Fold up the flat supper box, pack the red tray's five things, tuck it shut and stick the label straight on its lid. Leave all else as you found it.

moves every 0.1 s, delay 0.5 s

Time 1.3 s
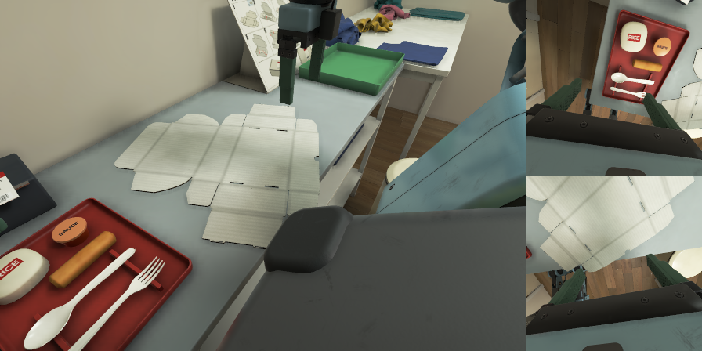C542 R517547359500600501550499586110e589507337 L427550273500600501550500586110e414507198 E441542

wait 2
B499497500
B499494500
B498491501
B498489501
B497487501
B497484501
B496481501
B495479501
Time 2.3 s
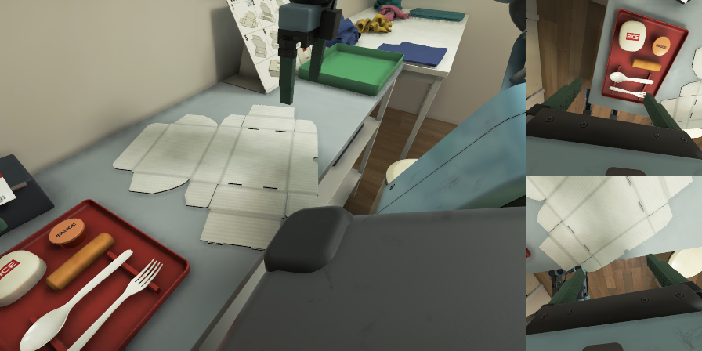C542 R517547359500600501550499586110e588507337 L427550273500600501550499586110e414507198 E441542

B495477501
B495475502
B494473502
B494470502
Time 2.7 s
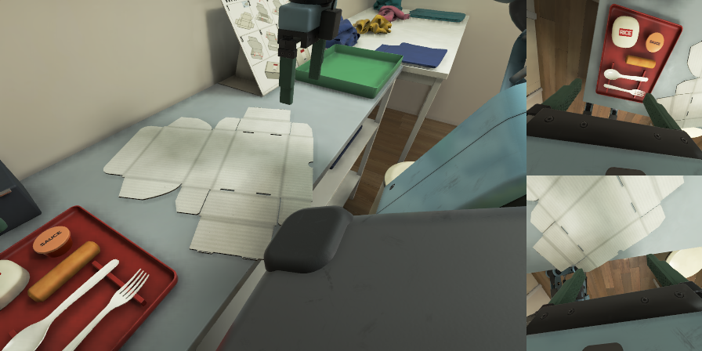C542 R517547359500600501550499586110e588507336 L427550273500600501550499586110e414507197 E441542

B493468502
B493467502
B493466502
B492465502
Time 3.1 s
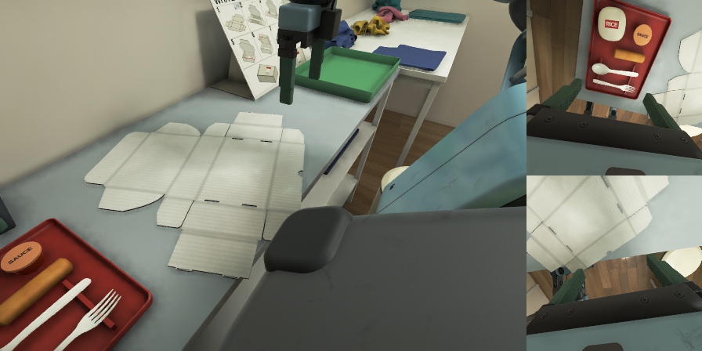C542 R517547359500600501550499586110e588507336 L427550273500600501550499586110e413507197 E441542

B492463502
B492462503
B492462503
B492461502
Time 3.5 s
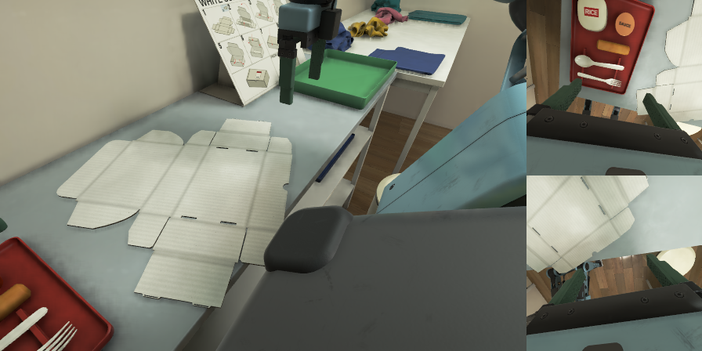C542 R517547359500600501550499586110e587507336 L427550273500600501550499586110e413507197 E441542

B492461502
B491461503
B491460503
B492460502
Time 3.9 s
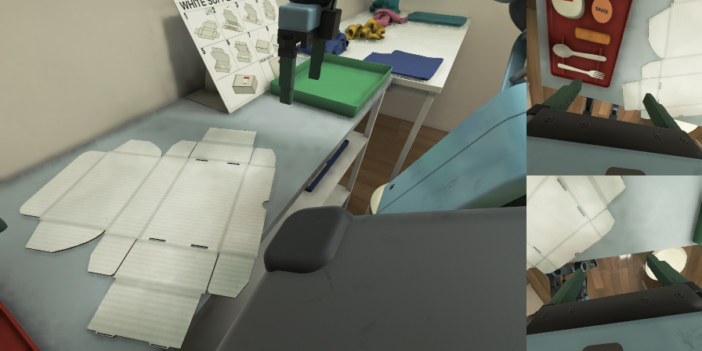C542 R517547359500600501550499586110e588507337 L427549273500600501550500586110e414507198 E441542

B492461502
B492462503
B492462503
B492463502
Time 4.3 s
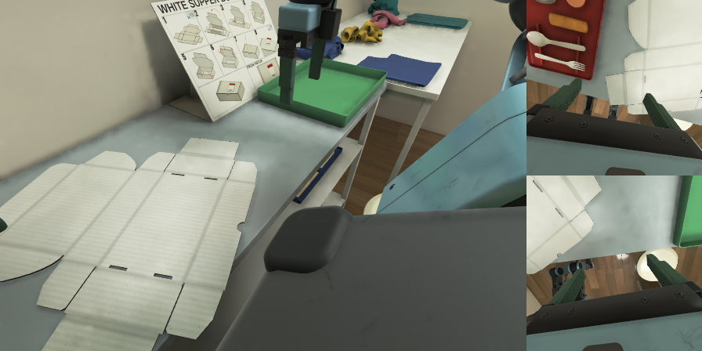C542 R517547359500600501550499586110e587507335 L427550273500600500550500586110e413507196 E441542

B492464502
B493466502
B493468502
B493469502
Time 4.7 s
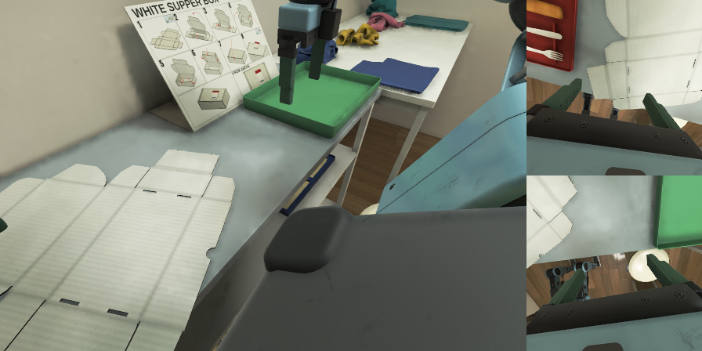C542 R517547359500600501550499586110e587507335 L427550273500600501550500586110e413507196 E441542

B494471502
B494472502
B494474502
B495477501
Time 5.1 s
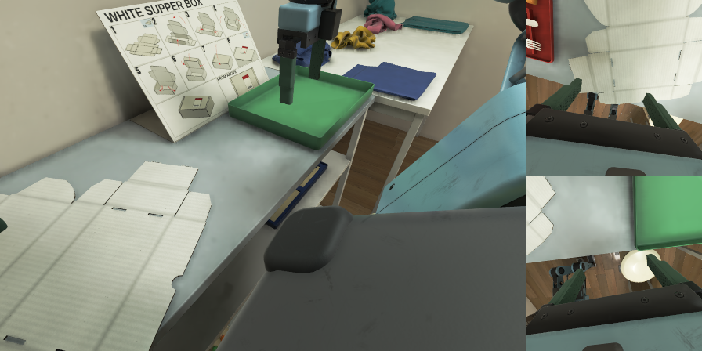C542 R517547359500600501550499586110e587507336 L427549273500600500550500586110e413507197 E441542

B496479501
B496481501
B497484501
B497487501
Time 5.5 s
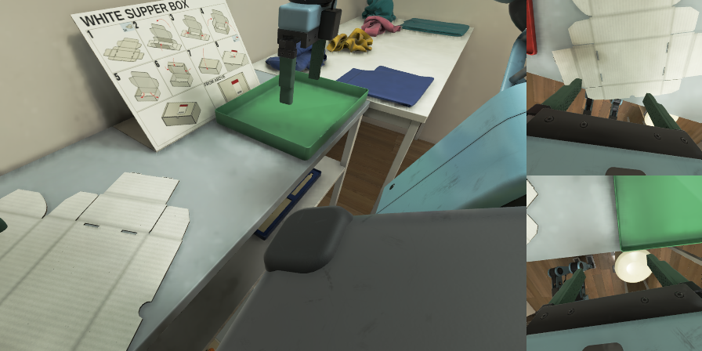C542 R517547359500600501550499586110e588507336 L427550273500600500550500586110e413507197 E441542

B497489501
B498491501
B499494500
hold
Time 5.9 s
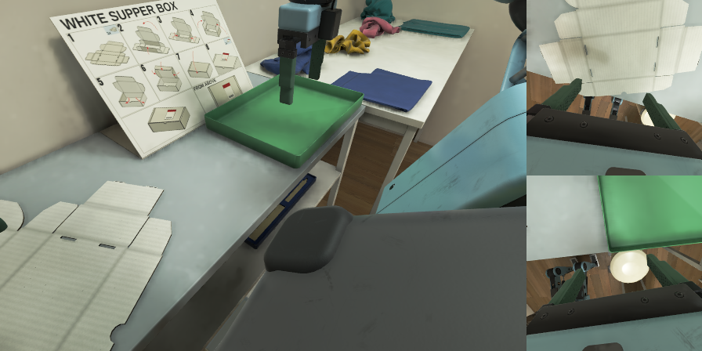C542 R517547359500600501550499586110e588507336 L427550273500600500550500586110e414507197 E441542

hold
hold
E507500
E529500
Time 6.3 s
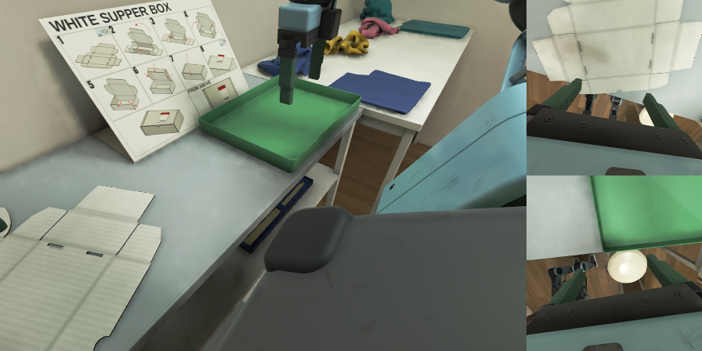C542 R517547359500600501550499586110e588507337 L427549273500600500550500586110e414507198 E441542

E561501
E595501
E621502
E637502
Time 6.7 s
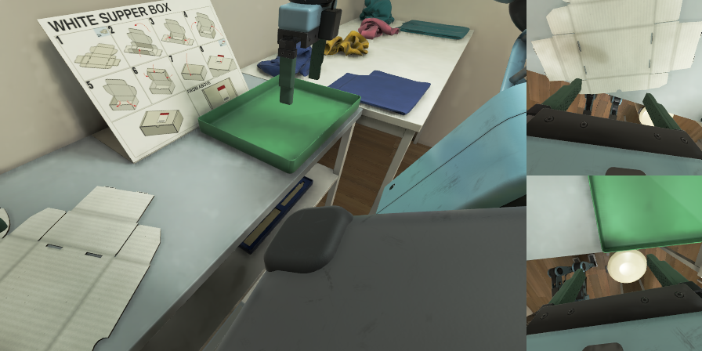C542 R517547359500600501550499586110e589507337 L427550273500600501550500586110e414507198 E441542

E639502
E627501
E602501
E568500
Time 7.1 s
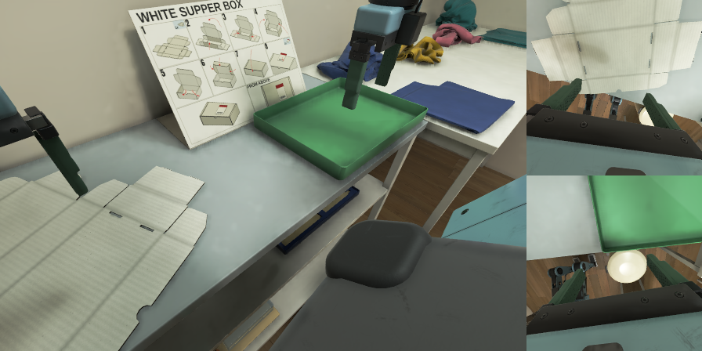C542 R544547353501600501567499574110e609507316 L438549287500600500567500574110e410507216 E453542

hold
hold
hold
hold
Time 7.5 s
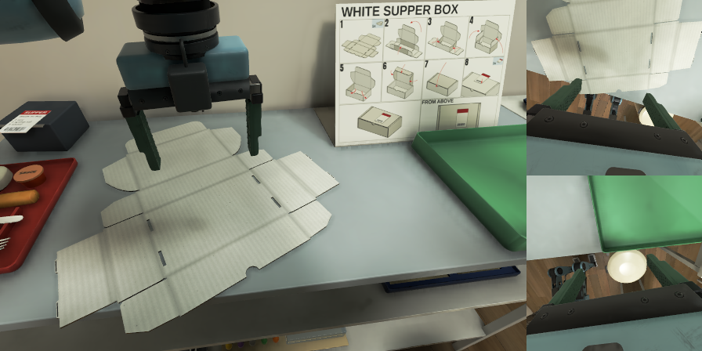C543 R610547301501600500598499518110e640507232 L486549312500600500598500518110e421507273 E490543

hold
hold
hold
hold
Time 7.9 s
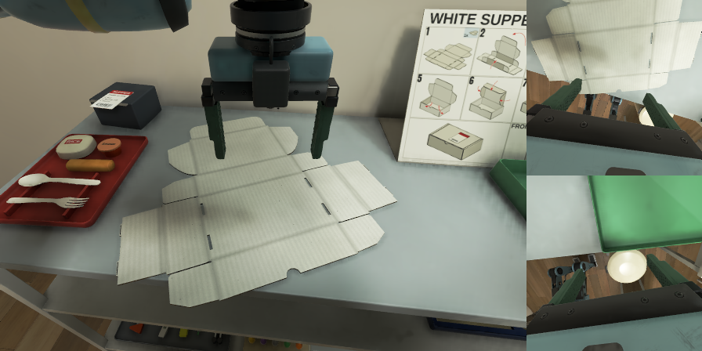C543 R621547281501600500600499501110e638507207 L501549313500600500600500501110e430507286 E500543

R500500501501500501500
R499500502502500502500
R499500503503500504500
R498499505504501505500
R498499507505501506500
R497499509507500508500e507519500
R495498511508500509500e509524501
R494497512508500510500e508524503
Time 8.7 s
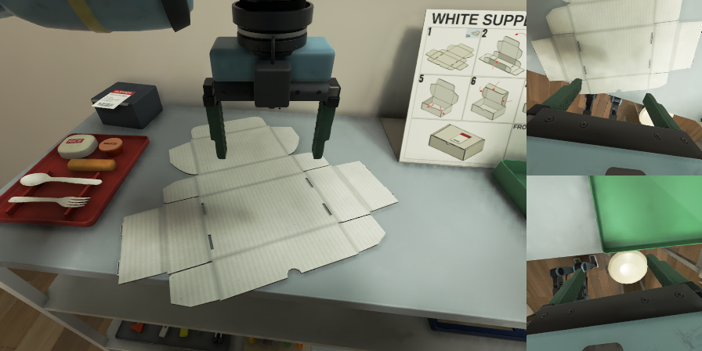C543 R621547281499600501600501501110e639508207 L501549313500600500600500501110e430507287 E500543

R492495515509499511500e507524504
R490493517510499512500e507527507
R488491519511498513500e506527511
R485489521512497514500e505528514
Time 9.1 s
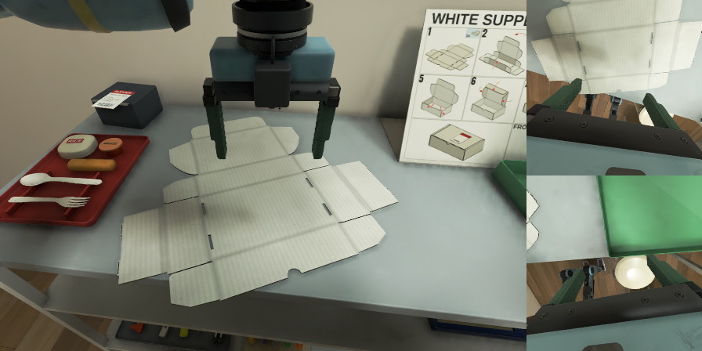C543 R620546284490599510599510501110e641514206 L501549313501600500600499501110e430507286 E500543

R482486522511496515500e504528518
R479482523511495515500e502526523
R476481524511495514500e500525527
R473480526510494514500e497522532 Le501500500
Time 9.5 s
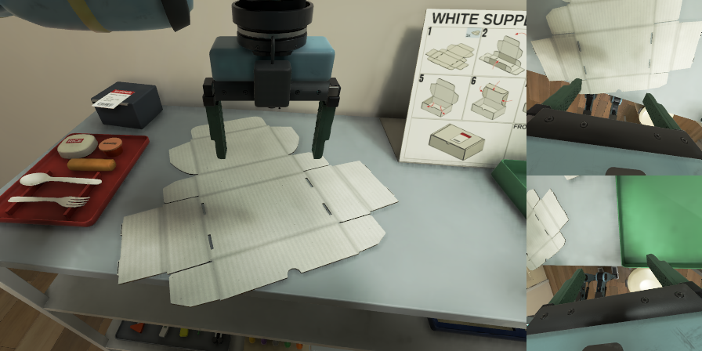C543 R616544290473594523596527504110e644524209 L501549313500600500600500501110e430507286 E500543

R470481527508493513500e495517535
R466483530506492512500e491515542
R462490532502491510500e486512549
R460500532497491506500e483506548
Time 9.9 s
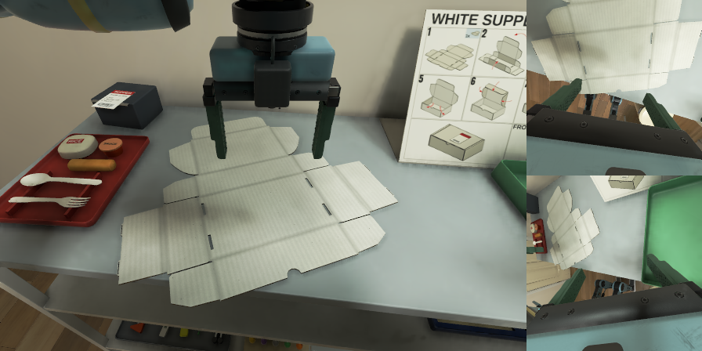C543 R609538299452580535588545516110e646537217 L501549313500600500600500501110e430507287 E500543

R456508531494491502500e479500549
R453514530491491499500e475495549
R453518527490491495500e472492546
R454520523490492491500e470488542
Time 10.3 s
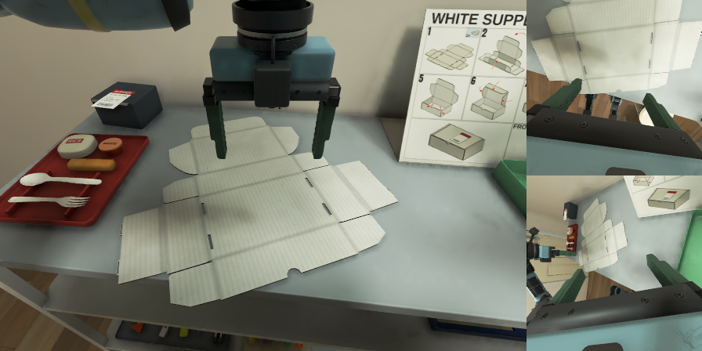C543 R596530311434564538575559531110e643545233 L501549313500600500600500501110e430507286 E500543

R456520519491494489500e469486538
R459519516492495487500e469481533
R462517513493495485500e467479530
R466514511495496484500e467478526
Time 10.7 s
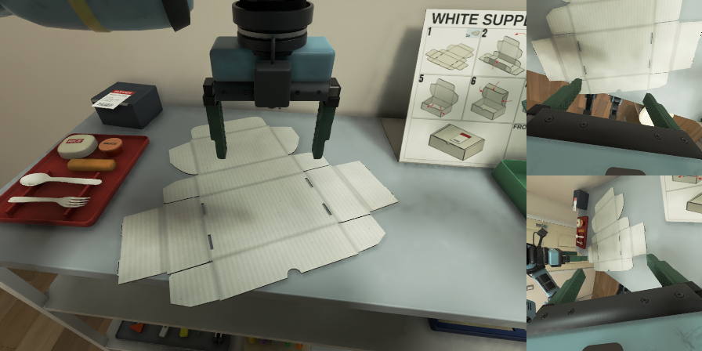C543 R577532325426564522567565535110e634546255 L501549313500600500600500501110e430507286 E500543

R470512509496497484500e467478523
R475509507497498484500e468478519
R479506506498499484500e471478514
R483505506499499485500e472478510
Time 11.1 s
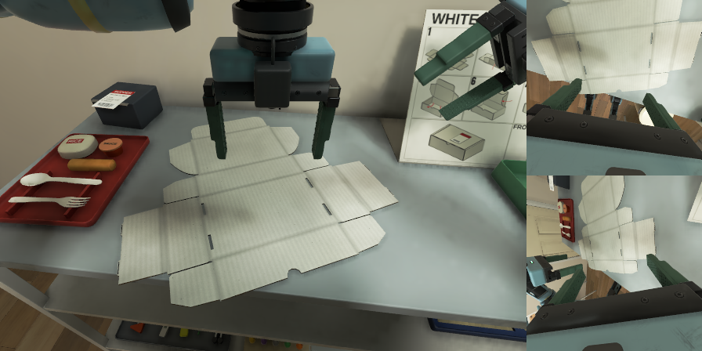C543 R557541334436577504574559533110e620539272 L501549313500600500600500501110e430507286 E500543

R487504505500500486500e475480508
R490502504501500487500e478484506
R492499504501500489500e481485503
R494500503501501491500e484489503
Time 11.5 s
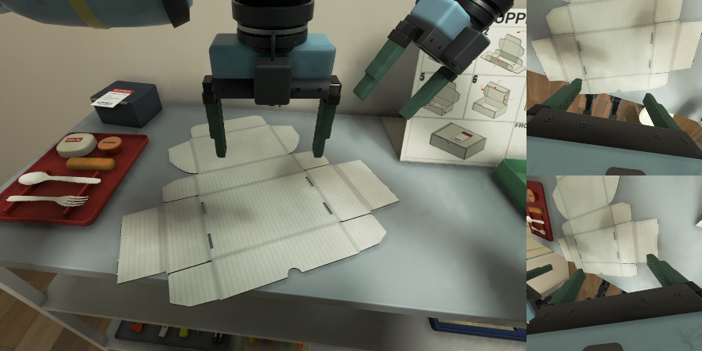C543 R544546338457590495584542534110e605529282 L501549313500600500600500501110e430506286 E500543

R497499503501501492500e487492502
R498499502501501494500
R498499501
R499500500500500499500
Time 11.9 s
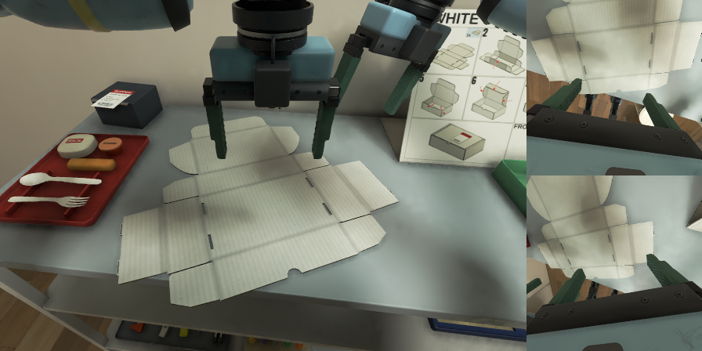C543 R538548340477597495591523534110e594521286 L501549313500600500600500501110e430507286 E500543

hold
hold
R499501501500500500466 L497501501500499500466
R495509507 L481508508500496499500
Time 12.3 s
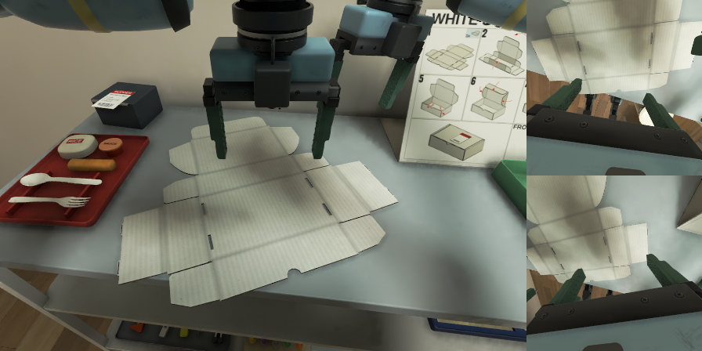C543 R536548342489599496594512533110e588517287 L501549313500600500600500501110e430507286 E500543

R491518513 L464516516500492497500
R488523516 L455520520500490496500
R488523515501500500500e486508506 L454520521501489497500
R489522514e486508505 L457520519501490497500
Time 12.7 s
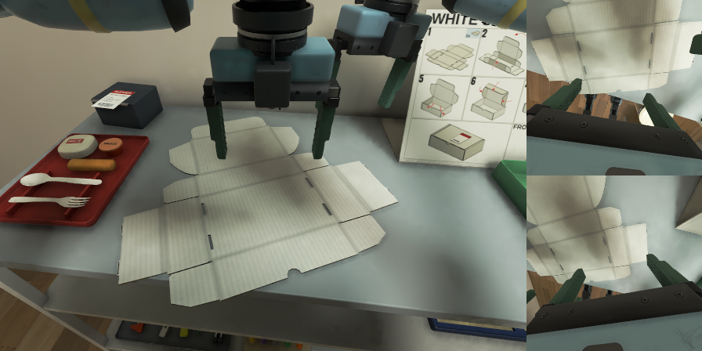C543 R536548342490599496594511533110e587517287 L501549313500600500600500501110e430507286 E500543

R490522514e484510506 L460521517500491497500
R490527514e483512507 L460525518500491498500
R490531514 L459530518500492498500
R490534513 L462533517501494498500e476517493
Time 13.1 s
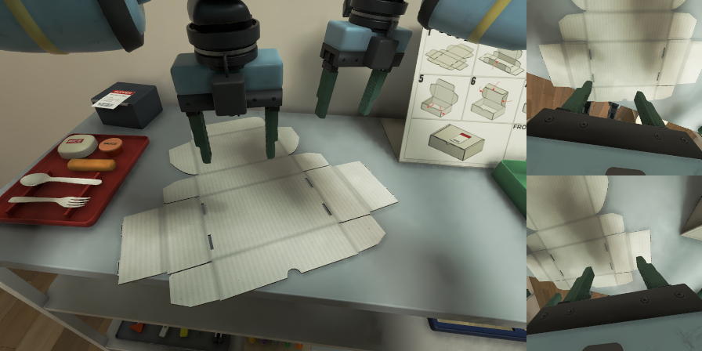C543 R533554346490599496594511533076e583520290 L488555319504600501599496511076e417512286 E500543

R491534512 L467534515500495499500
R495521507 L481521509500497499500
R499508502 L493508503
hold
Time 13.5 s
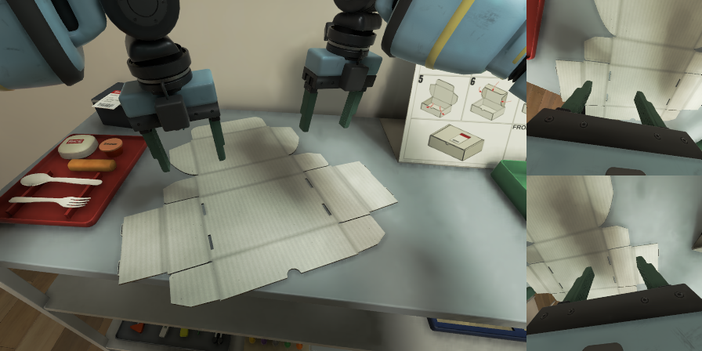C543 R528563352490599497594511533076e576525292 L472563327508600502597492524076e402519283 E500543

L501499499
hold
hold
hold
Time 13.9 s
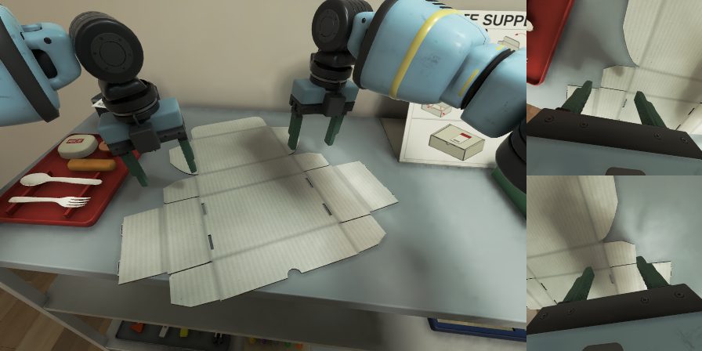C543 R524578357490599496594511533076e570531294 L456578333510599503594489533076e394526280 E500543

L501499500
hold
hold
hold
R507511502500500499464 L498511500500500501464
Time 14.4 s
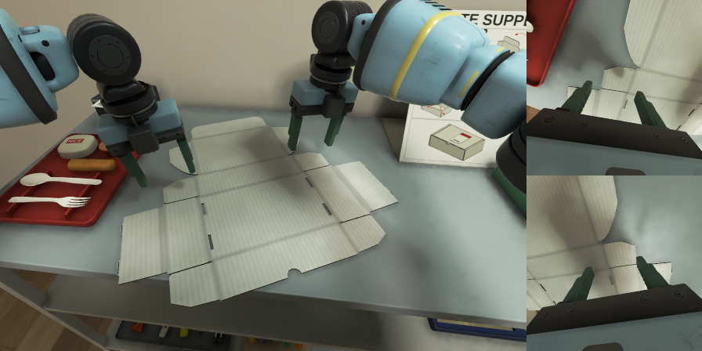C543 R524578357490599497594511533076e570531294 L456578334510599503594489533076e393526280 E500543

R513522504 L496523499
R516527504501500499500 L496528499499500501500
R514524504501500499500 L496525499
R506515501 L501515501500500501500
R496506498 L505506502e505500503
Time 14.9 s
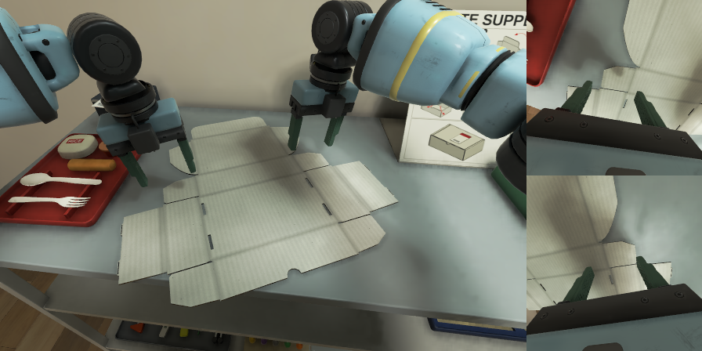C543 R524578357490599497594511533076e570531294 L456577334510599503594489533076e393526281 E500543

R492502497 L508502503e507498504
R491502497 L509502503e507499504
R493500498 L506500503
R494497498 L506497502
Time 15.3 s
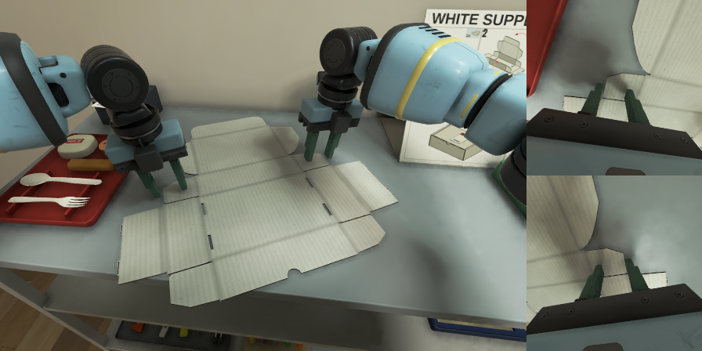C543 R530588359491600498594509533040e574537294 L455588333509600503594491533040e392531281 E500543

R493492498 L506492501
R492488498 L506487501
R490484497499499503500 L508483502501500497500
R488483496499499504500 L511482503502500496500
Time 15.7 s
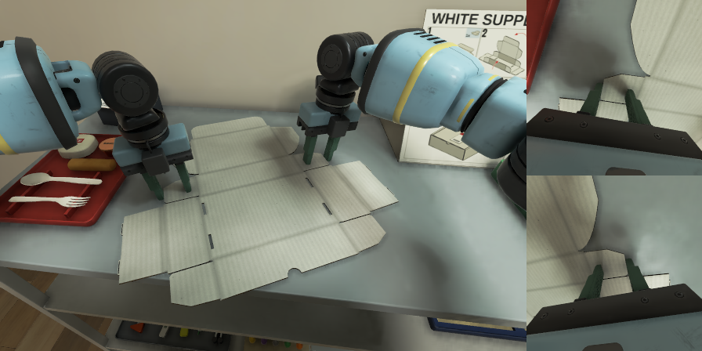C543 R530589359493600498594507532041e573537294 L456589334506600502594493533042e395530282 E500543

R485482495498499505500 L514482504502500495500
R482484494498499506500 L516483505502501493500
R479486493497499509500e496494501 L519485506503501491500
R478488493495499512484 L521488507504500488484e499499499
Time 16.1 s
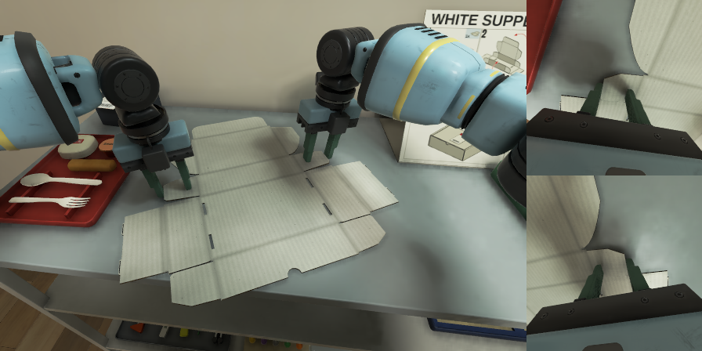C543 R529586359493600498594507532041e573536294 L457587334506600502594493533041e395529282 E500543

R478493493495500514500 L521492507504500486500
R479498493495500514480 L520498507504500486482
R479504493494500513500 L521504507504500487500
R478507493495500512500 L522508507504500488500
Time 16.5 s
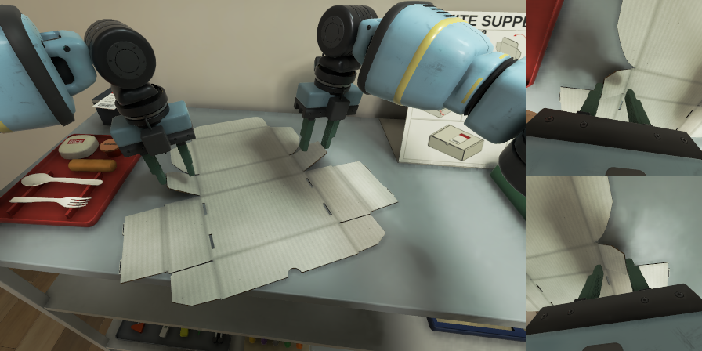C543 R526578358489599497594511532041e572533294 L460578336511599504594488533041e396527283 E500543

R479512493496500511500 L521513507503500489500
R481516493496500509500 L520517507503500491500
R484516495497500507500 L516515506503500493500
R489518496498500506500 L511518503502500494500
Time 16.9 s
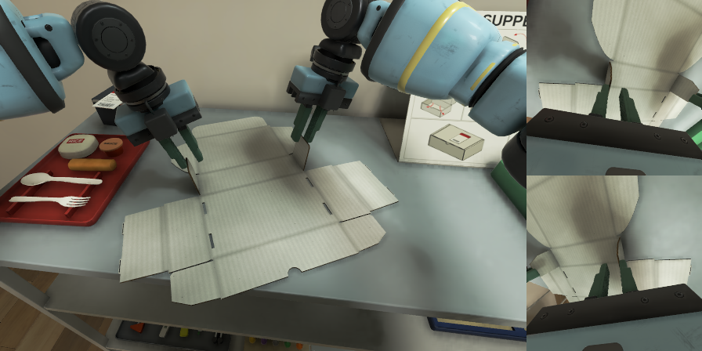C543 R518572355472596492590529532019e572532294 L468572338528595510590470532020e395527282 E500543

R495521498 L505521501
R500521500 L500521500e499507500
R501513500 L499513500
R502505500 L500505501500501500500
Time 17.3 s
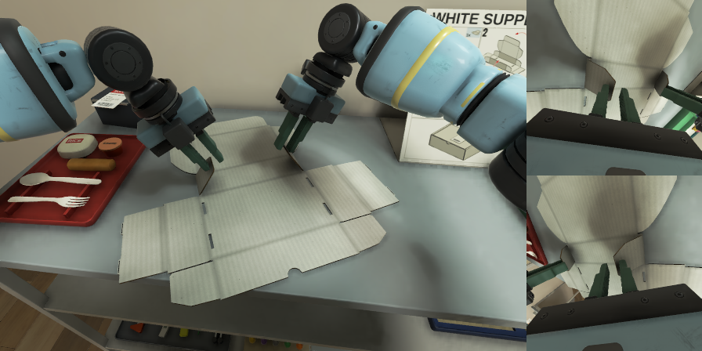C543 R509576351457589485584545529019e572538294 L477576341543589515584455530020e395533283 E500543

R505505501500504500500 L502505505500505500500
R510505503500508499500e517498497 L506506510500508500500
R513506503499510499500 L509506513500510501500
R512506503499511499500 L510506514500510501500
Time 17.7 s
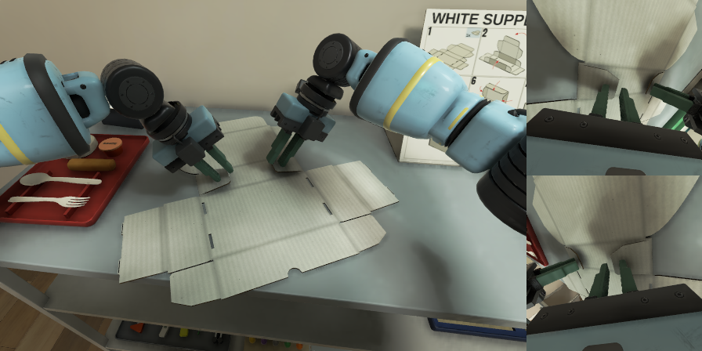C543 R506584350453587484582550528019e572544294 L480585342547587516582450529020e395538283 E500543

R512505502499511499500 L510506514500510500500
R512505502499510500500 L510505513500510500500
R512505501499510500500 L510505513500511500500
R511505501499510499500 L510505512500510500500
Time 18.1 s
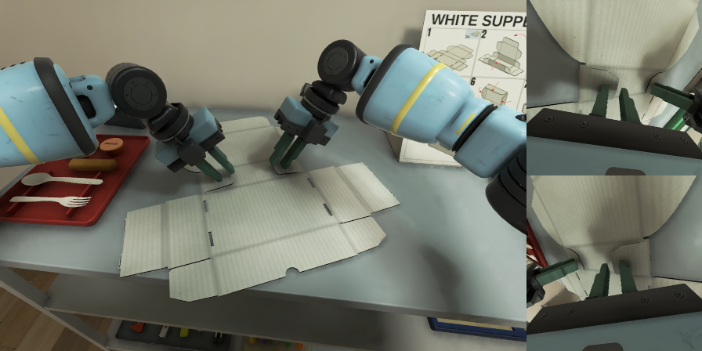C543 R508585351451587488583550524019e577544294 L481585344549586514583449523020e397539285 E500543

R507505500499506499500 L507505508
L503505504501502500500
R501505500
hold
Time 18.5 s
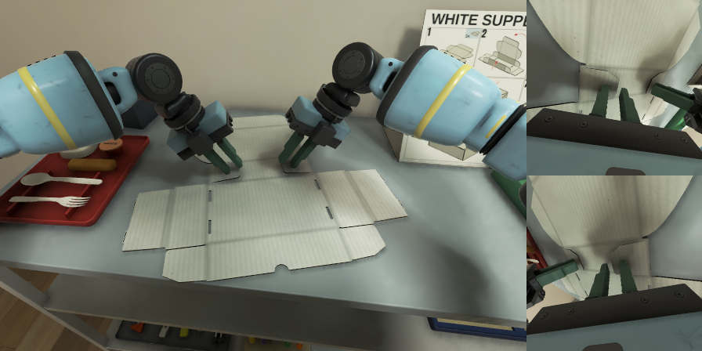C543 R513585352450586495586550510019e584544293 L485585349550587505586450510020e406541289 E500543

R501501500499500499500 L500501502500499501500
R504482500499500494500 L497482502500499506500
R508460499500500488540 L493460501500500511540e513466502
R516453491501499484540 L485453491500500515540
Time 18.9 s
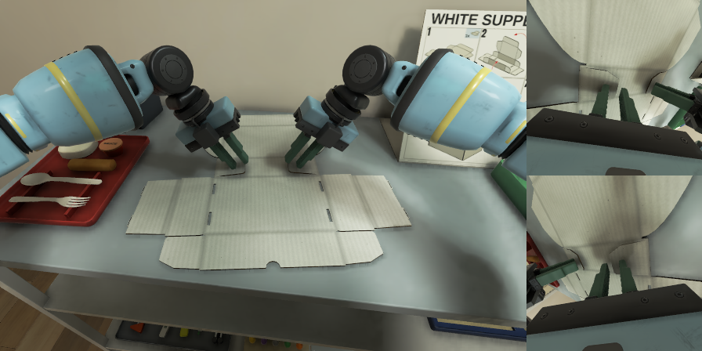C543 R515585352450586500586550502019e589544291 L487585352550587501586450502020e412542291 E500543

R526464482500499482540 L474464481500500518540
R537480476500500482540 L463480474500500518537
R545492471500500484540e532482485 L456493469499500516500e469481485
R548503470499500489540e539490481 L453503467499500511500
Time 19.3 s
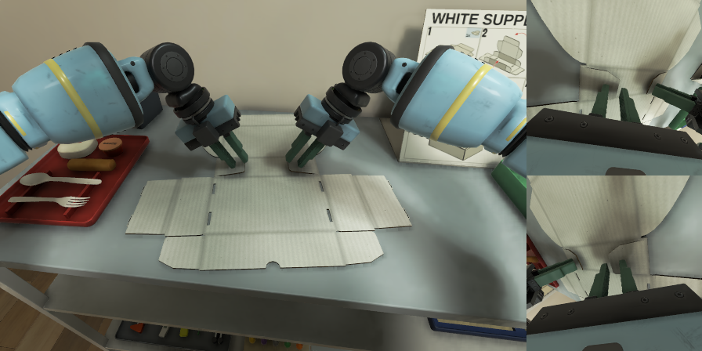C543 R516582352453588499588547501019e588542291 L486582352547588501588453502020e413539291 E500543

R548508471499500493538 L453509469499500507500
R546514474500500495500 L455514472499500505500
R541519477500500496500 L460519476499501504500
R528527485499500497500 L473527484499501503500
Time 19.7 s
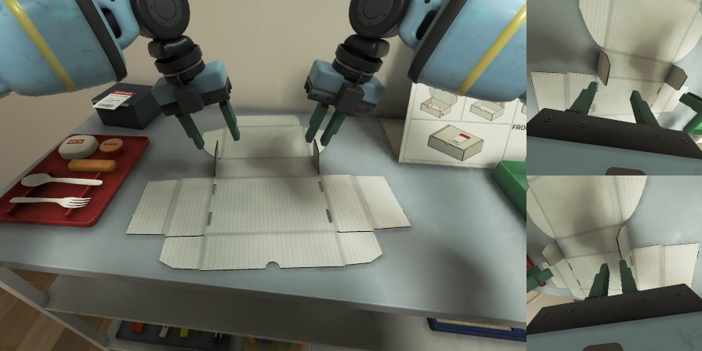C543 R527567346476597500597524502024e590529289 L476567345524597501597476502068e411526289 E500543

R514532494 L486532493
R505523499 L495522499
L499507500
hold
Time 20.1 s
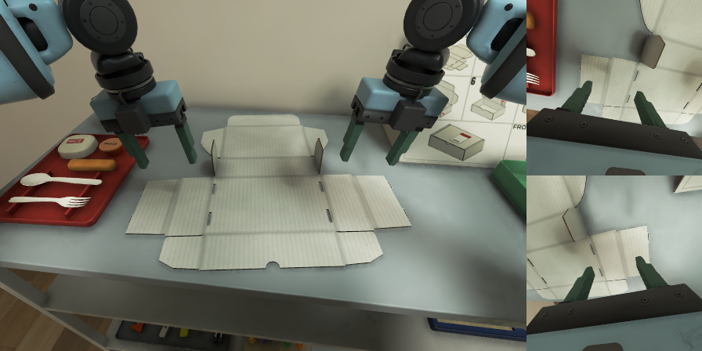C543 R547570333489599501599511502076e608527280 L456570332511599501599489503076e393524280 E500543

hold
R501515502500499500500e500503500 L501515498500499500500e498502501
R501527503500498500500 L502527496500498500500e499506500
R497521502 L505521497e501506502
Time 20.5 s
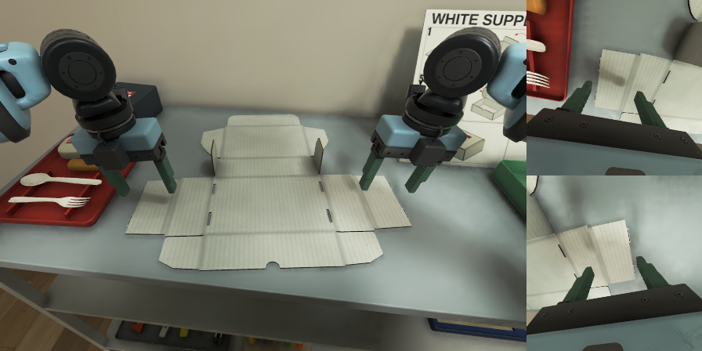C543 R555581329491600500600509502076e615533276 L448581327509600500600491502076e386529276 E500543

R492507501 L508507499e505502504
R492501500 L509502500e505501504
R492501500 L509501501e504500503
R494499499 L507499500e501501501
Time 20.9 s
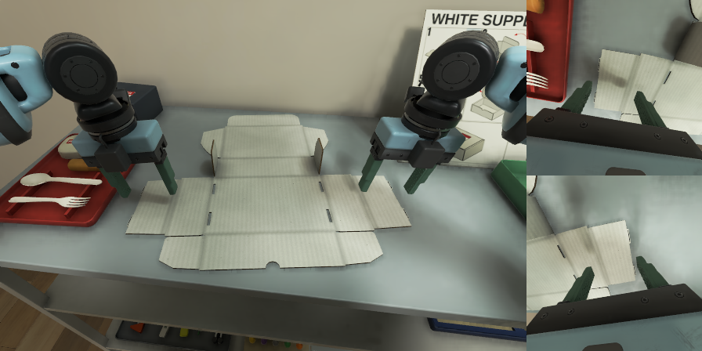C543 R555583329491600500600508503076e615533276 L449584327509600501600491502076e386529276 E500543

R494496499 L506497500
R494491499 L506492500
R493487500500499502488 L506487500500500497488
R493485500500499503500 L507484500
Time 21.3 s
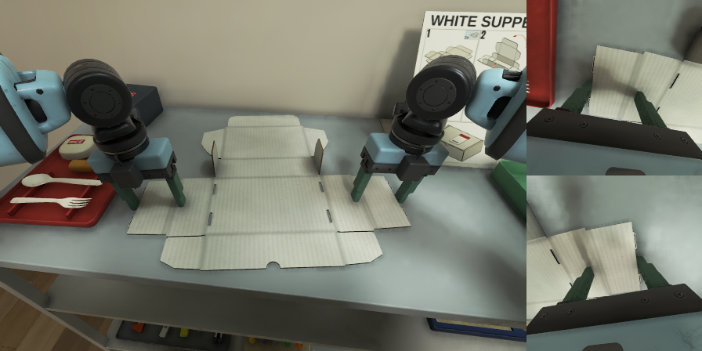C543 R554589330492600500600508504077e614535278 L451589327508600501600492504077e387531278 E500543

R492483499500499505474 L508483500500501495481
R489484499500499507500 L510484500500501494500
R485488499499499508483 L514487500500501492482
R486490499499500510500 L515489500500501489500
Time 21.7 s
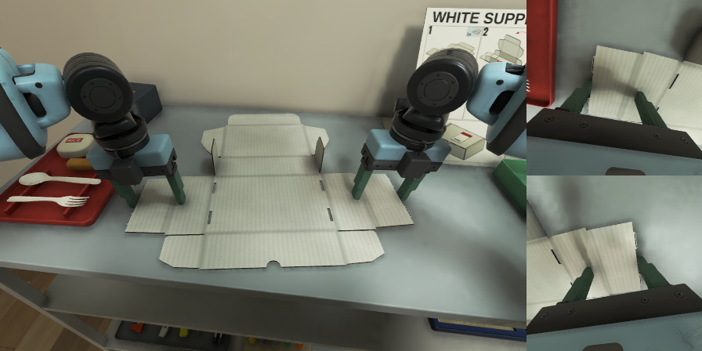C543 R554586330493600500600507503078e613534277 L451587326507600500600493504078e388530277 E500543

R483493499499499514485 L518492500500501486485
R483495499499500515500e506505496 L518495501500500485500
R481499499499500515494e505507497 L520499501500500485494
R479502499499500515500e504509498 L521503501500500485500
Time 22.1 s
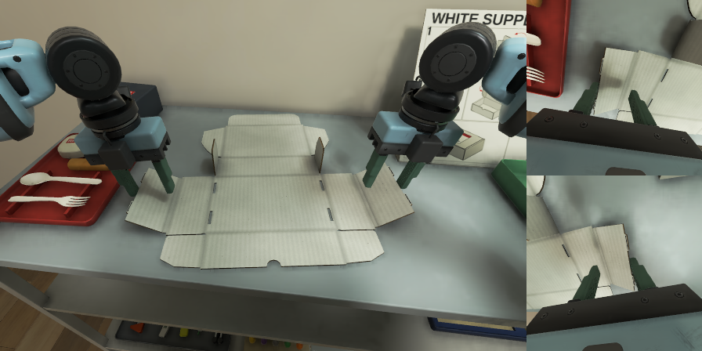C543 R554579330491600501600509504053e613531277 L451579327509600501600491504054e387527277 E500543

R478505499499500513500 L522506501500500487500
R478510499499500511500 L521511501500500489500
R480515499499500510500 L520516501500500490500
R485519499499500508500 L516519500500500492500
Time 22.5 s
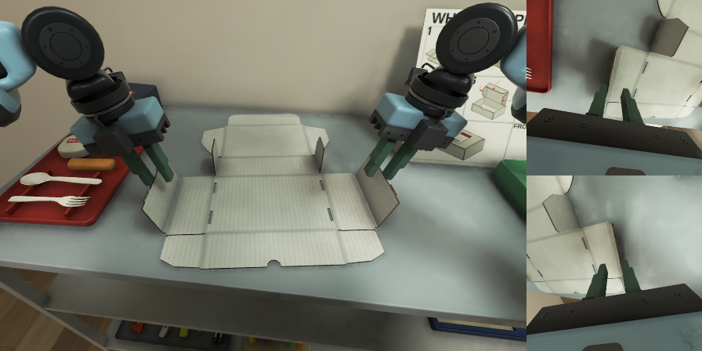C543 R549573330478598500598522504025e615532276 L455573327522598501598478504026e386528276 E500543

R490519499500500506500 L511518500500500494500e499510500
R495519499 L505519500
R499518500500500501500 L500518500
R501512500 L498512500
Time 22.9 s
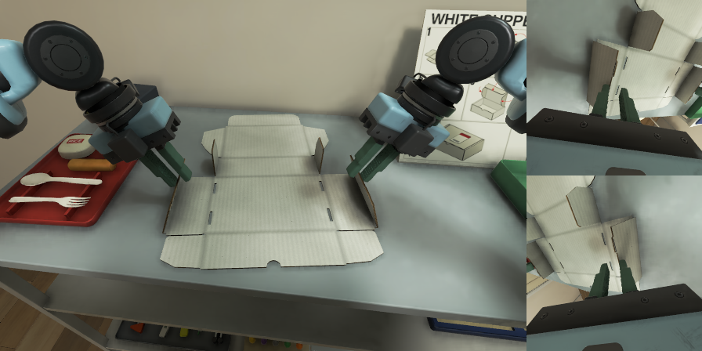C543 R539574330458591499591542504019e615536276 L465574327542591502591458504020e385533276 E500543

R501506500 L498506500
hold
L498504500
R502503500
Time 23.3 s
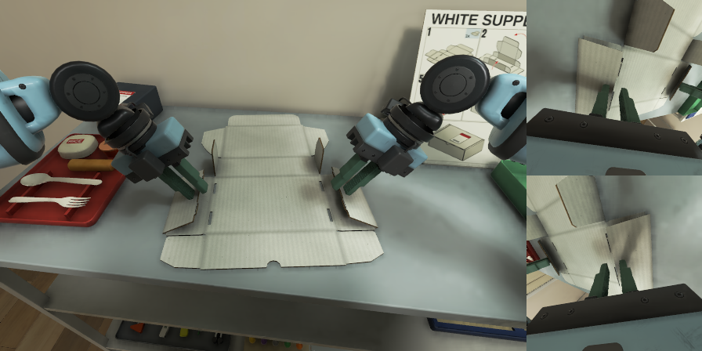C543 R534582329451587499587549504019e616542276 L470582327550587502587450504020e385538276 E500543

hold
hold
R502486500499500497500 L497487500500500503500
R503470501500500495500 L496470500499500506500
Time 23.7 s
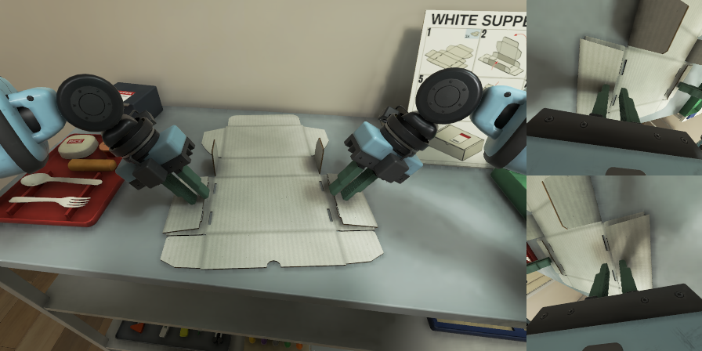C543 R534585329450586499586550504019e616543276 L471585327550586502586450503019e384540276 E500543

R501462501501500494500e492474505 L498461500500500506500
R502464496500500492520 L499464496500500507520
R506477477500500486500 L495478478499500514500
R511494458500500480500 L491494458499501521500e504473497
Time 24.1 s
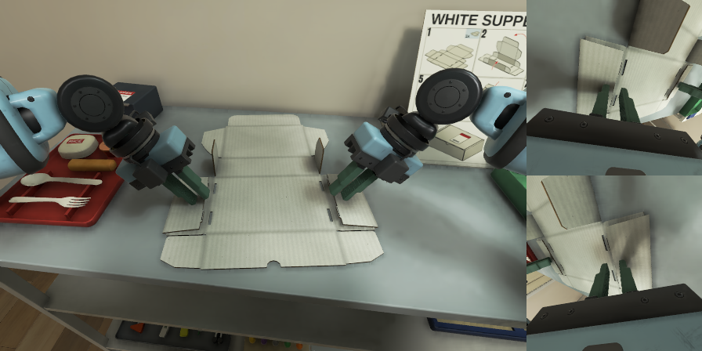C543 R534585329450586499586550504019e616543276 L471585327550586502586450503019e384540276 E500543

R514508452501500480500 L489507451499501520500e498481494
R515518456501500484500 L488518454499500516500e497491495
R514527470500500489500 L488528469499500511500e496501497
R511531484499499492500 L490531484499500508500
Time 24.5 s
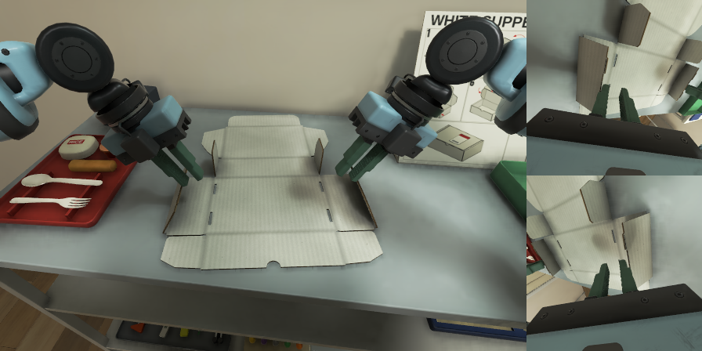C543 R535571329458591499591542504021e613535278 L469571327543590502590457504026e387532277 E500543

R506522494 L494522493
hold
R500500499
hold
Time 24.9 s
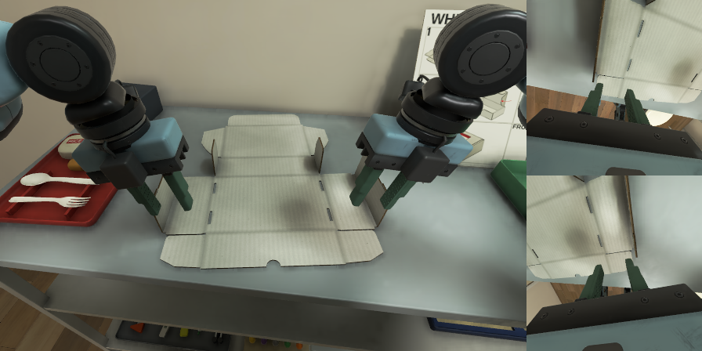C543 R541573310484599501599516504040e617529274 L465573308516599501599484504040e386523275 E500543

R500503500e499496500 L501503501
R501515501e500503500 L501515501
R500525502e501511501 L502525501
R497520501 L505519501
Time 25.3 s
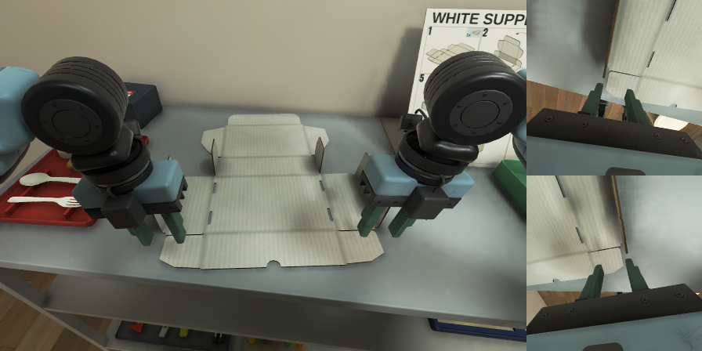C543 R544581306491600500600509504040e618531273 L462581303509600500600491504040e386525275 E500543

R492508500 L508508501
R491501500 L509502500
R492500500500500500500 L509501500
R494498500 L508499500
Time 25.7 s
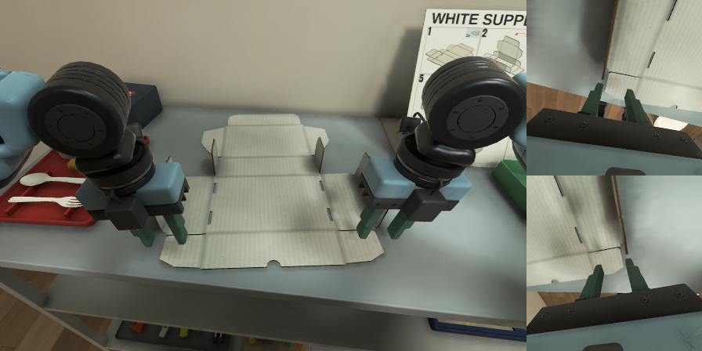C543 R544584306491600500600509504040e618531273 L463584303509600500600491504040e386526276 E500543

R495495500 L507497500
R494491500 L506492500
R493487500 L507487500
R491484499500500503500 L509484500
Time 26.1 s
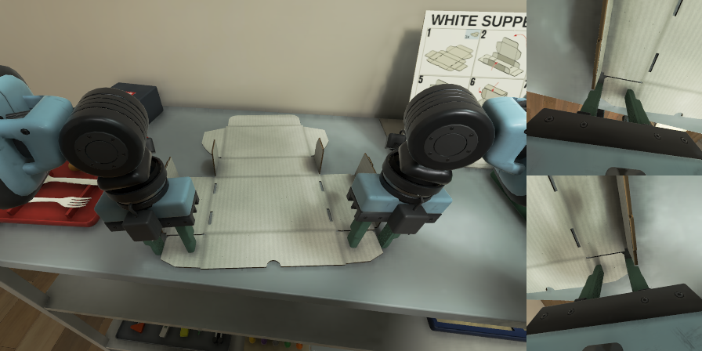C543 R542589306492600500600508504041e616534275 L465589304508600500600492504042e388529278 E500543

R489483499500500504500 L511483500500500496500
R486483499500499506500 L515482501500500494500
R483484499500499508500 L517484501501501492500
R481486499500500510500 L520486501501501490500
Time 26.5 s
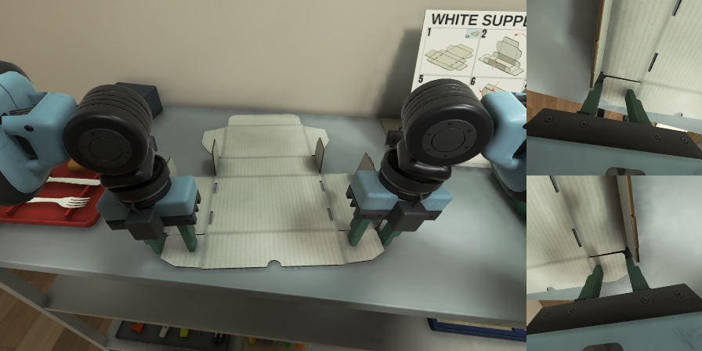C543 R542588306493600500600507504042e616533275 L465588304507600500600493504042e389528278 E500543

R479488499499500512484 L522488501500500487483e497500498
R479492499499500514500e503502498 L523492501500500485500
R480497500499500515487 L521497501500500485480
R479502499499500515500 L522503501500500486500
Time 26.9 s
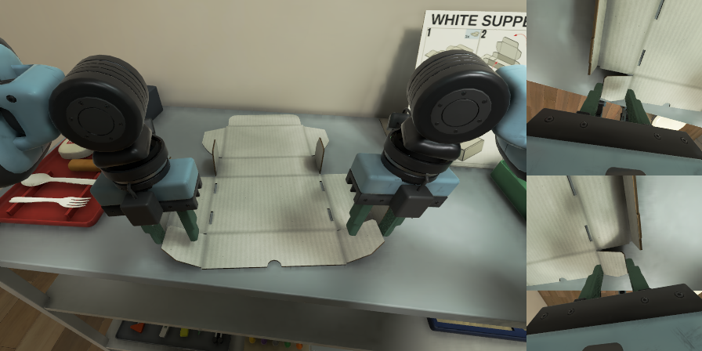C543 R539580306491600500599509504041e615530276 L468580304509600500599491505042e390525278 E500543

R478505499499500513500 L523507501500500487500
R477510499499500511500 L522512501500500488500
R479515499499500510500 L521516501500500489500
R484516499500500508500 L517515501501500492500
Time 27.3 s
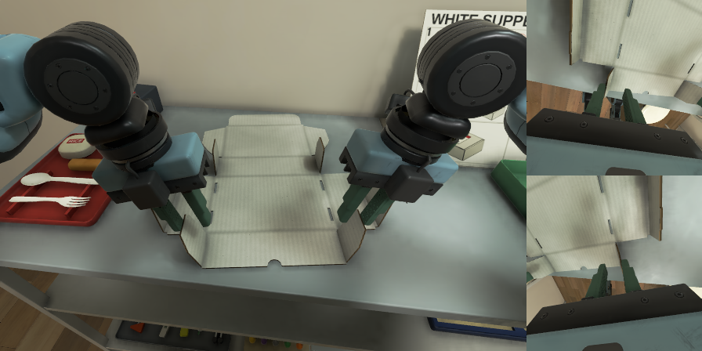C543 R533573306479598500598521504026e615529276 L474573304522598501598478504032e390524278 E500543

R490518499500500506500 L511518500500500495500
R495521500 L505521500500500497500
R499520501 L500520500
R501513500 L498513500
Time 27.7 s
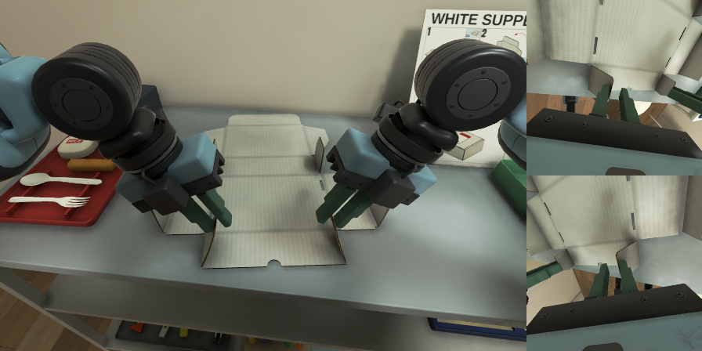C543 R522574305458591499591542504020e615534276 L485575304542591502591458504020e389530278 E500543

R501506500
L499504500
hold
hold
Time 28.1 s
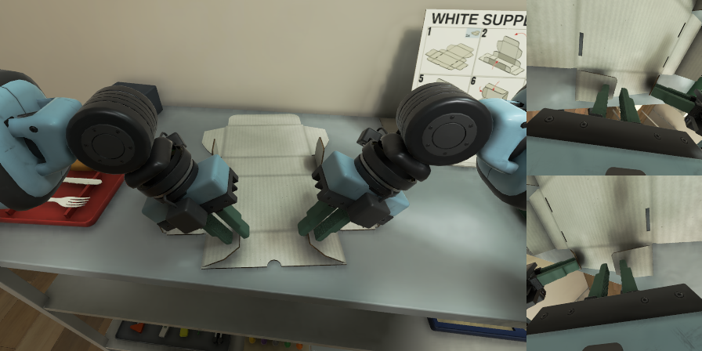C543 R517582305450587498587550504020e615541277 L490582305550587502587450504020e389536280 E500543

R504478500500500494500e495480503 L496480500499500506500e505480502
R507457502501498489540e488464507 L492458500499502512540e513463503
R506457505503490487540 L491456499502510514540
R504473509505480487540 L489471498504518514540
R503488516507471487534 L487485500505526513540
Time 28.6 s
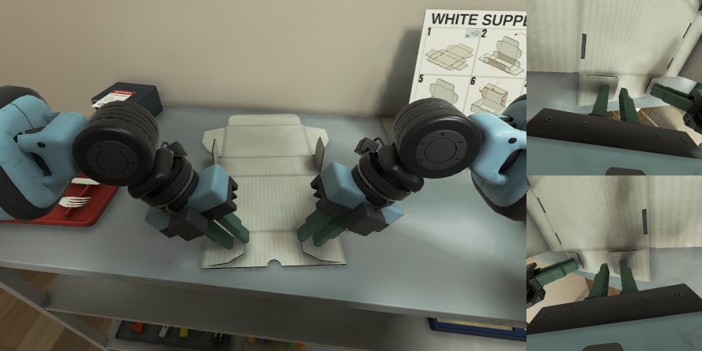C543 R517585305450587499587550504020e615542277 L490585305550586503586450504019e389538280 E500543

R503497520507466487500 L485494500506532513527
R503500520507464487500 L485497500506534513500e511492504
R502501520508463488530 L486496500506534513500e513490504
R502504519508465490500 L487497500505533511500e510493503
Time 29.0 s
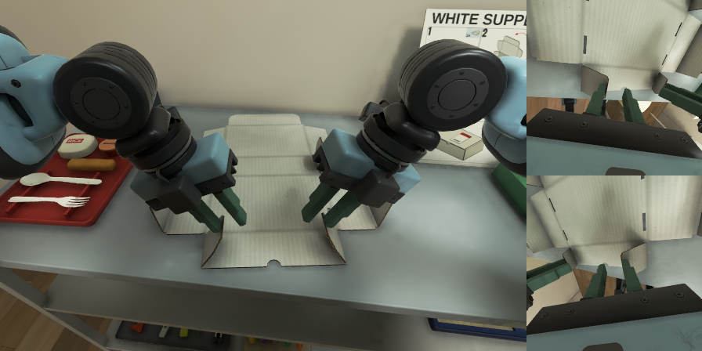C543 R520572306462593498592538510036e611532279 L487572305538593500593462498039e393527281 E500543

R502507519507466492500 L489500500505533509500e506496502
R500514520505464494500 L492504501504537507500e503501502
R498522520504462496500e486509507 L494506501503540504500e503506503
R498528518502463498500e490513506 L496508500501541502500e500509503
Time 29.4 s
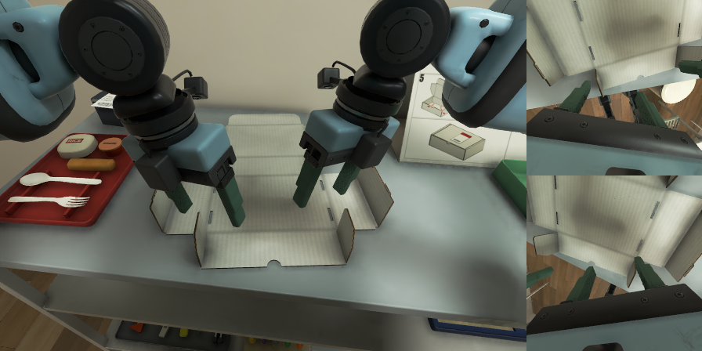C543 R521569313480598494584520550070e599528285 L481568304520598496589480460080e398522282 E500543

R498526516501467499500e492514504 L498508500501538500500e500508501
R499518509501480500500e495509503 L500506500500523500500
Re499503501 L500502500500508500500
hold
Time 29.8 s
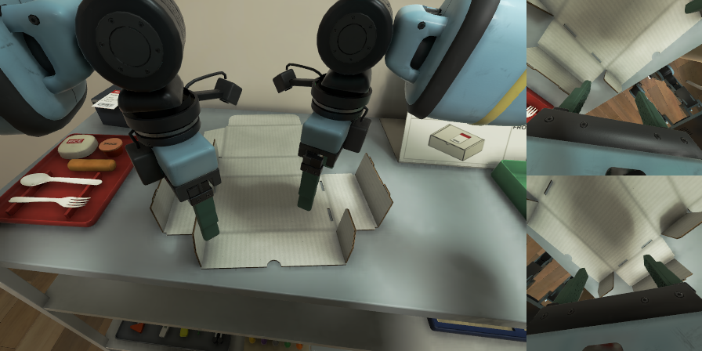C543 R522572323497600499541502591100e591528289 L476568304502600499553498415080e401521284 E500543

R500499500500500500500
hold
hold
R500512500 L500508502
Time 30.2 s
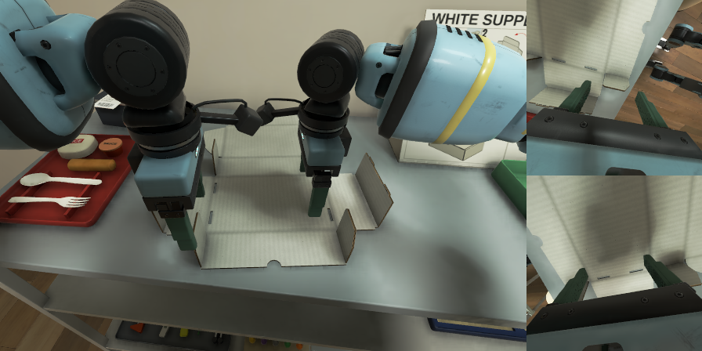C543 R521582329500600500497500600100e587533291 L475571304500600500505500400080e401524284 E500543

R501523501 L500516504
R501525501 L500516504
R500518500 L500510502
R500513499 L500505503
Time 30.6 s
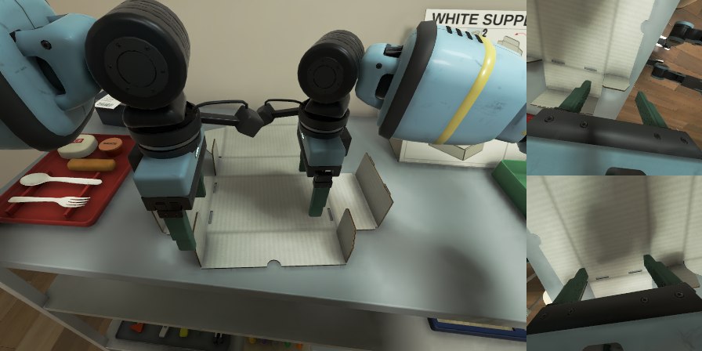C543 R521582329500600500496500600100e587533291 L475571304500600500504500400080e401524284 E500543

L500502507
L500498511
L500494515
R500513499 L499490521
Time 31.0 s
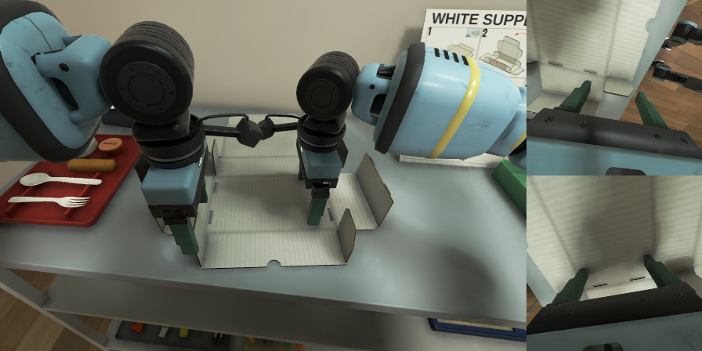C543 R521589329500600501496499600099e587537291 L475576306500600500504500400080e401527285 E500543

L499490528
L499494534
L499500537e511499505
L498504530e509498503
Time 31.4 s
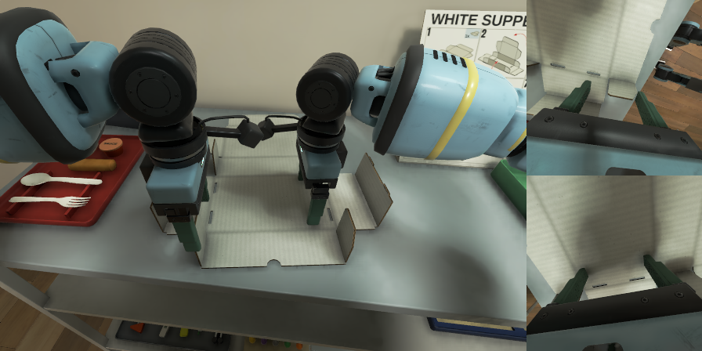C543 R521589330500600501496499600100e587537292 L475576308500600500504500400080e402528286 E500543

L499505518504500501479
L501500492509500501500
L504495469514500500500
L508498459518500500500
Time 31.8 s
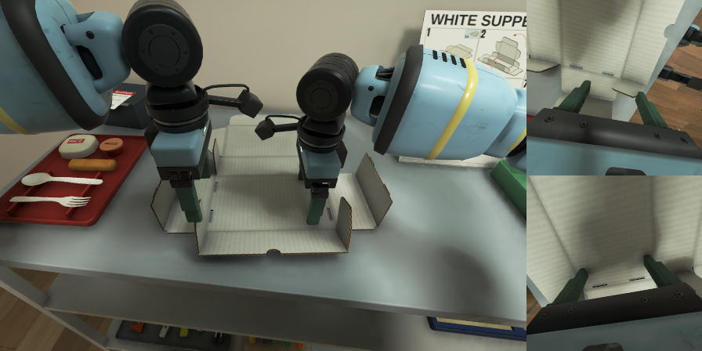C543 R521589330500600501497499600100e587537292 L475571318500600498504498400081e405527287 E500543

L513505460518500500500
L517514463518500501500e505490500
L520522469516500501500
L523529482512500500500
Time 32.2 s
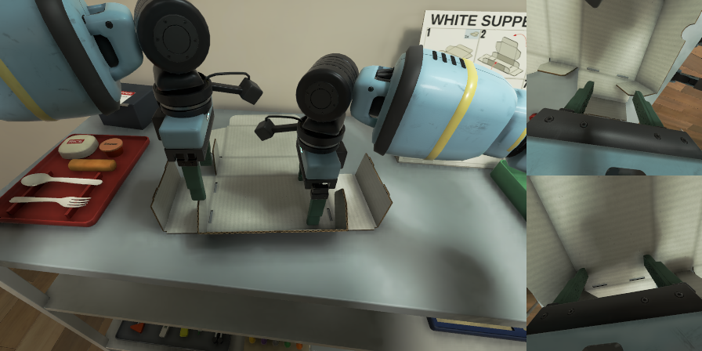C543 R521589330500600501497499600100e587537292 L474571323499600503504503400063e406525287 E500543

L523532496508501500500
L514520508
L504503517500500500490
L500494522495500499500
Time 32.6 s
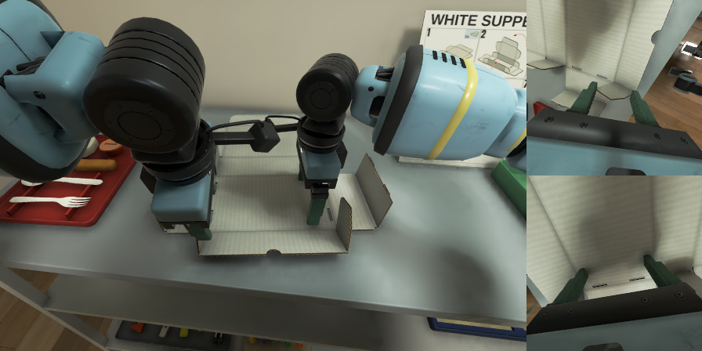C543 R521589330500600501497499600100e587537292 L480572306499595530504530405060e404521285 E500543

L499492522490500499484
L499495522484500499500
L500500520480499499480
L500503513480499499500
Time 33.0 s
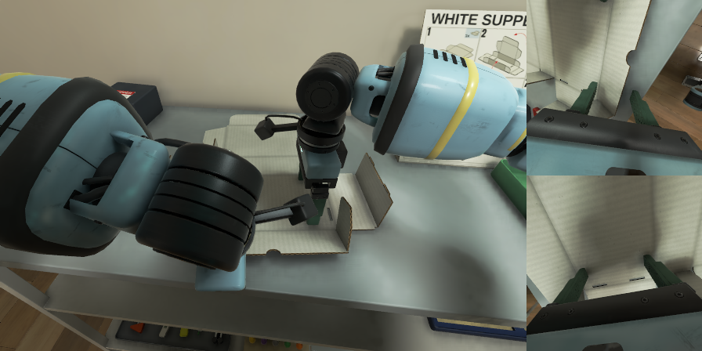C543 R521589330500600501497499600100e587537292 L488583302498590543503543410060e414524290 E500543

L500506507482500499479e505508503
L500508502487500500500
L500505499493500500500
L500507497
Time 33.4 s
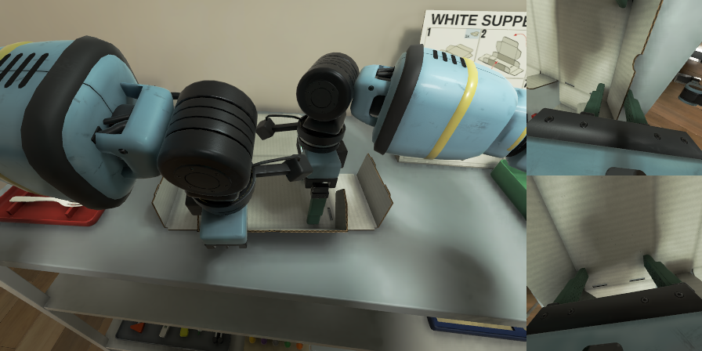C543 R521589330500600501497499600099e587537292 L488580310499596528503528404035e412526290 E500543

L500510497
hold
hold
R500496505 L500510498496498500500
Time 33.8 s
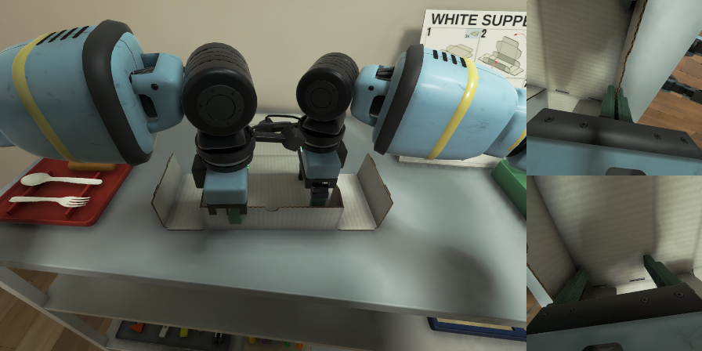C543 R521589330500600501497499600099e587537292 L488581313500600503503503400003e414529291 E500543

R501481514e493487501
R503477530
R504485542
R507492544
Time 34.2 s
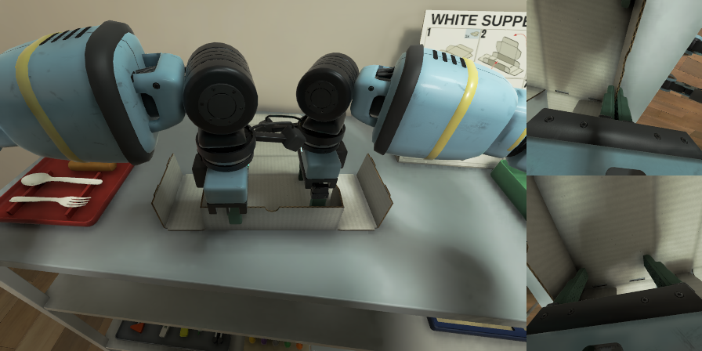C543 R521589330500600501497499600099e587537292 L488581313500600503502503400003e414529291 E500543

R510494539
R518496523
R523499506
R517500500
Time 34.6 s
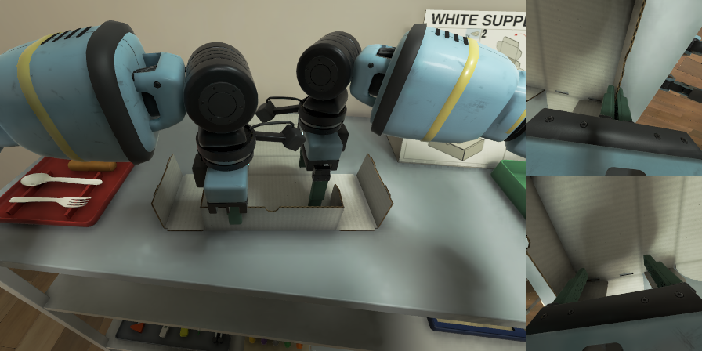C543 R521584334500600500496500600100e584534292 L488581312500600502503502400003e414529291 E500543

R506501500
hold
hold
hold
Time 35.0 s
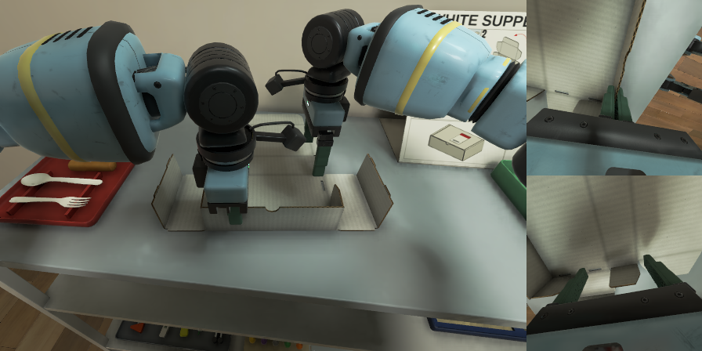C543 R526580351500600499496501600100e576533294 L489581312500600502503502400003e414529291 E500543

hold
R500501501
hold
hold
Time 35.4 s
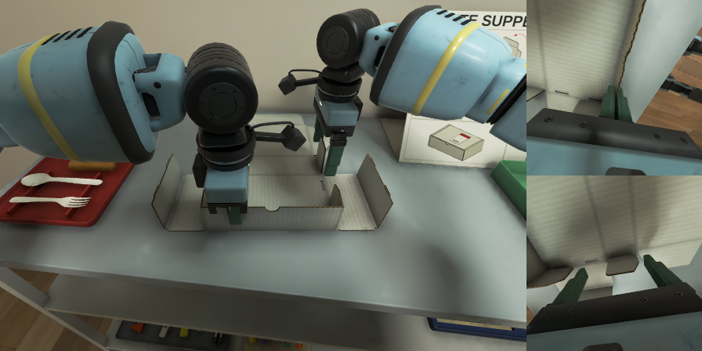C543 R531580351500600500496500600100e580534293 L488581312500600502503502400003e414529291 E500543

R501501496e507496497
R501500490
R501495488
R500492487
R500490482
R500489478
R499491476502500500500
R499496475504499501483
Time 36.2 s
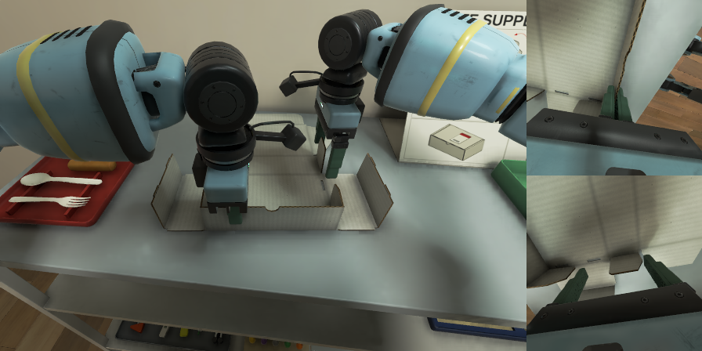C543 R531580349500600500496500600100e582532292 L488581312500600502503502400003e414529291 E500543

R499500480506499501500
R500503486505500500468
R500508490
R500510491496499500483
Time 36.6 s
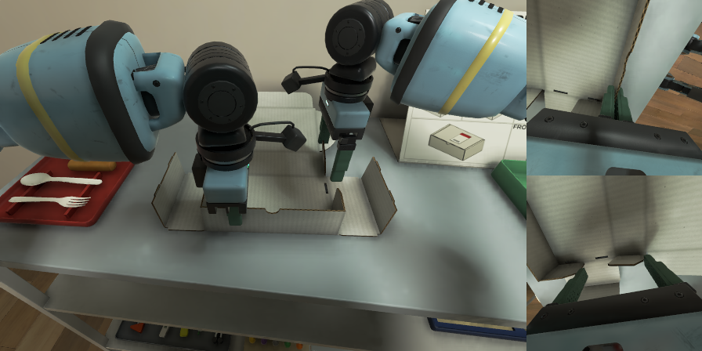C543 R531575342500600501496499600101e588530291 L488581312501600501501501400003e414529291 E500543

R500511493493499500500
R501512495492500499491e496501502
R501513498492500499500e494502503
R501511500493500499500
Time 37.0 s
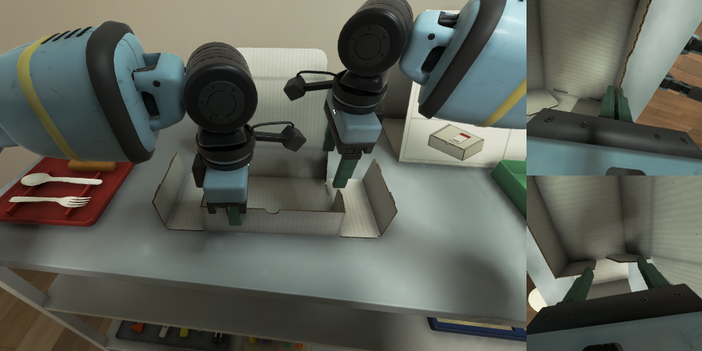C543 R531573335499599512497488599071e596529288 L488581312501600501501501400003e414529291 E500543

hold
hold
L499508501498497501523
R502512502 L499502501
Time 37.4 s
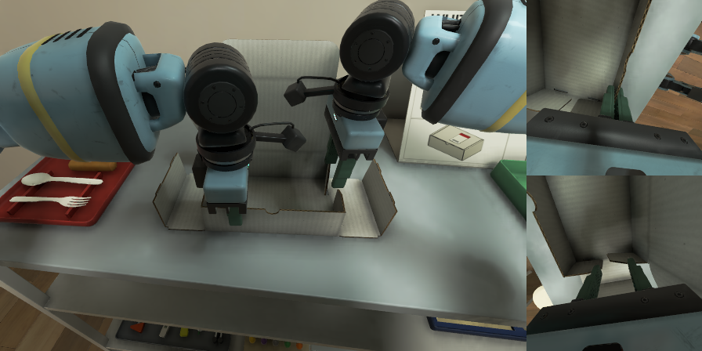C543 R531574332499600507496492600045e596530288 L488581312501600501502501400003e414529291 E500543

R502515502 L498481501499496501500
R502518502 L494459503499492500540
R503518501 L486461505499480500540e493477493
L479479509499468500540
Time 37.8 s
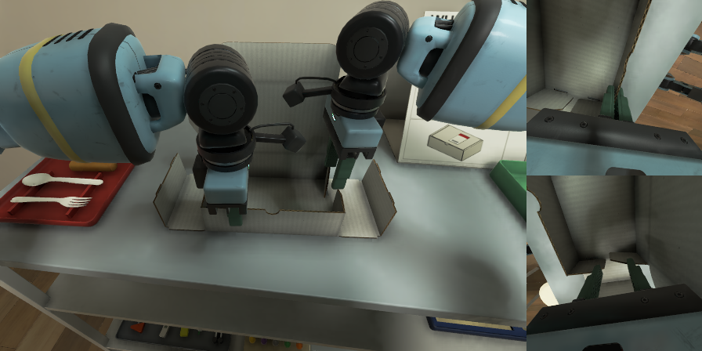C543 R531575331499600503496497600044e595530288 L489581312501600502502502400003e414529291 E500543

L474490512499461499540
L475495513499460498540
L475497514499460497540e480496491
L477498515499460495540e477497489
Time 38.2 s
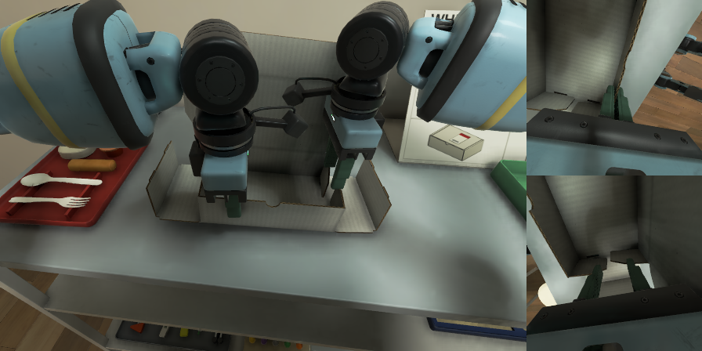C543 R531575331499600504495496600043e595530288 L488573312500600501505501400004e414526290 E500543

L478498518500461492540
L479499522501461489527
L480500524501461486500
L482502524501463485500e473508485
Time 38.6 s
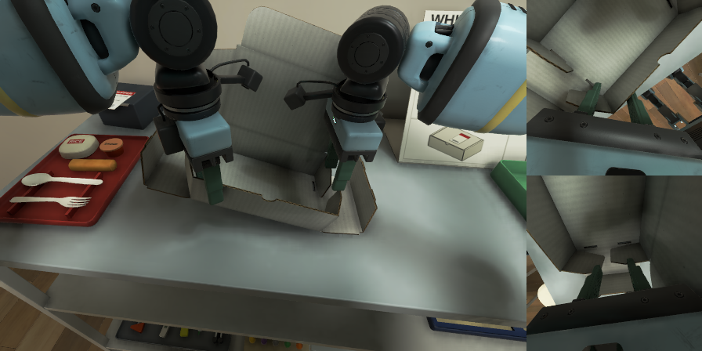C543 R531576331499600504496496600045e596531288 L478566316501600500554500416054e407522287 E500543

L487514522501472486500
L493526519501482489500
L497522511501491494500
hold
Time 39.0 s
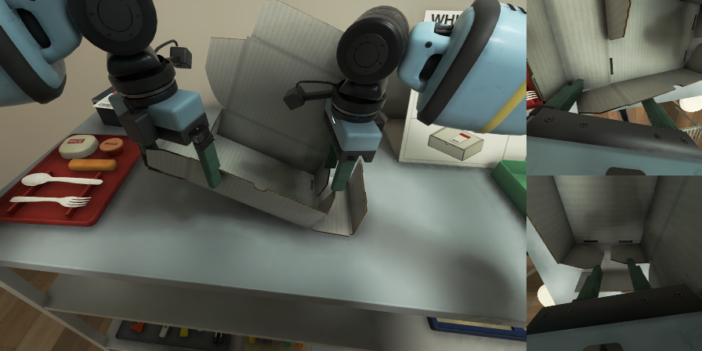C543 R531576331499600504496496600045e596531288 L468565323512599504592490461110e396522282 E500543

L502503502
L502503502
hold
R502513499 L501503499499501502500
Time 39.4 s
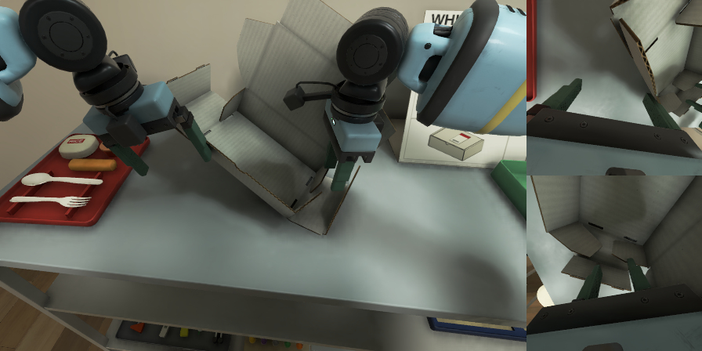C543 R531576332499600505496495600045e596531288 L462570332529595514595470502110e387528277 E500543

R500511500 L498500490499505502500
R498509502 L495496479500511503460
R494507504 L497491473502521506460
R492505505 L502487471502531508460
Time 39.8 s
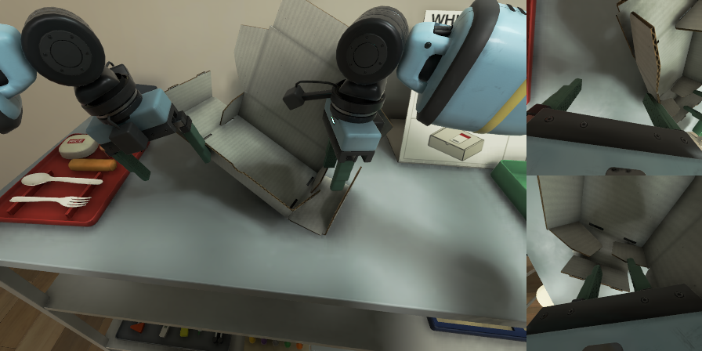C543 R531576332498600505496495600045e596531288 L461572333531594516595468504110e385529276 E500543

R492504506 L508488473502536508473e507488503
R494501505498500500515 L511491476502537508500
R496491504498501500500 L511495480502535508500
R496480503498503500534 L512498483502533508500
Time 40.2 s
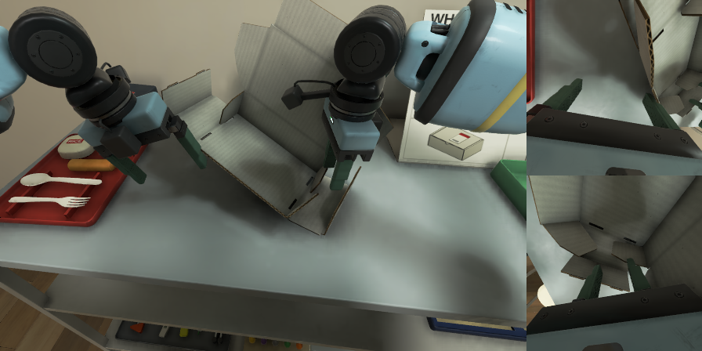C543 R530576332499600504496496600044e594530288 L460571328530594514595470497101e383529274 E500543

R490480504499509500500 L512499487502531507500
R483488505499517500500 L512499490502531507500e517494510
R478496507499523500500e477493505 L511499493502531507500e518494510
R477500508499526500500 L512499494502530507500e519494510
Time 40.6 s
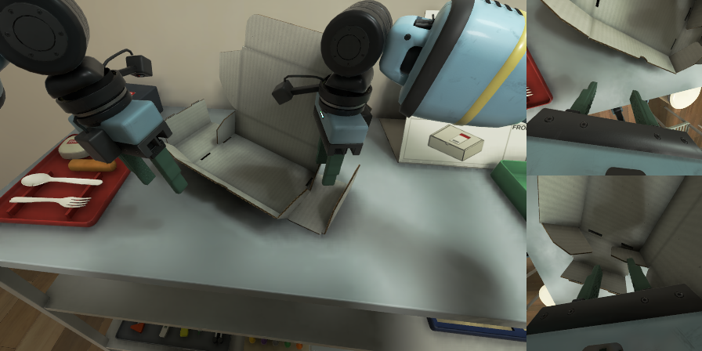C543 R527575334500600503496497600046e590530290 L463566316523597504584482449060e385526275 E500543

R476500508500528500500 L513499494503531507500e520495510
R478502507500526500500 L511500495503529506500e518495508
R486501505500516500500 L507500497501518504500e511498505
R495500502
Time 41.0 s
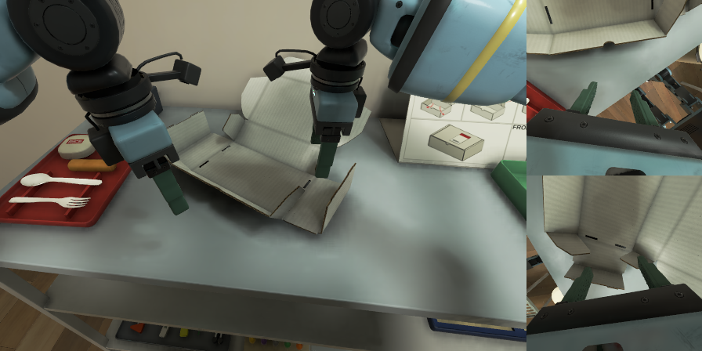C543 R523567335500600501510499599080e584526291 L468565310512599499552493415060e392524279 E500543

hold
hold
hold
hold
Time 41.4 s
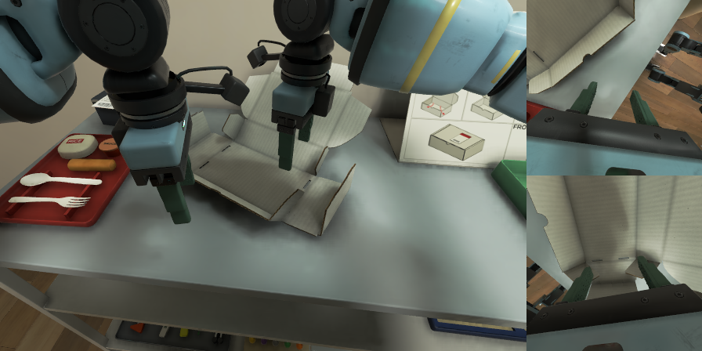C543 R513567338500600500548500588080e573524293 L473564307501600500509500400060e400521283 E500543

R500500499
L499501500
hold
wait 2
R498520499500501500504
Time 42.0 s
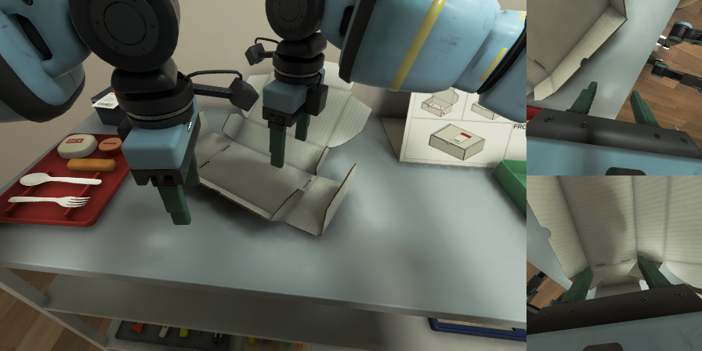C543 R512567339500600500552500585080e572524293 L473564307500600500504500400060e401521284 E500543

R496540497500502500500
R496546497500503500500
R497541497e503519502
R498532498500501500500e501512501
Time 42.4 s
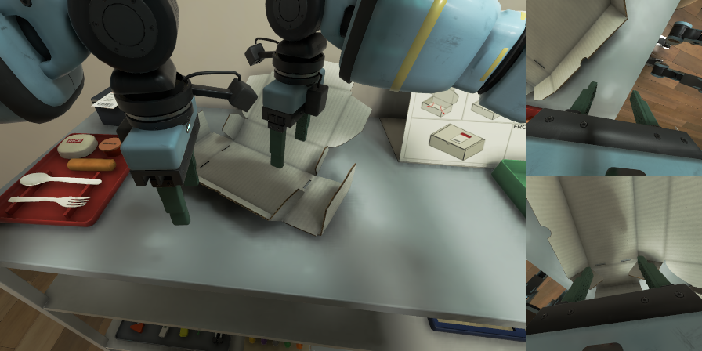C543 R512567339500600500552500586080e572524293 L473564307500600500504500400060e401521284 E500543

R500523499
R501512498500497500500
R504512497500494500500 L501501500501500500500
R508512494499488500500 L504501499505500500500
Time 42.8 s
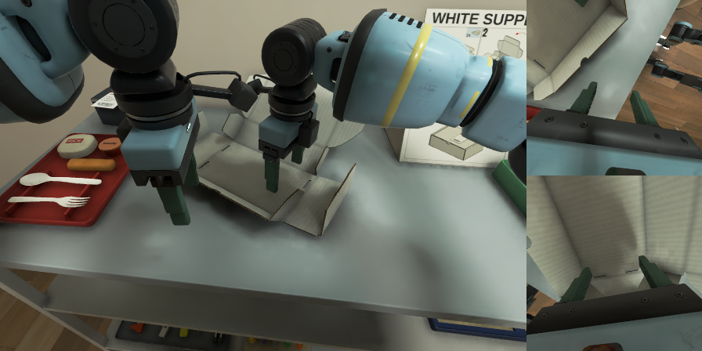C543 R510583338500600500555500584084e573531294 L473565307500600500504500400060e401521283 E500543

R512512492499484499500 L507501497508500500500
R514512491499482499500 L509501496510500500500
R515512491499481499500 L509501496510500500500
R516512491499481499500 L508501496510500501500
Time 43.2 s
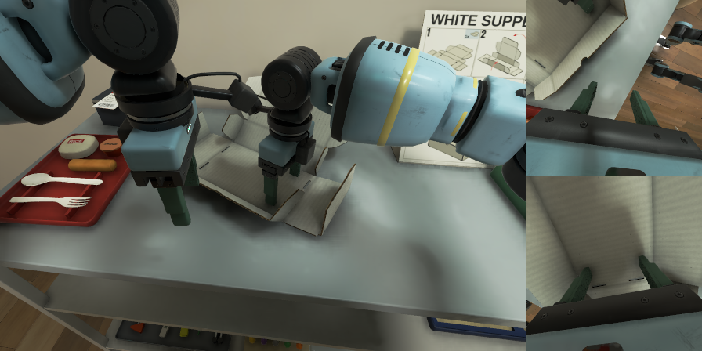C543 R510589338499600501553499585084e574535294 L473565307500600500504500400060e401522284 E500543

R516512491499482499500 L509501496510500501500
R516512491499482499500e516503496 L509501496510500500500
R516512491499482498500 L508501496509501500500
R513512493500486498500 L505500498506501500500
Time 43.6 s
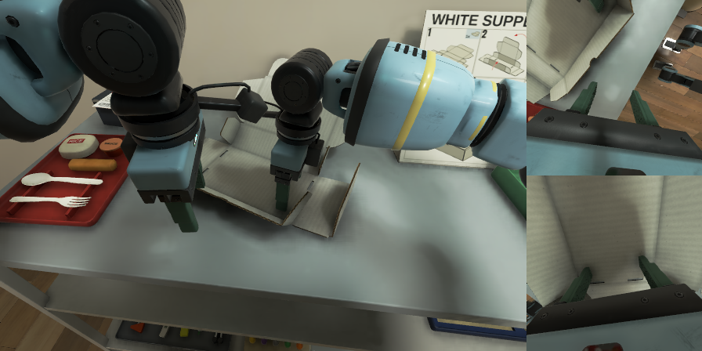C543 R513589335499600501533499594084e578536294 L476565305500599513504513401060e401520284 E500543

R510513496500491499500 L502500500502500500500
R507513497
hold
R505513499499498498500
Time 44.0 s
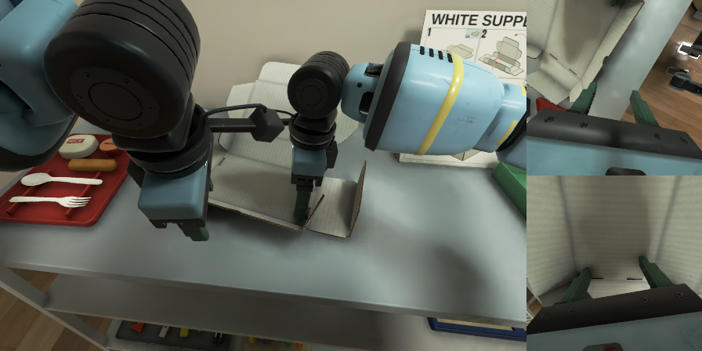C543 R518589331498600501508500600084e584536292 L480565303499596528504528404060e403518284 E500543

hold
R505513499500499499500
hold
hold
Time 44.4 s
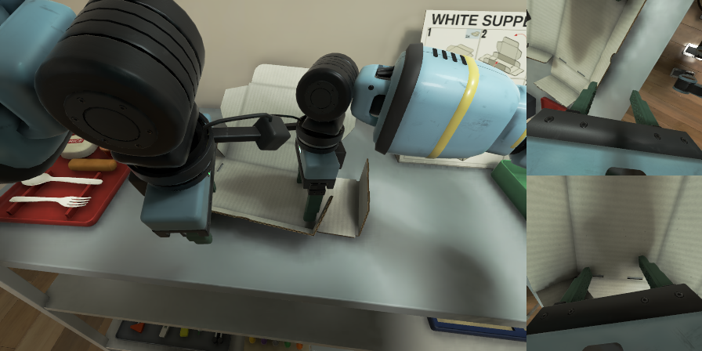C543 R520589330498600501497499600083e588536291 L481565303499595531504531405060e404517284 E500543

hold
hold
L501501502
L502501502
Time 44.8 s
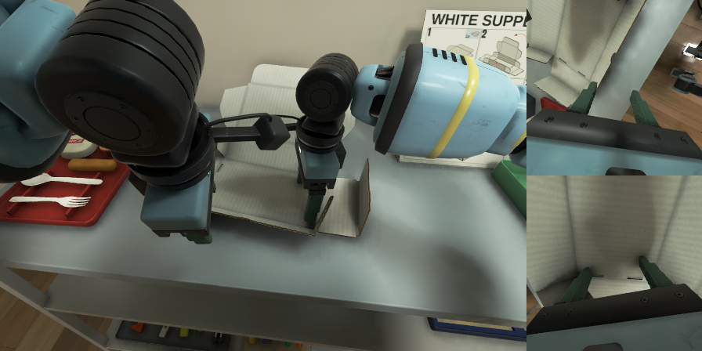C543 R520589330498600501497499600083e587536291 L480565303499595531504531405060e404517284 E500543

hold
L501500501
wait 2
R502507501499508498506 L495504510501509500500
R500502502499517498500 L489508518503517500500
R497497503500521499500 L485509521503520500500e474513491
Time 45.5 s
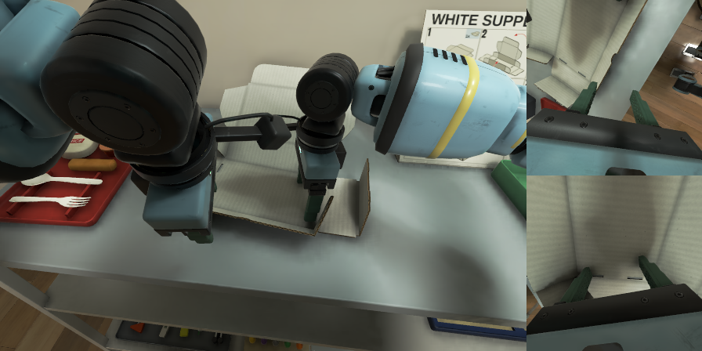C543 R520589330498600501497499600083e588536291 L481565303499595531504531405060e404517284 E500543

R496493503500520500500 L488510520503520499500e476511490
R495495502500512500500 L497519515504512499500e488514497
R495503501 L504529510505504499500
R497512501 L507534505505501499500
R499515501 L507532503504500498500
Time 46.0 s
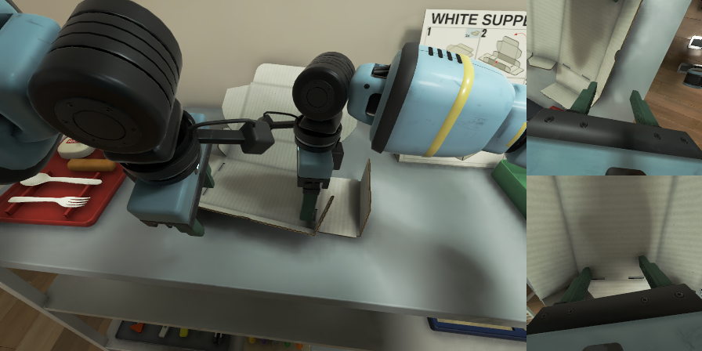C543 R520589330500600500513500599084e586535291 L477567308504594533488534407060e400520283 E500543

R500513500 L506519508
L505503517500500500490
L505494521496500502500
L506492521491500503477
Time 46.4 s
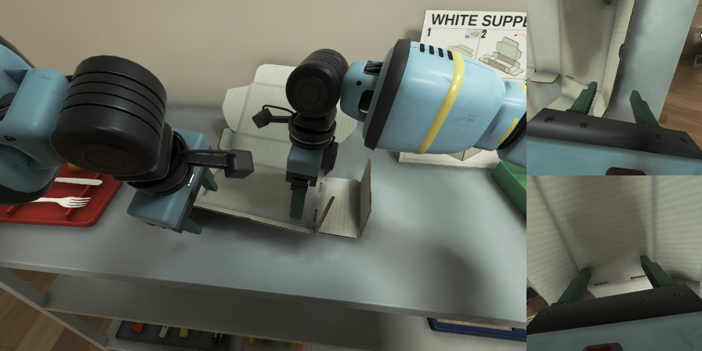C543 R518589331500600501527500596089e584535292 L476577314511592538475539412060e394527281 E500543

L505495520485499505500
L504499517481499506480e527494511
L503502511480500505500
L501504504482500504480
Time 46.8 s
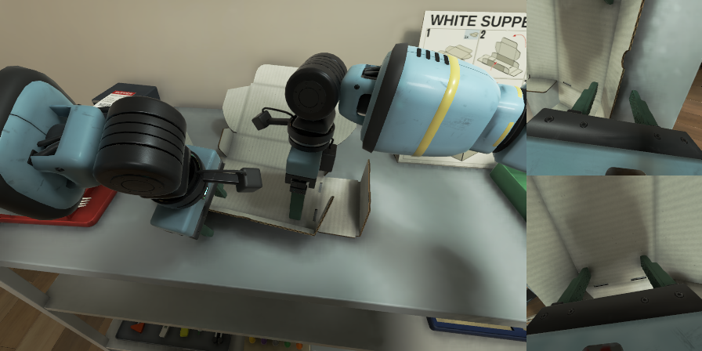C543 R517589331500600501527499596089e584536293 L479583319511591539475541412051e396532284 E500543

L500504500488500503500
L499505499494500502500
hold
L499506498
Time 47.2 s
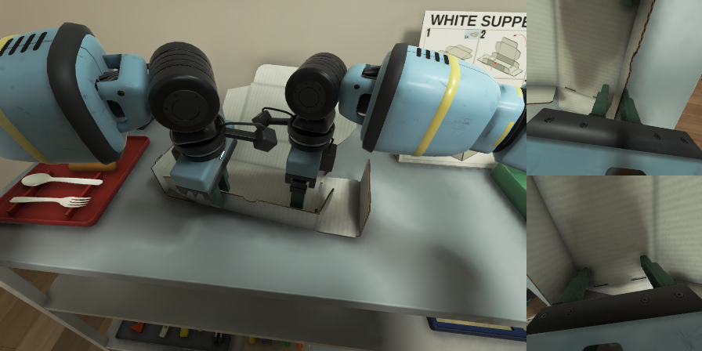C543 R517589332500600501527499596089e584536293 L481581325505598520473521406020e406530288 E500543

hold
hold
L500507499
hold
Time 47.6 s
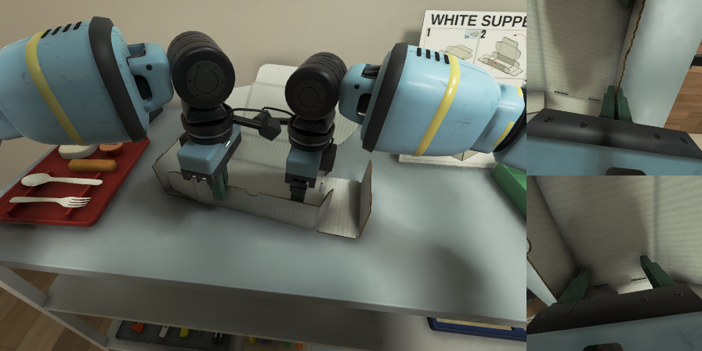C543 R517589331500600501528499596089e584536293 L481581325501600501472501404003e412530290 E500543

L500507498498498501500
R502510499500495500500 L503506492498494501500
R504508498500491500500 L506506486498490501500
R505508498499489500500e504499499 L510506483498488501500
R506508499500488500500e505501499 L511506483498488500500
R505508499500488500500e506504499 L512506483499488500500e505498500
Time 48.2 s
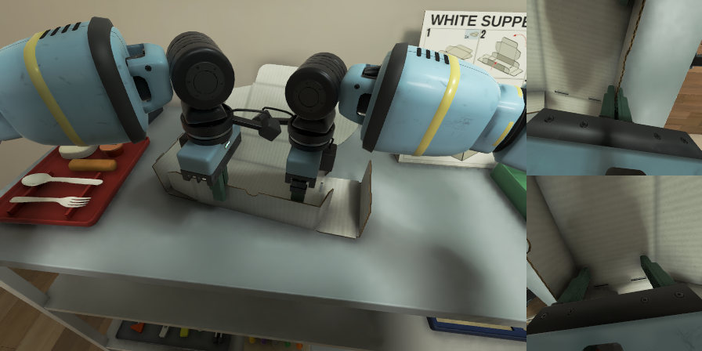C543 R518589332500600501528499596089e584536293 L481581325501600502472502404003e412530290 E500543

R505508498500488500500e507505498 L512505483499488500500
R505508498500488500500e506502498 L512505483498488500500
R505508498500489501500 L511505485498489500500
L506507492
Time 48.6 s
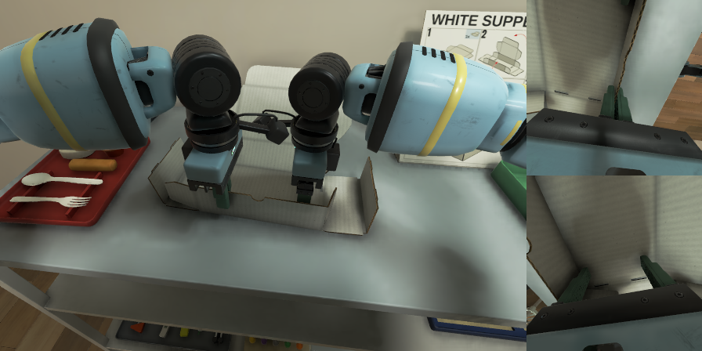C543 R519589331500600500515500599089e585535292 L483581320500600501485501401003e412530290 E500543

R501504501500499500511 L502508498499499499500
R503484502
R506461503
R507445504
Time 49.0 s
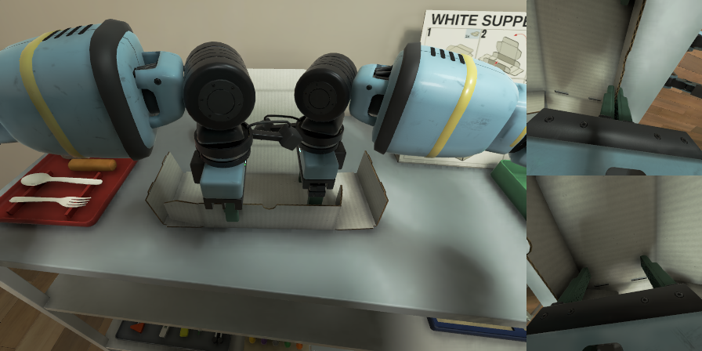C543 R521589330500600501498499600089e587535292 L488581313499600501501501400003e414528291 E500543

R506448503e499473496 Le499505501
R504468502
R502490501
R500500501499501500500
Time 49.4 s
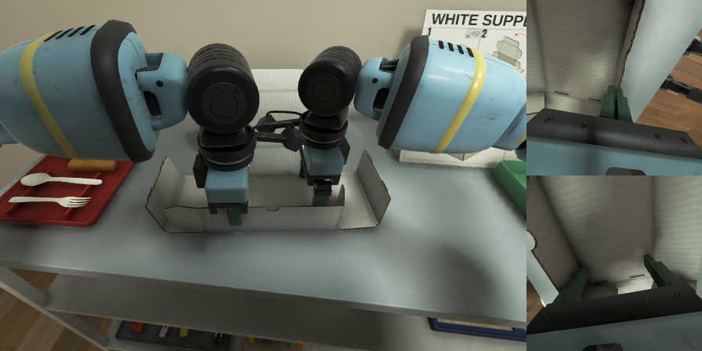C543 R522584330500600500495500600100e588534291 L488581312500600501504501400003e415528290 E500543

R500501501
R500501501500500500500
R502502503
R509504515
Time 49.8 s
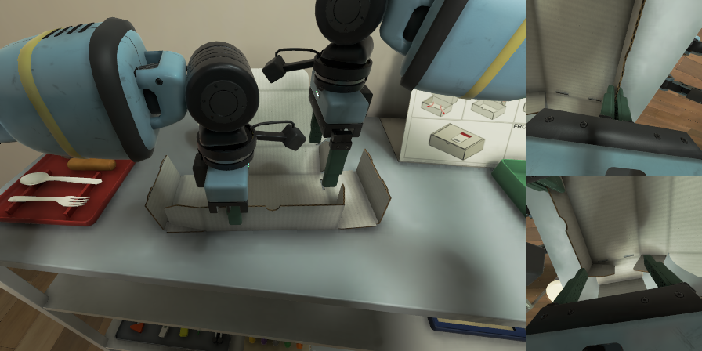C543 R524566330500600501495499600100e588524289 L488581312500600501504501400003e415527290 E500543

R517506526500501500500
R517508526
R514509520
R509510511
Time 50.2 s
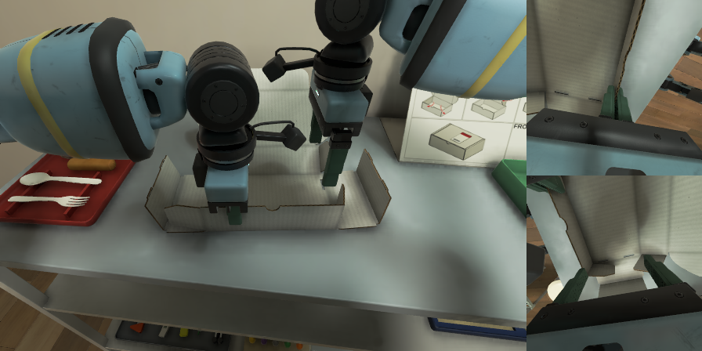C543 R524566330500600500496500600100e588524289 L488581312500600501504501400003e415527290 E500543

R506510504
R503510497
R501509492
R500506487503500500500e513498495
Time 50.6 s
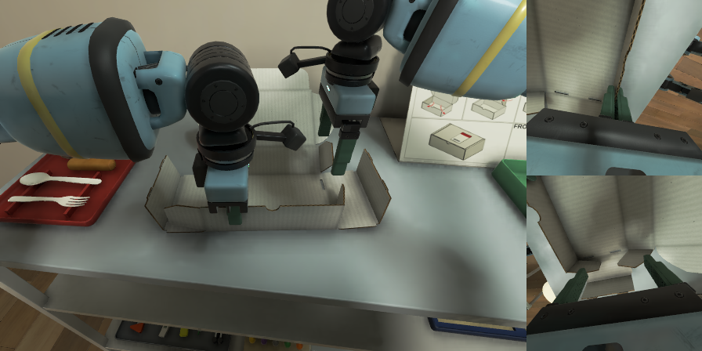C543 R530568340499600500497500600100e587526290 L488581312500600501504501400003e415527290 E500543

R500507483505500500483
R500508484505500500500
R499508488504500500466
R498509491
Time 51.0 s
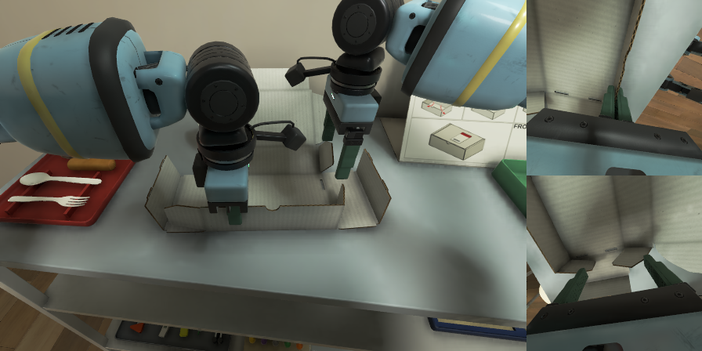C543 R532572340499600501497499600100e589528290 L488581312500600501504501400003e415527290 E500543

R497511491496500500460
R497513490494500500460
R498514494493500499460
R498514498492500499473
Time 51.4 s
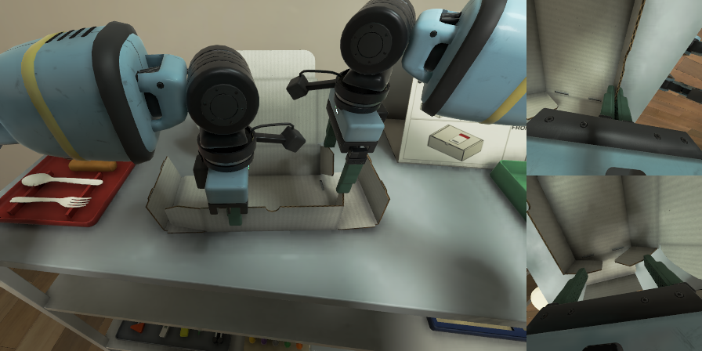C543 R532573335499600510497490599100e595528288 L488582313500600501504501400003e415528291 E500543

R498513501494500500500 L500508500
R499513502
R500515502499500500500
hold
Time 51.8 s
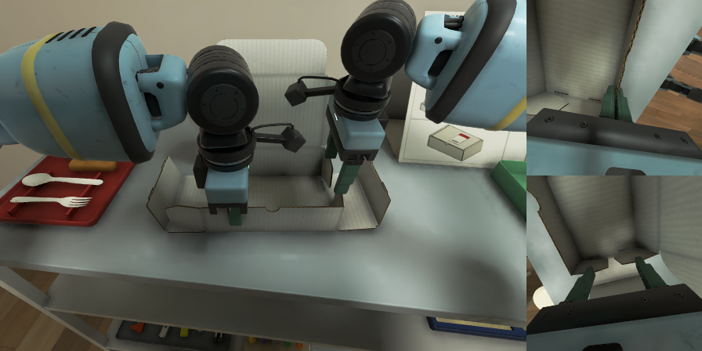C543 R531574331499600508497491600065e597528287 L488582313500600501503501400003e415528291 E500543

R500515503
hold
hold
L500501502500500500500
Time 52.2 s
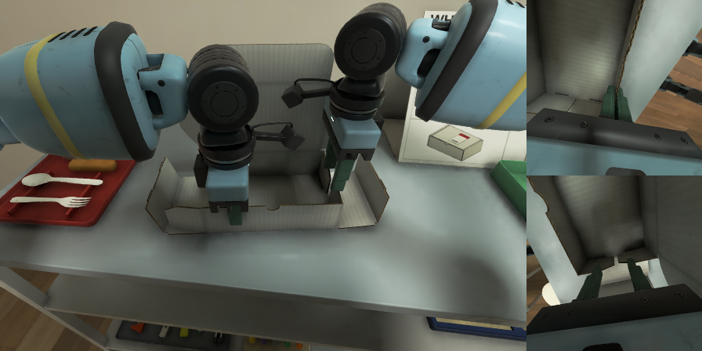C543 R531575330499600502497498600045e595529288 L488582313500600500505500400003e415528291 E500543

hold
hold
hold
L500501502501500500521
hold
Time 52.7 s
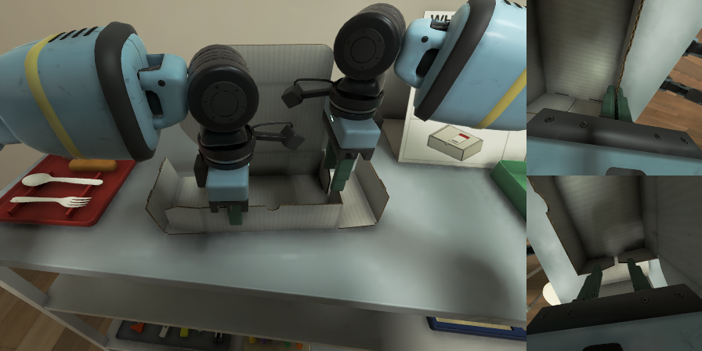C543 R531575330499600501497499600045e594530289 L488582313500600500505500400003e415528291 E500543

hold
hold
L500494502500500500520
L499476501
L492467496
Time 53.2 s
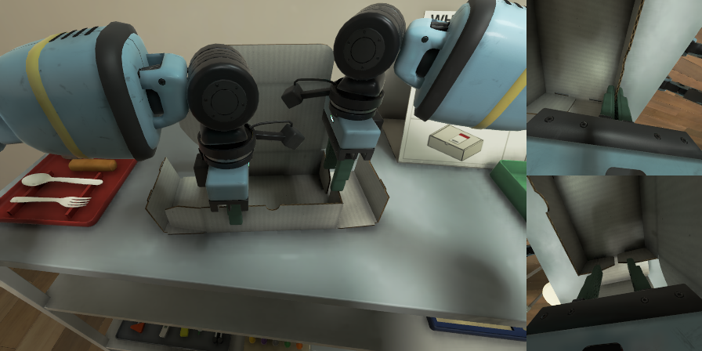C543 R530575330499600501497499600045e594530288 L488582313500600499505499400003e415528291 E500543

L476478487
L463494480e463494485
L457502477
L462509479
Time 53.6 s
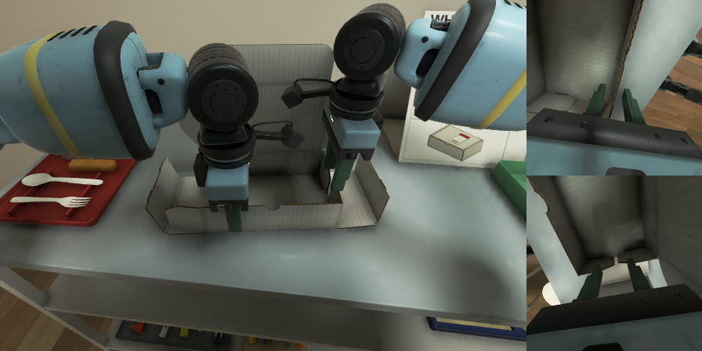C543 R531575330499600501497499600045e594530288 L488581313500600500505500400031e415528291 E500543

L475522489
L488527503
L495517516
L500506523
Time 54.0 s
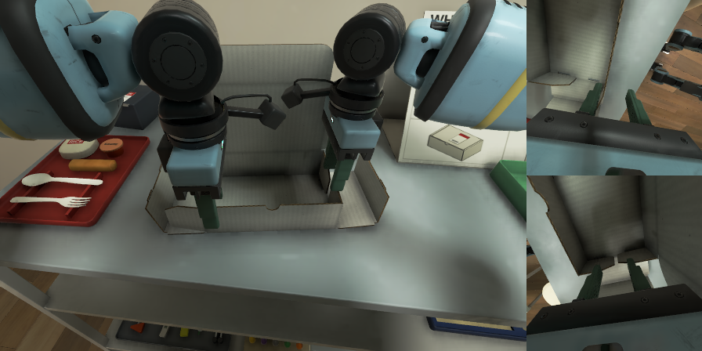C543 R531575330499600501497499600045e594530288 L479571307500600500505500400044e405523287 E500543

L506501524e513498507
L511501522
L516501518
L519502513
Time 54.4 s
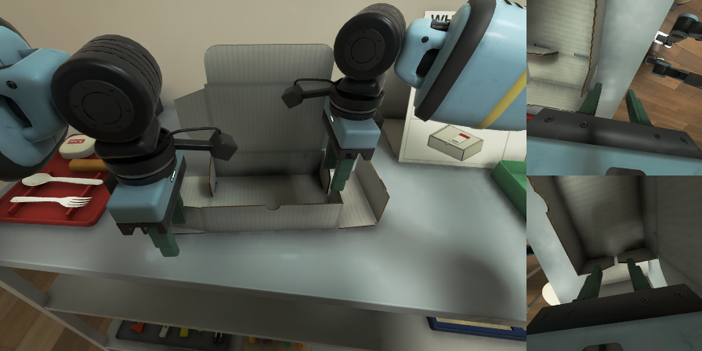C543 R531575331499600501497499600045e594530288 L468578302500600500505500400044e393528282 E500543

L521501508501500500500
L521501503
L520501498
L517501494
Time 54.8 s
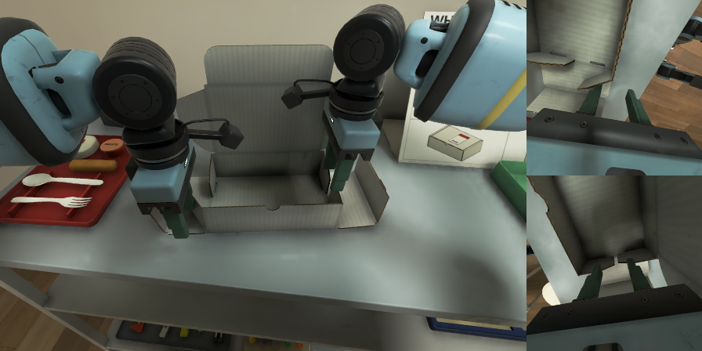C543 R530576331499600501497499600045e594530289 L470579311500600500505500400043e398528284 E500543

L514501491e510496503
L509501492e506494501
L504501496e502497500
Le500500500
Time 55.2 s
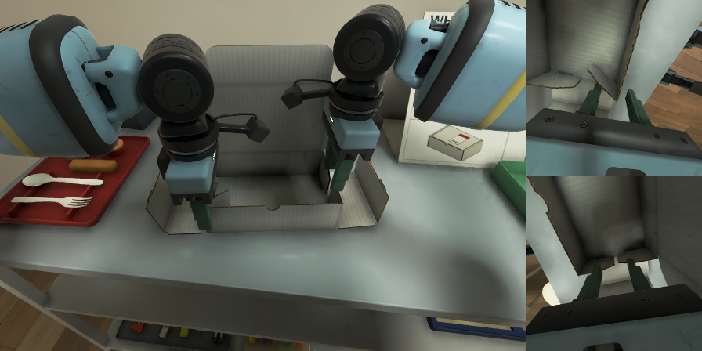C543 R530576331499600501497499600045e594530289 L478579314500600500505500400044e406529288 E500543

hold
hold
hold
hold
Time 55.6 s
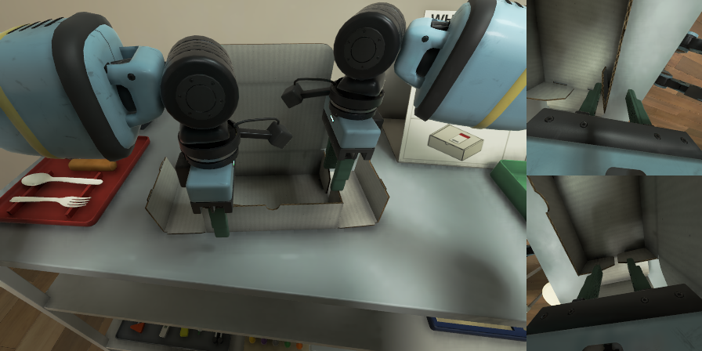C543 R530575330499600501497499600045e594530288 L484579310500600501505501400044e410527289 E500543

L499502503
hold
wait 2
L496496507
L490489512500499500536
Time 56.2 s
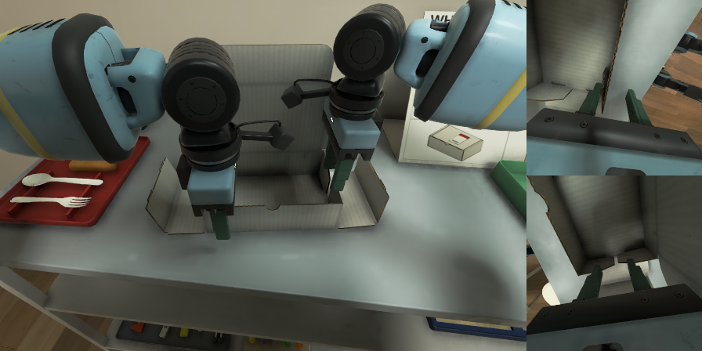C543 R530575331499600501497499600045e594530288 L484579310500600501505501400044e410527289 E500543

L484480514500494500500
L481474515500486500500
L483479515500476500500
L485490513499468501500e493492495
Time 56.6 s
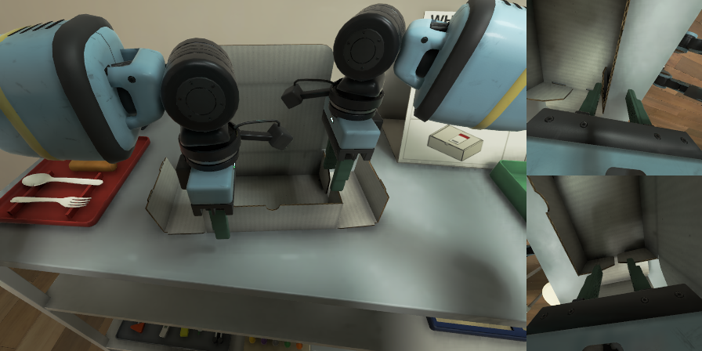C543 R530575331499600501497499600045e594530288 L484579310500600500505500400044e410527289 E500543

L486495513499464500500e494491495
L487495513500462498530
L487496514500463496500
L487498515500464494500
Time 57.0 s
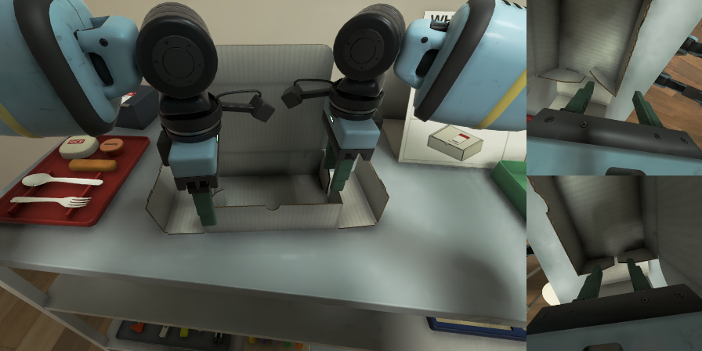C543 R530575331499600501497499600045e594530288 L479573314500600501512501401069e406524287 E500543

L487499517500464491500
L487499518501465489500e479503489
L486500519501465487500e476502486
L488502518502467486500e477506487
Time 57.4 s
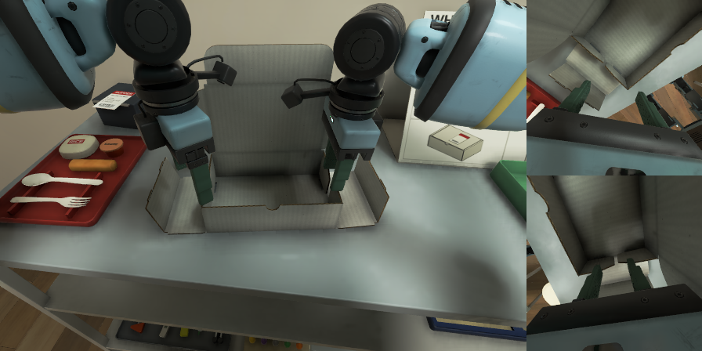C543 R530575331499600501497499600045e594530288 L472567320502600500563499422088e403521285 E500543

L492515517501475487500
L496527516501485489500
L498522510501493494500
hold
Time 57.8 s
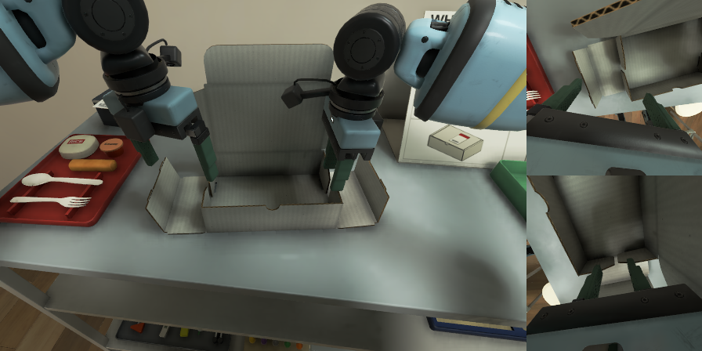C543 R530575330499600501497499600045e594530288 L466565326514599505594489466110e395522281 E500543

L500501502500500500500
hold
L501503502
R500516502 L508513503499500504500
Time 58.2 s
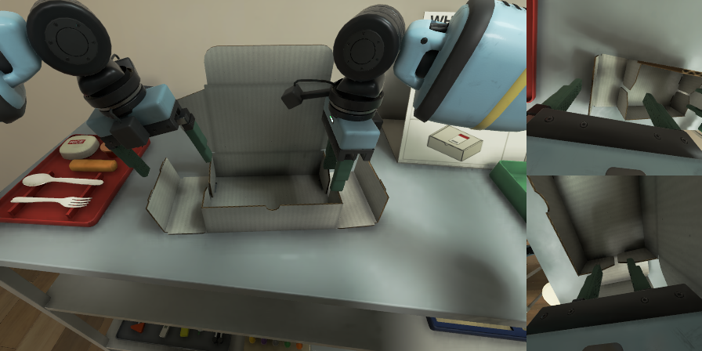C543 R530575331499600501497499600045e594530289 L462571333529595515596471503110e387528277 E500543

R501518502 L514524504499500509500
L517533503497500513500
L515536502496500515500e534499520
L513526502497501510500e526500514
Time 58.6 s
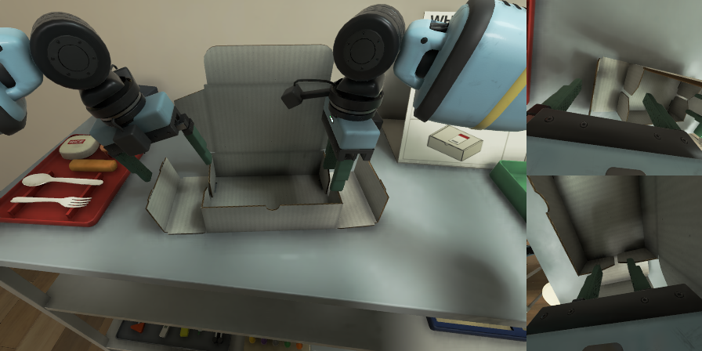C543 R530575331499600501497499600045e594530289 L462573334530594516595469504110e386529277 E500543

L510512503
L506500502500500499500
L506492502501500495500
L507484502501500490500
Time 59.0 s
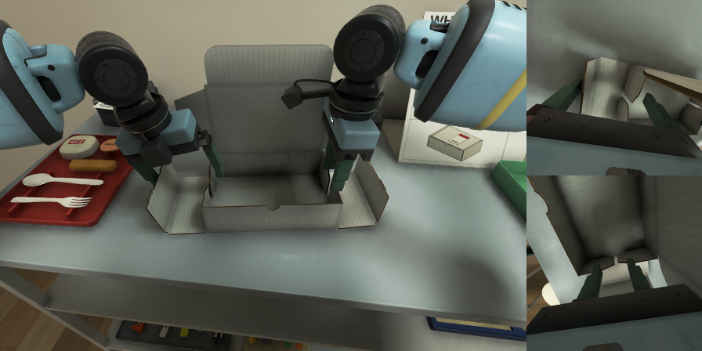C543 R530576331499600501497499600044e594530289 L466580334521597514597478505110e394530282 E500543

L507478502501500486490
L507477502502500483500
L509478501504500480488
L510480501506499479500
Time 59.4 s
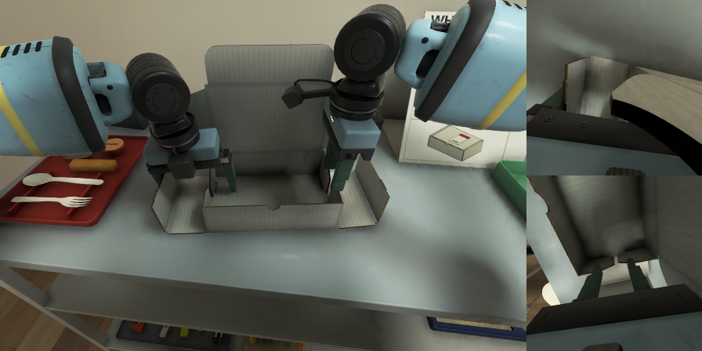C543 R531575331499600501497499600044e595530289 L470588335510599511599490505110e401530286 E500543

L511483501507498479491e477509485
L513486501507496479500e477510484
L516490501507495480495e482513487
L518496501506496482500e486514490
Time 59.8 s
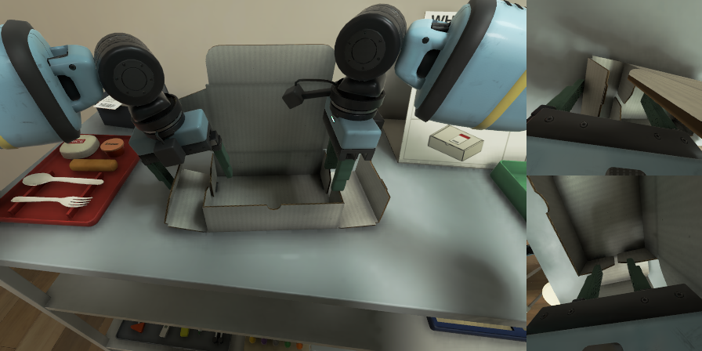C543 R531575331499600501497499600044e595530289 L470579335525596513596474505101e395530283 E500543

L519501502505496485500
L516509502504496489500
L513516502502497492479
L505521501
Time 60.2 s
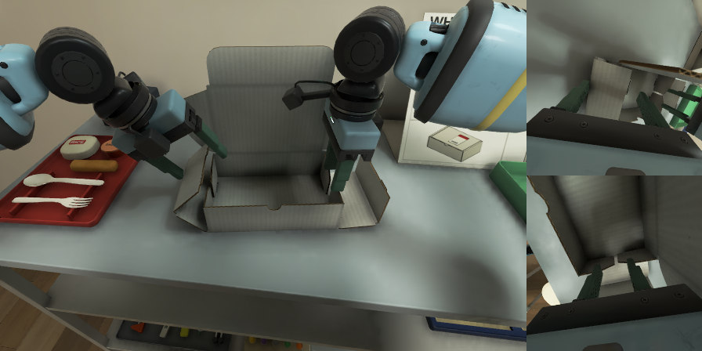C543 R531576331499600502497498600044e595530289 L473570335549583525585448504085e385533276 E500543

L499511501501500499500
L502511500505497512500
L504511503509493525497
L505510504512492532500
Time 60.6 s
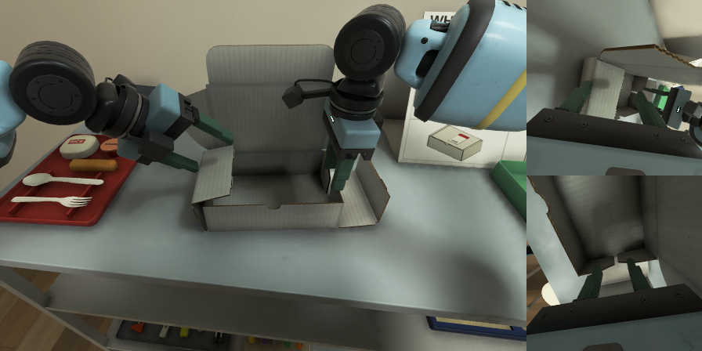C543 R531575331499600502497498600044e594530289 L478565335562569537573432503079e380536273 E500543

L502511505513493534495e543470524
L500512505514495533500e546474522
L499511505514497530485e543481518
L496511504512498521500
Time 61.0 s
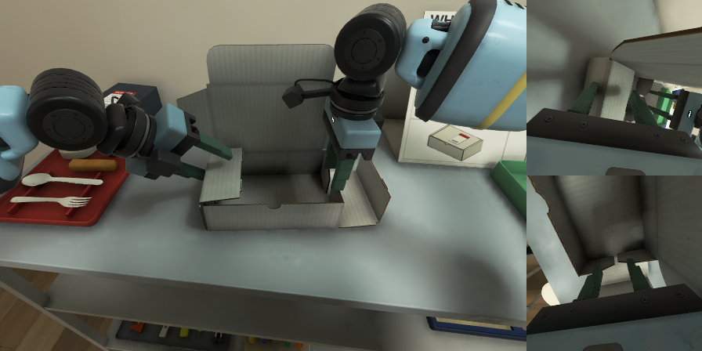C543 R531575331500600502497498600044e595530288 L479572335557571541577436503058e381537274 E500543

R499516502499500500506 L496512503508500511490
R500508503 L494513502503500505490
R500500504 L494512501500500501487
R500499504 L492510501500500502500
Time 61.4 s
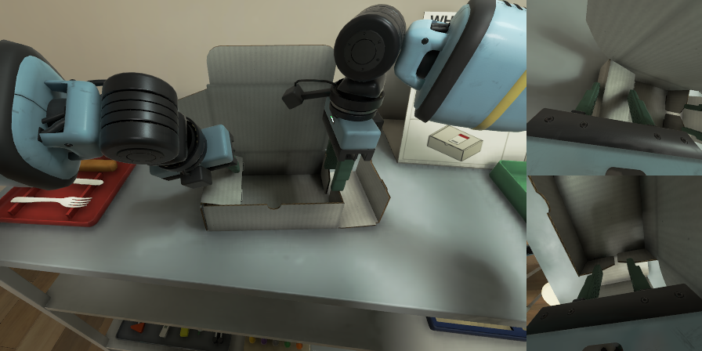C543 R531575331499600502497498600044e595530289 L480576336514579560598479504051e398525284 E500543

L491510501499500504500
R500499501 L493509501
hold
hold
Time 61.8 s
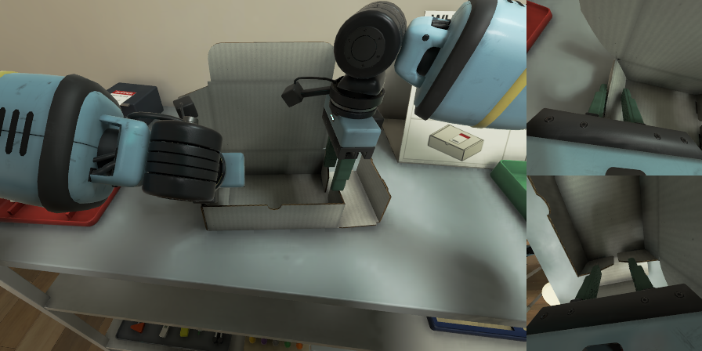C543 R530575331499600501497499600050e594529288 L478579336496572570600500505026e405523287 E500543

hold
hold
R499501500
hold
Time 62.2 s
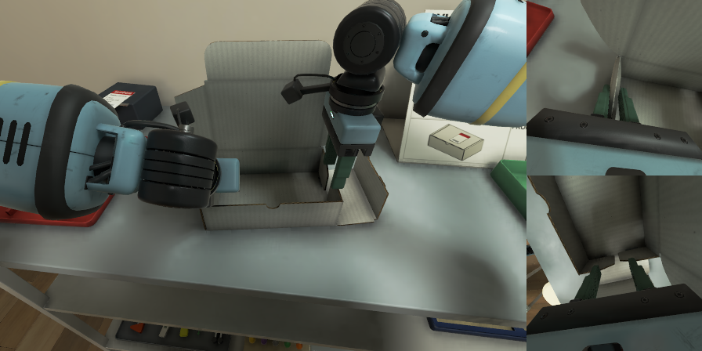C543 R530574331499600501497499600050e594529288 L475581336495571570600502504017e404524286 E500543

L497504500
hold
hold
hold
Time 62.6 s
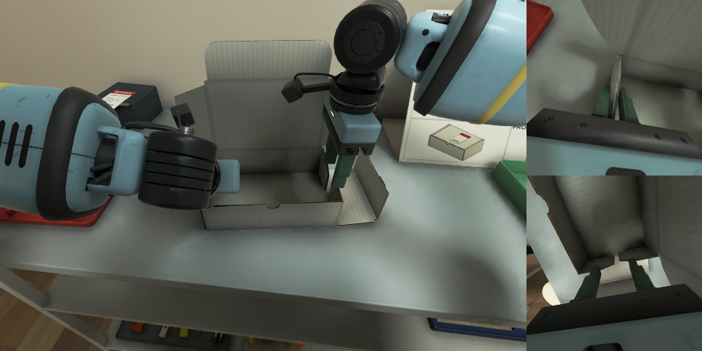C543 R531574331499600501497499600050e594529288 L475582336495571570600502504016e404524286 E500543

L497505500
L497508500
L497510500
L498511500
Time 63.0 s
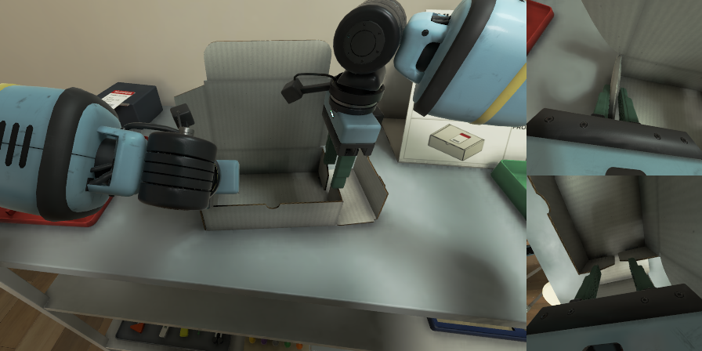C543 R530574331499600501497499600050e594529288 L475582336495571570600502504016e404524286 E500543

L498512500
L498514500
L498516500
L498518500e505504503
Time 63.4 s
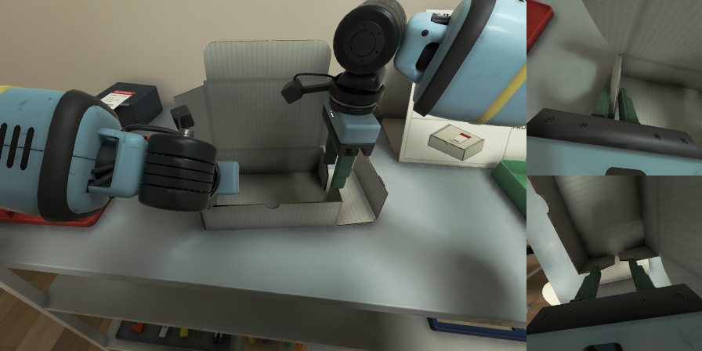C543 R530574331499600501497499600050e594529288 L475583336495571570600503504016e404525286 E500543

L498519501501500502500e505506503
L498520501
L498520501502501502500
L498521501502501502500
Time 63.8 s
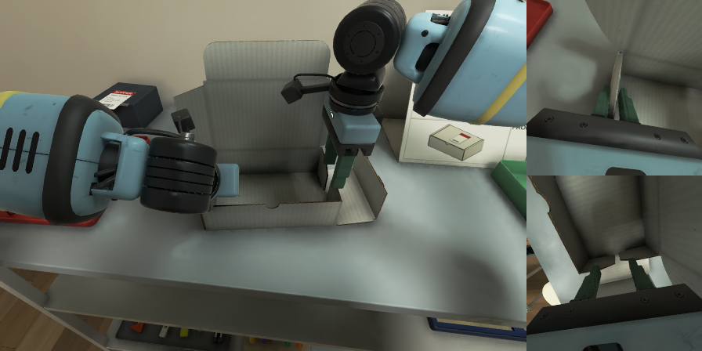C543 R530574331499600501497499600050e594529288 L475584336495572569600502505017e404526286 E500543

hold
hold
L498520502504501502500
hold
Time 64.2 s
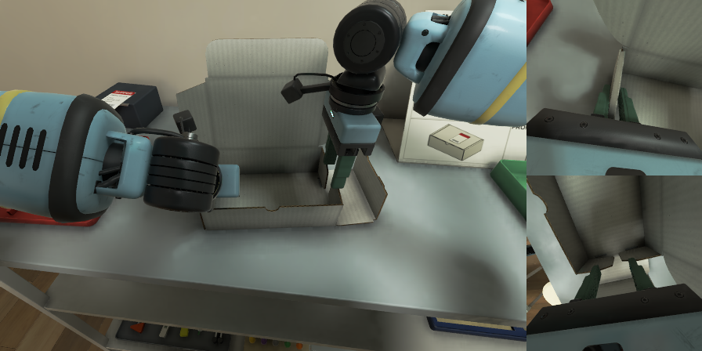C543 R530574331499600501497499600050e594529289 L475585336494573568600503505017e405525287 E500543

hold
hold
hold
hold
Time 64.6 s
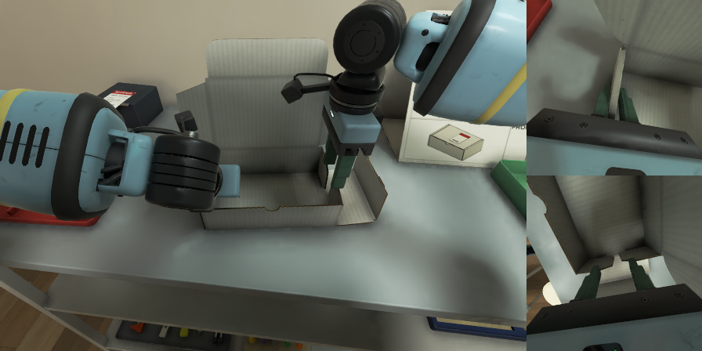C543 R530574331499600501497499600050e594529289 L475585336494574567600504505017e405526287 E500543

hold
L498520502
L498521502
hold
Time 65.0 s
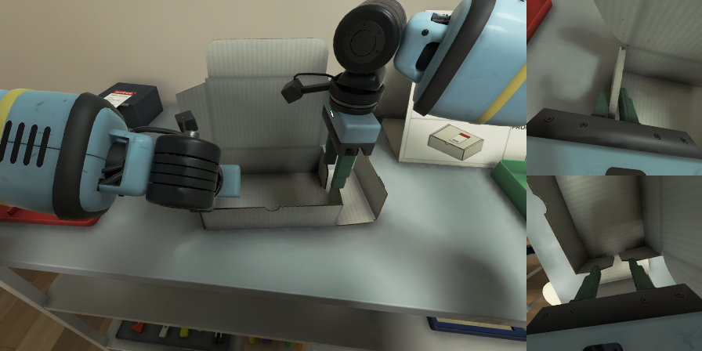C543 R530574331499600501497499600050e594529289 L475585336493574566600504505017e405526287 E500543

hold
hold
hold
R500502504
R500503505
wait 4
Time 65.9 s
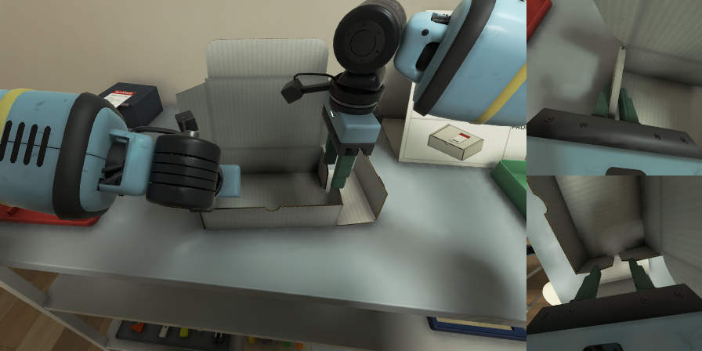C543 R530574331499600501497499600050e594529289 L475586336493575566600504505017e405526287 E500543

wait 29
L498513503505501501496
L498506503505501500500
L498503504505501500505
L498502504
L498501503
L498500503504501502505
L499500502503501501505
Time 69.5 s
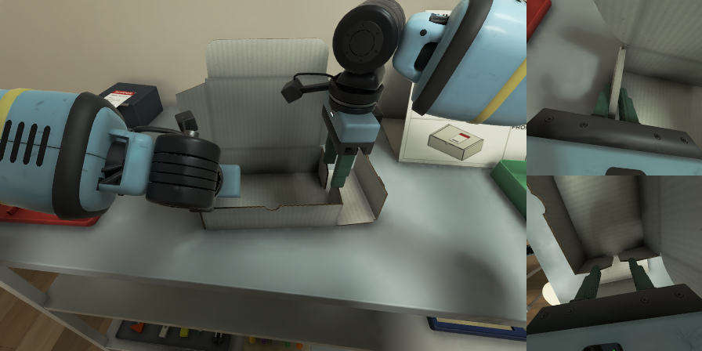C543 R530574332499600501497499600050e593529289 L475585336494575566600504505016e405526287 E500543

L500499502503501501505
hold
L499499501502500502500
L499500501502500502505
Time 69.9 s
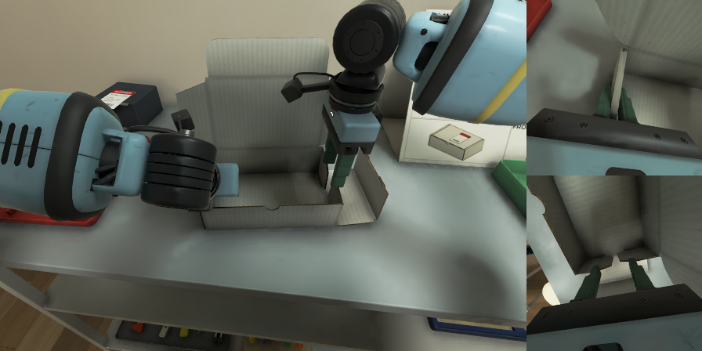C543 R530574332499600501497499600050e593529288 L475584336494574567600503506013e404526286 E500543

hold
L499501501502500502508
L499503501
L499505501e503498501
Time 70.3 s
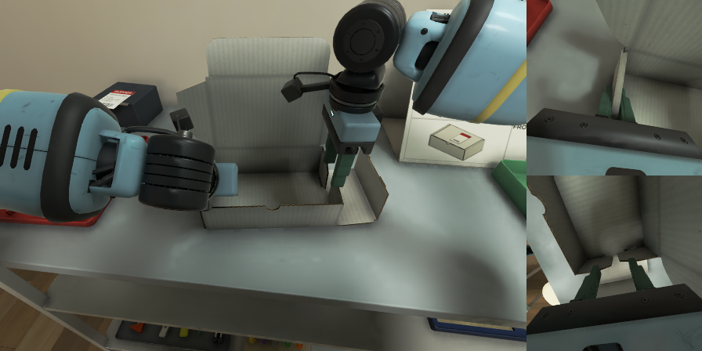C543 R530574332499600501497499600050e593529288 L474584336495573568600502505009e403526286 E500543

L500507501502500502508
L499510501
L499513501
L499515501
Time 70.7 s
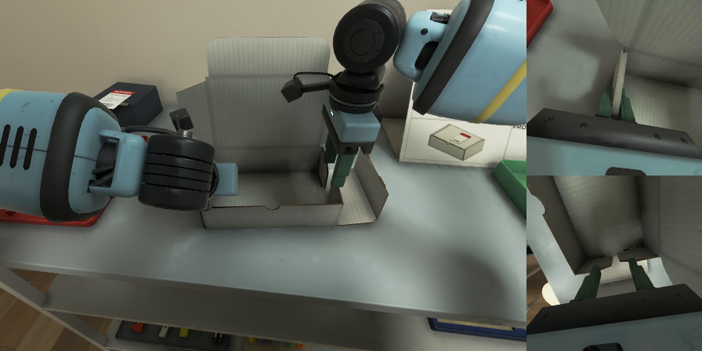C543 R530574332499600501497499600050e593529288 L474584336495573568600502505010e403526286 E500543

L499517500
L499519500
L499520500501500503508
L499521501
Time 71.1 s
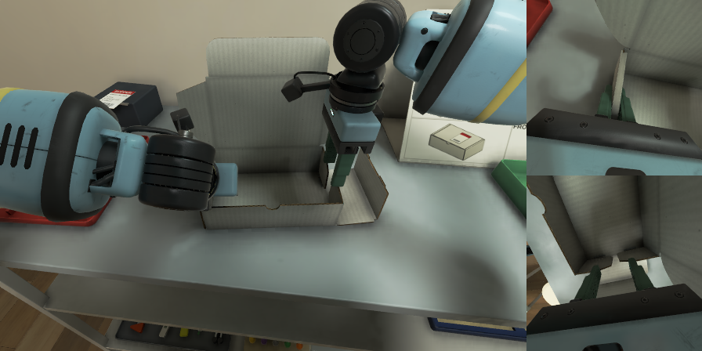C543 R530574332499600501497499600050e593529288 L474584336495573568600502505010e404525286 E500543

hold
L499520501503500503500
hold
hold
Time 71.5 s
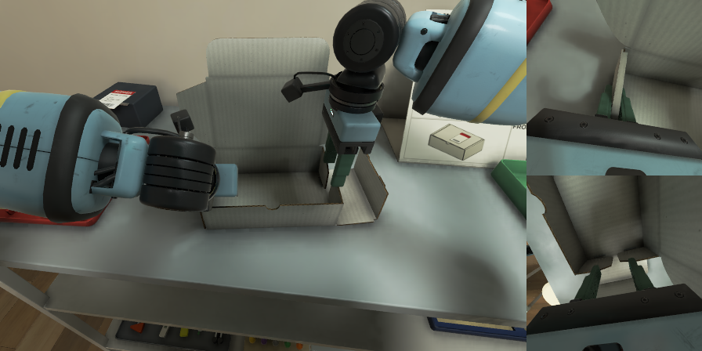C543 R530574332499600501497499600050e593529289 L474585336495573568600502505010e404525286 E500543

hold
hold
R505489498499509500535 L499516501
R510478495499520500500e508486495 L499513501
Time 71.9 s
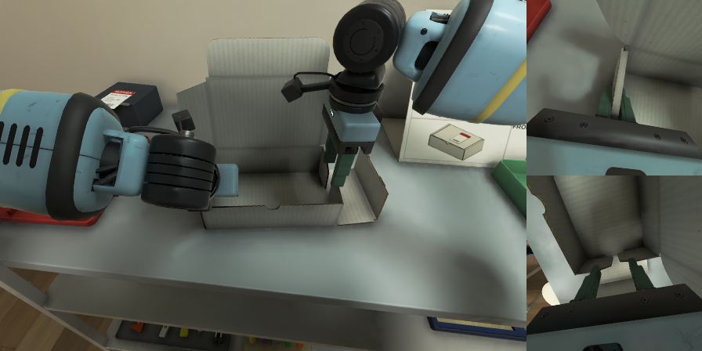C543 R530574332499600501497499600050e593529289 L474585336495574567600503505010e404526287 E500543

R514480493499532501500e513485491 L499512501
R514491492499540502538e517491490
R514497496498543504500
R512497503498542507500
R510498508498541510500
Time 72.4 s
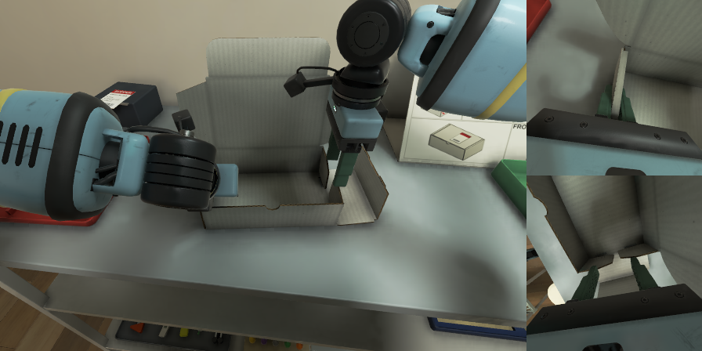C543 R532570331500600500507500600064e594529288 L474585336495574567600503504010e404526286 E500543

R510499511499540512500e519502489
R510499514499540513500
R509501516499538513500
R506514516499530512500
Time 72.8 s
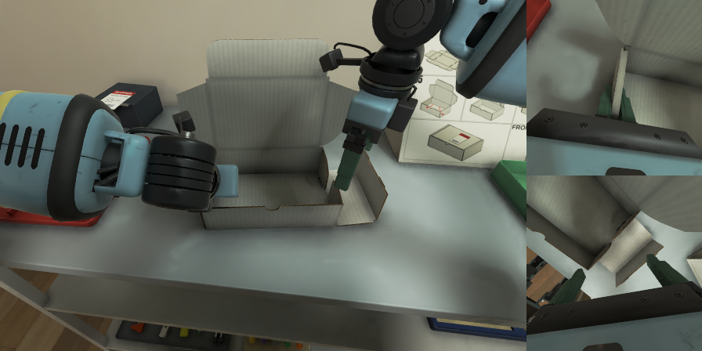C543 R538566328495600501561503579110e601525284 L474586336495574567600503504010e404526286 E500543

R503525514499520510500
R501520509499511506500
R501508504
hold
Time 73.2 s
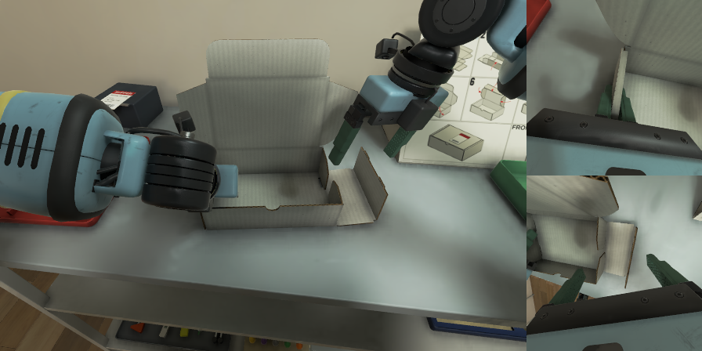C543 R542565333478597507594519530110e609527280 L474586336495574567600503504010e404526287 E500543

hold
hold
hold
hold
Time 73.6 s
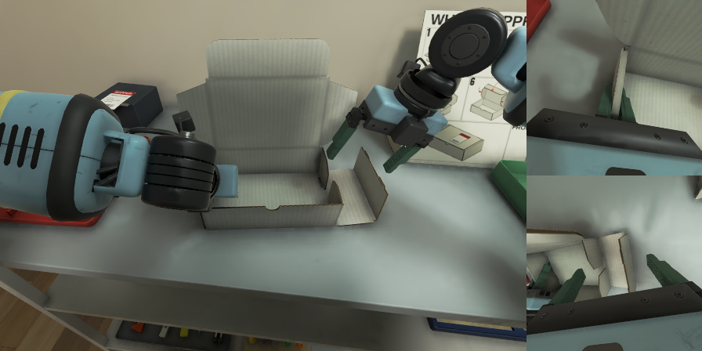C543 R543573338469594513595531504110e614533277 L474586336495574567600503504010e404526286 E500543

R500500500
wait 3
R493512501500500496500
R486525501500500492500
R483535501499500487500e477500516
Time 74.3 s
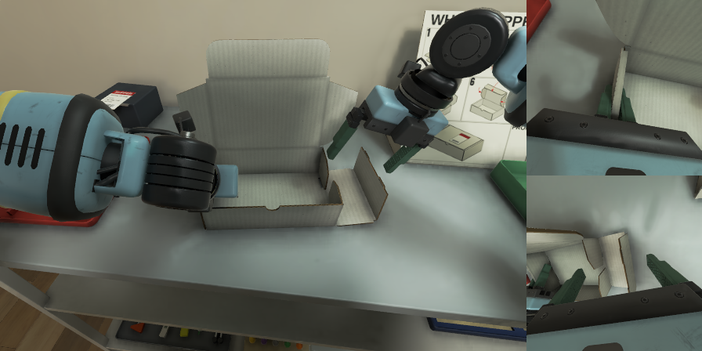C543 R543572337469594513595530505110e614533277 L474586336495574567600503504010e404526286 E500543

R485536500497500485500e470498519
R487524500498499490500e477501514
R490512501
R494500501500500501500
R497491501500500504500
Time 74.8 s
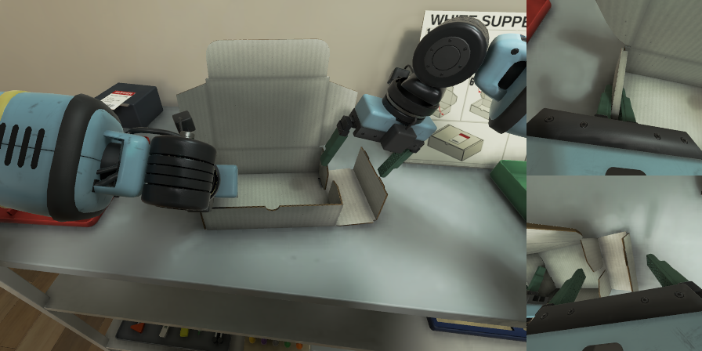C543 R540577337475596513597525505110e611533280 L474586336495574567600503504010e404526287 E500543

R497483501499500509500
R497478501499500513490
R498478501501501516500
R496479501503501519488
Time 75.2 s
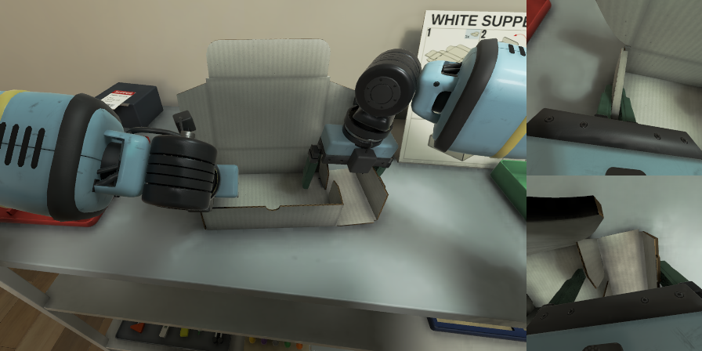C543 R535588337489599511599510505110e602533285 L475585336495574567600503504010e404526286 E500543

R496480501505502519500
R495481501505503519492e522506484
R493483501506504519500
R491486501507505518496
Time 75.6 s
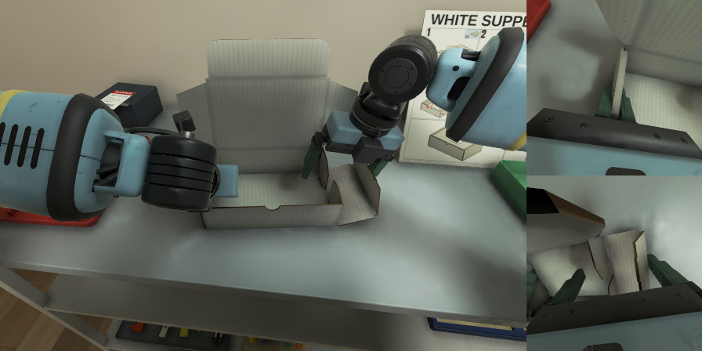C543 R534581337478597510598521504103e605533283 L474585336495574567600503504010e404526286 E500543

R488491500506505516500
R486495500505504513500
R487501501503503509500
R490507501502503506478
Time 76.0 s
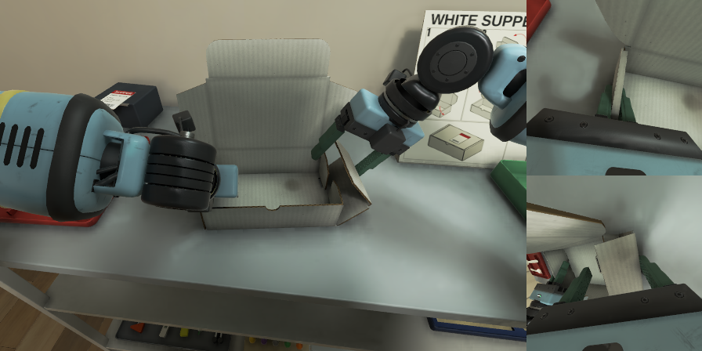C543 R532572337453586517588547504084e614537277 L474585336495574567600503504010e404526286 E500543

R498513501501502503500
R503513501501501499500
R500515501504503486500
R496513501510507474497
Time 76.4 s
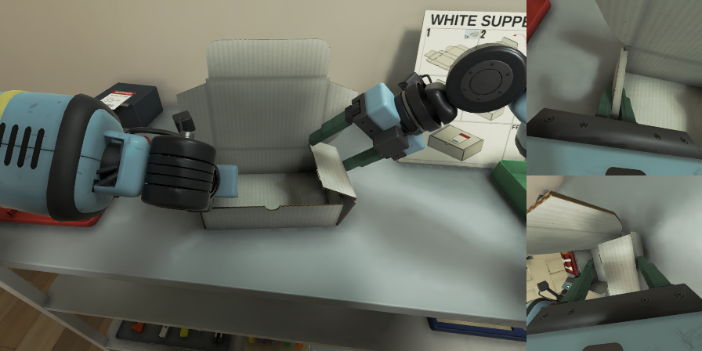C543 R527567337435571528575567504080e620541272 L474586336495574567600503504010e404526287 E500543

R495510502515508468500e475470520
R496511503516507467495
R499512504516505468500
R500513504516503471485
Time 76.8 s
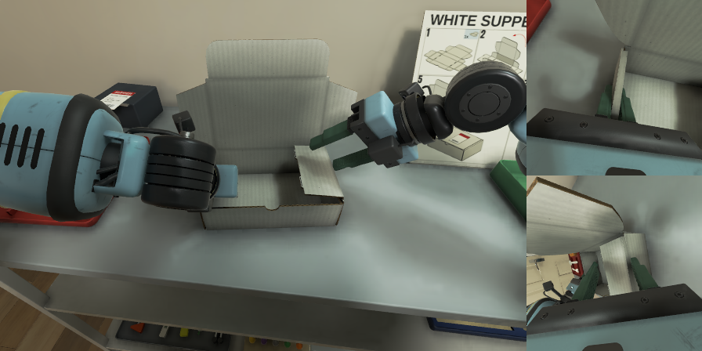C543 R526569337433567533572570504058e622543271 L474586336495574567600503504010e404526287 E500543

R503512504513502480500
R502513502509500490484
R506514502504500496500e501502500
R504514501500499499490
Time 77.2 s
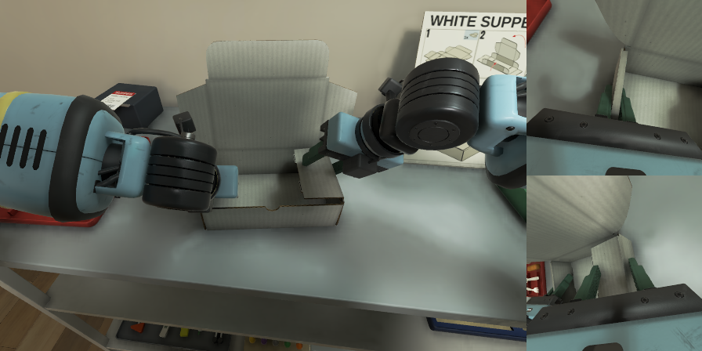C543 R525574337470579553595532505051e612533279 L474586336494574567600503505010e404526287 E500543

R506513502499500498486
R507515502499500497500
R505515502
R504513502498501497500
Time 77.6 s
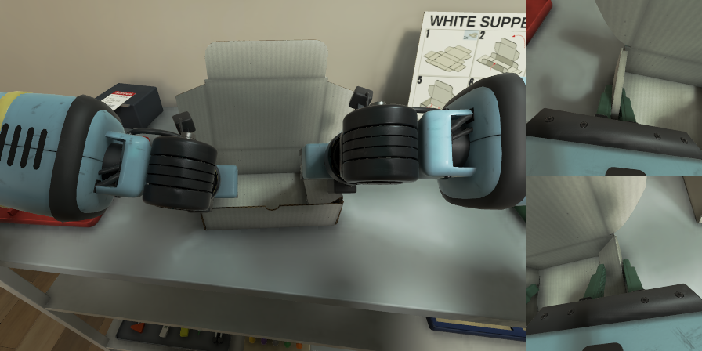C543 R528578339497572569600500504024e603531284 L474586336494574567600503505010e404526287 E500543

hold
hold
R503510502498500498497
hold
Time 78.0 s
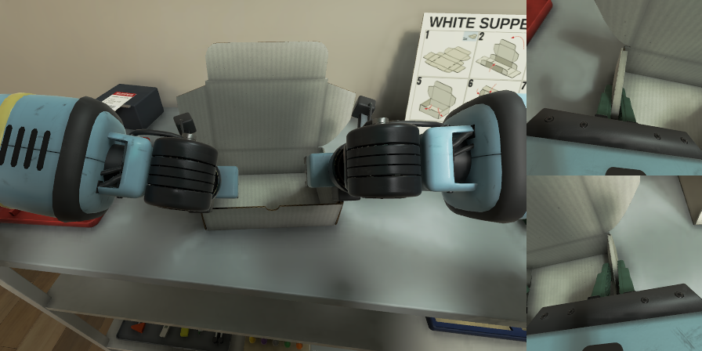C543 R529580339497570571600499505012e605531284 L474586337494574567600503505010e404526287 E500543

hold
R503510502
R503512502498501497496
R503515501498501497508
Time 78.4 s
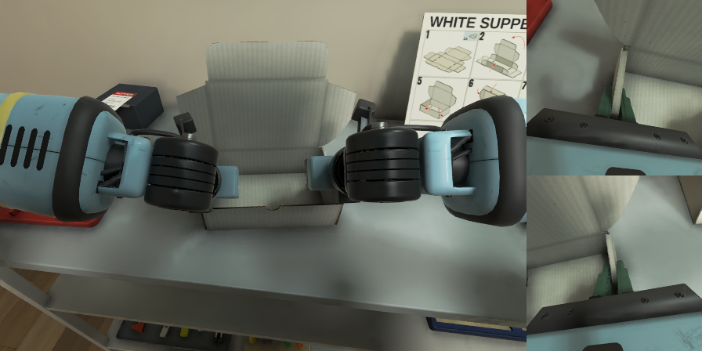C543 R530581339498570571600498505011e605532284 L474586336494574567600503505010e404526287 E500543

R503518501
R503517502499501498508
R502515502
R502514502
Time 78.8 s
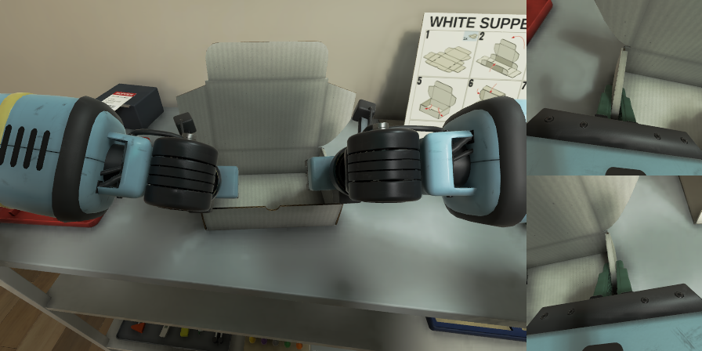C543 R530581339497570571600498505009e605532283 L474586336494574567600503505010e404526287 E500543

R502516502
R502517503
R502518503501500497500
R502519503501500497500
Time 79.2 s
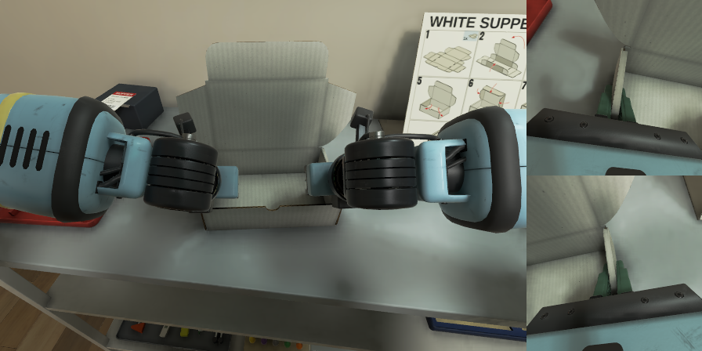C543 R530584338498571570600498506010e605534284 L474586336494574567600503505010e404526287 E500543

R502519503501500497500
hold
hold
R503509504503500497516 L500507503504501502516
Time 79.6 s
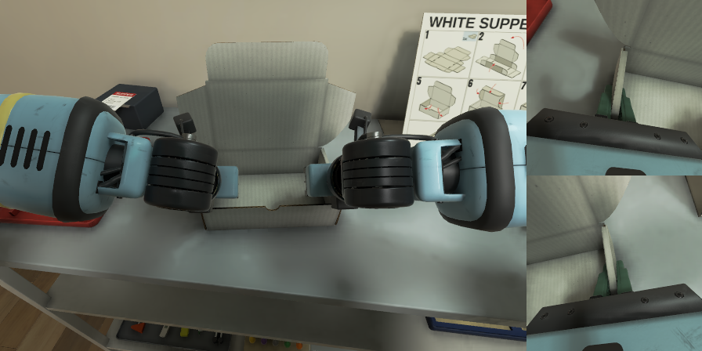C543 R530586338498572569600498505010e604534284 L474586337494574567600503505010e404526287 E500543

R503498503502500498500e498493500 L500499503503501502500
R503476500496501500500 L500477499497500500500
R503453495491500502510 L499456494491501498518
R508447492490491503500 L489454488488509499500e478476482
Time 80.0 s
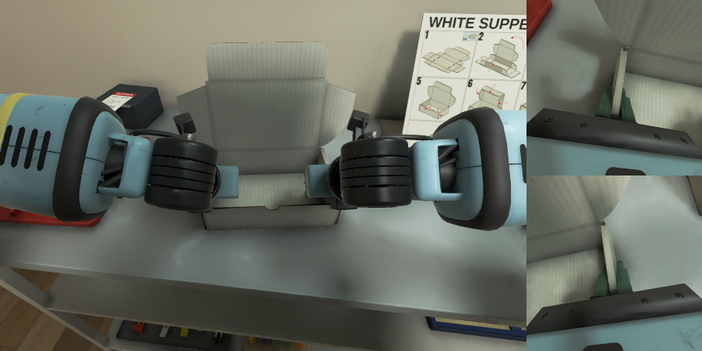C543 R530586338499573568600497505010e604534285 L474586337494574567600503505010e404526287 E500543

R516456493492481503500 L476469485486518503500
R524465496496474503500 L466482485487525506500
R527468497499470503500 L460488486488530508500
R526471497500469503500 L457492486489531509500
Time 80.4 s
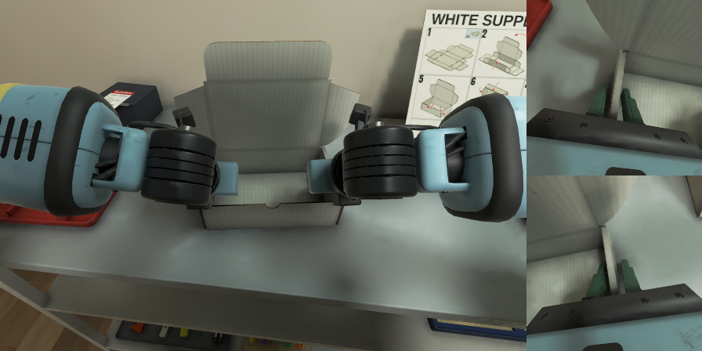C543 R530584337499575566600496505026e604530283 L474584336494575566600504504026e404524285 E500543

R524472499500469503500 L455494489489531509500
R519474504501468503500e511505488 L453497495490533509500e475506477
R512476509502469504500e501503499 L451501501490533509500e481510483
R504478515504469505500e491503511 L448506509491533509500e487519492
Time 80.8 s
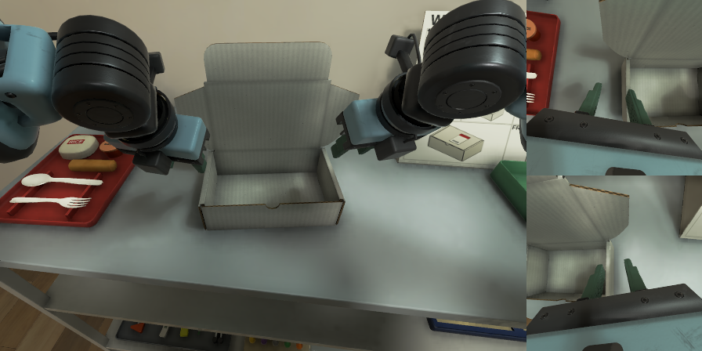C543 R537562334481583553595502530036e616524273 L465567330504587548598507480044e390517276 E500543

R497480520505469505500 L445511517491534509500e493518498
R492483523505470505500 L444513521492534509500e499509502
R491484523505472505500 L445513522493533509500
R492486521505475504500 L449512520494530508500e506502508
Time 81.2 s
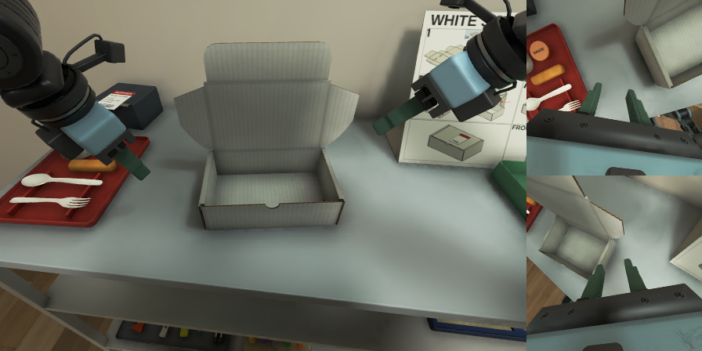C543 R547549334456581538571506570036e626527264 L445564325511595530575512435044e376520265 E500543

R493487519504477504500 L454511519494528508500e509500510
R495490515503482503500 L465507515496521506500e508498508
R498495508502491501500 L482504507498511504500e504500504
L496501502500503502500
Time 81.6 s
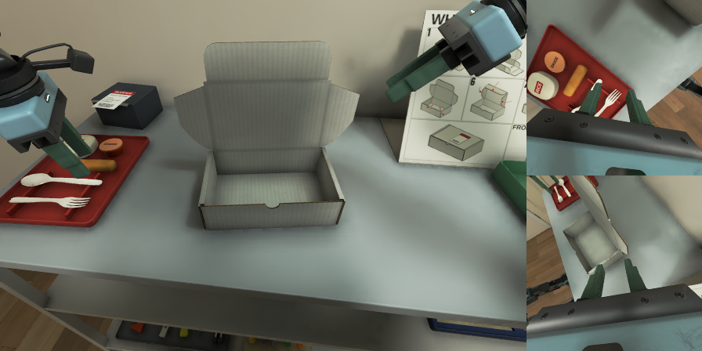C543 R547540341436575517532505595036e619527272 L422568331509599512533508406044e373527263 E500543

hold
R500500500
hold
hold
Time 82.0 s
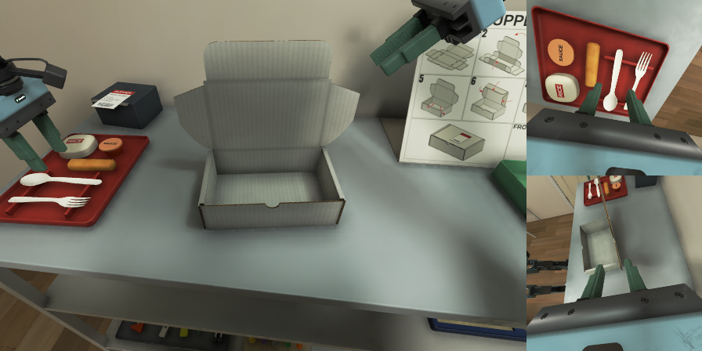C543 R544534349429571497497501600036e602525283 L402572338502600500493500400044e376527266 E500543

L500500499
hold
hold
hold
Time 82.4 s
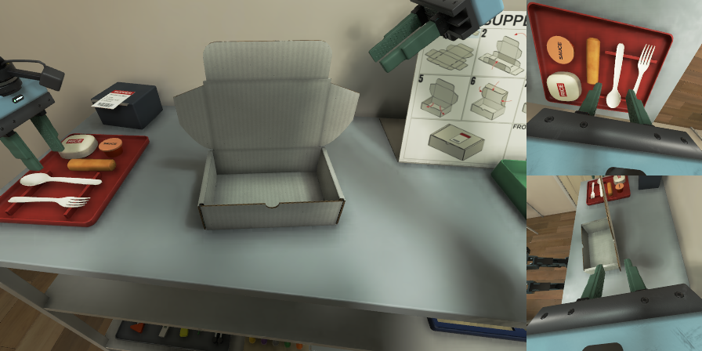C543 R543533350429571497495500600036e601525284 L401572339500600500490500400044e376527266 E500543

L499517499500495500496
L498533498500491500500
L498536498500493500500
L499529499
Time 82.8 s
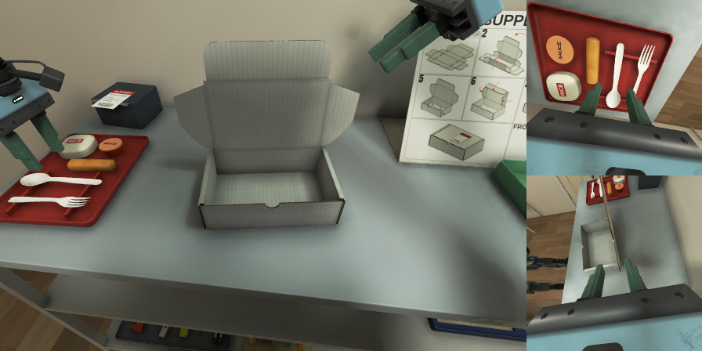C543 R543533350429571497495500600036e601525284 L401572338500600500490500400044e376527266 E500543

L500516499500499500496
L500505500
hold
L500500500500500500496
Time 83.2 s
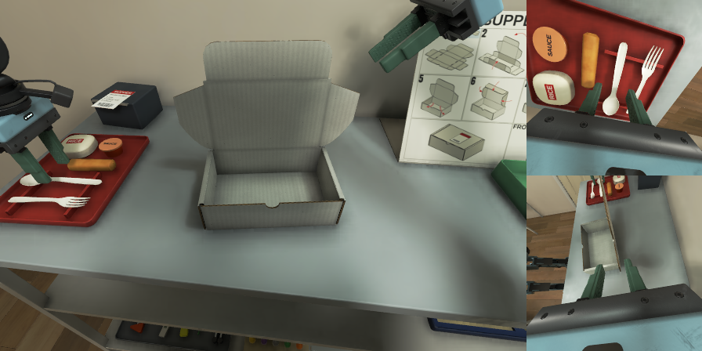C543 R543533350429571497495500600036e601525284 L400581338500600500498500400044e375530266 E500543

hold
L500500500500500500496
hold
L500500500500500500496
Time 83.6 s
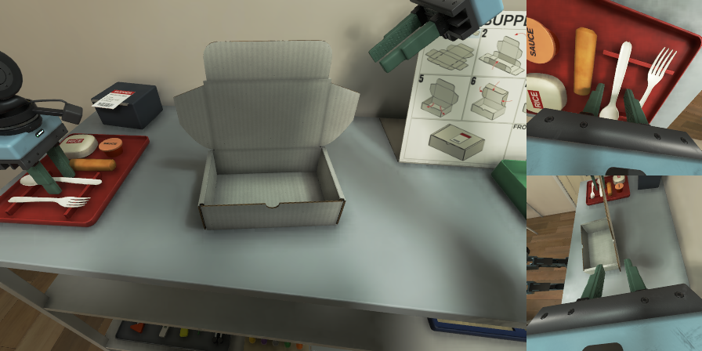C543 R543533350429571497495500600036e601525284 L400587338500600500500500400036e374533265 E500543

hold
L500500500500500500496
hold
L500500500500500500496
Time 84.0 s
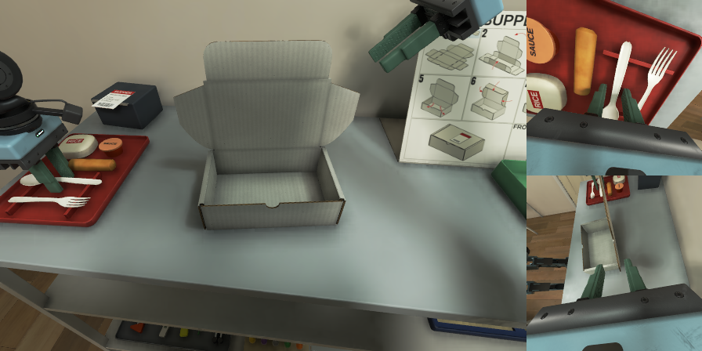C543 R543533350429571497495500600036e601525284 L400587338500600500500500400028e374533265 E500543

hold
L500500500500500500496
hold
L500500500500500500497
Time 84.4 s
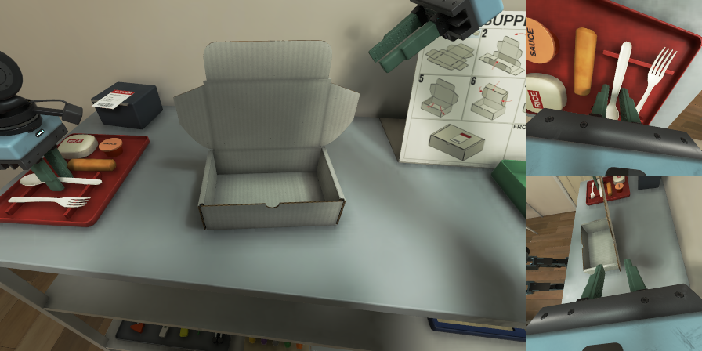C543 R543533350429571497495500600036e601525284 L400587338500600500500500400020e374533265 E500543

hold
L500500500500500500497
hold
hold
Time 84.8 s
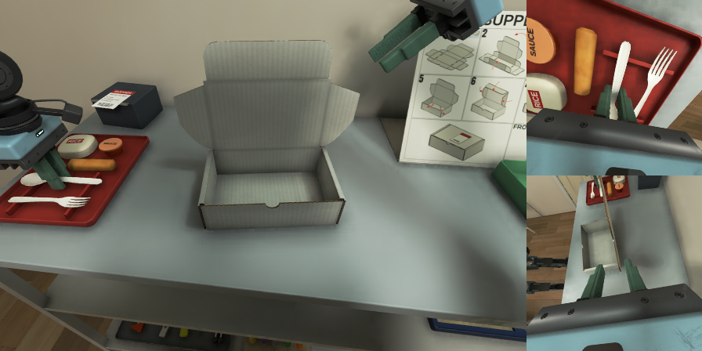C543 R543533350429571497495500600036e601525284 L400587338500600500500500400012e374533265 E500543

L501480500e501489500
L505462499e504482501
L521461492499500500500e505484502
L538472485498500500500e507486504
L552478481497501500500e511486508
L558482478496501500500e515489512
L561484478496500500500e519489515
L560487479496500500500e522488516
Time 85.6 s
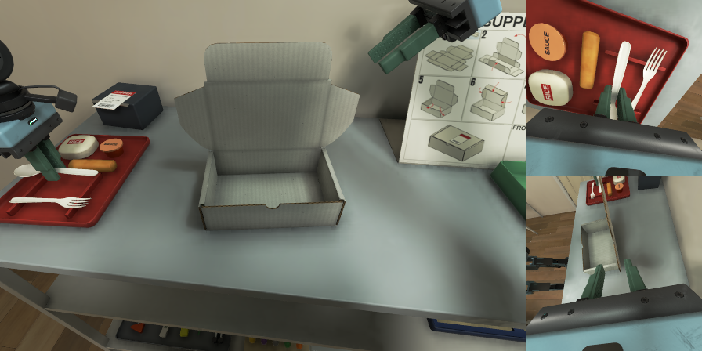C543 R543533350429571497495500600036e601525284 L401579338500600500500500400012e375530266 E500543

L562489483497500499500e528487519
L564493487498499499500e533489521
L564498493498498500500e539493523
L565500497e545495524
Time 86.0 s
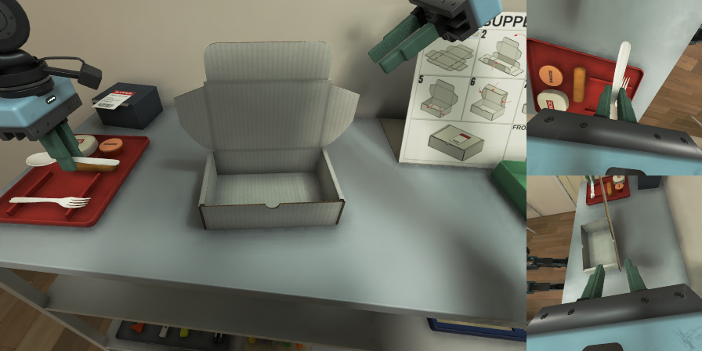C543 R543533350429571497495500600036e601525284 L419569331500600497499497400012e379524269 E500543

L566503499499498499500e548496522
L566504500499498499500e553497520
L565504500500498500500e555498516
L564506500500498500500e555501512
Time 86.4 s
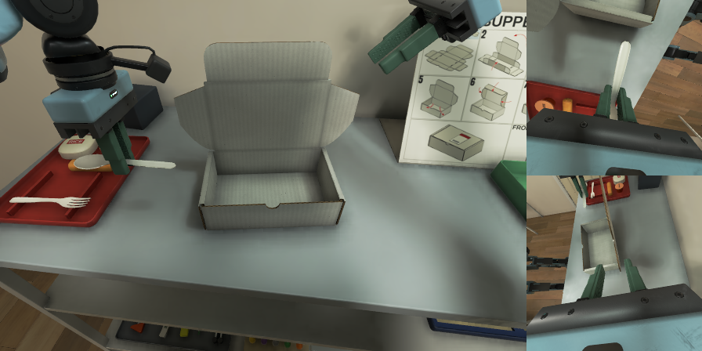C543 R543533350429571497495500600036e601525284 L449563322500600492500492400012e391518277 E500543

L552514500500498500500e545508509
L536524501e532513507
L518536501e513517505
L505544500e501520505
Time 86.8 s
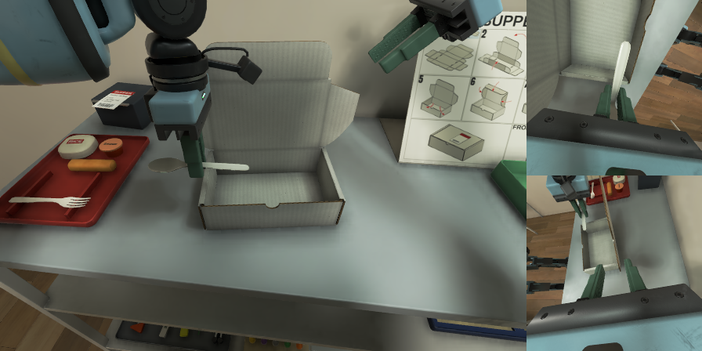C543 R543533350429571497495500600036e601525284 L478564322500599490503490401012e413516287 E500543

L499541500e497521504
L499532500e498515503
L499518500
L500505500
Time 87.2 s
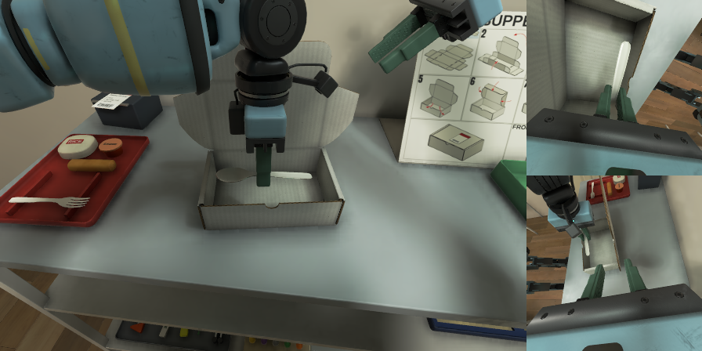C543 R543533350429571497495500600036e601525284 L501570322500599490505490401012e433519291 E500543

hold
hold
hold
hold
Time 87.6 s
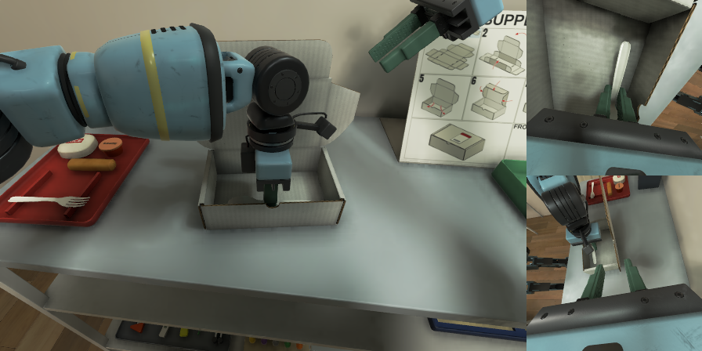C543 R543533350429571497495500600036e601525284 L502587322500599490505490401012e433527293 E500543

hold
hold
hold
L500500499500500500508
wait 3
L500487501
L500465501
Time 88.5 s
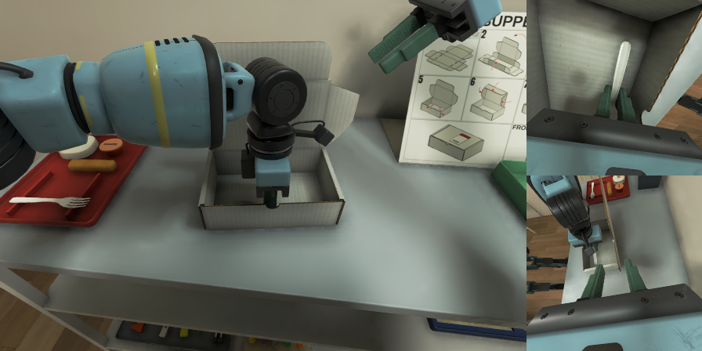C543 R543533350429571497495500600036e601525284 L502589322500599490505490401012e433528293 E500543

L497452500500500500524
L491452500e493476493
L476465500500501500500e480481493
L455482500500502500500e459491492
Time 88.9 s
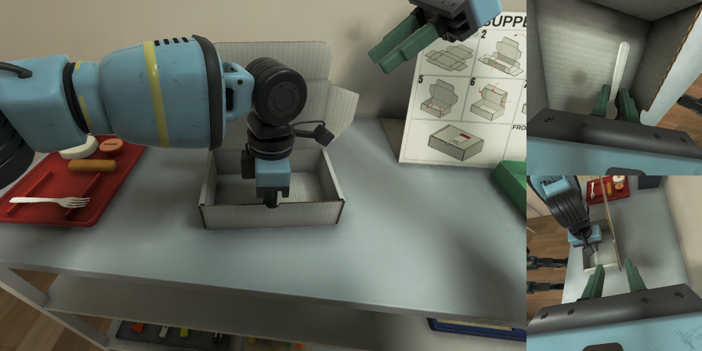C543 R543533350429571497495500600036e601525284 L502589322500599490505490401020e433528293 E500543

L441494500500503500500e447499490
L437497500500503499500e447500487
L436498500500503500500e447503483
L437498500500503500500e450505480
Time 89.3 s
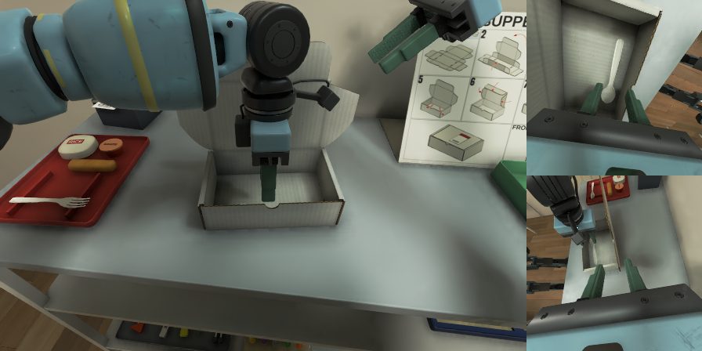C543 R543533350429571497495500600036e601525284 L500571322500600490505490401044e432520291 E500543

L438499500501503500500e455503478
L437500501501503501500
L437502502501503501500
L438506503502502500500
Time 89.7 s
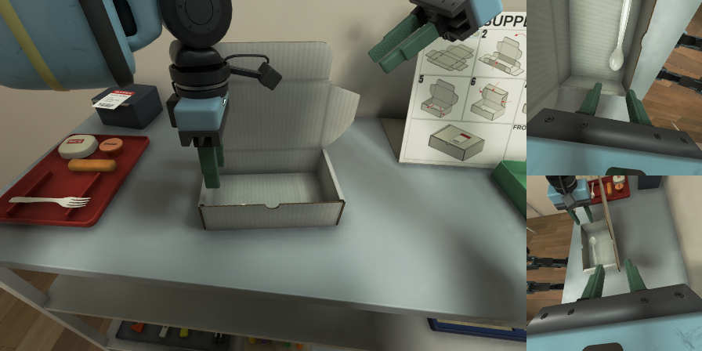C543 R543533350429571497495500600036e601525284 L477566322501600491501491400044e411517287 E500543

L439508504503502500500e466509472
L439510505503502500500e470509472
L439510506503501500500e474511474
L438511506503501500500e477512475
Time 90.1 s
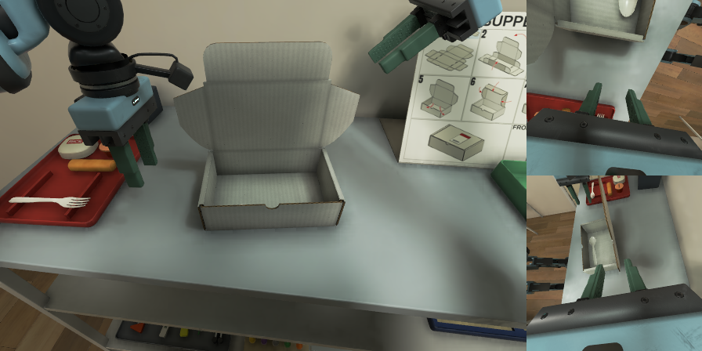C543 R543533350429571497495500600036e601525284 L449565322500600493497493400044e390519277 E500543

L453508505503501501500e484509481
L477505502e493503491
L496501501e499501499
hold
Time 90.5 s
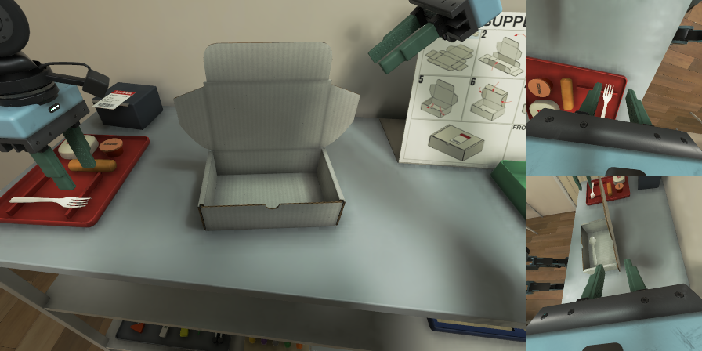C543 R543533350429571497495500600036e601525284 L422568323501600497493497400044e375524265 E500543

hold
hold
hold
hold
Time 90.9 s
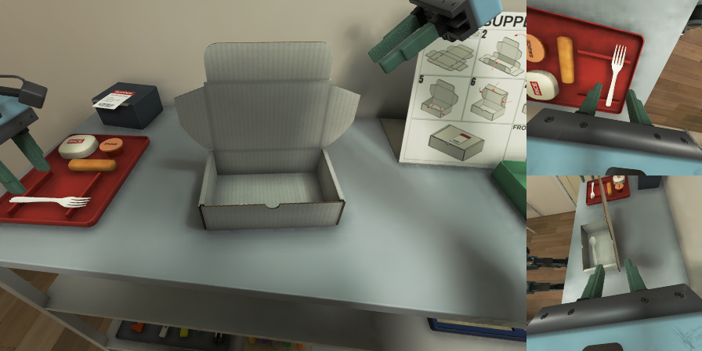C543 R543533350429571497495500600036e601525284 L403572325500600500492500400044e368528257 E500543

L501499500
hold
L501500500
hold
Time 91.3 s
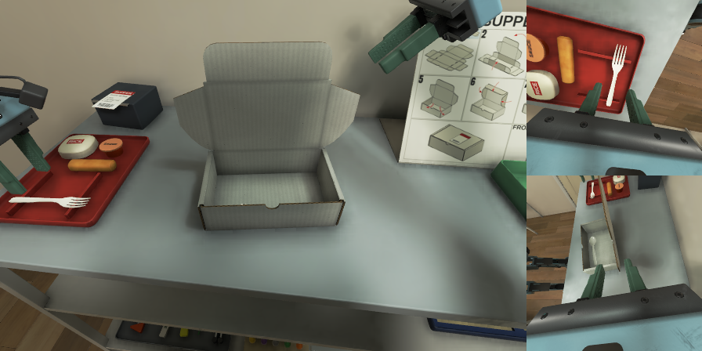C543 R543533350429571497495500600036e601525284 L403572325500600500492500400044e368528257 E500543

hold
hold
hold
hold
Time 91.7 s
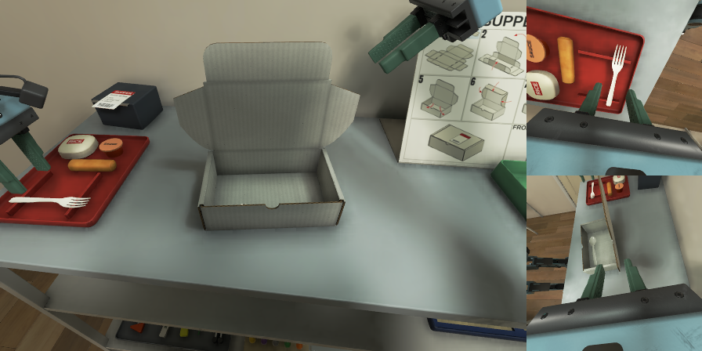C543 R543533350429571497495500600036e601525284 L403572325500600500492500400044e368528257 E500543

hold
hold
hold
hold
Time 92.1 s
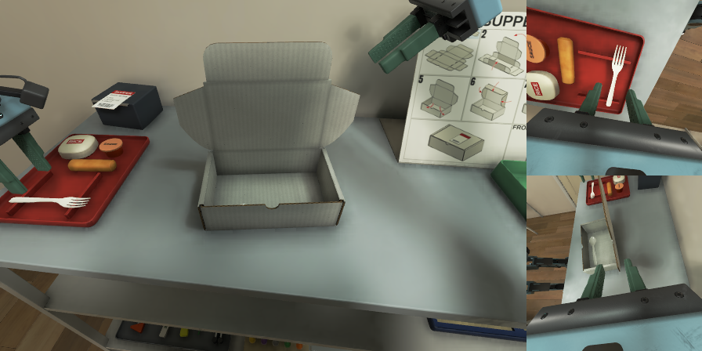C543 R543533350429571497495500600036e601525284 L403572325500600500492500400044e368528257 E500543

hold
hold
hold
hold
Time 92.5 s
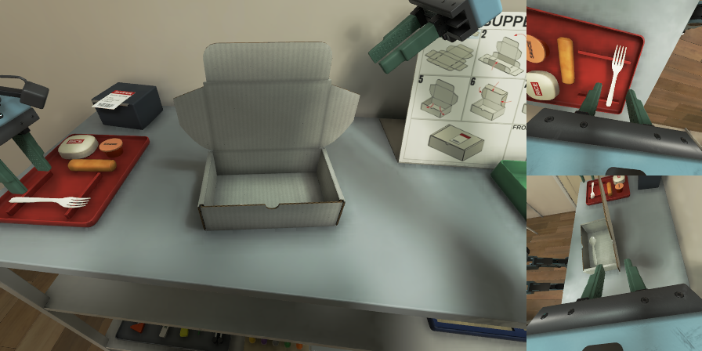C543 R543533350429571497495500600036e601525284 L403572325500600500492500400044e368528257 E500543

hold
hold
L500517500500499500496
L500533500500498500500
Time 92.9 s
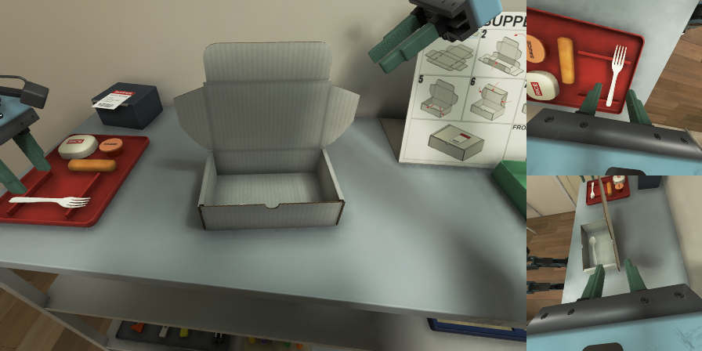C543 R543533350429571497495500600036e601525284 L403572325500600500492500400044e368528257 E500543

L500536500500498500496
L500528500e497507499
L500516500e499502499
L500505500
hold
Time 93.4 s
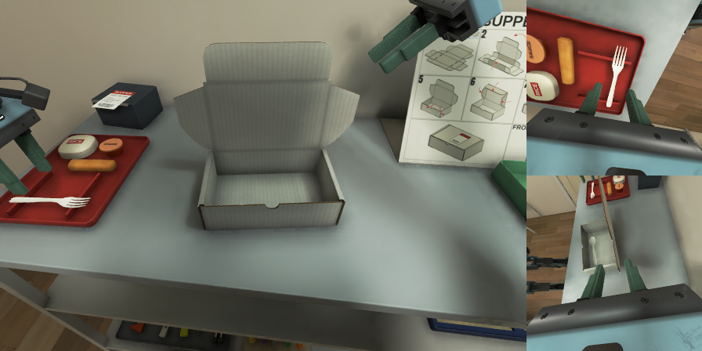C543 R543533350429571497495500600036e601525284 L403575325500600500493500400040e368529257 E500543

L500500500500500500496
hold
L500500500500500500496
hold
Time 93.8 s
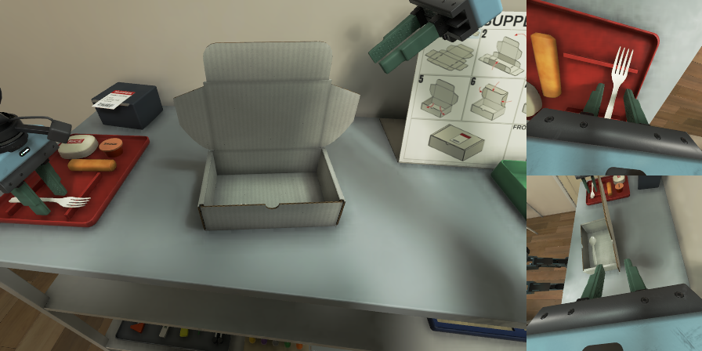C543 R543533350429571497495500600036e601525284 L403587325500600500495500400036e368533257 E500543

L500500500500500500496
hold
L500500500500500500496
hold
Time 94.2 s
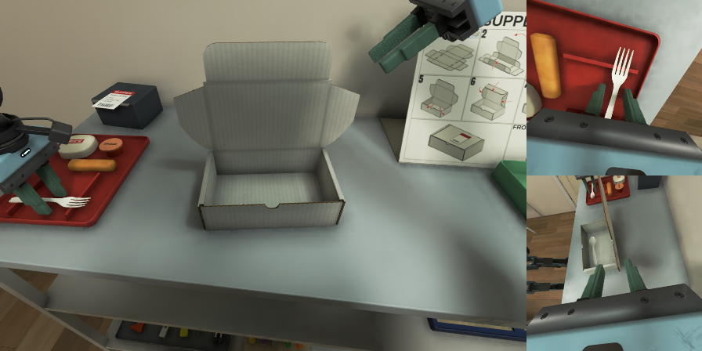C543 R543533350429571497495500600036e601525284 L403587325500600500495500400032e367533257 E500543

L500500500500500500496
hold
L500500500500500500496
hold
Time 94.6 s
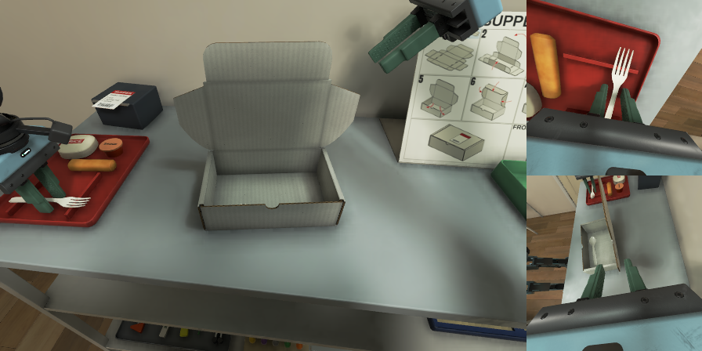C543 R543533350429571497495500600036e601525284 L403587325500600500495500400024e367533257 E500543

L500500500500500500497
hold
L500500500500500500497
hold
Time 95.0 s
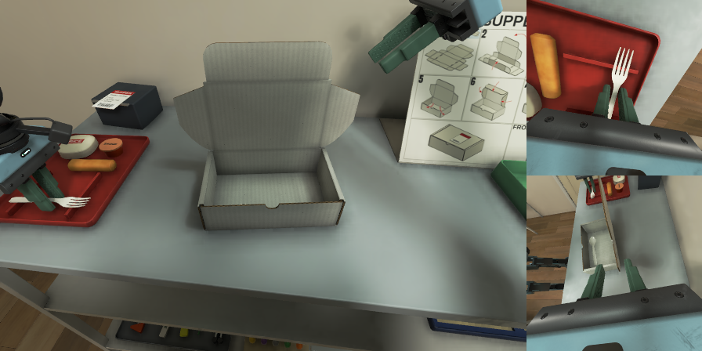C543 R543533350429571497495500600036e601525284 L403587325500600500495500400016e367533257 E500543

hold
hold
hold
L499500500
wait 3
L501481500
L505463500
L520461498499499500500
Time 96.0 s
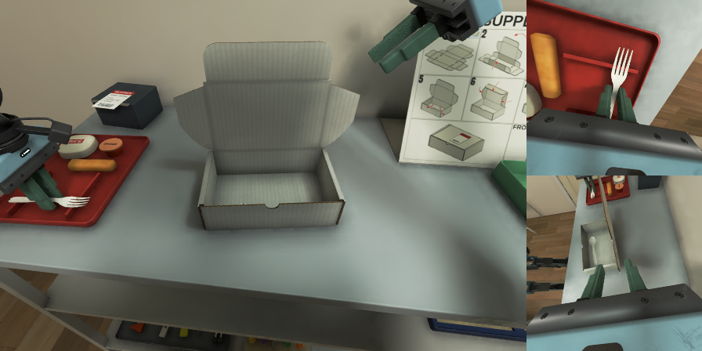C543 R543533350429571497495500600036e601525284 L403587325500600500495500400012e367533257 E500543

L536470496497499500500e514485515
L550477496497499500500e521483522
L558481495496499500500e526482525
L561484494496499500500
L561485495497498500500
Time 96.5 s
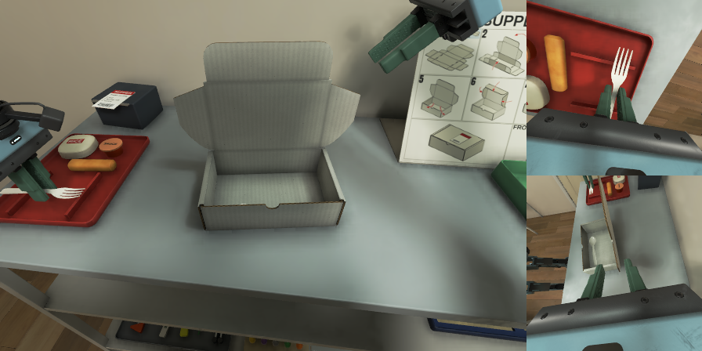C543 R543533350429571497495500600036e601525284 L404579325500600500495500400012e368531257 E500543

L561490496497498500500
L562494498498498500500e539489525
L563498499499498499500e542488523
L563501499499498499500
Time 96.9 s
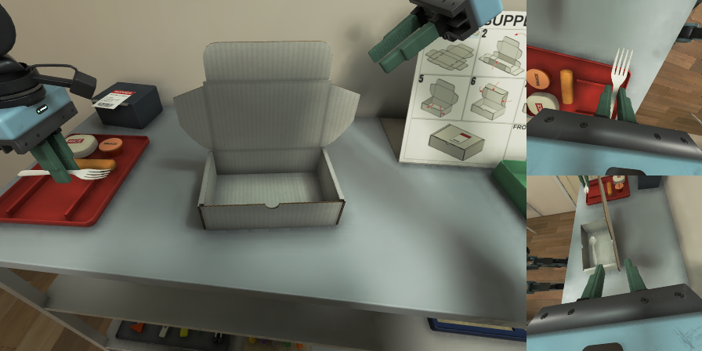C543 R543533350429571497495500600036e601525284 L424568323500600496496496400012e377523266 E500543

L564503500499498500500
L563504500500498500500e551499519
L564504500500497500500e553497514
L561505501e554499511
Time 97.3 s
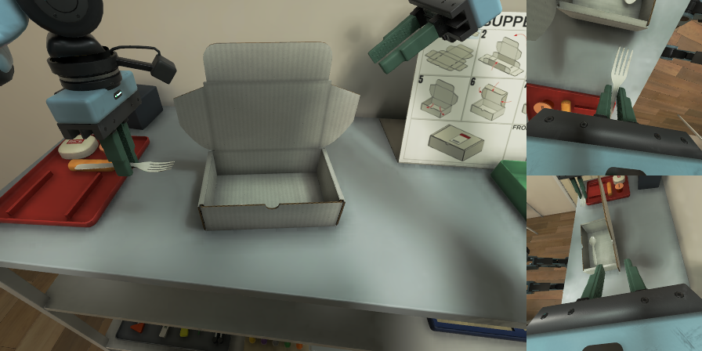C543 R543533350429571497495500600036e601525284 L451563322500600492499492400012e392519278 E500543

L551512501500498499500e545504508
L537522500
L519534500
L506541500
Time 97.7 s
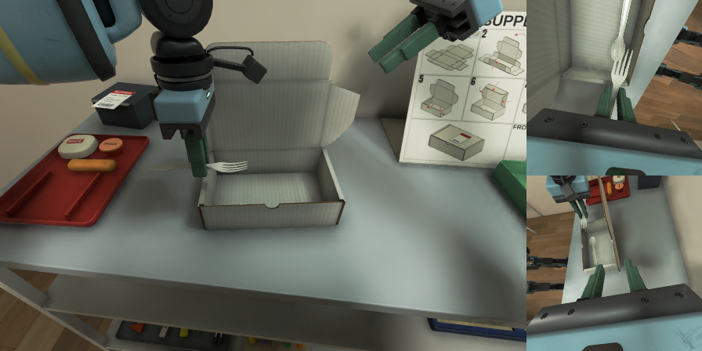C543 R543533350429571497495500600036e601525284 L479564321500600490502490400012e414517287 E500543

L500539500
L499530500e499512503
L499516500e499505501
hold
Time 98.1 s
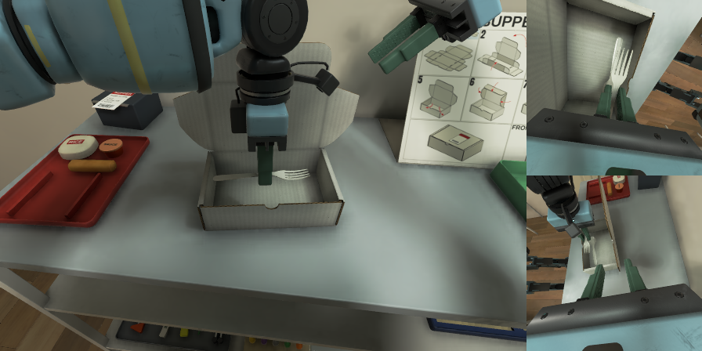C543 R543534350429571497495500600036e601525284 L502570322501599489505489401012e433519291 E500543

L500500500500500500500
hold
L500500500500500500508
hold
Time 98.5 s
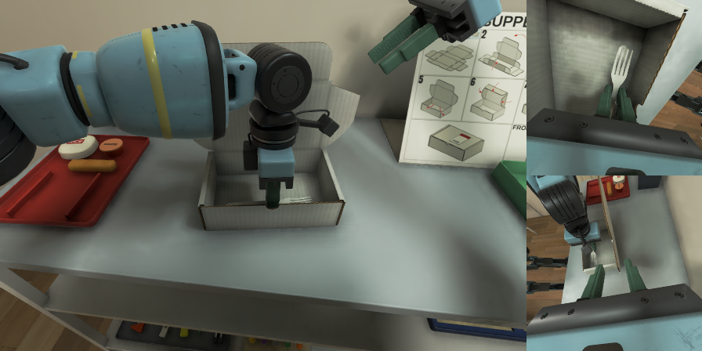C543 R543534350429571497495500600036e601525284 L503584322501599490505490401012e434527293 E500543

hold
hold
L500496500
L500476501
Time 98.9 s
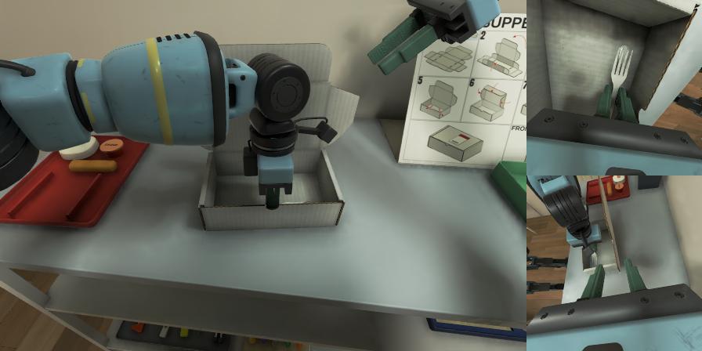C543 R543534350429571497495500600036e601526284 L503587322501599490505490401012e434528293 E500543

L498456501500500500524
L489454500e493476494
L477464500500501500500
L458479500500502500500
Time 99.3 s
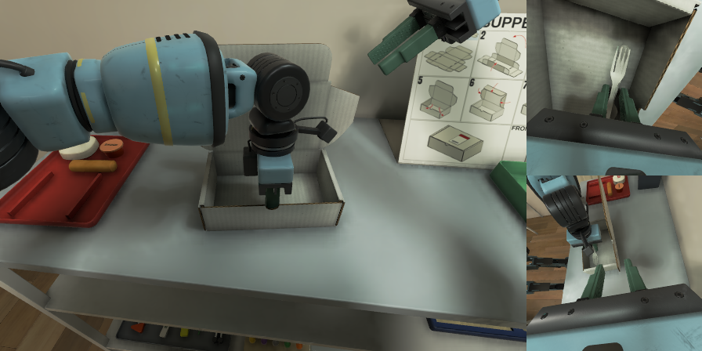C543 R543534350429571497495500600036e601526284 L503587322501599490505490401020e434528293 E500543

L443491500500502500500e449495490
L435497500501503500500e443499486
L435498499501503500500e446501483
L436498500500502500500e449504480
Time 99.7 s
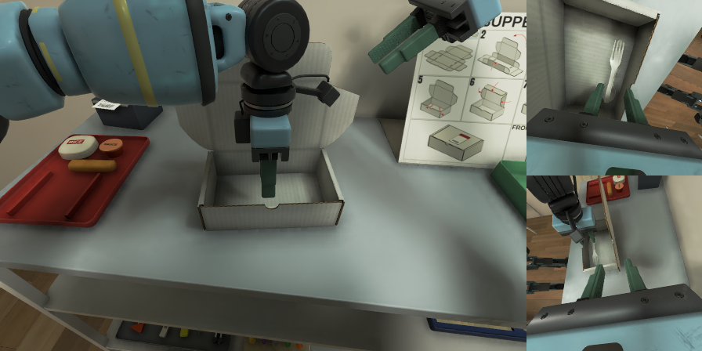C543 R543533350429571497495500600036e601525284 L500570322501599490505490401043e432520292 E500543

L437498502500502501500e455505479
L438500508501502501500e462506480
L441502515501502500500e469507482
L445505524502501500500e479508488
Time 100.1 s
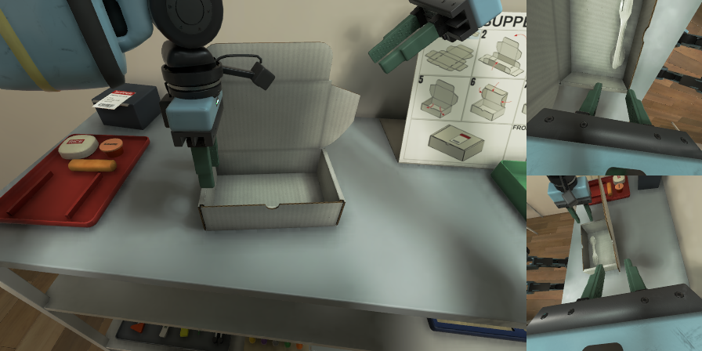C543 R543533350429571497495500600036e601525284 L479566322501600491502491400044e412517287 E500543

L448507531503500501500e487509493
L450509538503499501500e495507498
L451511542503499501500
L452511544504499501500
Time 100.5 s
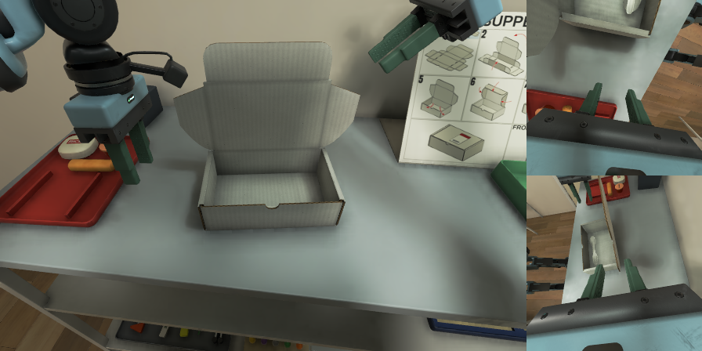C543 R543533350429571497495500600036e601525284 L447565324500600493498493400044e392519278 E500543

L455510541504499501500
L472506525
L491502509
hold
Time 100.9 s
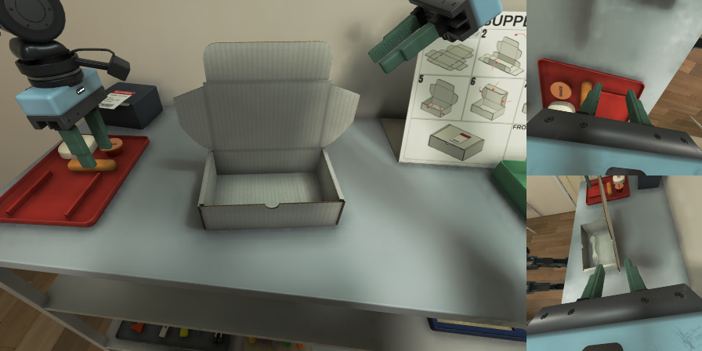C543 R543533350429571497495500600036e601525284 L425568338501600496498496400044e385523274 E500543

hold
hold
hold
L501500500
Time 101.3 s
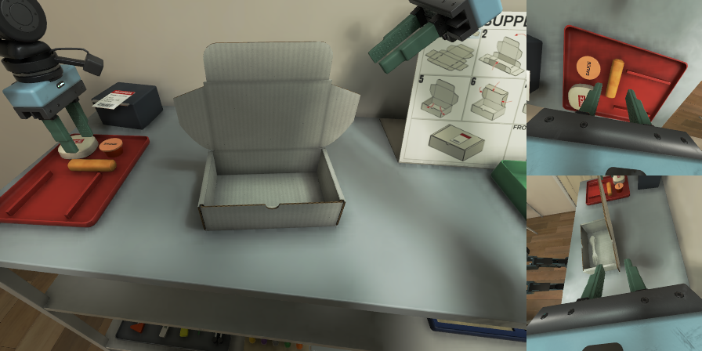C543 R543533350429571497495500600036e601525284 L409572351500600499499499400044e389526277 E500543

L502500501
L501500501
hold
hold
L498518499500500500497
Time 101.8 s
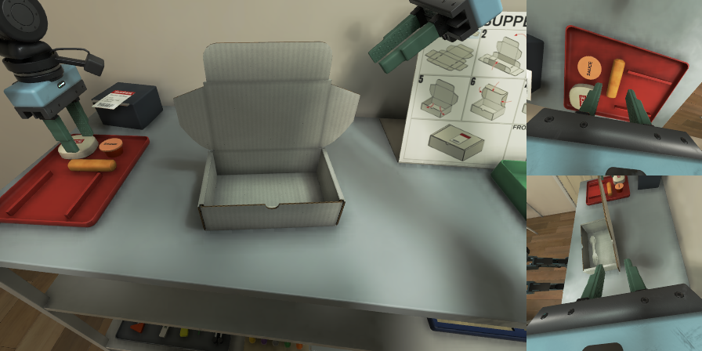C543 R543533350429571497495500600036e601525284 L409572351500600500499500400044e389526278 E500543

L497535498e493512498
L497539499
L498530500
L499518499
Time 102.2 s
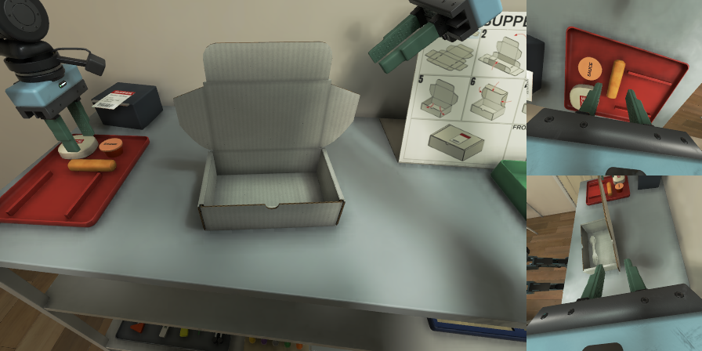C543 R543533350429571497495500600036e601525284 L410572352500600500499500400044e389526278 E500543

L500506500
hold
L501500500500501499497
L500500500500500499496
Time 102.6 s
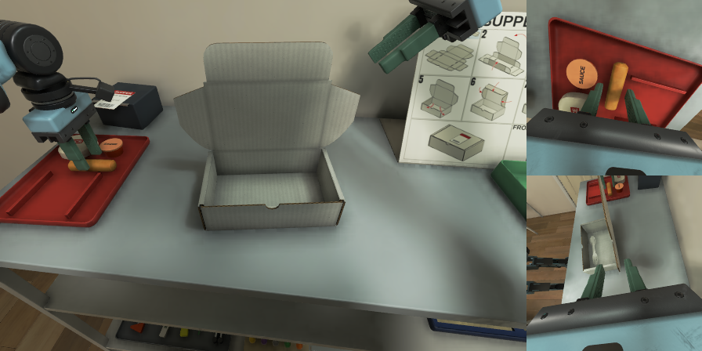C543 R543533350429571497495500600036e601525284 L409585351500600500499500400041e387531277 E500543

L499500500500500500500
L500499500500500500497
hold
L500500500500500500497
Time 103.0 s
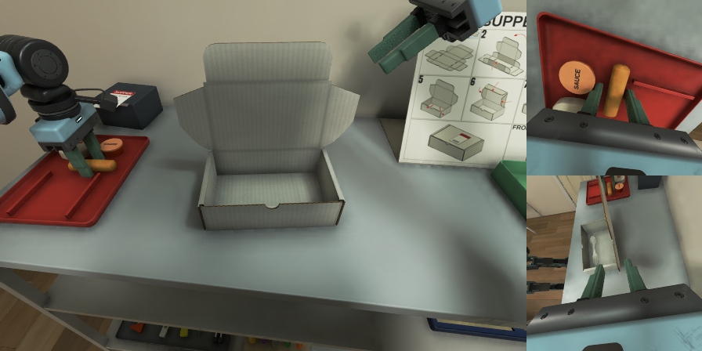C543 R543533350429571497495500600036e601525284 L409588351500600500499500400040e387533277 E500543

L500500500
L500500500500500500497
hold
L500500500500500500497
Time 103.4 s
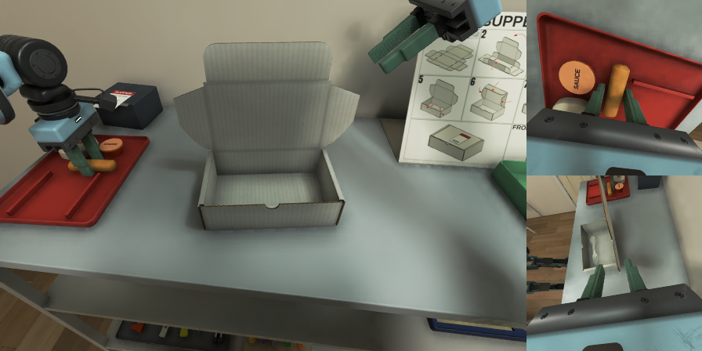C543 R543533350429571497495500600036e601525284 L409588351500600500499500400034e387533277 E500543

hold
hold
L500500500500500500497
hold
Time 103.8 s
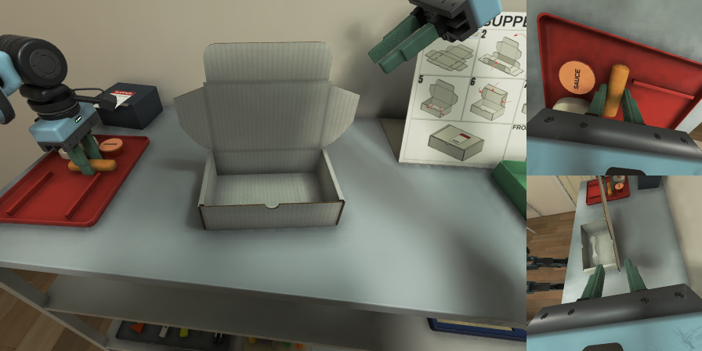C543 R543533350429571497495500600036e601525284 L409588351500600500499500400028e387533277 E500543

hold
hold
hold
hold
L499500500500500500497
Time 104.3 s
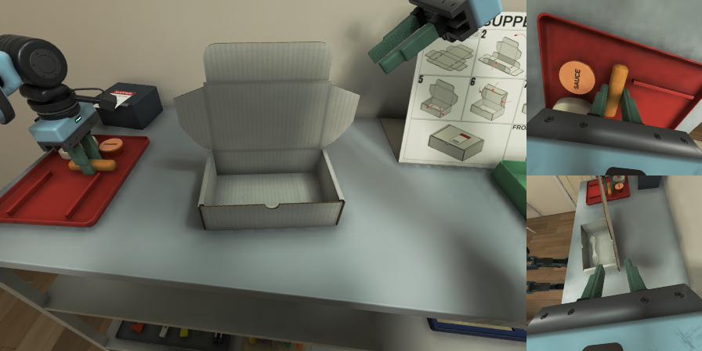C543 R543533350429571497495500600036e601525284 L409588351500600500499500400023e387533277 E500543

L499500499500500500509
hold
L500500500500500500497
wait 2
L500500500500500500496
L500500500500500500509
hold
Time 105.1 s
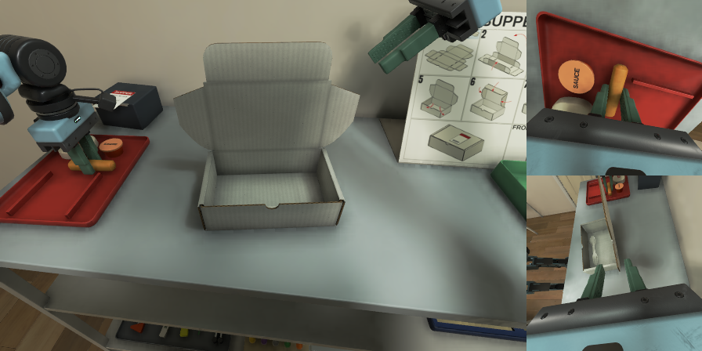C543 R543533350429571497495500600036e601525284 L408588351500600500499500400022e386533277 E500543

L500500500500500500497
L500500500500500500509
L501490500
L502471499
L510461492
L523466481501500500500e493482490
L534474471502500500500e489483487
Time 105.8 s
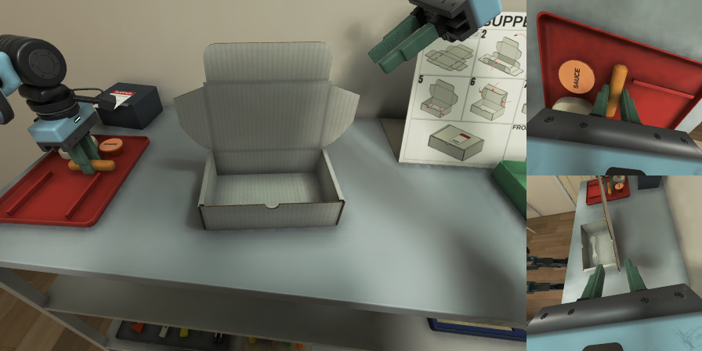C543 R543533350429571497495500600036e601525284 L408588351500600500499500400020e386533277 E500543

L542479464502500500500
L547482461502500500500
L549484461502500500500
L551486466e507488502
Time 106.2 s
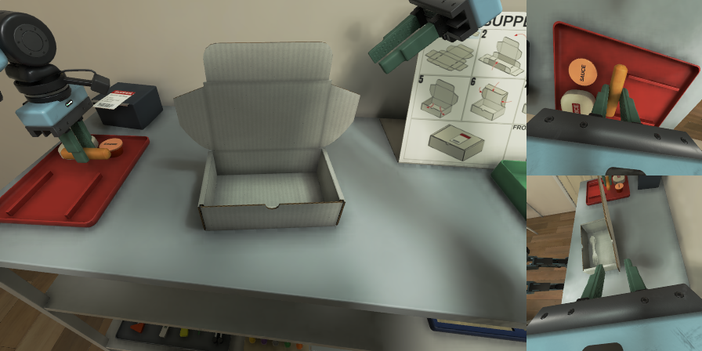C543 R543533350429571497495500600036e601525284 L410578350501600500499500400020e386529276 E500543

L553490474501500499500e516487509
L557494484501499499500e527488517
L560497494e537491523
L563500502500499500500e546491525
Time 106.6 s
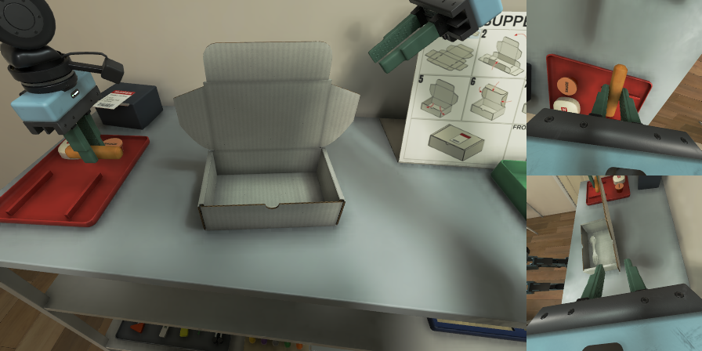C543 R543533350429571497495500600036e601525284 L428568335499600505499505400020e382523271 E500543

L564503506501498500500e550494524
L564503508e554495521
L564503508501498499500e557498518
L564504508501498500500e560500514
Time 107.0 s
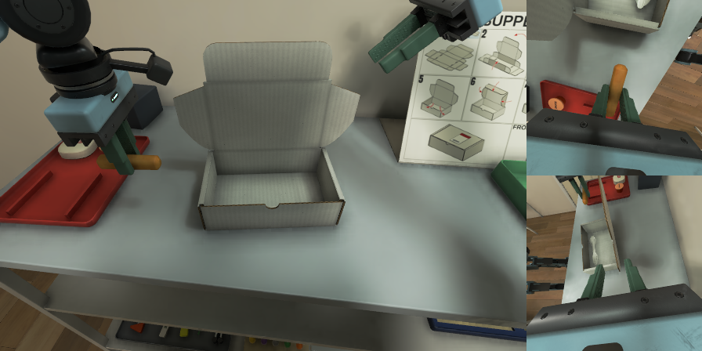C543 R543533350429571497495500600036e601525284 L451563324500600507500507400020e389518275 E500543

L564503509501498500500e563503510
L557508508e556506505
L544517506501499499500
L526529504
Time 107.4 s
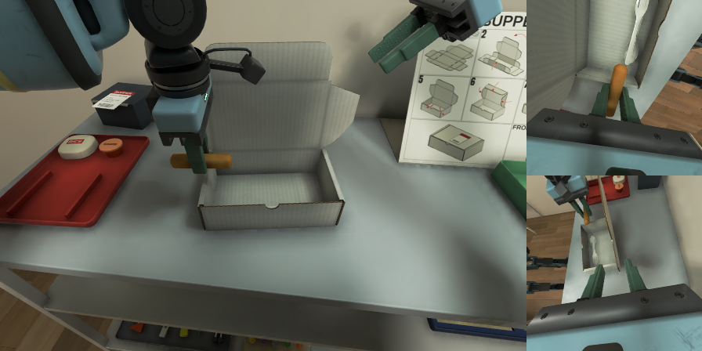C543 R543533350429571497495500600036e601525284 L479564326499600508502508400020e411515286 E500543

L511540502
L502542501e499520505
L499536501501500500500e498515503
L499524500e498510502
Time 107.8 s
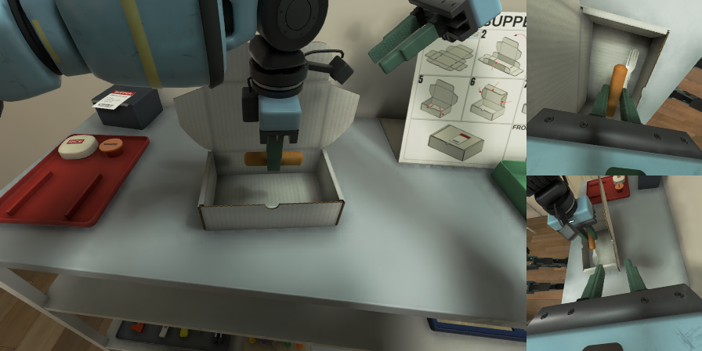C543 R543533350429571497495500600036e601525284 L506566329499600508505508400020e438516290 E500543

hold
L500502500
L500500500
hold
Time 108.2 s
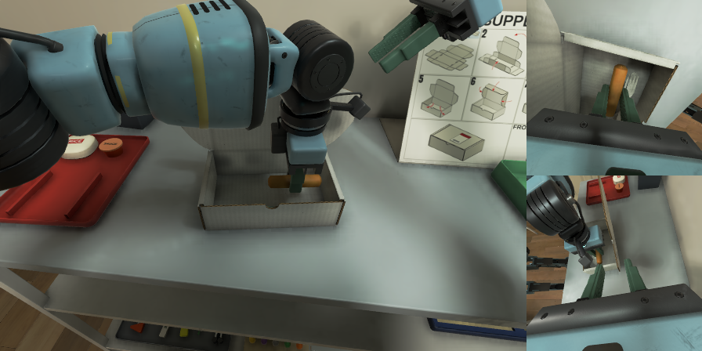C543 R543533350429571497495500600036e601525284 L513581330500600508505508400020e444524292 E500543

hold
hold
L500500500500500500513
hold
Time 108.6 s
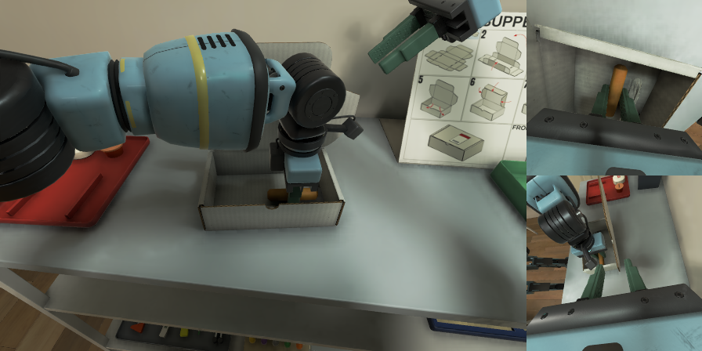C543 R543534350429571497495500600036e601525284 L513588330500600509506509401020e444527293 E500543

hold
hold
L500494500
L500473500
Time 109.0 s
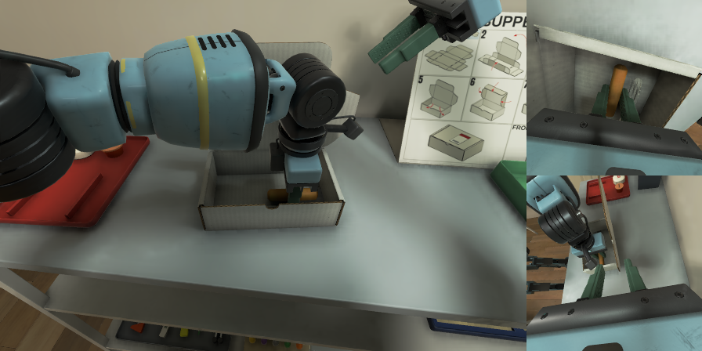C543 R543534350429571497495500600036e601525284 L513588330500600509506509401020e444527293 E500543

L498454500500500500540
L489452499500498500540e491474494
L476463497500497499540e477477495
L457479495500494499535e457486496
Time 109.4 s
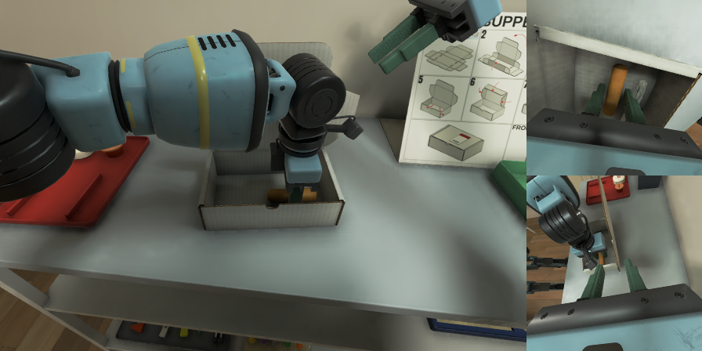C543 R543534350429571497495500600036e601525284 L513588330500600509506509401033e444527293 E500543

L441492493500492498500e440493494
L435498492500491498500e434497489
L435498491500491498500e437501485
L435498491500491498500e439503480
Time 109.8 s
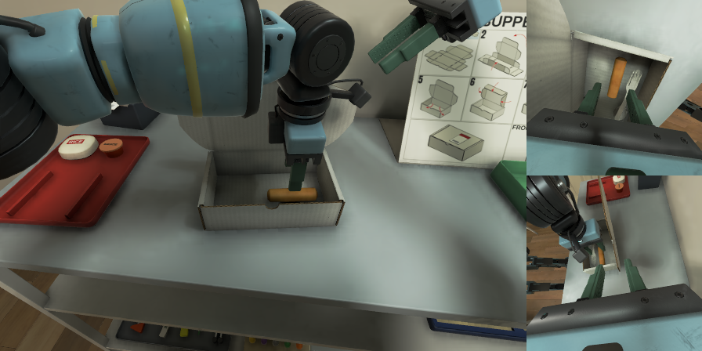C543 R543533350429571497495500600036e601525284 L511572330500600509507509401053e442519291 E500543

L435499492500491499500e442503475
L435499495500490499500e447504472
L436499499501488498500
L439501507501483497500
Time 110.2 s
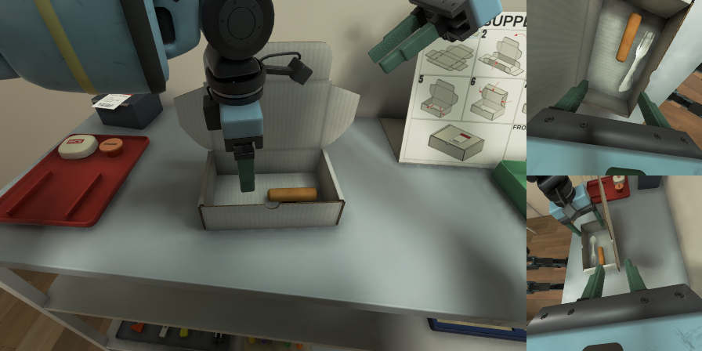C543 R543533350429571497495500600036e601525284 L492566328501599510516510402088e418515288 E500543

L442503516501478497500
L445506528502472496500e480508484
L448507536503468495500e487506489
L449507541504465495500e494508497
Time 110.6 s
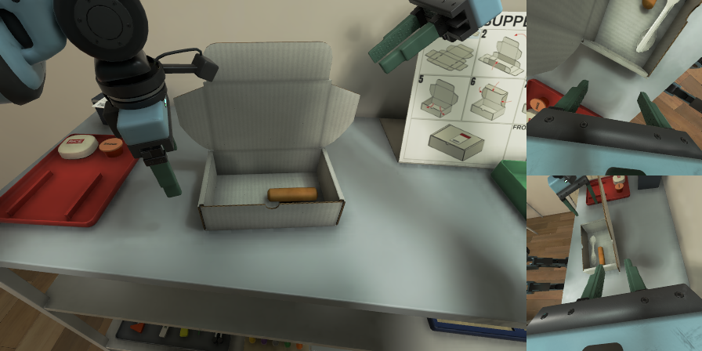C543 R543533350429571497495500600036e601525284 L460565324502599512531510406088e393516277 E500543

L450508543504465496500e499507501
L449509544504464496500e505506508
L450508544504464495500e509505511
L449508544504463495500
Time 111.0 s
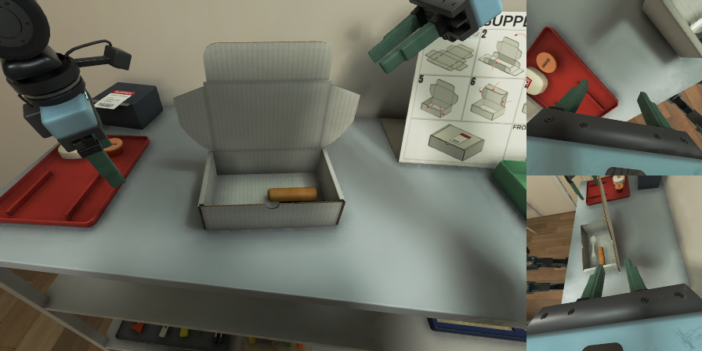C543 R543533350429571497495500600036e601525284 L434566330504599515560510421088e379521267 E500543

L454507540504467496500
L474504524503481498500
hold
L500499501501499500500
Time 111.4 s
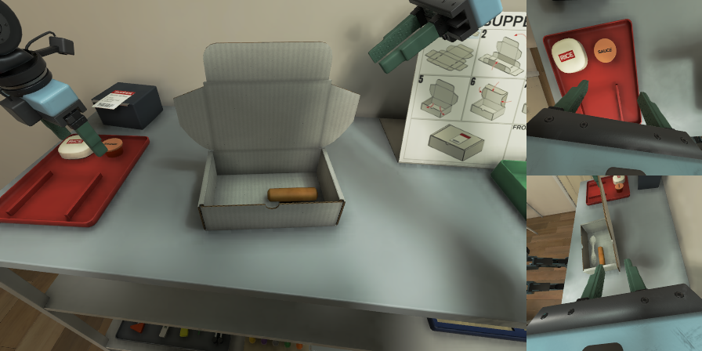C543 R543533350429571497495500600036e601525284 L412570349502598521593506464088e378524268 E500543

L501499500
L500503502
L499515508
L498526512500499500500
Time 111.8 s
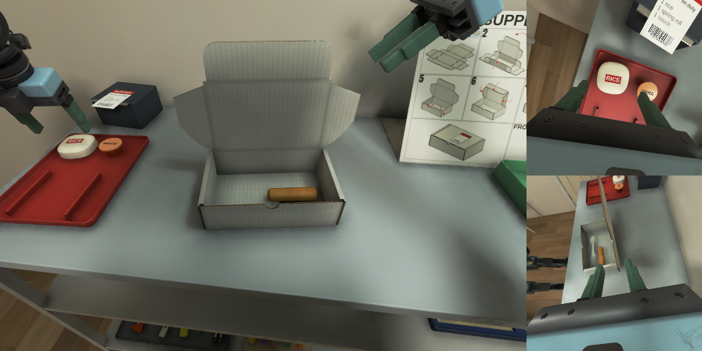C543 R543533350429571497495500600036e601525284 L393572363498597525600500507088e384526274 E500543

L499529509
L500524503
L500513500
hold
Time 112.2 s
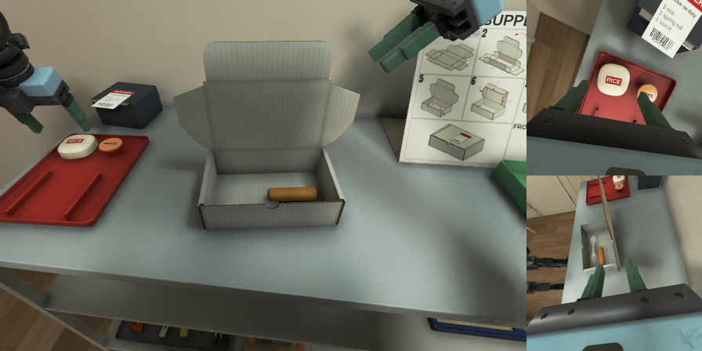C543 R543533350429571497495500600036e601525284 L393573364498597526600500508088e384527274 E500543

hold
L500500500500500500496
hold
hold
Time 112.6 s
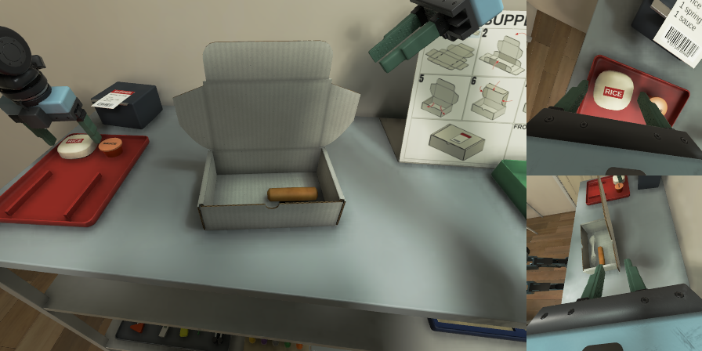C543 R543533350429571497495500600036e601525284 L393584367498597525600500509088e386532277 E500543

L500500500500500500496
hold
L500500500500500500496
hold
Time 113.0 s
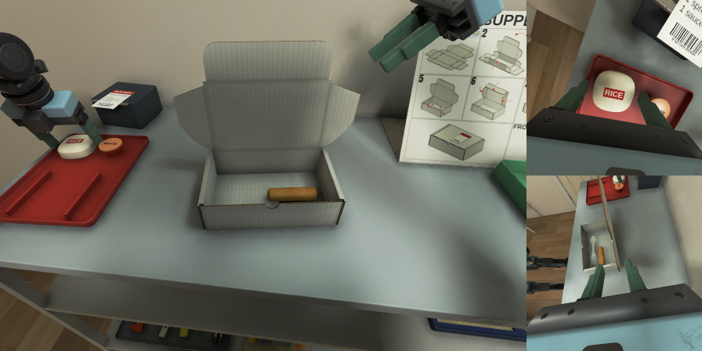C543 R543533350429571497495500600036e601525284 L393585368498597526600500509084e386533277 E500543

L500500500500500500496
hold
L500500500500500500496
hold
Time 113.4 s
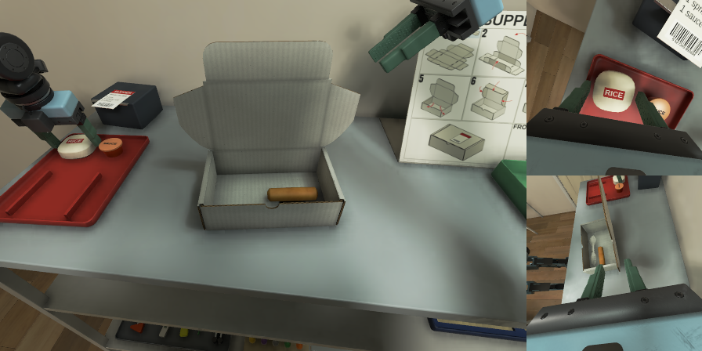C543 R543533350429571497495500600036e601525284 L393585368498597526600500509076e386533277 E500543

L500500500500500500496
hold
L500500500500500500496
hold
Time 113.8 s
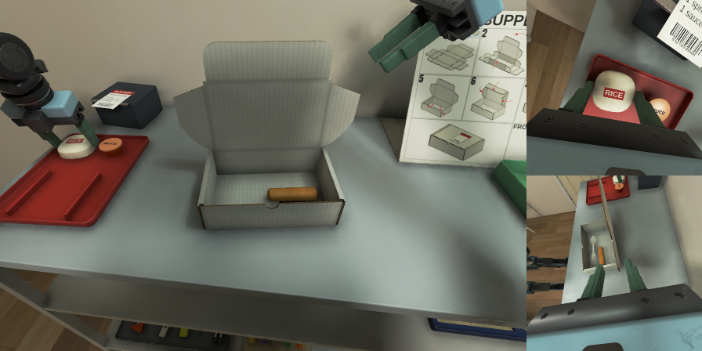C543 R543533350429571497495500600036e601525284 L393585368498597526600500509070e386533277 E500543

hold
L501481499e501489499
L504463496e501481496
L516463486500501500500e493479489
L529476474
L539484464499502500500
L545488459
L548490456500503499500
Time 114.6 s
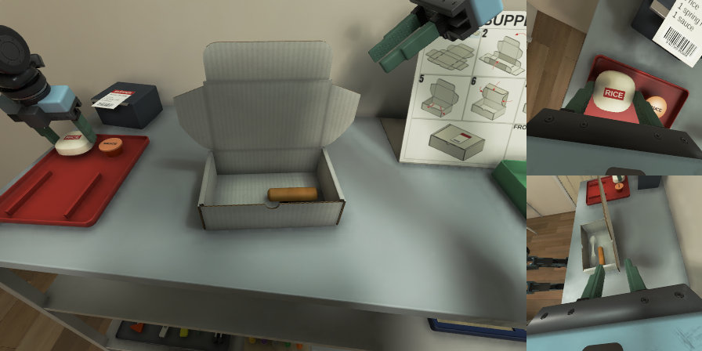C543 R543533350429571497495500600036e601525284 L393579367498597526600500509069e386531276 E500543

L549491456e491490487
L548491456499502500500
L548491457499503500500
L550492462
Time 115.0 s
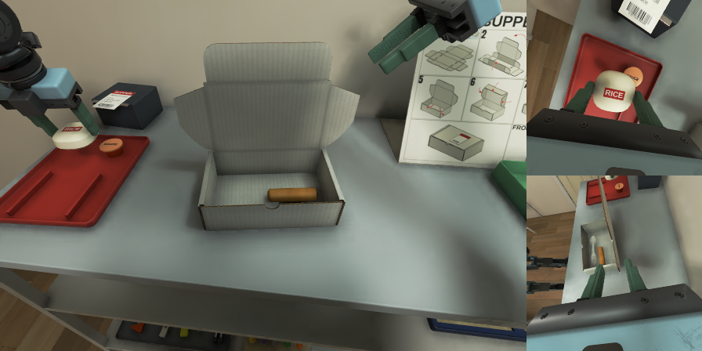C543 R543534350429571497495500600036e601525284 L406569355498597526600501507069e381524271 E500543

L551493470499501499500e515487510
L555495482e526486519
L556498494e535487525
L558501506e544490529
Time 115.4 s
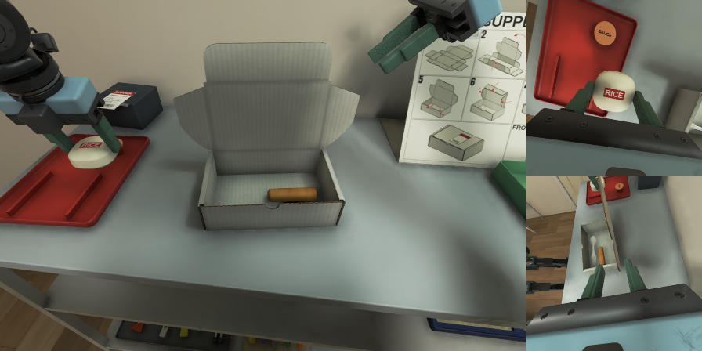C543 R543533350429571497495500600036e601525284 L427565336498596527600501504069e377520265 E500543

L560501514500499500500e551493530
L562502518500498500500e557496529
L560503519501498500500e557499524
L552510517e550503518
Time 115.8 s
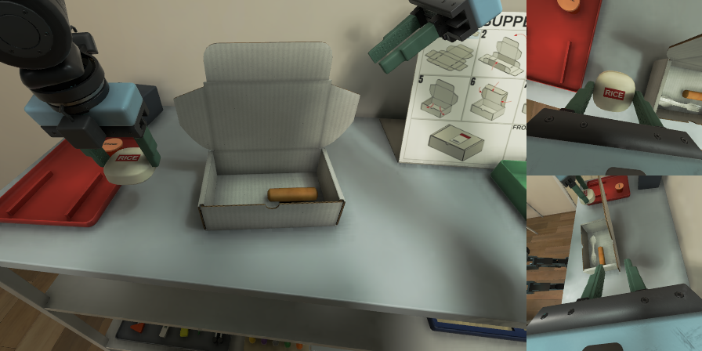C543 R543533350429571497495500600036e601525284 L447563326499596526600500502069e383515269 E500543

L540518513501499499500e539507513
L522530508
L506540503
L499539500
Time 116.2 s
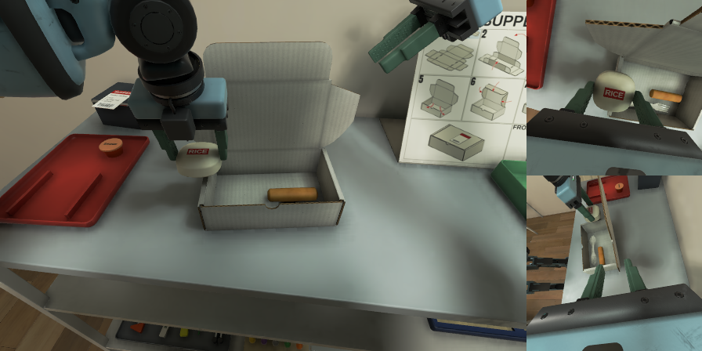C543 R543533350429571497495500600036e601525284 L477563332498597525600501504069e405512282 E500543

L499531500
L499516500
L499505500
hold
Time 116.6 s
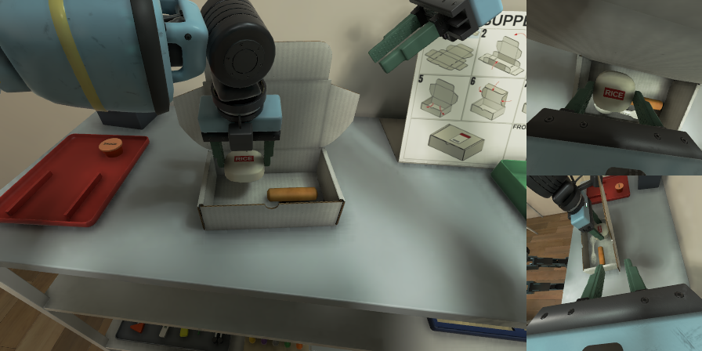C543 R543533350429571497495500600036e601525284 L491574336498597526600500506069e422515289 E500543

L500500500
L500500500500500500511
hold
hold
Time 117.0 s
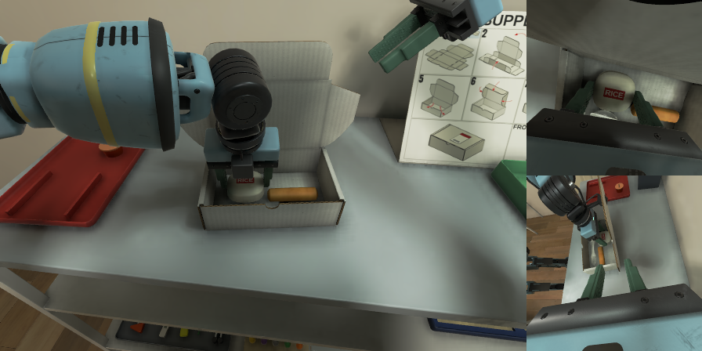C543 R543533350429571497495500600036e601525284 L491585336499597526600500505069e422522291 E500543

hold
L500496500
L500478500e502486497
L498459500500500500496e501477494
L489457496
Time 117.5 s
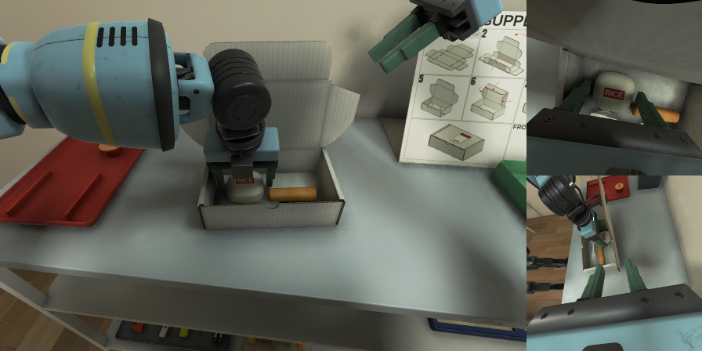C543 R543533350429571497495500600036e601525284 L491585336499597526600500505080e422522291 E500543

L476468492
L460482488500500500496
L448493484e451496481
L443497482499500500496e446500476
L442497482e447504473
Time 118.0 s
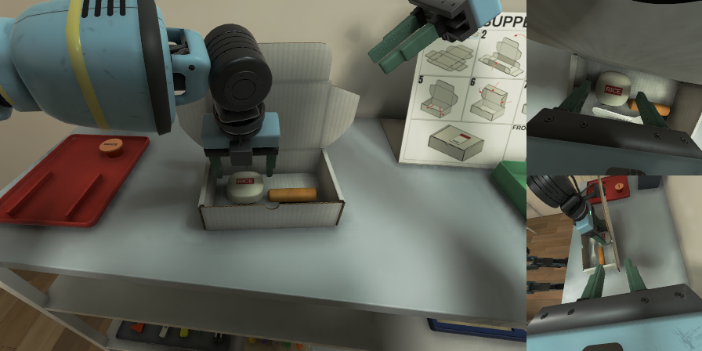C543 R543533350429571497495500600036e601525284 L491576336499597526600500505080e422517289 E500543

L445499488499499500496e453505472
L447500495499497500500
L451502507499496501500
L455505520500495501500
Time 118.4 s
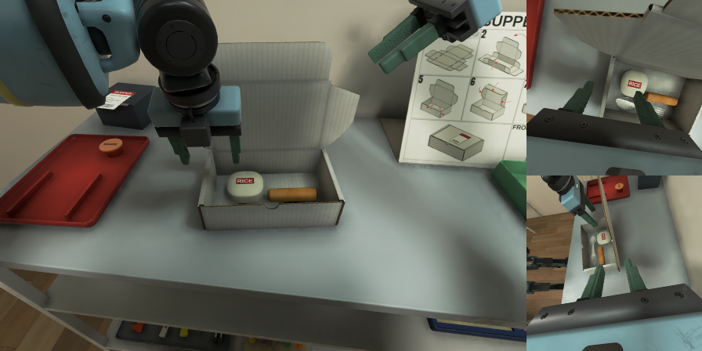C543 R543533350429571497495500600036e601525284 L474566331499596527600500505072e406513283 E500543

L459507533500493501500
L463508542500491500500e502505504
L465510546500490500500
L465509549501490501500
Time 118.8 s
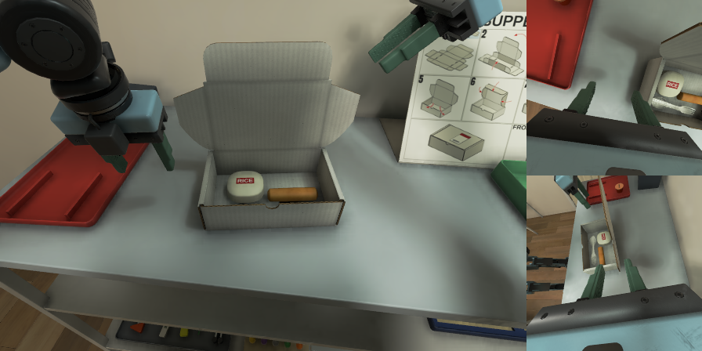C543 R543533350429571497495500600036e601525284 L450565326499597526600499507064e385515271 E500543

L465510550501490501500
L468508547501491501500
L481505529
L495501510
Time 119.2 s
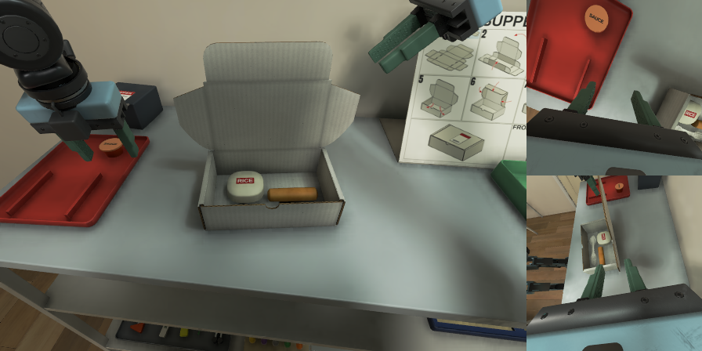C543 R543533350429571497495500600036e601525284 L432568339496597525598500517064e381519269 E500543

hold
L501500500
hold
L500500500500499500500
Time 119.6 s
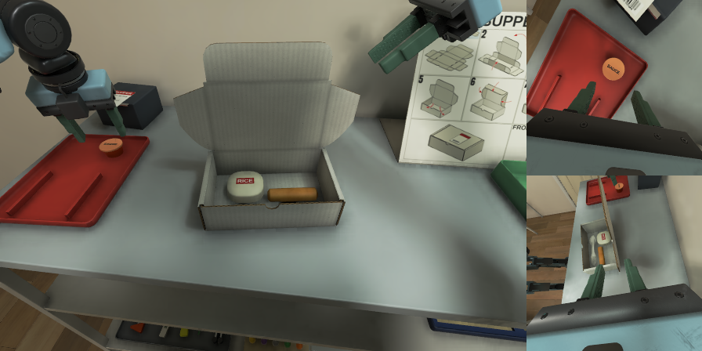C543 R543533350429571497495500600036e601525284 L416572359492597524595500532064e388524277 E500543

L498508503e502500501
L496522509
L496531510
L498530506
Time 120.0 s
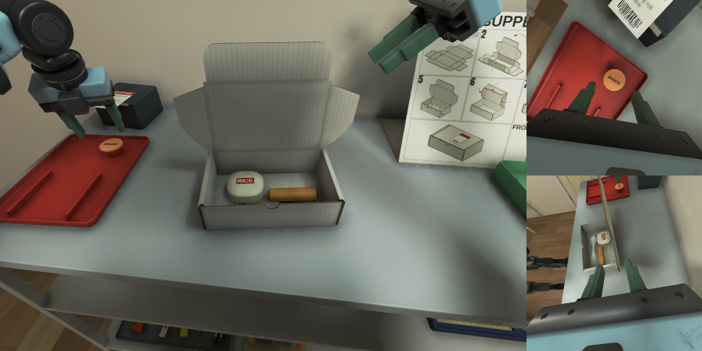C543 R543533350429571497495500600036e601525284 L415572362491597524595500532064e390524278 E500543

L500521501
hold
L500502500
hold
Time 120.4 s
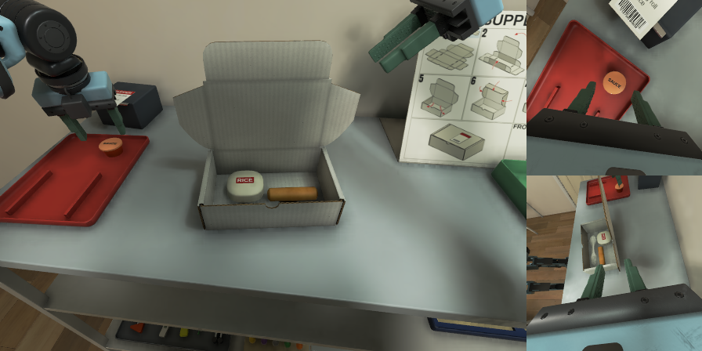C543 R543533350429571497495500600036e601525284 L414576364491597524594500533064e391525279 E500543

L500500500500500500496
hold
L500499500500500500496
L500500500
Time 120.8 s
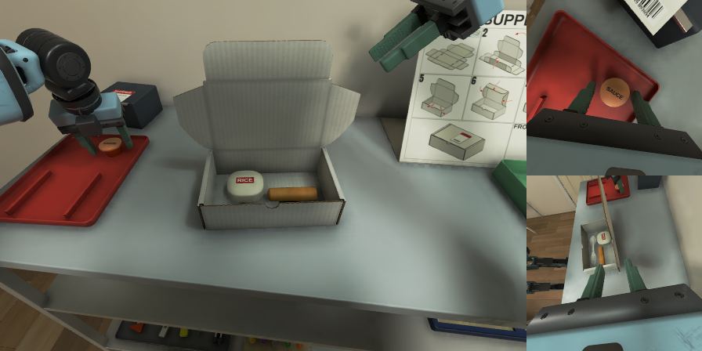C543 R543533350429571497495500600036e601525284 L413586365491597524594500533064e391529280 E500543

L500500500500501500496
hold
L500500500500500500496
hold
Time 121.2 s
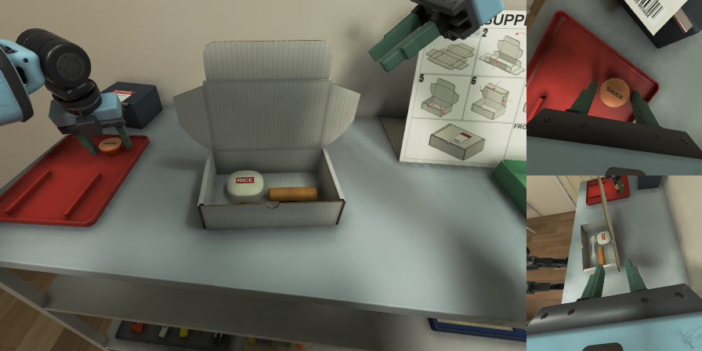C543 R543533350429571497495500600036e601525284 L413586365491597524594500533060e391530280 E500543

L500500500500500500496
hold
L500500500500500500496
hold
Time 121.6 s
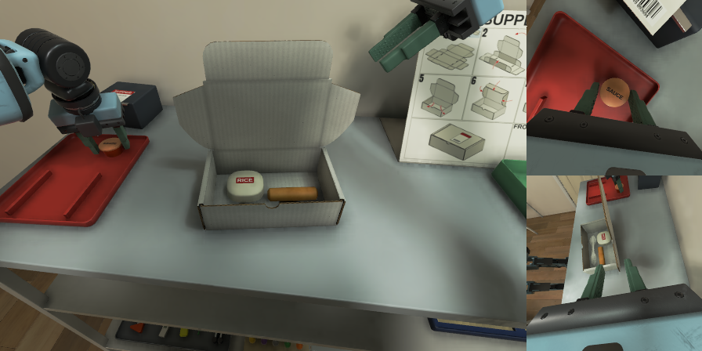C543 R543533350429571497495500600036e601525284 L413585365491597524595500533053e391530280 E500543

L500500500500500500496
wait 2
L500481499
L503463496e500481495
L512462484500503500500e494479491
L522473470500506500500e486482485
L529482458500507500500
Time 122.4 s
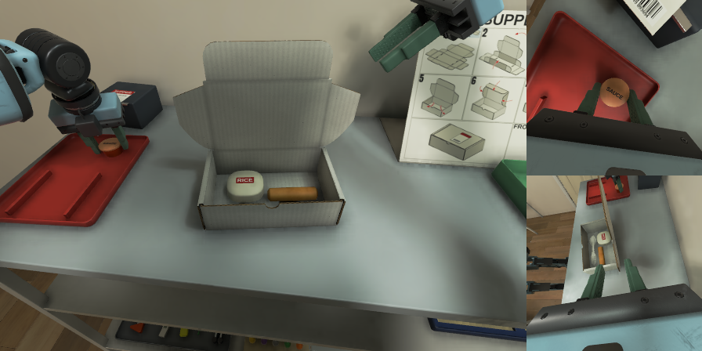C543 R543533350429571497495500600036e601525284 L413585365491597524595500533047e391530280 E500543

L534486450499509499500
L535487448499510499500
L536487449499509500500
L539489455499508500500e499488494
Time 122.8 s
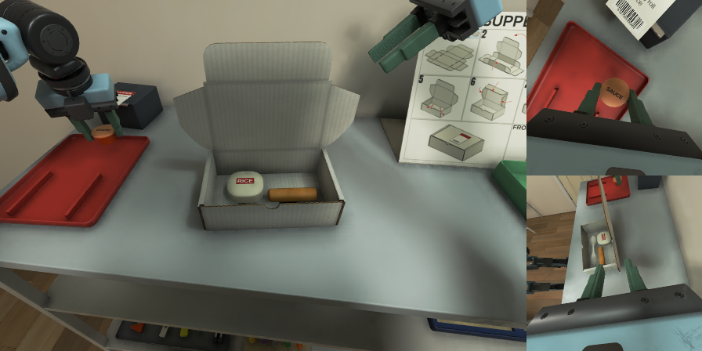C543 R543533350429571497495500600036e601525284 L416574362492597525595500531047e390524278 E500543

L542491463499507499500e507487501
L546494476498506499500e518488511
L551497489499504500500e530489520
L556499503500502500500e541490526
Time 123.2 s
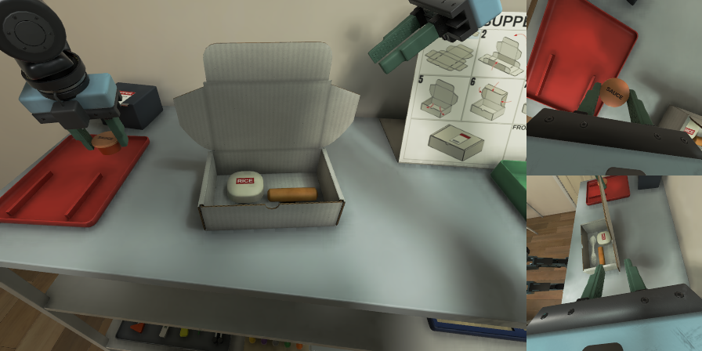C543 R543533350429571497495500600036e601525284 L430567342495596527598500518047e382520270 E500543

L560500512e548493528
L560501516e554496527
L561502517e558498524
L562502518e561500520
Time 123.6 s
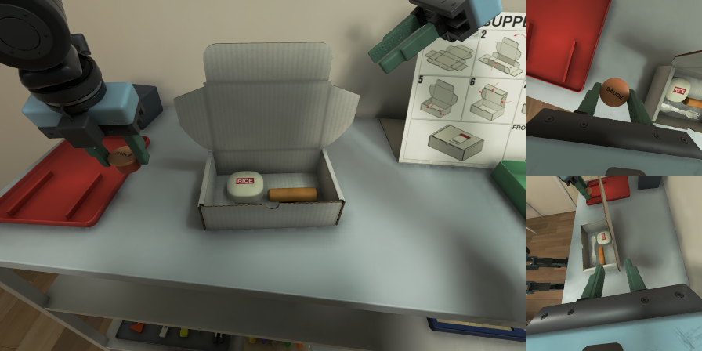C543 R543533350429571497495500600036e601525284 L448563326498597526600500508047e384515270 E500543

L561502518e560503515
L560502518e563506511
L558502518e563508506
L548511514502501500500e552512503
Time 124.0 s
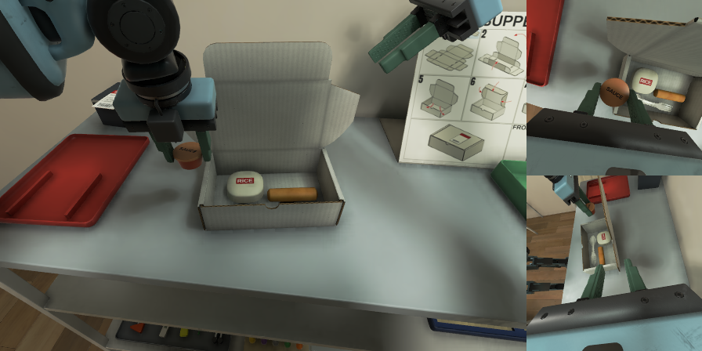C543 R543533350429571497495500600036e601525284 L473563330498597525600500506047e405511282 E500543

L534522510e537515502
L516534506
L504541503
L499539501
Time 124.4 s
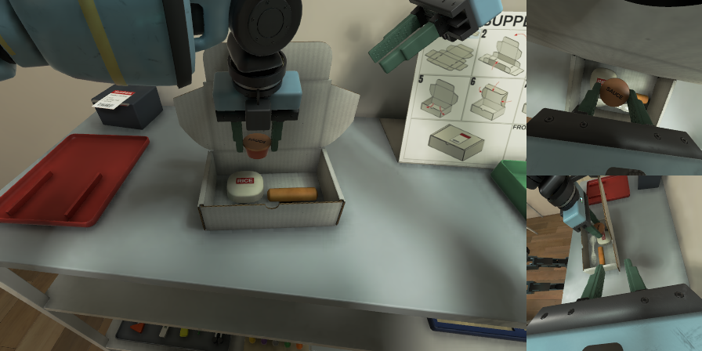C543 R543533350429571497495500600036e601525284 L500564337498597525600500506047e432512289 E500543

L499530500
L499517500
hold
L500500500
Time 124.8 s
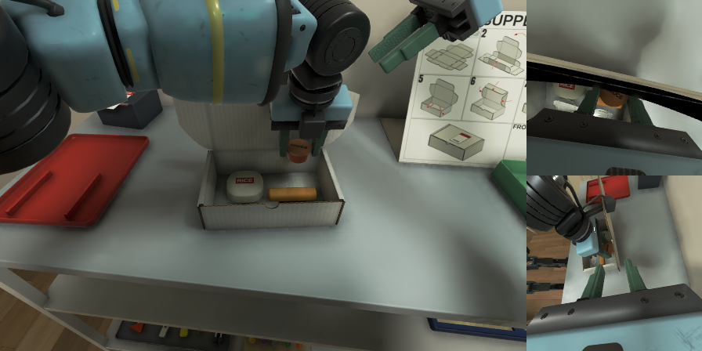C543 R543533350429571497495500600036e601525284 L516572342498597526600500505047e449518290 E500543

hold
L500500500499500500510
hold
L500500500500500500500
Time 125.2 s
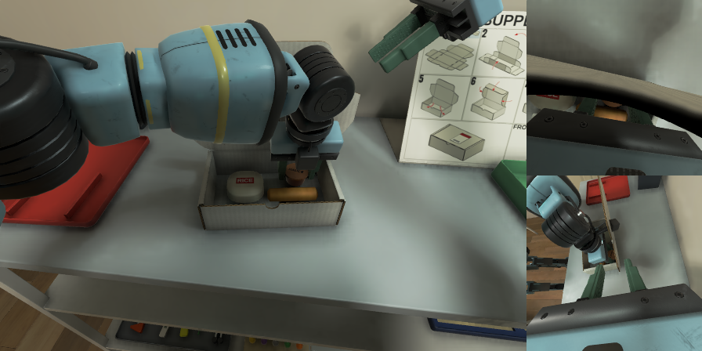C543 R543533350429571497495500600036e601525284 L516586342498596526600500505047e448525292 E500543

hold
L500496498
L501474490e497481496
L500452482501501500460e491469493
R497503499 L493445481503507500460e482465492
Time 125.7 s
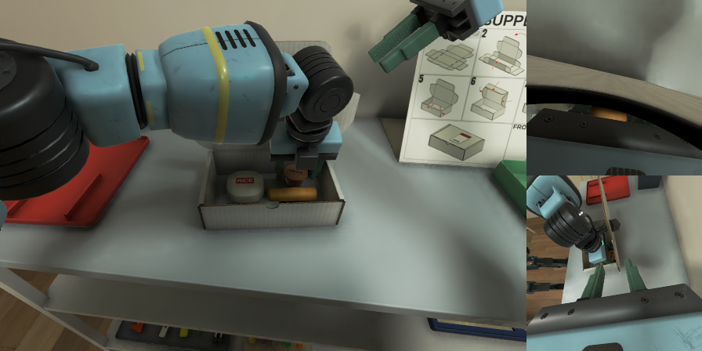C543 R543533350429571497495500600036e601525284 L516586342499597525600500506057e449526292 E500543

R492508500 L484451484505515500460
R488512501 L475457488508524500462
R485514501 L469461490510531500500
R484515500 L467462491511534500500
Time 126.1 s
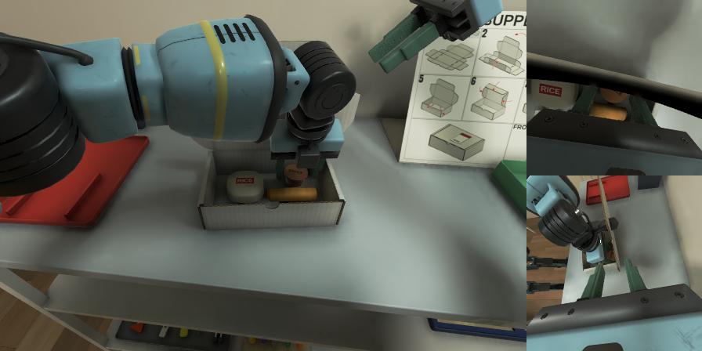C543 R543533350429571497495500600036e601525284 L516581340499597526600500505057e448523291 E500543

R484515500500499501500 L468462492512535500500e441493484
R483516500 L475462497512535500500e453497485
R482517500 L484461503512535500500e465503489
R482519499 L496460513513535501500e482505495
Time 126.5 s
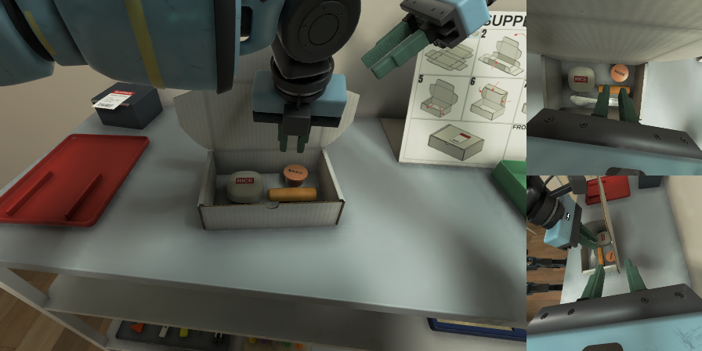C543 R541535350429571497495500600036e601527284 L511561334503595532599500489017e434510288 E500543

R481520499500500500464 L505459521513534500500e497505501
R482519499 L509462528511531500500
R485515500 L508469535509526500500
R491509500 L504485543506515500500
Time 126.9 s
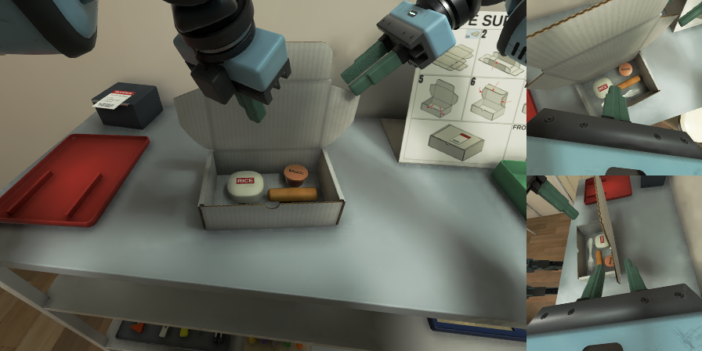C543 R533543350429570496495500600036e600531286 L496542330526587543577508437000e410507282 E500543

L500501546503505500500
L499513532
L499520513e500507503
L499522502
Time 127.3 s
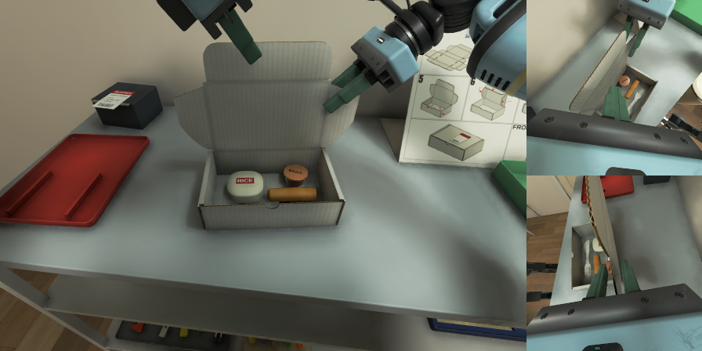C543 R526550350429570496494500600024e598535287 L496527336545579541542521412000e407509282 E500543

L500521500
L500514500
L500506500
hold
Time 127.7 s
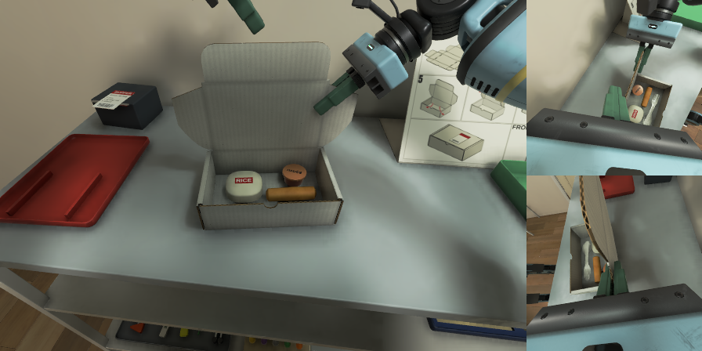C543 R523553350429570496494500600002e597536287 L497523355552577536525527407000e417513287 E500543

hold
hold
hold
L501499487
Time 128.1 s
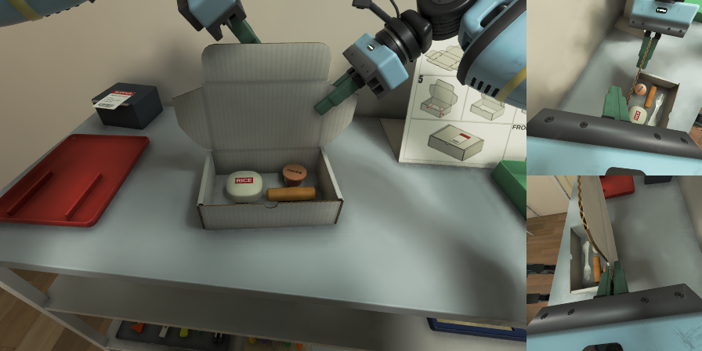C543 R523553350429570496494500600002e598536287 L497531355552577537525528407000e414516287 E500543

L501498473
L501502468
L502509470e483498493
L502518474
L501524478
L500531487498501501500
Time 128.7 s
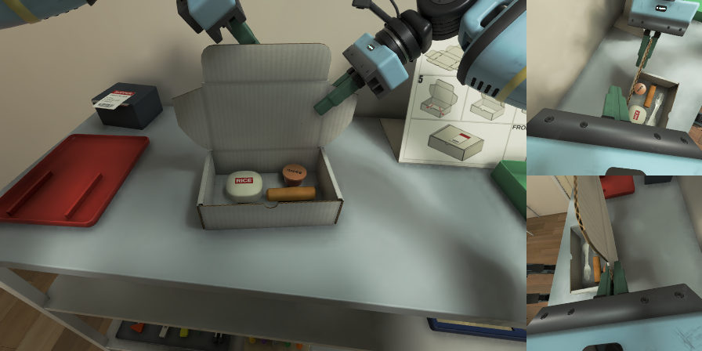C543 R523553350429570496494500600002e598536287 L497531353552577537525528407000e413516287 E500543

L499531495
L499523499
hold
hold
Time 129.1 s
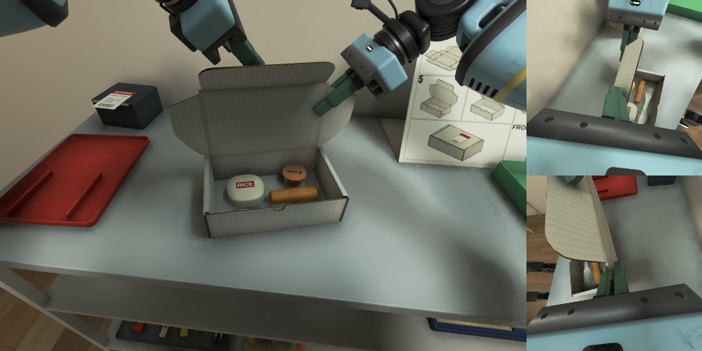C543 R522553349429570495492498600003e598536287 L498533342552576539526529408000e405516284 E500543

hold
L499480502e504488498
L494457503499500501536e507478496
R502504501500501499500 L480457504e496483492
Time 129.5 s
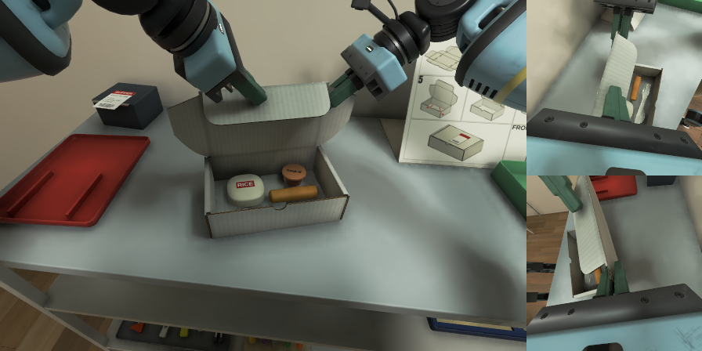C543 R522553349428570496492498600003e598536288 L498543338552576539525530408000e402520284 E500543

L464475505499500500500e482495489
L451489508e471505486
L444498508e466512484
L445506508498502498500e468517485
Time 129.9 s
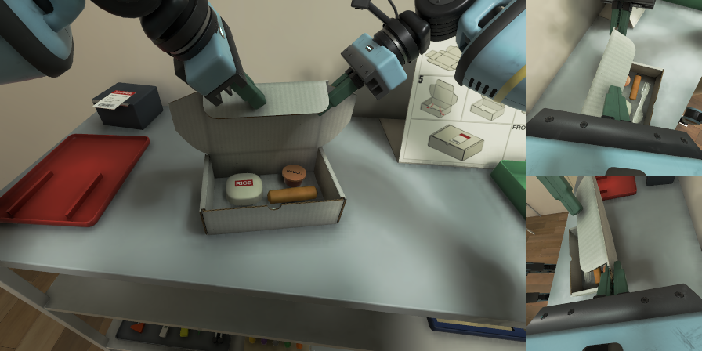C543 R522553350428570496494499600002e597536287 L498541338552577538525528407000e403519284 E500543

L451512510494505496500e475519488
L463524513487511491500
R502504501499501499516 L477534514481516487494
R503503501 L498540511485513489500
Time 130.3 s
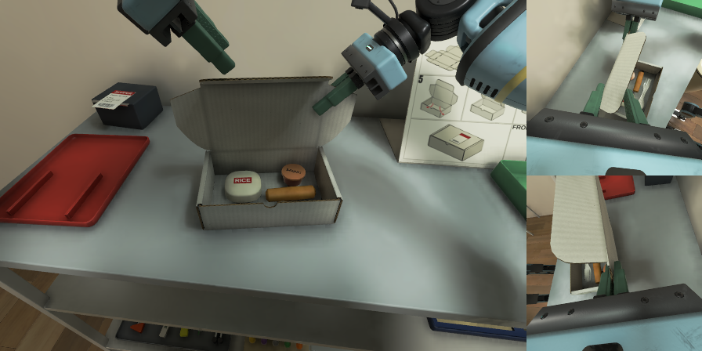C543 R522553350428570496494499600002e598536287 L483528340552577537525528407036e396515279 E500543

R506503501 L515537507492507494500
R513497500 L519525502497503498500
R521495500 L514515500
R525495501e510496494 L511511500e502501502
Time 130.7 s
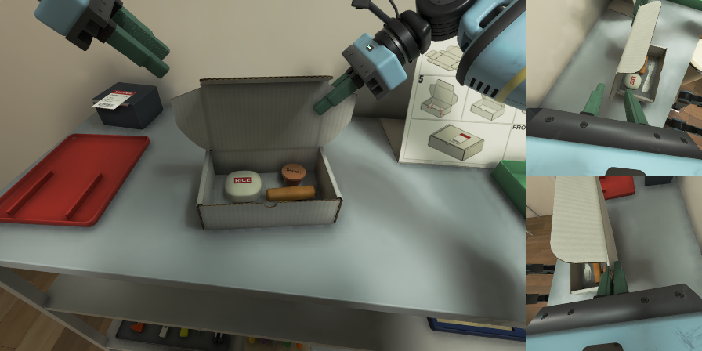C543 R522553350428570497494499600002e598536288 L462533344560576525518517403036e386524275 E500543

R523496501500500500482e510495494 L510511501500500500470
R514497501 L506506501
hold
R500500500
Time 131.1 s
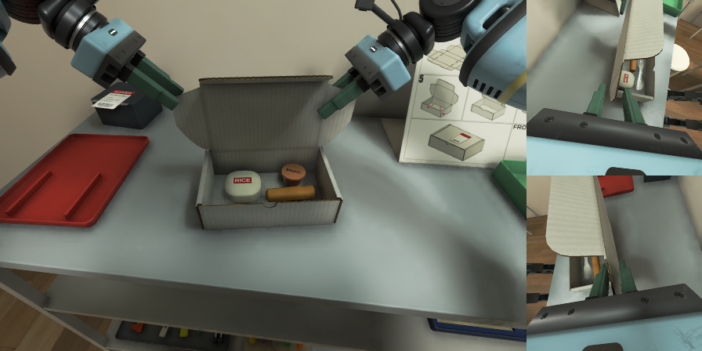C543 R525553350429570496495500600018e599536287 L465548347571571504506500400030e391535281 E500543

hold
hold
hold
hold
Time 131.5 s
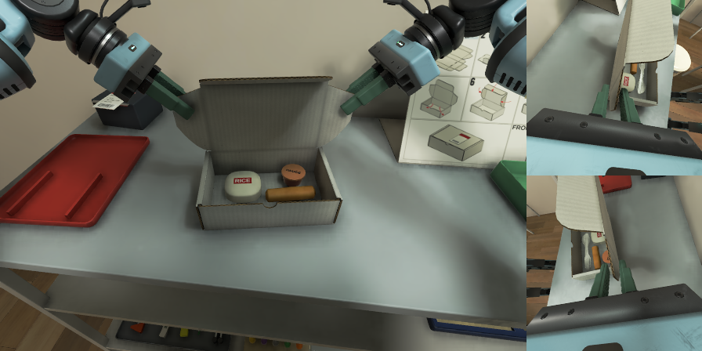C543 R534552350429570497495500600018e602535285 L469552347571570504505500400013e392536282 E500543

hold
hold
hold
hold
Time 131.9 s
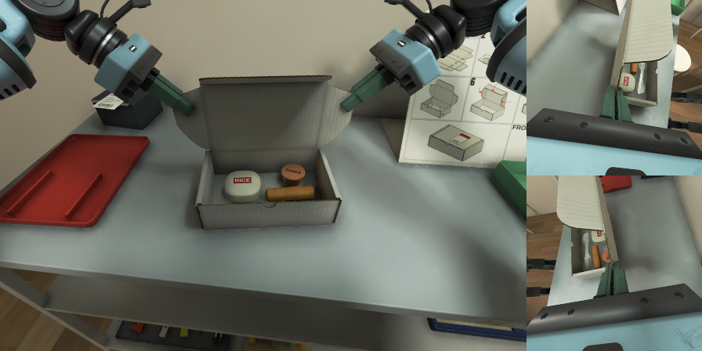C543 R534552350429570497495500600002e602535285 L469552347571570504505500400002e392536282 E500543

R500500499
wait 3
R500500497500514500500 L500500497500485501500
R500500494500528499500 L501500493500471501500
R499500491500532499500 L502500490500468501500e473487478
R498499492500532499500e526487478 L503501491499469501500e481478483
R497499493500532499500e519478481 L504501493499469501500
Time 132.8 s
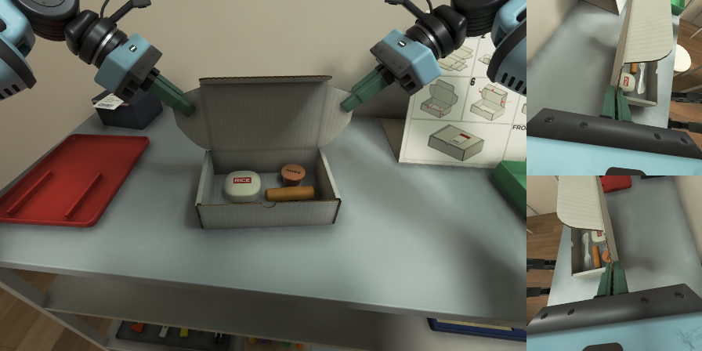C543 R534552350429570497495500600002e603535285 L469552347571570504505500400002e392536282 E500543

R497499493499530499500e510476486 L505501493499470501500
R496500494499528499500 L505501494499471501500
R495500495499529499500 L505501496499471502500e512490508
R494500495499529499500e490488506 L506501496499471501500e518497515
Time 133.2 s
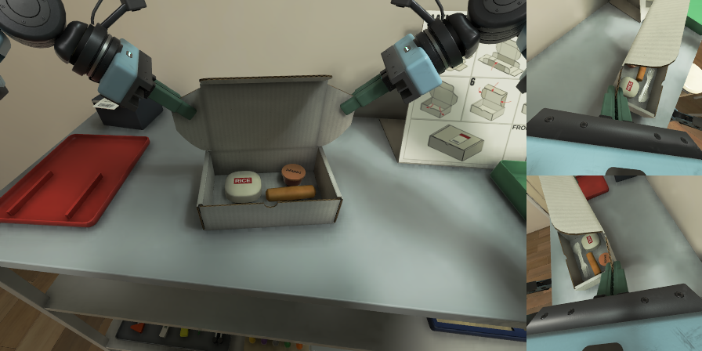C543 R534552349431570516522499598002e614535277 L469552346567570523532500405002e383533275 E500543

R493500496499530499500e483498515 L507502497499469501500e526495519
R492502497499533500500 L508502498499466501500e536488522
R492501498499535500500 L509501499499464501500e545483523
R491500499499535500500 L508501500499465501500e549483521
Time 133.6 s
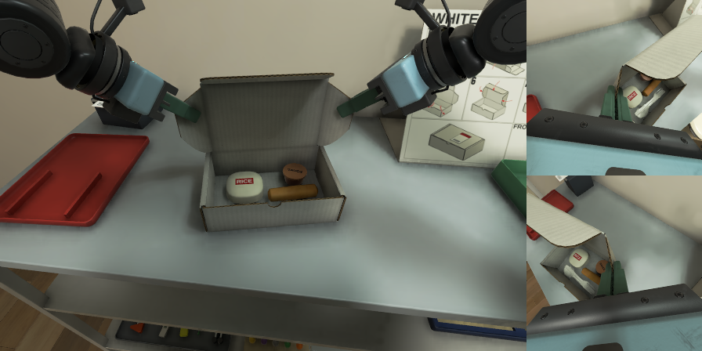C543 R532551345448570549568499573002e620526270 L471551342547570554575500434002e381524271 E500543

R493503495504527500500 L507504496505473501500
R498507486513512501500 L504508487514488501500
R501511479520503501500 L502513480520498502500
R501515478521500500500 L501517478521500502500e506502503
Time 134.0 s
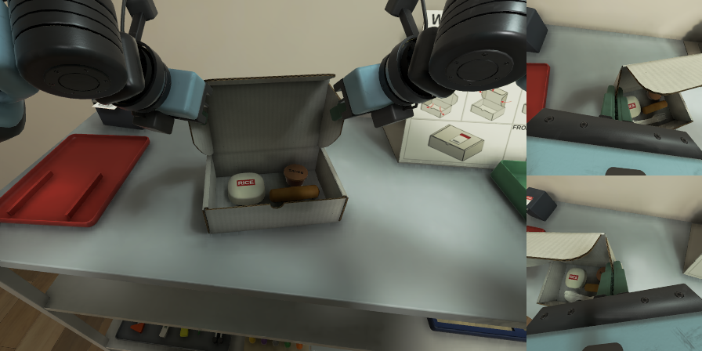C543 R530551343476570567594500534002e612522276 L474552341517570569597499477002e392521278 E500543

R501518482521500500500 L500522481520500501500e512503505
R501521484520500499500e493515508 L500525483519500501500
R500518488514500499500e491511508 L500524487513499501500
R499511496e495503504 L499517494503499500500
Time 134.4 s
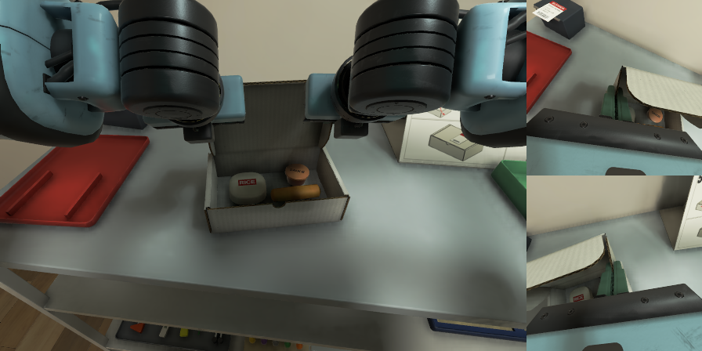C543 R527552340502562579600501496002e601518281 L477552338490562578599499514002e406516284 E500543

R499505501499500498500
hold
hold
R500501501500500500500
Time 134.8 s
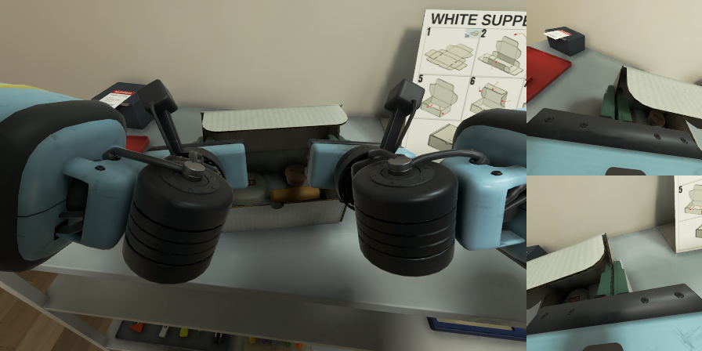C543 R528558331501530595600505498002e602525284 L477557330489529595599496513002e411518287 E500543

hold
hold
hold
R500501502499501499526
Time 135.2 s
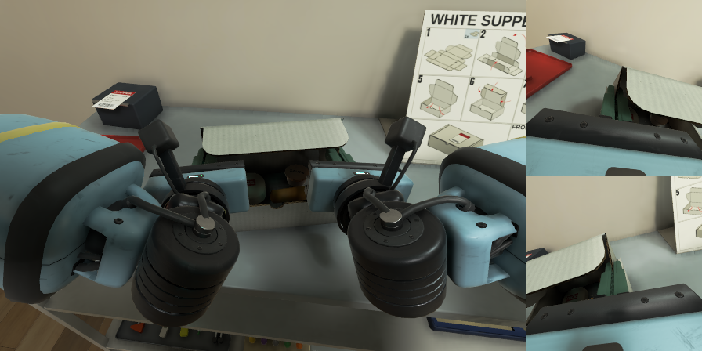C543 R528560330500523597600505499002e601526284 L478559328488523597599495513002e413519288 E500543

hold
hold
R499500501500500500500
R501499497494499498500
R506497486483496496500e519501489 Le498502500
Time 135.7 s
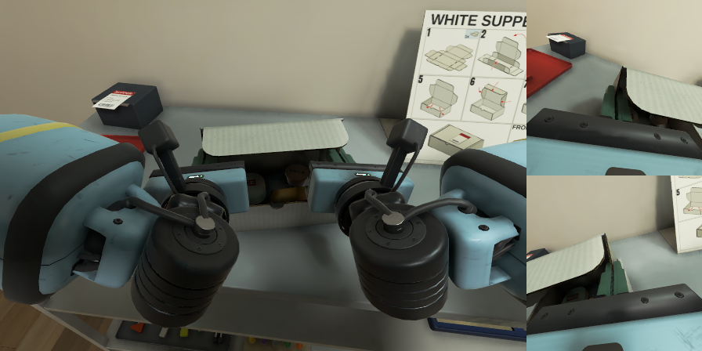C543 R528560330500523597600506499002e601526284 L478560328489523597599495513002e413519288 E500543

R509493477476493495500e529507484 Le499502500
R516493480474488495500e538505474 Le499501500
R525493491474482495503
R529492497476476495500e550494452
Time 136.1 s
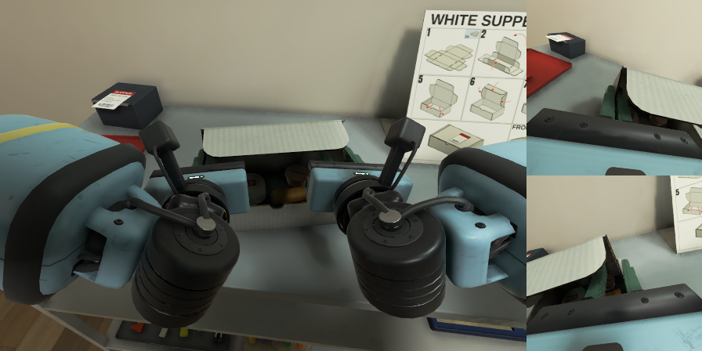C543 R528560330500523597600506498028e601526285 L478560328489523597599495513002e413519288 E500543

R524490499483472495500e538495457
R517489500488469495532
R509487500489469494500
R504483501490468493500
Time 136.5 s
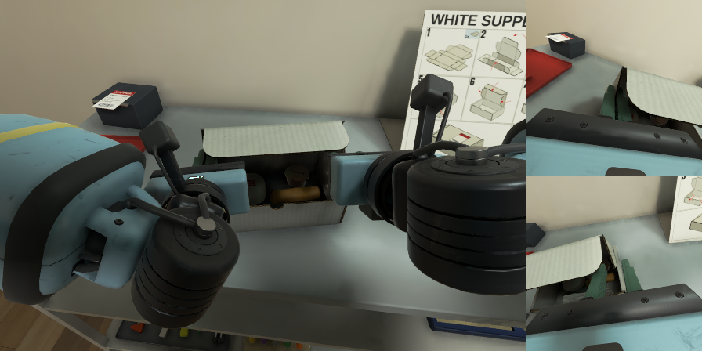C543 R532558322493552585600499508028e612527277 L478560328489523597599495513002e413519288 E500543

R494478502490466491500
R484473503490464488500
R474476504489465485500
R467484505489468483500e443475542
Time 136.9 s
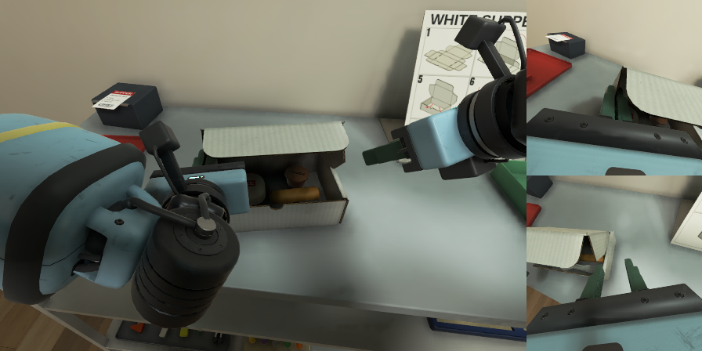C543 R542554321470574560588498547045e629526260 L478560328489523597599495513002e413519288 E500543

R458496507488471481500e430475541
R452506508488475480500e419481538
R452512509489479480500e415489531
R457514508490481481500e417495521
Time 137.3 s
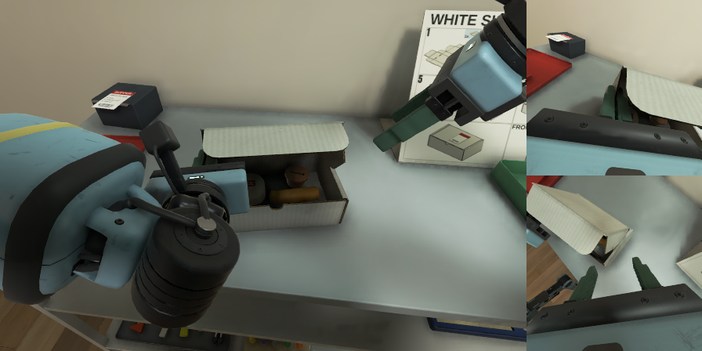C543 R541546321458585533559498581063e623522266 L478560328489523597599495513002e413519288 E500543

R471518504493487487500
R488523500497495494500
R500518500
R501508501501500500500
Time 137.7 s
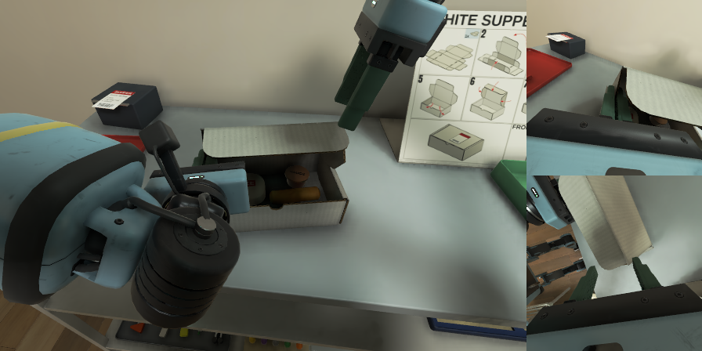C543 R523541324479598496512507599063e593512284 L478560328489523597599495513002e413519288 E500543

hold
R499501501500500500497
R500501501500500500497 L500501501500500500500
hold
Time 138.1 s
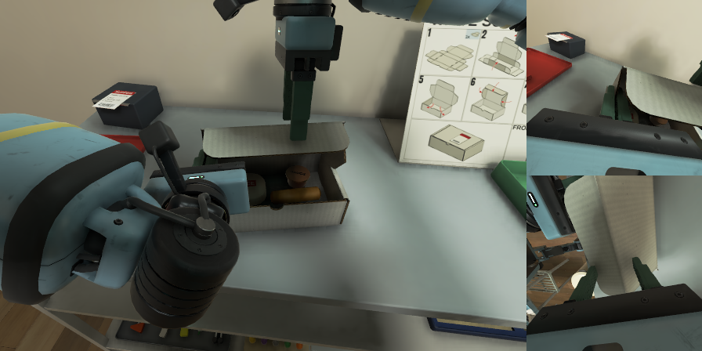C543 R510548325501598482494518598063e570513290 L478560328489523597599495512002e414519288 E500543

hold
hold
R500500500
R500500500501500500500 L499501501500500500526
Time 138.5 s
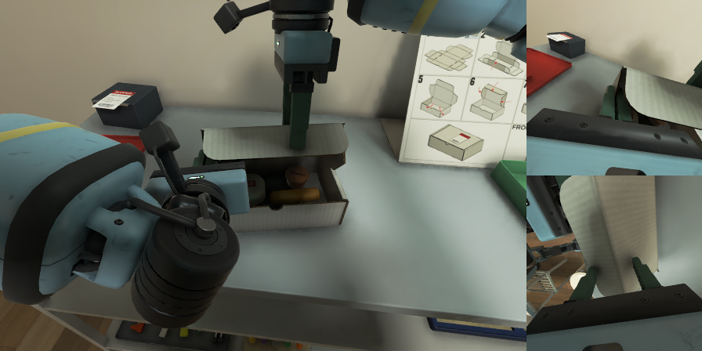C543 R511550325501599483494517598062e570514290 L478560328489523597599495513002e413519288 E500543

R500501499503500500500
R500503499504500501500 L500500500
R500503498504500501500
L499499492491501501500
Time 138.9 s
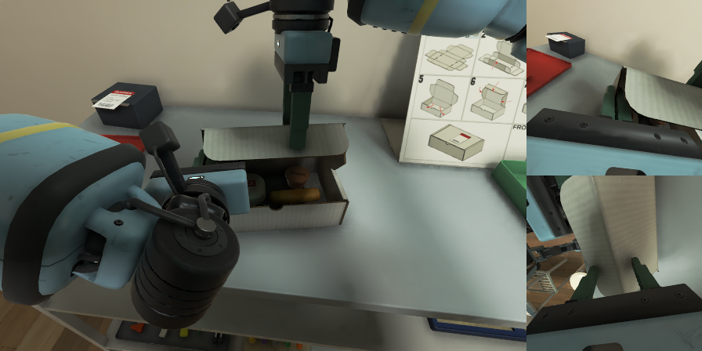C543 R511550325501599483494517598060e570514290 L478560328489523597599495512002e413519288 E500543

R500501499 L496497477478504502500
L488494472471510502500
L477494482470516502500
L472493492473521502503
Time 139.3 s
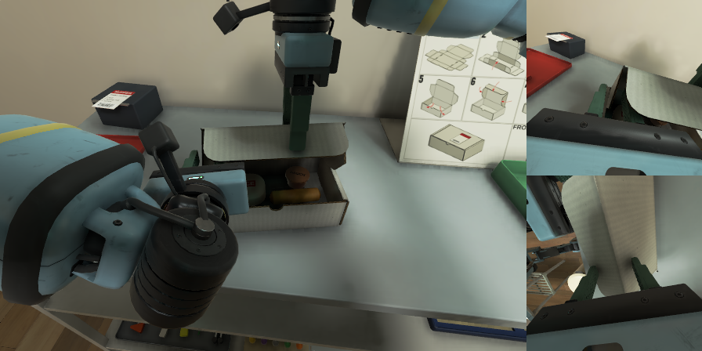C543 R511550324500599487494513599060e572514290 L478560328489523597599495512028e413519288 E500543

L475492496480526502500
L479491496486529503500
L482491496488530503500
R501503500502500500503 L485492497491526502500
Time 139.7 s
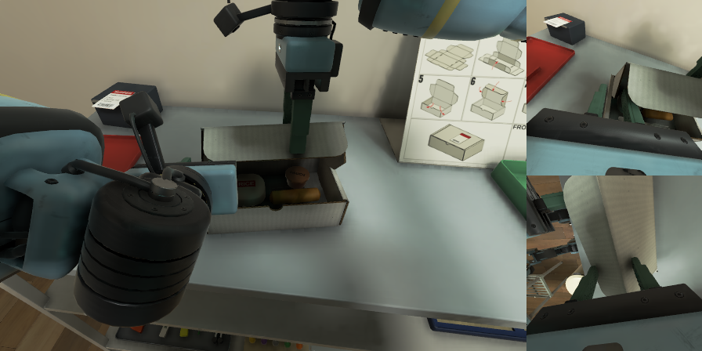C543 R510551324500599489494511599060e573514289 L475559320495548588600500506028e403516283 E500543

R501509497507500500500 L491495499495515501500
R501515494511500500503
R501519494515500501500 L501500500500501500500
R501520495518501501492
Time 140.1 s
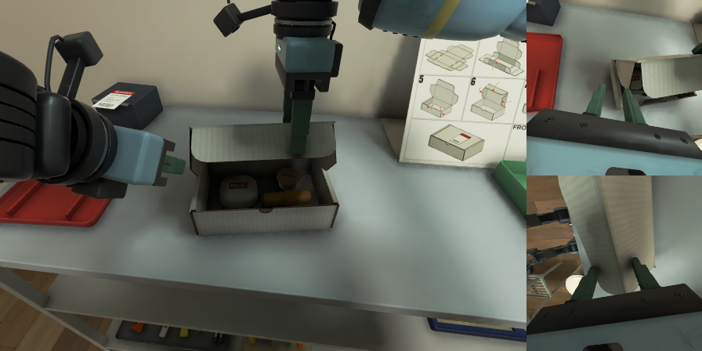C543 R511551324500599489494511599060e573514290 L465556317520573565595502468031e378519266 E500543

R500522498524501501500e522497493
R500521500528500501490
R500515502527499501490
R500510503521499502487
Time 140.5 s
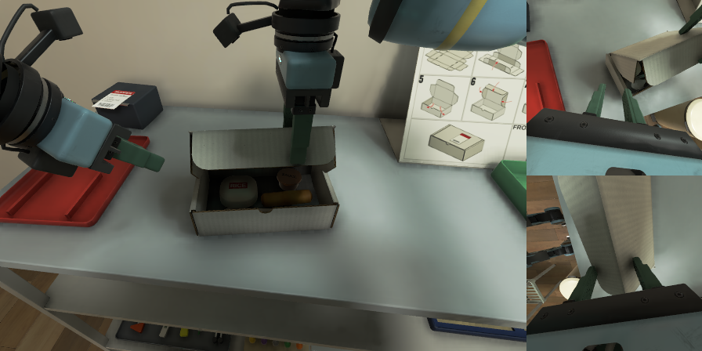C543 R511554323500600498494502600064e577514289 L460553316533579552584500446031e372522259 E500543

R500510498510500501500
R500511494498500500490
R500510492488500499500
R501508492479500499508
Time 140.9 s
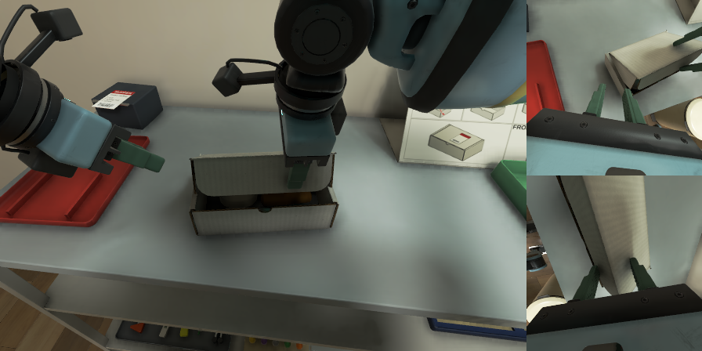C543 R511563321499594533495467594054e586513286 L460553316534579552584500446031e371522259 E500543

R501504493471500498500e489507506
R500502494465500498500e482510509
R499503496461500498500e475517512
R499507497463500499500e473520512
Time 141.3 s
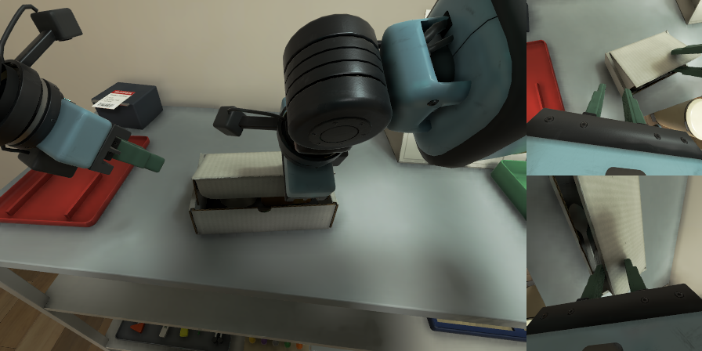C543 R511567321497587549495451587034e588514286 L460553316534579552584500446031e371522259 E500543

R499511498476500500500
R500511499488500500500
R500507499
hold
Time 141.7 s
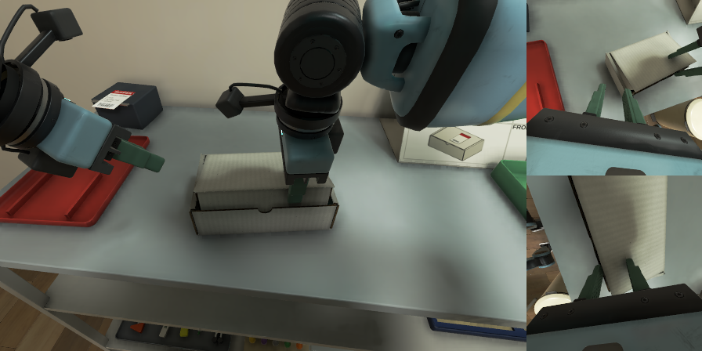C543 R511568318500599513494487599042e584517288 L460553316534579552584500446031e371522259 E500543

hold
hold
hold
hold
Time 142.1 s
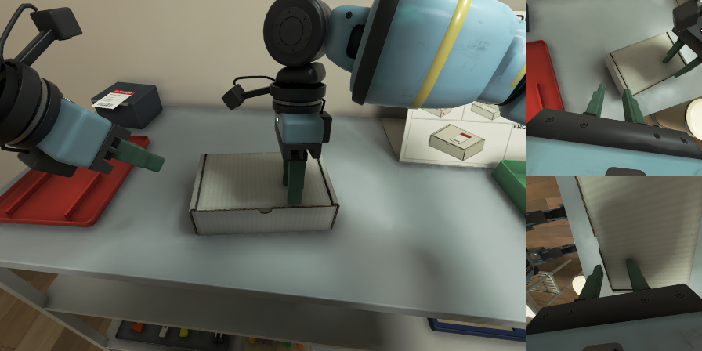C543 R511572317501597476495524597042e576524292 L460553316534579552584500446031e371522259 E500543

hold
hold
hold
hold
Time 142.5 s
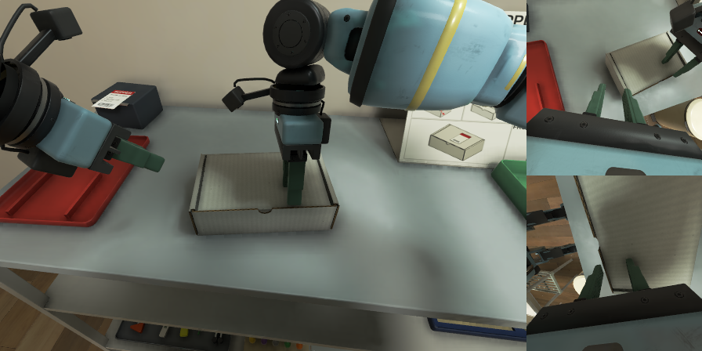C543 R511572317501597476495524597042e576524292 L460553316534579552584500446031e371522259 E500543

hold
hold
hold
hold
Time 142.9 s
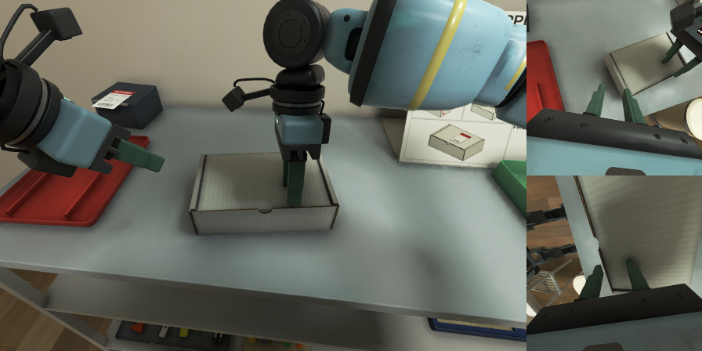C543 R511572317501597476495524597042e576524292 L460553316534579552584500446031e371522259 E500543

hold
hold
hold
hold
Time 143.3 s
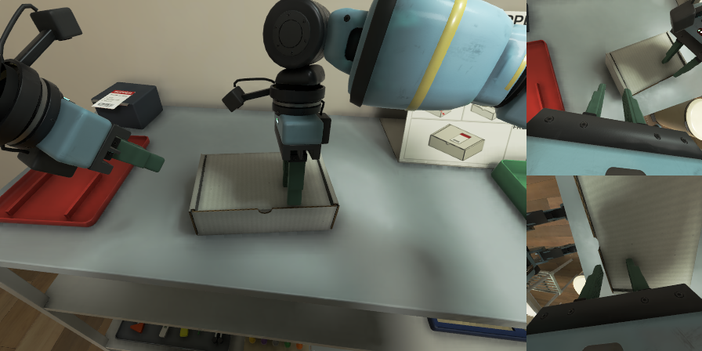C543 R511572317501597476495524597042e576524292 L460553316534579552584500446031e371522259 E500543

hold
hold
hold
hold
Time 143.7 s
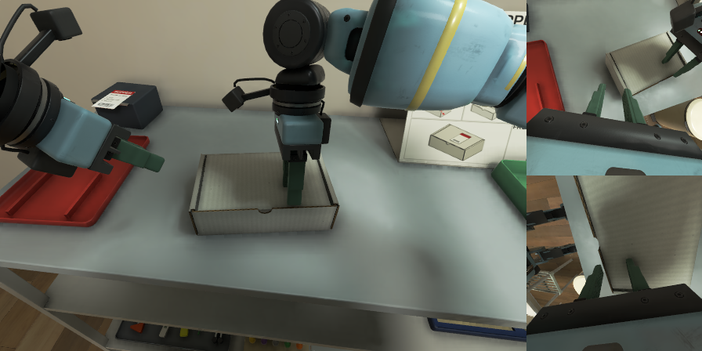C543 R511572317501597476495524597042e576524292 L460553316534579552584500446031e371522259 E500543

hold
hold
R499487507508500503460 L481502521507506509500
R501473515517501507460 L462503542515512519500e492505492
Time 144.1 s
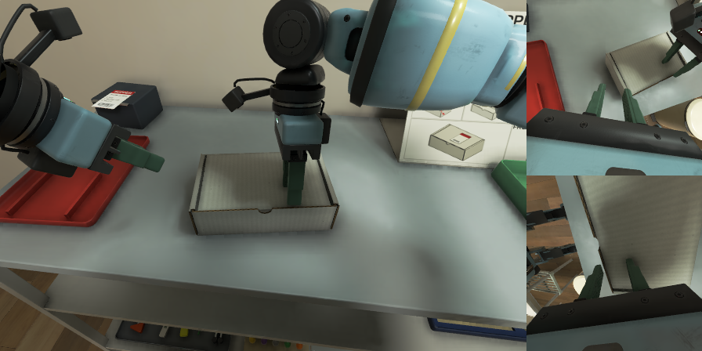C543 R511572317501597476495524597042e576524292 L460553316534579552584500446031e371522259 E500543

R511471524521503512461 L454503550518515523500e491507491
R521480530521503515500 L455502549519516524500e491508491
R526484534521503516500 L456502550520517524500e493508492
R526484533520504515500 L455501551520517524500
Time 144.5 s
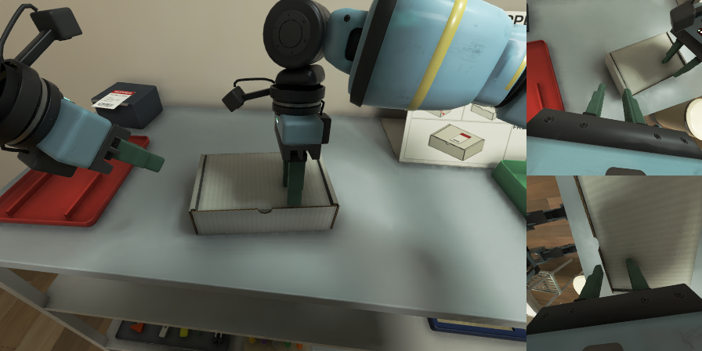C543 R511572317501597476495524597042e576524292 L460553316534579552584500446031e371522259 E500543

R521486526516503513500 L454504550520515523500
R516489519513502510500 L456506549519515522500
R509494511508502505500 L457510548517514521500
R504498505503501502500 L457512548516513519500e501510504
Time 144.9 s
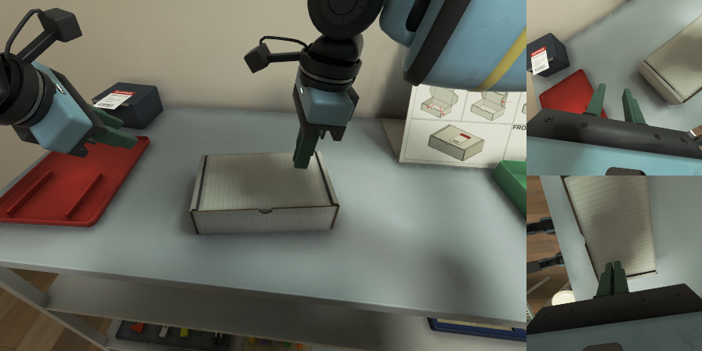C543 R514563325488599501496499600003e590520287 L445554333523574563569533435031e369525256 E500543

L457514548516513518500e504507509
L461513544516511517500e506506510
R500501500 L476507526510507511500e505505509
L491502509e502503504
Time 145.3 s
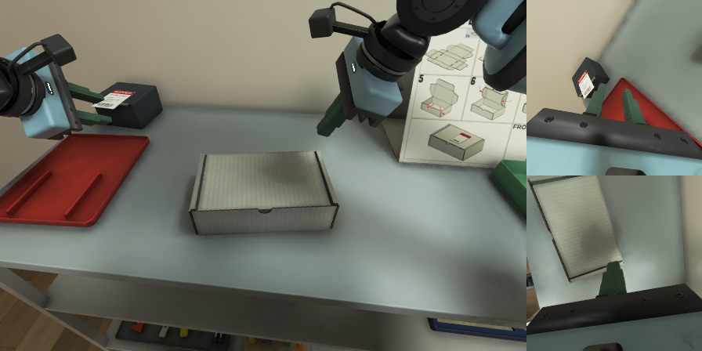C543 R525556338467589530504470595000e605523281 L423556357516559579529574439031e366530254 E500543

Le500501500
L500499500501499500500
hold
hold
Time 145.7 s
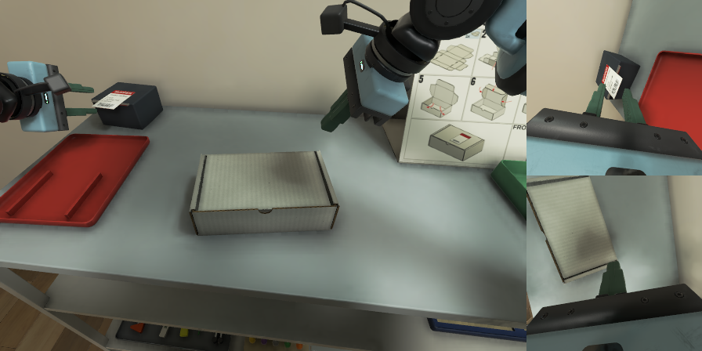C543 R526555340465588533506467594000e607524280 L407561375517546587500588453031e368533257 E500543

hold
L503513506
L505524512
L506523516
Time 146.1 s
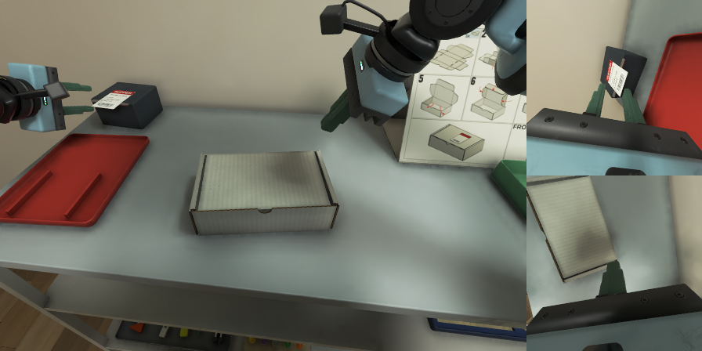C543 R526555340465588533506467594000e607524280 L403562380517542589492591459031e368534258 E500543

L504513517
L504506517
L503502516500500500469
L502499510
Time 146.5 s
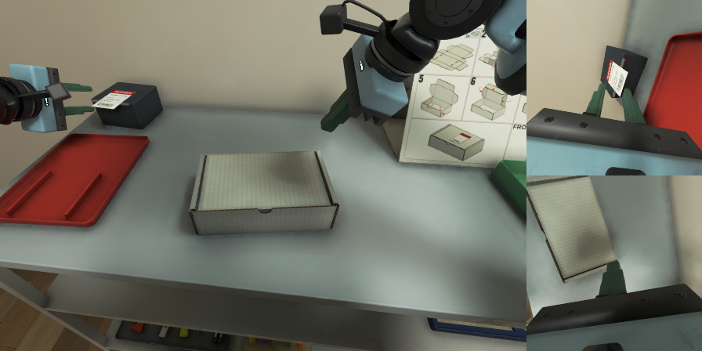C543 R526555340465588533506467594000e607524280 L403564381517542589492591459031e369535259 E500543

hold
hold
hold
hold
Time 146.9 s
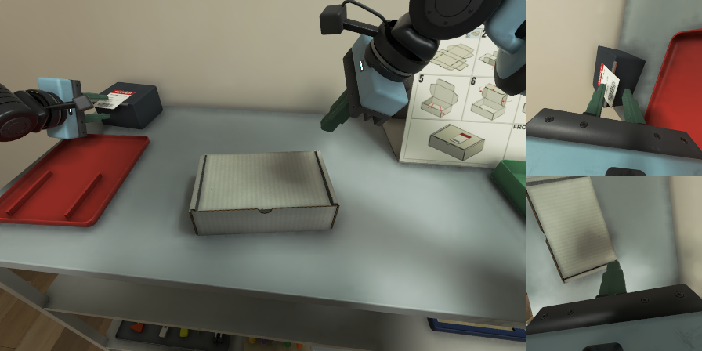C543 R526555340466588532506467594000e607524280 L405571388517542589492591459031e374538266 E500543

L499495496
L498484492
L498473489e492486489
L501470485e491483488
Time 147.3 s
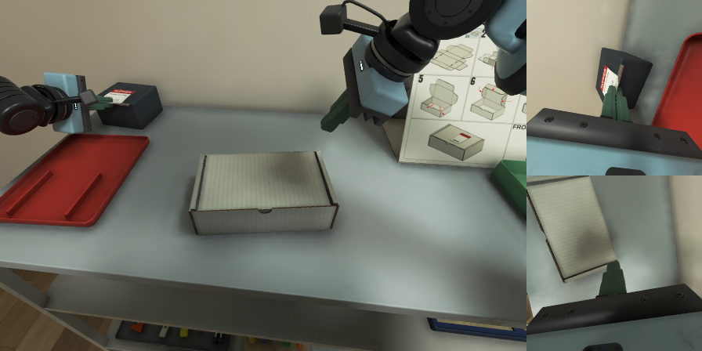C543 R526555340465588533506467594000e607524280 L406570391517541589492591460000e376537268 E500543

L512475481499499500500
L526483477499498500500
L539491473500497500500
L548496470500496500500
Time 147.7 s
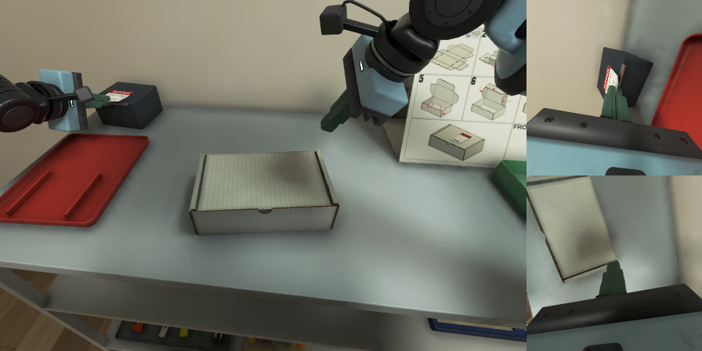C543 R526556340465588532506468594000e607524280 L406566389517542589492591459000e374536266 E500543

L551499469500495500500
L552499469500495500500e510498512
L552499469500496500500e515493516
L553499469500496500500
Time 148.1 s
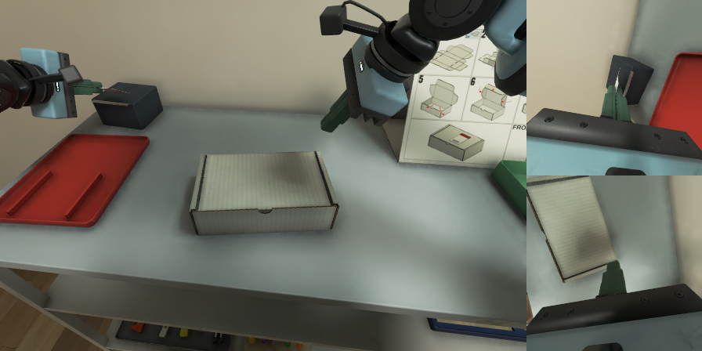C543 R526556340465588532506467594000e607524280 L411556381516542589493591458000e371531262 E500543

L553499468499496500500
L552499468499495500500
L551500469500495501500e536490528
L551500469500496501500e543488528
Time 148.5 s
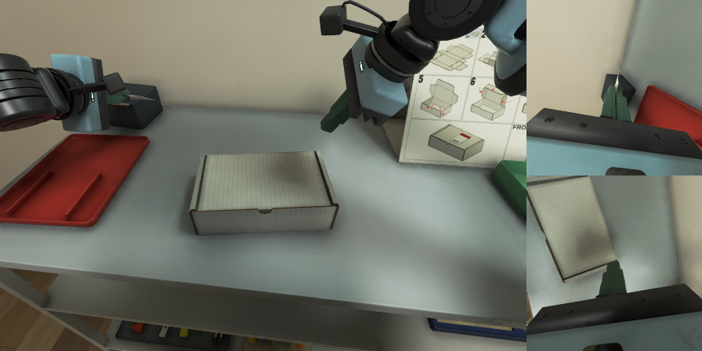C543 R526556340465588532506468594000e607524280 L430555369510542590496591458000e373531264 E500543

L551500469500496500500e547490527
L550501470500496500500e551492525
L544504474500497500500e548495520
L539506477500498500500
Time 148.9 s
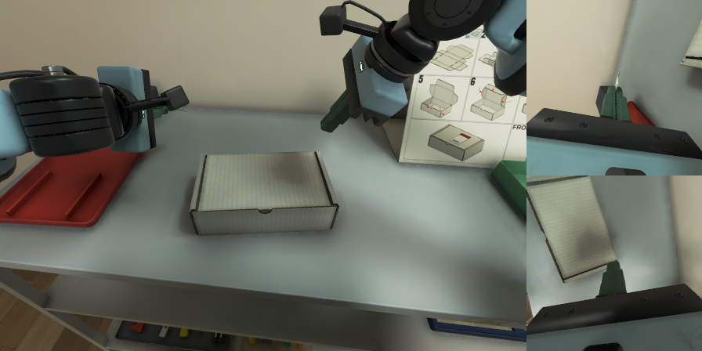C543 R526556340466588532506467594000e607524280 L453554355504542591499591458000e383529274 E500543

L536507478
L536508478500499501500
L537509478
L534509480500499500500e542497504
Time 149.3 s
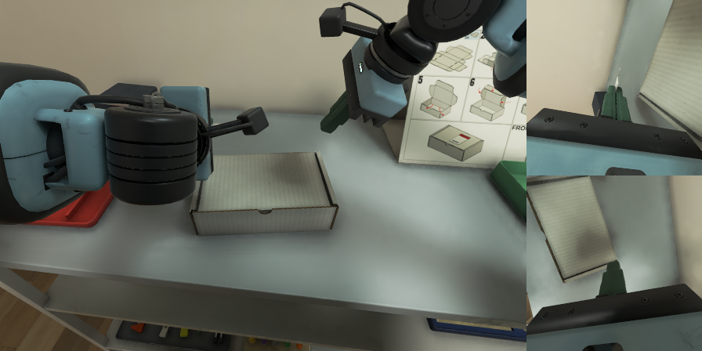C543 R526556340466588532506467594000e607524280 L476555341498542591501591458000e403525285 E500543

L520505488e527492500
L507501495
hold
hold
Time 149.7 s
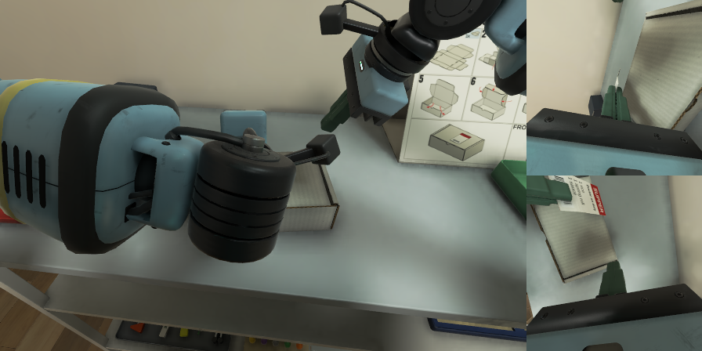C543 R526555340466588532506467594000e607524280 L495557330495542591502591458000e422525291 E500543

hold
hold
R488506498 L500507503
R475513496 L500514505
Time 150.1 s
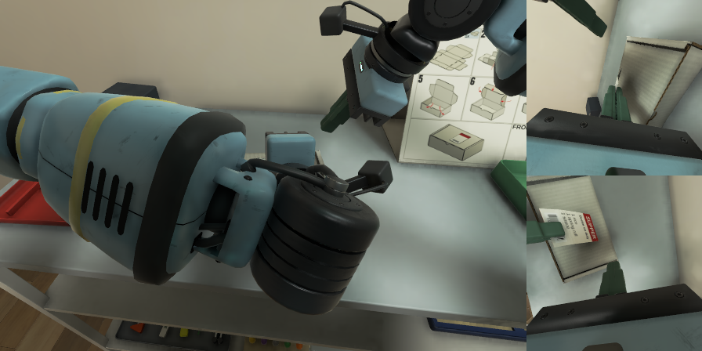C543 R526556340466588532506468594000e607524280 L505560324494542591503591458000e434523292 E500543

R471516495e483500510 L499515502
R471515495e483498509 L500513497
R472514494 L501511495
R473516494 L500511496
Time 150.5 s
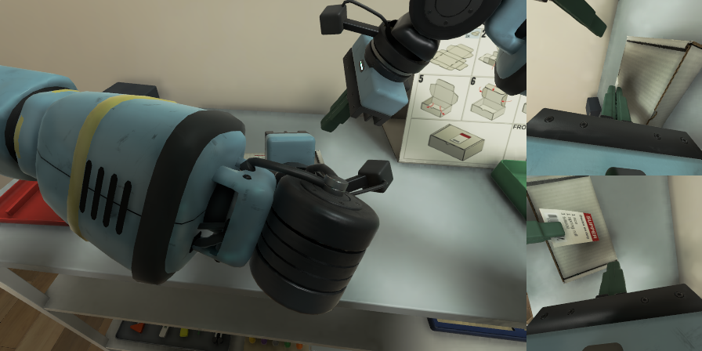C543 R526555340465588532506467594000e607524280 L505559324495542591503591458000e434523292 E500543

R475519494 L500511497
R479519496 L500508498
R488517497
R495513498 L500502499
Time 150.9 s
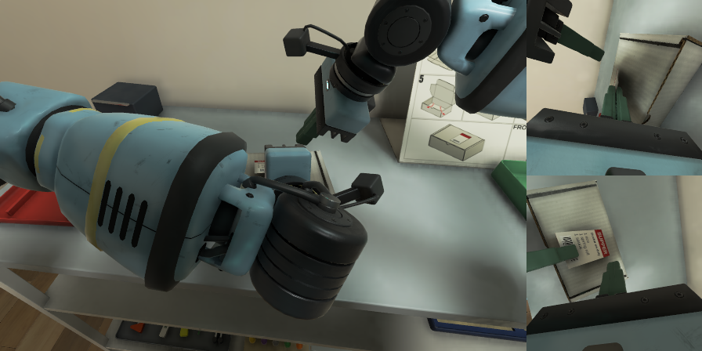C543 R514562338466588532506468594000e600525284 L505566324494542591503591458000e435527293 E500543

R499507500
hold
R499499504
R499495508
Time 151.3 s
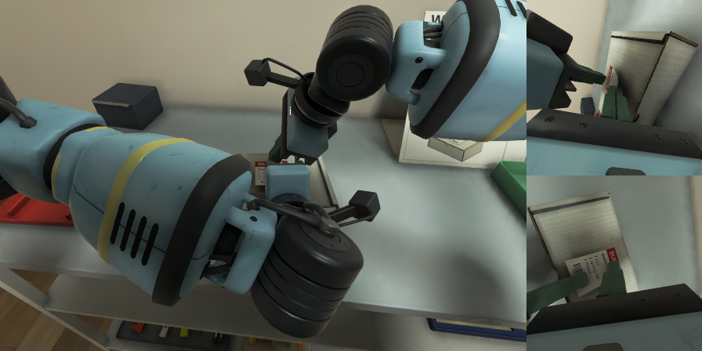C543 R503570336466588533506467594000e593528288 L505570323495542591503591458000e435530294 E500543

R499499511
R500505509
R500506505
hold
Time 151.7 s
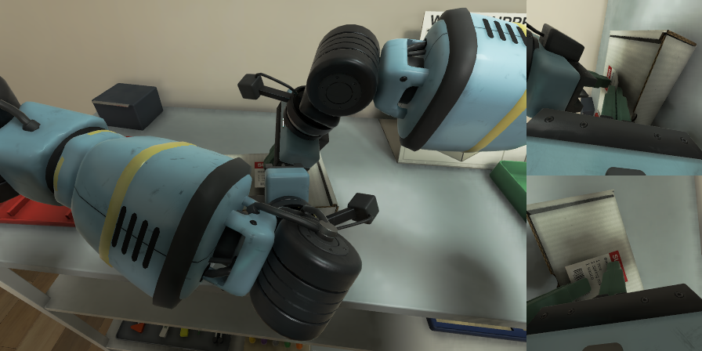C543 R502573335466588533506467594000e592529289 L504571323494542591503591458000e435530294 E500543

hold
L500500499500500500512
hold
hold
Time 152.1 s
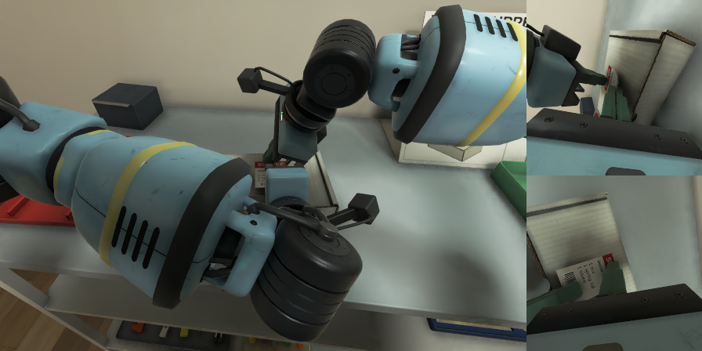C543 R502572339465588532506468594000e590530289 L505571323495542591503591458000e435530294 E500543

hold
L500500500499501500500
L501496494499505498500
L501492486500509495500
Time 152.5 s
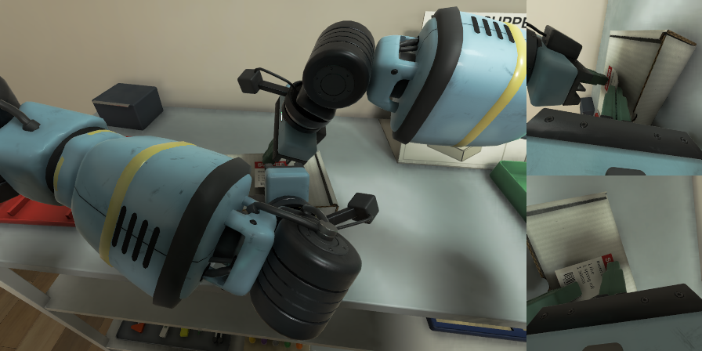C543 R502573339465588532506468594000e590530290 L504571323494542591503591458004e435530294 E500543

L500492479500513493500
L498495475500515493500
L494504474500511495500e482501498
Re499497500 L491514477e496506500
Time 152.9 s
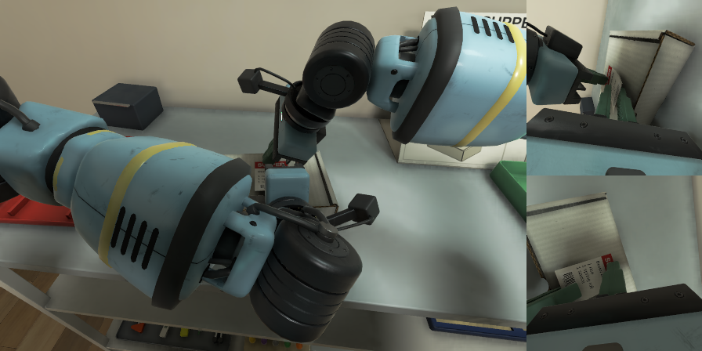C543 R502573339465588532506468594000e590530290 L505571323495542591502591458012e435530294 E500543

L496523489e506512502
L503527500
L504519504
R501503500 L501507504
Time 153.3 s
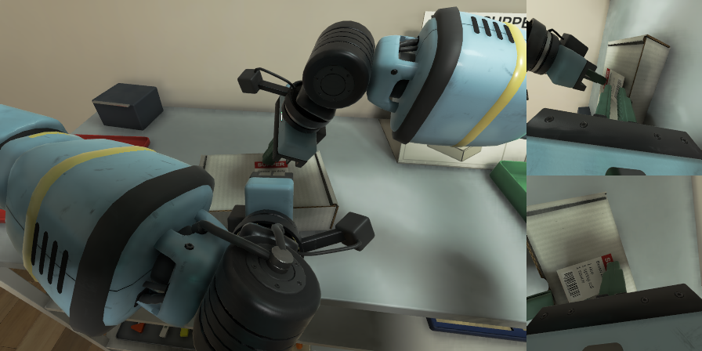C543 R502573339465588532506467594000e590530290 L504568314515541590503591458012e426529293 E500543

R501503493
R501503486
R501503481
R501504479
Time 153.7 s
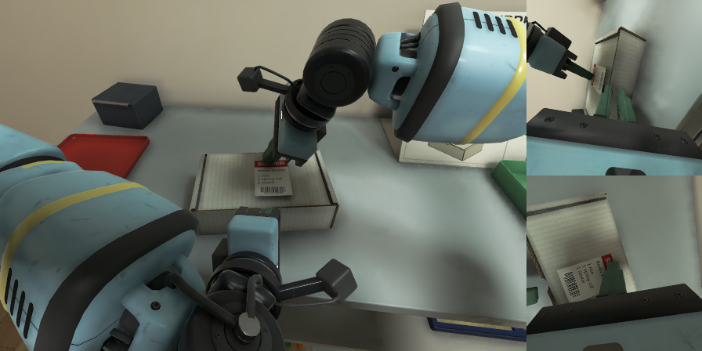C543 R502572339465588533506467594000e590528289 L503576308519541589503591458012e427533294 E500543

R502504479
R501504478
R501504478
R501504479
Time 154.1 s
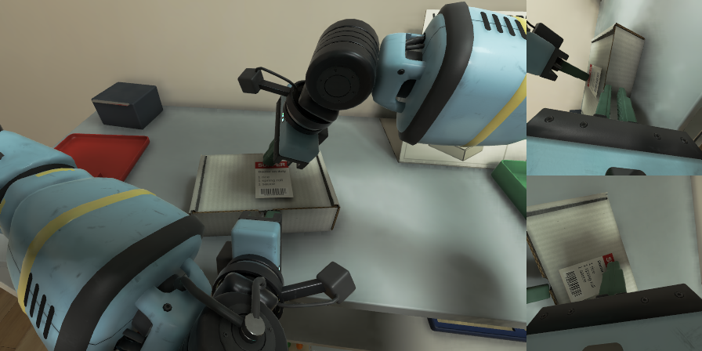C543 R502572337465588533506467594000e592528289 L503577309519541589503591458012e427534294 E500543

R501503479e505496498 L500500502
R501503480e504495497
R501503487
hold
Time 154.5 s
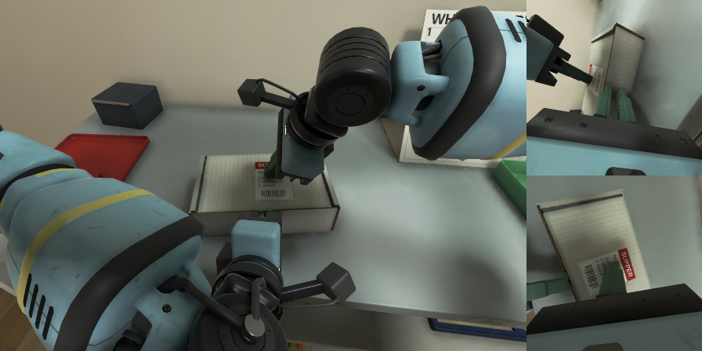C543 R503572330465587534506466594000e595528287 L503577309519541589503591458012e427534294 E500543

hold
hold
hold
hold
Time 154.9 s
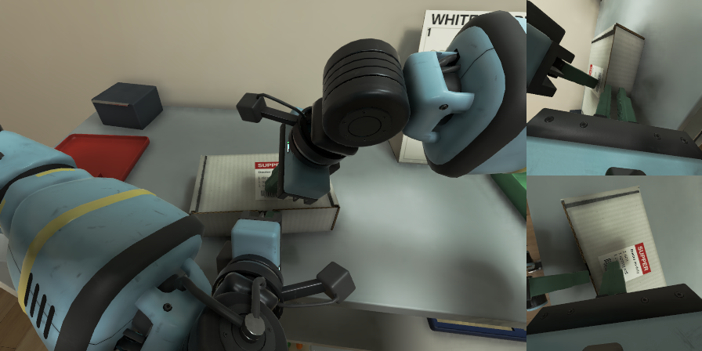C543 R503573321465588534506466594000e597526286 L503577309519541589503591458012e427534294 E500543

hold
hold
hold
R500493501 L500499495
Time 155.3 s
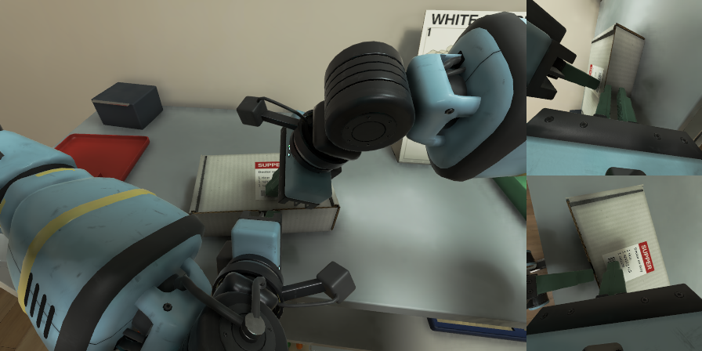C543 R503573320465588533506467594000e597526286 L503577309519541589503591458012e427534294 E500543

R502483503499500500530 L499495491498500500518
R514472506499500500500 L492481493488504496500
R528467507499500499500 L482466498478508491500
R536470507498499497500 L469462506477509490500
R540477506497499496520e523492484 L461466513480508492538
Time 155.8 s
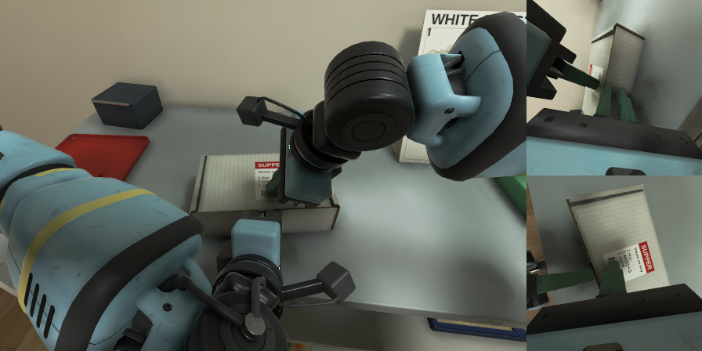C543 R503573320465588533506467594000e597526286 L503577309519541589503591458012e427534294 E500543

R540482505497499496500e521492484 L457471517484507493500
R539484505497499497500 L454474518488505494500
R535485505498499497500 L451478517492503496500
R533487505498500498500 L449481517494503497500
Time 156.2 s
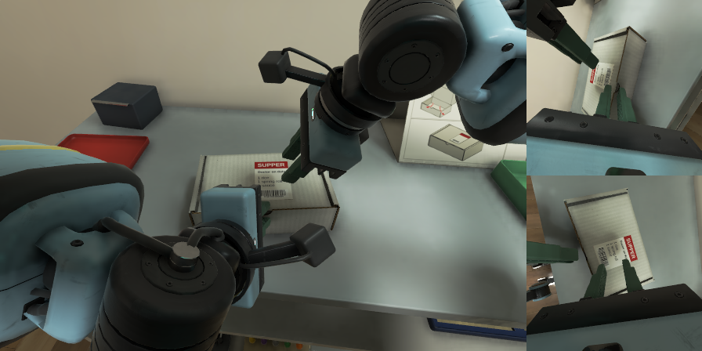C543 R511561322466589532505468595030e601523283 L498567307529557577506579439012e413530290 E500543

R533487504498500498500 L447482518495502498500e467503461
R531488504499499498500 L452484517495502498500
R520492502 L470489510
R507497501499500499500
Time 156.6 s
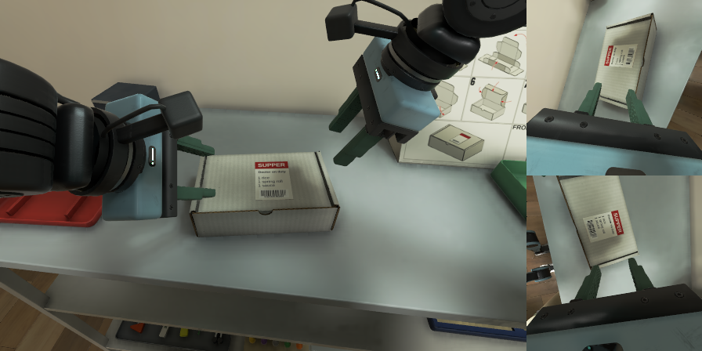C543 R529553324470592527502472596050e611520276 L478555314541569560506564423050e382528273 E500543

L500501501
hold
hold
hold
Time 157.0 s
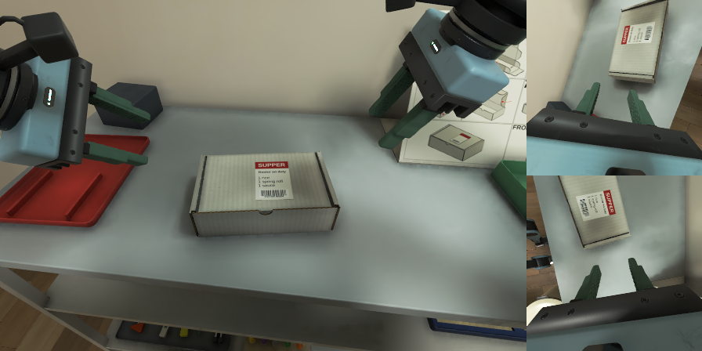C543 R542547326472593525500474597050e617520271 L457548321546571553506558418050e368530257 E500543

hold
hold
hold
hold
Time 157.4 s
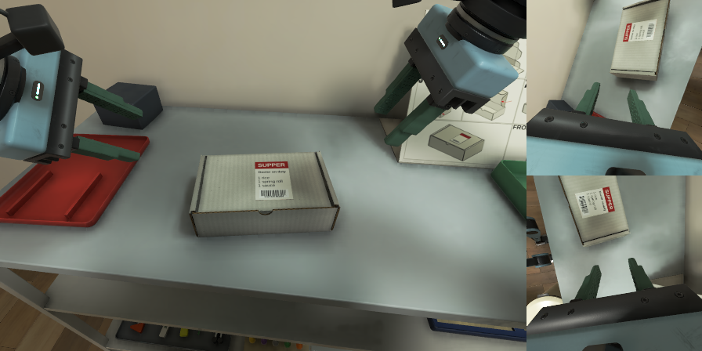C543 R543547326473593524500475597050e617520271 L456547321546571553505557418050e367530255 E500543

hold
hold
hold
hold
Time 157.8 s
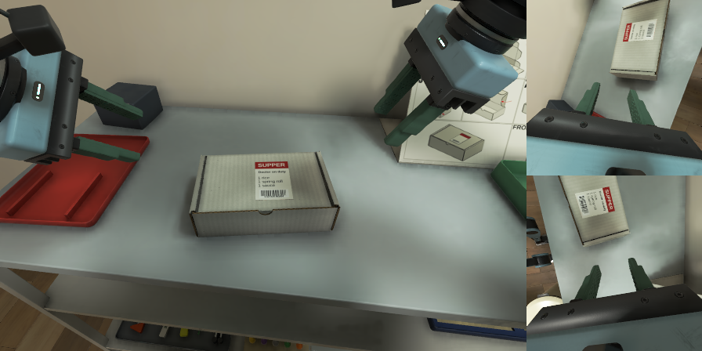C543 R543547326473593524500475597050e617520271 L456547321545571553505557418050e367530255 E500543

hold
hold
hold
hold
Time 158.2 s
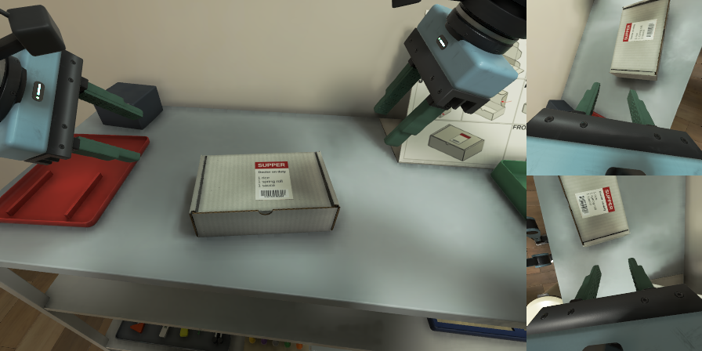C543 R543547326473593524500475597050e617520271 L456547321545571553505558418050e367530255 E500543

done
